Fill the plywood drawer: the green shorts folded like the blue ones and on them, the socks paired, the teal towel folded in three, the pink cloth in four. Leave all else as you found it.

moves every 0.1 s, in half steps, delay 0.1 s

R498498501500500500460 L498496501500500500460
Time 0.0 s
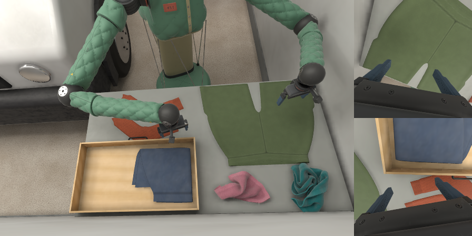C566 R469755342500600500404500473110e350714381 L610745375500600500404500472110e647737486

R505498493498504501460 L491498501499496498460
R516496479497510499460 L483502498497490499460e498496488
R529494463496516500468 L471506498496484498460e500490488
R538492446491522501500 L463510496495478496479e501484486
R547492434489528501500 L455514494494472494500e501484481
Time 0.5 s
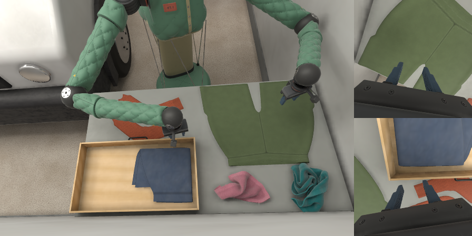C566 R476754333499600496401498486050e357714378 L603747374503600498409502459049e648735485

R555490427488530500500 L449514492493468495500e499484478
R556490424488532500500 L448514490493468495500e497486474
R555488423487532501500 L447514491493468495500e495486471
R554490425487532501500 L446514494493468495500e494486469
R556488424487532501500 L445514492493468495500e492486466
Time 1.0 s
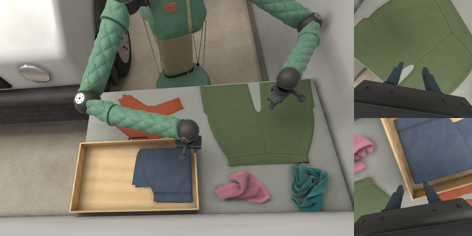C566 R490753314496599487401497512050e376713370 L591752371509599493423502436049e648730480

R556490424488532500500 L448514493493470495500e490486462
R556490422488532500500 L447514491493468495500e488486459
R552490426487530501500 L449514492493470495500e485486458
R551490432487528501500 L449512492493472495500e481496458
R541492442491524501500 L458510494495476496500e481504463
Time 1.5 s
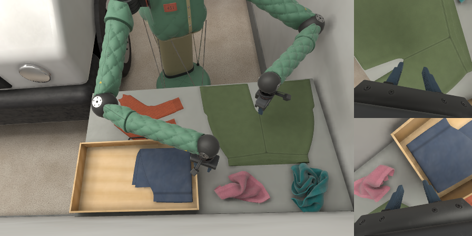C566 R504751294490597480408499540050e398710364 L578756369516598490444501417049e646726472

R531492457493520500500 L468508497496482498500e485500470
R519492473493512500500 L478502499496488498500e489498476
R506494490496504500500
R497496499
L497496502
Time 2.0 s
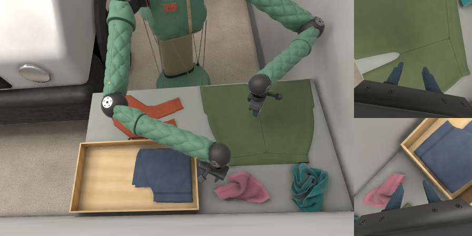C566 R509750287487597477412500548050e406709363 L574758368519598489452500413049e645725469

hold
L498498501
hold
R498494504 L498496501
L497494502
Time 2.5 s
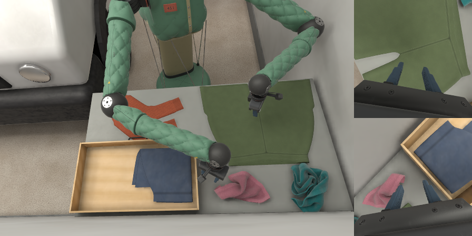C566 R509750287487597477412500548050e406709363 L574758368518598490451500413049e645725469

hold
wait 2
R498498501 L498498501
Re519500501 Le493502492
R497498502e517498502 Le493498495
Re517496502
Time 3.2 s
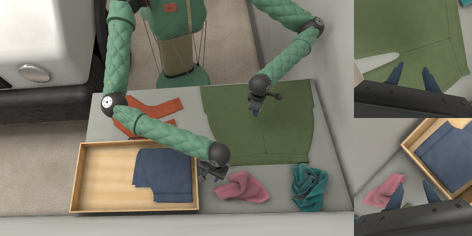C566 R509750287487597477412500548050e406708363 L574758368518598490451500413049e644725469

Re517494502 L497498502e493492495
Re518492503 Le494488497
Re518488503 Le492486498
Re520486502 Le492484498
R498498501e521484504 Le492482498
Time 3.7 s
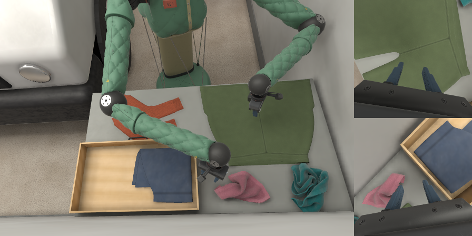C566 R509750287487597477412500548050e406704364 L574758368518598490451500413049e644721470

Re521484504 Le492480498
Re519484505 L498498501e490480499
Re519482505 Le490478499
Re521480504 Le490478499
R497498502e522482506 Le489480497
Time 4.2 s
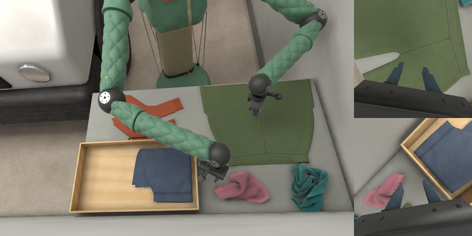C566 R509750287487597477412500548050e406699365 L574758368518598490451500413049e643714472

Re522482506 Le489478497
Re522480506 Le489478497
Re524480505 Le489478497
Re525482507 Le488480495
Re525482507 Le488478495
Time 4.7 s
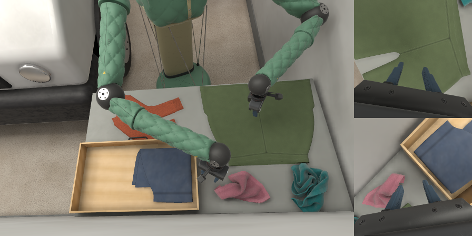C566 R509750287487597477412500548050e407693367 L574758368518598490451500413049e642707473

Re525478507 Le488476495
R497496502e526478506 L497496502e488476495
Re526480506 Le487480494
Re526486506 Le489486493
Re525492504 Le489492493
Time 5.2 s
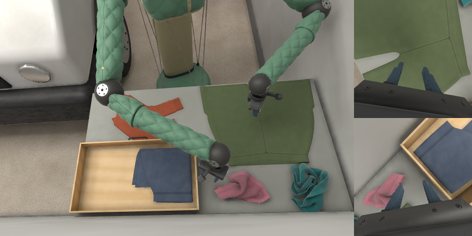C566 R509750287487597477412500548050e408687368 L574758368518598490451500413049e641700475

R499496503
Re524496502 L497494502e492496491
Le492496491
hold
hold
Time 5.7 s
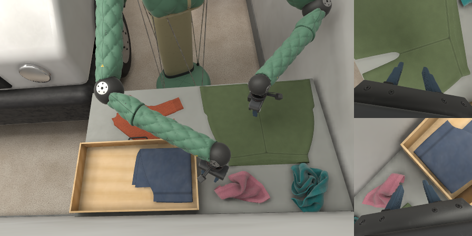C566 R509750287487597477412500548050e409685369 L574758368518598490451500413049e640698475

hold
hold
L498496501e489514493
Le479538500
Le469558506
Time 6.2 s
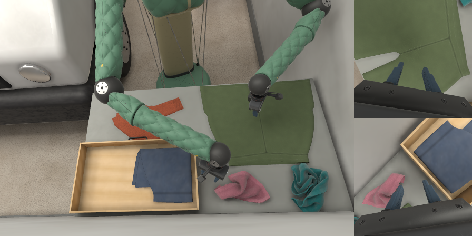C566 R509750287488597477412500548050e409685369 L574758368518598490451500413049e639701476

Le464566509
Le459566509
Le456566507
Le453564506
Le452564505
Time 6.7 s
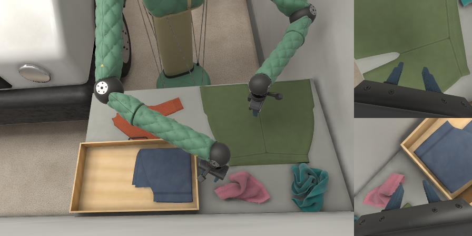C566 R509750287488597477412500548050e409685369 L574758368518598490451500413049e630718481

Le449562504
Le444560502
Le441560502
Le440558500
Le443552498
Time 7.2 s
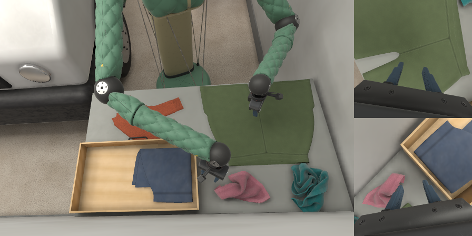C566 R509750287488597477412500548050e409685369 L574758369518598490451500413049e617734485

hold
hold
hold
hold
B501500503
B504498512
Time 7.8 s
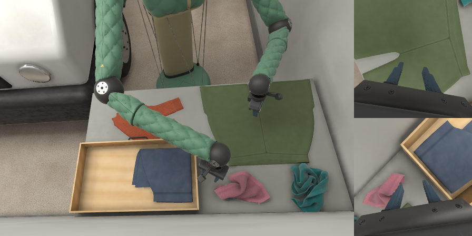C566 R509750287488597477412500548050e409685368 L574758369518598490451500413049e614737486

B508495526
B512493541
B516492554
B519491562
B521489570
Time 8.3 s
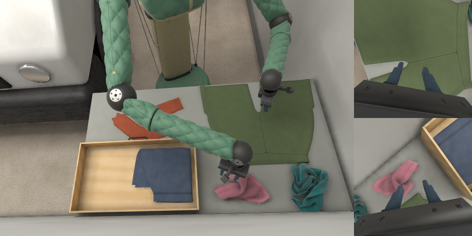C566 R540750288491597476407500536050e434685353 L593758378520598492464500407049e618737501

B522489575
B522489573
B521490570
B520490566
B517492556
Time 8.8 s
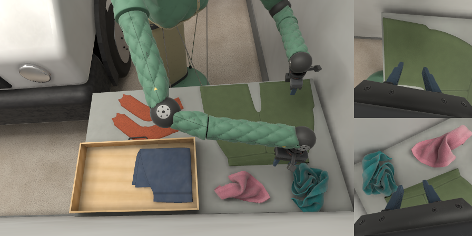C566 R599750303497597474401500510050e479685338 L627758403521598498489500401049e618737529

B513493544
B508496530
B504498514
hold
hold
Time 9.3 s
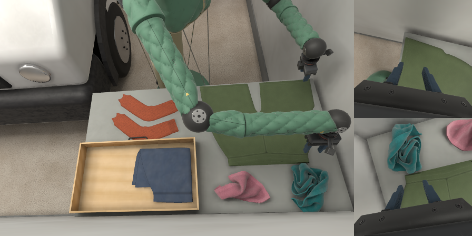C566 R623750314500597474400500499050e496685335 L640758417521598500501500400049e617737538

hold
hold
R500508500 L505504501
R502516499502500499500 L509512504
R503528498504500500500 L515520505
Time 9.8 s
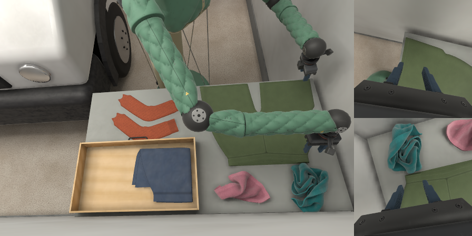C566 R623752314500597474400500499050e496686336 L640758417521598500501500400049e617737539

R505536497504500500500 L520528507
R505542497504500500500 L523530508
R505544497506500499500 L523532508
R508544498507502500500 L525532507
R507544496 L525532507
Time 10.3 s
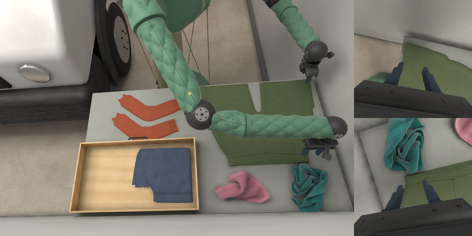C566 R625763313500598479400500499050e500691341 L647767418521598500501500400049e616738542

R507542496504500500500e538512531 L525530507500500500500
R505544497506500499500 L522530506
R507542496506500499500 L523530508
R505542497504500500500 L523530508
R503530498504500500500 L519522505
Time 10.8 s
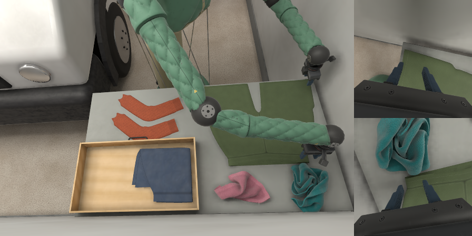C566 R628775312500599484400500500050e506695346 L654776420521598500501500400049e616738543

R502522499 L511514503
L504506502
R498500501
hold
hold
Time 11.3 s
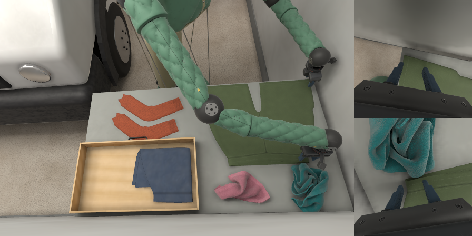C566 R629779311500599486400500500050e508696348 L656779421521598500501500400049e616738544

hold
hold
R498496501
R499496503
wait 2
R496496500
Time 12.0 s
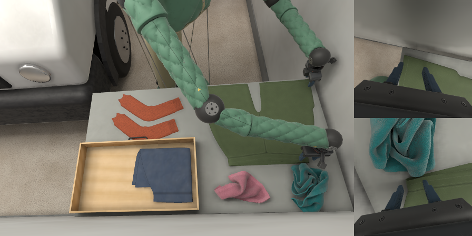C566 R629779312500599486400500500050e508696348 L656779421521598500501500400049e616738544

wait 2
R494500501 L497498499
R491502501 L499502498
R489504501 L499504498
R491506501 L499504498
R491508501 L498506497
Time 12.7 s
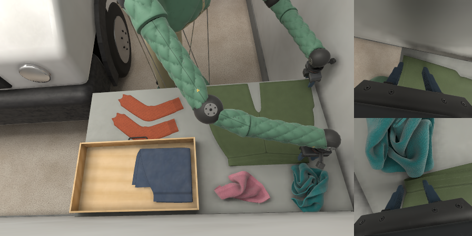C566 R628781312500599486400500500050e507697347 L656781420521598500501500400049e616738543

R491506501 L498508497
R491506501 L497508499
R492506502 L498508501
R494506501 L497508499
R496506500 L497508499500502500500e504498486
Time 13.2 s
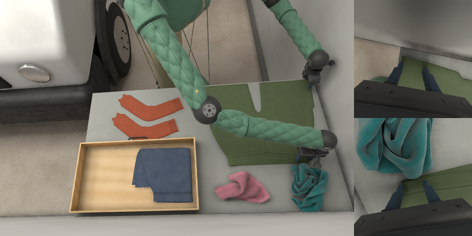C566 R627784312500599486400500500050e506699348 L657784420521598500501500400049e615739543

R497508499 L497508499
R498508501 L498506501500500500500
R497508502 L497506499
R497508502 L497508499
R496510500 L498508501
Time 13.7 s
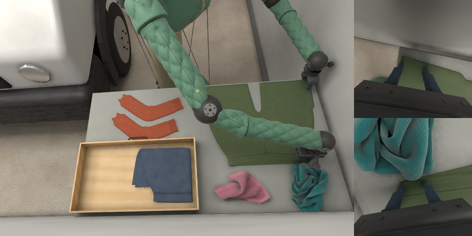C566 R627787312500599486400500500050e506700349 L656787420521598500500500400050e615739543

R497508502 L498508501
R497496502 L498496501
hold
hold
hold
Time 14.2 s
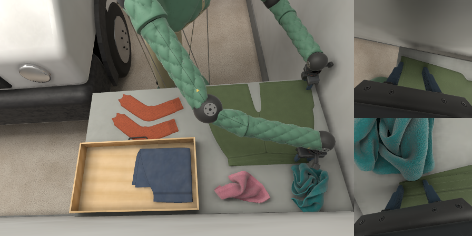C566 R627787312500599486400500500050e507700349 L657787420521598500500500400050e615739543

hold
hold
R498498501 L498498501
R498500501 L498500501
R498500501
L498500501
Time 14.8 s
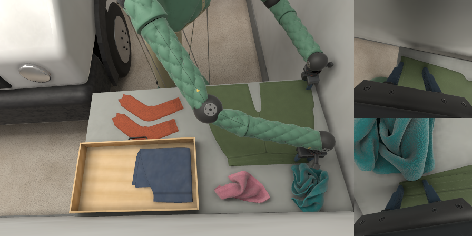C566 R627787312500599486400500500050e507700349 L657787420521598500500500400049e615739543

R498502501 L498502501
hold
hold
hold
R496502500502498499490 L500502500500500500491
R493502500502498499490 L499502498
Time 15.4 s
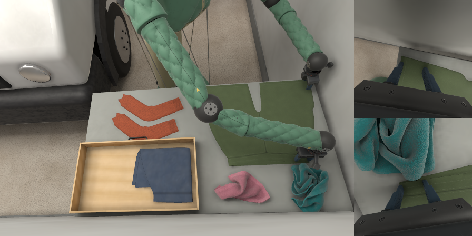C566 R627787312500599487400500499041e507700349 L657787420520598500500500400049e615739543

R491502501500500500490 L498502497500500500490
R491502501499500498496 L499502494500500500490
R490502499499500498493 L498502492500500500490
R490502499 L496502493500500500490
R490504499500500500490 L496502493499500498494
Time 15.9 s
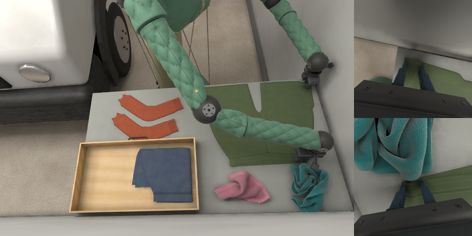C566 R626787312500599486400500499030e505701348 L657787418520598500500500400029e615739541

R490502499500500500494 L496500493
R488502500500500500490 L498502492500500500493
R490504499 L499502494
R490504499500502500496 L497500495500500500494
R488502500 L499500494
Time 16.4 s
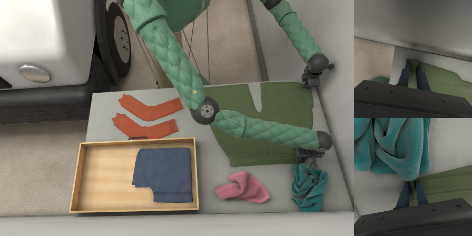C566 R624787312500599486400500499013e504701348 L657787417520598500500500400013e614740539

R487502498500500500493 L498502492500500500494
R483504498500500500494 L499500489500500500494
R483504498 L499500489499500498495
R487502498 L498502492499500498495
hold
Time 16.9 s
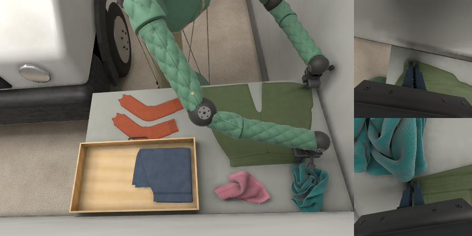C566 R622787312501599487400501500007e501701346 L657787415521598500500500400004e614740537

L497500499
hold
L497500499500500500490
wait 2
R495492499 L495488499497502499500
R493482500499498498500 L493472500493502500500
R491470501499498494500 L488454500491502501500
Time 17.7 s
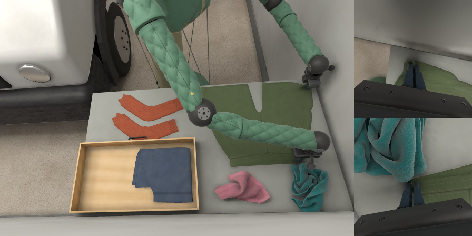C566 R622786312501599486400501499006e500701345 L656785414521598498499498400004e614740539

R488460500499500491500 L482440501488502500500
R486454499499500491500 L476434502487504498500
R483454498500500493500 L471434503486504499500
R481458499500500493500 L465438499486504499500
R478462499500500493500 L461442500488504500500e501498506
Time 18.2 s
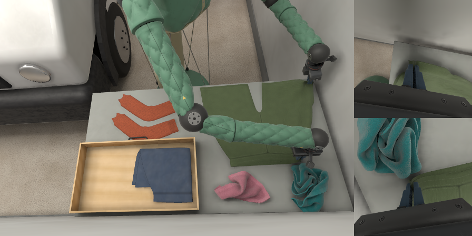C566 R619775312508599486400508499006e490700340 L650769415521597485496486401004e614739545

R475464501500500493500 L455446498490504499500e502498503
R471464498500500493500 L448446498488504500500
R468466500500500493500e470494485 L442452499488504500500
R465468499500500493500e469494486 L440454500490504499500
R465472499500500493500e470496487 L437458499493504500500
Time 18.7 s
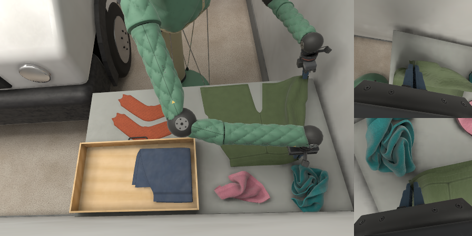C566 R612767312514598486401514499006e478698334 L637756414521595475493477403004e613740549

R468474500500500493500 L439462498493502500500
R465476499500500493500 L437466499493502500500
R465478499 L436468500493504500500
R463480500500500496500 L433470499495504499500
R463480500500500493500 L431472500495504499500
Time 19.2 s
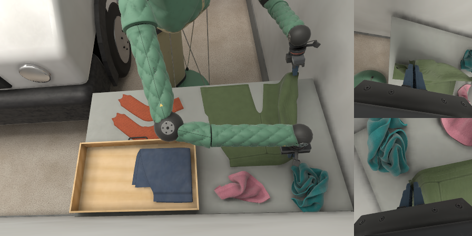C566 R603761312519597486402519499006e466697330 L621748414521593469490471405004e610743549

R463484500500500493500 L431476500
R463486500500500493500 L433480499496502500500
R463488500 L433484499496502500500
R461488500500500496500 L429484501497504499500e489512481
R463486500500500493500 L431484500
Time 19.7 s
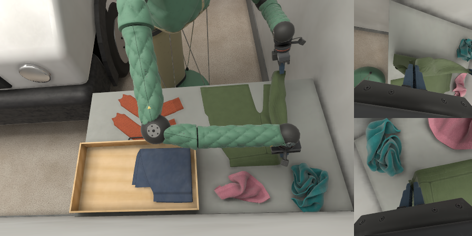C566 R593758312525596486403525499006e453697328 L603743414521592466487468406004e605747546

R463490500 L430486499497504499500
R463490500500500496500e467496496 L428490500
R463492503500500496500e467496496 L430494503497502499500
R461496500500500493500e464498498 L429496501498502497500
R464498502500500493500 L429498501501502495500
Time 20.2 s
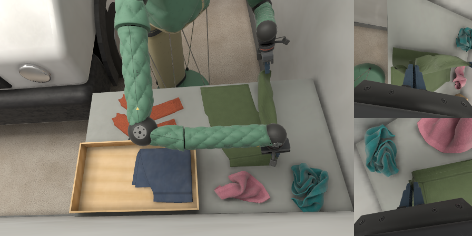C566 R583757311530594486405530499006e441696326 L584741414522591464485466407004e599751541

R463498500500500496500 L431500500503502494500
R463500503500500496500 L432502502503500494500
R463502503500500496500 L430504503502500492500
R462502501500500493500 L429506501502502492500e478514466
R464502502500500493500 L432508502502502492500e481512467
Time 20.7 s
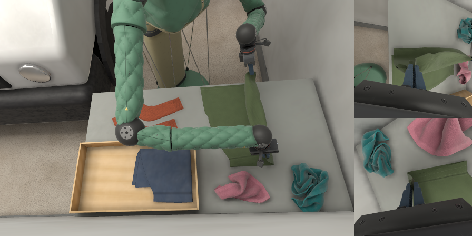C566 R574758311535593486406535499006e429696327 L566743414528590466482470406004e592756534

R464502502500500496500 L432508502503500494500e477512465
R465504504500500496500 L432510502503500494500
R466506501499500494500 L434512501505502493500e479508459
R470508501499500494500 L445514501505502493500e523486455
R478506501500500496500 L459510501504500495500e578448444
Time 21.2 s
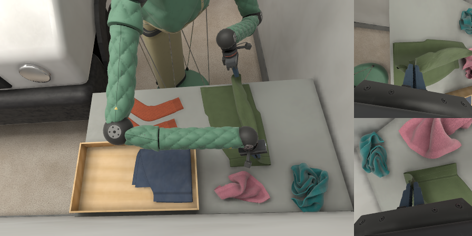C566 R564760311540591486408540499006e418695328 L548746414534589469479475406004e589757524

R483506503501500497500 L469510502503500498500e607422434
R485506502501500497500 L469512502503502498500e606412423
R478508501500500496500 L461518504505502497500e592408411
R471510503500500496500 L449520504507500496500e573406394
R467514503500500493500 L442526503508500493500e557402378
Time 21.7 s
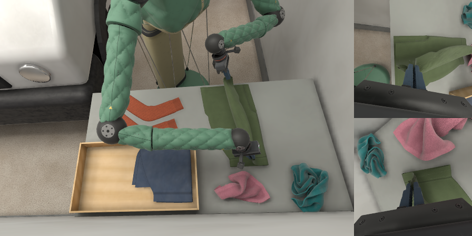C566 R559763311543589486410543499006e411695329 L538751414538588472478479405004e613735503

R467518503500500493500 L441532502511502491500e537402368
R468522500500500493500 L441536502514502492500e516414371
R471526503500500493500 L444540502514502492500e493434384
R473528502499500491500 L449546504514502492500e478452402
R479528503499500491500 L456548504513502490500e470470420
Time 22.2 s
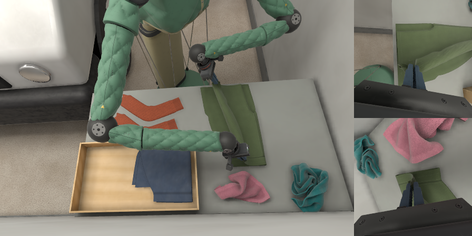C566 R551770311549586487413549499006e402695332 L524762413546586480475491404004e614716471

R481530504498500492500 L464550505508502491500e467476431
R483536503500502493500 L468556504506502490500e466492448
R487536501500502493500 L474556503504502491500e465508467
R489536501499500491500 L479556503502504492500e467520482
R492530502 L486548503502504492500e472518488
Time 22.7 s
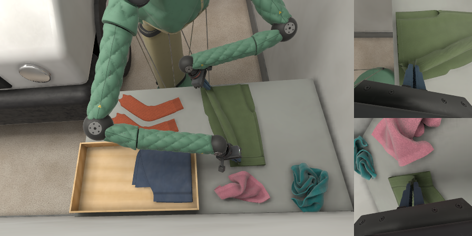C566 R547780311555583487417555499006e397698335 L516777413554582483473498404004e605716459

R495522503500500496500 L491538505501502495500e480512493
R499512503 L495522503
L498508504
hold
hold
R500496500499500498524 L498498504502500499531
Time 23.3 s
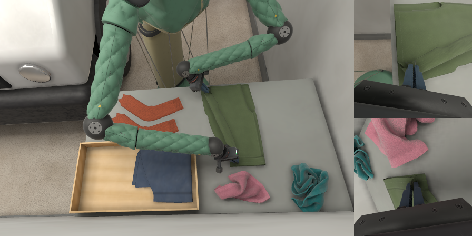C566 R546784311556582487418557499006e396699336 L515783414556581483472499404004e602718459

R500494500 L498496504
R499492503
R500490504 L499494503
hold
hold
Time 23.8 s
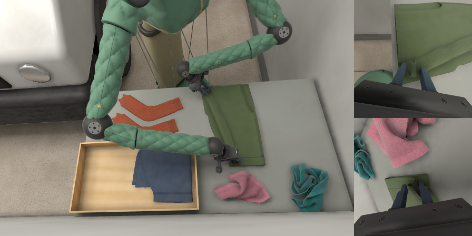C566 R546783311557581487418557499030e396699336 L515782414557581484472500404035e602718458

hold
hold
R499498503500500507500
R499498503501500513500
R502498503502500520500 L501500502
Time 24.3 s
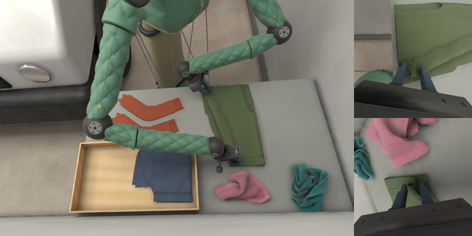C566 R546783311553584487416554499030e398699335 L515782414557581484472500404035e602718458

R503500505501500525500
R504502507501500530500 L499500503498500501500
R503500505502500531500 L498500504
R500500504503500533500 L498502504
R499500505503500533500
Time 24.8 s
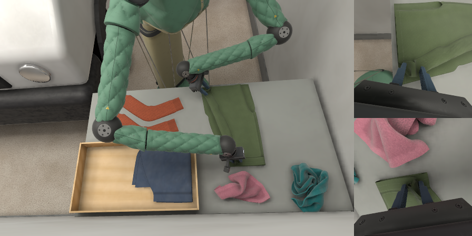C566 R547784312527596489404527500030e409699332 L514783414556581483472499404035e602718459

R500498504503500533500e566500487 L497500502
R500498504501500534500 L496500500
R500498504500500532500 L497500502
R499498505502500527500 L497500502
R491496505501500518500 L490500503
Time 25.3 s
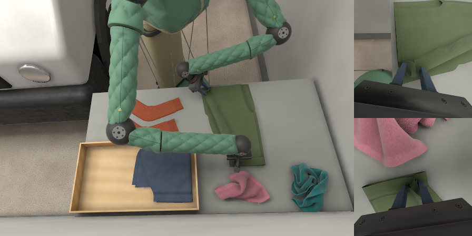C566 R547785312503600491400503500030e423699329 L514784414556581483472499404035e601719458

R480496505 L483500503
R468498504 L476500502
R463498503 L473500502e483502482
R462498506 L471500503e482494476
R464498505 L473498502e482490473
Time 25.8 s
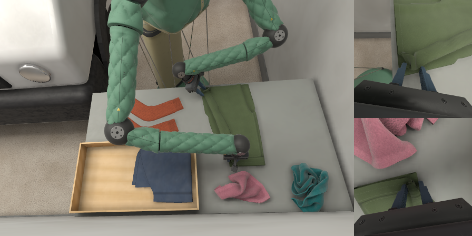C566 R538785313499600491400499500030e418697329 L507784414556581483472499404035e596720455

R463496503 L475498501e482488473
R464496505 L473498502e480490472
R463496503 L474496503e480490472
R464498505 L474496503e481490474
R466496505 L475496501e482490476
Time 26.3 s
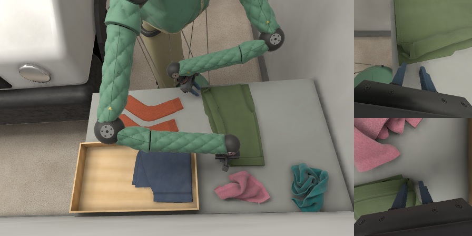C566 R528785313499600491400499500030e409694329 L500784413556581483472499404035e590718448

R472494504 L476496502e480488477
R480494505 L479494503e483488478
R484492504 L483490503e487486477
R488482507 L483482503e490478474
R489472509 L485474502e491468468
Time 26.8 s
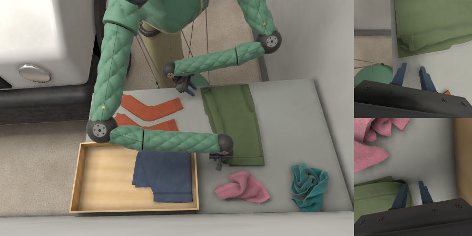C566 R524783314499600491400499500030e404692330 L495782414556581483472499404035e586715442

R492464509 L489470501e493462467
R493464508 L490470503e495466471
R497466506 L495472503e498468476
R499476505 L497478502e499476482
R500484504 Le500484488
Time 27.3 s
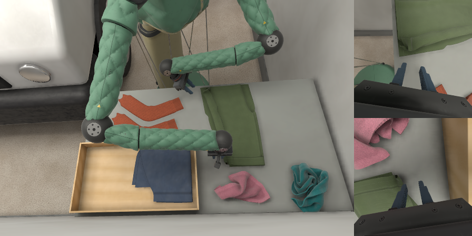C566 R522776315499600491400500500030e401688329 L493776413556581483472499404035e584707436

L499494503
hold
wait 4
L500500504
hold
hold
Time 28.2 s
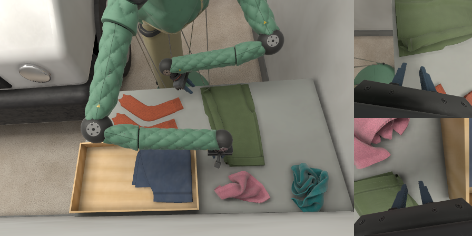C566 R522775315499600491400499500030e401688329 L493776414556581483472499404035e584707435

hold
R500492507500492500540 L515492498500498504535
R500488512502484499540 L534488495502498508500
R501482518503478501540 L554484490502496512500
R502480524504472502540 L568480486504494516500e580468539
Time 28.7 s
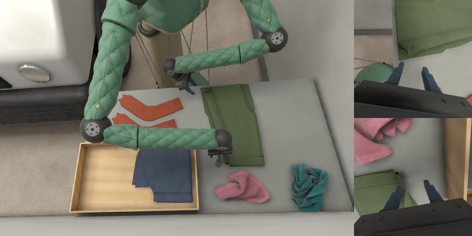C566 R522774317500600492400500490074e400687329 L499774412552584485474499404068e592704439

R503478529505468501536 L580478482506492519500e590462548
R502478531505466501500 L581478481507494521500e589464555
R500478537504464500500 L582480478507494521500e586468561
R500480537504462500500 L581480477506492519500e578472564
R501486541505462501500 L581484477506492519500e572474565
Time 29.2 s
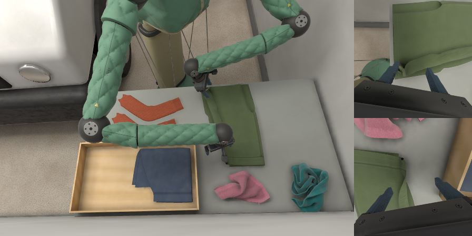C566 R523769325501600497409500459110e399685328 L521769406537593494480502402070e616696454

R503490542505464501500 L579488478507492521500e565476564
R504494544504464502500 L578494476505494518500e555480560
R505494545501464502500 L577496474502494515500e545482555
R505496548500464500500 L575496473500494512500e539484549
R504498551500464500500 L575496473499492510500e534484543
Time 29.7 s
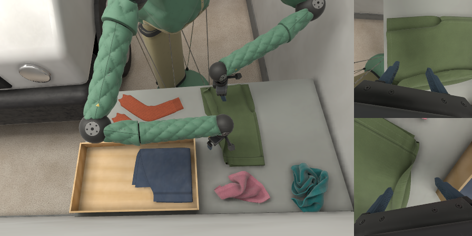C566 R524768338500600500430500429110e401685328 L543768397521598500486503401070e630690470

R505498553500462500500 L573498474498492508500e530486540
R507498556500462500500 L572498473499494510500e526488538
R506500559500464500500 L572498473499494510500e523490535
R508502562500464500500 L574498472499494510500e521490532
R509502564500464500500 L571496471497494511500e516492528
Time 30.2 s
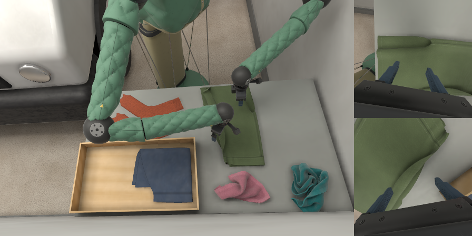C566 R526768351500600500455500411110e405687327 L561768390513599501492502400070e638686480

R509504568500462500500 L570496469497492511500e513494523
R510506570500462500500 L569496467498492508500
R510508570500464500500e538518499 L567496468498494508500
R511508567500466500500e541516499 L561498470499494510500
R509510564500468500500 L556496473498494508500
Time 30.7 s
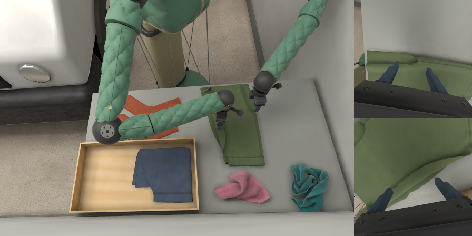C566 R529771368500600500487500401110e413691327 L579767381504600500498500400070e641684486

R508508555500474500500 L544498477500496507500
R505506541500482500500 L532498484499498505500
R504502523 L517496493
R501500509500498500500
hold
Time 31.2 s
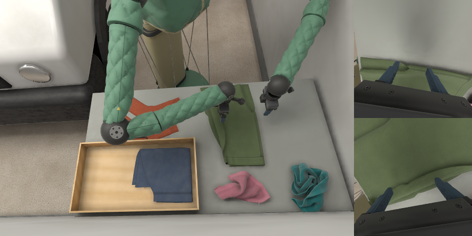C566 R531773377500600500501500400110e417694328 L586767377500600499500499400070e642684488

hold
hold
R502496503 L500498504500498500500
R503496505500498500500 L504498507 B500500498
R506498506 L507498508 B500500497
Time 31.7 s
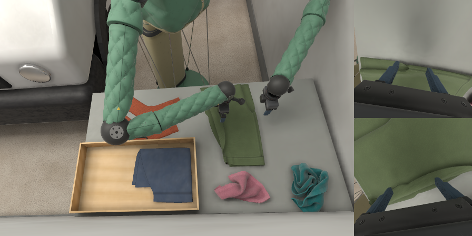C566 R531773377501600500501500400110e417694328 L586768377500600500501500400070e642685488

R508498507500498500500 L508498509500498500500 B500499496
R512498509500498500500 L510496513 B500499495
R512496509500498500500 L512496514500498500500 B499499493
R515496510500496500500 L513496515500498500500 B499499492
R518496511 L517498518500496500500e506496510 B499499491
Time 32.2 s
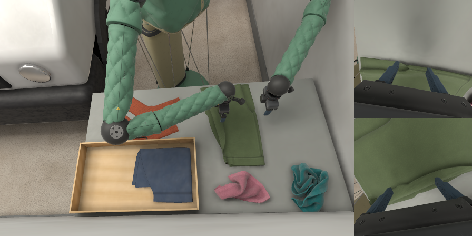C566 R531773377501600500501500400110e416695329 L586767377500600500500500400070e642684487

R520498511498496501500 L521498520500496500500 B500499490
R522498515498496501500 L525498523500496500500 B500499488
R525498516500494500500 L524498526500494500500 B499499487
R525498516500494500500 L527498526500494500500 B499499487
R529496518500494500500 L528496528500494500500 B499498486
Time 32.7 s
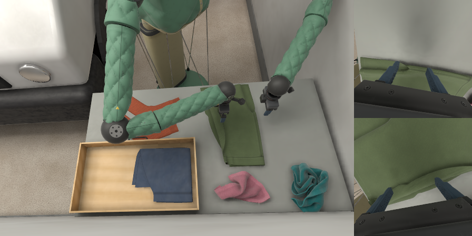C566 R531773377500600500501500400110e415698331 L586768377500600500501500400070e644683486

R532496519500494500500 L529496530500494500500 B499498485
R531498517500494500500e545508497 L531498530500494500500e511494528 B499498483
R534498520500494500500e547508498 L533498534499494498500 B499498482
R537498520499492498500e548510500 L536496535500492500500 B499498482
R538496522499492498500 L537496536500492500500 B499498481
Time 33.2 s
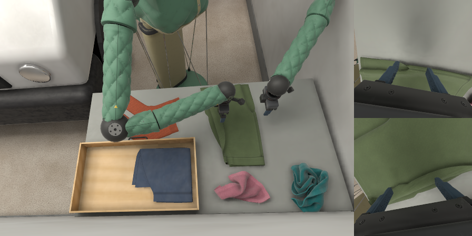C566 R531773377500600500501500400110e414700333 L586767377500600500500500400070e646681484

R538496522500492500500 L540498537500492500500 B499498480
R542496525500492500500 L541498539500492500500 B498498479
R543498524500492500500 L541498539500492500500 B498498479
R542498525500492500500 L542496541500490500500e514494540 B499498478
R543498524500490500500 L543496542500490500500e515492542 B499498477
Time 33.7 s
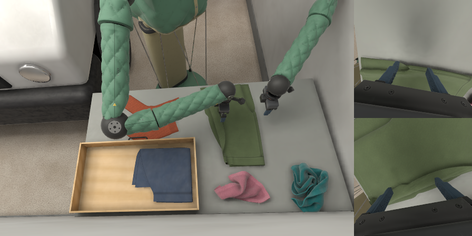C566 R531773377500600500501500400110e412703337 L586767377500600500501500400070e648680483

R543498524500490500500 L544498541500492500500e515492542 B499497477
R546498524500490500500 L545498543500492500500e514496545 B498497476
R546496524499492498500 L545496543500490500500e514494545 B498497476
R545496527499490498500 L545496546500490500500e515492547 B498498475
R546498529500490500500 L545496546500490500500e514492545 B499498475
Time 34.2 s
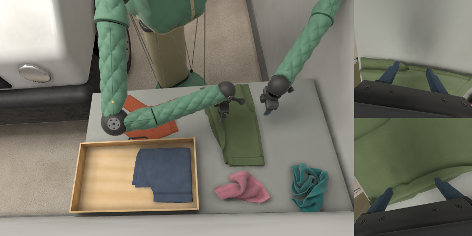C566 R531773377500600500501500400110e410706342 L586767377500600499500499400070e650677481

R547498526500490500500 L546498545500490500500e512496546 B499497475
R549498525500490500500 L548498544500490500500e513492548 B498497475
R549498525500490500500 L546498545499490498500 B498497474
R548496528499490498500 L547496547499490498500 B499497473
R548496528499490498500 L548496548502490499500 B499497474
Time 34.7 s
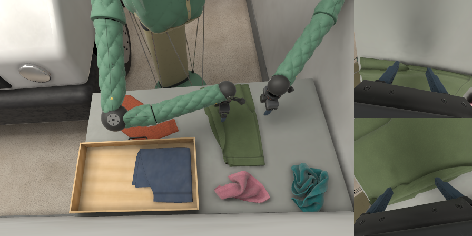C566 R531773377500600500501500400110e408708348 L586768377500600499500499400070e651674479

R547498526500490500500 L547496547502490499500 B498498474
R548498528500490500500 L547498547500490500500 B498498474
R550498527500490500500 L547498547500490500500e514484545 B498497474
R547496526499490498500e560500500 L546496545500490500500 B499497475
R544496525499490498500 L545496543500490500500 B499497475
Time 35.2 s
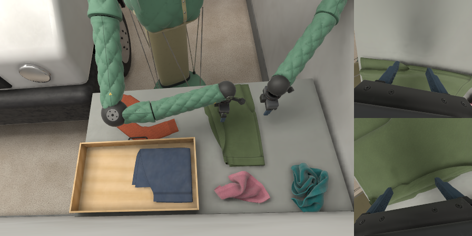C566 R531773377500600500501500400110e407709353 L586768377500600499500499400070e652669476

R546496524500490500500 L546496545500490500500 B498497475
R544498525500490500500 L543496542500490500500 B498498476
R545496527500490500500 L544496544500490500500 B499498476
R544498525500490500500 L544498544502490499500 B499498476
R542498522500492500500 L542498541502490499500 B498497478
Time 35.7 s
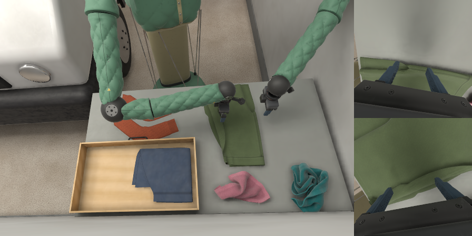C566 R531773377500600500501500400110e406710359 L586768377500600500500500400070e652665474

R541498523499492498500 L541496539500492500500 B498497478
R539496524499492498500 L539496540499492498500 B499498478
R538496522500492500500 L536496539499492498500 B499498479
R540498521500492500500 L538498538500492500500e508484534 B499498479
R538498522500492500500 L539498535500492500500e508480530 B499498480
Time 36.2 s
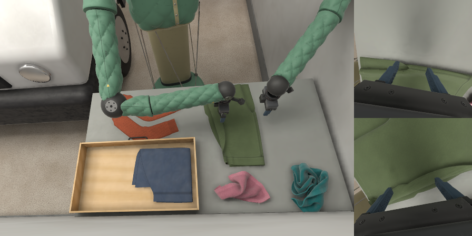C566 R531773377500600500500500400110e405711365 L586768377500600499500499400070e652661472

R535496521500492500500 L535496533500492500500e507484528 B499498481
R532496519499492498500 L531496530500492500500 B498498482
R531496517499494498500e539496500 L530496531500494500500 B499498483
R528496516500494500500 L529496530500494500500 B499498484
R527496515500494500500 L528496528500494500500 B499498485
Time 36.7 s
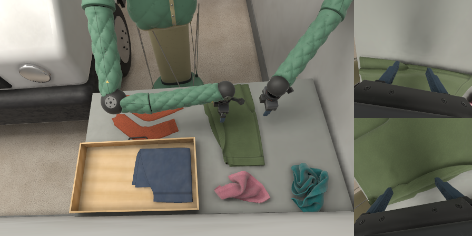C566 R530773376500600500500500400110e404710369 L586767376500600499500499400070e651656470

R525498516500494500500 L524498526500494500500 B499499486
R524498514500494500500 L524496526500494500500 B499499487
R524498514 L522498522 B499499488
R519496512499496498500 L519496521502496499500 B500499489
R516496512499496498500 L517496518 B500499490
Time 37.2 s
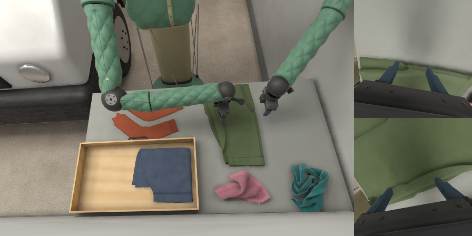C566 R530773376500600500500500400110e404711372 L586768376500600500500500400070e650653468

R514496508500496500500 L512496514499496498500 B499499492
R514496508 L512496514 B499499492
R509496508500498500500 L511496515500498500500 B500499493
R507498508 L509496511500498500500 B500499495
R505498504500498500500 L504498507500498500500 B500500497
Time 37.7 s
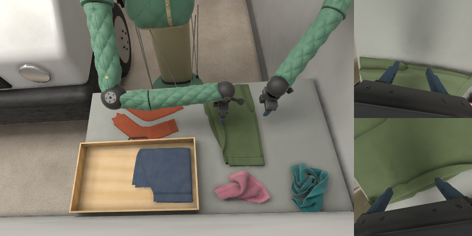C566 R530773376500600500500500400110e404711374 L585767376500600499499499400070e649652467

R504498502 L501498506 B500500498
R502496503
L499496503
hold
hold
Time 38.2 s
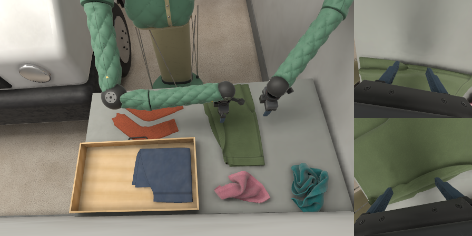C566 R530773376500600500500500400110e404711374 L585768376500600500499500400070e649651467

hold
R503498510
R509498520
R515500530
R518502536
R515506538500502500500
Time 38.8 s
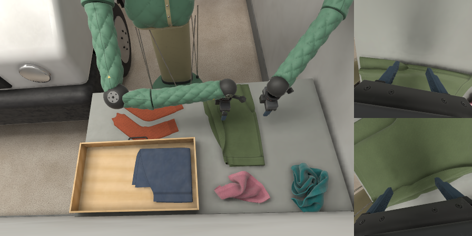C566 R534773382500600500500500400110e407712375 L585768376500600500500500400070e649651467

R512508537
R509510536
R508512534
R504514532
R503516530499502498500
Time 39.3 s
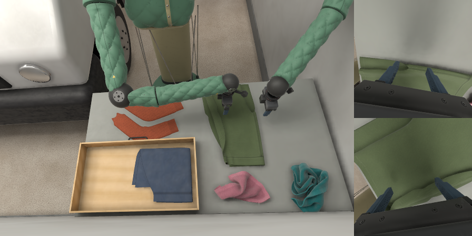C566 R537777391500600500499500400110e411716378 L585768376500600500499500400070e649651467

R499516526
R498518524
R492524523
R486528520
R479520512
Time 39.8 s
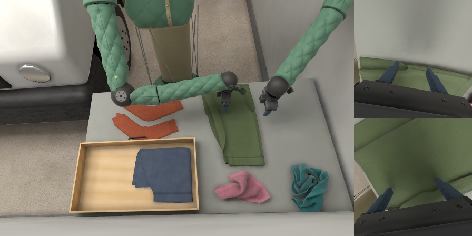C566 R535784396500600500498500400110e410720381 L585768376500600500499500400070e649651467

R474510508
R468504504e482498497
R464500502
R461498500
R458498499
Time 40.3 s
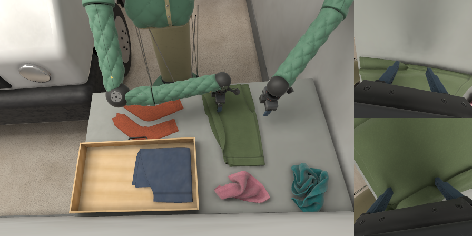C566 R527785397500600500498500400110e402721381 L585768376500600500499500400070e649651467

R459496501
R459496501
R462498501
R462498501
R463498503
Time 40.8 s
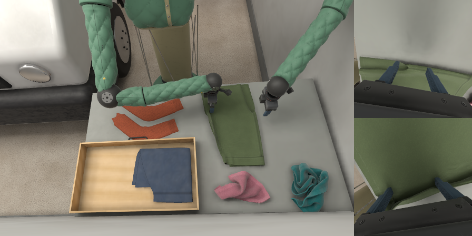C566 R517785397501600500498500400110e392721381 L585768376500600500500500400070e649651467

R460498502
R462498501
R462496501
R462496501
R459498501e470492496
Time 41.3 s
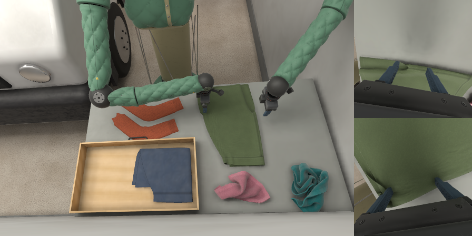C566 R507785397501600500498500400110e382720381 L585768376500600500499500400070e649651467

R457498502e470490496
R455498503
R458498503
R462498501
R470496501
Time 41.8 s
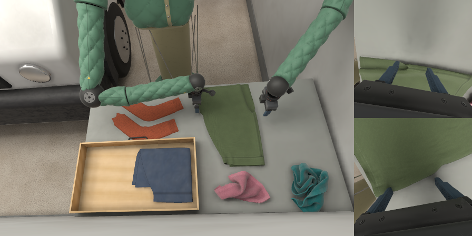C566 R497785397501600499499500400110e372718381 L585767376500600500499500400070e649651467

R477494500
R484482496
R488472491
R490466487
R494464485
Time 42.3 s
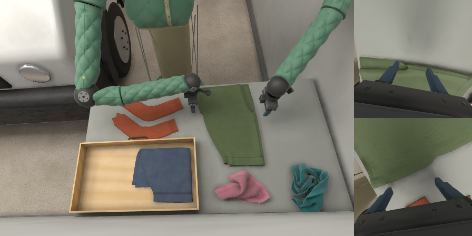C566 R493781395500600500499500400110e368716380 L585768376500600500500500400070e649651467

R495464487
R497472490
hold
hold
hold
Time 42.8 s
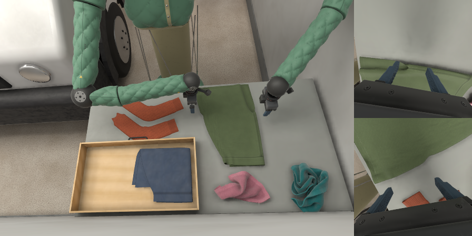C566 R492775392500600500498500400110e367713379 L585768376500600500499500400070e649651467

hold
hold
R497498502
hold
R497498502
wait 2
R506492494500500500460 L494498501500500500494
R515488487500500500460 L487500501
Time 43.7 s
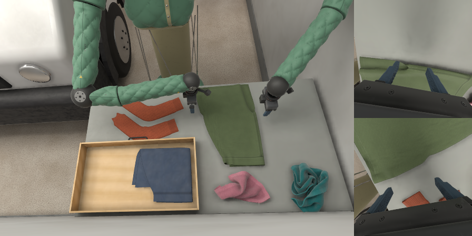C566 R492776392500600500498500400110e367713378 L585768376500600500500500400070e649652467

R525486479500500500460 L480502502
R531486473500500500469 L476504502
R536486470 L473508502500502500500
R541490472500500500500 L472510500
R541494472e552490486 L472510500
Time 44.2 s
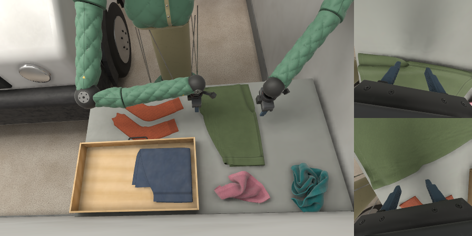C566 R500773385500600500498500400064e376711376 L580770376500600500499500400064e648654463

R543496475 L473510502
R547500473 L471514503
R551508476 L473516502
R547516478 L475518501
R542522481 L476522502
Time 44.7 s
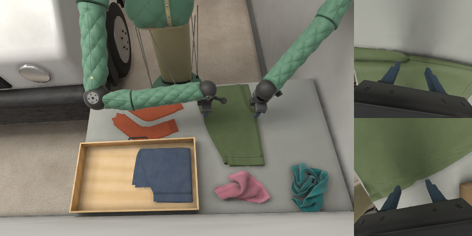C566 R513774378500600500498500400064e388711374 L573774376500600500499500400064e647658458

R530526488 L483526503
R519530494 L488530502
R511530499 L492528502
R504524500 L497524502
R500514500 L498512501
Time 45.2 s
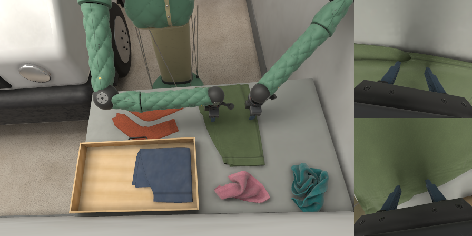C566 R519782375500600500498500400064e394714376 L570782376500600500499500400064e645662454

hold
hold
hold
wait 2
L496496500
hold
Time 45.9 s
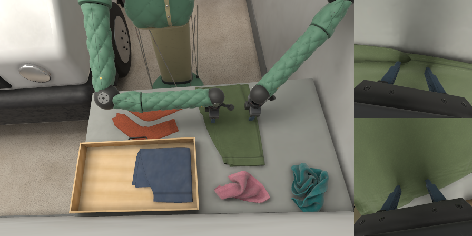C566 R520783375500600500498500400064e394714376 L570783376500600500499500400064e645662454

L496496500
L497496502
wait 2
L498498501
R498500501 L498500501
R498504501 L498502504
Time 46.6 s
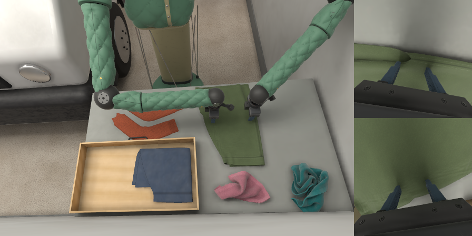C566 R520783375500600500498500400064e394714376 L570783375500600500499500400064e645663454

R499504503 L498504504
R499504503 L498504501
R498504501 L498502501
R497504502 L499502503
R497504502 L499502503
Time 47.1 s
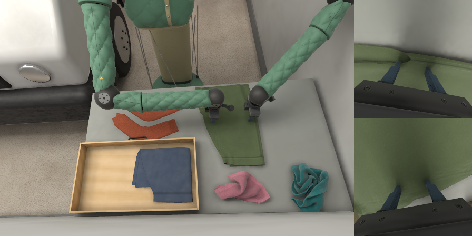C566 R520785375500600500498500400064e394715376 L570785375500600500499500400064e644663453

R499504503 L499502503
R499504503 L497502502
R498504501 L498504501
R497504502 L498504501
R497504502 L499502503
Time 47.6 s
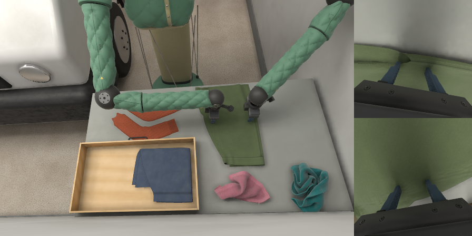C566 R520787375500600500498500400064e394715377 L570786375500600500499500400064e644664453

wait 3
L499500503
L499502503
R498504501
L499502503
hold
R498504501500500500490 L499502503502500499490
R497504502500500500490 L499504503502500499490
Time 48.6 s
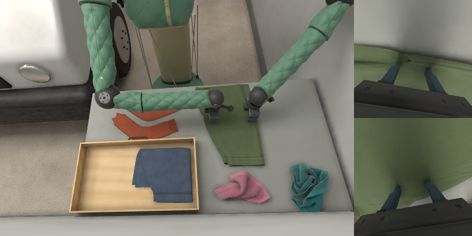C566 R520787375500600500498500400064e394715377 L570787376500600500499500400064e644664453

R498504504500500500490 L499504503500500500490
R498504504500500500503 L498502504500500500504
hold
hold
R498504501500500500490 L499504503500500500490
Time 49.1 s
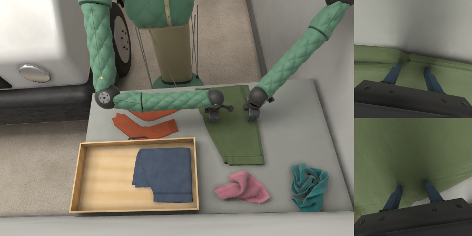C566 R520787375500600500498500400057e394715377 L570787375500600500499500400058e644664453

R498504501500500500490 L499504503500500500490
R498504504500500500490 L499502503502500499490
R498504504500500500493 L498502504502500499503
R497504502500500500496 L498504504500500500495
hold
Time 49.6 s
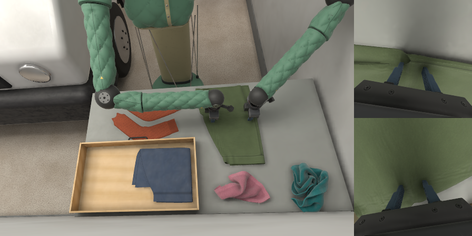C566 R520787375500600500498500400049e394715377 L570787375500600500499500400051e644664453

L499502503500500500490
hold
R499504503500500500492 L499504503502500499496
hold
R497504502501500502494 L498502504500500500492
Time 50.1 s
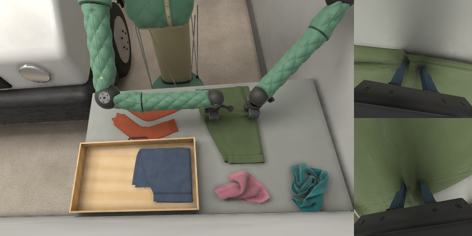C566 R520787375500600500498500400037e394715377 L570787375500600500499500400038e644665452

hold
R498504504500500500493 L499504503502500499494
hold
R498504504500500500493 L498504504500500500492
L499502505
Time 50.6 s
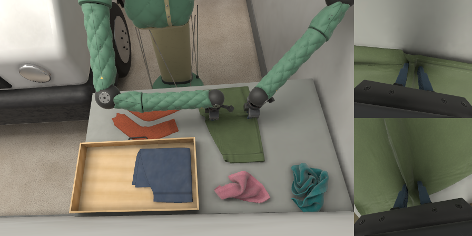C566 R520787375500600500498500400020e394715377 L570787375500600500499500400018e644665452

R498504504500500500492 L499502505502500499493
L499504505
R497506502500500500493 L500504504502500499493
R497504502500500500493 L500504504500500500493
R497506502501500502494 L499504503
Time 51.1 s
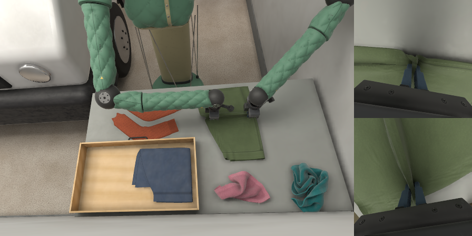C566 R520786375500600500498500400011e394715377 L570787375499600500499500400008e644664453

R496506500501500502494
R497506502500500500495
R495506503500500500495
R494506501501500502495
R494504501501500502495
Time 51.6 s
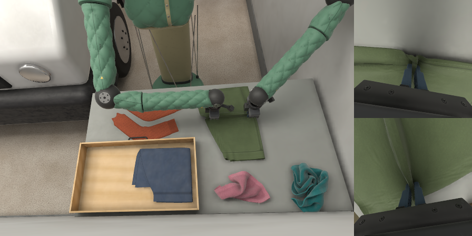C566 R520786375500600500498500400009e395715377 L570787375499600500499500400008e644665453

hold
hold
L499502503
hold
hold
R495504503 L499504503
hold
hold
hold
hold
L499502503
hold
L499504503
hold
hold
hold
hold
hold
hold
hold
hold
hold
hold
hold
hold
hold
L499502503
hold
L499504503
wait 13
L499502503
hold
L499504503
hold
hold
hold
R494496501 L499492503
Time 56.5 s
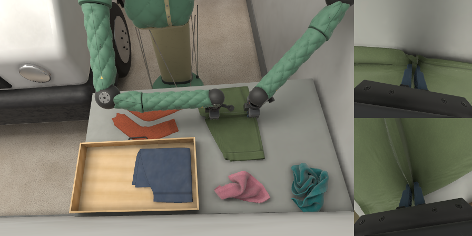C566 R520786375500600500498500400008e395715377 L570787375499600500499500400008e644665453

R494484501 L499480503501500497500
R494470501 L499464503
R494458501 L498450504
R494446501498500501500 L498442504497500499500
R494440501496500500500 L497438502495500499500
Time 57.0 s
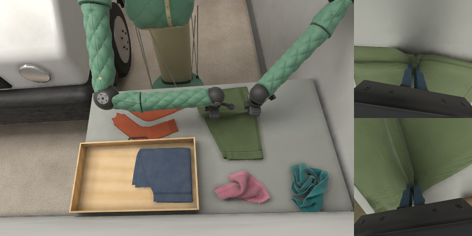C566 R519778374500600500498500400007e393712375 L570778375500600500499500400008e646661456

R493440500493498500500 L496436500493500500500
R492440498491498501500 L495438499493500500500
R491440496489498501500 L494438497490498499500
R491438496489498501500e504464479 L491438496490498499500
R488440495491498501500e502464480 L491440496490498499500
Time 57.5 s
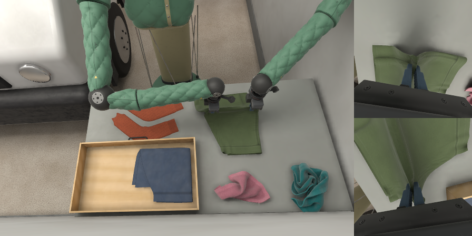C566 R518761373500600491500491400007e392705370 L568760375500600491500491400008e648655462

R488438495491498501500 L490438494490498499500
R488442495491498501500 L487442494490498499500
R488448495491498501500 L490448494493498500500
R491458496493498500500 L490458494493498500500
R492466498494500501500 L493468495
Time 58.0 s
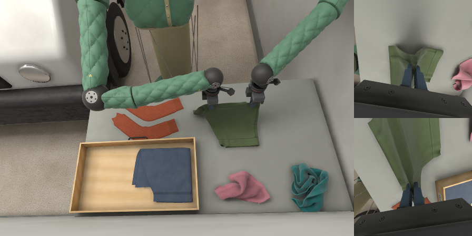C566 R516749372501599484502484401007e390697366 L566748373501599484502484401008e649651466

R495480499 L495482499497500499500
hold
L498496504
hold
hold
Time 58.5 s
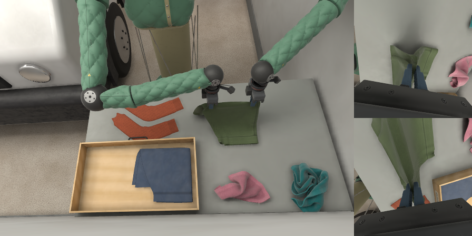C566 R515746371500599483501483401007e390696366 L565746373501599483502483401008e649651466

hold
hold
R492484502 L494484501497500499500
R488468500497500499500 L489468497496500500500
R482450497493500500500 L484450496493500500500
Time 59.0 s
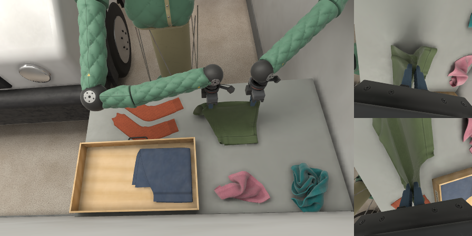C566 R514743371500598482501482402007e389694365 L564742372501598481502481402008e649650467

R475440493491498501500 L476440495493500500500
R470434492491498501500 L472434491491500501500
R468430488490500499500 L470430487490500499500
R464430486490500499500e478456485 L467432487490500499500e497492479
R463436484491500501500e476456486 L463436484491500501500
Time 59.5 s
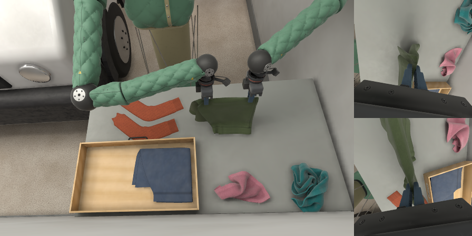C566 R507727368501597474502474403007e383685362 L557727369501597474502474403008e649648465

R462438482491500501500 L462436482491500501500
R460438482491500501500 L461438481490500499500
R459440480491500501500 L460440479490500499500
R457442476491500501500e463434487 L458440478491500501500
R452440472491500501500e454410485 L453440474493500500500
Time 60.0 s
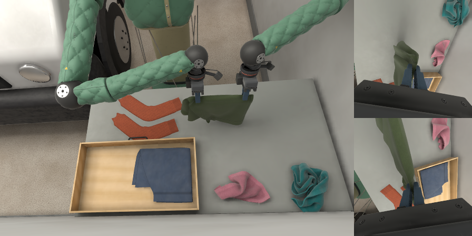C566 R497712362501594467502467406007e373672359 L547712363500594466502466406008e647648457

R449440472491500501500e451422491 L451440471492500498500
R447444468493500500500 L449444467492500498500
R448450465493500500500 L449450467491500501500
R447458464491500501500 L447458464491500501500
R446466462491500501500 L449466463493500500500
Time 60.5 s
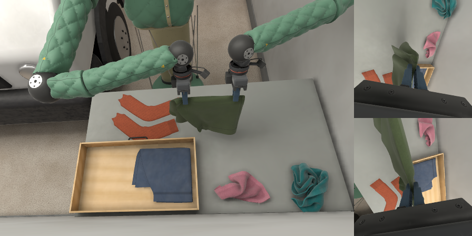C566 R482698352501591459502459409007e359658360 L533698353500591459501459409008e642649440

R448476461 L448476461495500499500
R447484459 L447482459
R446488457498500501500 L447488456e460508422
R444488454 L446488455
R442490450 L443488452
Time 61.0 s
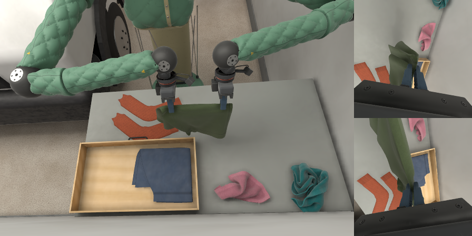C566 R470695342501591458502458409007e344655364 L520695343501591458501458409008e632651421

R442490450 L443488452
R442490448e452492521 L442490448
R444490447e458492519 L446490446
R445490444e458492519 L448490445
R448492445 L448490445
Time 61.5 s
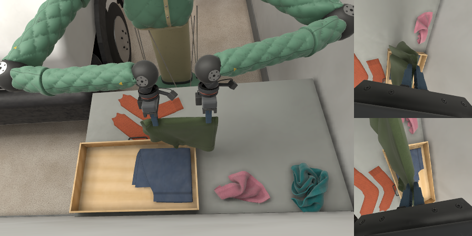C566 R455694327501591458502458409007e330652370 L506693328501591458501458409008e620654403

R451492443e472512516 L450492445e447504440
R453494442e478522515 L454494443e447502443
R458496443 L457494441e450504448
R461494440 L461496440e445506448
R464494438 L465494439e448508454
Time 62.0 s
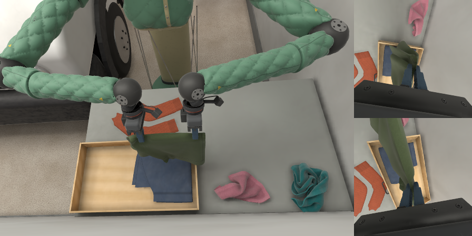C566 R444693311501591458502458409007e324653374 L494693312501591458501458409008e607654389

R466496437 L469496437e446506455
R469498435 L470498432e451506459
R471500429 L471500429e446506457
R472502424 L473502425e444508458
R473502425 L475502424e442508459
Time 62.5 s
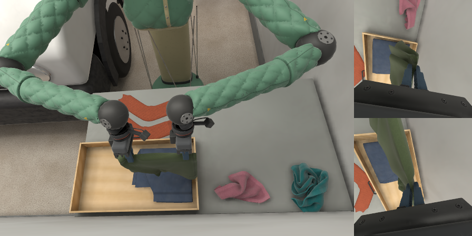C566 R435694292501591459502459409007e323653374 L485693293501591458501458409008e594654379

R476504426 L476504426e440508460
R477506428 L478506430e442508464
R483508434 L483506434e444512467
R487510441 L487508441e449512472
R492514449 L491514448e454514476
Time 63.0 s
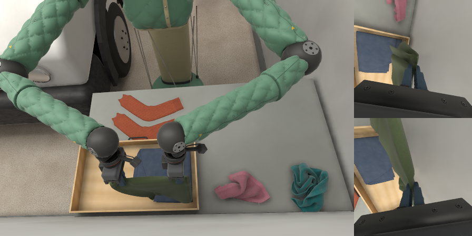C566 R430697272501591459502459409007e328653372 L480696274501591458501458409008e582654372

R494520457 L496522456e459518480
R496536465 L496538465e460526482
R497548471 L498550473e464532486
R499550482 L498548480e472530491
R499536489 L500536488e474526492
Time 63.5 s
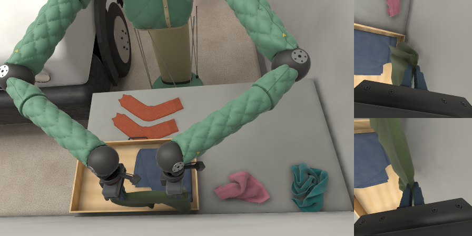C566 R429708263501591459502459409007e332658370 L478707264501591458501458409008e576659369

R499518498 L501518497e480518493
Le482510492
hold
hold
L501498502
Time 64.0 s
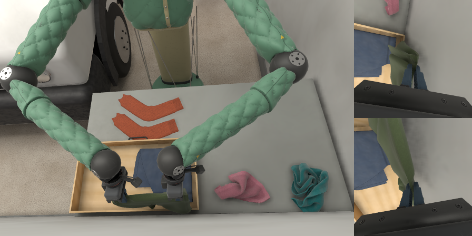C566 R428710263501591458502458409007e332659370 L478710264501591458501458409008e576660369

hold
hold
R501496502 L504498502
hold
L502496503
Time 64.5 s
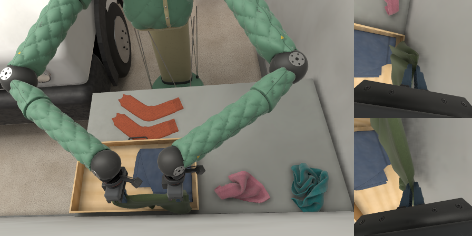C566 R429711262501591458502458409007e333659370 L479710264501591458501458409008e576660369

hold
hold
R501496502
hold
hold
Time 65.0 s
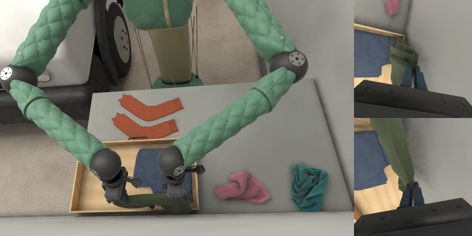C566 R429711262501591458502458409007e333659370 L479710264501591458501458409008e576660369

hold
hold
hold
hold
hold
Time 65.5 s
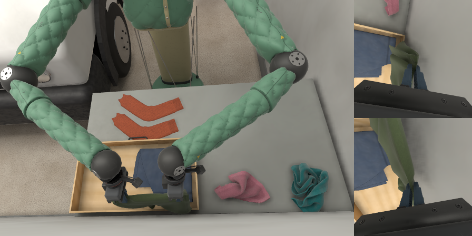C566 R429711262501591458502458409007e333659370 L479710264501591458501458409008e576660369

R499496503
hold
hold
R499504503 L501506502
R499516503498502501500 L502518499
R501528502 L502528499
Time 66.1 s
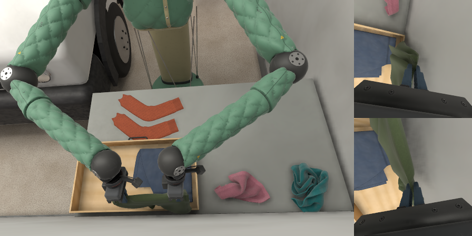C566 R429712262501591458502458409007e333660370 L479712263501591458501458409008e576662369

R501534502 L503534501
R501536509 L501538509
R499536519 L501540518e488524500
R498536529 L500536528e495522503
R498536536497500499500 L500536537e499524505
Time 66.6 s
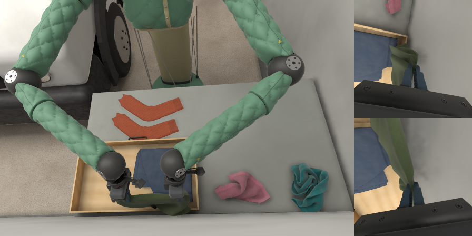C566 R429722264501591458501458409007e332665372 L479722265501591458501458409008e577666371

R499536538 L499538538e500528507
R499536535 L499536535e496528505
R500538532 L500536532e496528505
R499538531 L500540532e497528506
R498538533 L500540532e494530506
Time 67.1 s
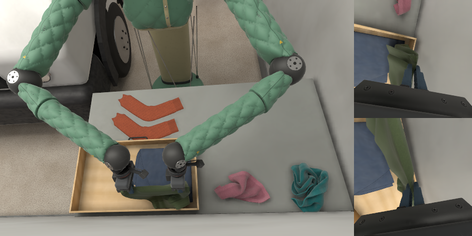C566 R429733273501590457501457410007e328671375 L479733274501591458501458409008e580672374

R498538533 L500536532e497526506
R498534533 L498534533e496524505
R499534535 L499534535e496524505
R500534537 L500532537e497526506
R500534539 L500534537e498526508
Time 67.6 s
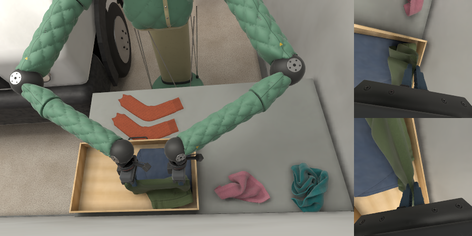C566 R428743281501590457501457410007e325676379 L479743282501591458501458409008e583677377

R499532538 L500534539e498524508
R499532538 L500532539e498524508
R500532539 L500530539e498524508
R500530539 L500530539e498524508
R499530542 L499530542e497522506
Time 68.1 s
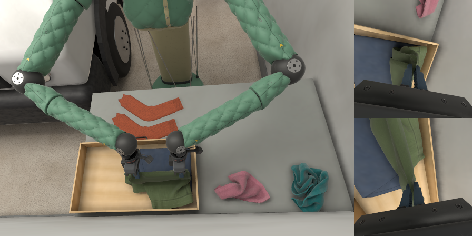C566 R428752291501590457501457410007e322681382 L478752292501591458501458409008e585682381

R499530542 L499530542e501522509
R499528542 L501530541
R499530542 L501530541e498540517
R499530542 L501528541e496558525
R501528541 L499528542e496568533
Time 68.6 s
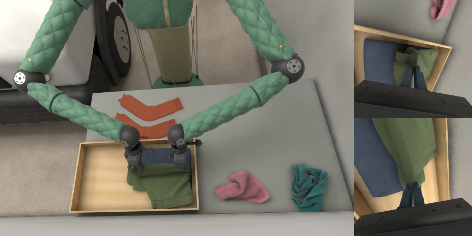C566 R428761302501590457501457410007e319686386 L478761302501591458501458409008e588691386

R501526541 L499528542e494566533
R499528542 L500528544e495566535
R499528542 L500528544e493566536
R499528542 L499528542e492564539
R500526544 L499528542e491562540
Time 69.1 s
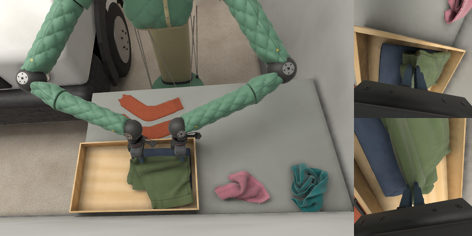C566 R428769312501590457501457410007e317690390 L478769313501591458501458409008e589707397

R499526542 L499528542e489562541
R500524539 L500524539497498499500e487560542
R499522538 L499522538e487556542
R500518532 L500518532e488546535
R500512523 L501512522e490532522
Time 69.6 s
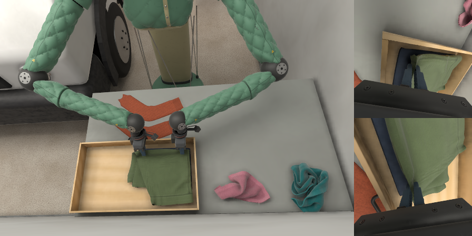C566 R428776322501590457501457410007e315694394 L478776323501590457502457410008e588721409

Le490518510
R500500507
L501496502500500500500
hold
R499498503501500502519 L501498502500500500518
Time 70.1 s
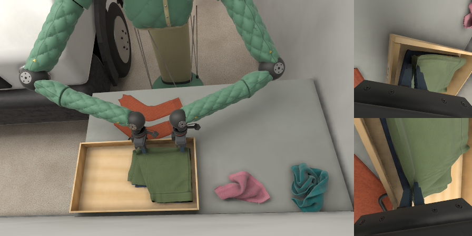C566 R428777324501590457501457410007e315695395 L478777325501590457502457410008e588723411

R500498500
R500496500503500501500 L500496500502500499500
R502494499 L501494497
R501494497
L500496500
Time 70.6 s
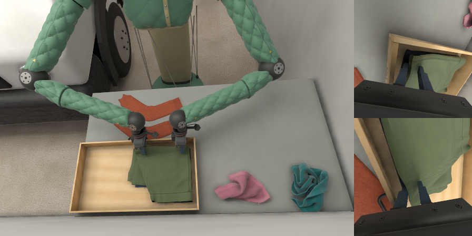C566 R428777324501591458501458409026e315694394 L478777325501591458502458409026e587723410

hold
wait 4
L502496503
hold
hold
hold
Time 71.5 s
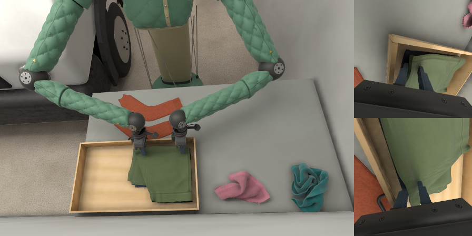C566 R428777324501591458501458409026e315694394 L478777325501591458502458409026e587723410

R501482509 L498482508
R503464517500500500517 L499466514501502502516
R501452522502504499500e494482494 L500452523501504502500
R499446526502510496500e491480496 L500448528502506499500
R492444526505518493500 L497448527505510497500
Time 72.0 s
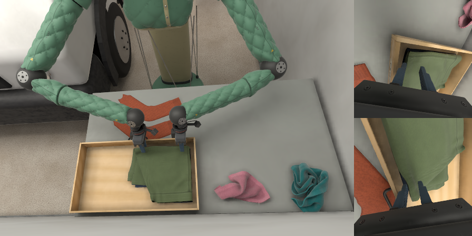C566 R428768328500591459498459409043e313691394 L478768329500591459499459409042e590721410

R484452525507528489500 L495452524509514495500e500476477
R478460522509532488500 L494458522509516492500e498474473
R475468521509532488500 L491466521508516493500e495480475
R474478524509534488500 L491480521508516493500
R475488526507536489500 L492488523509518495500
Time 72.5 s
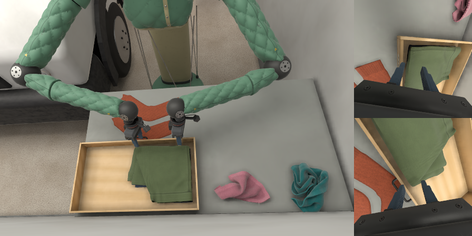C566 R423759333500594466468467411043e307690399 L476759334500594465484466407042e591716405

R475496526507536492500 L492494523507518496500
R479498528505534493500 L492498523507518496500
R476498527505534493500 L492500523507518496500
R473500529505536493500 L491500521507520496500
R474500531506536494500 L491500521505520497500
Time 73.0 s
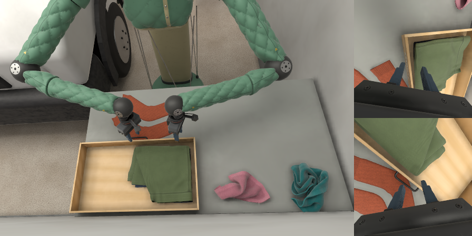C566 R416759340497596471439475425043e302693406 L474759340498596472467473410042e591714404

R474500531505536493500 L491500521505518497500
R474502531505536493500e486504520 L491500521507518496500e495490487
R472500532505536493500 L490500522507518496500
R475500533505534493500 L491500521507520496500
R472504532505534493500 L491502521507520496500
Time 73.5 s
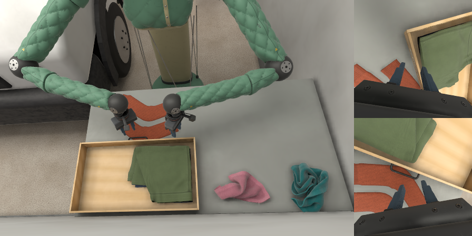C566 R408760349495597477414484451043e297694413 L471760345497598478449480416042e590712402

R472502532506536494500 L491502521505518497500
R475502533508536493500 L490504522505518497500
R475504533505536493500 L491504521507518496500
R474504531505534493500 L490504519507518496500
R475504533505534493500 L490504519505518497500
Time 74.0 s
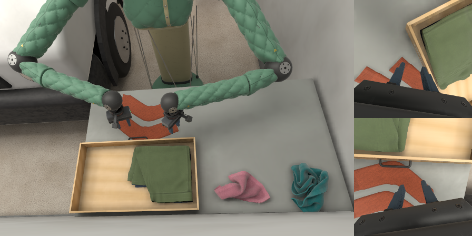C566 R401762357496599484402493480043e292696422 L468762350497599484435486425042e589711400

R475504533505536493500 L490506519505520497500
R475506533505536493500 L491506521506520494500e488492484
R476506530505534493500 L491506521506518494500
R477508532507536492500 L492506518507518496500
R477508532506536494500e484496525 L492510518507520496500
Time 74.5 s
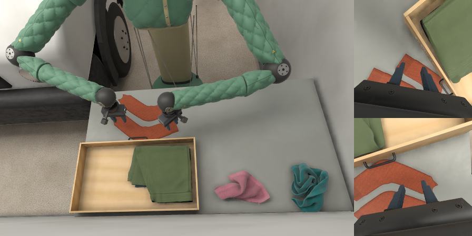C566 R394764365499599489400500510043e286696431 L465764355499599489424492436042e587710398

R477510532506536494500 L492512518506522499500
R480516530507534496500 L490516519506524499500
R480532530508536498500 L491530521508526498500
R481542527506536499500 L492542518508526498500
R481552527506534499500 L492552518507526500500
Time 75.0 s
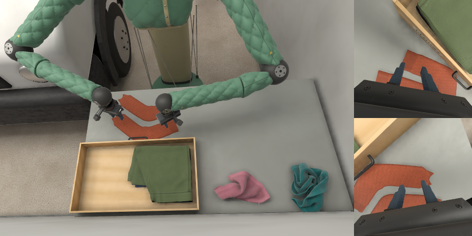C566 R388771372499600496409501542043e283696439 L463771359500600496411498454042e584711397

R484550525506530499500 L491552517507524500500e486510496
R487542521506524499500 L495544515506520499500
R491530517504518500500 L496530509504514500500
R496514509503510501500 L501516506503508501500
hold
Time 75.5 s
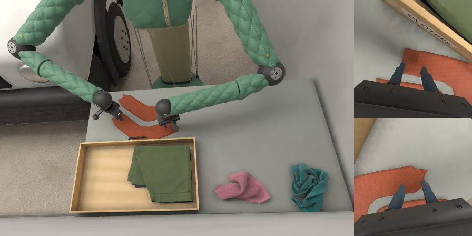C566 R385781377500600500419500559043e282699444 L461781362500600501405500468042e582713397

hold
L501496502
R501498502
hold
R501502502 L501500502
R503506501 L501506502
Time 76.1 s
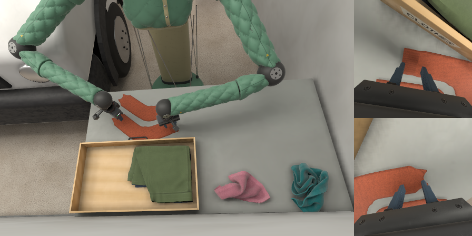C566 R385782377500600501419499559043e282700444 L461782362500600501405500469042e582713397

R505510501 L498510501497500499500
R505512501 L498512501
R504512500497500499500 L498512501
R504512500 L500512500
R504508500e507504489 L500508500
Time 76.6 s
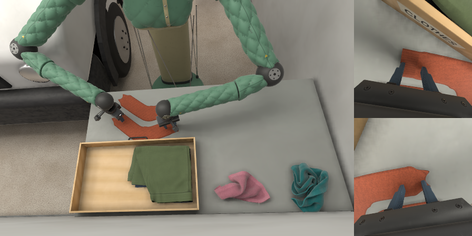C566 R386785376500600500419500559043e283702444 L460785362500600500405500469042e581715397

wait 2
R501498502
hold
R501498502 L501498502
R501500502 L501500502
R501502502 L501502502
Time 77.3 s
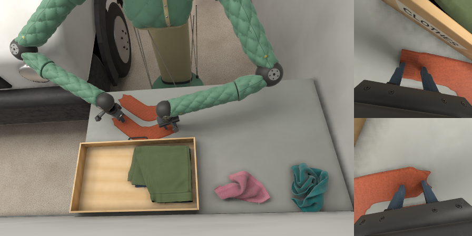C566 R386786376500600500419500559043e283701443 L460786362500600500405500469042e581715397

R501502502 L502504503
R501502502 L502504503
R502504503 L503504501
R502504503 L503502501
L501502502
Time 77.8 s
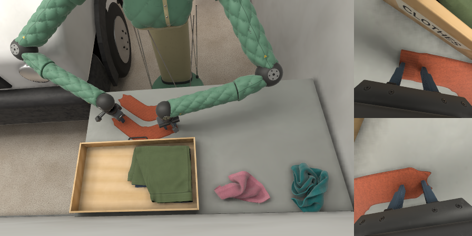C566 R386787376500600499419501559043e284702443 L460787362500600500405500469042e580716398

R503504501500500500490 L501504502500498500492
R504502500500500500490 L498504501
R506502499500500500490 L496502500500500500490
R508502498500500500490 L496502500500500500494
R506502499 L497504499500500500490
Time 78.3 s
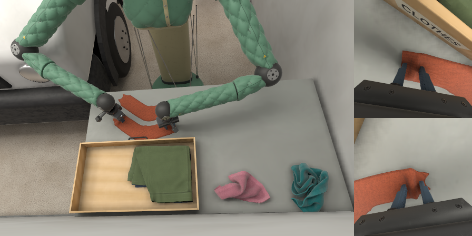C566 R387787376500600499419501559033e284702443 L459787362500600500405500468029e579716397

R506502499 L497504499
R506502499500500500490 L497502499500500500496
R508502498500500500490 L497502499
R506502499500500500496 L497502499498500501494
R506502499 L496502500
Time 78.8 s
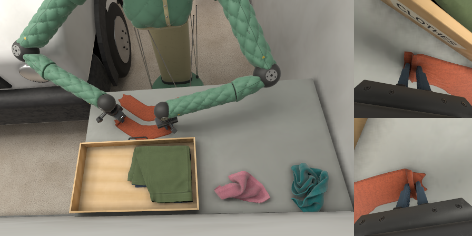C566 R388787375500600499419501559013e285703442 L458787361500600500405500468012e578717397

R508502498500500500494 L493504500500500500494
R513502495500500500494 L490502499500500500494
R511502496 L492502498
R508502498500500500495
hold
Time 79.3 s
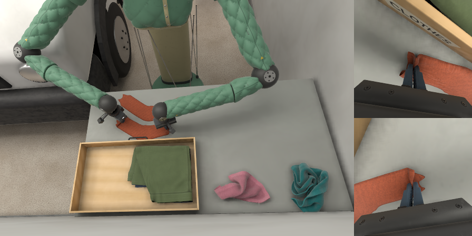C566 R390787373500600500419501559003e286704440 L456787360500600500405500468004e576717396

hold
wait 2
R500494504 L500494504
R502484508501500502500 L502486508501498502500
R504474511501498502500 L504474511501496502500
R506466515501496502500 L504466516
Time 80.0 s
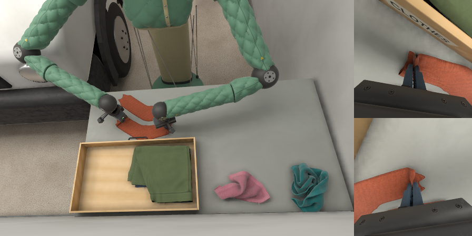C566 R390785374500600500419500558003e286704440 L456785361500600500406500467004e577717396

R504462519500496500500 L504462519500496500500
R505464520500496500500 L504464523500496500500
R505466525 L506466527
R508468530 L507468533
R508470534 L509470536e512492500
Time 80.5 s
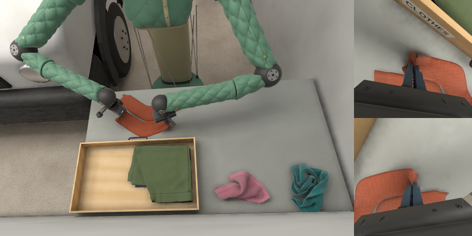C566 R391776380500600500417500556003e284701442 L457776367500600500406500465004e580715397

R509474536 L508476539e510492501
R509480536 L508480539
R510488538 L509488541
R508498539 L509498541
R508504539 L508506542
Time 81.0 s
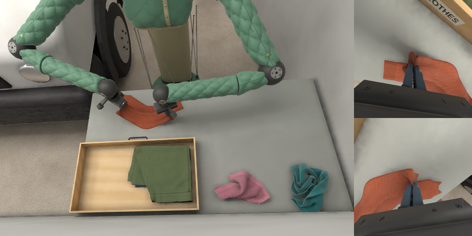C566 R393772389500600500417500556003e282700445 L459772377500600500406500465004e584715399

R507512537 L508512542
R508518539 L508518542
R509520536e502508503 L508520539
R508520534 L507522537
R506524531 L508524534e505508513
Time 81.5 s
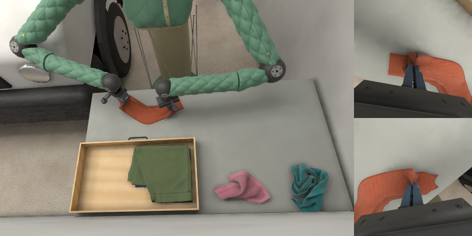C566 R395777398500600500417500556003e282701447 L461777388500600500406500465004e586719404

R505526529 L508526530e504506511
R506526527 L506528527
R507526524 L506528527
R505522518 L504522519
R504518516 L504516511
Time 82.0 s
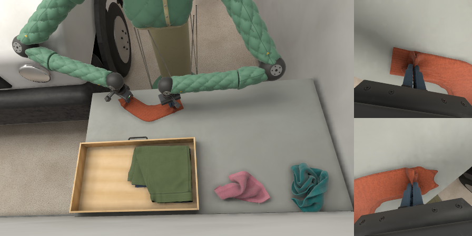C566 R396784403500600500417500556003e282704450 L463785394500600500406500465004e587721408

R506510515 L501508511
R502492503500500500500 L500492504 B500500500
hold
hold
hold
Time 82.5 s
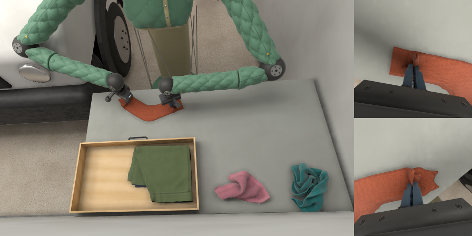C566 R396784403499600500417500556003e282704450 L463785394500600500406500465004e587722409

hold
R501498502
Re502492480
hold
R500496500e500486477
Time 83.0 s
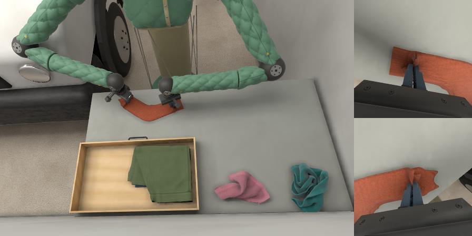C566 R396784404499600500417500556003e282702449 L462785394500600500406500465004e587722408

hold
hold
hold
hold
hold
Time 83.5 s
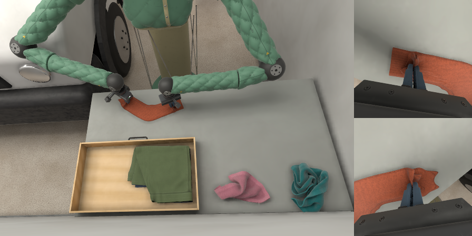C566 R396784403499600500417499556003e282701447 L463785394500600500406500465004e587722408

R501496502500500500519 L507500505500500500518
R501496502500500500540 L513502506500500500540
R503496501500500500540 L521504509500500500535
R503496501499498498521 L528500512
R503492501 L528496512
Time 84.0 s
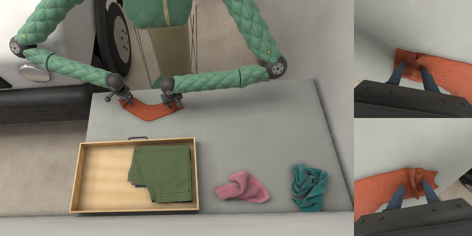C566 R396784403500600500417500556050e282701447 L466786395500600500406500465045e591721411

R503486501500500500500 L523490508
R505474497 L514476504
R508464493 L510464501
R509466492500494500500 L512462500500502500500
R509472492500488500500 L512466500e510480490
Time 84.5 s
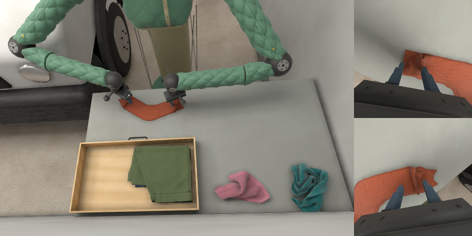C566 R397778402500600500416500554050e281700445 L470779396500600500406500465045e595718412

R510474490498486501500 L512470498500504500500
R509474488498486501500 L514470497
R511476487500486500500 L516470496500504500500
R512476484500484500500 L516470491
R512478481500484500500 L518470487500504500500
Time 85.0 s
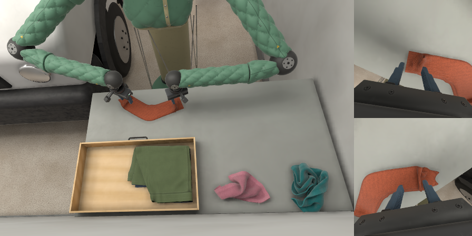C566 R399771397500600500409500541050e283698441 L474771394500600500405500468045e598713410

R512480481500484500500 L517472486
R513482479500486500500 L517472486500504500500
R514484476500486500500 L519472485
R512486477500486500500 L520474482500504500500
R511488480500486500500 L518478483
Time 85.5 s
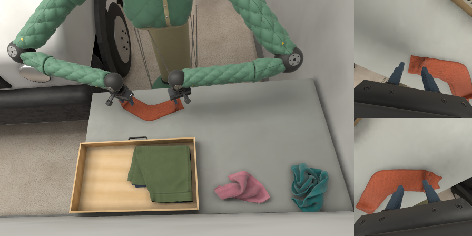C566 R402767391500600500404500529050e285698436 L478764389500600500404500472045e602708410

R511490482500488500500 L514482485498502501500
R509494488498492501500 L513488490
R506496494e508498482 L507492496e502488492
Re506498487 Le499492491
hold
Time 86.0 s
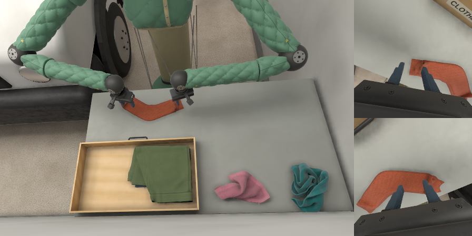C566 R404767388500600500403500524050e286698432 L480762387500600500404499472045e604704409

hold
B500501500
B502509501
B505522503
B507535505
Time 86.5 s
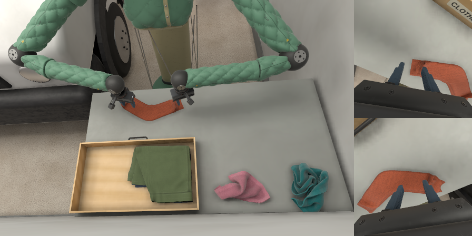C566 R409767387501600499403501524050e291698430 L486762386500600500404500472045e609704409

R513496499501500502500 B508542507
B509541507
B507532505
B504519503
hold
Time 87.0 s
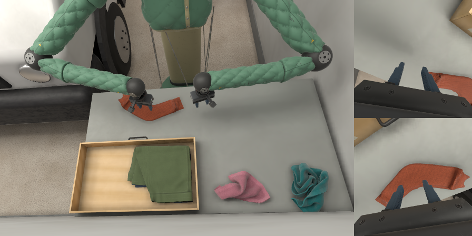C566 R430766382499600500402499522050e310698424 L507763383499600500405499470045e628704408

hold
hold
hold
hold
L512500500
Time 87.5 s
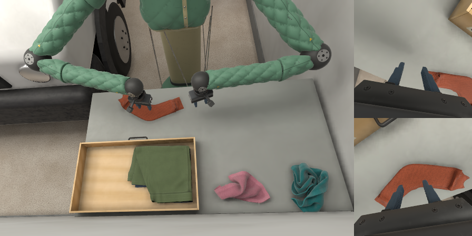C566 R428767383500600500402500522050e310698423 L504762383500600500405500470045e628704408

hold
hold
R495498503
hold
R501500502500500500504
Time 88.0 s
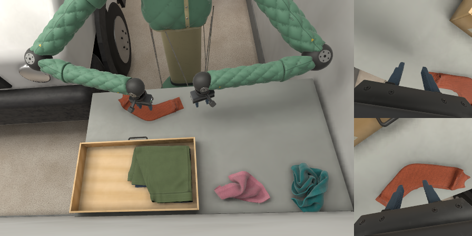C566 R428767383500600500402500522050e310698424 L505762383500600500405500470045e628704408

R502506503500498500500
R501516506500494500500
R498530508500492500500
R496538509500490500500
R495540507500490500500
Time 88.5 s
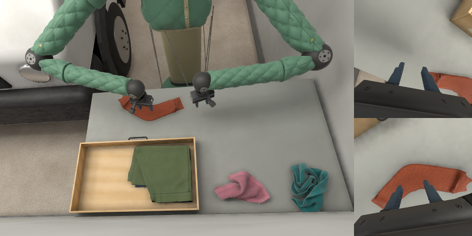C566 R428773384500600500401500517054e310700425 L505762383500600500405500470045e628704408

R497542506500490500500
R499542505
R500538504
R501528502
R501518502
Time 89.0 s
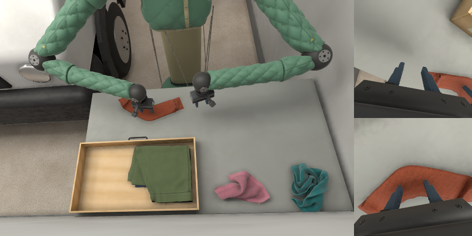C566 R427784384500600500401500512054e311703427 L505762383500600500405500470045e628704408

R501508502
hold
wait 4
R504496502
hold
hold
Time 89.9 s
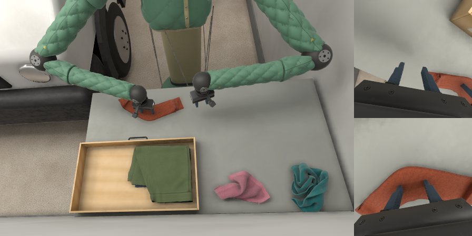C566 R427785385500600500401500512054e312704427 L505762383500600500405500470045e628704408

hold
R501500502
R502502503
R502504503
R501506502
R501506502
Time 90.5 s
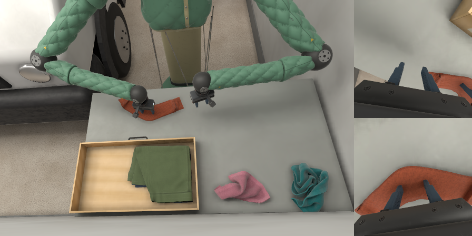C566 R427786385500600500401500512054e312704427 L505762383500600500405500470045e628704408

R501504502
R501504502
R501504502
hold
R501504502500500500491
hold
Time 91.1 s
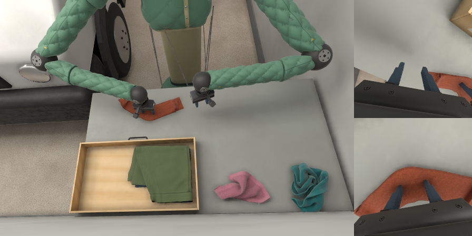C566 R427787385500600500401500512054e312705427 L505762383500600500405500470045e628704408

hold
R501504502500500500503
R501502502500500500496
hold
R501504502
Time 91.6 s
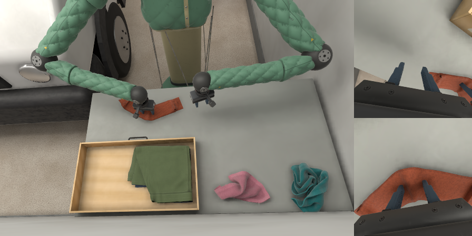C566 R427787384500600500401500512042e312705427 L505762383500600500405500470045e628704408

hold
R499504503500500500493
hold
R499504503500500500494
hold
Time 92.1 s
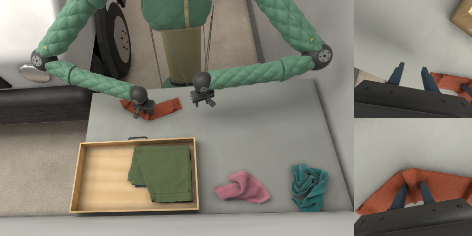C566 R427787384500600500401500512029e312705427 L505762383500600500405500470045e628704408

R501504502500500500494
hold
R502504503498500501494
hold
R499504503500500500494
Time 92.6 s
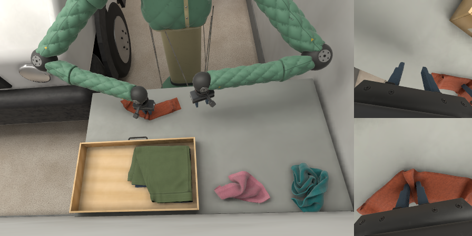C566 R427787384500600500401500512018e312705427 L505762383500600500405500470045e628704408

R499504503
R499504503500500500494
R499504503500500500494
hold
hold
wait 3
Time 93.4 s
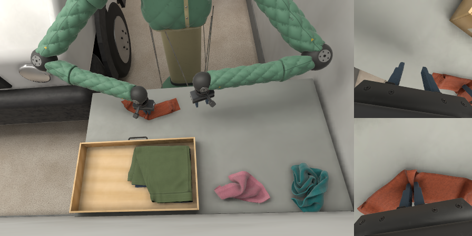C566 R427787384500600500401500512007e312705427 L505762383500600500405500470045e628704408

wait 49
R501486502
R501474502
R501456502
R501442502
R501432502
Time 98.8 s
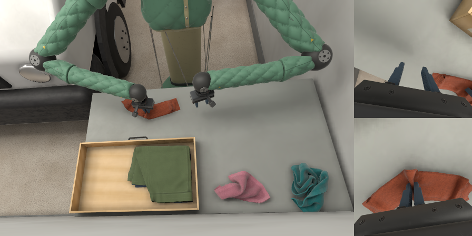C566 R427779384500600500401500512007e311702427 L505762383500600500405500470045e628704408

R501428502
R500422500497506502500
R501422497493514500500e493474488
R500420496492518498500
R498418492490520499500
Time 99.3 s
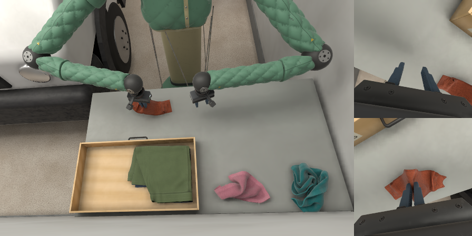C566 R427759384501600496402501520007e308695425 L505762383500600500405500470045e628704408

R495418491490522499500
R497424490490522499500
R497432490492520498500
R496438489492520498500
R495446487491526496500
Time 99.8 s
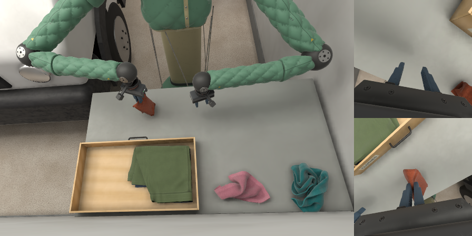C566 R425740381501599487408505538007e305690425 L505762383500600500405500470045e628704408

R494452485492532493500e494482497
R490456483493536492500
R489458481493536492500
R488460479492534491500
R485462478492534491500
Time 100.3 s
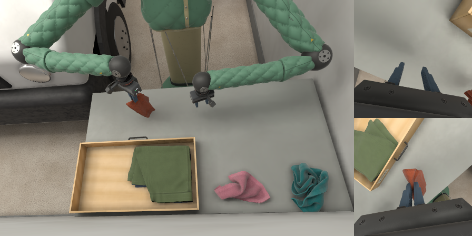C566 R423729375502598480424515564007e303685426 L505762383500600500405500470045e628704408

R483462478492536491500
R483464475492536491500
R481468471493534492500
R479472471493534492500
R478474469492536491500
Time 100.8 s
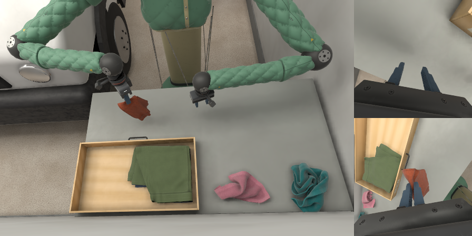C566 R417721368503596473450524583007e300682429 L505762383500600500405500470045e628704408

R477478467492536491500
R475484468493534492500
R477488472494530494500e495490503
R482492476494524494500e498496504
R487494482495518496500
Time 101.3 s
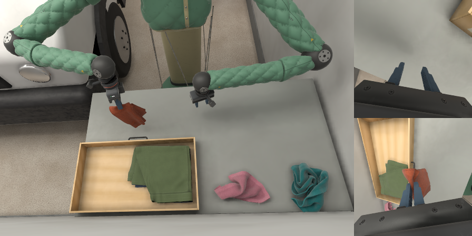C566 R410717360501594467477532592007e298679432 L505762383500600500405500470045e628704408

R496496493496510498500
hold
hold
R501498502
hold
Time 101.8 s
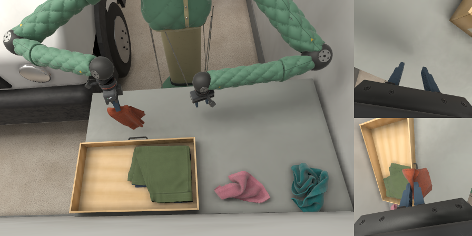C566 R409717358501594466481534592007e297679433 L505762383500600500405500470045e628704408

hold
hold
hold
hold
hold
hold
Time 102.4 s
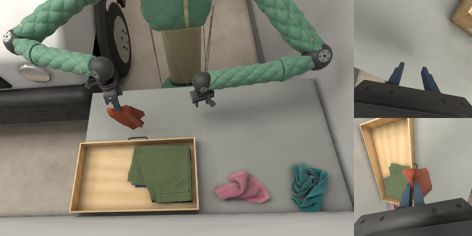C566 R409717358501594466481534592007e297679433 L505762383500600500405500470045e628704408

hold
hold
hold
L499496503498506504500
L497492502494514506500
L494488501492520507500
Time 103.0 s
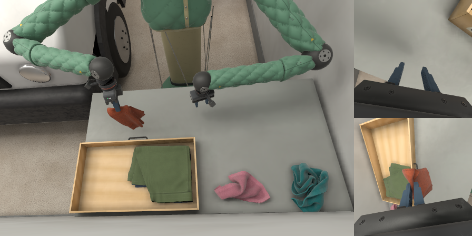C566 R409717358501594466481534592007e297679433 L504762383498600498403497474045e629704409

L491486501490526510500
L489486501489530513500
L488486502487532514500
L488484502486534512500
L489484501486534512500
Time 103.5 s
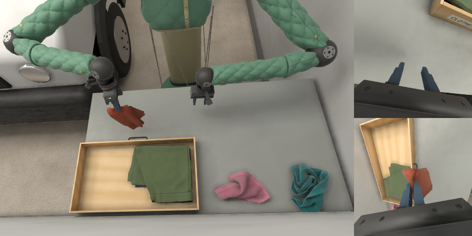C566 R409717358501594466481534592007e297679433 L501759383486598490401486502045e633701411

L489484501487534514500e517478506
L489484501487534514500
L488484500487534514500
L488484502487534514500
L488484502487534514500
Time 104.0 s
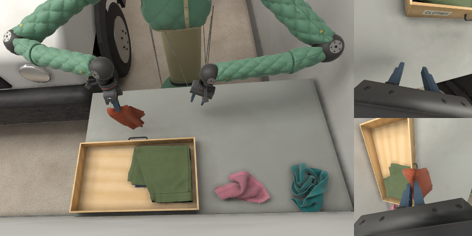C566 R409717358501594466481534592007e297679433 L498755383470594486409476534045e638696414

L488484502486532512500
L489484501486532512500
L489484501487534514500
L489484501487534514500e513476502
L488484500487532514500
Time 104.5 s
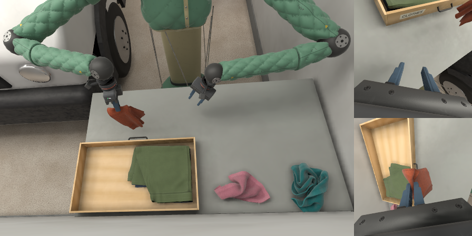C566 R409717358501594466481534592007e297679433 L494751383454588487428472563045e642691416

L488484500487534514500
L488484502489534513500
L488482502486532512500
L488482502486532512500
L489484501487534514500
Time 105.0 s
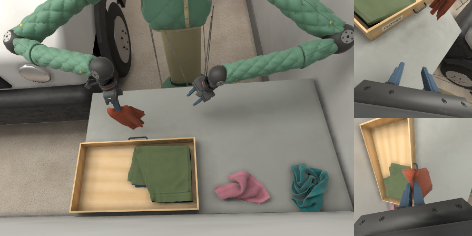C566 R410717358501594466481534592007e297679433 L491747383441581493453473584045e644687416

L488484500487534514500
L489484501486534512500
L488484502486534512500
L488484502487534514500
L488484502489534513500e493484479
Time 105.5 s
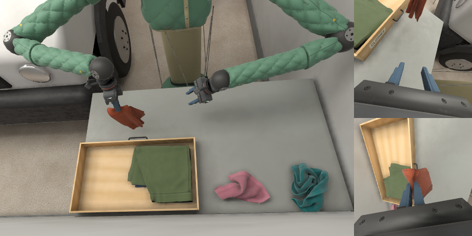C566 R410717358501594466481534592007e297679433 L487743382431572506488481597045e644683414

L488484502489534513500
L487484501486534512500
L487484501486534512500
L488484502487532514500
L490484503489530513500
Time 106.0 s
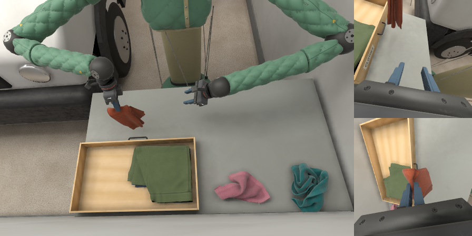C566 R409717358501594466481534592007e297679433 L484740382427565519517491598045e642682410

L490486503488530511500
L492488502490524510500
L495492503492516507500
L499494503498508504500
hold
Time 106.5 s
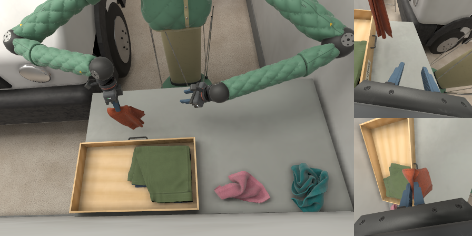C566 R409717358501594466481534592007e297679433 L481738382426561528536500593045e640684408

hold
hold
R494494494 L503500489501496497540e496492489
R486492483500502500500 L505500476503490494540
R474488471499504498500 L509502463505482488540
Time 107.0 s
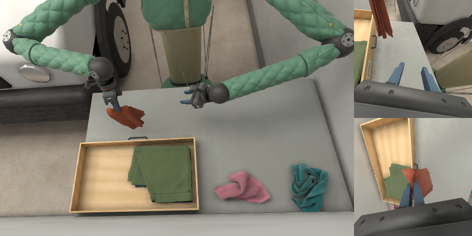C566 R407717356500594466482534592007e297678434 L482738379427563526531497595071e639682407

R467488463499504498500 L511504455506478487540
R462486457499504498500 L513502446505474485528
R463488455497504499500 L517504444507474484500
R462488453497504499500 L520502442507472484500
R462490453499504498500e498490497 L521502444507472484500e491478480
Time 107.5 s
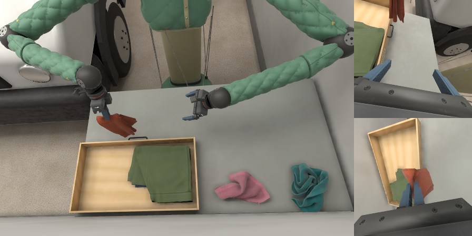C566 R398715345501594465485535592007e295674436 L485740365431571514509489599110e639678404

R461490451499506498500 L522502446507472484500e490476478
R461490451497506499500 L524502445507472484500
R463492452497504499500 L526504448507472484500
R463492452499504498500 L528502449509472483500
R465492451498506497500 L529502451509472483500
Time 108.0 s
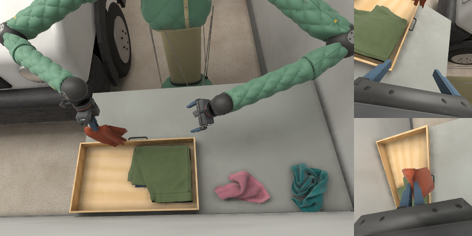C566 R386713330501593464490536593007e294672436 L492741349441581503479482596110e637673400

R465494451 L529502451507472484500
R465496451497504499500 L530502455507472484500
R465496451497504499500 L532502456507472484500e488482479
R465496451497506499500 L532500459507474484500
R464494449499506498500 L533500458508472482500
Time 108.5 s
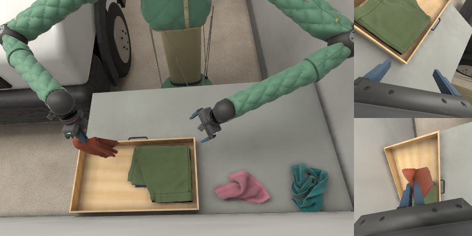C566 R377713318501593463494537593007e295673434 L499742338452588496456480587110e636668396

R466496448499504498500 L534502462508472482500
R466498448499504498500e515510470 L533500465507472484500
R464500445499506498500e518510467 L536500466507472489500
R462500446499506498500 L538500469507474492500
R465502446499504498500 L540498470506474494500
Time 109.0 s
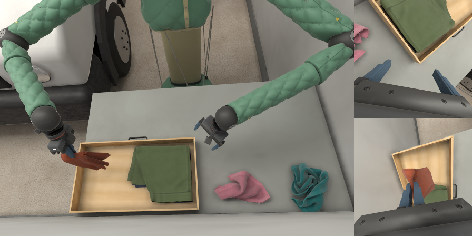C566 R367714303501593463499537593007e297674429 L507743327465593492433481571110e634665394

R465504446499504498500 L542498469506472494500
R466506445499506498500 L543500471506472494500
R466508445 L545500470506472494500e497494495
R470510448497504499500 L548500470506472494500e497492495
R473512449497506499500 L550500471506474494500
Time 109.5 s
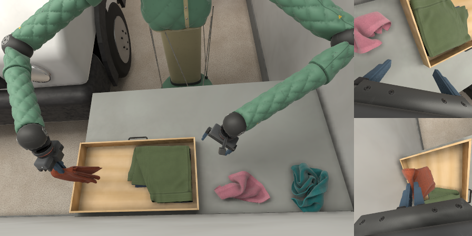C566 R357717288501593463503537593007e301677423 L518743318473596489416481551110e636663395

R478512450499506498500 L554500474506472494500
R482512453500506500500 L556498473506472494500
R485518453500504500500 L559498473506472494500
R489526453 L560500475506474494500
R491538452e539522452 L562500476506472494500e499494498
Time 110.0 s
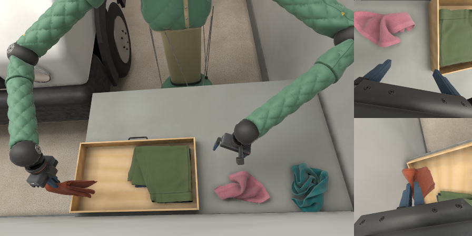C566 R352723274501593463507537593007e308682414 L533744311480597489405484527110e638662397

R490546455e540522454 L562500476506472494500e499494498
R495548466e536526463 L565498477506472494500e497496499
R500550484e532526475 L566498478506472494500e502498499
R503546510 L570498481506472494500e499498498
R504542532 L572498482506472494500
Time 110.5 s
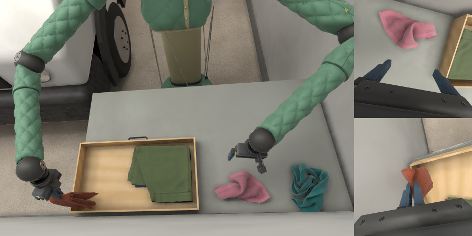C566 R350736267500593463507537593007e313686410 L550744304488599491401488501110e641659400

R505540548 L571498483504474495500
R507540556 L572498484506474494500
R508542558499502498500 L576500484506472494500
R507540553501504497500 L576500484507472496500e498496497
R508540551501506497500 L578500488507472496500
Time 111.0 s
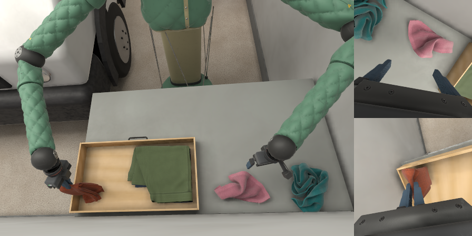C566 R352748281501593463508537592007e307689421 L569745299494600494403493475110e644658403

R507540549501506497500 L580498487506474494500
R506540552501506497500e494510522 L577496490506474494500
R506538552501506497500e493506520 L569496493506476494500
R505536553499506498500 L555496496504482495500
R506540554501506497500 L545498497502486496500
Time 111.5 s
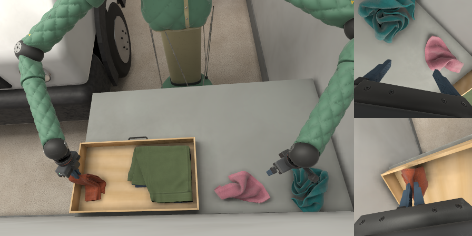C566 R354760295500593462514537592007e303689430 L588745295500600500411500454110e646657405

R507538553 L525496499
R506536552
R506536554
R506536554
R504536555
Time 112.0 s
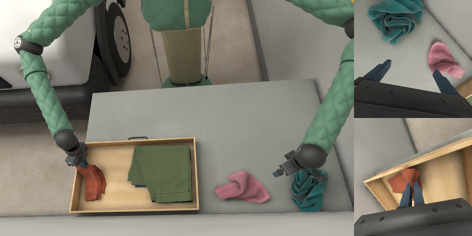C566 R355770307501593463515537592007e299690439 L590745295500600500412500452110e646657406

R506534554
R505530553
R505526548e496502514
R501522538e498500508
R503514529
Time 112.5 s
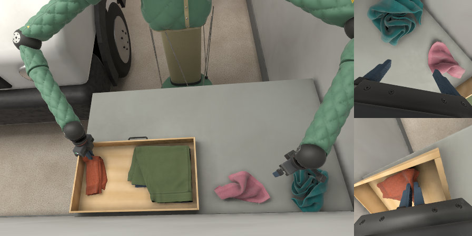C566 R356778320501593463515537592007e296688445 L590745295500600500412500452110e646657406

R503506517
hold
R499498503
hold
hold
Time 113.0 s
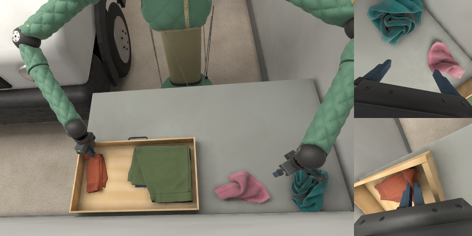C566 R356780321501593463515536592007e296688446 L590745295500600500412500452110e646657405

hold
hold
R499496503
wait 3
R500496500498500501521
R500494500
R502494499
R502494499
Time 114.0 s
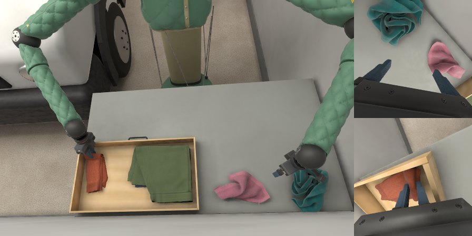C566 R356779321500593462515537592028e296688446 L590745295500600500412500452110e646657406

hold
hold
hold
R500482504 L501498495497494499460
R500468512500500500522 L504498486494488497460
R500452516502498499500 L504500479493482495460
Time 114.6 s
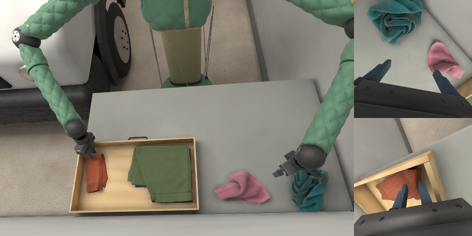C566 R356776322500593463515537592028e295686447 L591745293501600498414500448090e645657405

R503440521503496501500 L506500474490476494460
R509430525507488505500 L507502468487472494478
R521424525511478507500 L508506466486470492500e475504468
R532428523511474507500 L509510467487472494500
R537432525512472509500 L510510469487470494500
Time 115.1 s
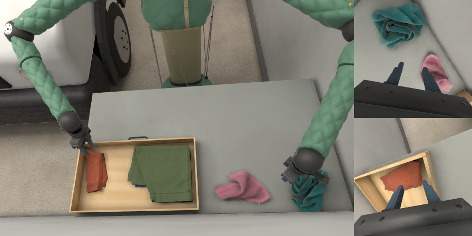C566 R360759327501595469501531595050e292678448 L592746285509599488430498429048e642657401

R543448526511474507500 L512512472486470492500
R546456529509474504500 L512512472486470492500
R546466529505474501500e505500481 L513514474486472492500
R546468529503472501500 L514516476486472492500
R554468529503472501500 L514520476486470492500
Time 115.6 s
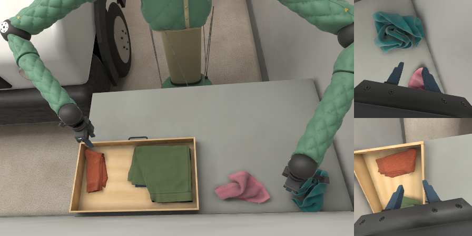C566 R370749333503597476479524595050e292675446 L595750278519596481448493415048e638660397

R556472530504474500500 L514520476486470492500
R558474529504474500500 L515522478486470492500e466518469
R563474529504472500500 L514522480486470492500e466516469
R566476531504472500500 L515522482486470492500
R569478532503472498500 L516524484487472494500
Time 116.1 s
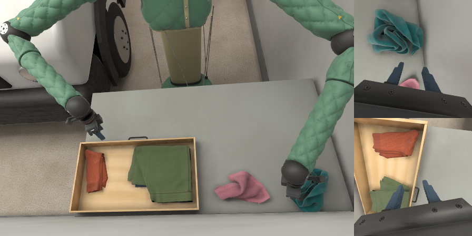C566 R385743340509598481456521587050e294677441 L598757271531592477473485405048e633664392

R573480532503472498500 L514526485487472494500
R575482531504474500500 L516526488489472493500
R581484532503474501500 L518532487492482493500
R581486532503474501500 L518536487
R581490532504474500500e538534446 L520542491497498499500e467526479
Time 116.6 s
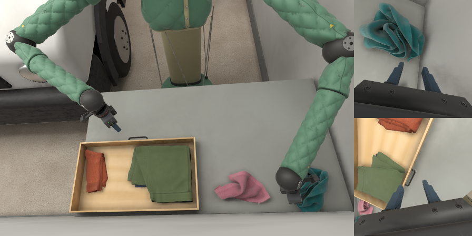C566 R405739348513598486436519574050e299685433 L602765267541588476492477403048e627670388

R576492528504476500500 L517542493e468526481
R562494524502482499500 L514536497500500500500e469528483
R548498519502486499500 L512526500e474522483
R526496513 L505512501e479516487
R507496505 L501500502
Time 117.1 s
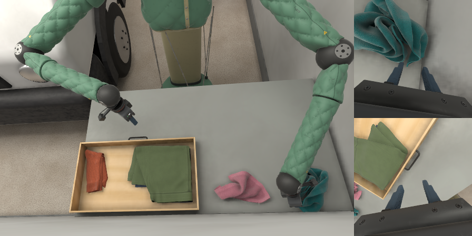C566 R422738353515598492424517562050e306690424 L606775265541588476493477403048e624673387

hold
hold
hold
hold
hold
hold
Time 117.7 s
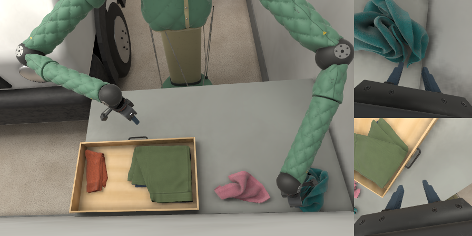C566 R422738353515598492424517562050e306690424 L606775265541588476493477403048e624674387

R501498502
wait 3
L501500502
L503506501
L502508499
L503508498
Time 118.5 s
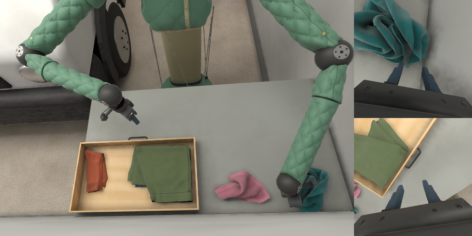C566 R422738353515598492424517562050e306690424 L606777264541588476493477403048e624675387

L504506500
R499498503 L504508500
L503508501
L503508501
L504508500
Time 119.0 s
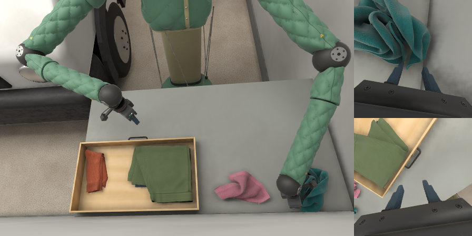C566 R422738353515598492424517562050e306690424 L607779264541588476493477403048e622676386

L504508500
L504508500
L503508501498502501500
L503506501
L504506500
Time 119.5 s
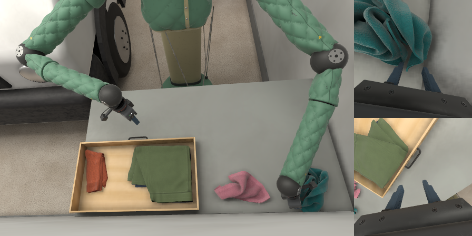C566 R422738353515598492424517562050e306690424 L608782263541588475492476403048e622678386

L504506500
L503508501
L503504501
L500500500
hold
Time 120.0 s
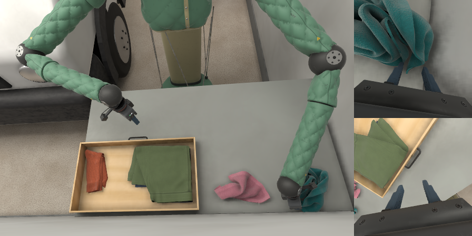C566 R422738353515598492424517562050e306690424 L609784262541588475492476403048e620679386

hold
L500498504500500500482
hold
hold
L499498505
hold
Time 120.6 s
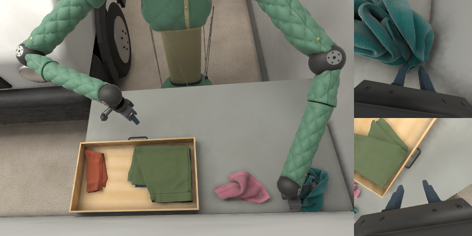C566 R422738353515598492424517562050e306690424 L609785263541588475492476403030e621679386

L500500504501500497490
L500500504501500497490
L499500505500500500490
L500498504500500500490
L500500504500500500495
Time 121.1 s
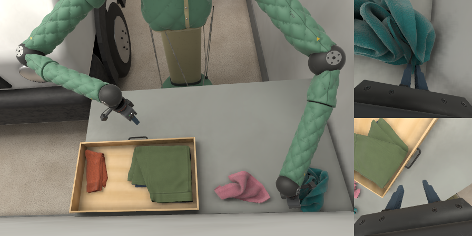C566 R422738353515598492424517562050e306690424 L609785263542588476492477403010e620680386

L500500504500500500495
hold
L500498504
hold
hold
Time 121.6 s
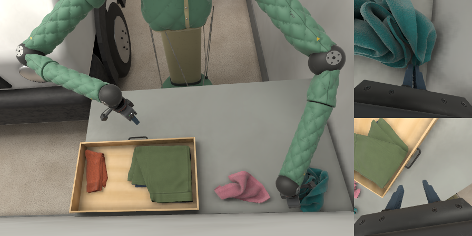C566 R422738353515598492424517562050e306690424 L609786264542588476492477403004e621680386

L499498503
Le479506487
hold
hold
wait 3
Le482528497
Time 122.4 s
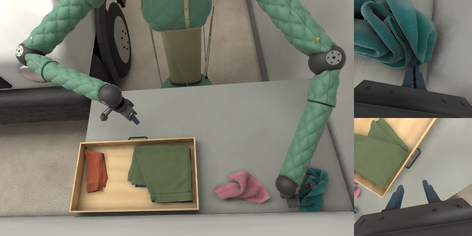C566 R422738353515598492424517562050e306690424 L609786264542588476492477403004e620679386

Le482548505
Le483556510
Le480554509
Le476558511
Le474558510
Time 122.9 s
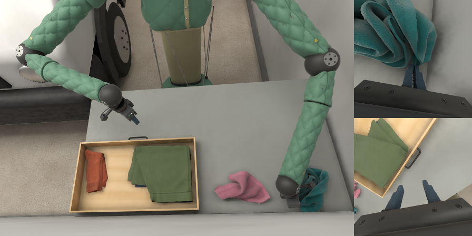C566 R422738353515598492424517562050e306690424 L609786264542588476492477403004e620690391

Le471558510
Le469554506
Le466552505
Le465552506
Le462552506
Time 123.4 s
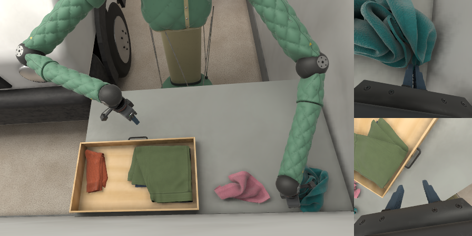C566 R422738353515598492424517562050e306690424 L609786264541588476492477403004e617704396

Le460550502
Le457550502
Le462538499
hold
hold
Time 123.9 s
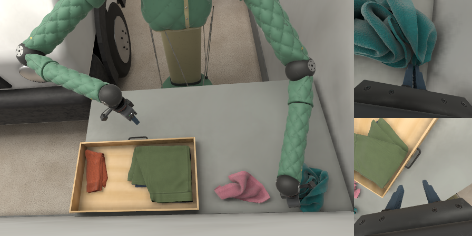C566 R422738353515598492424517562050e306690424 L609786264541588476492477403004e612713400

hold
hold
L504498502
L506498503 B500498500
L513498502 B500494500
L516496500 B500491500
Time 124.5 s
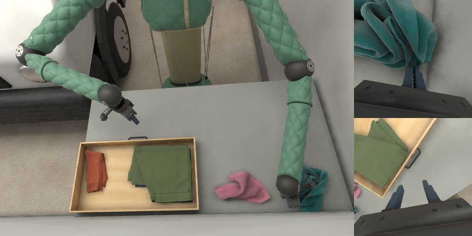C566 R421738353515598492424517562050e305690424 L609786264542588476492477403004e612713400

L519496501 B499490500
L522496501 B499488500
L527496503 B499486500
L530498504 B499485500
L529498502 B499485500
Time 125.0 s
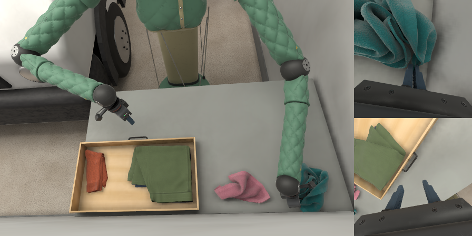C566 R414738354515598492424517562050e298690424 L609786264542588476492477403004e606712401

L526496501 B500485500
L526498501 B500486500
L522498501 B499489500
L518498503 B499491500
L514496504 B500493500
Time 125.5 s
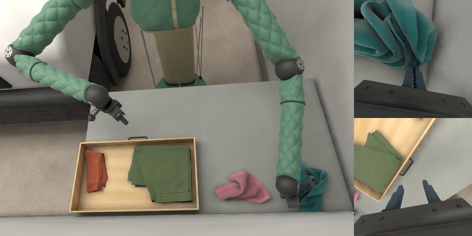C566 R407738354516598492424517562050e292690424 L608786264542588476492477403004e601711401

L511498503
hold
hold
hold
hold
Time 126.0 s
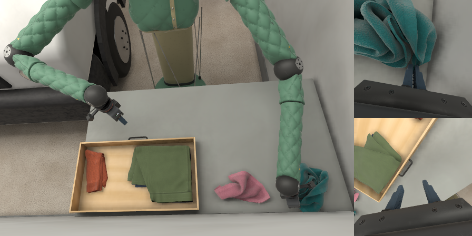C566 R407738354515598492424517562050e291690424 L609786264542588476492477403004e600711401

hold
R504496502497496499500 L499480505
R509494504495492499500 L496464509
R514492504490488499500 L496446514
R516490504488486500500 L495434515
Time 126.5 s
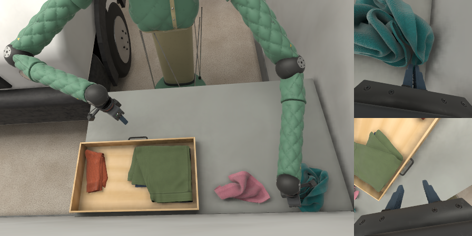C566 R409737354517598489421520558050e291690424 L608780265542588476492477403004e604710403

R520490507486484499500 L495424515499502503500
R522490506486482499500 L494424513501506502500e518476499
R521490504486482499500 L493426511501516502500e523472500
R521490504486482499500 L492426507502528499500
R522490506485482497500 L491428508503534501500
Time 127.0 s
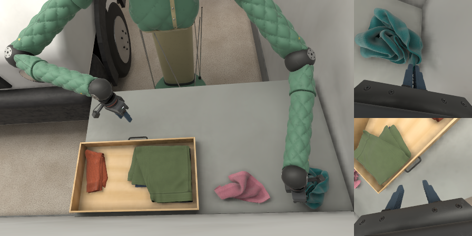C566 R415735354520595478412528539050e291691424 L606759268537588471477478405004e613704408

R522488506485480497500 L491426508503538501500
R521488504485480497500 L492430507503536501500
R521490504486482499500 L490430506502536499500
R521490504486482499500 L490432506503536501500e520470502
R521490504485482497500 L490436506503536501500e519468501
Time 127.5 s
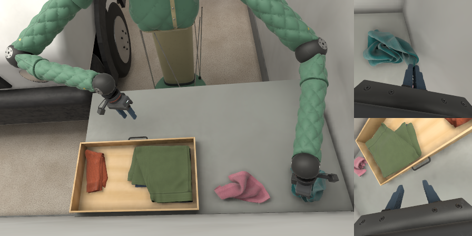C566 R421732355526592470408533519050e292692424 L604742269526589462448480417004e622696413

R522490506485480497500 L490432506503536501500
R520490507486482499500 L488434507503536501500
R519490505486482499500 L489436509503536501500
R521490504486482496500 L489438509502536499500
R521490504486482496500 L486436508499534494500
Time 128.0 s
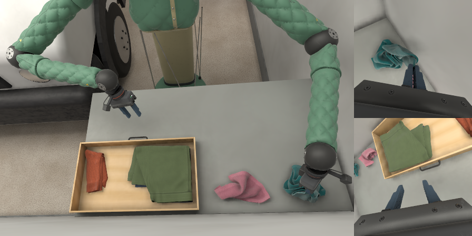C566 R426731356533587463406535501050e292692424 L602727271514590458426482436004e628688416

R519490505485480497500 L484434509498532488500
R519490505486482499500 L485438511497530483500
R519488505486482499500 L487436510496532481500
R521488504485482497500 L485440511496532481500
R518490503485482497500 L486440512496532481500e508474498
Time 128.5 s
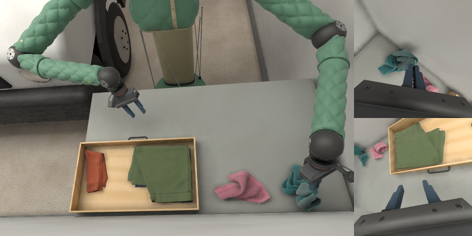C566 R432728356541581458409535478050e292693424 L598710273514586451407494463004e632682418

R519490505485480497500 L485440513496530481500e508474498
R519488505485480497500 L482436513496530481500e506474494
R519490505486482499500 L482442513497532483500
R521490504486482499500 L482440513496532484500
R522490506485482497500e504498491 L480444514495532482500
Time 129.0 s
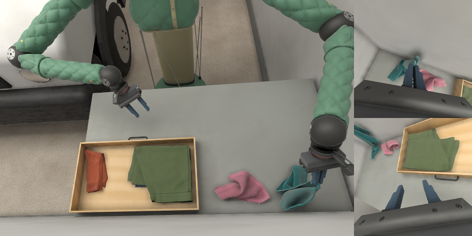C566 R438726357549575456414532460050e292694424 L594696276512582445401507488004e637674421

R519490505485482497500 L481442515496530481500
R519490505486482499500 L479440516496530481500
R519490505486482499500 L478444517496530481500
R519488505485480497500 L478444517496532481500
R519488505485480497500 L476442518496532481500
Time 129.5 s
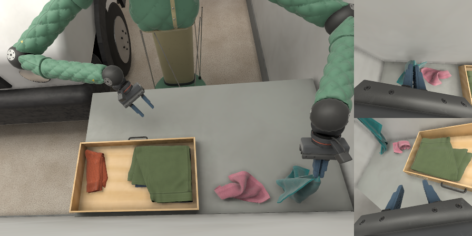C566 R443724358558568455423527442050e293693423 L589682279510578439404524516004e640668423

R519490505485482497500 L472444520496530481500
R519490505486482499500 L469444522496530481500
R519490505487482498500 L467442526495528480500
R521488504486480496500 L462440531493528476500e503478498
R519490505485480497500 L458440536493526476500
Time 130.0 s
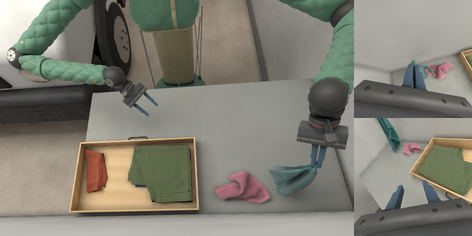C566 R449722358566561457435519427050e293693422 L582668285507574433418542538004e642662426

R519490505485482497500 L452438541493526476500
R519490505486482499500 L448440546494526478500
R519488505486482499500 L446444547494526478500
R521488504485482497500 L444446548494528478500
R519492505485482497500 L441450550494528478500
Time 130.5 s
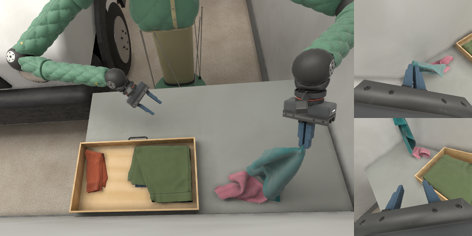C566 R455720359574555461448509415050e294692419 L569654297505569428439560553004e644657427

R519490505486482499500 L440452553493526476500
R517490506487484498500 L441458554493526476500
R515492505490486499500 L442468552494524478500
R509494504493490500500 L442474552494522478500
L441476554494520478500e494490485
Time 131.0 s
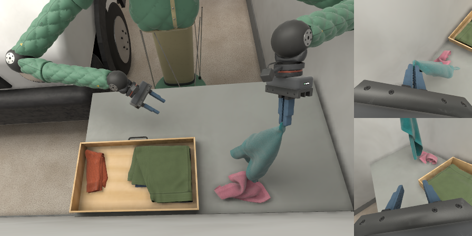C566 R459718359579550466460500408050e296690416 L554645310502564423466573559004e644653428

L441478554495518480500e492488482
L441480554494516481500
L440482555494516481500
L441488554496514481500
L446490551495512482500
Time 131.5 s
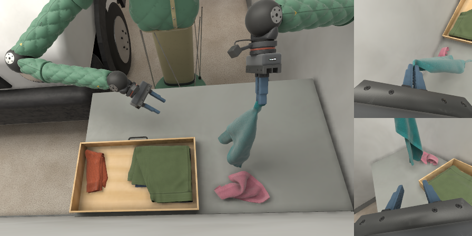C566 R459718359579550466461500408050e296690416 L539641325501559419489580559004e643651424

L459494542497510486500
L468496532499508489500
L482496517
L492496507499502498500
hold
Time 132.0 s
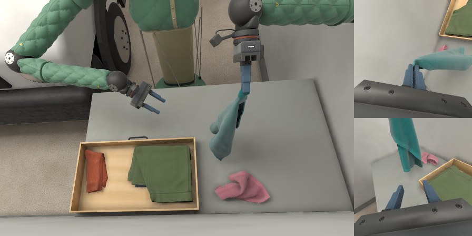C566 R459718359579550466461500408050e296690416 L532640331502558418499582558004e641650421

L500496504
hold
hold
hold
R498498504 L498496504
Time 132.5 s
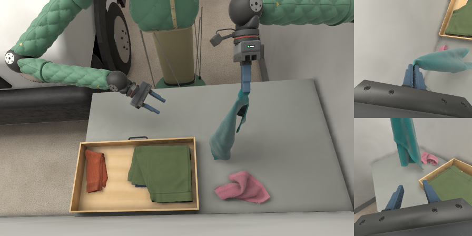C566 R459718359579550466461500408050e296690416 L533640331501558418499582557004e641650421

hold
hold
L498496504
hold
hold
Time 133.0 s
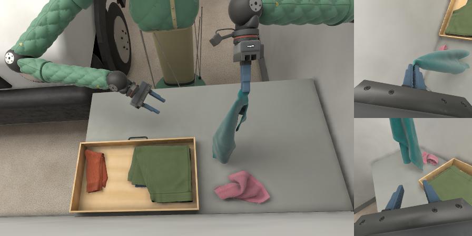C566 R459718360579550466461500408050e295690416 L532640331501558418499582558004e641650421

hold
hold
hold
hold
hold
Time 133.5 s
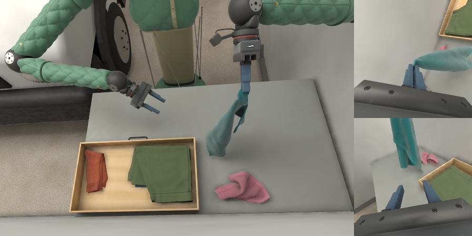C566 R459718360579550466461500408050e295690416 L532640331501558418499582558004e641650421

hold
hold
hold
hold
hold
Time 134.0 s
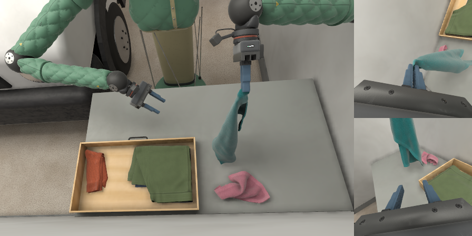C566 R459718360579550466461500408050e295690416 L532640331501558418499582558004e641650421

hold
hold
hold
hold
hold
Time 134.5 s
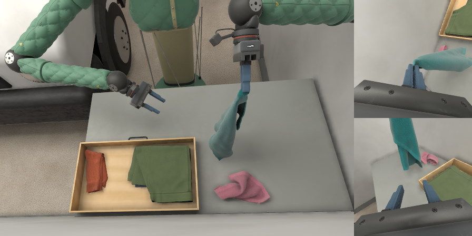C566 R459718360579550466461500408050e295690416 L532640331501558418499582558004e641650421

hold
hold
hold
hold
hold
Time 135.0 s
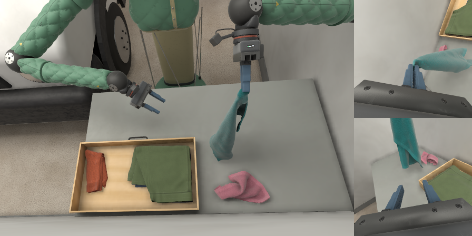C566 R459718360579550466461500408050e295690416 L532640331501558418499582558004e641650421

hold
hold
hold
hold
hold
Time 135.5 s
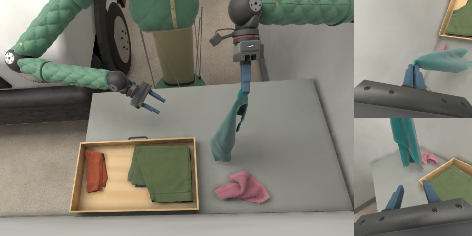C566 R459718360579550466461500408050e295690416 L532640331501558418499582558004e641650421

hold
hold
hold
hold
hold
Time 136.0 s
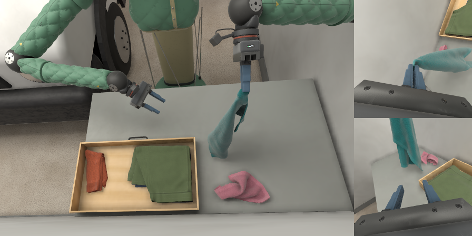C566 R459718360579550466461500408050e295690416 L532640331501558418499582558004e641650421

hold
hold
hold
hold
hold
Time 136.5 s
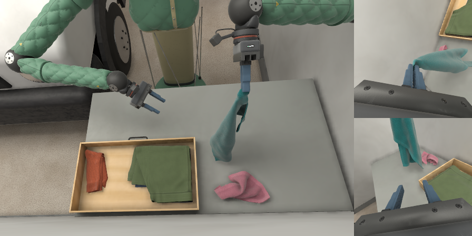C566 R459718360579550466461500408050e295690416 L532640331501558418499582558004e641650421

hold
hold
hold
hold
hold
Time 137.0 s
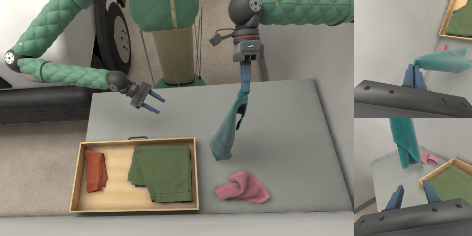C566 R459718360579550466461500408050e295690416 L532640331501558418499582558004e641650421

hold
hold
hold
hold
hold
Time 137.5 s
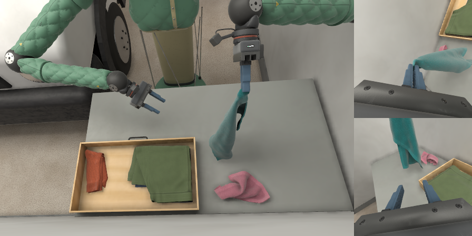C566 R459718360579550466461500408050e295690416 L532640331501558418499582558004e641650421

hold
hold
hold
hold
hold
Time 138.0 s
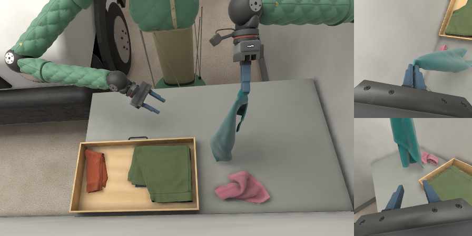C566 R459718360579550466461500408050e295690416 L532640331501558418499582558004e641650421

hold
hold
hold
hold
hold
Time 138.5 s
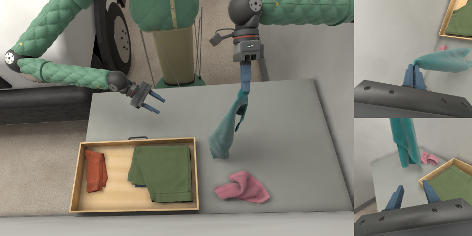C566 R459718360579550466461500408050e295690416 L532640331501558418499582558004e641650421

hold
hold
hold
hold
hold
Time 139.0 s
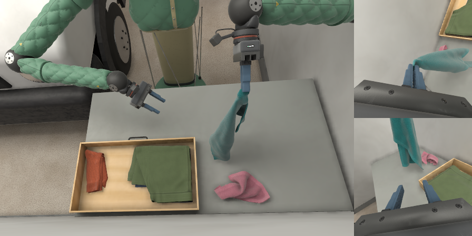C566 R459718360579550466461500408050e295690416 L532640331501558418499582558004e641650421

hold
hold
hold
hold
hold
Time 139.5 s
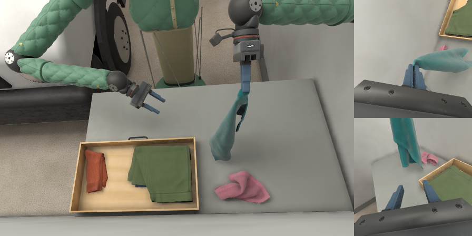C566 R459718360579550466461500408050e295690416 L532640331501558418499582558004e641650421

hold
hold
hold
hold
hold
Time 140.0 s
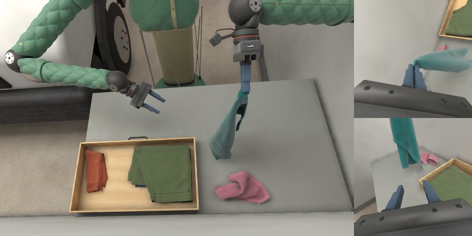C566 R459718360579550466461500408050e295690416 L532640331501558418499582558004e641650421

hold
hold
hold
hold
hold
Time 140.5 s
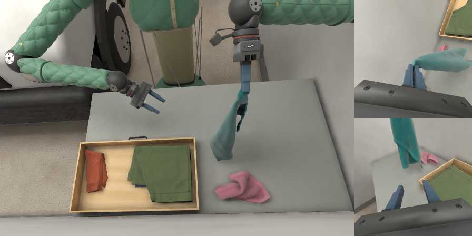C566 R459718360579550466461500408050e295690416 L532640331501558418499582558004e641650421

R501496497499496498500 L495494499498506501500
R499494491499494498500 L489490497498510501500
R499494482499492498500 L484490493500516500500
R500492477499490498500 L482490492500520500500
R501492474501488497500 L481488490500524500500
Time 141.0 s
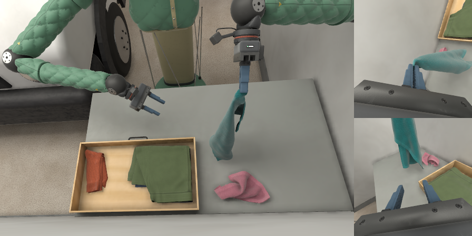C566 R459717356582549470466500406050e295685413 L530639329493557418505582557003e642650422

R500492472500488496500 L479486491500526500500
R500492472500488496500 L477486492500528500500
R500492472499488498500e510458465 L478486494498528501500
R501490469499486498500e511460464 L480486493498528501500
R501492469499486498500 L481488495499526498500
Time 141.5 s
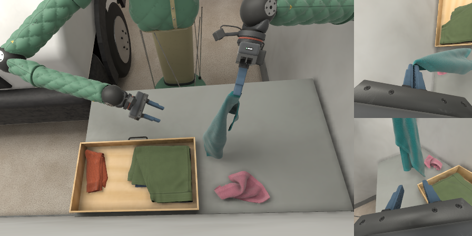C566 R460716347587547481479501402050e296675406 L524636326471557423520582554003e643650424

R499490470500488496500 L481488495500526500500
R500490472500488496500 L482486497500526500500
R500492472501488497500 L483488498500528500500e499500498
R500492472501486497500 L484488500498526501500
R500490472498486497500 L486490499498526501500
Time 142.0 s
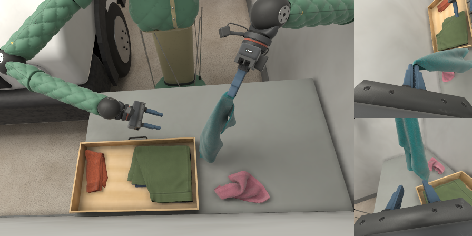C566 R460714339589544491489501401050e299676403 L520634325455557431531582548003e644650425

R500492472498488497500 L488492500500526500500
R502492471500488496500 L488490500500528500500
R501492469500488496500 L489492501500528500500
R501492469499488498500e528522477 L491494501500528500500
R501490469499488498500e529516474 L494494501500526500500
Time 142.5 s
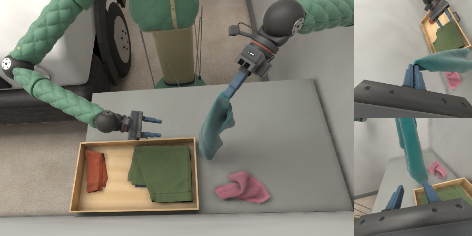C566 R460713330591541501501501400050e304683399 L518633324440557444542582539003e643651425

R499490470500488496500e531522478 L497494502500526500500
R499490470500486496500e533522477 L498494504500528500500
R500492472499488498500 L497496506500526500500
R499492470499488498500 L497498506498526501500
R500492472498488497500 L496498509498528501500
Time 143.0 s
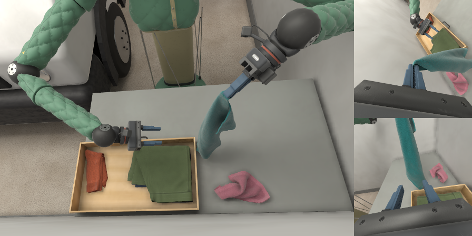C566 R460711322591539512513500401050e311686394 L517633324428557461550582527003e642654423

R499494478500490496500 L498496508500526500500
R499492482501492497500 L497496511500526500500e482510473
R498494488500494500500 L497496511499526498500e486510476
R498494492 L498496513499528498500
L498496513500528500500
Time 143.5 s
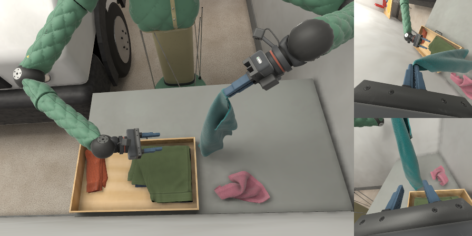C566 R460710317591538518519500402050e315688391 L518633326421557479556582514003e640656420

R499496503499500498500 L497496515500526500500
R498498504 L498496517500526500500
L498496517500526500500
L500498516500526500500
L499498519500528500500
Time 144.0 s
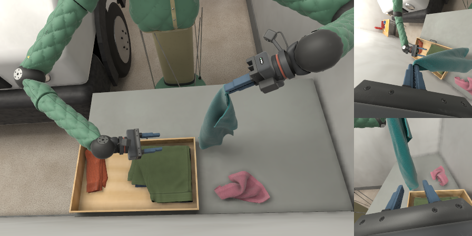C566 R460710317591537518520499402050e315688391 L518633330418557499557582500003e637659415

L500496521500528500500e478510469
L500496521500526500500e478506469
L500496521499526498500e478508469
L503498521499526498500e478510469
L502496520500524500500e479508471
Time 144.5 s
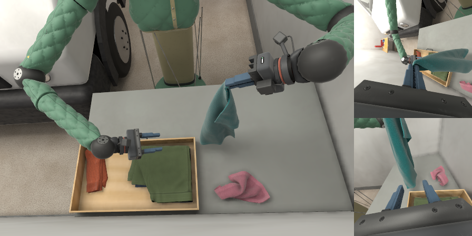C566 R460710317591537518519499402050e315688391 L519633334420557518556582486003e634661411

L501496518502518499500
L501496513502512499500
L501496509500508500500
hold
hold
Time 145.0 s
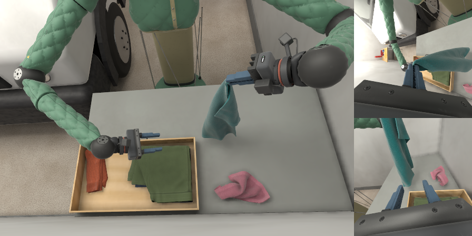C566 R460710317591537518519499402050e315688391 L520633337423557527554582481003e632661409

hold
hold
hold
L495498503
hold
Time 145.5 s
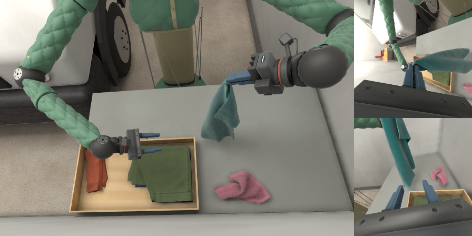C566 R460710317591537518519499402050e315688391 L520633337423557527554582481003e632661408

hold
hold
hold
hold
hold
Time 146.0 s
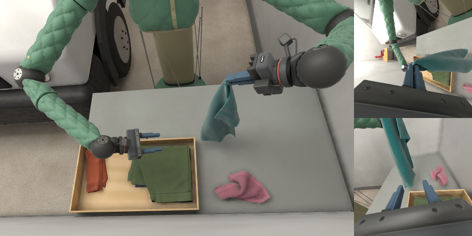C566 R460710317591537518520499402050e315688391 L520633337423557527554582481003e632662408

hold
hold
hold
hold
hold
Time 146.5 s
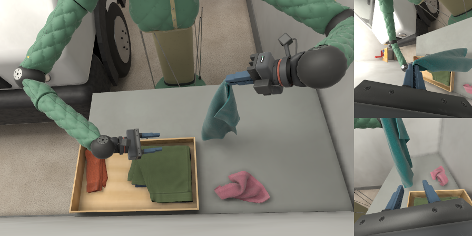C566 R460710317591537518519499402050e315688391 L520633337423557527554582481003e632662408

hold
hold
hold
hold
hold
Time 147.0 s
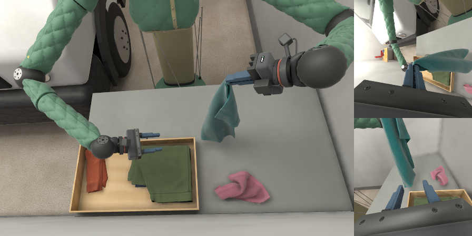C566 R460710317591537518519499402050e315688391 L520633337423557527554582481003e632662408

hold
hold
hold
hold
hold
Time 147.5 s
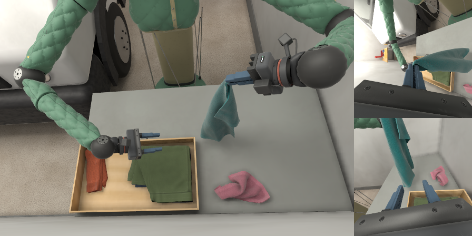C566 R460710317591537518519499402050e315688391 L520633337423557527554582481003e632662408

hold
hold
hold
hold
hold
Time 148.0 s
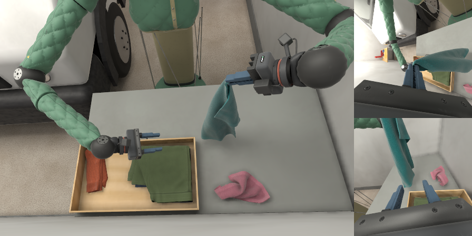C566 R460710317591537518519499402050e315688391 L520633337423557527554582481003e632662408

hold
hold
hold
hold
hold
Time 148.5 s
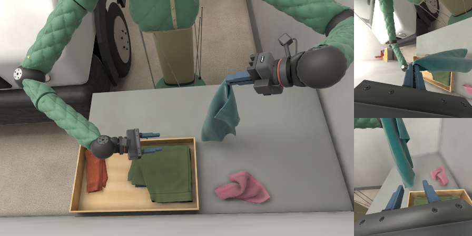C566 R460710317591537518519499402050e315688391 L520633337423557527554582481003e632662408

hold
hold
hold
hold
hold
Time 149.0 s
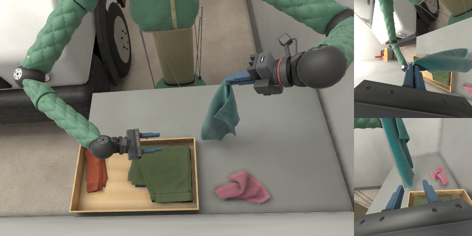C566 R460710317591537518519499402050e315688391 L520633337423557527554582481003e632662408

hold
hold
hold
hold
hold
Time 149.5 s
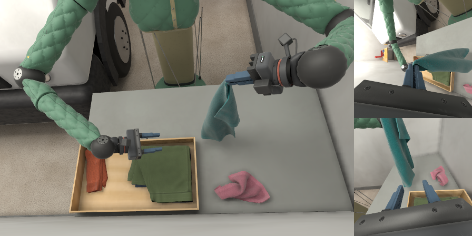C566 R460710317591537518519499402050e315688391 L520633337423557527554582481003e632662408

hold
hold
R504486511500502500482
R512476521501506497500
R521464532501510497500
R527458540500512496500e493488500
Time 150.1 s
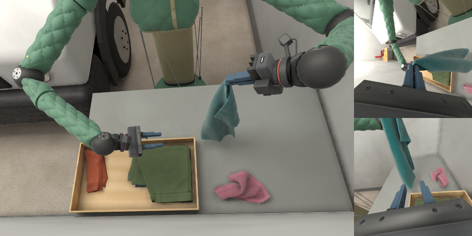C566 R463706320592536515516500401032e313687392 L520633337423557527554582481003e632662408

R531450542500514496500
R535452540500516496500
R540452537499516494500
R540458534500516493500
R543460531501516495500e510472478
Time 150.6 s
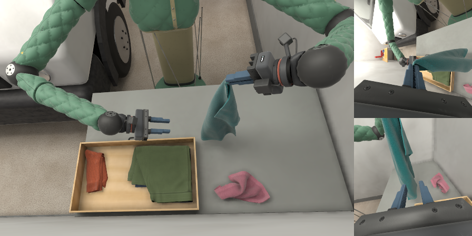C566 R473695330595532501501499400032e311681391 L520633337423557527554582481003e632662408

R543464526500516496500e516466472
R544466525500516496500e519460468
R545474523500516496500e523454464
R544478516500514496500e527444459
R543482515500512496500e533456461
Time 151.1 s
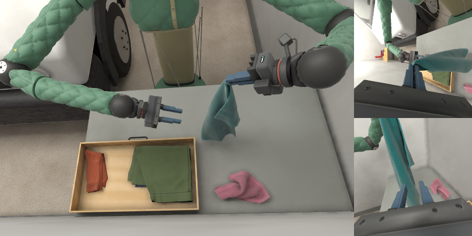C566 R487687335595527487486500401032e314666383 L520633337423557527554582481003e632662408

R540488514500512496500e534496471
R542494513500512496500e538552483
R543494507500512496500e544582489
R549496504
R554494501
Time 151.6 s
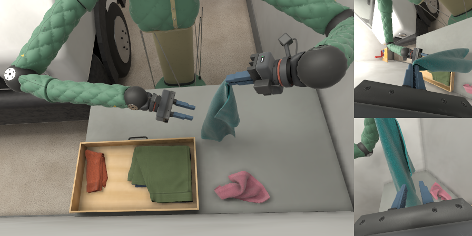C566 R498686336595525479478500402032e323677379 L519633337423557527554582481003e632661408

R554496497
R551500496
R539498496
R526496497
R510496501
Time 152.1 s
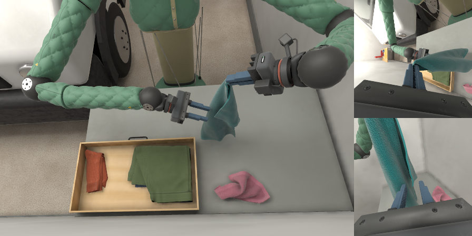C566 R510686334595525479478500402032e335682374 L520633337423557527554582481003e632661408

hold
hold
hold
hold
hold
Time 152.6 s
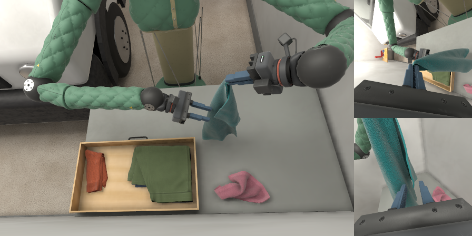C566 R510686334595525479478500402032e335683373 L520633337423557527554582481003e632661408

hold
hold
hold
hold
hold
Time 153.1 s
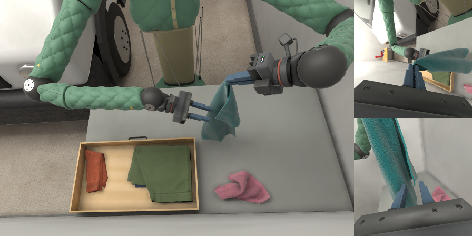C566 R510686334595525479478500402032e335683373 L520633337423557527554582481003e632661408

hold
hold
hold
hold
hold
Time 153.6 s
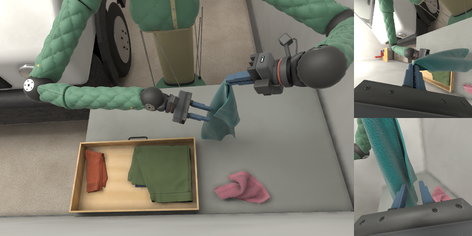C566 R510686334595525479478500402032e335683373 L520633337423557527554582481003e632661408

hold
hold
hold
hold
hold
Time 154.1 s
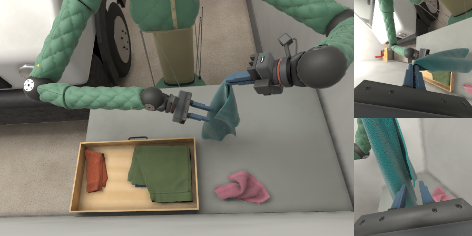C566 R510686334595525479478500402032e335683373 L520633337423557527554582481003e632661408

hold
hold
hold
hold
hold
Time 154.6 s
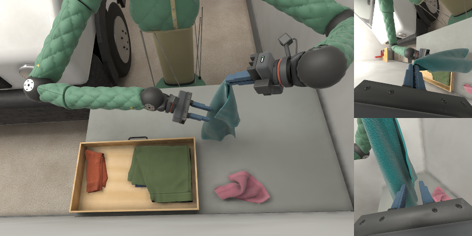C566 R510686334595525479478500402032e335683373 L520633337423557527554582481003e632661408

hold
hold
hold
hold
hold
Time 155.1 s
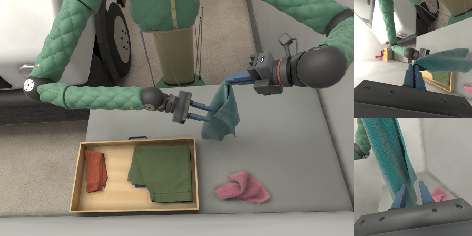C566 R510686334595525479478500402032e335683373 L520633337423557527554582481003e632661408

hold
hold
hold
hold
hold
hold
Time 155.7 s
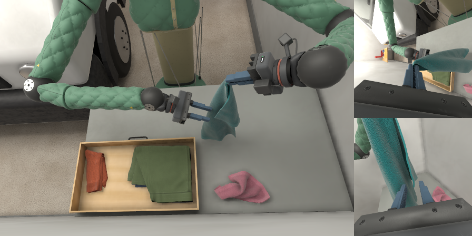C566 R510686334595525479478500402032e335683373 L520633337423557527554582481003e632661408

hold
hold
R504500502
R507502500
R513502499
R518502499501502497500
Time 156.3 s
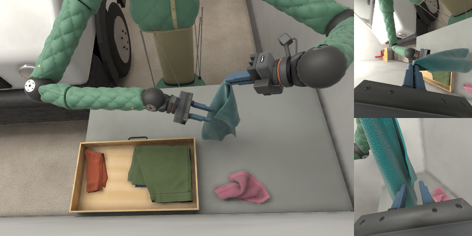C566 R512687334595525479478500402032e337684373 L520633337423557527554582481003e632661408

R521504500
R521504500
R520502498
R521502500
R520502498
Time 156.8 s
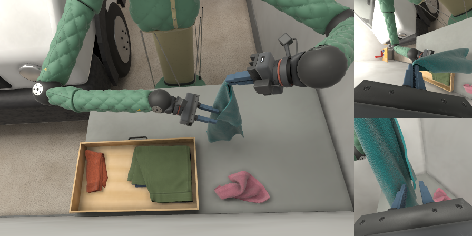C566 R518688332595524478477500403032e343688371 L520633337423557527554582481003e632661408

R518502499
R514500501
R511500503
R504498502
hold
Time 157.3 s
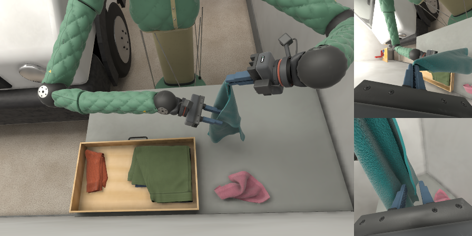C566 R522689331595524478477501403032e347690370 L520633337423557527554582481003e632661408

R498496504500500500490
hold
hold
R499498503
R499498503500500500490
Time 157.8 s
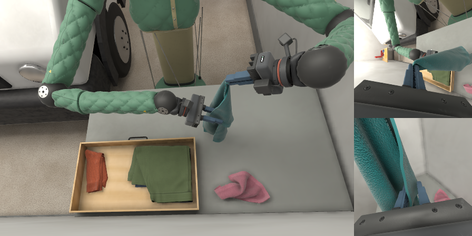C566 R521689331595524478477501403022e347690370 L520633337423557527554582481003e632661408

R498496504500500500490
R498496504
hold
R498498504500500500494
R498498504500500500494
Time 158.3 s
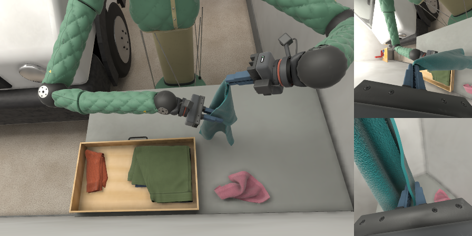C566 R521689331595524478477501403004e347690370 L520633337423557527554582481003e632661408

hold
hold
hold
hold
hold
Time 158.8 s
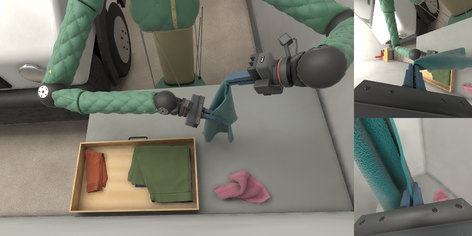C566 R521689331595524478477501403004e347690370 L520633337423557527554582481003e632661408

hold
hold
hold
hold
hold
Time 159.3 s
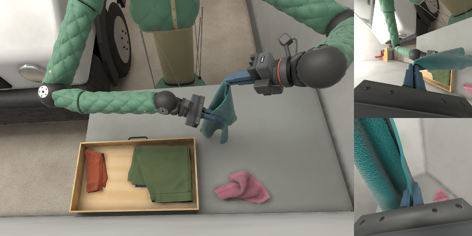C566 R521689331595524478477501403004e347690370 L520633337423557527554582481003e632661408

hold
hold
hold
hold
hold
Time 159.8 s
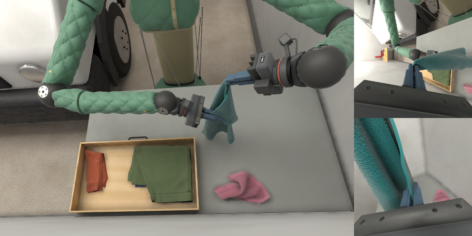C566 R521689331595524478477501403004e347690370 L520633337423557527554582481003e632661408

hold
hold
hold
hold
hold
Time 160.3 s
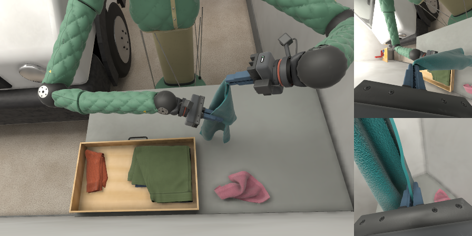C566 R521689331595524478477501403004e347690370 L520633337423557527554582481003e632661408

hold
hold
hold
hold
hold
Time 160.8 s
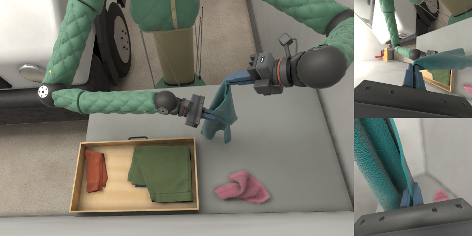C566 R521689331595524478477501403004e347690370 L520633337423557527554582481003e632661408

hold
hold
hold
hold
hold
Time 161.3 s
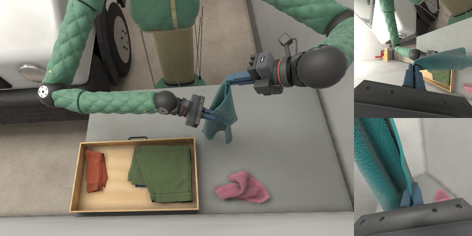C566 R521689331595524478477501403004e347690370 L520633337423557527554582481003e632661408

hold
hold
hold
hold
hold
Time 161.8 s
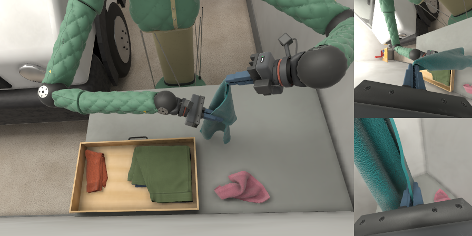C566 R521689331595524478477501403004e347690370 L520633337423557527554582481003e632661408

hold
hold
hold
hold
hold
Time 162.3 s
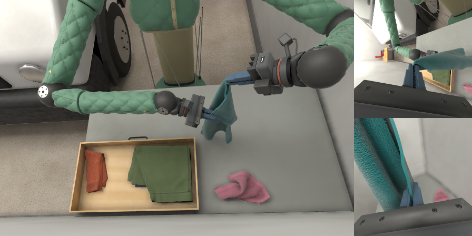C566 R521689331595524478477501403004e347690370 L520633337423557527554582481003e632661408

hold
hold
hold
hold
hold
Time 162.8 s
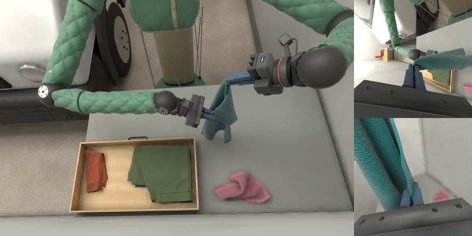C566 R521689331595524478477501403004e347690370 L520633337423557527554582481003e632661408

hold
hold
hold
hold
hold
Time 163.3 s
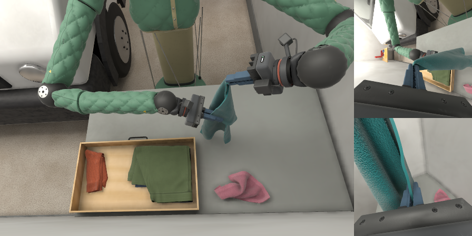C566 R521689331595524478477501403004e347690370 L520633337423557527554582481003e632661408

hold
hold
hold
hold
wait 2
B500496500
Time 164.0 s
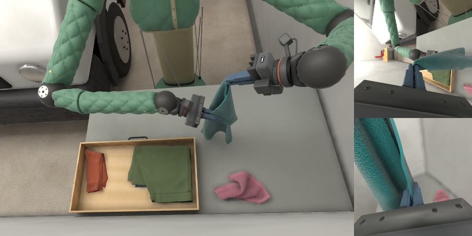C566 R521689331595524478477501403004e347690370 L520633337423557527554582481003e632661408

B500484500
B499471500
B499463500
B499467501
B500478500
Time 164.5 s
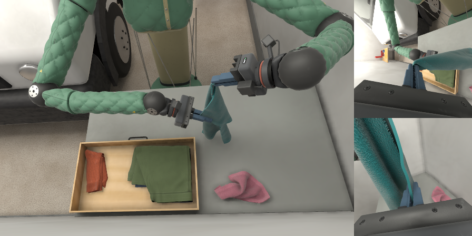C566 R506689331595523478477501403004e332689371 L504632337423558527554582481003e618661407

hold
hold
hold
hold
L484492504499500498500
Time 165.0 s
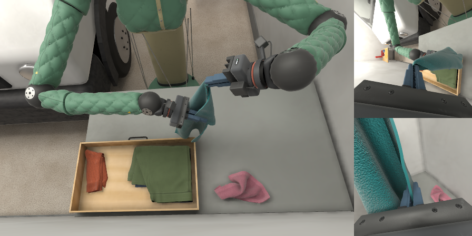C566 R508690331594525478477501403004e332690370 L507633336422557527553582481003e617662409

hold
hold
hold
hold
R505498501 L506498503
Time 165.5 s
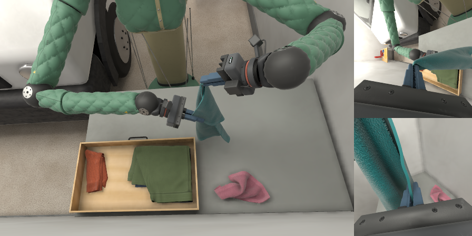C566 R505689331595524478477501403004e331690370 L504633336423558527554582481003e616661408

hold
R495496503
hold
hold
hold
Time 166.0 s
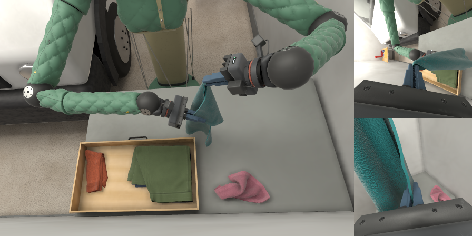C566 R505689331595524478477501403004e331689370 L504633337423558527554582481003e616661408

hold
hold
R501498497498500504500 L505500501499500498500
R499496489497500506500 L510500501496498498500
R498494480494500510500 L516502500495496496500
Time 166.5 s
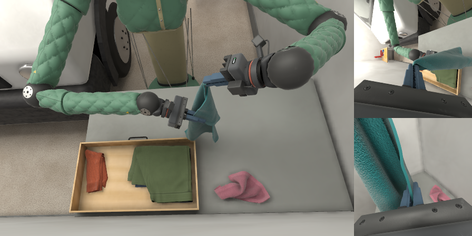C566 R506689330594526478477499403004e331687369 L505633336423558526555581480003e617661409

R498492473494500513500 L523502500495496496500
R499492470492500514500 L527504498494496494500
R498490469491500517500 L530504499494494494500
R499490470489500518500 L530504499493494492500
R500488472489498518500 L531504498493494492500e511494515
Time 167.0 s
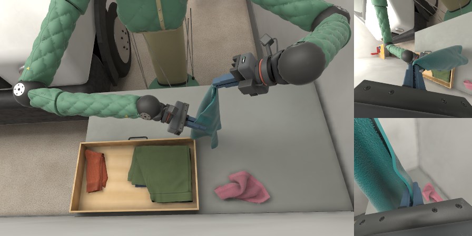C566 R506688320589538475478488403004e333673363 L514635335425564518561577479003e620660414

R499490475492498518500 L530504499493496495500e511492515
R499486475492500518500 L531504498493496495500e507498512
R500486477491500517500 L530506499493494492500e506500510
R500484477491500517500 L529506497493494492500e506500510
R501484478489500518500 L529506497494494494500e506500510
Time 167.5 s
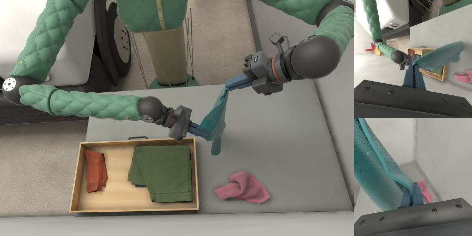C566 R506685314583548473481479404004e337659358 L521637334428568511565572477003e625658420

R504480479489500518500 L531504498494494494500
R505482481492500518500 L531506498493494492500
R504478484492500518500 L531504498493494492500
R504478486489500518500 L530504499494496494500
R503480489489500518500 L530504499493496495500
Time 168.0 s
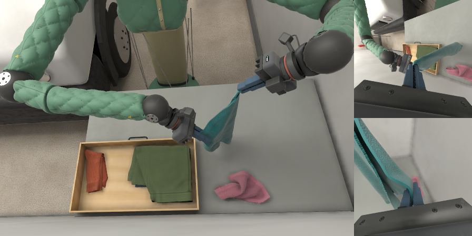C566 R508681308575559469486468406004e343647355 L530640333431573504570568477003e628656426

R505478488491500517500 L530506499492494493500
R506478490491500517500 L530506499493494492500
R504480491491500517500e540458489 L530504499494494494500
R504478491491500517500 L530504499494494494500
R505476493491498517500 L530504499493494492500
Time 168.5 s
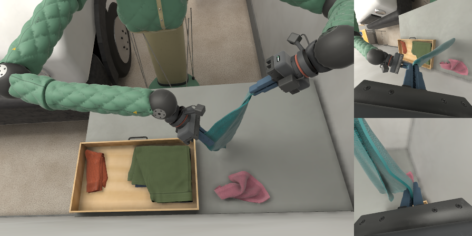C566 R510676305565567464492459409004e350634353 L539642331435576496575562477003e631654433

R504476495490498519500 L529506497493494492500
R505476497492500518500 L529504497494496494500
R508476502491500517500 L530506499494496494500
R506476503491500517500 L531506498492494493500
R505474504489500518500 L531504498492494493500
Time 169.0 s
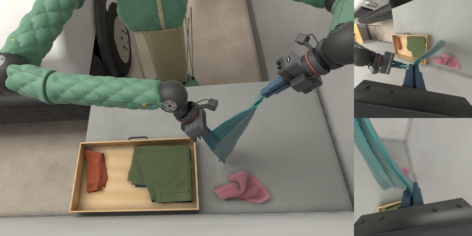C566 R512671303554574459500451413004e358624351 L548645330440579489579557477003e634653439

R506472506489500518500 L530504499494494494500
R505472504491500517500 L530504499494494494500
R506472503491500517500 L529504497493494492500
R507472505491500517500 L529504497493494492500
R508470507491500517500e550458503 L529506497494494494500
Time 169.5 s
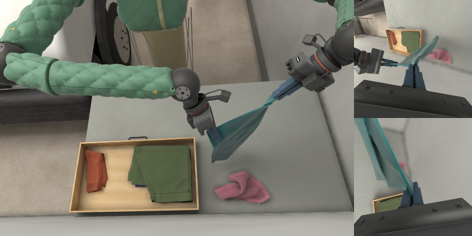C566 R514664304542577453508445417004e366613352 L556647329446582481583551478003e636652444

R509470508491500517500e553460504 L531504498494496494500e504496511
R510468510489500518500 L532504500492496493500e504492511
R512466514489498518500 L532502500492494493500
R513468515492498518500 L530506499493494492500
R516468516491500517500 L529504497494494494500
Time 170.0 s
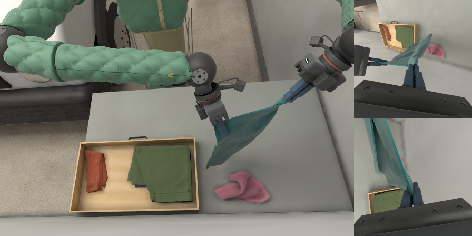C566 R518657306530579447518441422004e376601354 L565649328451583474587545479003e638649451

R514470517491500517500 L527504498494494494500
R514472517492500514500 L525504499494494494500
R511474515494500510500 L521502500494496494500
R508480514496500509500 L513500499
R501488509 L505498501
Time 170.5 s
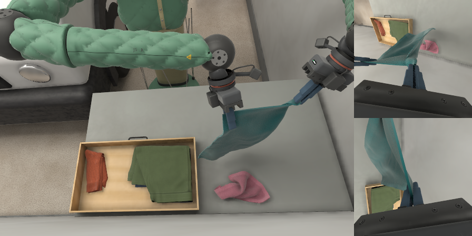C566 R523651309520579442525439425004e385593356 L572651327455584468589540481003e639648455

R498492504498500501500
hold
hold
hold
hold
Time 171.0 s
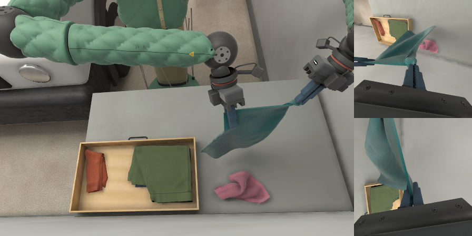C566 R523651309520579442526438425004e386592356 L572651327455584468589540481003e639648455

hold
hold
hold
hold
hold
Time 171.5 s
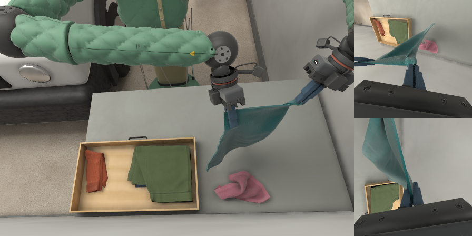C566 R523651310520579442526438426004e386592356 L572651327455584468589540481003e639648455

hold
hold
hold
hold
hold
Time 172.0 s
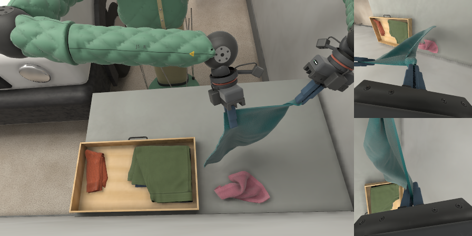C566 R523651310520579442526438426004e386592356 L572651327455584468589540481003e639648455

hold
hold
hold
hold
hold
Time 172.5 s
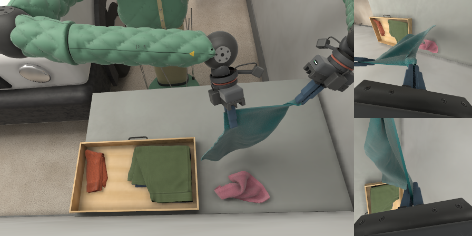C566 R523651310520579442526438426004e386592356 L572651327455584468589540481003e639648455

hold
hold
hold
hold
hold
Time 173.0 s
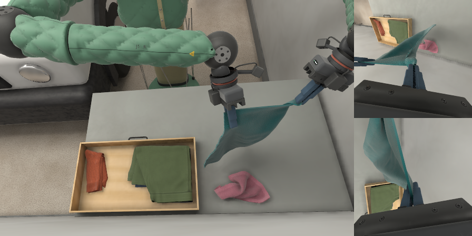C566 R523651310520579442526438426004e386592356 L572651327455584468589540481003e639648455

hold
hold
hold
hold
hold
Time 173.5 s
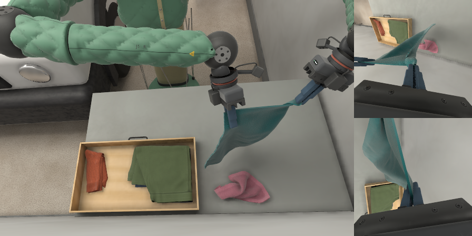C566 R523651310520579442526438426004e386592356 L572651327455584468589540481003e639648455

hold
hold
hold
hold
hold
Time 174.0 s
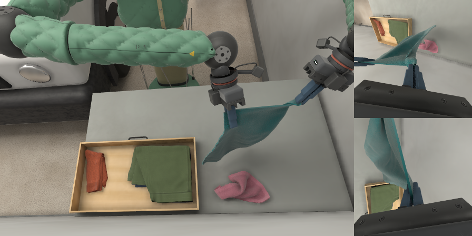C566 R523651310520579442526438426004e386592356 L572651327455584468589540481003e639648455

hold
hold
hold
hold
hold
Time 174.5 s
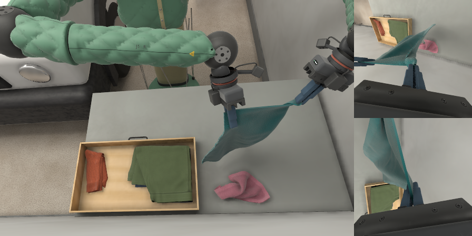C566 R523651310520579442526438425004e386592356 L572651327455584468589540481003e639648455

hold
hold
hold
hold
hold
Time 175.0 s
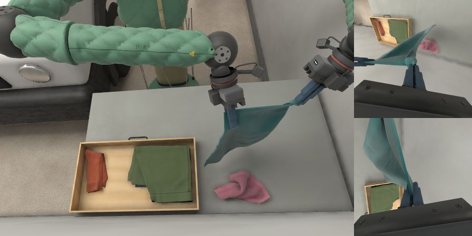C566 R523651310520579442526438426004e386592356 L572651327455584468589540481003e639648455

hold
hold
hold
hold
hold
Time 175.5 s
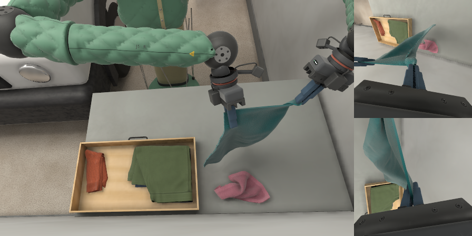C566 R523651310520579442526438426004e386592356 L572651327455584468589540481003e639648455

hold
hold
hold
hold
hold
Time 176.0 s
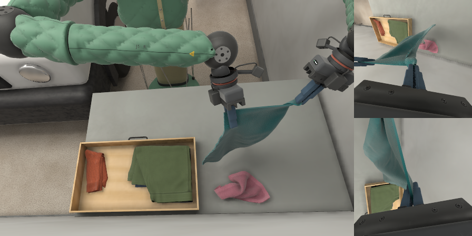C566 R523651310520579442526438426004e386592356 L572651327455584468589540481003e639648455

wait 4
R498508492 L499504491
R501522481 L502512480
R502536471503500501500e524534489 L506522471499498498500
R503544468e525538488 L507528468
R501550474e527542487 L506532474
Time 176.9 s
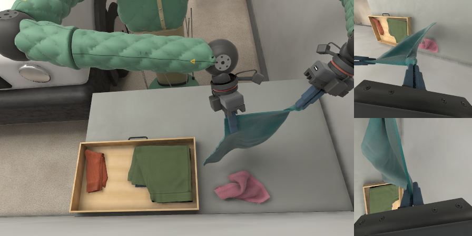C566 R524656305519580443526439425004e388597354 L573655322456584468590540481003e638651451

R498550480501498502500e523544487 L503534482
R499546489503498501500e521544488 L502534492
R496544498e519542489 L499534498
R494544506503500501500e517540490 L497534506
R492542514503500501500e516536491 L493536516
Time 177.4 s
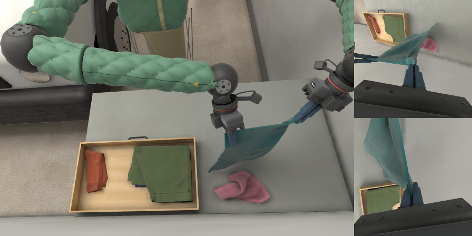C566 R524670300519581444527441424004e389604352 L574665317456584468590540481003e638653452

R487538530503500501500e508528493 L487536530
R481536548504500502500e501524495 L483536547
R478534554505500501500e501522495 L481536555
R479534551505500501500 L481534552
R480536546505500501500 L480534546
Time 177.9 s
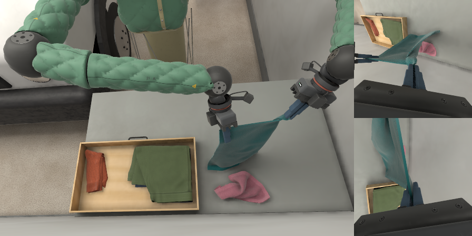C566 R521681310518583447527444422004e386607351 L571676327456584467590540481003e641650463

R482538545505500501500 L483536542
R483538542505500501500 L484538541
R484536544505500501500 L484538544
R482536545505500501500 L483536547
R480536546505500501500e507522496 L483534547
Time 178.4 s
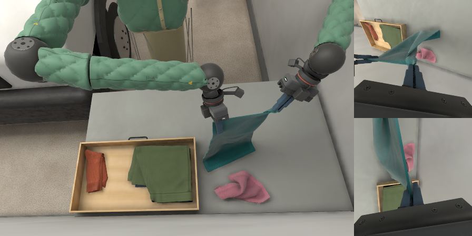C566 R516693322517586452528449419004e384612350 L566688339456584467590540481003e642645473

R480538546505500501500 L483536547
R482536545506500503500 L482536545
R482538545 L484536544
R483536542505500501500 L484536541
R483538542505500501500 L483536542
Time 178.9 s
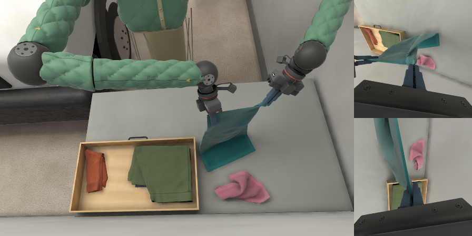C566 R513702333515588455529452417004e383617349 L563697350456584467590540481003e643639481

R481538543505500501500e507524496 L482540545
R482538545505500501500 L484536544
R482538545505500501500 L485538546
R482538545506500503500 L485538546
R482538545506500503500 L484538544
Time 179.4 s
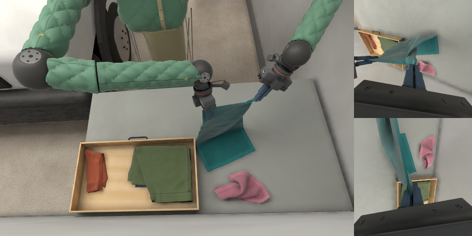C566 R508714345514591460530458414004e383622349 L559709362456584467590540481003e643634488

R484538544506500503500 L483538542
R484540544506500503500 L484538544
R483540542506500503500e510528497 L482538545
R481538543507500500500e508528498 L482538545
R481538543507500500500 L484538544e499508503
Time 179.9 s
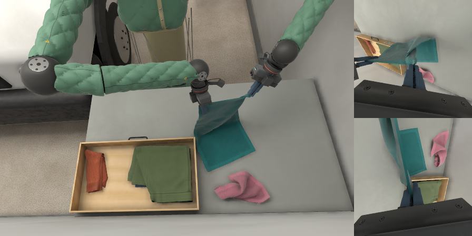C566 R505724355512593465530463412004e383629348 L555719372456584467590540481003e643630491

R481538543506500503500 L484538541e500508500
R484540544506500503500 L483540542e500512500
R484536541505500501500 L484538544e501502497
R481544543508500502500 L484542544
R483538542508500502500 L483538542
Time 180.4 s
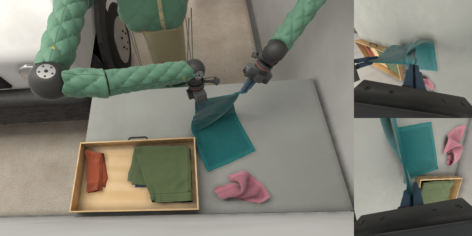C566 R501736366510595470531468410004e384637348 L551730383456584467590540481003e643629493

R483538542506500503500 L483540542
R483538542505498501500 L483538542
R483540542505500501500 L484538544
R483540542508500502500 L484540544
R484538541506500503500e512528500 L484538541
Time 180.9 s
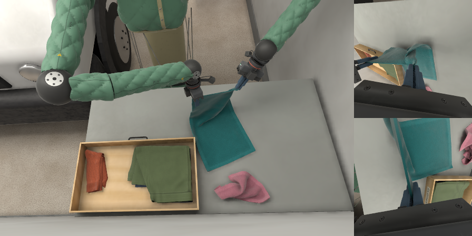C566 R497747376508597476532475409004e384646348 L548741393456584467590540481003e643629493

R486532536505500501500 L486534536
R487526530505500501500 L489526529
R490518522 L490518522
R494510513 L492508514
hold
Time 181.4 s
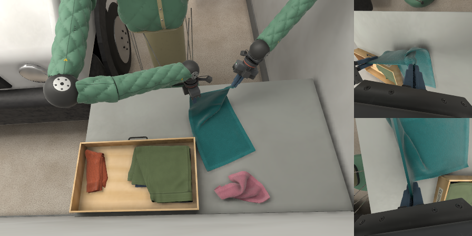C566 R495755384507598480532479408004e385651348 L545749401456584467590540481003e643631492

hold
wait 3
R497496502 L498500501
R496496500
hold
hold
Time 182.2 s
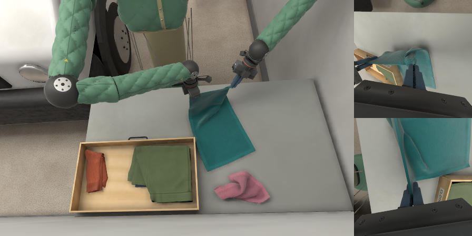C566 R495755384507598480532479408004e385651348 L545749401456584467590540481003e643631492

hold
hold
R497498495503500501500 L497498495
R498498485506500503500 L498498485
R499500475507500505500 L498500476
R500502468508500507500 L501504469
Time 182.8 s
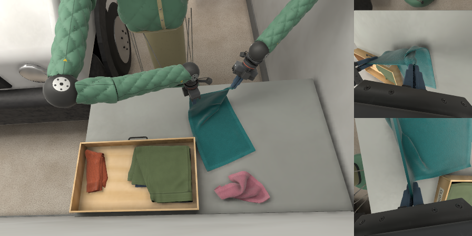C566 R495755381505599483533483407004e384650348 L545750398456584467590540481003e643634490

R499504466511502507500 L501506465502500499500
R499506462512502509500 L498508464
R499508462512500509500 L500508463
R500510463512500509500e512504500 L501510465
R501512465511502507500 L500512468499500498500
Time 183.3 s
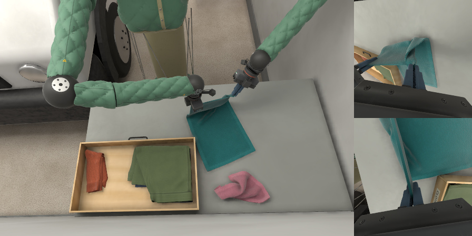C566 R495758370497600494533496406004e384651348 L546753387456584468590540481003e643642485

R501514465511502507500 L499516466
R499518466514500508500 L499520466
R499518466514500508500 L500520468
R500520468512500509500 L501522469
R501520469512500509500 L497524471
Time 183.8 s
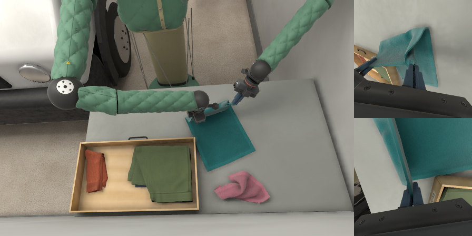C566 R495763360489599506532510406004e387655348 L546758378456584468590540481003e643650479

R500524472512502509500 L498528473
R500526472512502509500 L499528475
R498528473511500507500e533532506 L500530477
R499528478511500507500e532532507 L499532478
R498528480512502509500e537538509 L499534482
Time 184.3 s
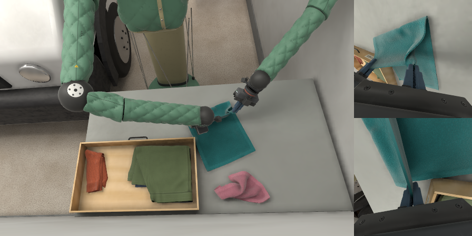C566 R496771353481597518530523407004e392662350 L546767371456584468590540481003e641659473

R498530485512502509500e540538509 L498532485
R499532487512500509500 L499534487
R499532489512500509500 L499534489
R497530490512500509500 L498534492
R499530494511500507500 L499532494
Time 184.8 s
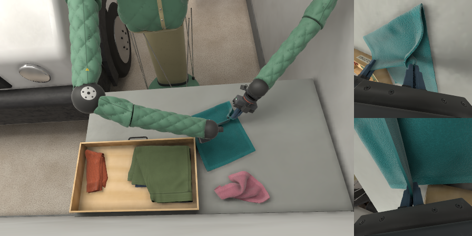C566 R496780349473592530526537411004e399671352 L547777367456584468590540481003e639666469

R498524497508500507500 L498526497
R497516499506502503500 L497518499
R497506499 L498508501
R498500501500500500500
hold
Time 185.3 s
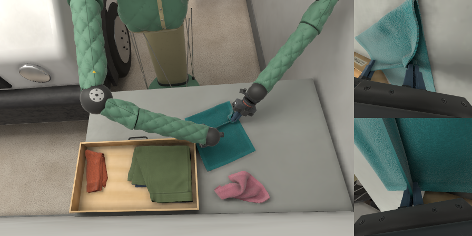C566 R496784348471589535525542413004e402675353 L547782366456584468590539481003e639670468

hold
hold
R498494501500500500526 L502498503500500500537
R498492501 L507498505
R499490498498500501500 L513494502
R499488498498500501521 L516492496
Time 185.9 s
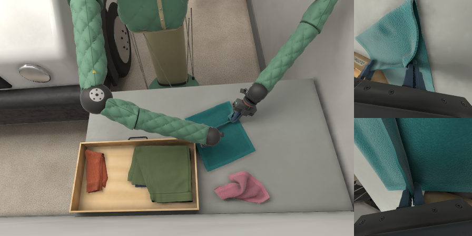C566 R496783348471589534525542413029e402674353 L548782366456584468590540481015e639668469

R502484496 L518488495
R505480493 L519486496
R507476492e522492501 L517484497500500500500
R509472492e526490501 L517484497
R511472491 L512482498
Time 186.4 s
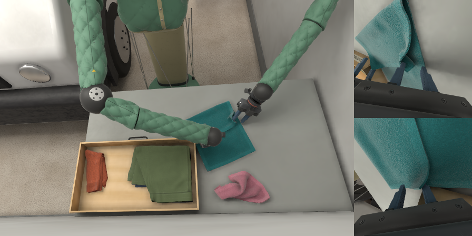C566 R497779346470589534525541412040e404671352 L553779365456584468590540481040e640665470

R511474491 L511482499500498500500
R510476490497500495500 L508482498506490499500
R507476489495498491500 L506482494512480498500
R506478487491498489500 L503480494516476496500
R508480486491498489500 L501482495518474495500
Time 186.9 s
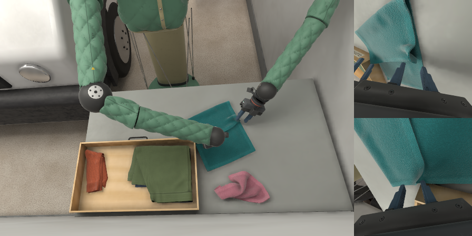C566 R501773343473591531527538412040e402668352 L556775363460586469591540492040e640663470

R510480485493500488500 L502484496519474496500
R509480483493500488500 L503482494517474497500
R508482482491500489500 L504480491516474496500
R508482482491498489500e503490498 L501482490518474495500
R510482481491498489500 L499484491519474496500e495512471
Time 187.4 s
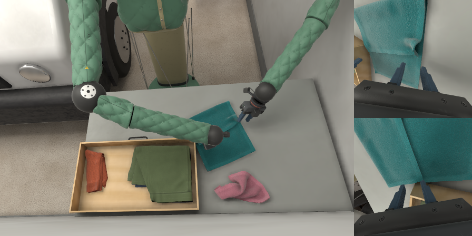C566 R503769338483596524531528409040e399664350 L558771361470592475591535520040e639665467

R509482479491500489500 L499482491517474497500e493514472
R507486480494500490500 L500480488516474496500e493518476
R506488483494498490500 L499484491514478497500e492518474
R505488485493498492500 L499486491512482498500
R503490489494500494500 L497488495508486498500
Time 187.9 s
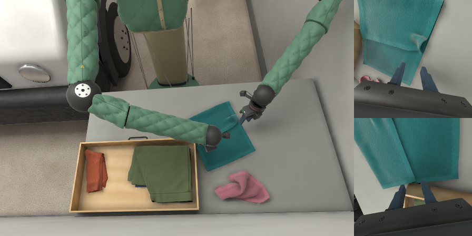C566 R506766332492598518534519408040e396662350 L558767358477596483585528545040e638667462

R501494495 L497492499
L498494501502498499500
hold
hold
R497496499500500500503 L498498497502494499503
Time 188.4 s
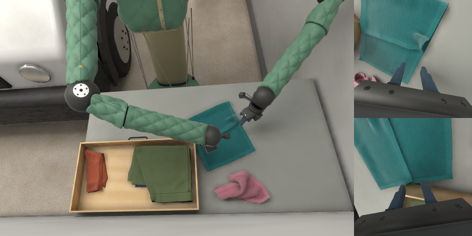C566 R507765331493598516534517408040e396662350 L558767357479597485583526550040e638667461

R499496494499500498500 L499498491503486498500
R499498489496500498500 L501498486503478498500
R498498485 L501498481505474497500
R500498484495500499500 L499498478507470496500
R502500483494500497500 L500498477507466496500
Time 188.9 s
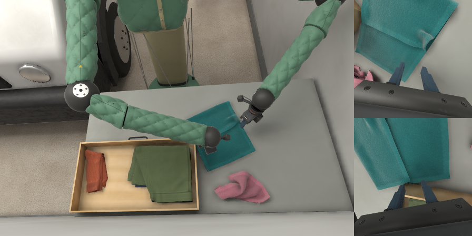C566 R507765328494599514535515407043e396662350 L558767353483597486574522564043e636671457

R502500483 L502500476507464496500
R501500481495500499500 L502500476508464498500
R503502482495500499500 L503500477508466498500
R503502482494500497500 L503502477507466496500
R503502482 L503504477509466495500
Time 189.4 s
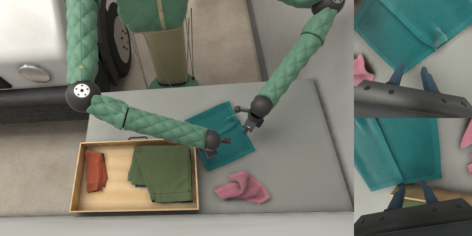C566 R508767322496599509535510407043e397662350 L559768346490599488550515585043e634676451

R502504480495500499500 L503504477509464495500
R502506480494500497500 L503504477507464496500
R503506482494500497500e525512504 L506504478507466496500
R503506482495500499500e526514506 L503504477508466498500
R505506481495500499500e525514507 L505506476507466496500
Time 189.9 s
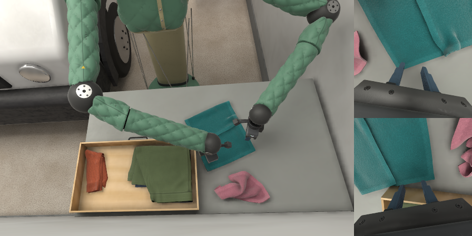C566 R509769317498600505535505406043e399663350 L561770340496600494520507598043e630681445

R505508481495500496500e526522506 L503508477507464496500
R504510479495500496500e525520507 L504508479507466496500
R502514480496500498500e526524508 L506512478505466497500
R505518481497500499500 L504516479503466498500
R505528481 L507524480502466499500
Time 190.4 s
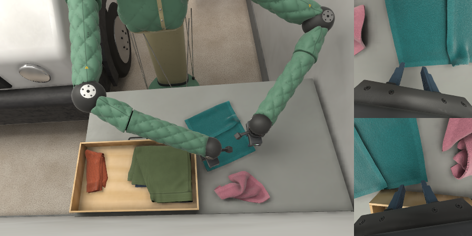C566 R511773311500600501535501406043e402666351 L562774333500600499488501599043e626687439

R506534483 L506530483500468500500
R505532488 L506528487500474500500
R502524492 L504520491500482500500
R500510496 L500508496
R498502501
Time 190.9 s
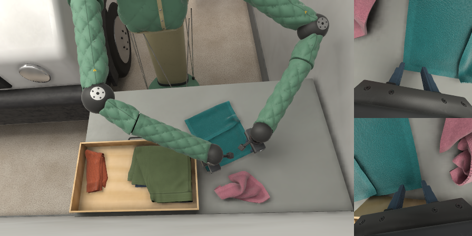C566 R512781306500600501535501406043e406672353 L564781329500600500466500594043e623691436

hold
hold
hold
L498496501500498500500
R498500504 L497500502
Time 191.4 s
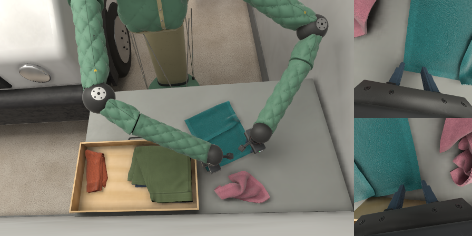C566 R512781306500600501535501406043e406672353 L564781329500600500466500594043e623691436

R499504505 L498506504
R497510506497500499500 L496510505499500498500
R498510508 L496510505
R498510508 L496510505
R498510508 L499510505
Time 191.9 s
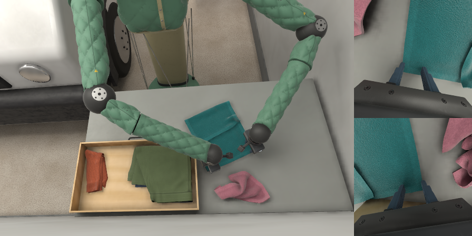C566 R512784308500600500535500406043e406674353 L564784329500600500465500594043e622692436

R497508506 L499508505500498500500
Re525510507 L498502504
hold
hold
hold
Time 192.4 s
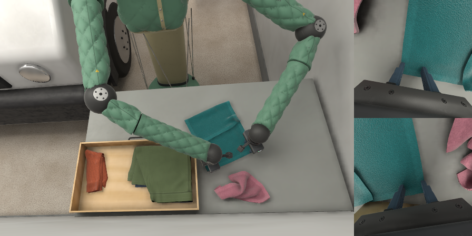C566 R512786308500600500535500406043e407674353 L564785330500600500464500593043e622693437

hold
R498500501 L498500501
R498502501 L498502501
R498504504 L499502503
R498502504500500500497 L499500503
R498502504500500500496 L497502502
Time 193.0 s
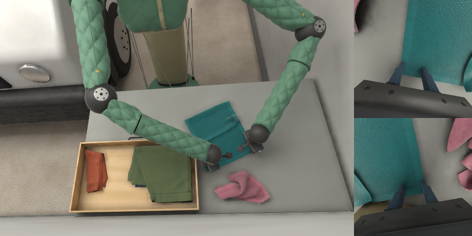C566 R512787308500600500535500406043e407674354 L564786330500600500464500593043e622693437

R499502503500500500509 L497502502500500500497
R499504503 L498502501
R498502504498500501497 L499502503500500500490
R497502506 L498502504
R497502506500500500490 L497502506500500500497
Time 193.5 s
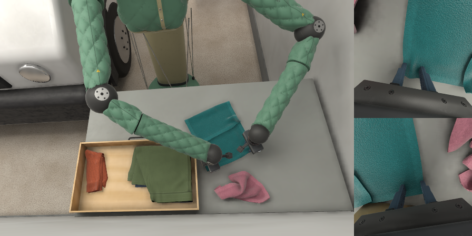C566 R512787308500600499535499406039e407675354 L564787330500600500464500593033e621693436

R495504507500500500490 L496502509
R495504507500500500494 L496502509500500500492
R495502507
R495502507500500500495 L497502506500500500496
R495502507 L496502509
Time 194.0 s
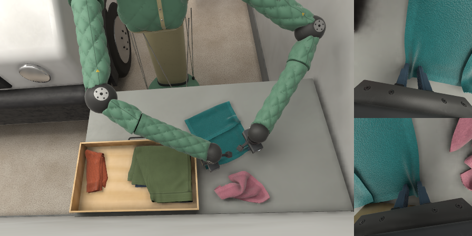C566 R512787310500600499535500406018e406675354 L563787331500600500464500593018e622693437

R495504507500500500494 L496502509500500500494
R496502509 L496502509
R494502510500500500494 L496502509500500500494
R494504513500500500494 L494500513502500499494
R493502511 L494502513
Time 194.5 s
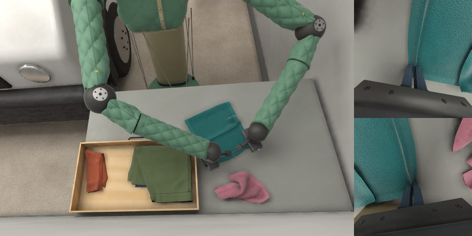C566 R511787311500600499535500406005e405674354 L563787332500600499464500593007e622693438

R493502508
hold
L499502505
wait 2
R496496505497500499500 L499494505497500499500
R496486505495500499500 L498484508495500499500
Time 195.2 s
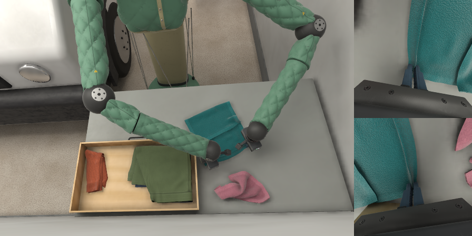C566 R511787312500600499535499406005e404674353 L562787333500600500464500593006e623693438

R495472507494500497500 L496472509492502498490
R494462510491500496500 L494462510491502496500
R492458514488500495500 L494458513488500495500
R491458517488500495500 L494458517488500495500
R490458519488500495500e489474493 L493458520488502495500
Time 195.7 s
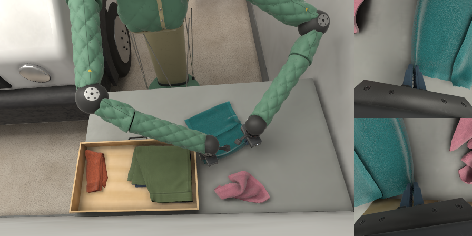C566 R510780314503600491535491407005e398667351 L562779336503600492465509593004e627688443

R492462523488500495500e490474494 L491460521488502495500
R489464525488500495500e490476494 L489464525488500495500
R487464530490500494500 L486466529488500495500
R485468534491500496500 L487468533488500495500
R485472534489500497500 L485470534488500495500
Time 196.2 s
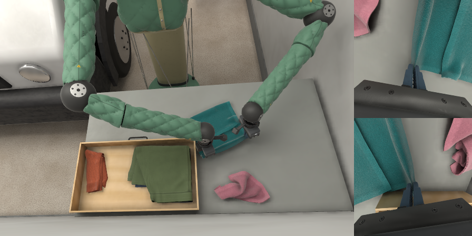C566 R507770321508598480534479408005e391658349 L559770343507598480466521592004e631683449

R483476535488500495500 L484476537488500495500
R484478537488500495500 L483478539488500495500
R483480539489500497500 L483480539488500495500
R484482541491500496500 L484482541488500495500
R484486541490500494500e493496500 L484488541488500495500
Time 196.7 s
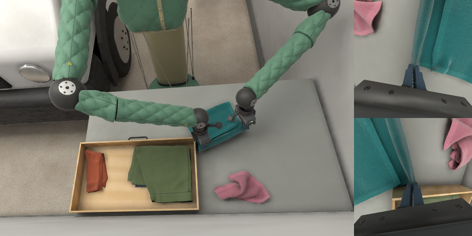C566 R504765330510595471533469411005e385654348 L556765351511595471467531589004e634679456

R483492542488500495500 L484490541488500495500
R482496540488500495500 L482496540488500495500
R482502540489500497500 L483500542488500495500
R482502540489500497500 L483502542488500495500
R484504544488500495500 L483504542488500495500
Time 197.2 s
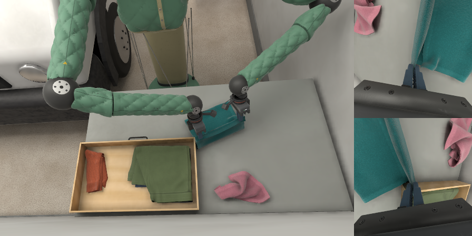C566 R500764340514591462532459415005e381654348 L552764362514591462468541585004e636677462

R483506542488500495500 L484506541487500494500
R483510539488500495500e499522503 L483510539487500494500
R484516537488500495500e502526503 L485516538486500496500
R484522537488500495500e503534505 L484520537486500496500
R485528534485500495500e503536505 L487526533487500494500
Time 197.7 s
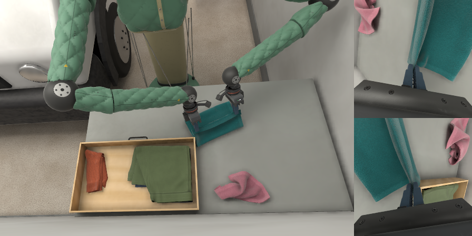C566 R497768350518586452530449419005e380660349 L548767372518586451470552580004e636678467

R486530529485500495500e504540507 L486530529487500494500
R490532522485500495500 L491532524485500495500
R492534518488500495500 L491534521485500495500
R493534516488500495500 L493534516487500494500
R494534513488500495500 L495534512488500495500
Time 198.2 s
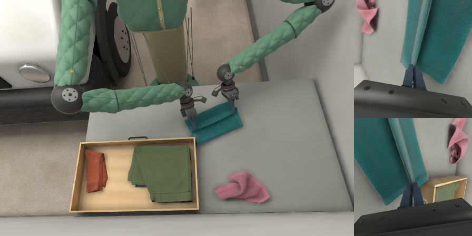C566 R494776356522579442527438426005e380671352 L546776378521578442473562574004e634686469

R496526509489500497500 L497528506491500496500
R497520506494500497500 L497518506492500498500
R498510504 L498508504
R498502501497500499500e509500499
L498498501
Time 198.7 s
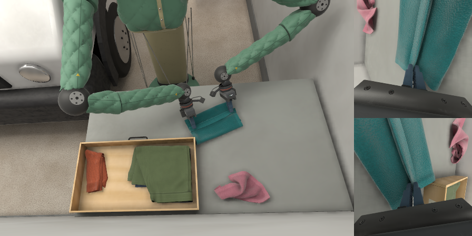C566 R494782358523574437526433430005e381676353 L545782380523574437474567569004e633689470

hold
L498498501499500498500
R497496502503500501521 L498496501502500499522
R497492502506500503500 L498492501505500501500
R498488501512500505523 L498488501512500505522
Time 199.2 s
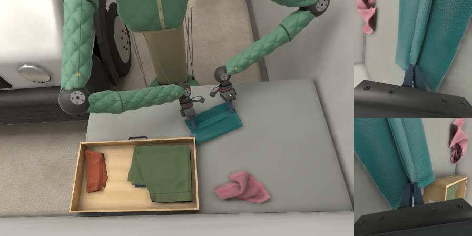C566 R493782358523575438526434430018e381675353 L545782380523575438474566570019e633689470

R499490503520500507500 L498492504520498507500
R498494504527500510500 L499494505526498508500e506480478
R495496507529500511500 L497496506529500511500
R494498513532500512500e509468492 L495498512532500512500
R493500516532500512500 L491498517532500512500
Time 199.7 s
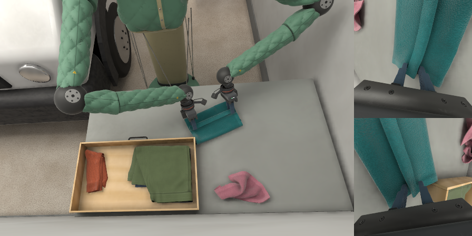C566 R493781358516588455531452418030e380668351 L545781380517588455469548582030e634684466

R493500520529500511500 L490500522530500513500
R490500527527500510500 L487500526527500510500
R487498533524500509500 L486500531524500509500
R485500534520500507500 L485498534520500507500
R485498534517500506500 L486498536517500506500
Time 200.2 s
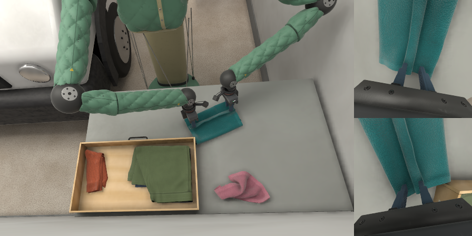C566 R491782365508598480534479408030e381665350 L542782387508598480466522591030e635682464

R485496534513500506500 L487496533513500506500
R486490531509500504510 L487492530509500504510
R491482521508500502500e503490498 L491480521508500502500
R494472510506500503532 L494472510508500502532
R498466504506500503500 L498466504506498503500
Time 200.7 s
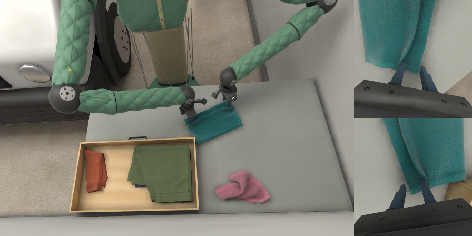C566 R488780371504599489535488407050e380662350 L540780393505599489465512593051e635680465

R498466501505504501500 L498466504505496501500
R498472501505516501500 L498470501504484502500
R498478501504528500500 L497478499504472502500
R499482498504534500500 L499482498502466503500
R500484496504536500500 L500482496501464502500
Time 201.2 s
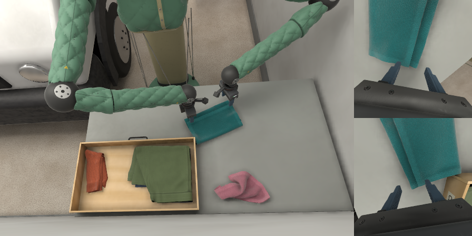C566 R489773371502600493522493403062e377661350 L540773393503600494452507588062e636677465

R501484495503536501500e501510502 L501484495501464502500
R502484492502536499500e503504501 L500486493504464502500
R504486491502536499500e501510502 L504486491504464502500
R503488489503534501500e499516503 L503486489501466502500
R505488488504536500500e499516503 L504486486501464502500
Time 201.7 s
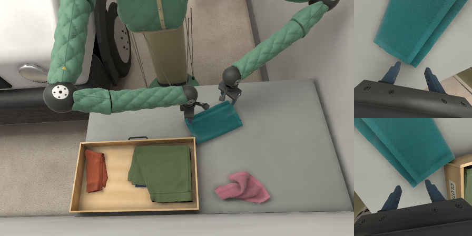C566 R490770369500600496489496401062e376663350 L541770391503600497426504567062e636677464

R504488486503536498500 L504488486501464502500
R504490484502536499500 L504490484501464502500
R505492481503534501500 L506492483501466502500
R506494483503532501500 L506492483502468503500
R506494483502530499500 L506494483501470502500
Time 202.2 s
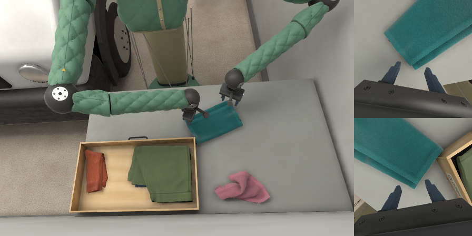C566 R491768364499600499458499409062e375667351 L543768386502600499409502540062e636678464

R504496486502524499500 L504496486501476502500
R501496490502518499500 L503496489501482502500
hold
hold
hold
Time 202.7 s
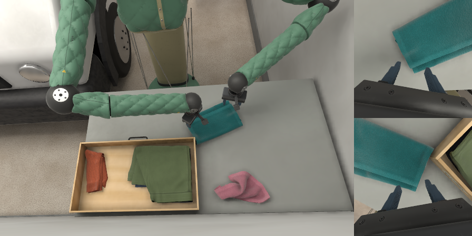C566 R492767361500600500444500417062e374668351 L544767383500600500403500525062e635679463

R502498499500506500490 L499498498500494500490
R506498494500512500500 L500498493500486500500
R508500491500518500500e516506500 L499500487499480498500
R509500488500522500500 L498500485499474498500
R511500487499524498500 L498500485500470500500
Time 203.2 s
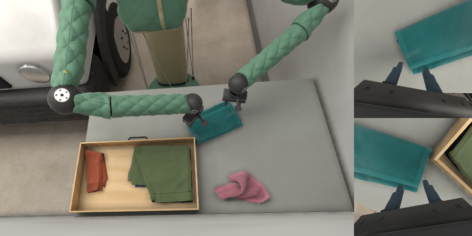C566 R494768359500600501434500425052e376669351 L544768380501600500401501511052e635681462

R509502488499526498500 L498502485500470500500
R507506489498528501500 L498506485500468500500e491516484
R508508491498528501500 L499508487500466500500
R509508492500528500500 L499508489499468498500
R506510494499528498500 L498508492499468498500
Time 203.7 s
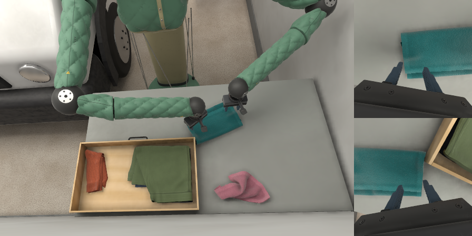C566 R497770356499600500419500441052e378673352 L544770377500600500401500485052e633684460

R502510496499528498500 L499510494500468500500
R501514497500526500500 L499514498498468501500
R500520500500518500500e512518505 L498520501498478501500
R499526503 L498524501500488500500
R498532501499504498500 L498532501
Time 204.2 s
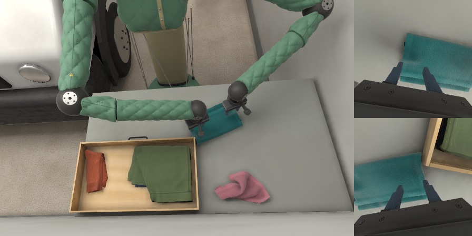C566 R498775355500600500408500460052e379678353 L544775375500600500408500460052e632688460

R498538501 L499538503
R497534502500500500500 L498534504
R498526504 L499526503
R498510501 L498512501
L498502501
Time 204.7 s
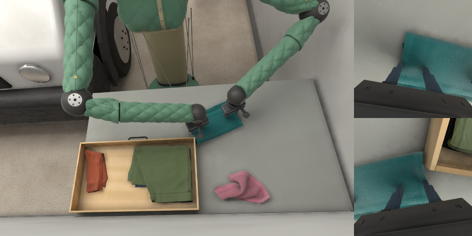C566 R498783355500600500408500460052e379683355 L545783375500600500408500460052e630691460

hold
hold
R499498503
R499500503 L498498501
R498504501 L498502501
R498504501
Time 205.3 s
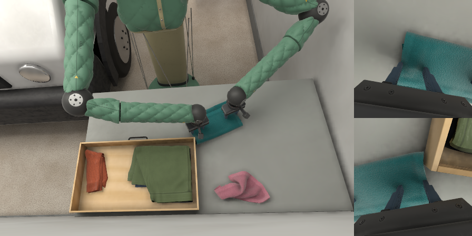C566 R498784355500600500408500460052e380683355 L545784375500600500408500460052e630692460

R498504501 L498502504
R498506501 L498502504
R498506504
R498504504 L498500501
R498504501 L498502501
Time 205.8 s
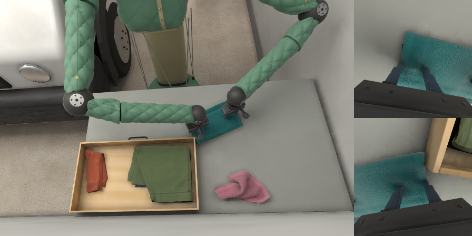C566 R498785355500600500408500460052e380684355 L544785375500600500408500460052e630692460

hold
L498502501
hold
R497504502500500500490 L498502501500500500490
R499504503500500500490 L497502502500500500490
R502504503500500500490 L496502500499500498490
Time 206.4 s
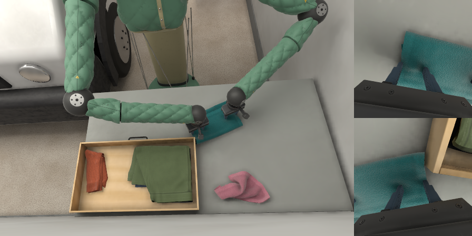C566 R498785355500600500408500460043e380684355 L544785375500600500408500460043e629693460

R503504505500500500496 L495502499499500498495
R503504505500500500490 L493502500500500500490
R503504505 L493502500
R503502505500500500490 L493502500500500500490
R503504505500500500490 L495502499500500500490
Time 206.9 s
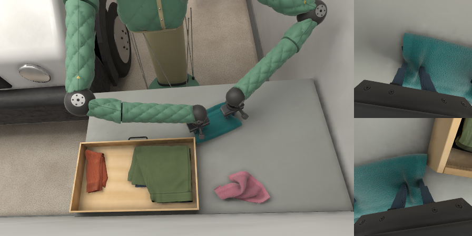C566 R499785355500600500408500460025e381685355 L543785375500600500408500460032e629694459

R503504505498500501495 L496504500500500500490
R503504505 L496504500499500498494
R503504505500500500490 L496502500501500497490
R503504505500500500490 L496502500
R503504505500500500492 L495504499500500500492
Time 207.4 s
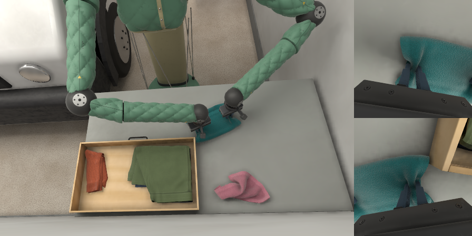C566 R501786356500600500408500460015e383685356 L542785374501600500408501460015e628695458

R507502508500500500492 L490504499500500500492
R508504507500500500493 L490504499500500500494
R506504506500500500493 L490502499500500500494
R502502503500500500494 L495502499500500500494
L496504500
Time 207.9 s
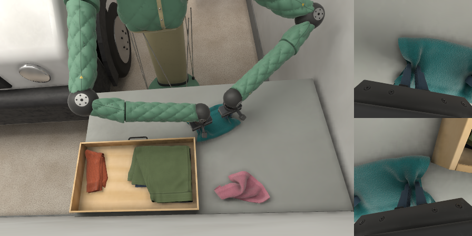C566 R502786356500600500408500460013e384685356 L540785373501600500408500460011e627696457

hold
hold
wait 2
R499496503 L498496501
R499488503 L499490503
R499480503 L501480502
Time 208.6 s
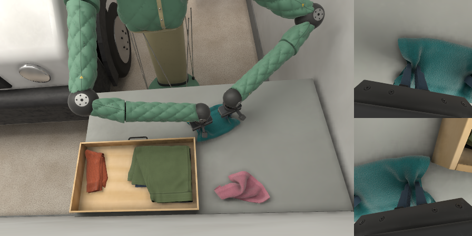C566 R502785356500600500408500460013e384685355 L540784373500600500408500460010e627696457

R499470503 L501472502
R500462504502500499500 L499464503
R500460504 L499462503501502502500
R499462503 L501462502
R501460502e508480493 L501462502
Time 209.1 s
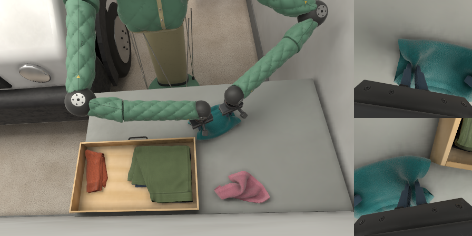C566 R503775357500600501408501460013e383681354 L541775373499600500408500461010e629692458

R500460500 L498462501
R500462500 L500462500
R500462500 L500462500
R500460500 L500460500
R497460499 L500460500
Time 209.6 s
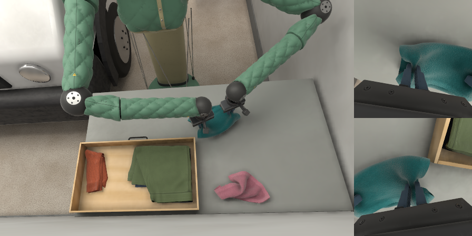C566 R503767356500600501408501460013e382676353 L541767373499600500408500461010e631688458

R497462499 L500462500
R499464498e504482495 L499464498
R499466498e509482495 L499466498
R499472498 L499470498
R498480501 L498480501
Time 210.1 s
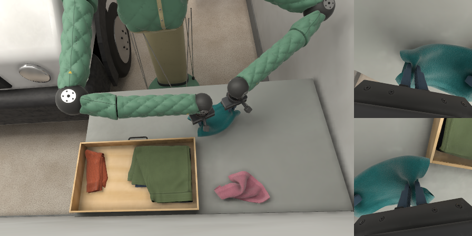C566 R504758355500600501408500460013e381671351 L541758372499600500408499461010e632685458

L498488501
hold
hold
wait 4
R500500500 L499500498
R501506497500502500500 L501506495499502498500
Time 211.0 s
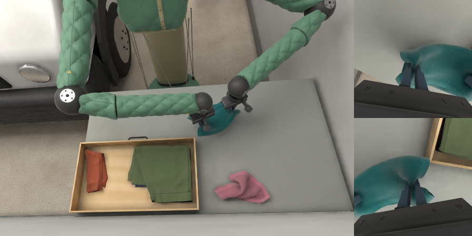C566 R504757355500600501408500460013e381670351 L541757372499600500408500461010e632684457

R501512495500504500500 L503512489
R501516495498504501500 L505516485500504500500
R502520492497504499500 L505520485500506500500
R502522492499506498500 L507520484499506498500
R502524492500506500500 L506522483499506498500
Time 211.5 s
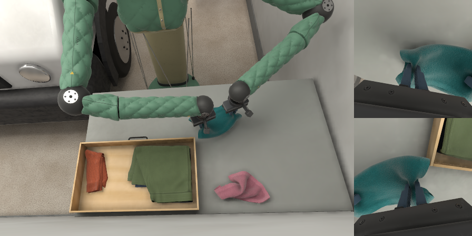C566 R505763352500600500407500464013e382674352 L544763367500600500407500465010e631687456

R504522491500506500500 L506522483
R504524491498506501500 L507524484499504498500
R502524492498506501500e521514504 L505522485497506499500
R502524492500506500500 L505524485500506500500
R504522491 L505522485500506500500
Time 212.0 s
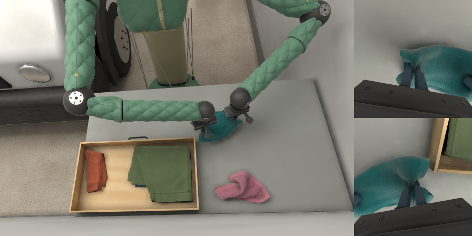C566 R506770350500600500405500469013e385677353 L545770363500600500405500468010e629691454

R504524491499504498500 L505524485500506500500
R504522491499506498500 L505522485500506500500
R503524494500506500500 L505524485500506500500
R505524493500506500500 L505524485499506498500
R504522491 L507524484499506498500e490512483
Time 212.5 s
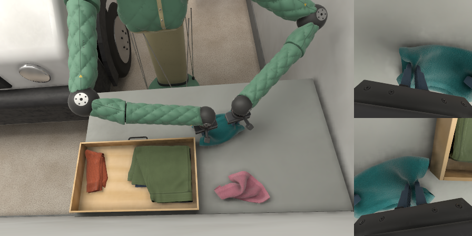C566 R508778347500600500404500473013e387682354 L547778358500600500404500473010e627694452

R502522492499506498500 L507522484500506500500
R502522492 L505520485498506501500
R503522494500506500500e522514506 L504520486
R504514495 L503516489499504498500
R502508496 L503510494500504500500
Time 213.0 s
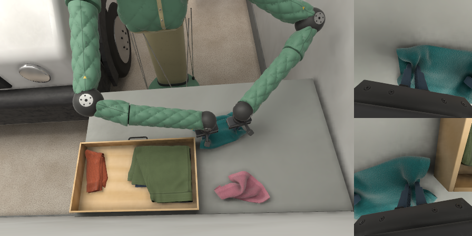C566 R509783344500600500403500477013e390685355 L549784354500600500403500477010e625696450

R500504500498502501500
hold
L498498501
hold
L498498501500500500518
L504498502
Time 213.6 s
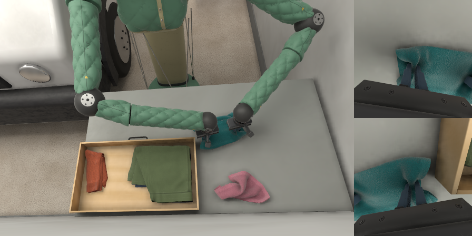C566 R509784344500600500403500477013e391685356 L549784354500600500403500477016e625696450

L506498503500502500540
L512496505
L516496507
L518496508
L517494506
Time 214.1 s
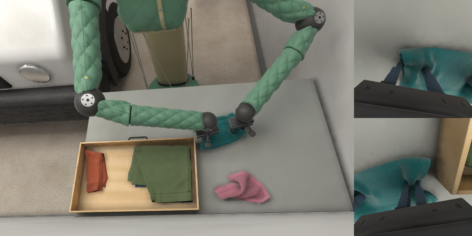C566 R509784344500600500403499477013e391685356 L553784354500600500403500478056e627694452

L516488504501500497500
L512482505
L506476503
L505472504500502500500
L505474504500512500500
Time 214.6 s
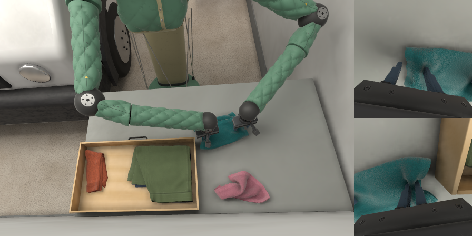C566 R509784344500600500403500477013e391685356 L556781355501600500402501478056e629691453

L506478503500526500500
L506482503500534500500
L506482503500534500500
L506482503500536500500
L507484505500536500500
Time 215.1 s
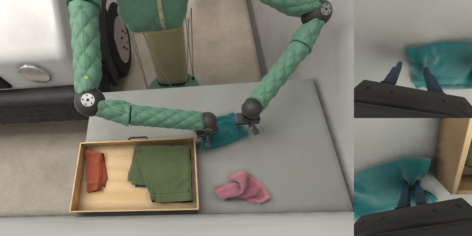C566 R509784344500600500403500477013e391685356 L558776355500600500400500503056e630687454

L507484505500536500500
L506484503500536500500
L506484503500536500500
L505486504500534500500
L506488506500536500500
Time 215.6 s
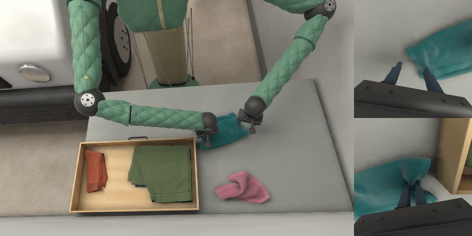C566 R509784344500600500403500477013e391685356 L561773356500600500406500535056e632683455

L507488505500536500500
L506488503500536500500
L506490503500534500500
L506492503500532500500
L505492504500530500500
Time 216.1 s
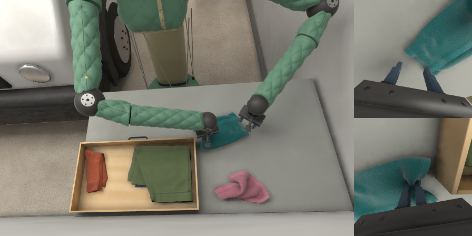C566 R509784344500600500403500477013e390685356 L563771357500600500424500565056e633680456

L502494503500526500500
L502496503499518498500
L501498502499508498500
hold
hold
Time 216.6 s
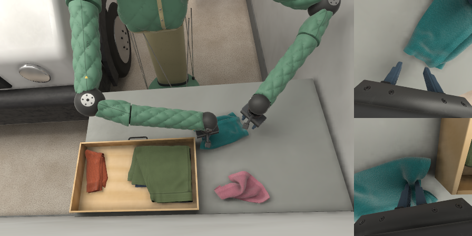C566 R509784344500600500403500477013e390685356 L564770357500600500434500575056e634679456

L499496503500500500500
L501494502500500500504
R499488503 L507488496500498500500
R501474502 L515482489500496500500
R504460502501500497500 L526474481500492500500
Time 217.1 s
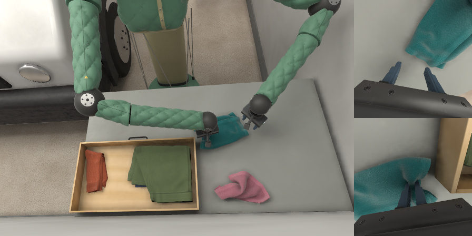C566 R509782344500600499403500477013e390684355 L566769355500600500433500574060e634678456

R505450504 L533468474500490500500
R507440505 L539462468500488500500
R507436505e514472492 L539460464500488500500e498492480
R509436504502502499500e509472492 L538464462500488500500
R511436503502502496500e508476493 L536466459500488500500
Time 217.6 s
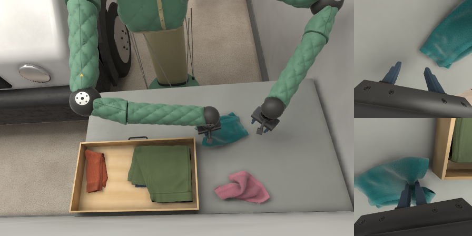C566 R512767345501600500403501478013e389677353 L576760346500600500426500567060e635674455

R514434504503504494500 L532468456500488500500
R515436503502504492500 L526470457500488500500
R515436503501504490500 L524474457499486498500
R516436504503504489500 L523474455499486498500
R516434504503504489500e504482495 L519478452500486500500
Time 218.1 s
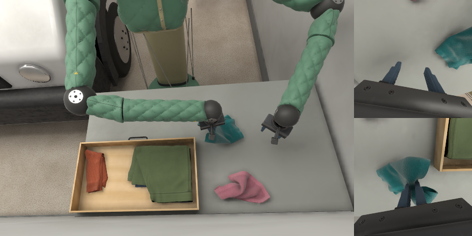C566 R516751345509600502402509481013e387672352 L584754334500600500418500558060e633676449

R515436503502504492500 L516482452500488500500
R513436502502504492500 L514482448499488498500
R509438504504504491500 L513482446499486498500
R504440502502504492500 L510484446500486500500
R498438501500506493500 L510484441500486500500
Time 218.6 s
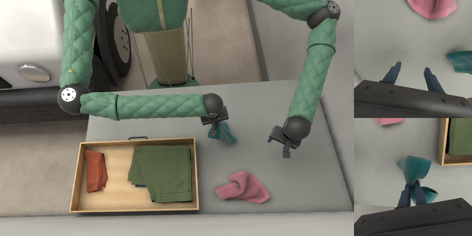C566 R520735345516599504403517484012e385667350 L588750320499600501412499547060e628680439

R493440495499506494500e495478496 L508486442499486498500
R489442488497506495500e491476496 L507488440499486498500
R487444485497506495500e489478497 L507490443499486498500
R482444480497504495500 L506492446499488498500
R476444474497504495500 L503494457499490498500
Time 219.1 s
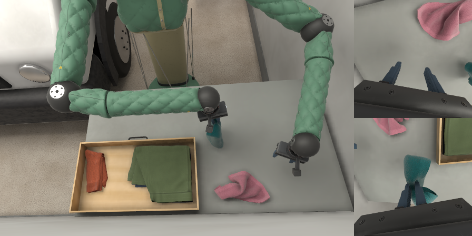C566 R517721341521598501403521488012e379659349 L590748304500600501407500536060e621684427

R474444471497506495500 L498494469498492501500
R472448472495506496500 L498494485
R472452472496506498500 L498496497
R475462477498504497500
R481472483
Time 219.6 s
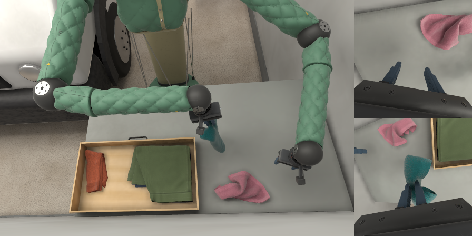C566 R510708334524597497403524492012e371654349 L590748299499600500406499533060e619685423

R488484491499502498500
hold
hold
hold
hold
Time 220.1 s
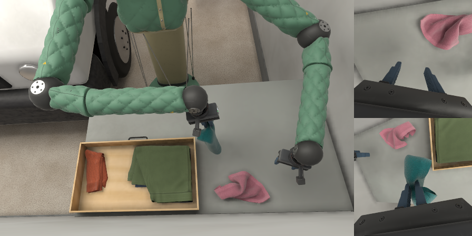C566 R509707332525597497403524493012e370653349 L590748299499600500406499533060e619685423

hold
R496496505
L497494502
hold
hold
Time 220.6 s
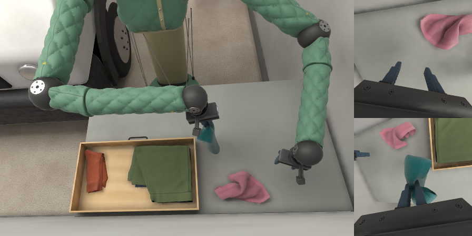C566 R509707333525597497403524493012e369653349 L590748299499600500406499533060e619685423

L499494503
hold
hold
hold
hold
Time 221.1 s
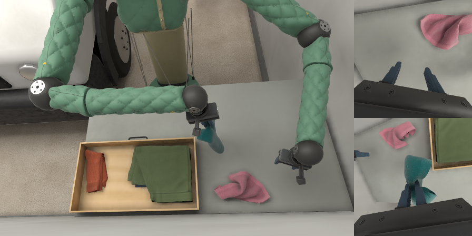C566 R509707333525597497403524493012e370653349 L590748299499600500406499533060e619685423

hold
hold
hold
hold
hold
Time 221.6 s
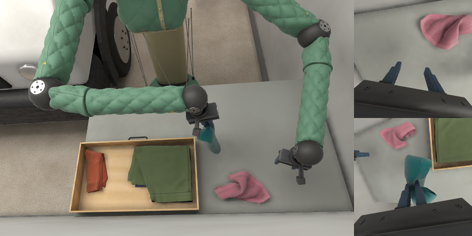C566 R509707332525597497403524493012e370653349 L590748299499600500406499533060e619685423

hold
hold
hold
hold
hold
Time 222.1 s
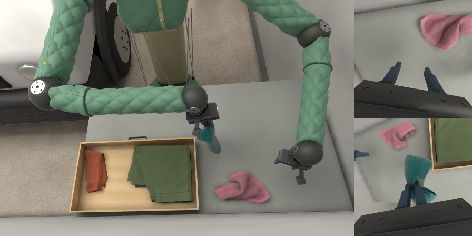C566 R509707333525597497403524493012e370653349 L590748299499600500406499533060e619685423

hold
hold
hold
hold
hold
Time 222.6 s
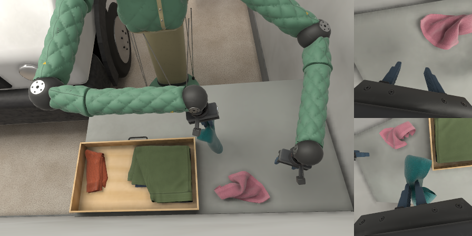C566 R509707333525597497403524493012e370653349 L590748299499600500406499533060e619685423

hold
hold
hold
hold
hold
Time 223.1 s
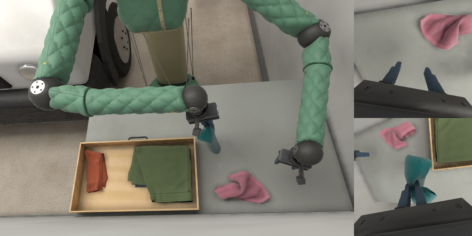C566 R509707333525597497403524493012e370653349 L590748299499600500406499533060e619685423

hold
hold
R493492492e511498499
R487486482
R480480470502502499500
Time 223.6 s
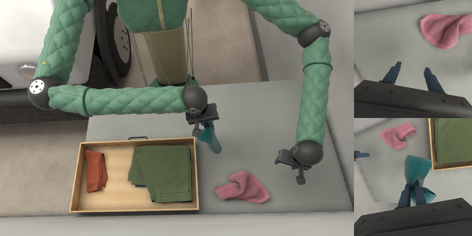C566 R508706330524597497403524493012e369652349 L590748299499600500406499533060e619685423

R475482464504504500500
R470484460504504500500
R469486458503504501500
R469490458503504501500
R467494459503504501500
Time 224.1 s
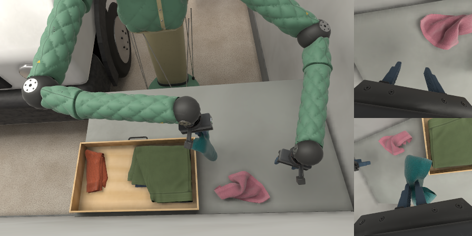C566 R501703319524597499403524496012e364651350 L590748299499600500406499533060e619685423

R466498462e492508502
R464502461502502499500e494506501
R462512462e490514503
R461522465e495520503
R463530471e493524504
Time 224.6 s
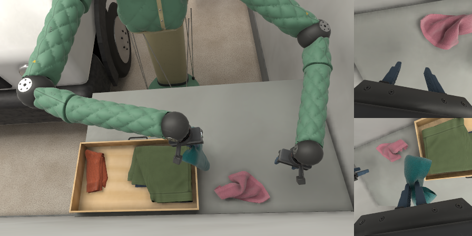C566 R492706309524597501403524498012e359653351 L590748299499600500406499533060e619685424

R468534481e499526503
R480540493e502532503
R486546499e508532502
R488552502e506532503
R487550501
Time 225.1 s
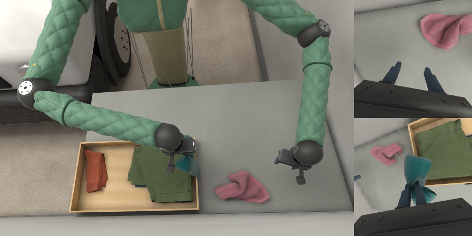C566 R487719306524597500403524498012e355658353 L590748299499600500406499533060e619685424

R478548501499502498500
R469542502500502496500
R460534502 L497496502
R455534503500500496500
R454534501500500496500
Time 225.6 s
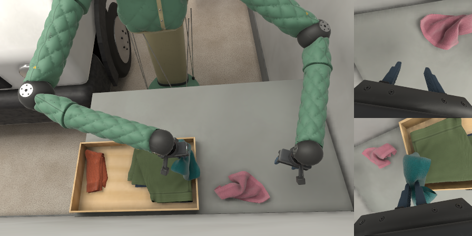C566 R479730306526596500404526498012e347665356 L590748299499600500406499533060e619685423

R456534500500500496500
R457534502500500496500e479522512
R459534501
R456534500501500497500
R457536502501500495500
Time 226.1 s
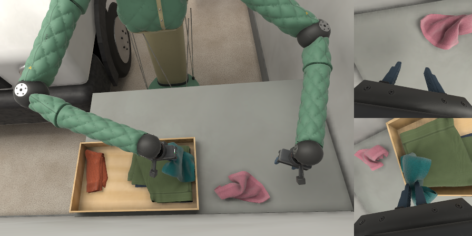C566 R468740305529596500404529498012e338671360 L590748299499600500406499533060e619685424

R457536502
R460534502500500496500
R460534502500500496500
R457534502
R456534500501502497500e485520513
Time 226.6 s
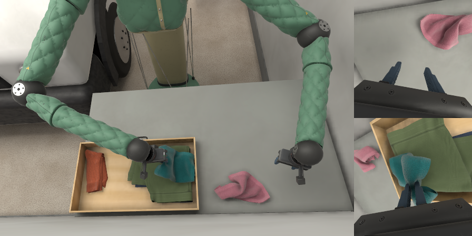C566 R457750305533595501405533498012e329677366 L590748299499600500406499533060e619685423

R459534501e486518512
R459534501500500500500e490518510
R456534500499500503500e493516508
R456534500500500504500e495514507
R457534502499500505500
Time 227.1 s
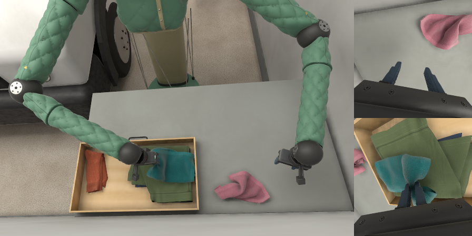C566 R445761305531595501405531498012e323679370 L590748299499600500406499533060e619685423

R457534502499500505500
R456534500499500505500
R456532500500500507500
R456532500500500512500
R457530502500500516500
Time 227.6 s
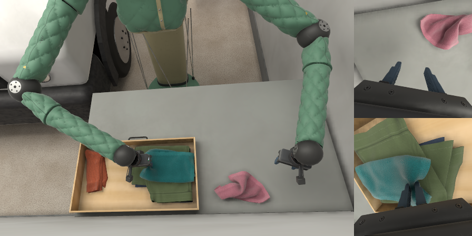C566 R435769305525597500403525498012e320681373 L590748299499600500406499533060e619685423

R462526501498500517500e516494488
R468520500499500514500e520494486
R475514501500500512500e519500489
R486506503e517508493
R492500502500500504500
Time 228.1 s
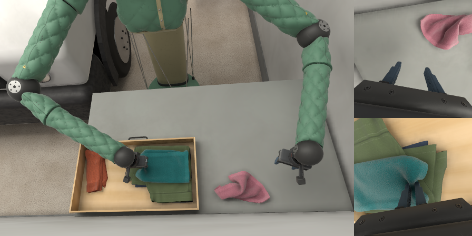C566 R429775305515599500401515498012e320680372 L590748299499600500406499533060e619685423

R497498502
hold
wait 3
R498500501
hold
hold
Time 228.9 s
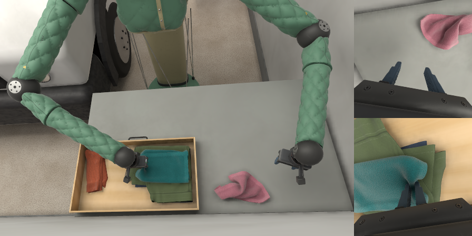C566 R428775305514599500401514498012e320680372 L590748299499600500406499533060e619685423

hold
R495500503499500505514
R489502501498502513533
R485504502498502517500
R480504502500500516540
R476502502500500512525
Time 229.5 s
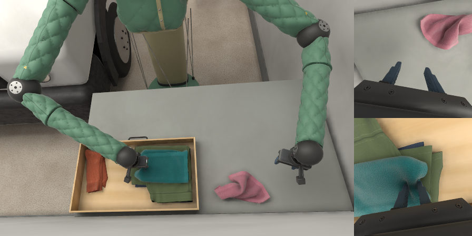C566 R426776305504600500400504498052e323678370 L590748299499600500406499533060e619685423

R473498502500500507500
R473496502
R473496502
R475494501
R475490501
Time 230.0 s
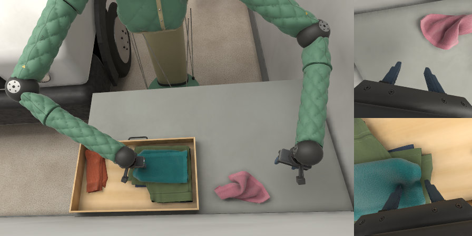C566 R420776305501600500400501498060e319677372 L590748299499600500406499533060e619685423

R479484500
R487482501e506490494
R492476502
R493472504
R493472504
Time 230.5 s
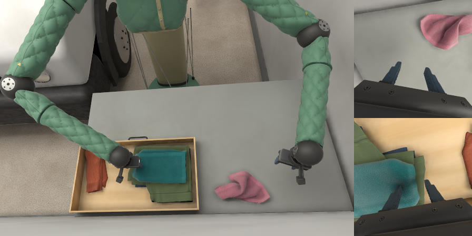C566 R416772304501600500400501498060e316674372 L590748299499600500406499533060e619685423

R494472501500498500500
R494474501500488500500
R495476503500474500500
R496478505498466501500
R497478506498464501500
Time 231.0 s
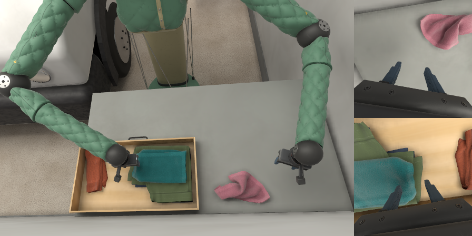C566 R415765305501600500401501486060e314670373 L590748299499600500406499533060e619685423

R496478509500464500500e508486491
R496478509500464500500
R496478509500464500500
R495480512500464500500
R495480512500464500500
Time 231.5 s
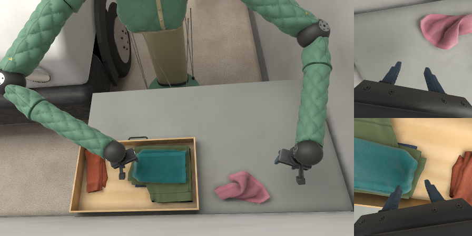C566 R415760307501600499413500451060e312666373 L590748299499600500406499533060e619685423

R495480515500464500500
R496480516500464500500
R497480515500464500500e508486491
R497482515501466502500e510486490
R499484514500470500500
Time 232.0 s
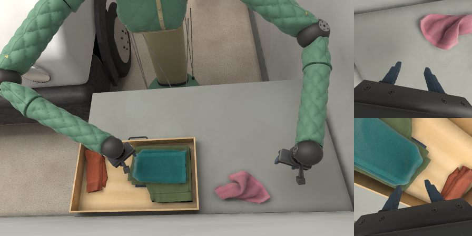C566 R414756310500600499431500428060e310662373 L590748299499600500406499533060e619685423

R499488514500476500500
R497490511500482500500
R497494506500490500500
hold
hold
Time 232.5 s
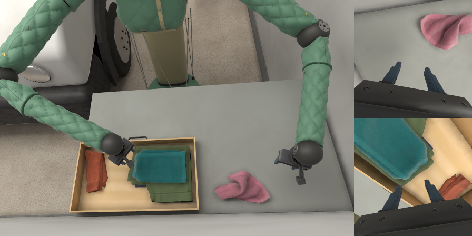C566 R414754312500600500444500417060e309661374 L590748299499600500406499533060e619685423

hold
R514494504499498498488 L502498499501498502480
R533492504498498497500 L505502497500496504500
R552490502498496492500 L508506493499492510500
R565490502497494490500 L510508490498490513500
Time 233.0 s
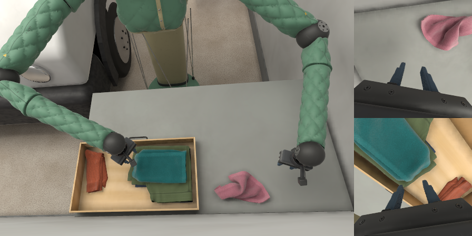C566 R421753312503600499446501416048e312662372 L591749298496600500405496530040e618686423

R574490501497494490500e550510471 L511508487496490514500
R582490502497492490500 L508510486497490515500e482510476
R581490500496492489500 L506512487497488515500e482510476
R581492500496494489500 L505510485497488515500e477518476
R580492498496494489500 L504512486497488515500
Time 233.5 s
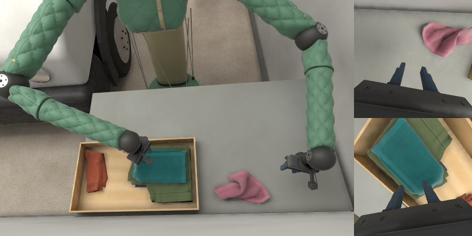C566 R442751311512599496451503413048e324664366 L594753294482598498404483520040e617688422

R579492496496492489500 L505512485497488515500
R579494496496492489500 L504514486499488514500
R579494496496492489500 L503514485497488515500
R576496496496494489500e558520481 L501514486497490515500
R578496495495494487500e562520480 L501514486497488515500
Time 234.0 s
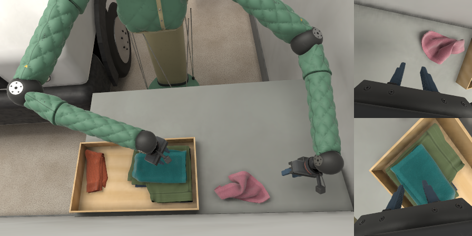C566 R463751310522597494458504410048e336669361 L595758289468595494406469511040e614692420

R577494493495492487500 L501514486497488515500
R574496497496492489500 L498514485497488515500
R573496495494492490500 L497516486497490515500
R573498495494494490500 L499516487499490514500
R572500493496494489500e571522487 L499516487501490513500
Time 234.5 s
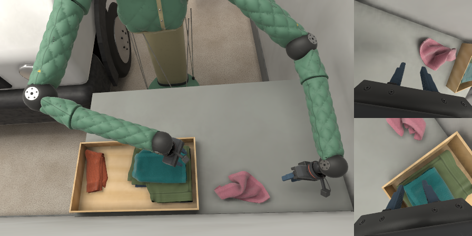C566 R484750307532594491464504407048e350673357 L596763285456589489410456502040e610697418

R574504492497494490500e572520489 L496514484501490513500
R571510487495496491500e577526490 L491516484502490515500
R569516488495496491500e575532494 L489518485501490513500
R570522485495496491500e577534497 L487518485502492512500
R572528484495496491500e582540502 L487518485502492512500
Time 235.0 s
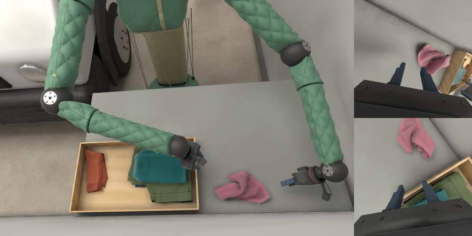C566 R506756303540591490469503405048e366678355 L594769279445582486418444493040e603701412

R568532482495496491500e581538504 L484518484501492513500
R568536482495496491500 L483520487501490513500
R567538480493496492500 L480520486502490512500
R567540480492496491500 L480520486503492514500
R562542479495496491500 L479520487502492512500
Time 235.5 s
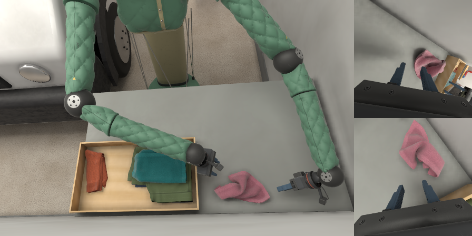C566 R524766297548587488473501404048e384687356 L590776275436575484427434485040e595704406

R555540480496496493500 L480518489501492511500
R544530484496496493500e576528516 L483512491501494509500
R529520490 L487506494500496507500
R513508495496500498500 L490500499
hold
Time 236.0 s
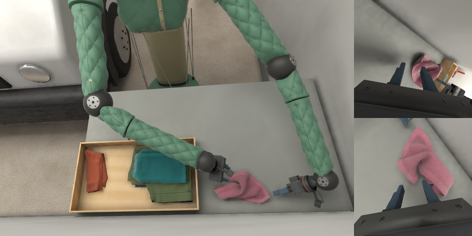C566 R533773293551585487476500403048e396693359 L586779272432571482432429482040e590707402

hold
hold
hold
hold
R500496500
hold
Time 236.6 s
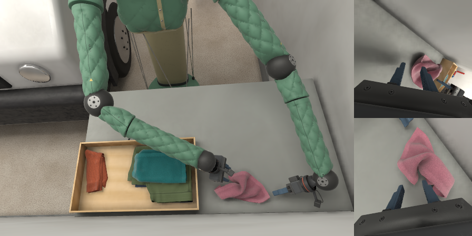C566 R533773293551585487475500403048e396693359 L587779272432571482432429482040e590707402

hold
hold
R498498504 L496490500500500500486
R500504504 L494488497
R503512505 L491484492
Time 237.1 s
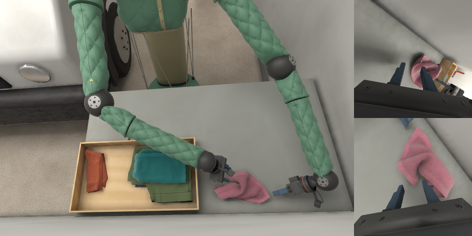C566 R533774293551585487475500403048e397693359 L586778271432571482432429482027e589706401

R505516504 L488484491
R505516504 L485486490
R505516504 L484490493
R506514503 L482492497
R506514503 L483496498
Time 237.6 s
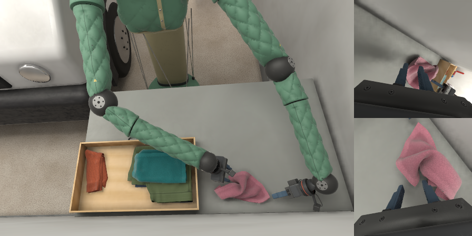C566 R535780293551585487475500403048e400696361 L583777268432571482432429482026e587705399

R506514503 L481500499500498500500
R508514502 L480504498
R507512500 L479508500
R506510499 L479510500
R507508500 L478514501
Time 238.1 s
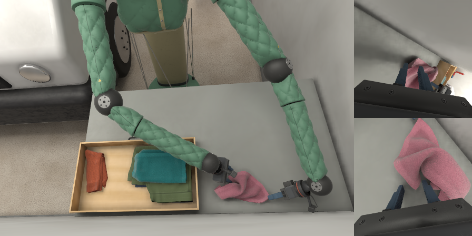C566 R538784293551585487476500403048e404699363 L578780267432571482432429481026e585707398

R506506499 L479516503
R504504500 L484514504
R503502501 L489508504
L493502504
R499496503 L496498505
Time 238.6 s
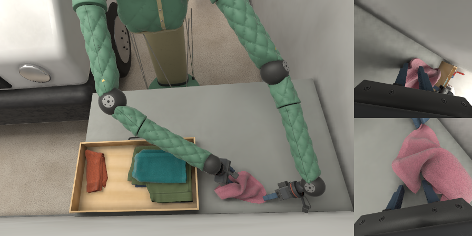C566 R539786292551585487475500403048e407700364 L575783267432571482432429481026e583709397

hold
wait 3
R498496504500498500493
hold
hold
hold
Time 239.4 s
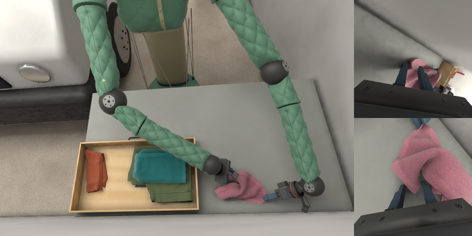C566 R539786292551585487476500403041e408700364 L575783267432571482432429481026e583709397

R499494503499500498491
hold
hold
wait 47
R497496502500502500490 L498494504500500500494
hold
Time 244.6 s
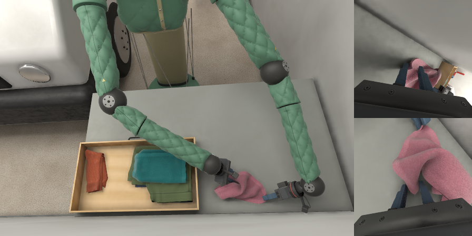C566 R539786292552585487476500403026e407700364 L575783267432571482432429481026e583709397

R498494504500500500500
R498494504
hold
hold
R499496503500500500490 L499494505499500498494
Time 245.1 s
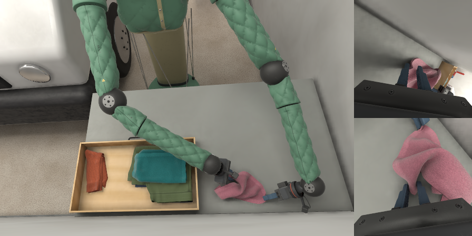C566 R539786292552585487476500403022e407700364 L575783267432571482432429481020e583709397

R499496503500500500490
R498496504500500500490
R497494502
hold
hold
R498496504500500500494 L498496504500500500486
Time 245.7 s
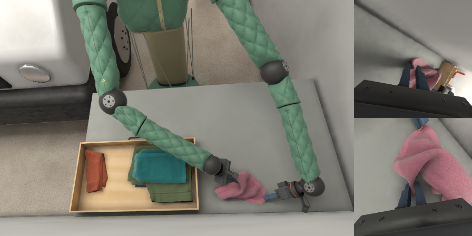C566 R539786292552585487476500403012e407700364 L575783267432571482431430481014e583709397

R498496504500500500494
hold
hold
hold
R499494503500500500490
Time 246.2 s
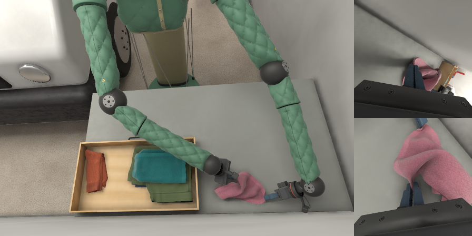C566 R539786292552585488476500403005e407700364 L575783267432571482432429481001e583709397

hold
hold
R497496502
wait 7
R498494504
hold
hold
hold
hold
R497482502497500502500 L500484504501496497500
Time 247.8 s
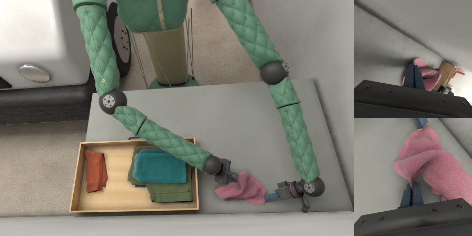C566 R539786292552585488476501403005e407700364 L575783267432571482432429481001e583709397

R494468501496502505500e519480494 L500472504504492495500
R492452498496502509500e518466487 L503460505506488494500e508482493
R491442496497502511500e520464486 L500452504507486492500
R489436497495502512500e517460486 L504442507507482489500
R488432500494502513500 L502438508508482491500
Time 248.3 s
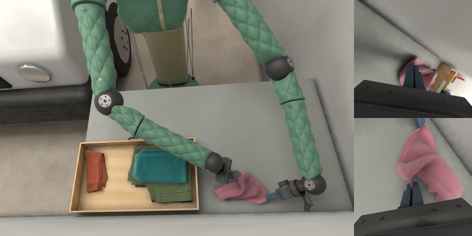C566 R538775291545588484475495403005e405690359 L575774267439576479430435470001e592706404

R486430499492502514500 L503436510508478491500
R485432502495500515500 L504436511508476491500
R484430504494498513500 L506434515507474492500
R482428505492498514500e511452487 L505430518507474492500
R480430505492498514500e509450488 L506428519507474492500
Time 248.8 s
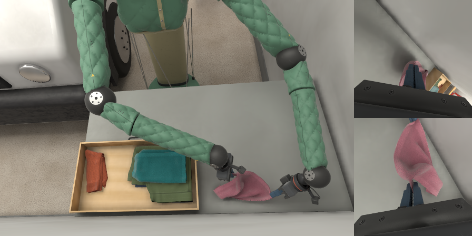C566 R534758291534592478476486404005e402676354 L577758270451583472433444451001e604701413

R480428505494498513500 L506426519507474492500
R479432507494498513500 L506430522507474492500
R481432506492498514500 L502432524507472492500
R482434508492498514500 L502432527507472492500e520470507
R482436508492498514500 L503434529507474492500
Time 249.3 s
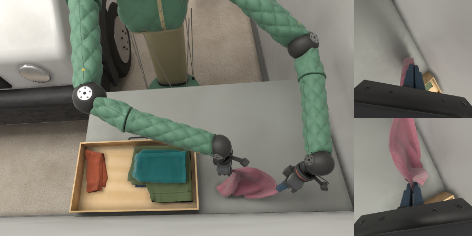C566 R530742292524593474479478405005e399663350 L579742275464587467443452434001e614692421

R483438510492498514500e520456495 L501434530506474494500
R485438511492498514500e521456497 L497436532505474497500
R487438514493496511500e521462497 L498438533502474499500
R487440517491496512500e520462498 L496438537501474502500
R487440521492496514500 L496438541501472502500
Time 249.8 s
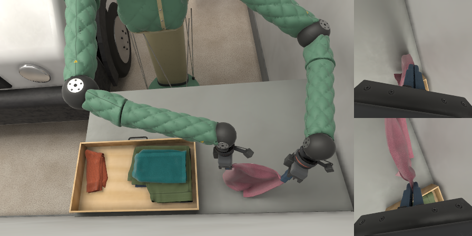C566 R527726295514594468485470406005e399648348 L580726283476590463459456420001e622684428

R489440525492496514500 L496440546501472502500
R487444526491496512500 L496444549502474503500
R487450530491496512500 L495450551502474503500
R487458530492496514500 L496460553502474503500
R488468532493496516500 L497468555502474503500
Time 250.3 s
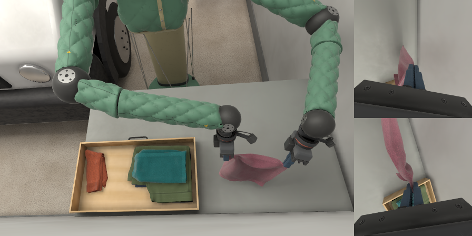C566 R524712302503592460493461408005e399637348 L579712296484590459483457411001e629678438

R489474536495494519500e535470505 L494472559502476503500
R490478543496492521500 L494476561501480506500e517478534
R491480544498494520500 L492482562501482506500
R491486544499494519500 L491484561501482506500
R490492538500496516500 L489490550501486506500
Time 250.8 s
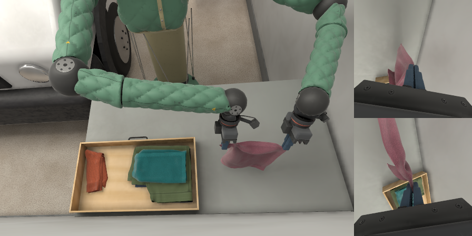C566 R522707311491590457503458409005e404628349 L578707310488590457501457410001e635670451

R491494528500496512500 L493494536502490503500
R495496515500498507500 L495496519
hold
hold
L498496504
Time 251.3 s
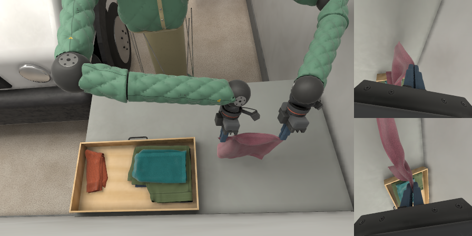C566 R521707316485589457508458410005e406627350 L577707316489590458507458409001e636668454

hold
hold
hold
hold
L498496501
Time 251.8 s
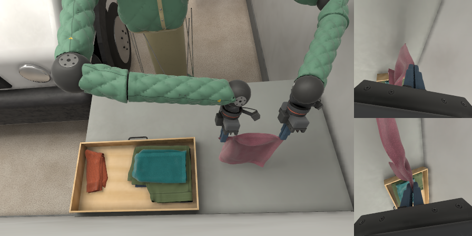C566 R521706316485589457508458410005e406627349 L577707317489590458507458409001e636668455

hold
hold
hold
hold
hold
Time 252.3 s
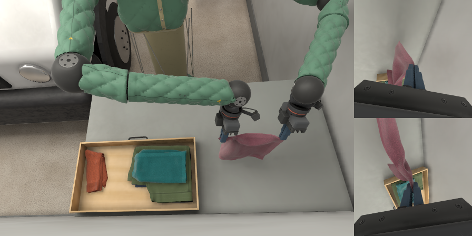C566 R521707316485589457508458410005e406627350 L577707316488590458507458409001e636668454

hold
hold
hold
hold
hold
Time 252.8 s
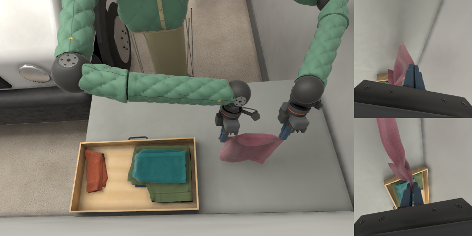C566 R521706316485589457508458410005e406627350 L577707316488590458507458409001e636668454

hold
hold
hold
hold
hold
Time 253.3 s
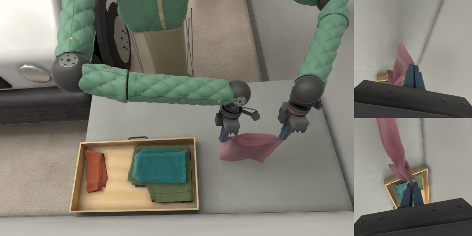C566 R521706316485589457508458410005e406627349 L577707316488590458507458409001e636668454

hold
hold
hold
hold
hold
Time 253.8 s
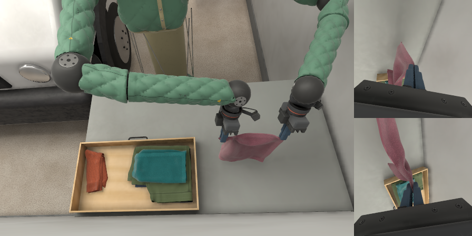C566 R521706316485589457508458410005e406627349 L577707316488590458507458409001e636668454

hold
hold
hold
hold
hold
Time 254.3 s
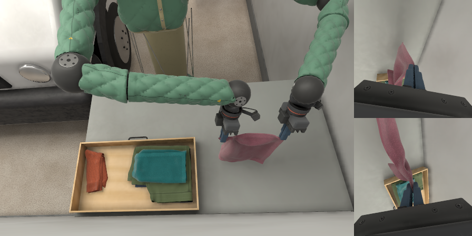C566 R521706316485589457508458410005e406627350 L577707316488590458507458409001e636668454

hold
hold
hold
hold
hold
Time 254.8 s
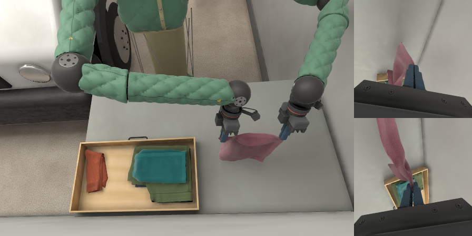C566 R521706316485589457508458410005e406627350 L577707316488590458507458409001e636668454

hold
hold
hold
hold
hold
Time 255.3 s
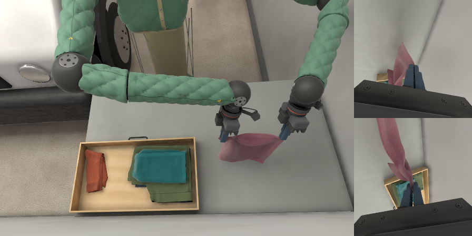C566 R521706316485589457508458410005e406627350 L577707316488590458507458409001e636668454

hold
hold
hold
hold
hold
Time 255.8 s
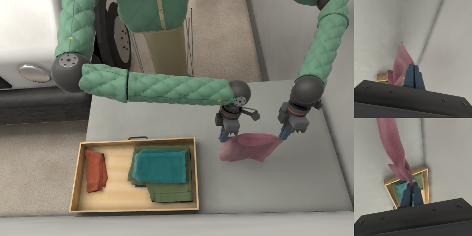C566 R521706316485589457508458410005e406627350 L577707316488590458507458409001e636668454

hold
hold
hold
hold
hold
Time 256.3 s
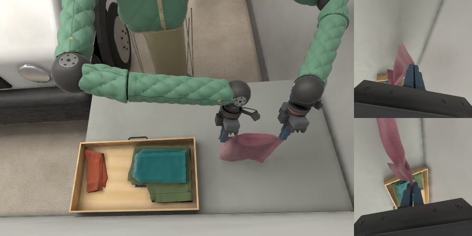C566 R521706316485589457508458410005e406627350 L577707316488590458507458409001e636668454

hold
hold
hold
hold
hold
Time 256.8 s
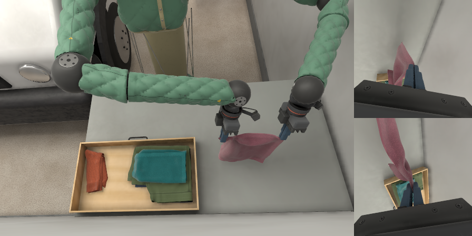C566 R521706316485589457508458410005e406627350 L577707316488590458507458409001e636668454

hold
hold
hold
hold
hold
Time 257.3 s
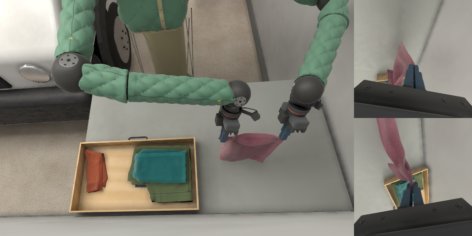C566 R521706316485589457508458410005e406627350 L577707316488590458507458409001e636668454

hold
hold
hold
R493496504
R490496503500498500500
R488496502
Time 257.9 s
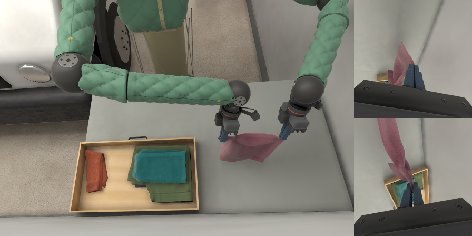C566 R521706316485589457509458410005e405627349 L577707316488590458507458409001e636668454

R487496501
R485498502
R485498502
R486496503
R488496502
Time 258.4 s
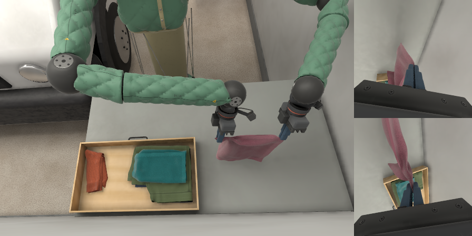C566 R517707316485589457509458410005e402627349 L577707316488590458507458409001e636668454

R488496502
R489498501
hold
hold
R497496502
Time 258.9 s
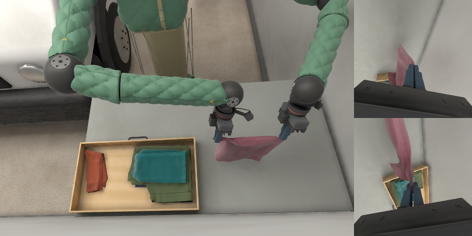C566 R516707316485589457509458410005e401627349 L577707316488590458507458409001e636668454

hold
hold
hold
hold
hold
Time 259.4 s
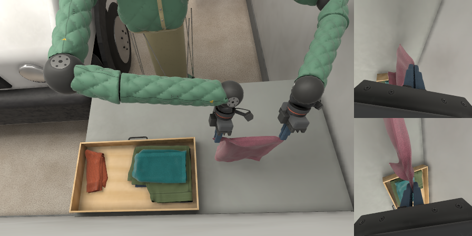C566 R516707316485589457509458410005e401627349 L577707316488590458507458409001e636668454

hold
hold
hold
hold
hold
hold
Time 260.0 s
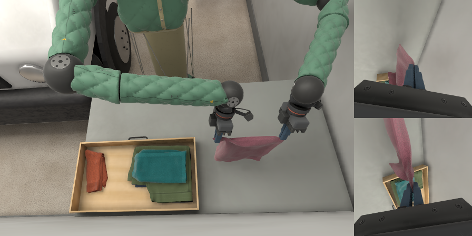C566 R516707316485589457509458410005e401627349 L577707316488590458507458409001e636668454

hold
hold
R497498506500494500500 L497498506
R497500511500488500500 L497500511
R495502515498482501500 L495502515
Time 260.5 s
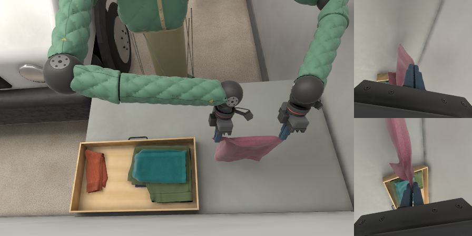C566 R516707316487589457512458410005e400627349 L577707317488590458507458409001e637667455

R495504519498478501500 L492504518
R496506521500476500500e497506499 L491504521
R496508521500474500500e490506499 L494504522
R494508522500472500500e487510498 L494506522
R494508522500472500500e487510498 L494508522
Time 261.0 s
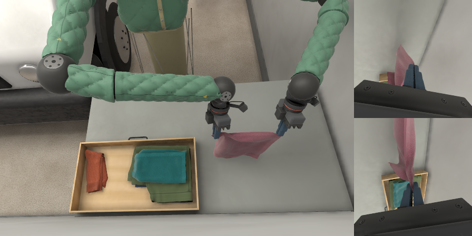C566 R515709321496589455532458415005e394626348 L576709322489590458507458409001e638665459

R496506521500472500500 L491508521
R496506521500472500500 L494506522
R494508522500472500500 L494506522
R495508524500472500500 L493506525
R496506521500474500500 L492506523
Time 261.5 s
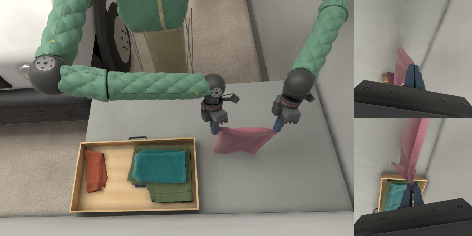C566 R515712326508589455552458426005e389627348 L575712327488590458507458409001e639662463

R494506522500474500500 L494506522
R494508522500474500500 L494508522
R497508523500472500500e493508500 L492508523
R496508521500472500500e493508500 L492506523
R494506522500472500500e486508499 L494506522
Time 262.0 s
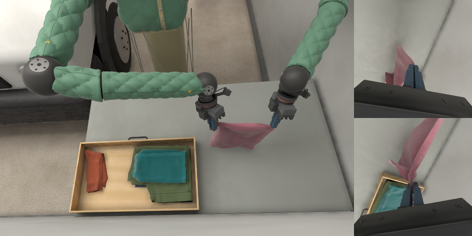C566 R514715331518589458569458440005e383627348 L573715333488590458507458409001e640659467

R494506522500472500500e486510499 L494506522
R494508522500472500500e493512500 L492508523
R496508521500474500500 L493508520
R495506519500478500500 L495504519
R495504515500482500500 L496504516500498500500
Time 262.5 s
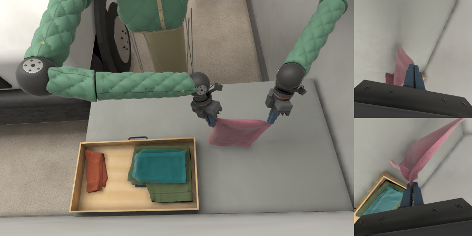C566 R513718336527589464580458458005e378628348 L572718338488590458507458409001e641656470

R495502512500486500500 L497502511
R496500509 L497500506
R497498506500496500500
L499496503
hold
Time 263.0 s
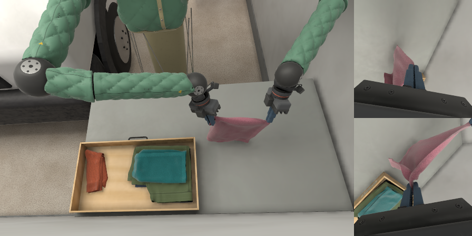C566 R513718338530589466583458463005e377629348 L572718339488590458508458409001e641655471

hold
hold
hold
hold
hold
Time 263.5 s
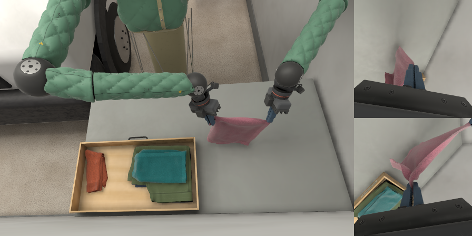C566 R513718338530589466583458463005e377629348 L572718339488590458508458409001e641655471

L499496503500500500500
hold
hold
hold
hold
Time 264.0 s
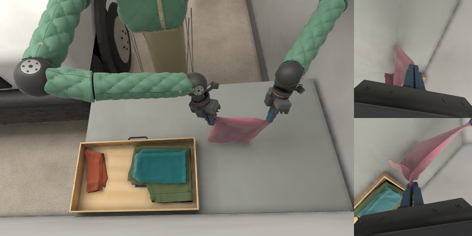C566 R513718338530589466583458463005e377629348 L572718339488590458508458409001e641655471

hold
hold
hold
hold
hold
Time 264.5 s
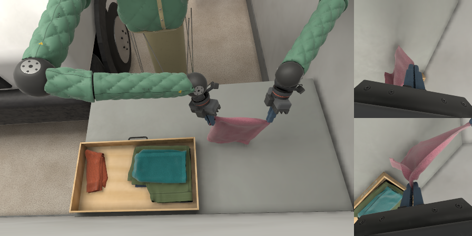C566 R513718338530589466583458463005e377629348 L572718339488590458508458409001e641655471

hold
hold
hold
hold
hold
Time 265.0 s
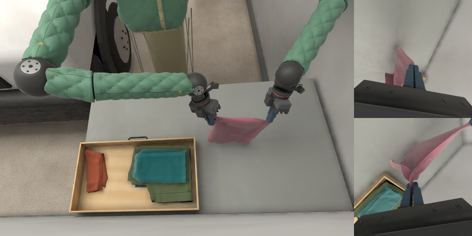C566 R513718338530589466583458463005e377629348 L572718339488590458508458409001e641655471

hold
R497496502500506500500
R497498502502512499500
R498498504502520499500
R498496504502526496500
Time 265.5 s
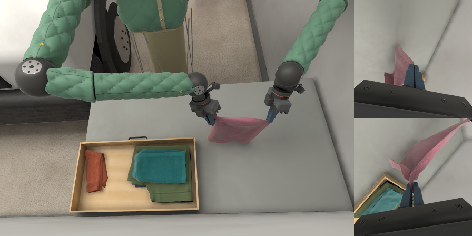C566 R513718338527589464579458455005e378630348 L572718339488590458508458409001e641655471

R499496503502532496500
R498496501502534496500e527512498
R497496502502536496500
R497496502504536495500
R497496502504536495500
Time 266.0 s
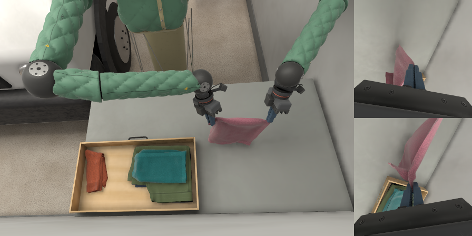C566 R513718338519589460560457432005e382632348 L572718339488590458508458409001e642655471

R497498502504536495500
R497498502504538495500
R497496502504538495500
R497496502504536495500e525514499
R498498504502536496500
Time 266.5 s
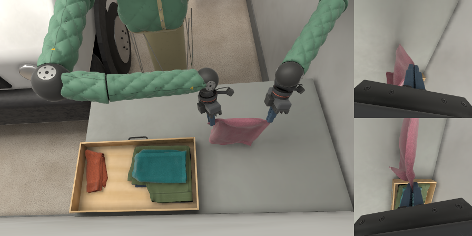C566 R513718338508591459530458414005e386636348 L572718339488590458508458409001e641655471

R498496504502536496500
R498498504504536495500
R497496502504534495500
R497498502504534495500
R497498502504536495500
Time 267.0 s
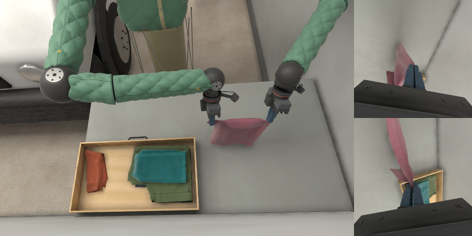C566 R513718338499592460503460408005e390640348 L572718339488590458508458409001e641655471

R497496502504536495500e526514501
R498496504502536496500
R498496504502536496500
R498494504504536495500
R495498503504536495500
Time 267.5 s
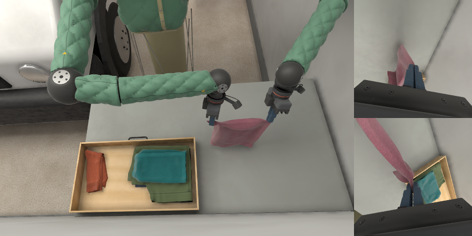C566 R513718338490593465471464411005e394643348 L572718339488590458508458409001e642656471

R495498503504536495500
R496496505502536496500
R497496506502536496500
R497498506504534495500
R496496505504536495500
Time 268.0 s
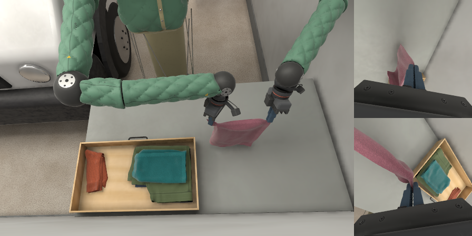C566 R512718339484595473443468424005e396648348 L572718339488590458508458409001e642656471

R496496505501536495500
R496498505502536496500e518516503
R496498505504534495500
R496496505504534495500
R495498507502532496500
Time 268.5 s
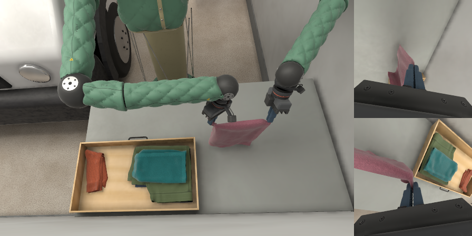C566 R512718339480596482421473445005e396652348 L572718339488590458508458409001e641655471

R496496505501524497500
R498496504501518497500
R497496502501512497500
hold
hold
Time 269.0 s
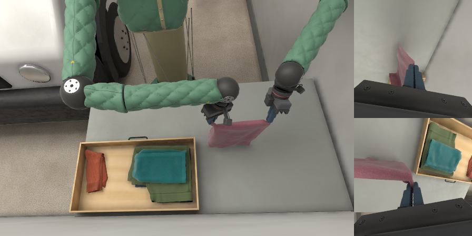C566 R512718340480597486413476457005e396654349 L572718339488590458508458409001e641655471

hold
hold
hold
hold
hold
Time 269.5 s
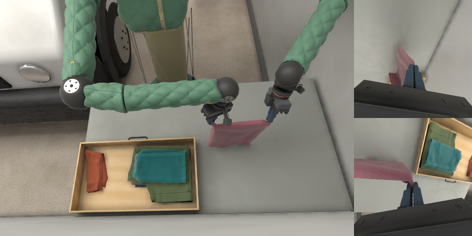C566 R512718340480597486413475457005e396654349 L572718339488590458508458409001e641655471

R498506504 L497502502
R498516504 L498506504
R499526503 L499512503
R502530503500500500500 L501516502
R503534505 L502520503
R505532504e521516504 L505520504
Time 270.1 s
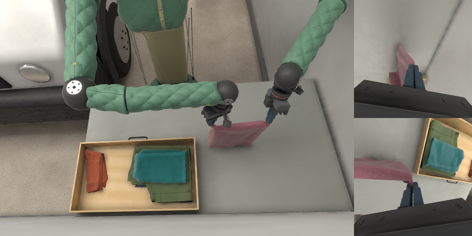C566 R512726340479597486414475456005e397659349 L572723339488590458508459409001e641656471

R507528505e524516505 L506518506
R508522507 L506516506
R517520509 L514512508
R523518512 L522512510
R532514516 L530510513497500499500
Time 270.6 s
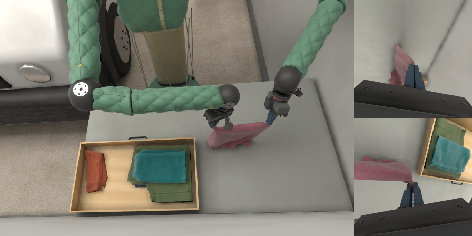C566 R516732341479597486414475456005e402662350 L575727340488590458508458409001e642654473

R535512517 L535510517
R534512520 L535508517500500500500
R532512519 L532510516
R530514520 L529510518
R526512522e545510511 L527512519
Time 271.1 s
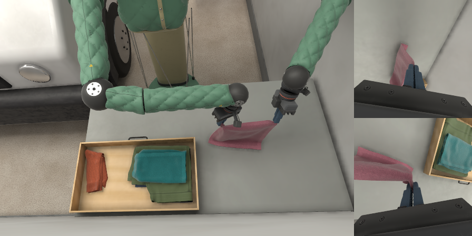C566 R526737346479597486414475456005e411665352 L585732344488590457508458410001e643647478

R525512523 L526512522
R525510523 L525512523
R523512524 L525512523
R521508525 L521510520
R516506521 L517506518
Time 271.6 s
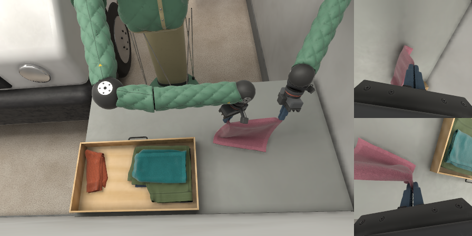C566 R533741351479597486414475456005e419668354 L592736349488590457508458410001e643640482

R511502515 L512504514
R504500507 L503502510
hold
hold
hold
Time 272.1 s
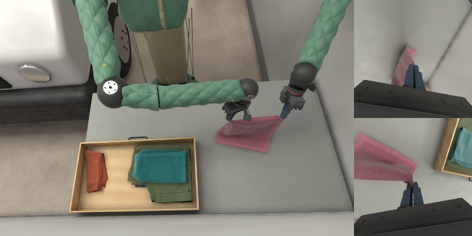C566 R535742353480597486414475456005e420669355 L594737350488590457508458410001e643638483

R498496504
hold
hold
hold
L498496501
hold
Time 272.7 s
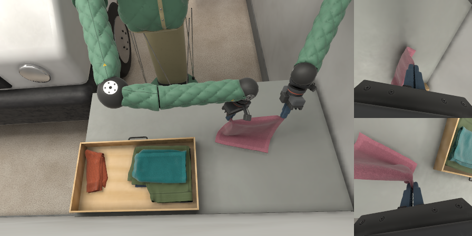C566 R535742353480597486414475456005e420669355 L594737351488590457508458410001e643638483

hold
hold
R499500510500502500500 L497500506
R499502519502502499500 L499504510502502499500
R501504530503504498500 L500508516504504500500
R502508536503506498500 L501512518506504499500
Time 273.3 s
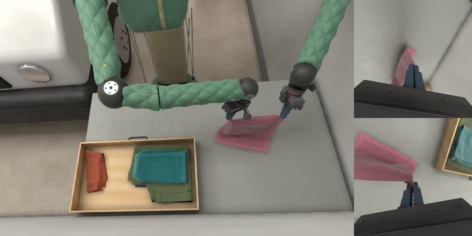C566 R535742355480597487413476457005e420670355 L595738351488590458507459409001e643638483

R502512540503506498500 L500516521506502499500
R503514542503504498500e518518511 L500518521507502500500
R502516540506504499500 L500518521507504500500
R503516537506506499500 L499520519508504498500
R503518537505506497500 L499522519508504498500
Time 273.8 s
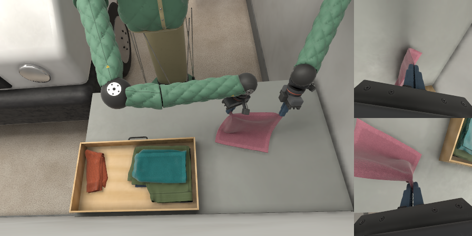C566 R536747365480598492411479459005e422675357 L595743356487592464504465407001e643638483

R503518537505506497500 L499522519509504499500
R503520537505506497500 L499524519509504499500
R505522536505506497500 L500526521509504499500
R506526538507506496500 L500528521509504499500
R506530538508508498500 L502528520511506499500
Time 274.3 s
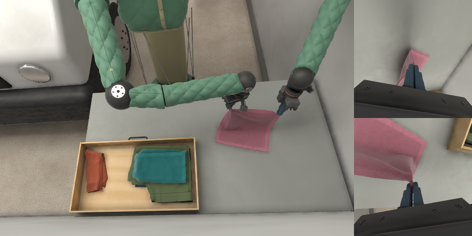C566 R538753374482598497409483463005e423683360 L596751361486595472500472404001e643641482

R505532536508508498500e516530516 L502530520511506499500
R505530534507508496500 L501530518511506499500
R504526523507508496500 L498526513512506500500
R501520513510508497500 L497520506512506500500
R497516499510508497500 L496516493512506500500
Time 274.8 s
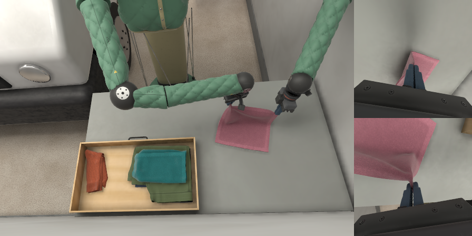C566 R540762382485599507406488469005e423690363 L597760365485598484494483402001e643648480

R495512487509508495500 L494514481512506498500
R492508474509510495500 L489512469515506498500
R491506468510510497500 L487512461515508498500
R489506465510510497500 L486510455513508499500
R492506466509510495500 L487508452512506498500e478576441
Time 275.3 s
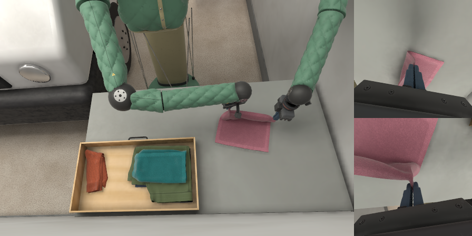C566 R539765376488598516404492474005e419694363 L595764357485599496488494401001e640665471

R492508466509510495500 L488510454512506498500
R491508468510508497500 L488512459513508499500
R490510471508508498500 L488512463512506500500
R491510473507508496500 L489512465511506499500
R491512473507508496500 L490514467511506499500
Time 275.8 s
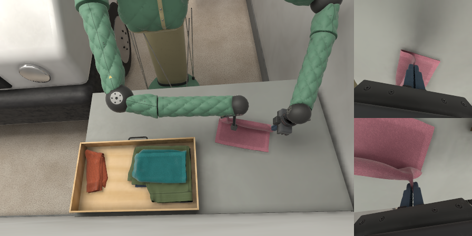C566 R537768367493597524402497481005e415698364 L592767345486599508482506402001e634680457

R491514473507508496500e507508505 L490516467511506499500
R492516470508508498500 L492518466511506499500
R492514470507508496500 L492518466511506499500
R492514474507508496500 L491516468511504499500
R492514477505506497500 L490512471508504498500
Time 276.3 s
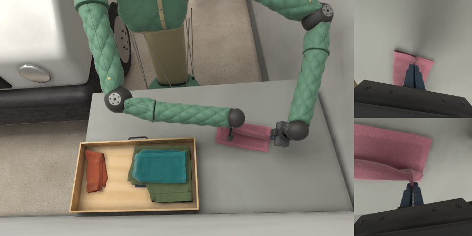C566 R535773358498595532401502489005e412701365 L589773335487597520477517404001e626690444

R495510482505506497500 L493510479508504498500
R495506487 L494508485506504499500
R497502495502502499500 L496502493
R498498501
hold
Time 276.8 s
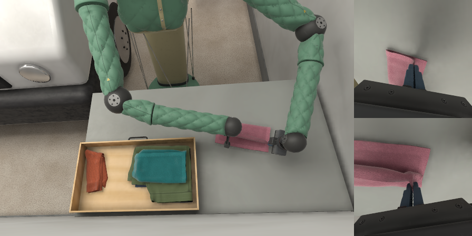C566 R534775355500594535400503491005e412702366 L588776331488596525474521406001e623693438

hold
hold
hold
hold
R498498501 L498498501
hold
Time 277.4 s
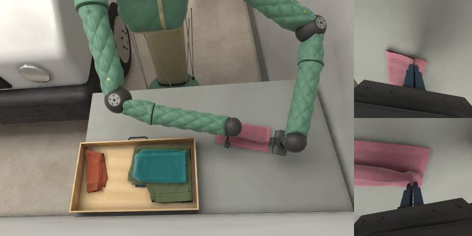C566 R534775355500594535400503491005e412702366 L588776331488596524474521406001e622693438

R498496501
R498496501
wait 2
R497500499502502499500 L499500498
R495502496502504496500 L497504495
R493506488506506494500 L497508490
R491510484508506491500 L495510487
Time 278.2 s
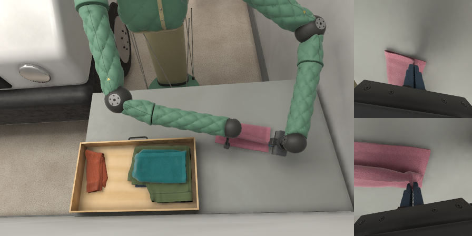C566 R534776354502593536400504493005e411703366 L588777330488596524474521406001e621694437

R489512485508506491500 L495512487
R488510484508508491500 L495512487
R490508483508508491500 L498512488
R490510483508506493500 L498512488
R491510484508504493500 L497510490
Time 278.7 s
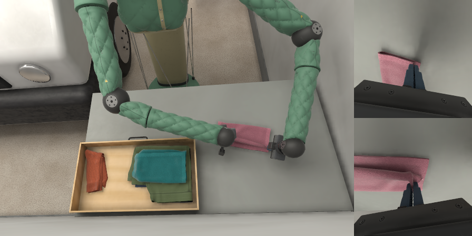C566 R531780349511589544401513499005e408708368 L587781326488596525474521406001e618697433

R491506484506504494500 L498510492
R491504489504504495500 L499506494
R491502492502504496500 L498504497
hold
R496498500
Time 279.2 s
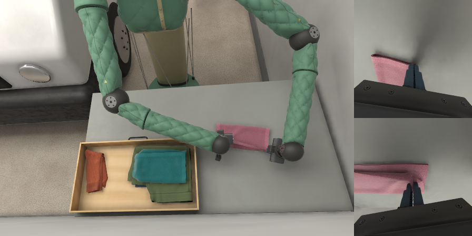C566 R530782345516587547401517503005e406710369 L587784323488596525474521406001e616699432

L501496502
hold
R498496504500500500522
hold
hold
hold
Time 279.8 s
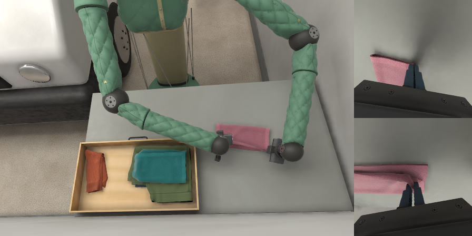C566 R530782345516587547401517503026e406710369 L587784323488596525474521406001e616699431

hold
hold
R499498503
R499502503495500503500
R500504504490498506500
R499504503486498508500e527482494
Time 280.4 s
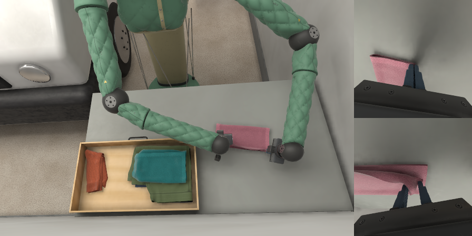C566 R530783345514589544401515502026e407710369 L587784323488596524474521406001e616699431

R496504500487498510500
R487502494487500510500
R482502492486498508500
R476500486488498507500
R474498483489498509500
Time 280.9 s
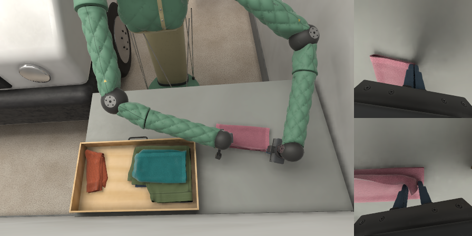C566 R527784343506594534400507499027e406705366 L587784323488596524474521406001e616699431

R476498482487500510500
R479498484488500507500
R478496485490500506500
R477496483491500505500
R477496481493500504500
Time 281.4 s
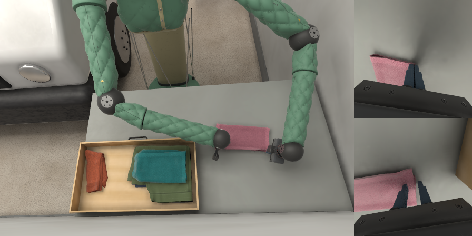C566 R521784338500597525400500499027e404702364 L587784323488596524474521406001e617699432

R477496481495500503500
R480496481496500505500
R481498483496498505500
R484498484493498504500
R487496485493500504500e515490498
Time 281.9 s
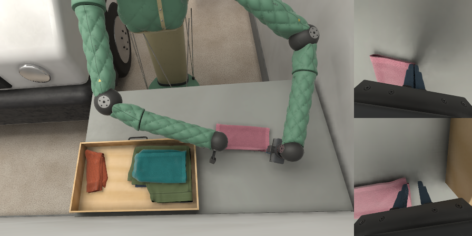C566 R516785333496598519400496498027e402700363 L587784323488596524474521406001e616699432

R490494487495500503500e520490498
R494494490497500502500e522492499
R498488492
R500480493
R501474495
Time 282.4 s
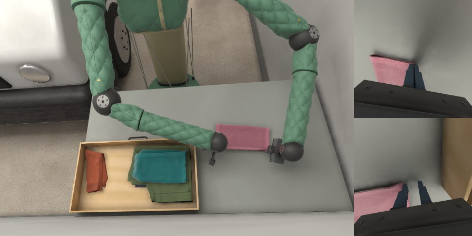C566 R516783330494598518400495498027e402697361 L587784323488596524474521406001e617699432

R501472497
R501474497
R499482498
R498488501
R499494503
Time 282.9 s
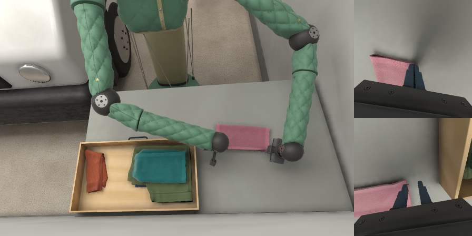C566 R516778329494598518400495498027e402695360 L587784323488596524474521406001e617699432

hold
hold
R498494501499496498529 L498496501498500501521
R498492501499492498500
R498490501499486498500
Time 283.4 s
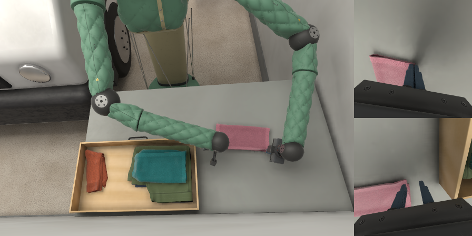C566 R516777329494598517400495496054e402695360 L587784323488596524474520405021e617699432

R498488501499482498500 L498496501500500500509
R498486501499480498500 L499494498
R499486503498478497500 L502490492
R499486503498478497500 L506488483
R498486501498478497500 L509486476500498500525
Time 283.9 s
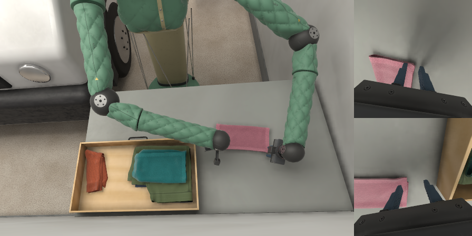C566 R517775329494599515403497477056e402693359 L588783321488596524474520406030e616699430

R498486501499478498500e520488498 L509484483497494499500
R498486501499478498500e520486498 L510482494497490499500e494496485
R500484500498478497500 L511480503497486499500
R499484503498478497500 L512474505496484500500
R499486503499478498500 L512472509497484502500
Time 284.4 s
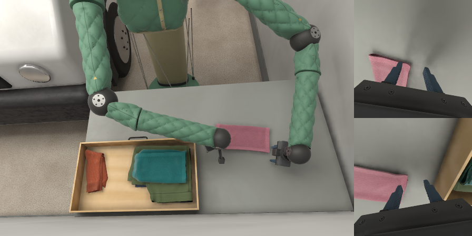C566 R517772328493599512409499458056e401689358 L591779319486597521484518403055e617696431

R498486501499478498500 L511468512497484502500
R497486499498478497500 L511466515497484499500
R497486499498478497500 L510464517497484499500
R498486501498478497500 L507470517498488501500
R499486503499478498500 L506476515498490501500
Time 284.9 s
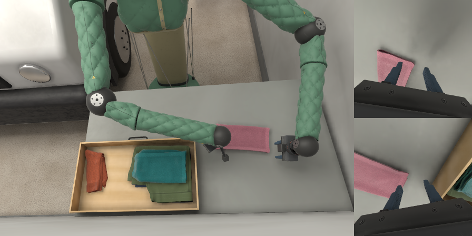C566 R517769328493599509420500441056e401687357 L595772322482597516497516401055e622692437

R499486503499480498500 L501486509
R500488500499482498500 L500492504
R498490501499484498500
R498492501499488498500e516494500
R497494502499494498500
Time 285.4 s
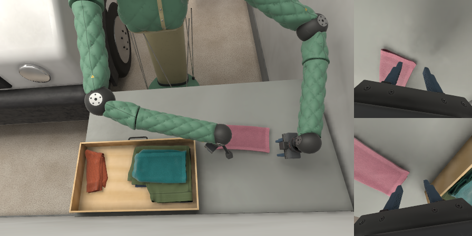C566 R517767328493599508430501429056e400684356 L595770323482597515499515401055e623692439

hold
R499494503
hold
hold
hold
R500498500499494498500 L498496508497504499500
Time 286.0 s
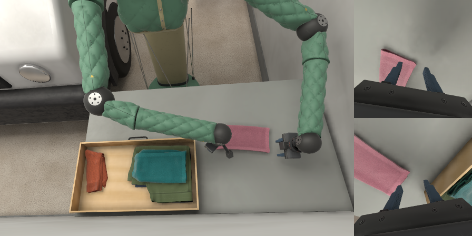C566 R517767328494600507431501428056e400684356 L595770323482597515499515401055e623692439

R502498499501486497500 L498494513496510498500
R505496497501480495500 L497494518495516499500
R507494496503474494500 L493494520494520497500
R509496495502470492500 L495494524493522495500
R511498496502468492500 L494494526493524495500
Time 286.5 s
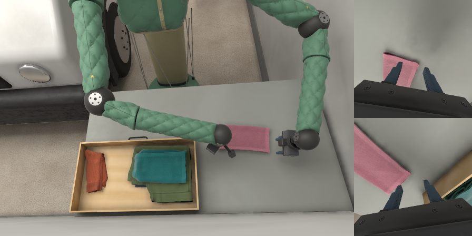C566 R519767326497600508446505416056e401684356 L594770327486598513485511402055e626689443

R512498498502466492500 L492494526492524498500
R512496498502466492500 L491494524492524498500
R512496498502468492500e528500505 L492494526491524496500
R513498499502468492500 L489496525493524495500
R515496498502466492500 L489496525493526495500
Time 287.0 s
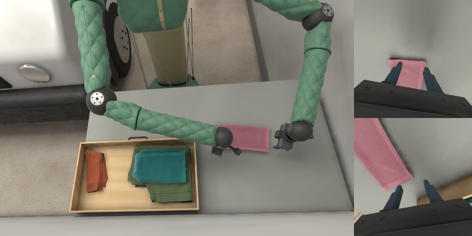C566 R523767325501599510471510405056e403684356 L593770333491599508465504406055e630685449

R516496500502464492500 L488496523491526496500
R516496500502466492500 L485494522491526496500
R514498501502466492500 L485494522491524496500
R514496501501466490500 L485494522493524495500
R514496501501468490500 L485496522494524497500
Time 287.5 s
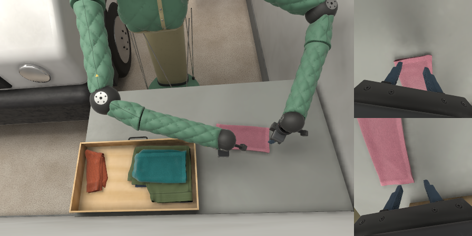C566 R527767324505599513504513401056e407685357 L590769338496600502445499417055e632682455

R517496502502468492500e537504509 L484496521492526498500
R517496502502466492500e542502508 L484496521491524496500
R519496501502466492500e543504510 L482496522491524496500
R517498502502466492500e539506512 L482496522491526496500
R518496503502466492500 L481496520493526495500
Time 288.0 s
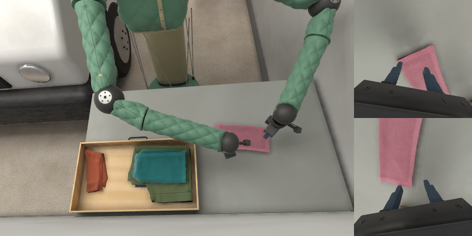C566 R532767324508598518535514407056e412685358 L586769344499600494427496432055e635678459

R518496503502466492500 L479496519493524495500
R518496503502468492500 L480496518491524496500
R517498502502466492500 L481496520491526496500
R521498504502466492500 L477498520491528496500
R522500506502466492500 L471500519491530496500
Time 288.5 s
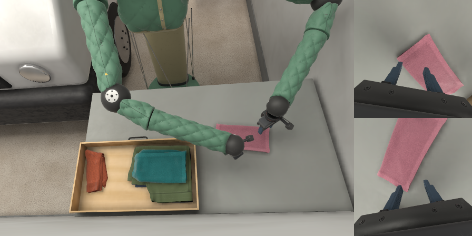C566 R539767325509597523565512425056e419686360 L581769349501599486412494453055e637674463

R525502507502466492500 L465502520490532494500
R526506508502468492500 L461502520490530494500
R528508512501468490500e564506523 L456506520491530496500e498504497
R526512513501466490500e565506525 L455506519489532497500
R526512513502466492500 L454508517488532495500
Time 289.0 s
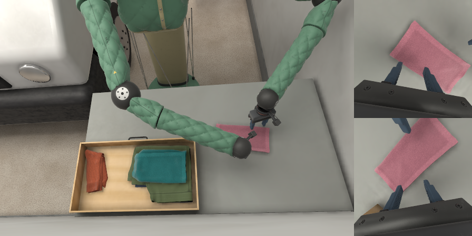C566 R546770326508596528586508449056e428687364 L571771353499597476402495481055e637673465

R527516515502466492500 L454512517490530494500
R524516514502468492500 L459512512490530494500
R521518516502468492500 L462514510491530496500
R516520516502470492500 L470516508491528496500
R514524517500472493500 L475518505491524496500
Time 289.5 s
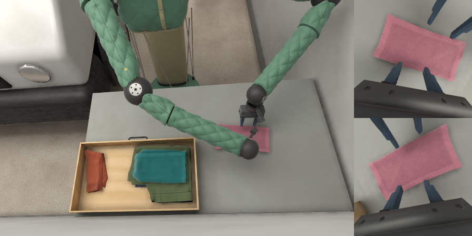C566 R552775329506594533597503474056e440691370 L562775356496595469400498506055e637676465

R510530517500482496500 L482526497494516497500
R505532518 L486532487
R502532515 L491532484
R501524513 L495524487
R498510508 L496512493
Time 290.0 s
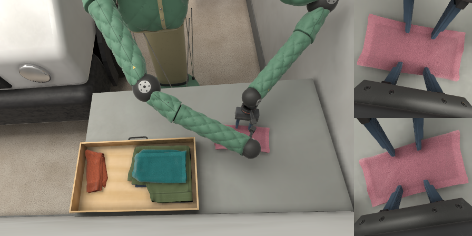C566 R555783333505594534599500485056e445695374 L558783354495594466401500516055e634683463

hold
R498496504
hold
hold
hold
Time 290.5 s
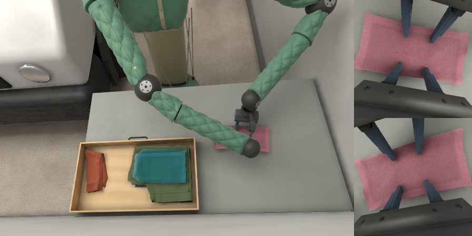C566 R555785333505594533599500485056e445695374 L558784353495594466401500516055e634683463

R496500505 L498500501
R496502505 L498502501
R497504506 L498502501
R497502506 L497502499
R497502506 L497504499
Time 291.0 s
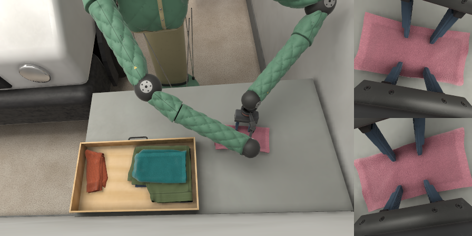C566 R555785334505594533599500485055e445696375 L558785353495594466401500516055e633684463

R498502504 L497504499
R498502504
R498502504500500500490 L498502501500500500490
R498504504500500500490 L498502501500500500490
R496504505500500500490 L497504499500500500490
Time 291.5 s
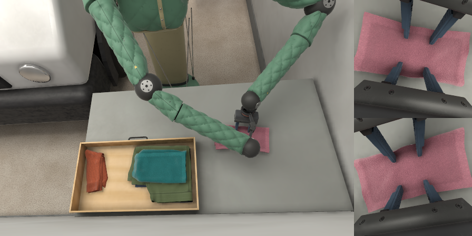C566 R555786334505594533599500485046e446696375 L558786353495594466401500516055e633684462

hold
R495502503500500500503 L498502501
hold
L498504501
R496504505
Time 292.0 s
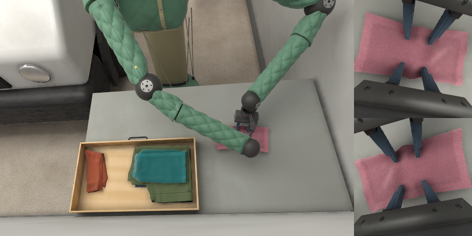C566 R555786334505594533599500485047e446696375 L558786352494594466401500516045e633685462

R495504503500502500490 L498504501500500500490
R497502502500502500490 L498504501500500500490
R497504502500500500490 L498502501500500500490
L498504501500500500503
R496502505500500500490 L498504501500500500493
R496504505500500500490
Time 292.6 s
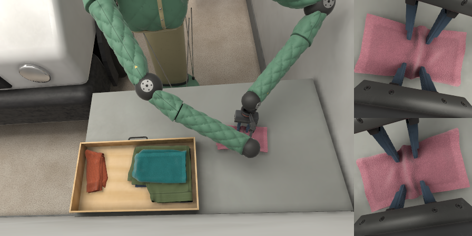C566 R555786334505594534599500485037e446696375 L558786352494594466401500516038e633685462

R495504503500500500490 L499504503502498499490
R495502503
R495502503500500500492 L499504503499500498490
R495504503 L499504503499500498490
R495504503500500500490 L498504504500500500491
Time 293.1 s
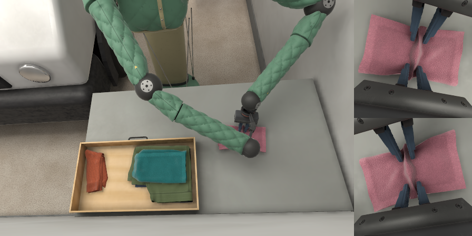C566 R555786334505594534599500485021e446696375 L558786352495594466401500516019e633685462

R497502502498502501490
R497504502498502501493 L499506503502500499494
R495504503500500500493 L499506503502500499494
R495504503500500500495 L499506503502500499495
R495504503500500500495 L499506503500500500495
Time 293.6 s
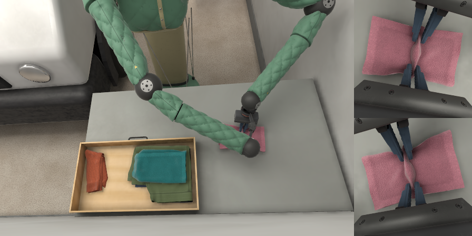C566 R555786334505594534599500484010e446696375 L558785352495594466401500516009e633685462

R495504503500500500495
L499504503
hold
R497502502
hold
R495504503
hold
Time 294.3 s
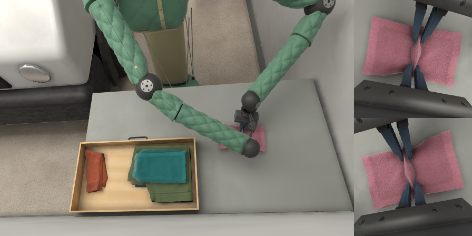C566 R555786334505594534599500485010e446696375 L558785352494594466401500516009e633684462

hold
R495494503 L499498503
R495486503 L499488503502498499500
R497474502 L498474504
R497462502 L498462504
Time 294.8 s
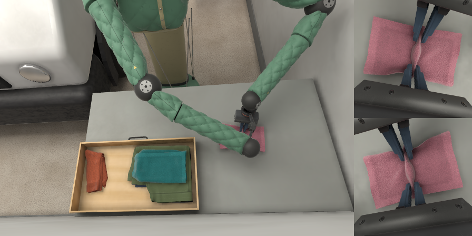C566 R555784334505594534599500484009e444695374 L558784352495594466401500516009e634684462

R497452502 L498452504
R497450502 L499452505
R496448500 L498452504
R496450500 L499452503
R498450501e517474497 L499452503
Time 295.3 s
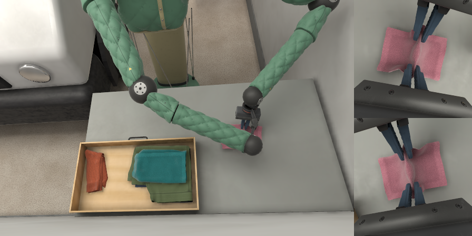C566 R555771334505594534599500484009e440691370 L558772353495594466401500516009e636677464

R499452503 L497452502
R498450501 L497452502
R497450502 L498450504
R496450500 L498450504
R497450502 L497450502
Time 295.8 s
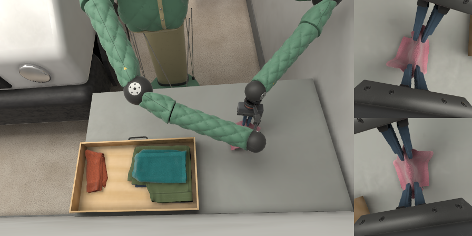C566 R555759334505594534599500484009e436686366 L558759353495594466401500515009e638672465

R497452502500502500500 L497452502
R496454500 L497454502502502499500
R490454499500504500500e509478495 L492456502503504501500
R484454500500506500500e499478491 L487456501500506500500
R478458499500508500500 L483458498500506500500
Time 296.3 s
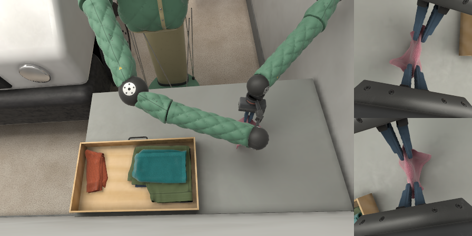C566 R554749333506594533598500482009e432680362 L557749352494594467402500517009e639667465

R477462500500506500500 L483462498500506500500
R478468499500504500500 L484470500
R484476500500504500500 L487476501500504500500
R492486502
hold
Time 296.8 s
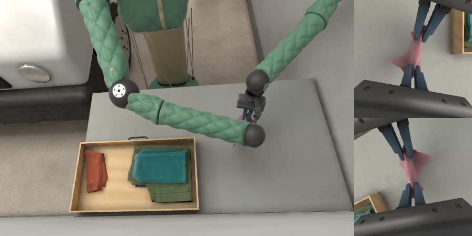C566 R549741333508594533597500477009e426678360 L554741352493594467402500522009e638667464

hold
hold
L497496502
hold
hold
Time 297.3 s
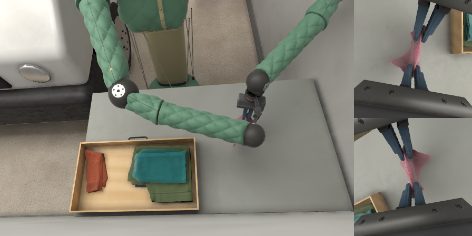C566 R550741333507594533597500478009e426678360 L554742351493594467402500522009e638667464

R497496502
hold
R497496502
hold
hold
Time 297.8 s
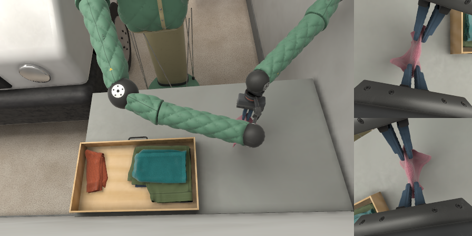C566 R549741333507594533597500478009e426678359 L554742351493594467402500522009e638667464

hold
hold
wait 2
R483490498500502500500 L487490498500504500500
R468482493500506500500 L473482493500506500500
R453474486500510500500 L458474487500510500500
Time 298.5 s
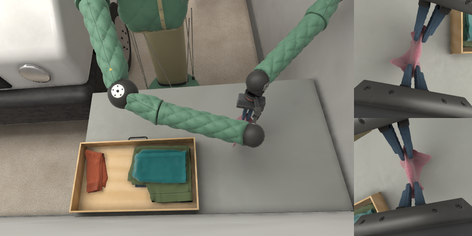C566 R547740332508594533597500477009e422678358 L553741351492594467403500523008e638669462

R442470483500512500500e457490485 L448470481500512500500
R434466480500514500500 L441466478500514500500
R427464477500514500500 L437466478500516500500e477534444
R427468477500514500500 L436468477498516501500e477530444
R424470476500516500500 L435470475498516501500
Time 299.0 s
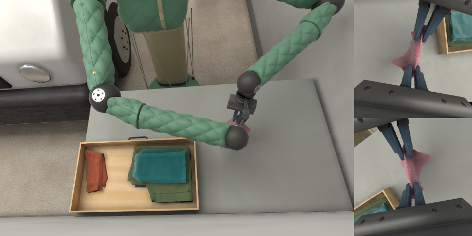C566 R532733327512594532594500466009e404676354 L538733345489594468406500534008e633676451

R424476476500516500500 L435476475500518500500
R424482476500516500500 L434480473500518500500
R424486476500516500500e441498497 L434486473500518500500
R423488475500518500500e439496498 L433490472500518500500
R423490475500520500500 L434490469500520500500
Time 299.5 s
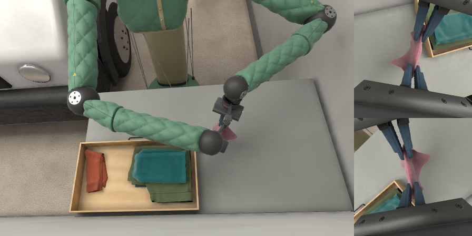C566 R512729321516594530588500452009e383675352 L521729338484594470412500548008e624686435

R423492475500520500500 L434490469500520500500
R421492474500520500500 L434492469498520501500
R423492475500520500500 L434494469498520501500
R424492476500520500500e447502507 L434492469500520500500
R423492475500520500500e447496507 L434492466499520498500
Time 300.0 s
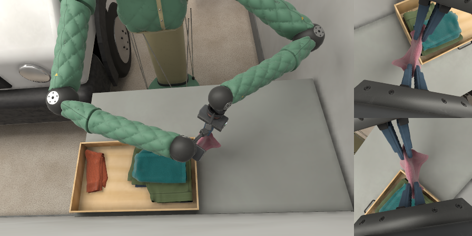C566 R492727314522594526578500437009e363675355 L504728329478594474422499563008e613693419

R423494475500520500500e448498509 L434492466499522498500
R423494475500520500500e447500512 L432494465500522500500
R422494476500520500500 L433494467500520500500
R421494474500520500500 L432494465498520501500
R423496475500518500500 L432494465498520501500
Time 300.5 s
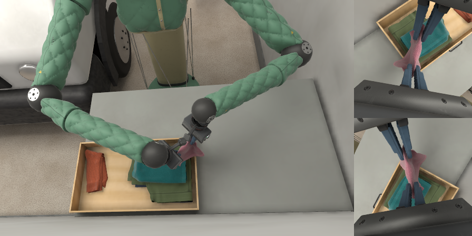C566 R472727307526594522565500424009e346674359 L487727319474594478435500576008e599696404

R421496474500520500500 L430496466500520500500
R422496476500520500500e454500517 L430496466500520500500
R422496476500520500500e454496517 L428496467500520500500
R422496476500518500500e459498517 L429496465500520500500
R419500475500518500500e460502518 L426498464500520500500
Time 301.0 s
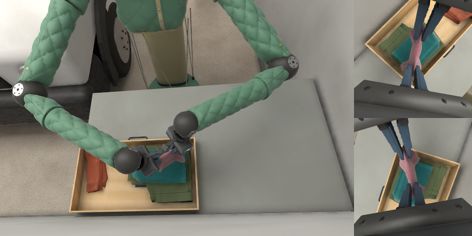C566 R451726300530594517551500414009e330673365 L468727310470594483449499586008e584698390

R419502475500518500500 L425500462498518501500
R418502473500520500500 L424500460498518501500
R419502475500520500500 L425502462499518498500e422494448
R418502473500520500500 L424502463499520498500e417492448
R422504476500518500500 L426502464498520501500e419494454
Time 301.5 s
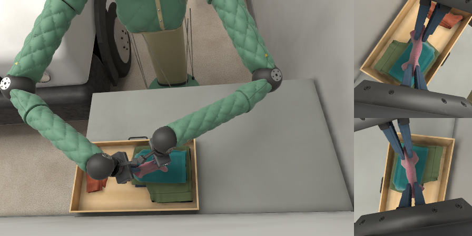C566 R428728292533594511534500406009e316673372 L446728298468594489466500594008e565697378

R424506476498518501500 L426506464498520501500
R425506478498518501500 L430506466498518501500
R426508480500518500500 L432508470500518500500
R430508482500518500500e480500514 L433508472500518500500
R434510485501518502500 L437508474498518501500
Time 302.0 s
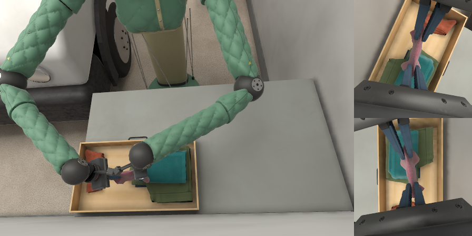C566 R409730286534594507520500402009e306673379 L428730290467594494480499598008e545696369

R435510487501518502500 L437510478498518501500
R438516489500516500500 L442516483500516500500
R444528491498512501500 L444528486500512500500
R445542492498510501500 L446542487498510501500
R450552494500508500500 L450552489498508501500
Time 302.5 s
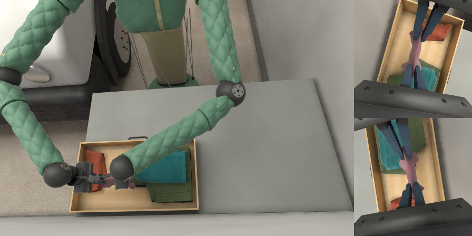C566 R392736283534594502506500400009e299674386 L412736284466594498493499600008e528696365

R456554495500506500500e505522504 L458552492498506501500
R466544497498506501500 L467546496500506500500
R477532500 L477532500
R489516501 L489514501
R499502503
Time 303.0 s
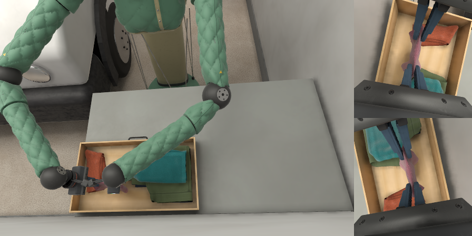C566 R383749281534594500502499400009e297678389 L402749282466594500498499600008e518699365

L504496502
hold
hold
L501496502500502500500
hold
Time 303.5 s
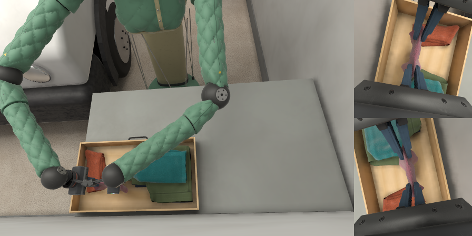C566 R382749281534594500502499400009e297678389 L402749282466594500498500600008e518700365

hold
hold
R504496502 L505494504
R506494503 L506494506
hold
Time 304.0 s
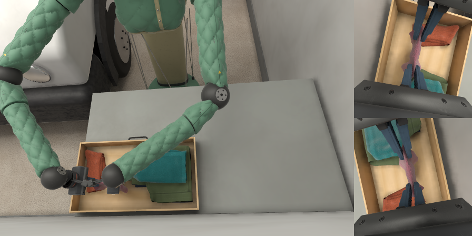C566 R383749281534594500502499400009e297678389 L402749282466594500498500600008e519700365

R504496502
hold
hold
R502496503
hold
hold
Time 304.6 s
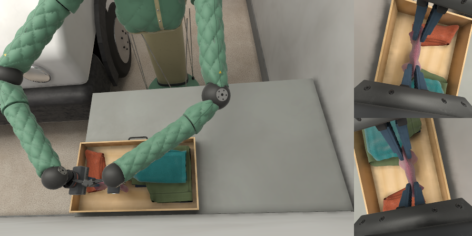C566 R383749282534594500502499400009e297678389 L402749282466594500498500600008e519700365

hold
hold
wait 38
R501502506 L503502505498502501500
R501508511 L503510510496502500500e488502500
R503516517497502499500 L502518515496502500500e492506502
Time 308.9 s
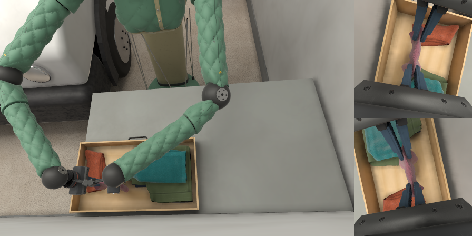C566 R383750282534594500502499400009e297678389 L403750283466594499498500600008e520700366

R500520521496502500500 L502520520496502500500
R502522527496500500500 L501522525496502500500
R501518530496500500500 L502518527493500500500
R500518532493500500500 L502518531493500500500
R502514536493500500500 L502514536494502501500
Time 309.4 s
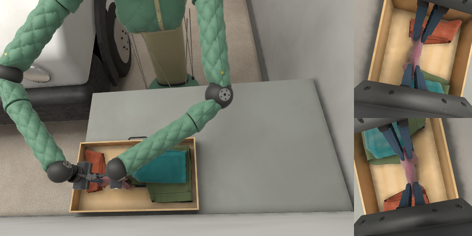C566 R383756288534594496502496400008e293681394 L403756288466594494498505600008e524704368

R500516537493500500500 L500516537494502501500
R499516535e493506511 L502516536493500500500
R501516534496502500500 L502516536
R501516534496502500500 L501516534496500500500
R499518535496500500500 L501518534
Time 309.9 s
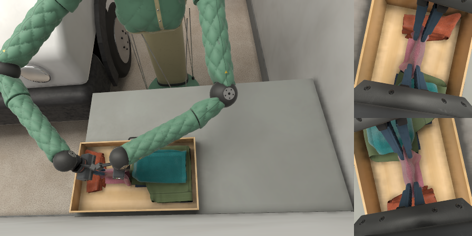C566 R383761297534593491501490400008e288681401 L402761297466594490499510599008e529709372

R500518532 L502518531496502500500
R502516531496500500500 L502518531496502500500
R500518532496500500500 L503520533496500500500
R501520534496500500500 L501522534496500500500
R501520534 L500520532496500500500
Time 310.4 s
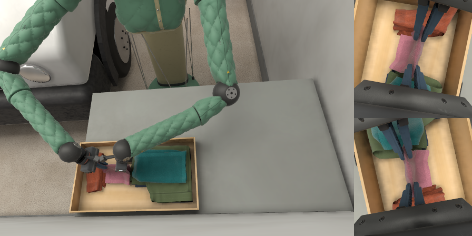C566 R383767306534593488502487401008e284683406 L402767306466593487499514599008e532714376

R500520532497500499500 L500520532
R499522531496500500500 L502520531497500499500
R500522532496500500500 L502522531495500499500
R502520531 L502520531e500510507
R501520534497500499500 L503520533496500500500
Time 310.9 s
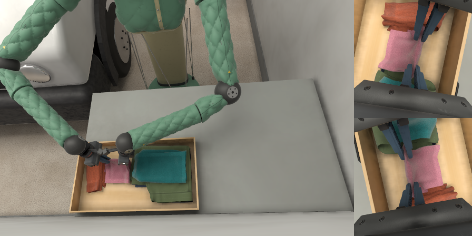C566 R383773313535593486502485401008e281685411 L402773313466593484499516599008e535718379

R501518534 L502518531
R501516530 L500518532
R500514528498500501500 L501514530
R501510525 L502510524
R501506518 L501506518
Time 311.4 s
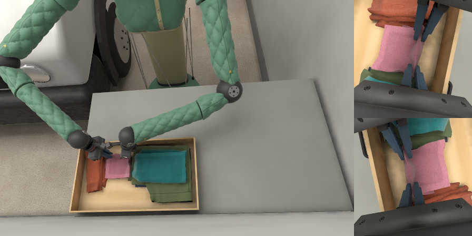C566 R383778322535593485502483401008e279687415 L402779322466592483499517598008e537722382

R501500509 L501502511
Re507500492
R502496503
hold
hold
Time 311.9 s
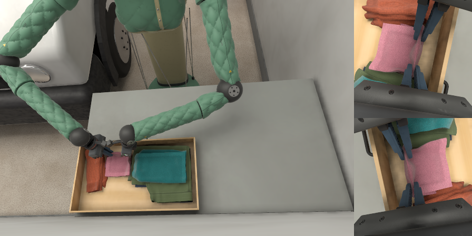C566 R383779323535593485502483401008e279686415 L402779323466592483499517598008e537722383

hold
R502498503500502500500 L502496503
R501498506503502501500 L501496506502502499500
R499498510505502501500 L501498509506502499500
R498498513507504500500 L500498512509502499500
R499500514509504499500 L499498514510504501500
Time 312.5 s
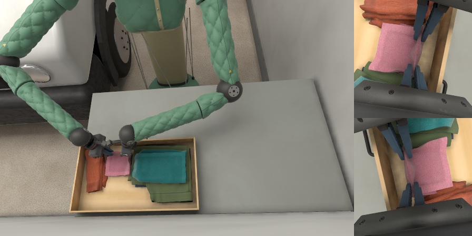C566 R382779324534593487501486401008e279686415 L402779324466593486499514599008e536722383

R500500516510504501500 L499498514510504501500
R500500516510504501500 L501498513510504501500
R500498516509504499500 L501498513509504499500
R500498516507504500500 L501498513509506499500
R499500514507506500500 L501498513509506499500
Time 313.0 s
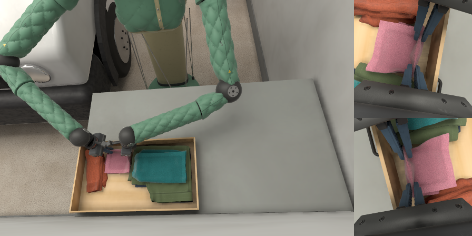C566 R382780327534594494497495400008e279686416 L401780327466594495503506600008e535722382

R501500513507506500500 L501500511507504500500
R501498513507504500500 L501500509506504499500
L501498506
hold
L502498503503500501500
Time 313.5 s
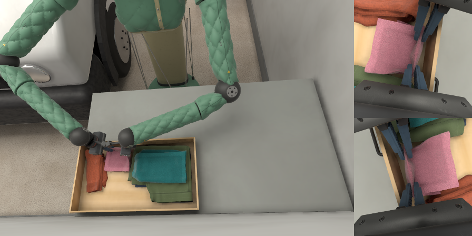C566 R382780330534594497494499400008e279686416 L401780328466594501506501600008e534722382

L502498503
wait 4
L501498502
hold
hold
hold
R502492496500500500500 L502492496
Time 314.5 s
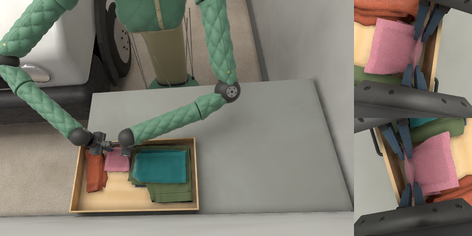C566 R382780330534594497494499400008e279686416 L401780328466594501506501600008e534722382

R503486489498498501500 L503486489498500501500
R504480479 L505478481497498499500
R505474472497496499500 L506472478496496500500
R504468467496496500500 L505466472496496500500
R504466467494496501500 L504464470494496501500
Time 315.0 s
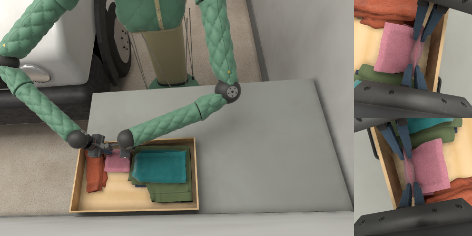C566 R382775324534594496497497400008e280685413 L402775323466594498503503600008e534719380

R503462468491496501500 L504462470491496501500
R502462471488496500500e505490485 L504464475488498500500
R502460471486498499500 L503460473486498499500
R502460471486498499500 L503458473484498500500
R502460471487498501500 L503460473485496502500
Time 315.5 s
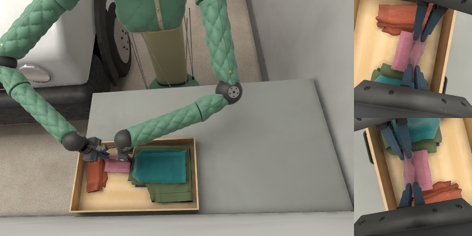C566 R382765314535593487500486401008e280682411 L402765314466593486501515599008e535715377

R504460470485498502500 L503462473487496501500
R504462470484498500500 L503462473486498499500e493478483
R502462471484498500500 L502460471484498500500
R502466471484498500500 L502464471482498501500
R502466471481498499500 L502466471479500500500
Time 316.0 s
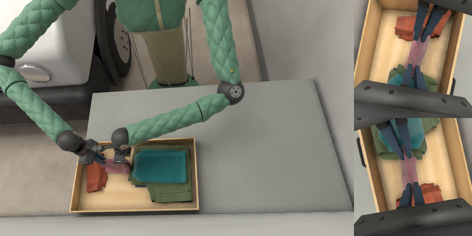C566 R383757307534591476501474403008e279680411 L402757307466591475498526596008e536710374

R502466471477500500500 L505466472477500500500
R504464470475500501500 L504466470476500498500
R504466470475500501500 L504468470475500501500
R503470468474500499500 L504468470475500501500
R503476468474500499500 L504474470475500501500
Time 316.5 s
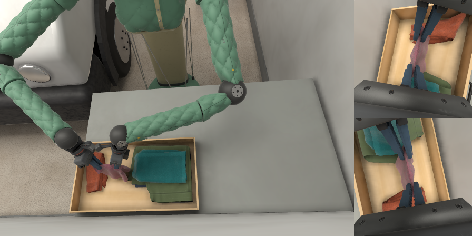C566 R383749298535584458502454411008e278679412 L402749299466583457499546589008e537707373

R502482471477500500500 L503480468474500499500
R502488471477500500500e508510493 L503490468474500499500
R503492468474500499500 L504494467474498499500
R503496468474500499500 L503496468477498500500
R503500468475500501500 L503498468475500501500
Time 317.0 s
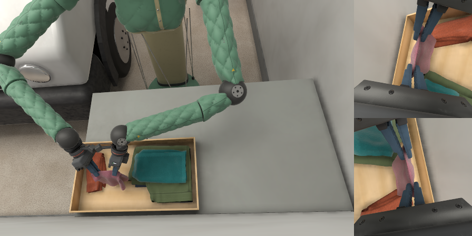C566 R383747289535572441501436423008e279682413 L402747290467572439499564577008e537708373

R503500468475500501500 L503500468475500501500
R504500467474500499500 L504502467475500501500
R503504468477500500500 L504502467477500500500
R502504471479502500500 L503504473478500499500e482508501
R501506478483502498500 L501504478481500499500
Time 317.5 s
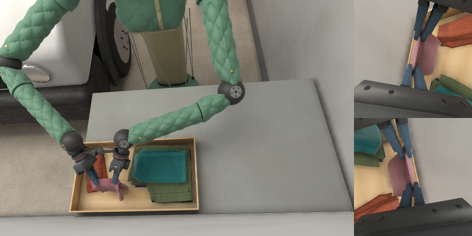C566 R383749280535559427501422437007e282690414 L403748281467559426499578562007e536711375

R503504485486500499500 L503502485487500501500
L501500495493500500500
R502496499 L502498499496500500500
hold
hold
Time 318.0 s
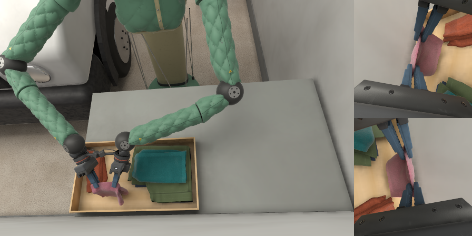C566 R383750278535555424501419442007e283693414 L402749278467554423499582557007e535712375

hold
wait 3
R501496502
hold
hold
hold
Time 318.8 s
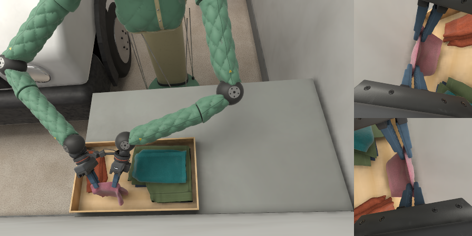C566 R383750278535555424501419442007e283693414 L402749278467554423499582557007e535712375

hold
R503498494497500499500 L503496494
R504498484 L506498483
R505502476498500501500 L506500474
R506502474 L507504473
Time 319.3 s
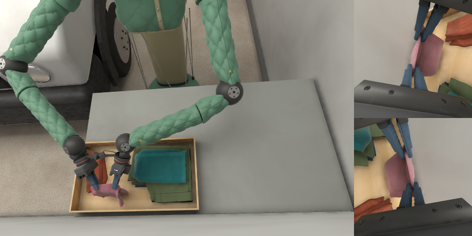C566 R383751274536554424501418442007e285694412 L403750274467554423499582557007e534712375

R505506481498500501500 L507506480
R504506491 L504508491500498500500
R503512505 L503514505
R502518515 L503518517
R501524525 L502524527
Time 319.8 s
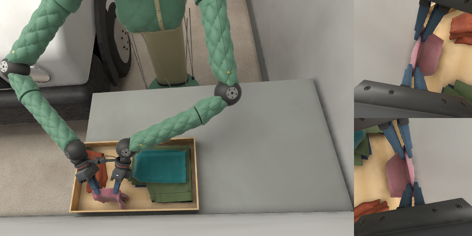C566 R384754273535554424501418443007e287696411 L403754273467554423499582558007e533713375

R501524530 L502522527
R501522530 L503520529
R503518529 L503516529
R503514529 L501516530
R499514531 L501514530e495510507
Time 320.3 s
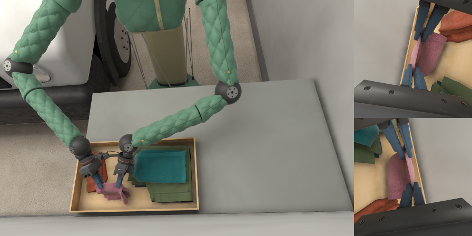C566 R384760280535554424501418443007e285700416 L403760280468554423499582558007e534718379

R499514531 L500514532
R500516532 L499514531
R501516530504500500500 L501516530507500500500
R501518530514500501500 L501516530514500501500
R502516527519500501500 L502516527517500502500
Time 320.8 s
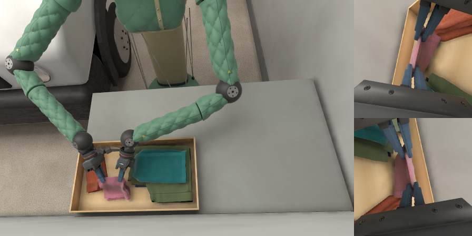C566 R383766288535559427501422438007e284700420 L403766288467559426499578563007e536720381

R503520529519500501500 L502520527519500501500
R502520527519500501500 L502518527519500501500
R501518525519500501500 L500518528519500501500
R500516523521500500500 L501518525522500501500
R501518522522500501500 L500516521522500501500
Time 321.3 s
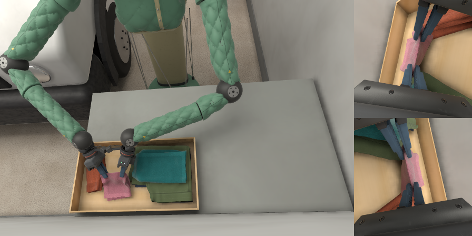C566 R383771293535569437501432426007e282695417 L403771294467570437498567574007e536720381

R502516520522500501500 L501514518522500501500
R502516520522498501500 L501516518522500501500
R501514518522498501500 L503514517521500500500e487486485
R502512515522500501500 L503514517521500500500e485488486
R501514513522500501500 L501512513521500500500
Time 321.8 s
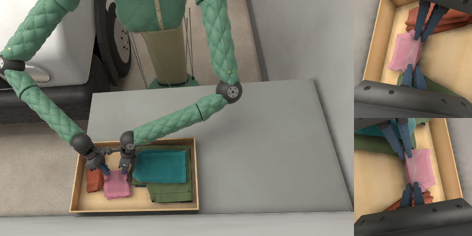C566 R383776297535580452502448415007e283691412 L403776298467580450498552585007e535718379

R501510511519500501500 L501510513519502501500
R501506511514500501500 L501506509514500501500
R502504508512500500500 L504504507513500502500
R503500505507500500500
R502498503 L504498502504500500500
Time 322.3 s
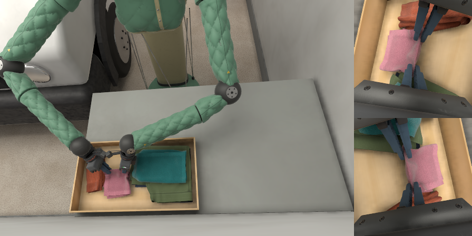C566 R383779299535585461501458409007e284689410 L403778299466585461498541591007e534717378

hold
hold
R502496503500500500513 L501496502500500500513
hold
hold
R503496501
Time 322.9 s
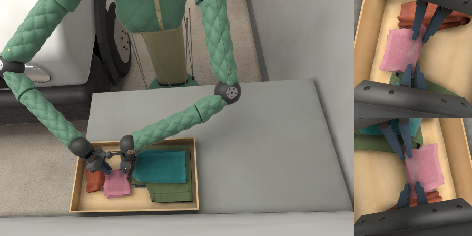C566 R383779299535585462502458409020e284689410 L403778299467586461498540591020e534717378

R503496501501500502506 L502496503500500500506
R501496502503500501500 L502496503503500501500
R502494503505500501500 L502496503504500500500
R503492505510500501500e513494479 L502494503507500500500
R503492505512500500504 L500492504510502501504
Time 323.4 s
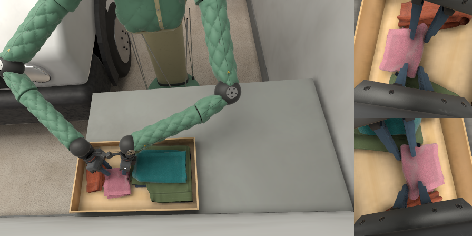C566 R383778299535587464502461408026e285688408 L403778300467587463498538592026e533716378

R501492506514500501500 L501492506513500502500
R501494509514500501500 L502494508513500499500
R501494511514500501500 L501496511513500499500
R501494513514500501500 L500496512514500501500
R502494515514500501500 L502496515514500501500
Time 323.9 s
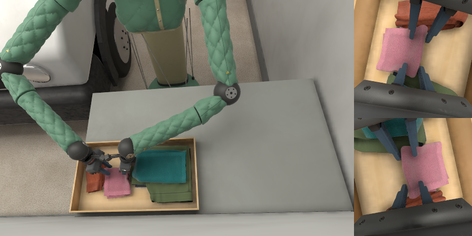C566 R383777301534591476502473404030e286686405 L403777301466590474498527596030e532715377

R502494515512500500500 L502494515513500499500
R501496513510500501500 L501496513510500501500
R501496511507500500500 L500496512507500500500
hold
hold
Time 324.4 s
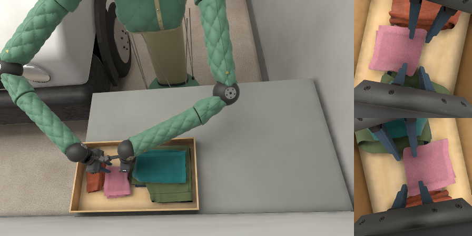C566 R383777304534593484502482402030e286686404 L403777304466593483498518598030e531715376

hold
R500486504502500496530 L503478505500500500520
R499474505505500493500 L506458506
R494464506506500487500 L509436508
R495464507507498484540 L514426513500500500540e514472485
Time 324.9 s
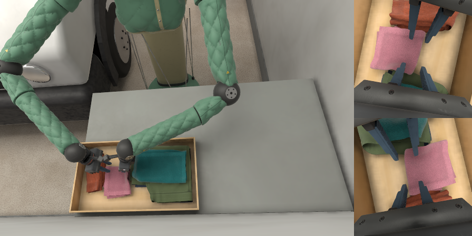C566 R383774304538592486501485401041e285685406 L403772305466593483498518598050e533713375

R496468509509498483540 L526422517502494499540e522470485
R498474508507498484540 L538426522506488499500
R500480507505500485500 L550432527508484498500
R499482505506500487500 L566434531509482495500
R500486507506498487500 L576442537509482495500
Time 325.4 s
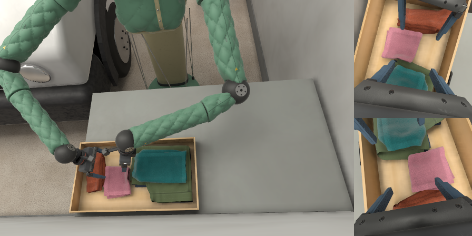C566 R382768305551586492500491400110e282685409 L412753310470594483489514598090e545706374

R500486507506498487500e507508496 L583446536507482496500
R500488507506498487500 L590452536507482496500
R500490504505500488500 L588458537510482497520
R501494506504500491500 L586464538508484498500
R501494506503500494500 L583470536507486496500e559482522
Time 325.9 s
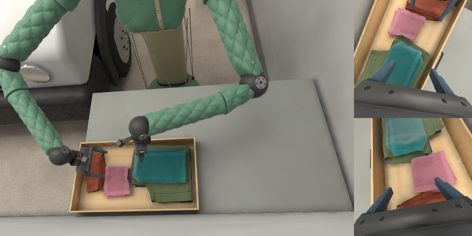C566 R381765307561579498501497400110e282686411 L436740319476596485472508596109e564702380

R500494504 L584470535505488497500
R500494504501500497500 L583470533505488497500
R500494504502498496500 L584472535505488497500
R500494504 L584474535505490497500
R502496503501500497500 L587476535505490497500
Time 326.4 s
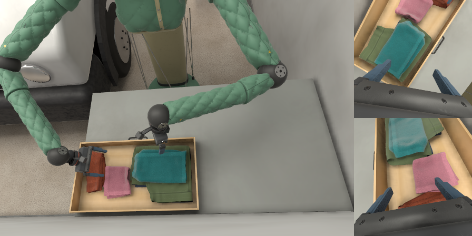C566 R381765307563577500502499400110e282687411 L458733328480597487462504592110e582697389

R500496504501500497500 L590478536505488497500
R500496504502500496500 L592480535505488497500
R501494502502500496500 L591482533506488499500
R501496502501500497500 L588488533505488497500
R501496502501500497500 L582492531505490497500e554476545
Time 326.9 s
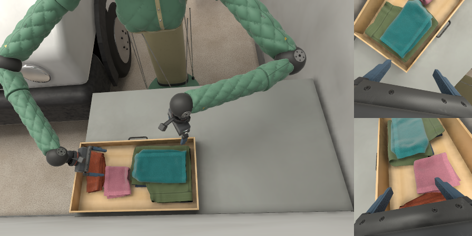C566 R381764308566576501502500400110e281687412 L480729335483598489453501588110e601692403

R502496503501500497500 L566494527503492498500
L549496518503494498500
L525498511
L509498504
hold
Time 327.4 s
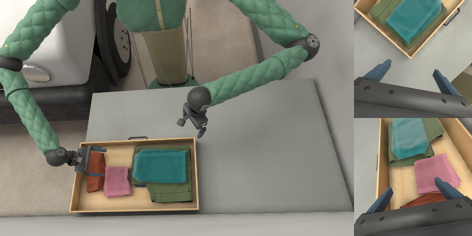C566 R381764308567575501502500400110e282688412 L492728340485598491449500586110e608688410

L501498502
R499494503
R498480504499502503500
R493466504500504507500
R487448505500506512500
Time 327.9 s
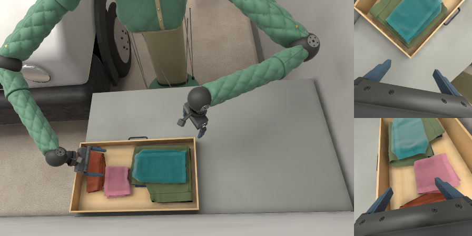C566 R380762308566575501501500400110e280686413 L492728340485599491449500586110e608688410

R482438508502506515500
R476430511501506518500e487454494
R475430512501508518500
R471430519500508516500
R470432524502506515500
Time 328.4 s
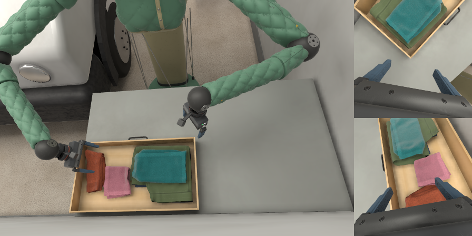C566 R374746310554584497494501400110e274673416 L492728340485599491449500586110e608688410

R468434528502506515500
R467436531501506513500
R465438539501506513500
R462438542501506513500
R463446544501506513500e482466522
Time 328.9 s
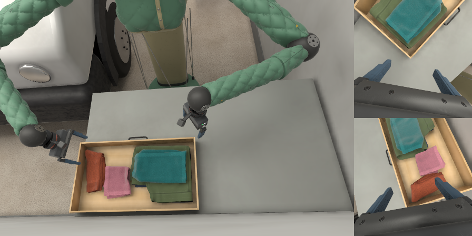C566 R365730318543590495488500401110e267663424 L492728340485599491449500586110e608688410

R468452544502504512500
R474462535501502511500
R481472527501502506500
R489484518500502504500
hold
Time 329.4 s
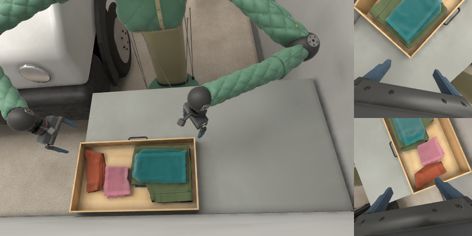C566 R357720327534594495485500401110e262657432 L492728340485599491449500586110e608688410

hold
hold
hold
hold
hold
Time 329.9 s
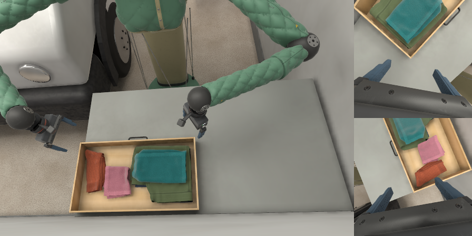C566 R357720328534594494484500401110e262657432 L492728340485599491449500586110e608688410

hold
hold
hold
hold
hold
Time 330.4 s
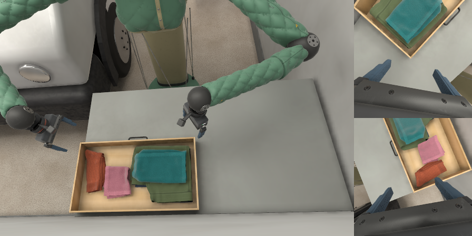C566 R357720328534594494484500401110e262657432 L492728340485599491449500586110e608688410

done
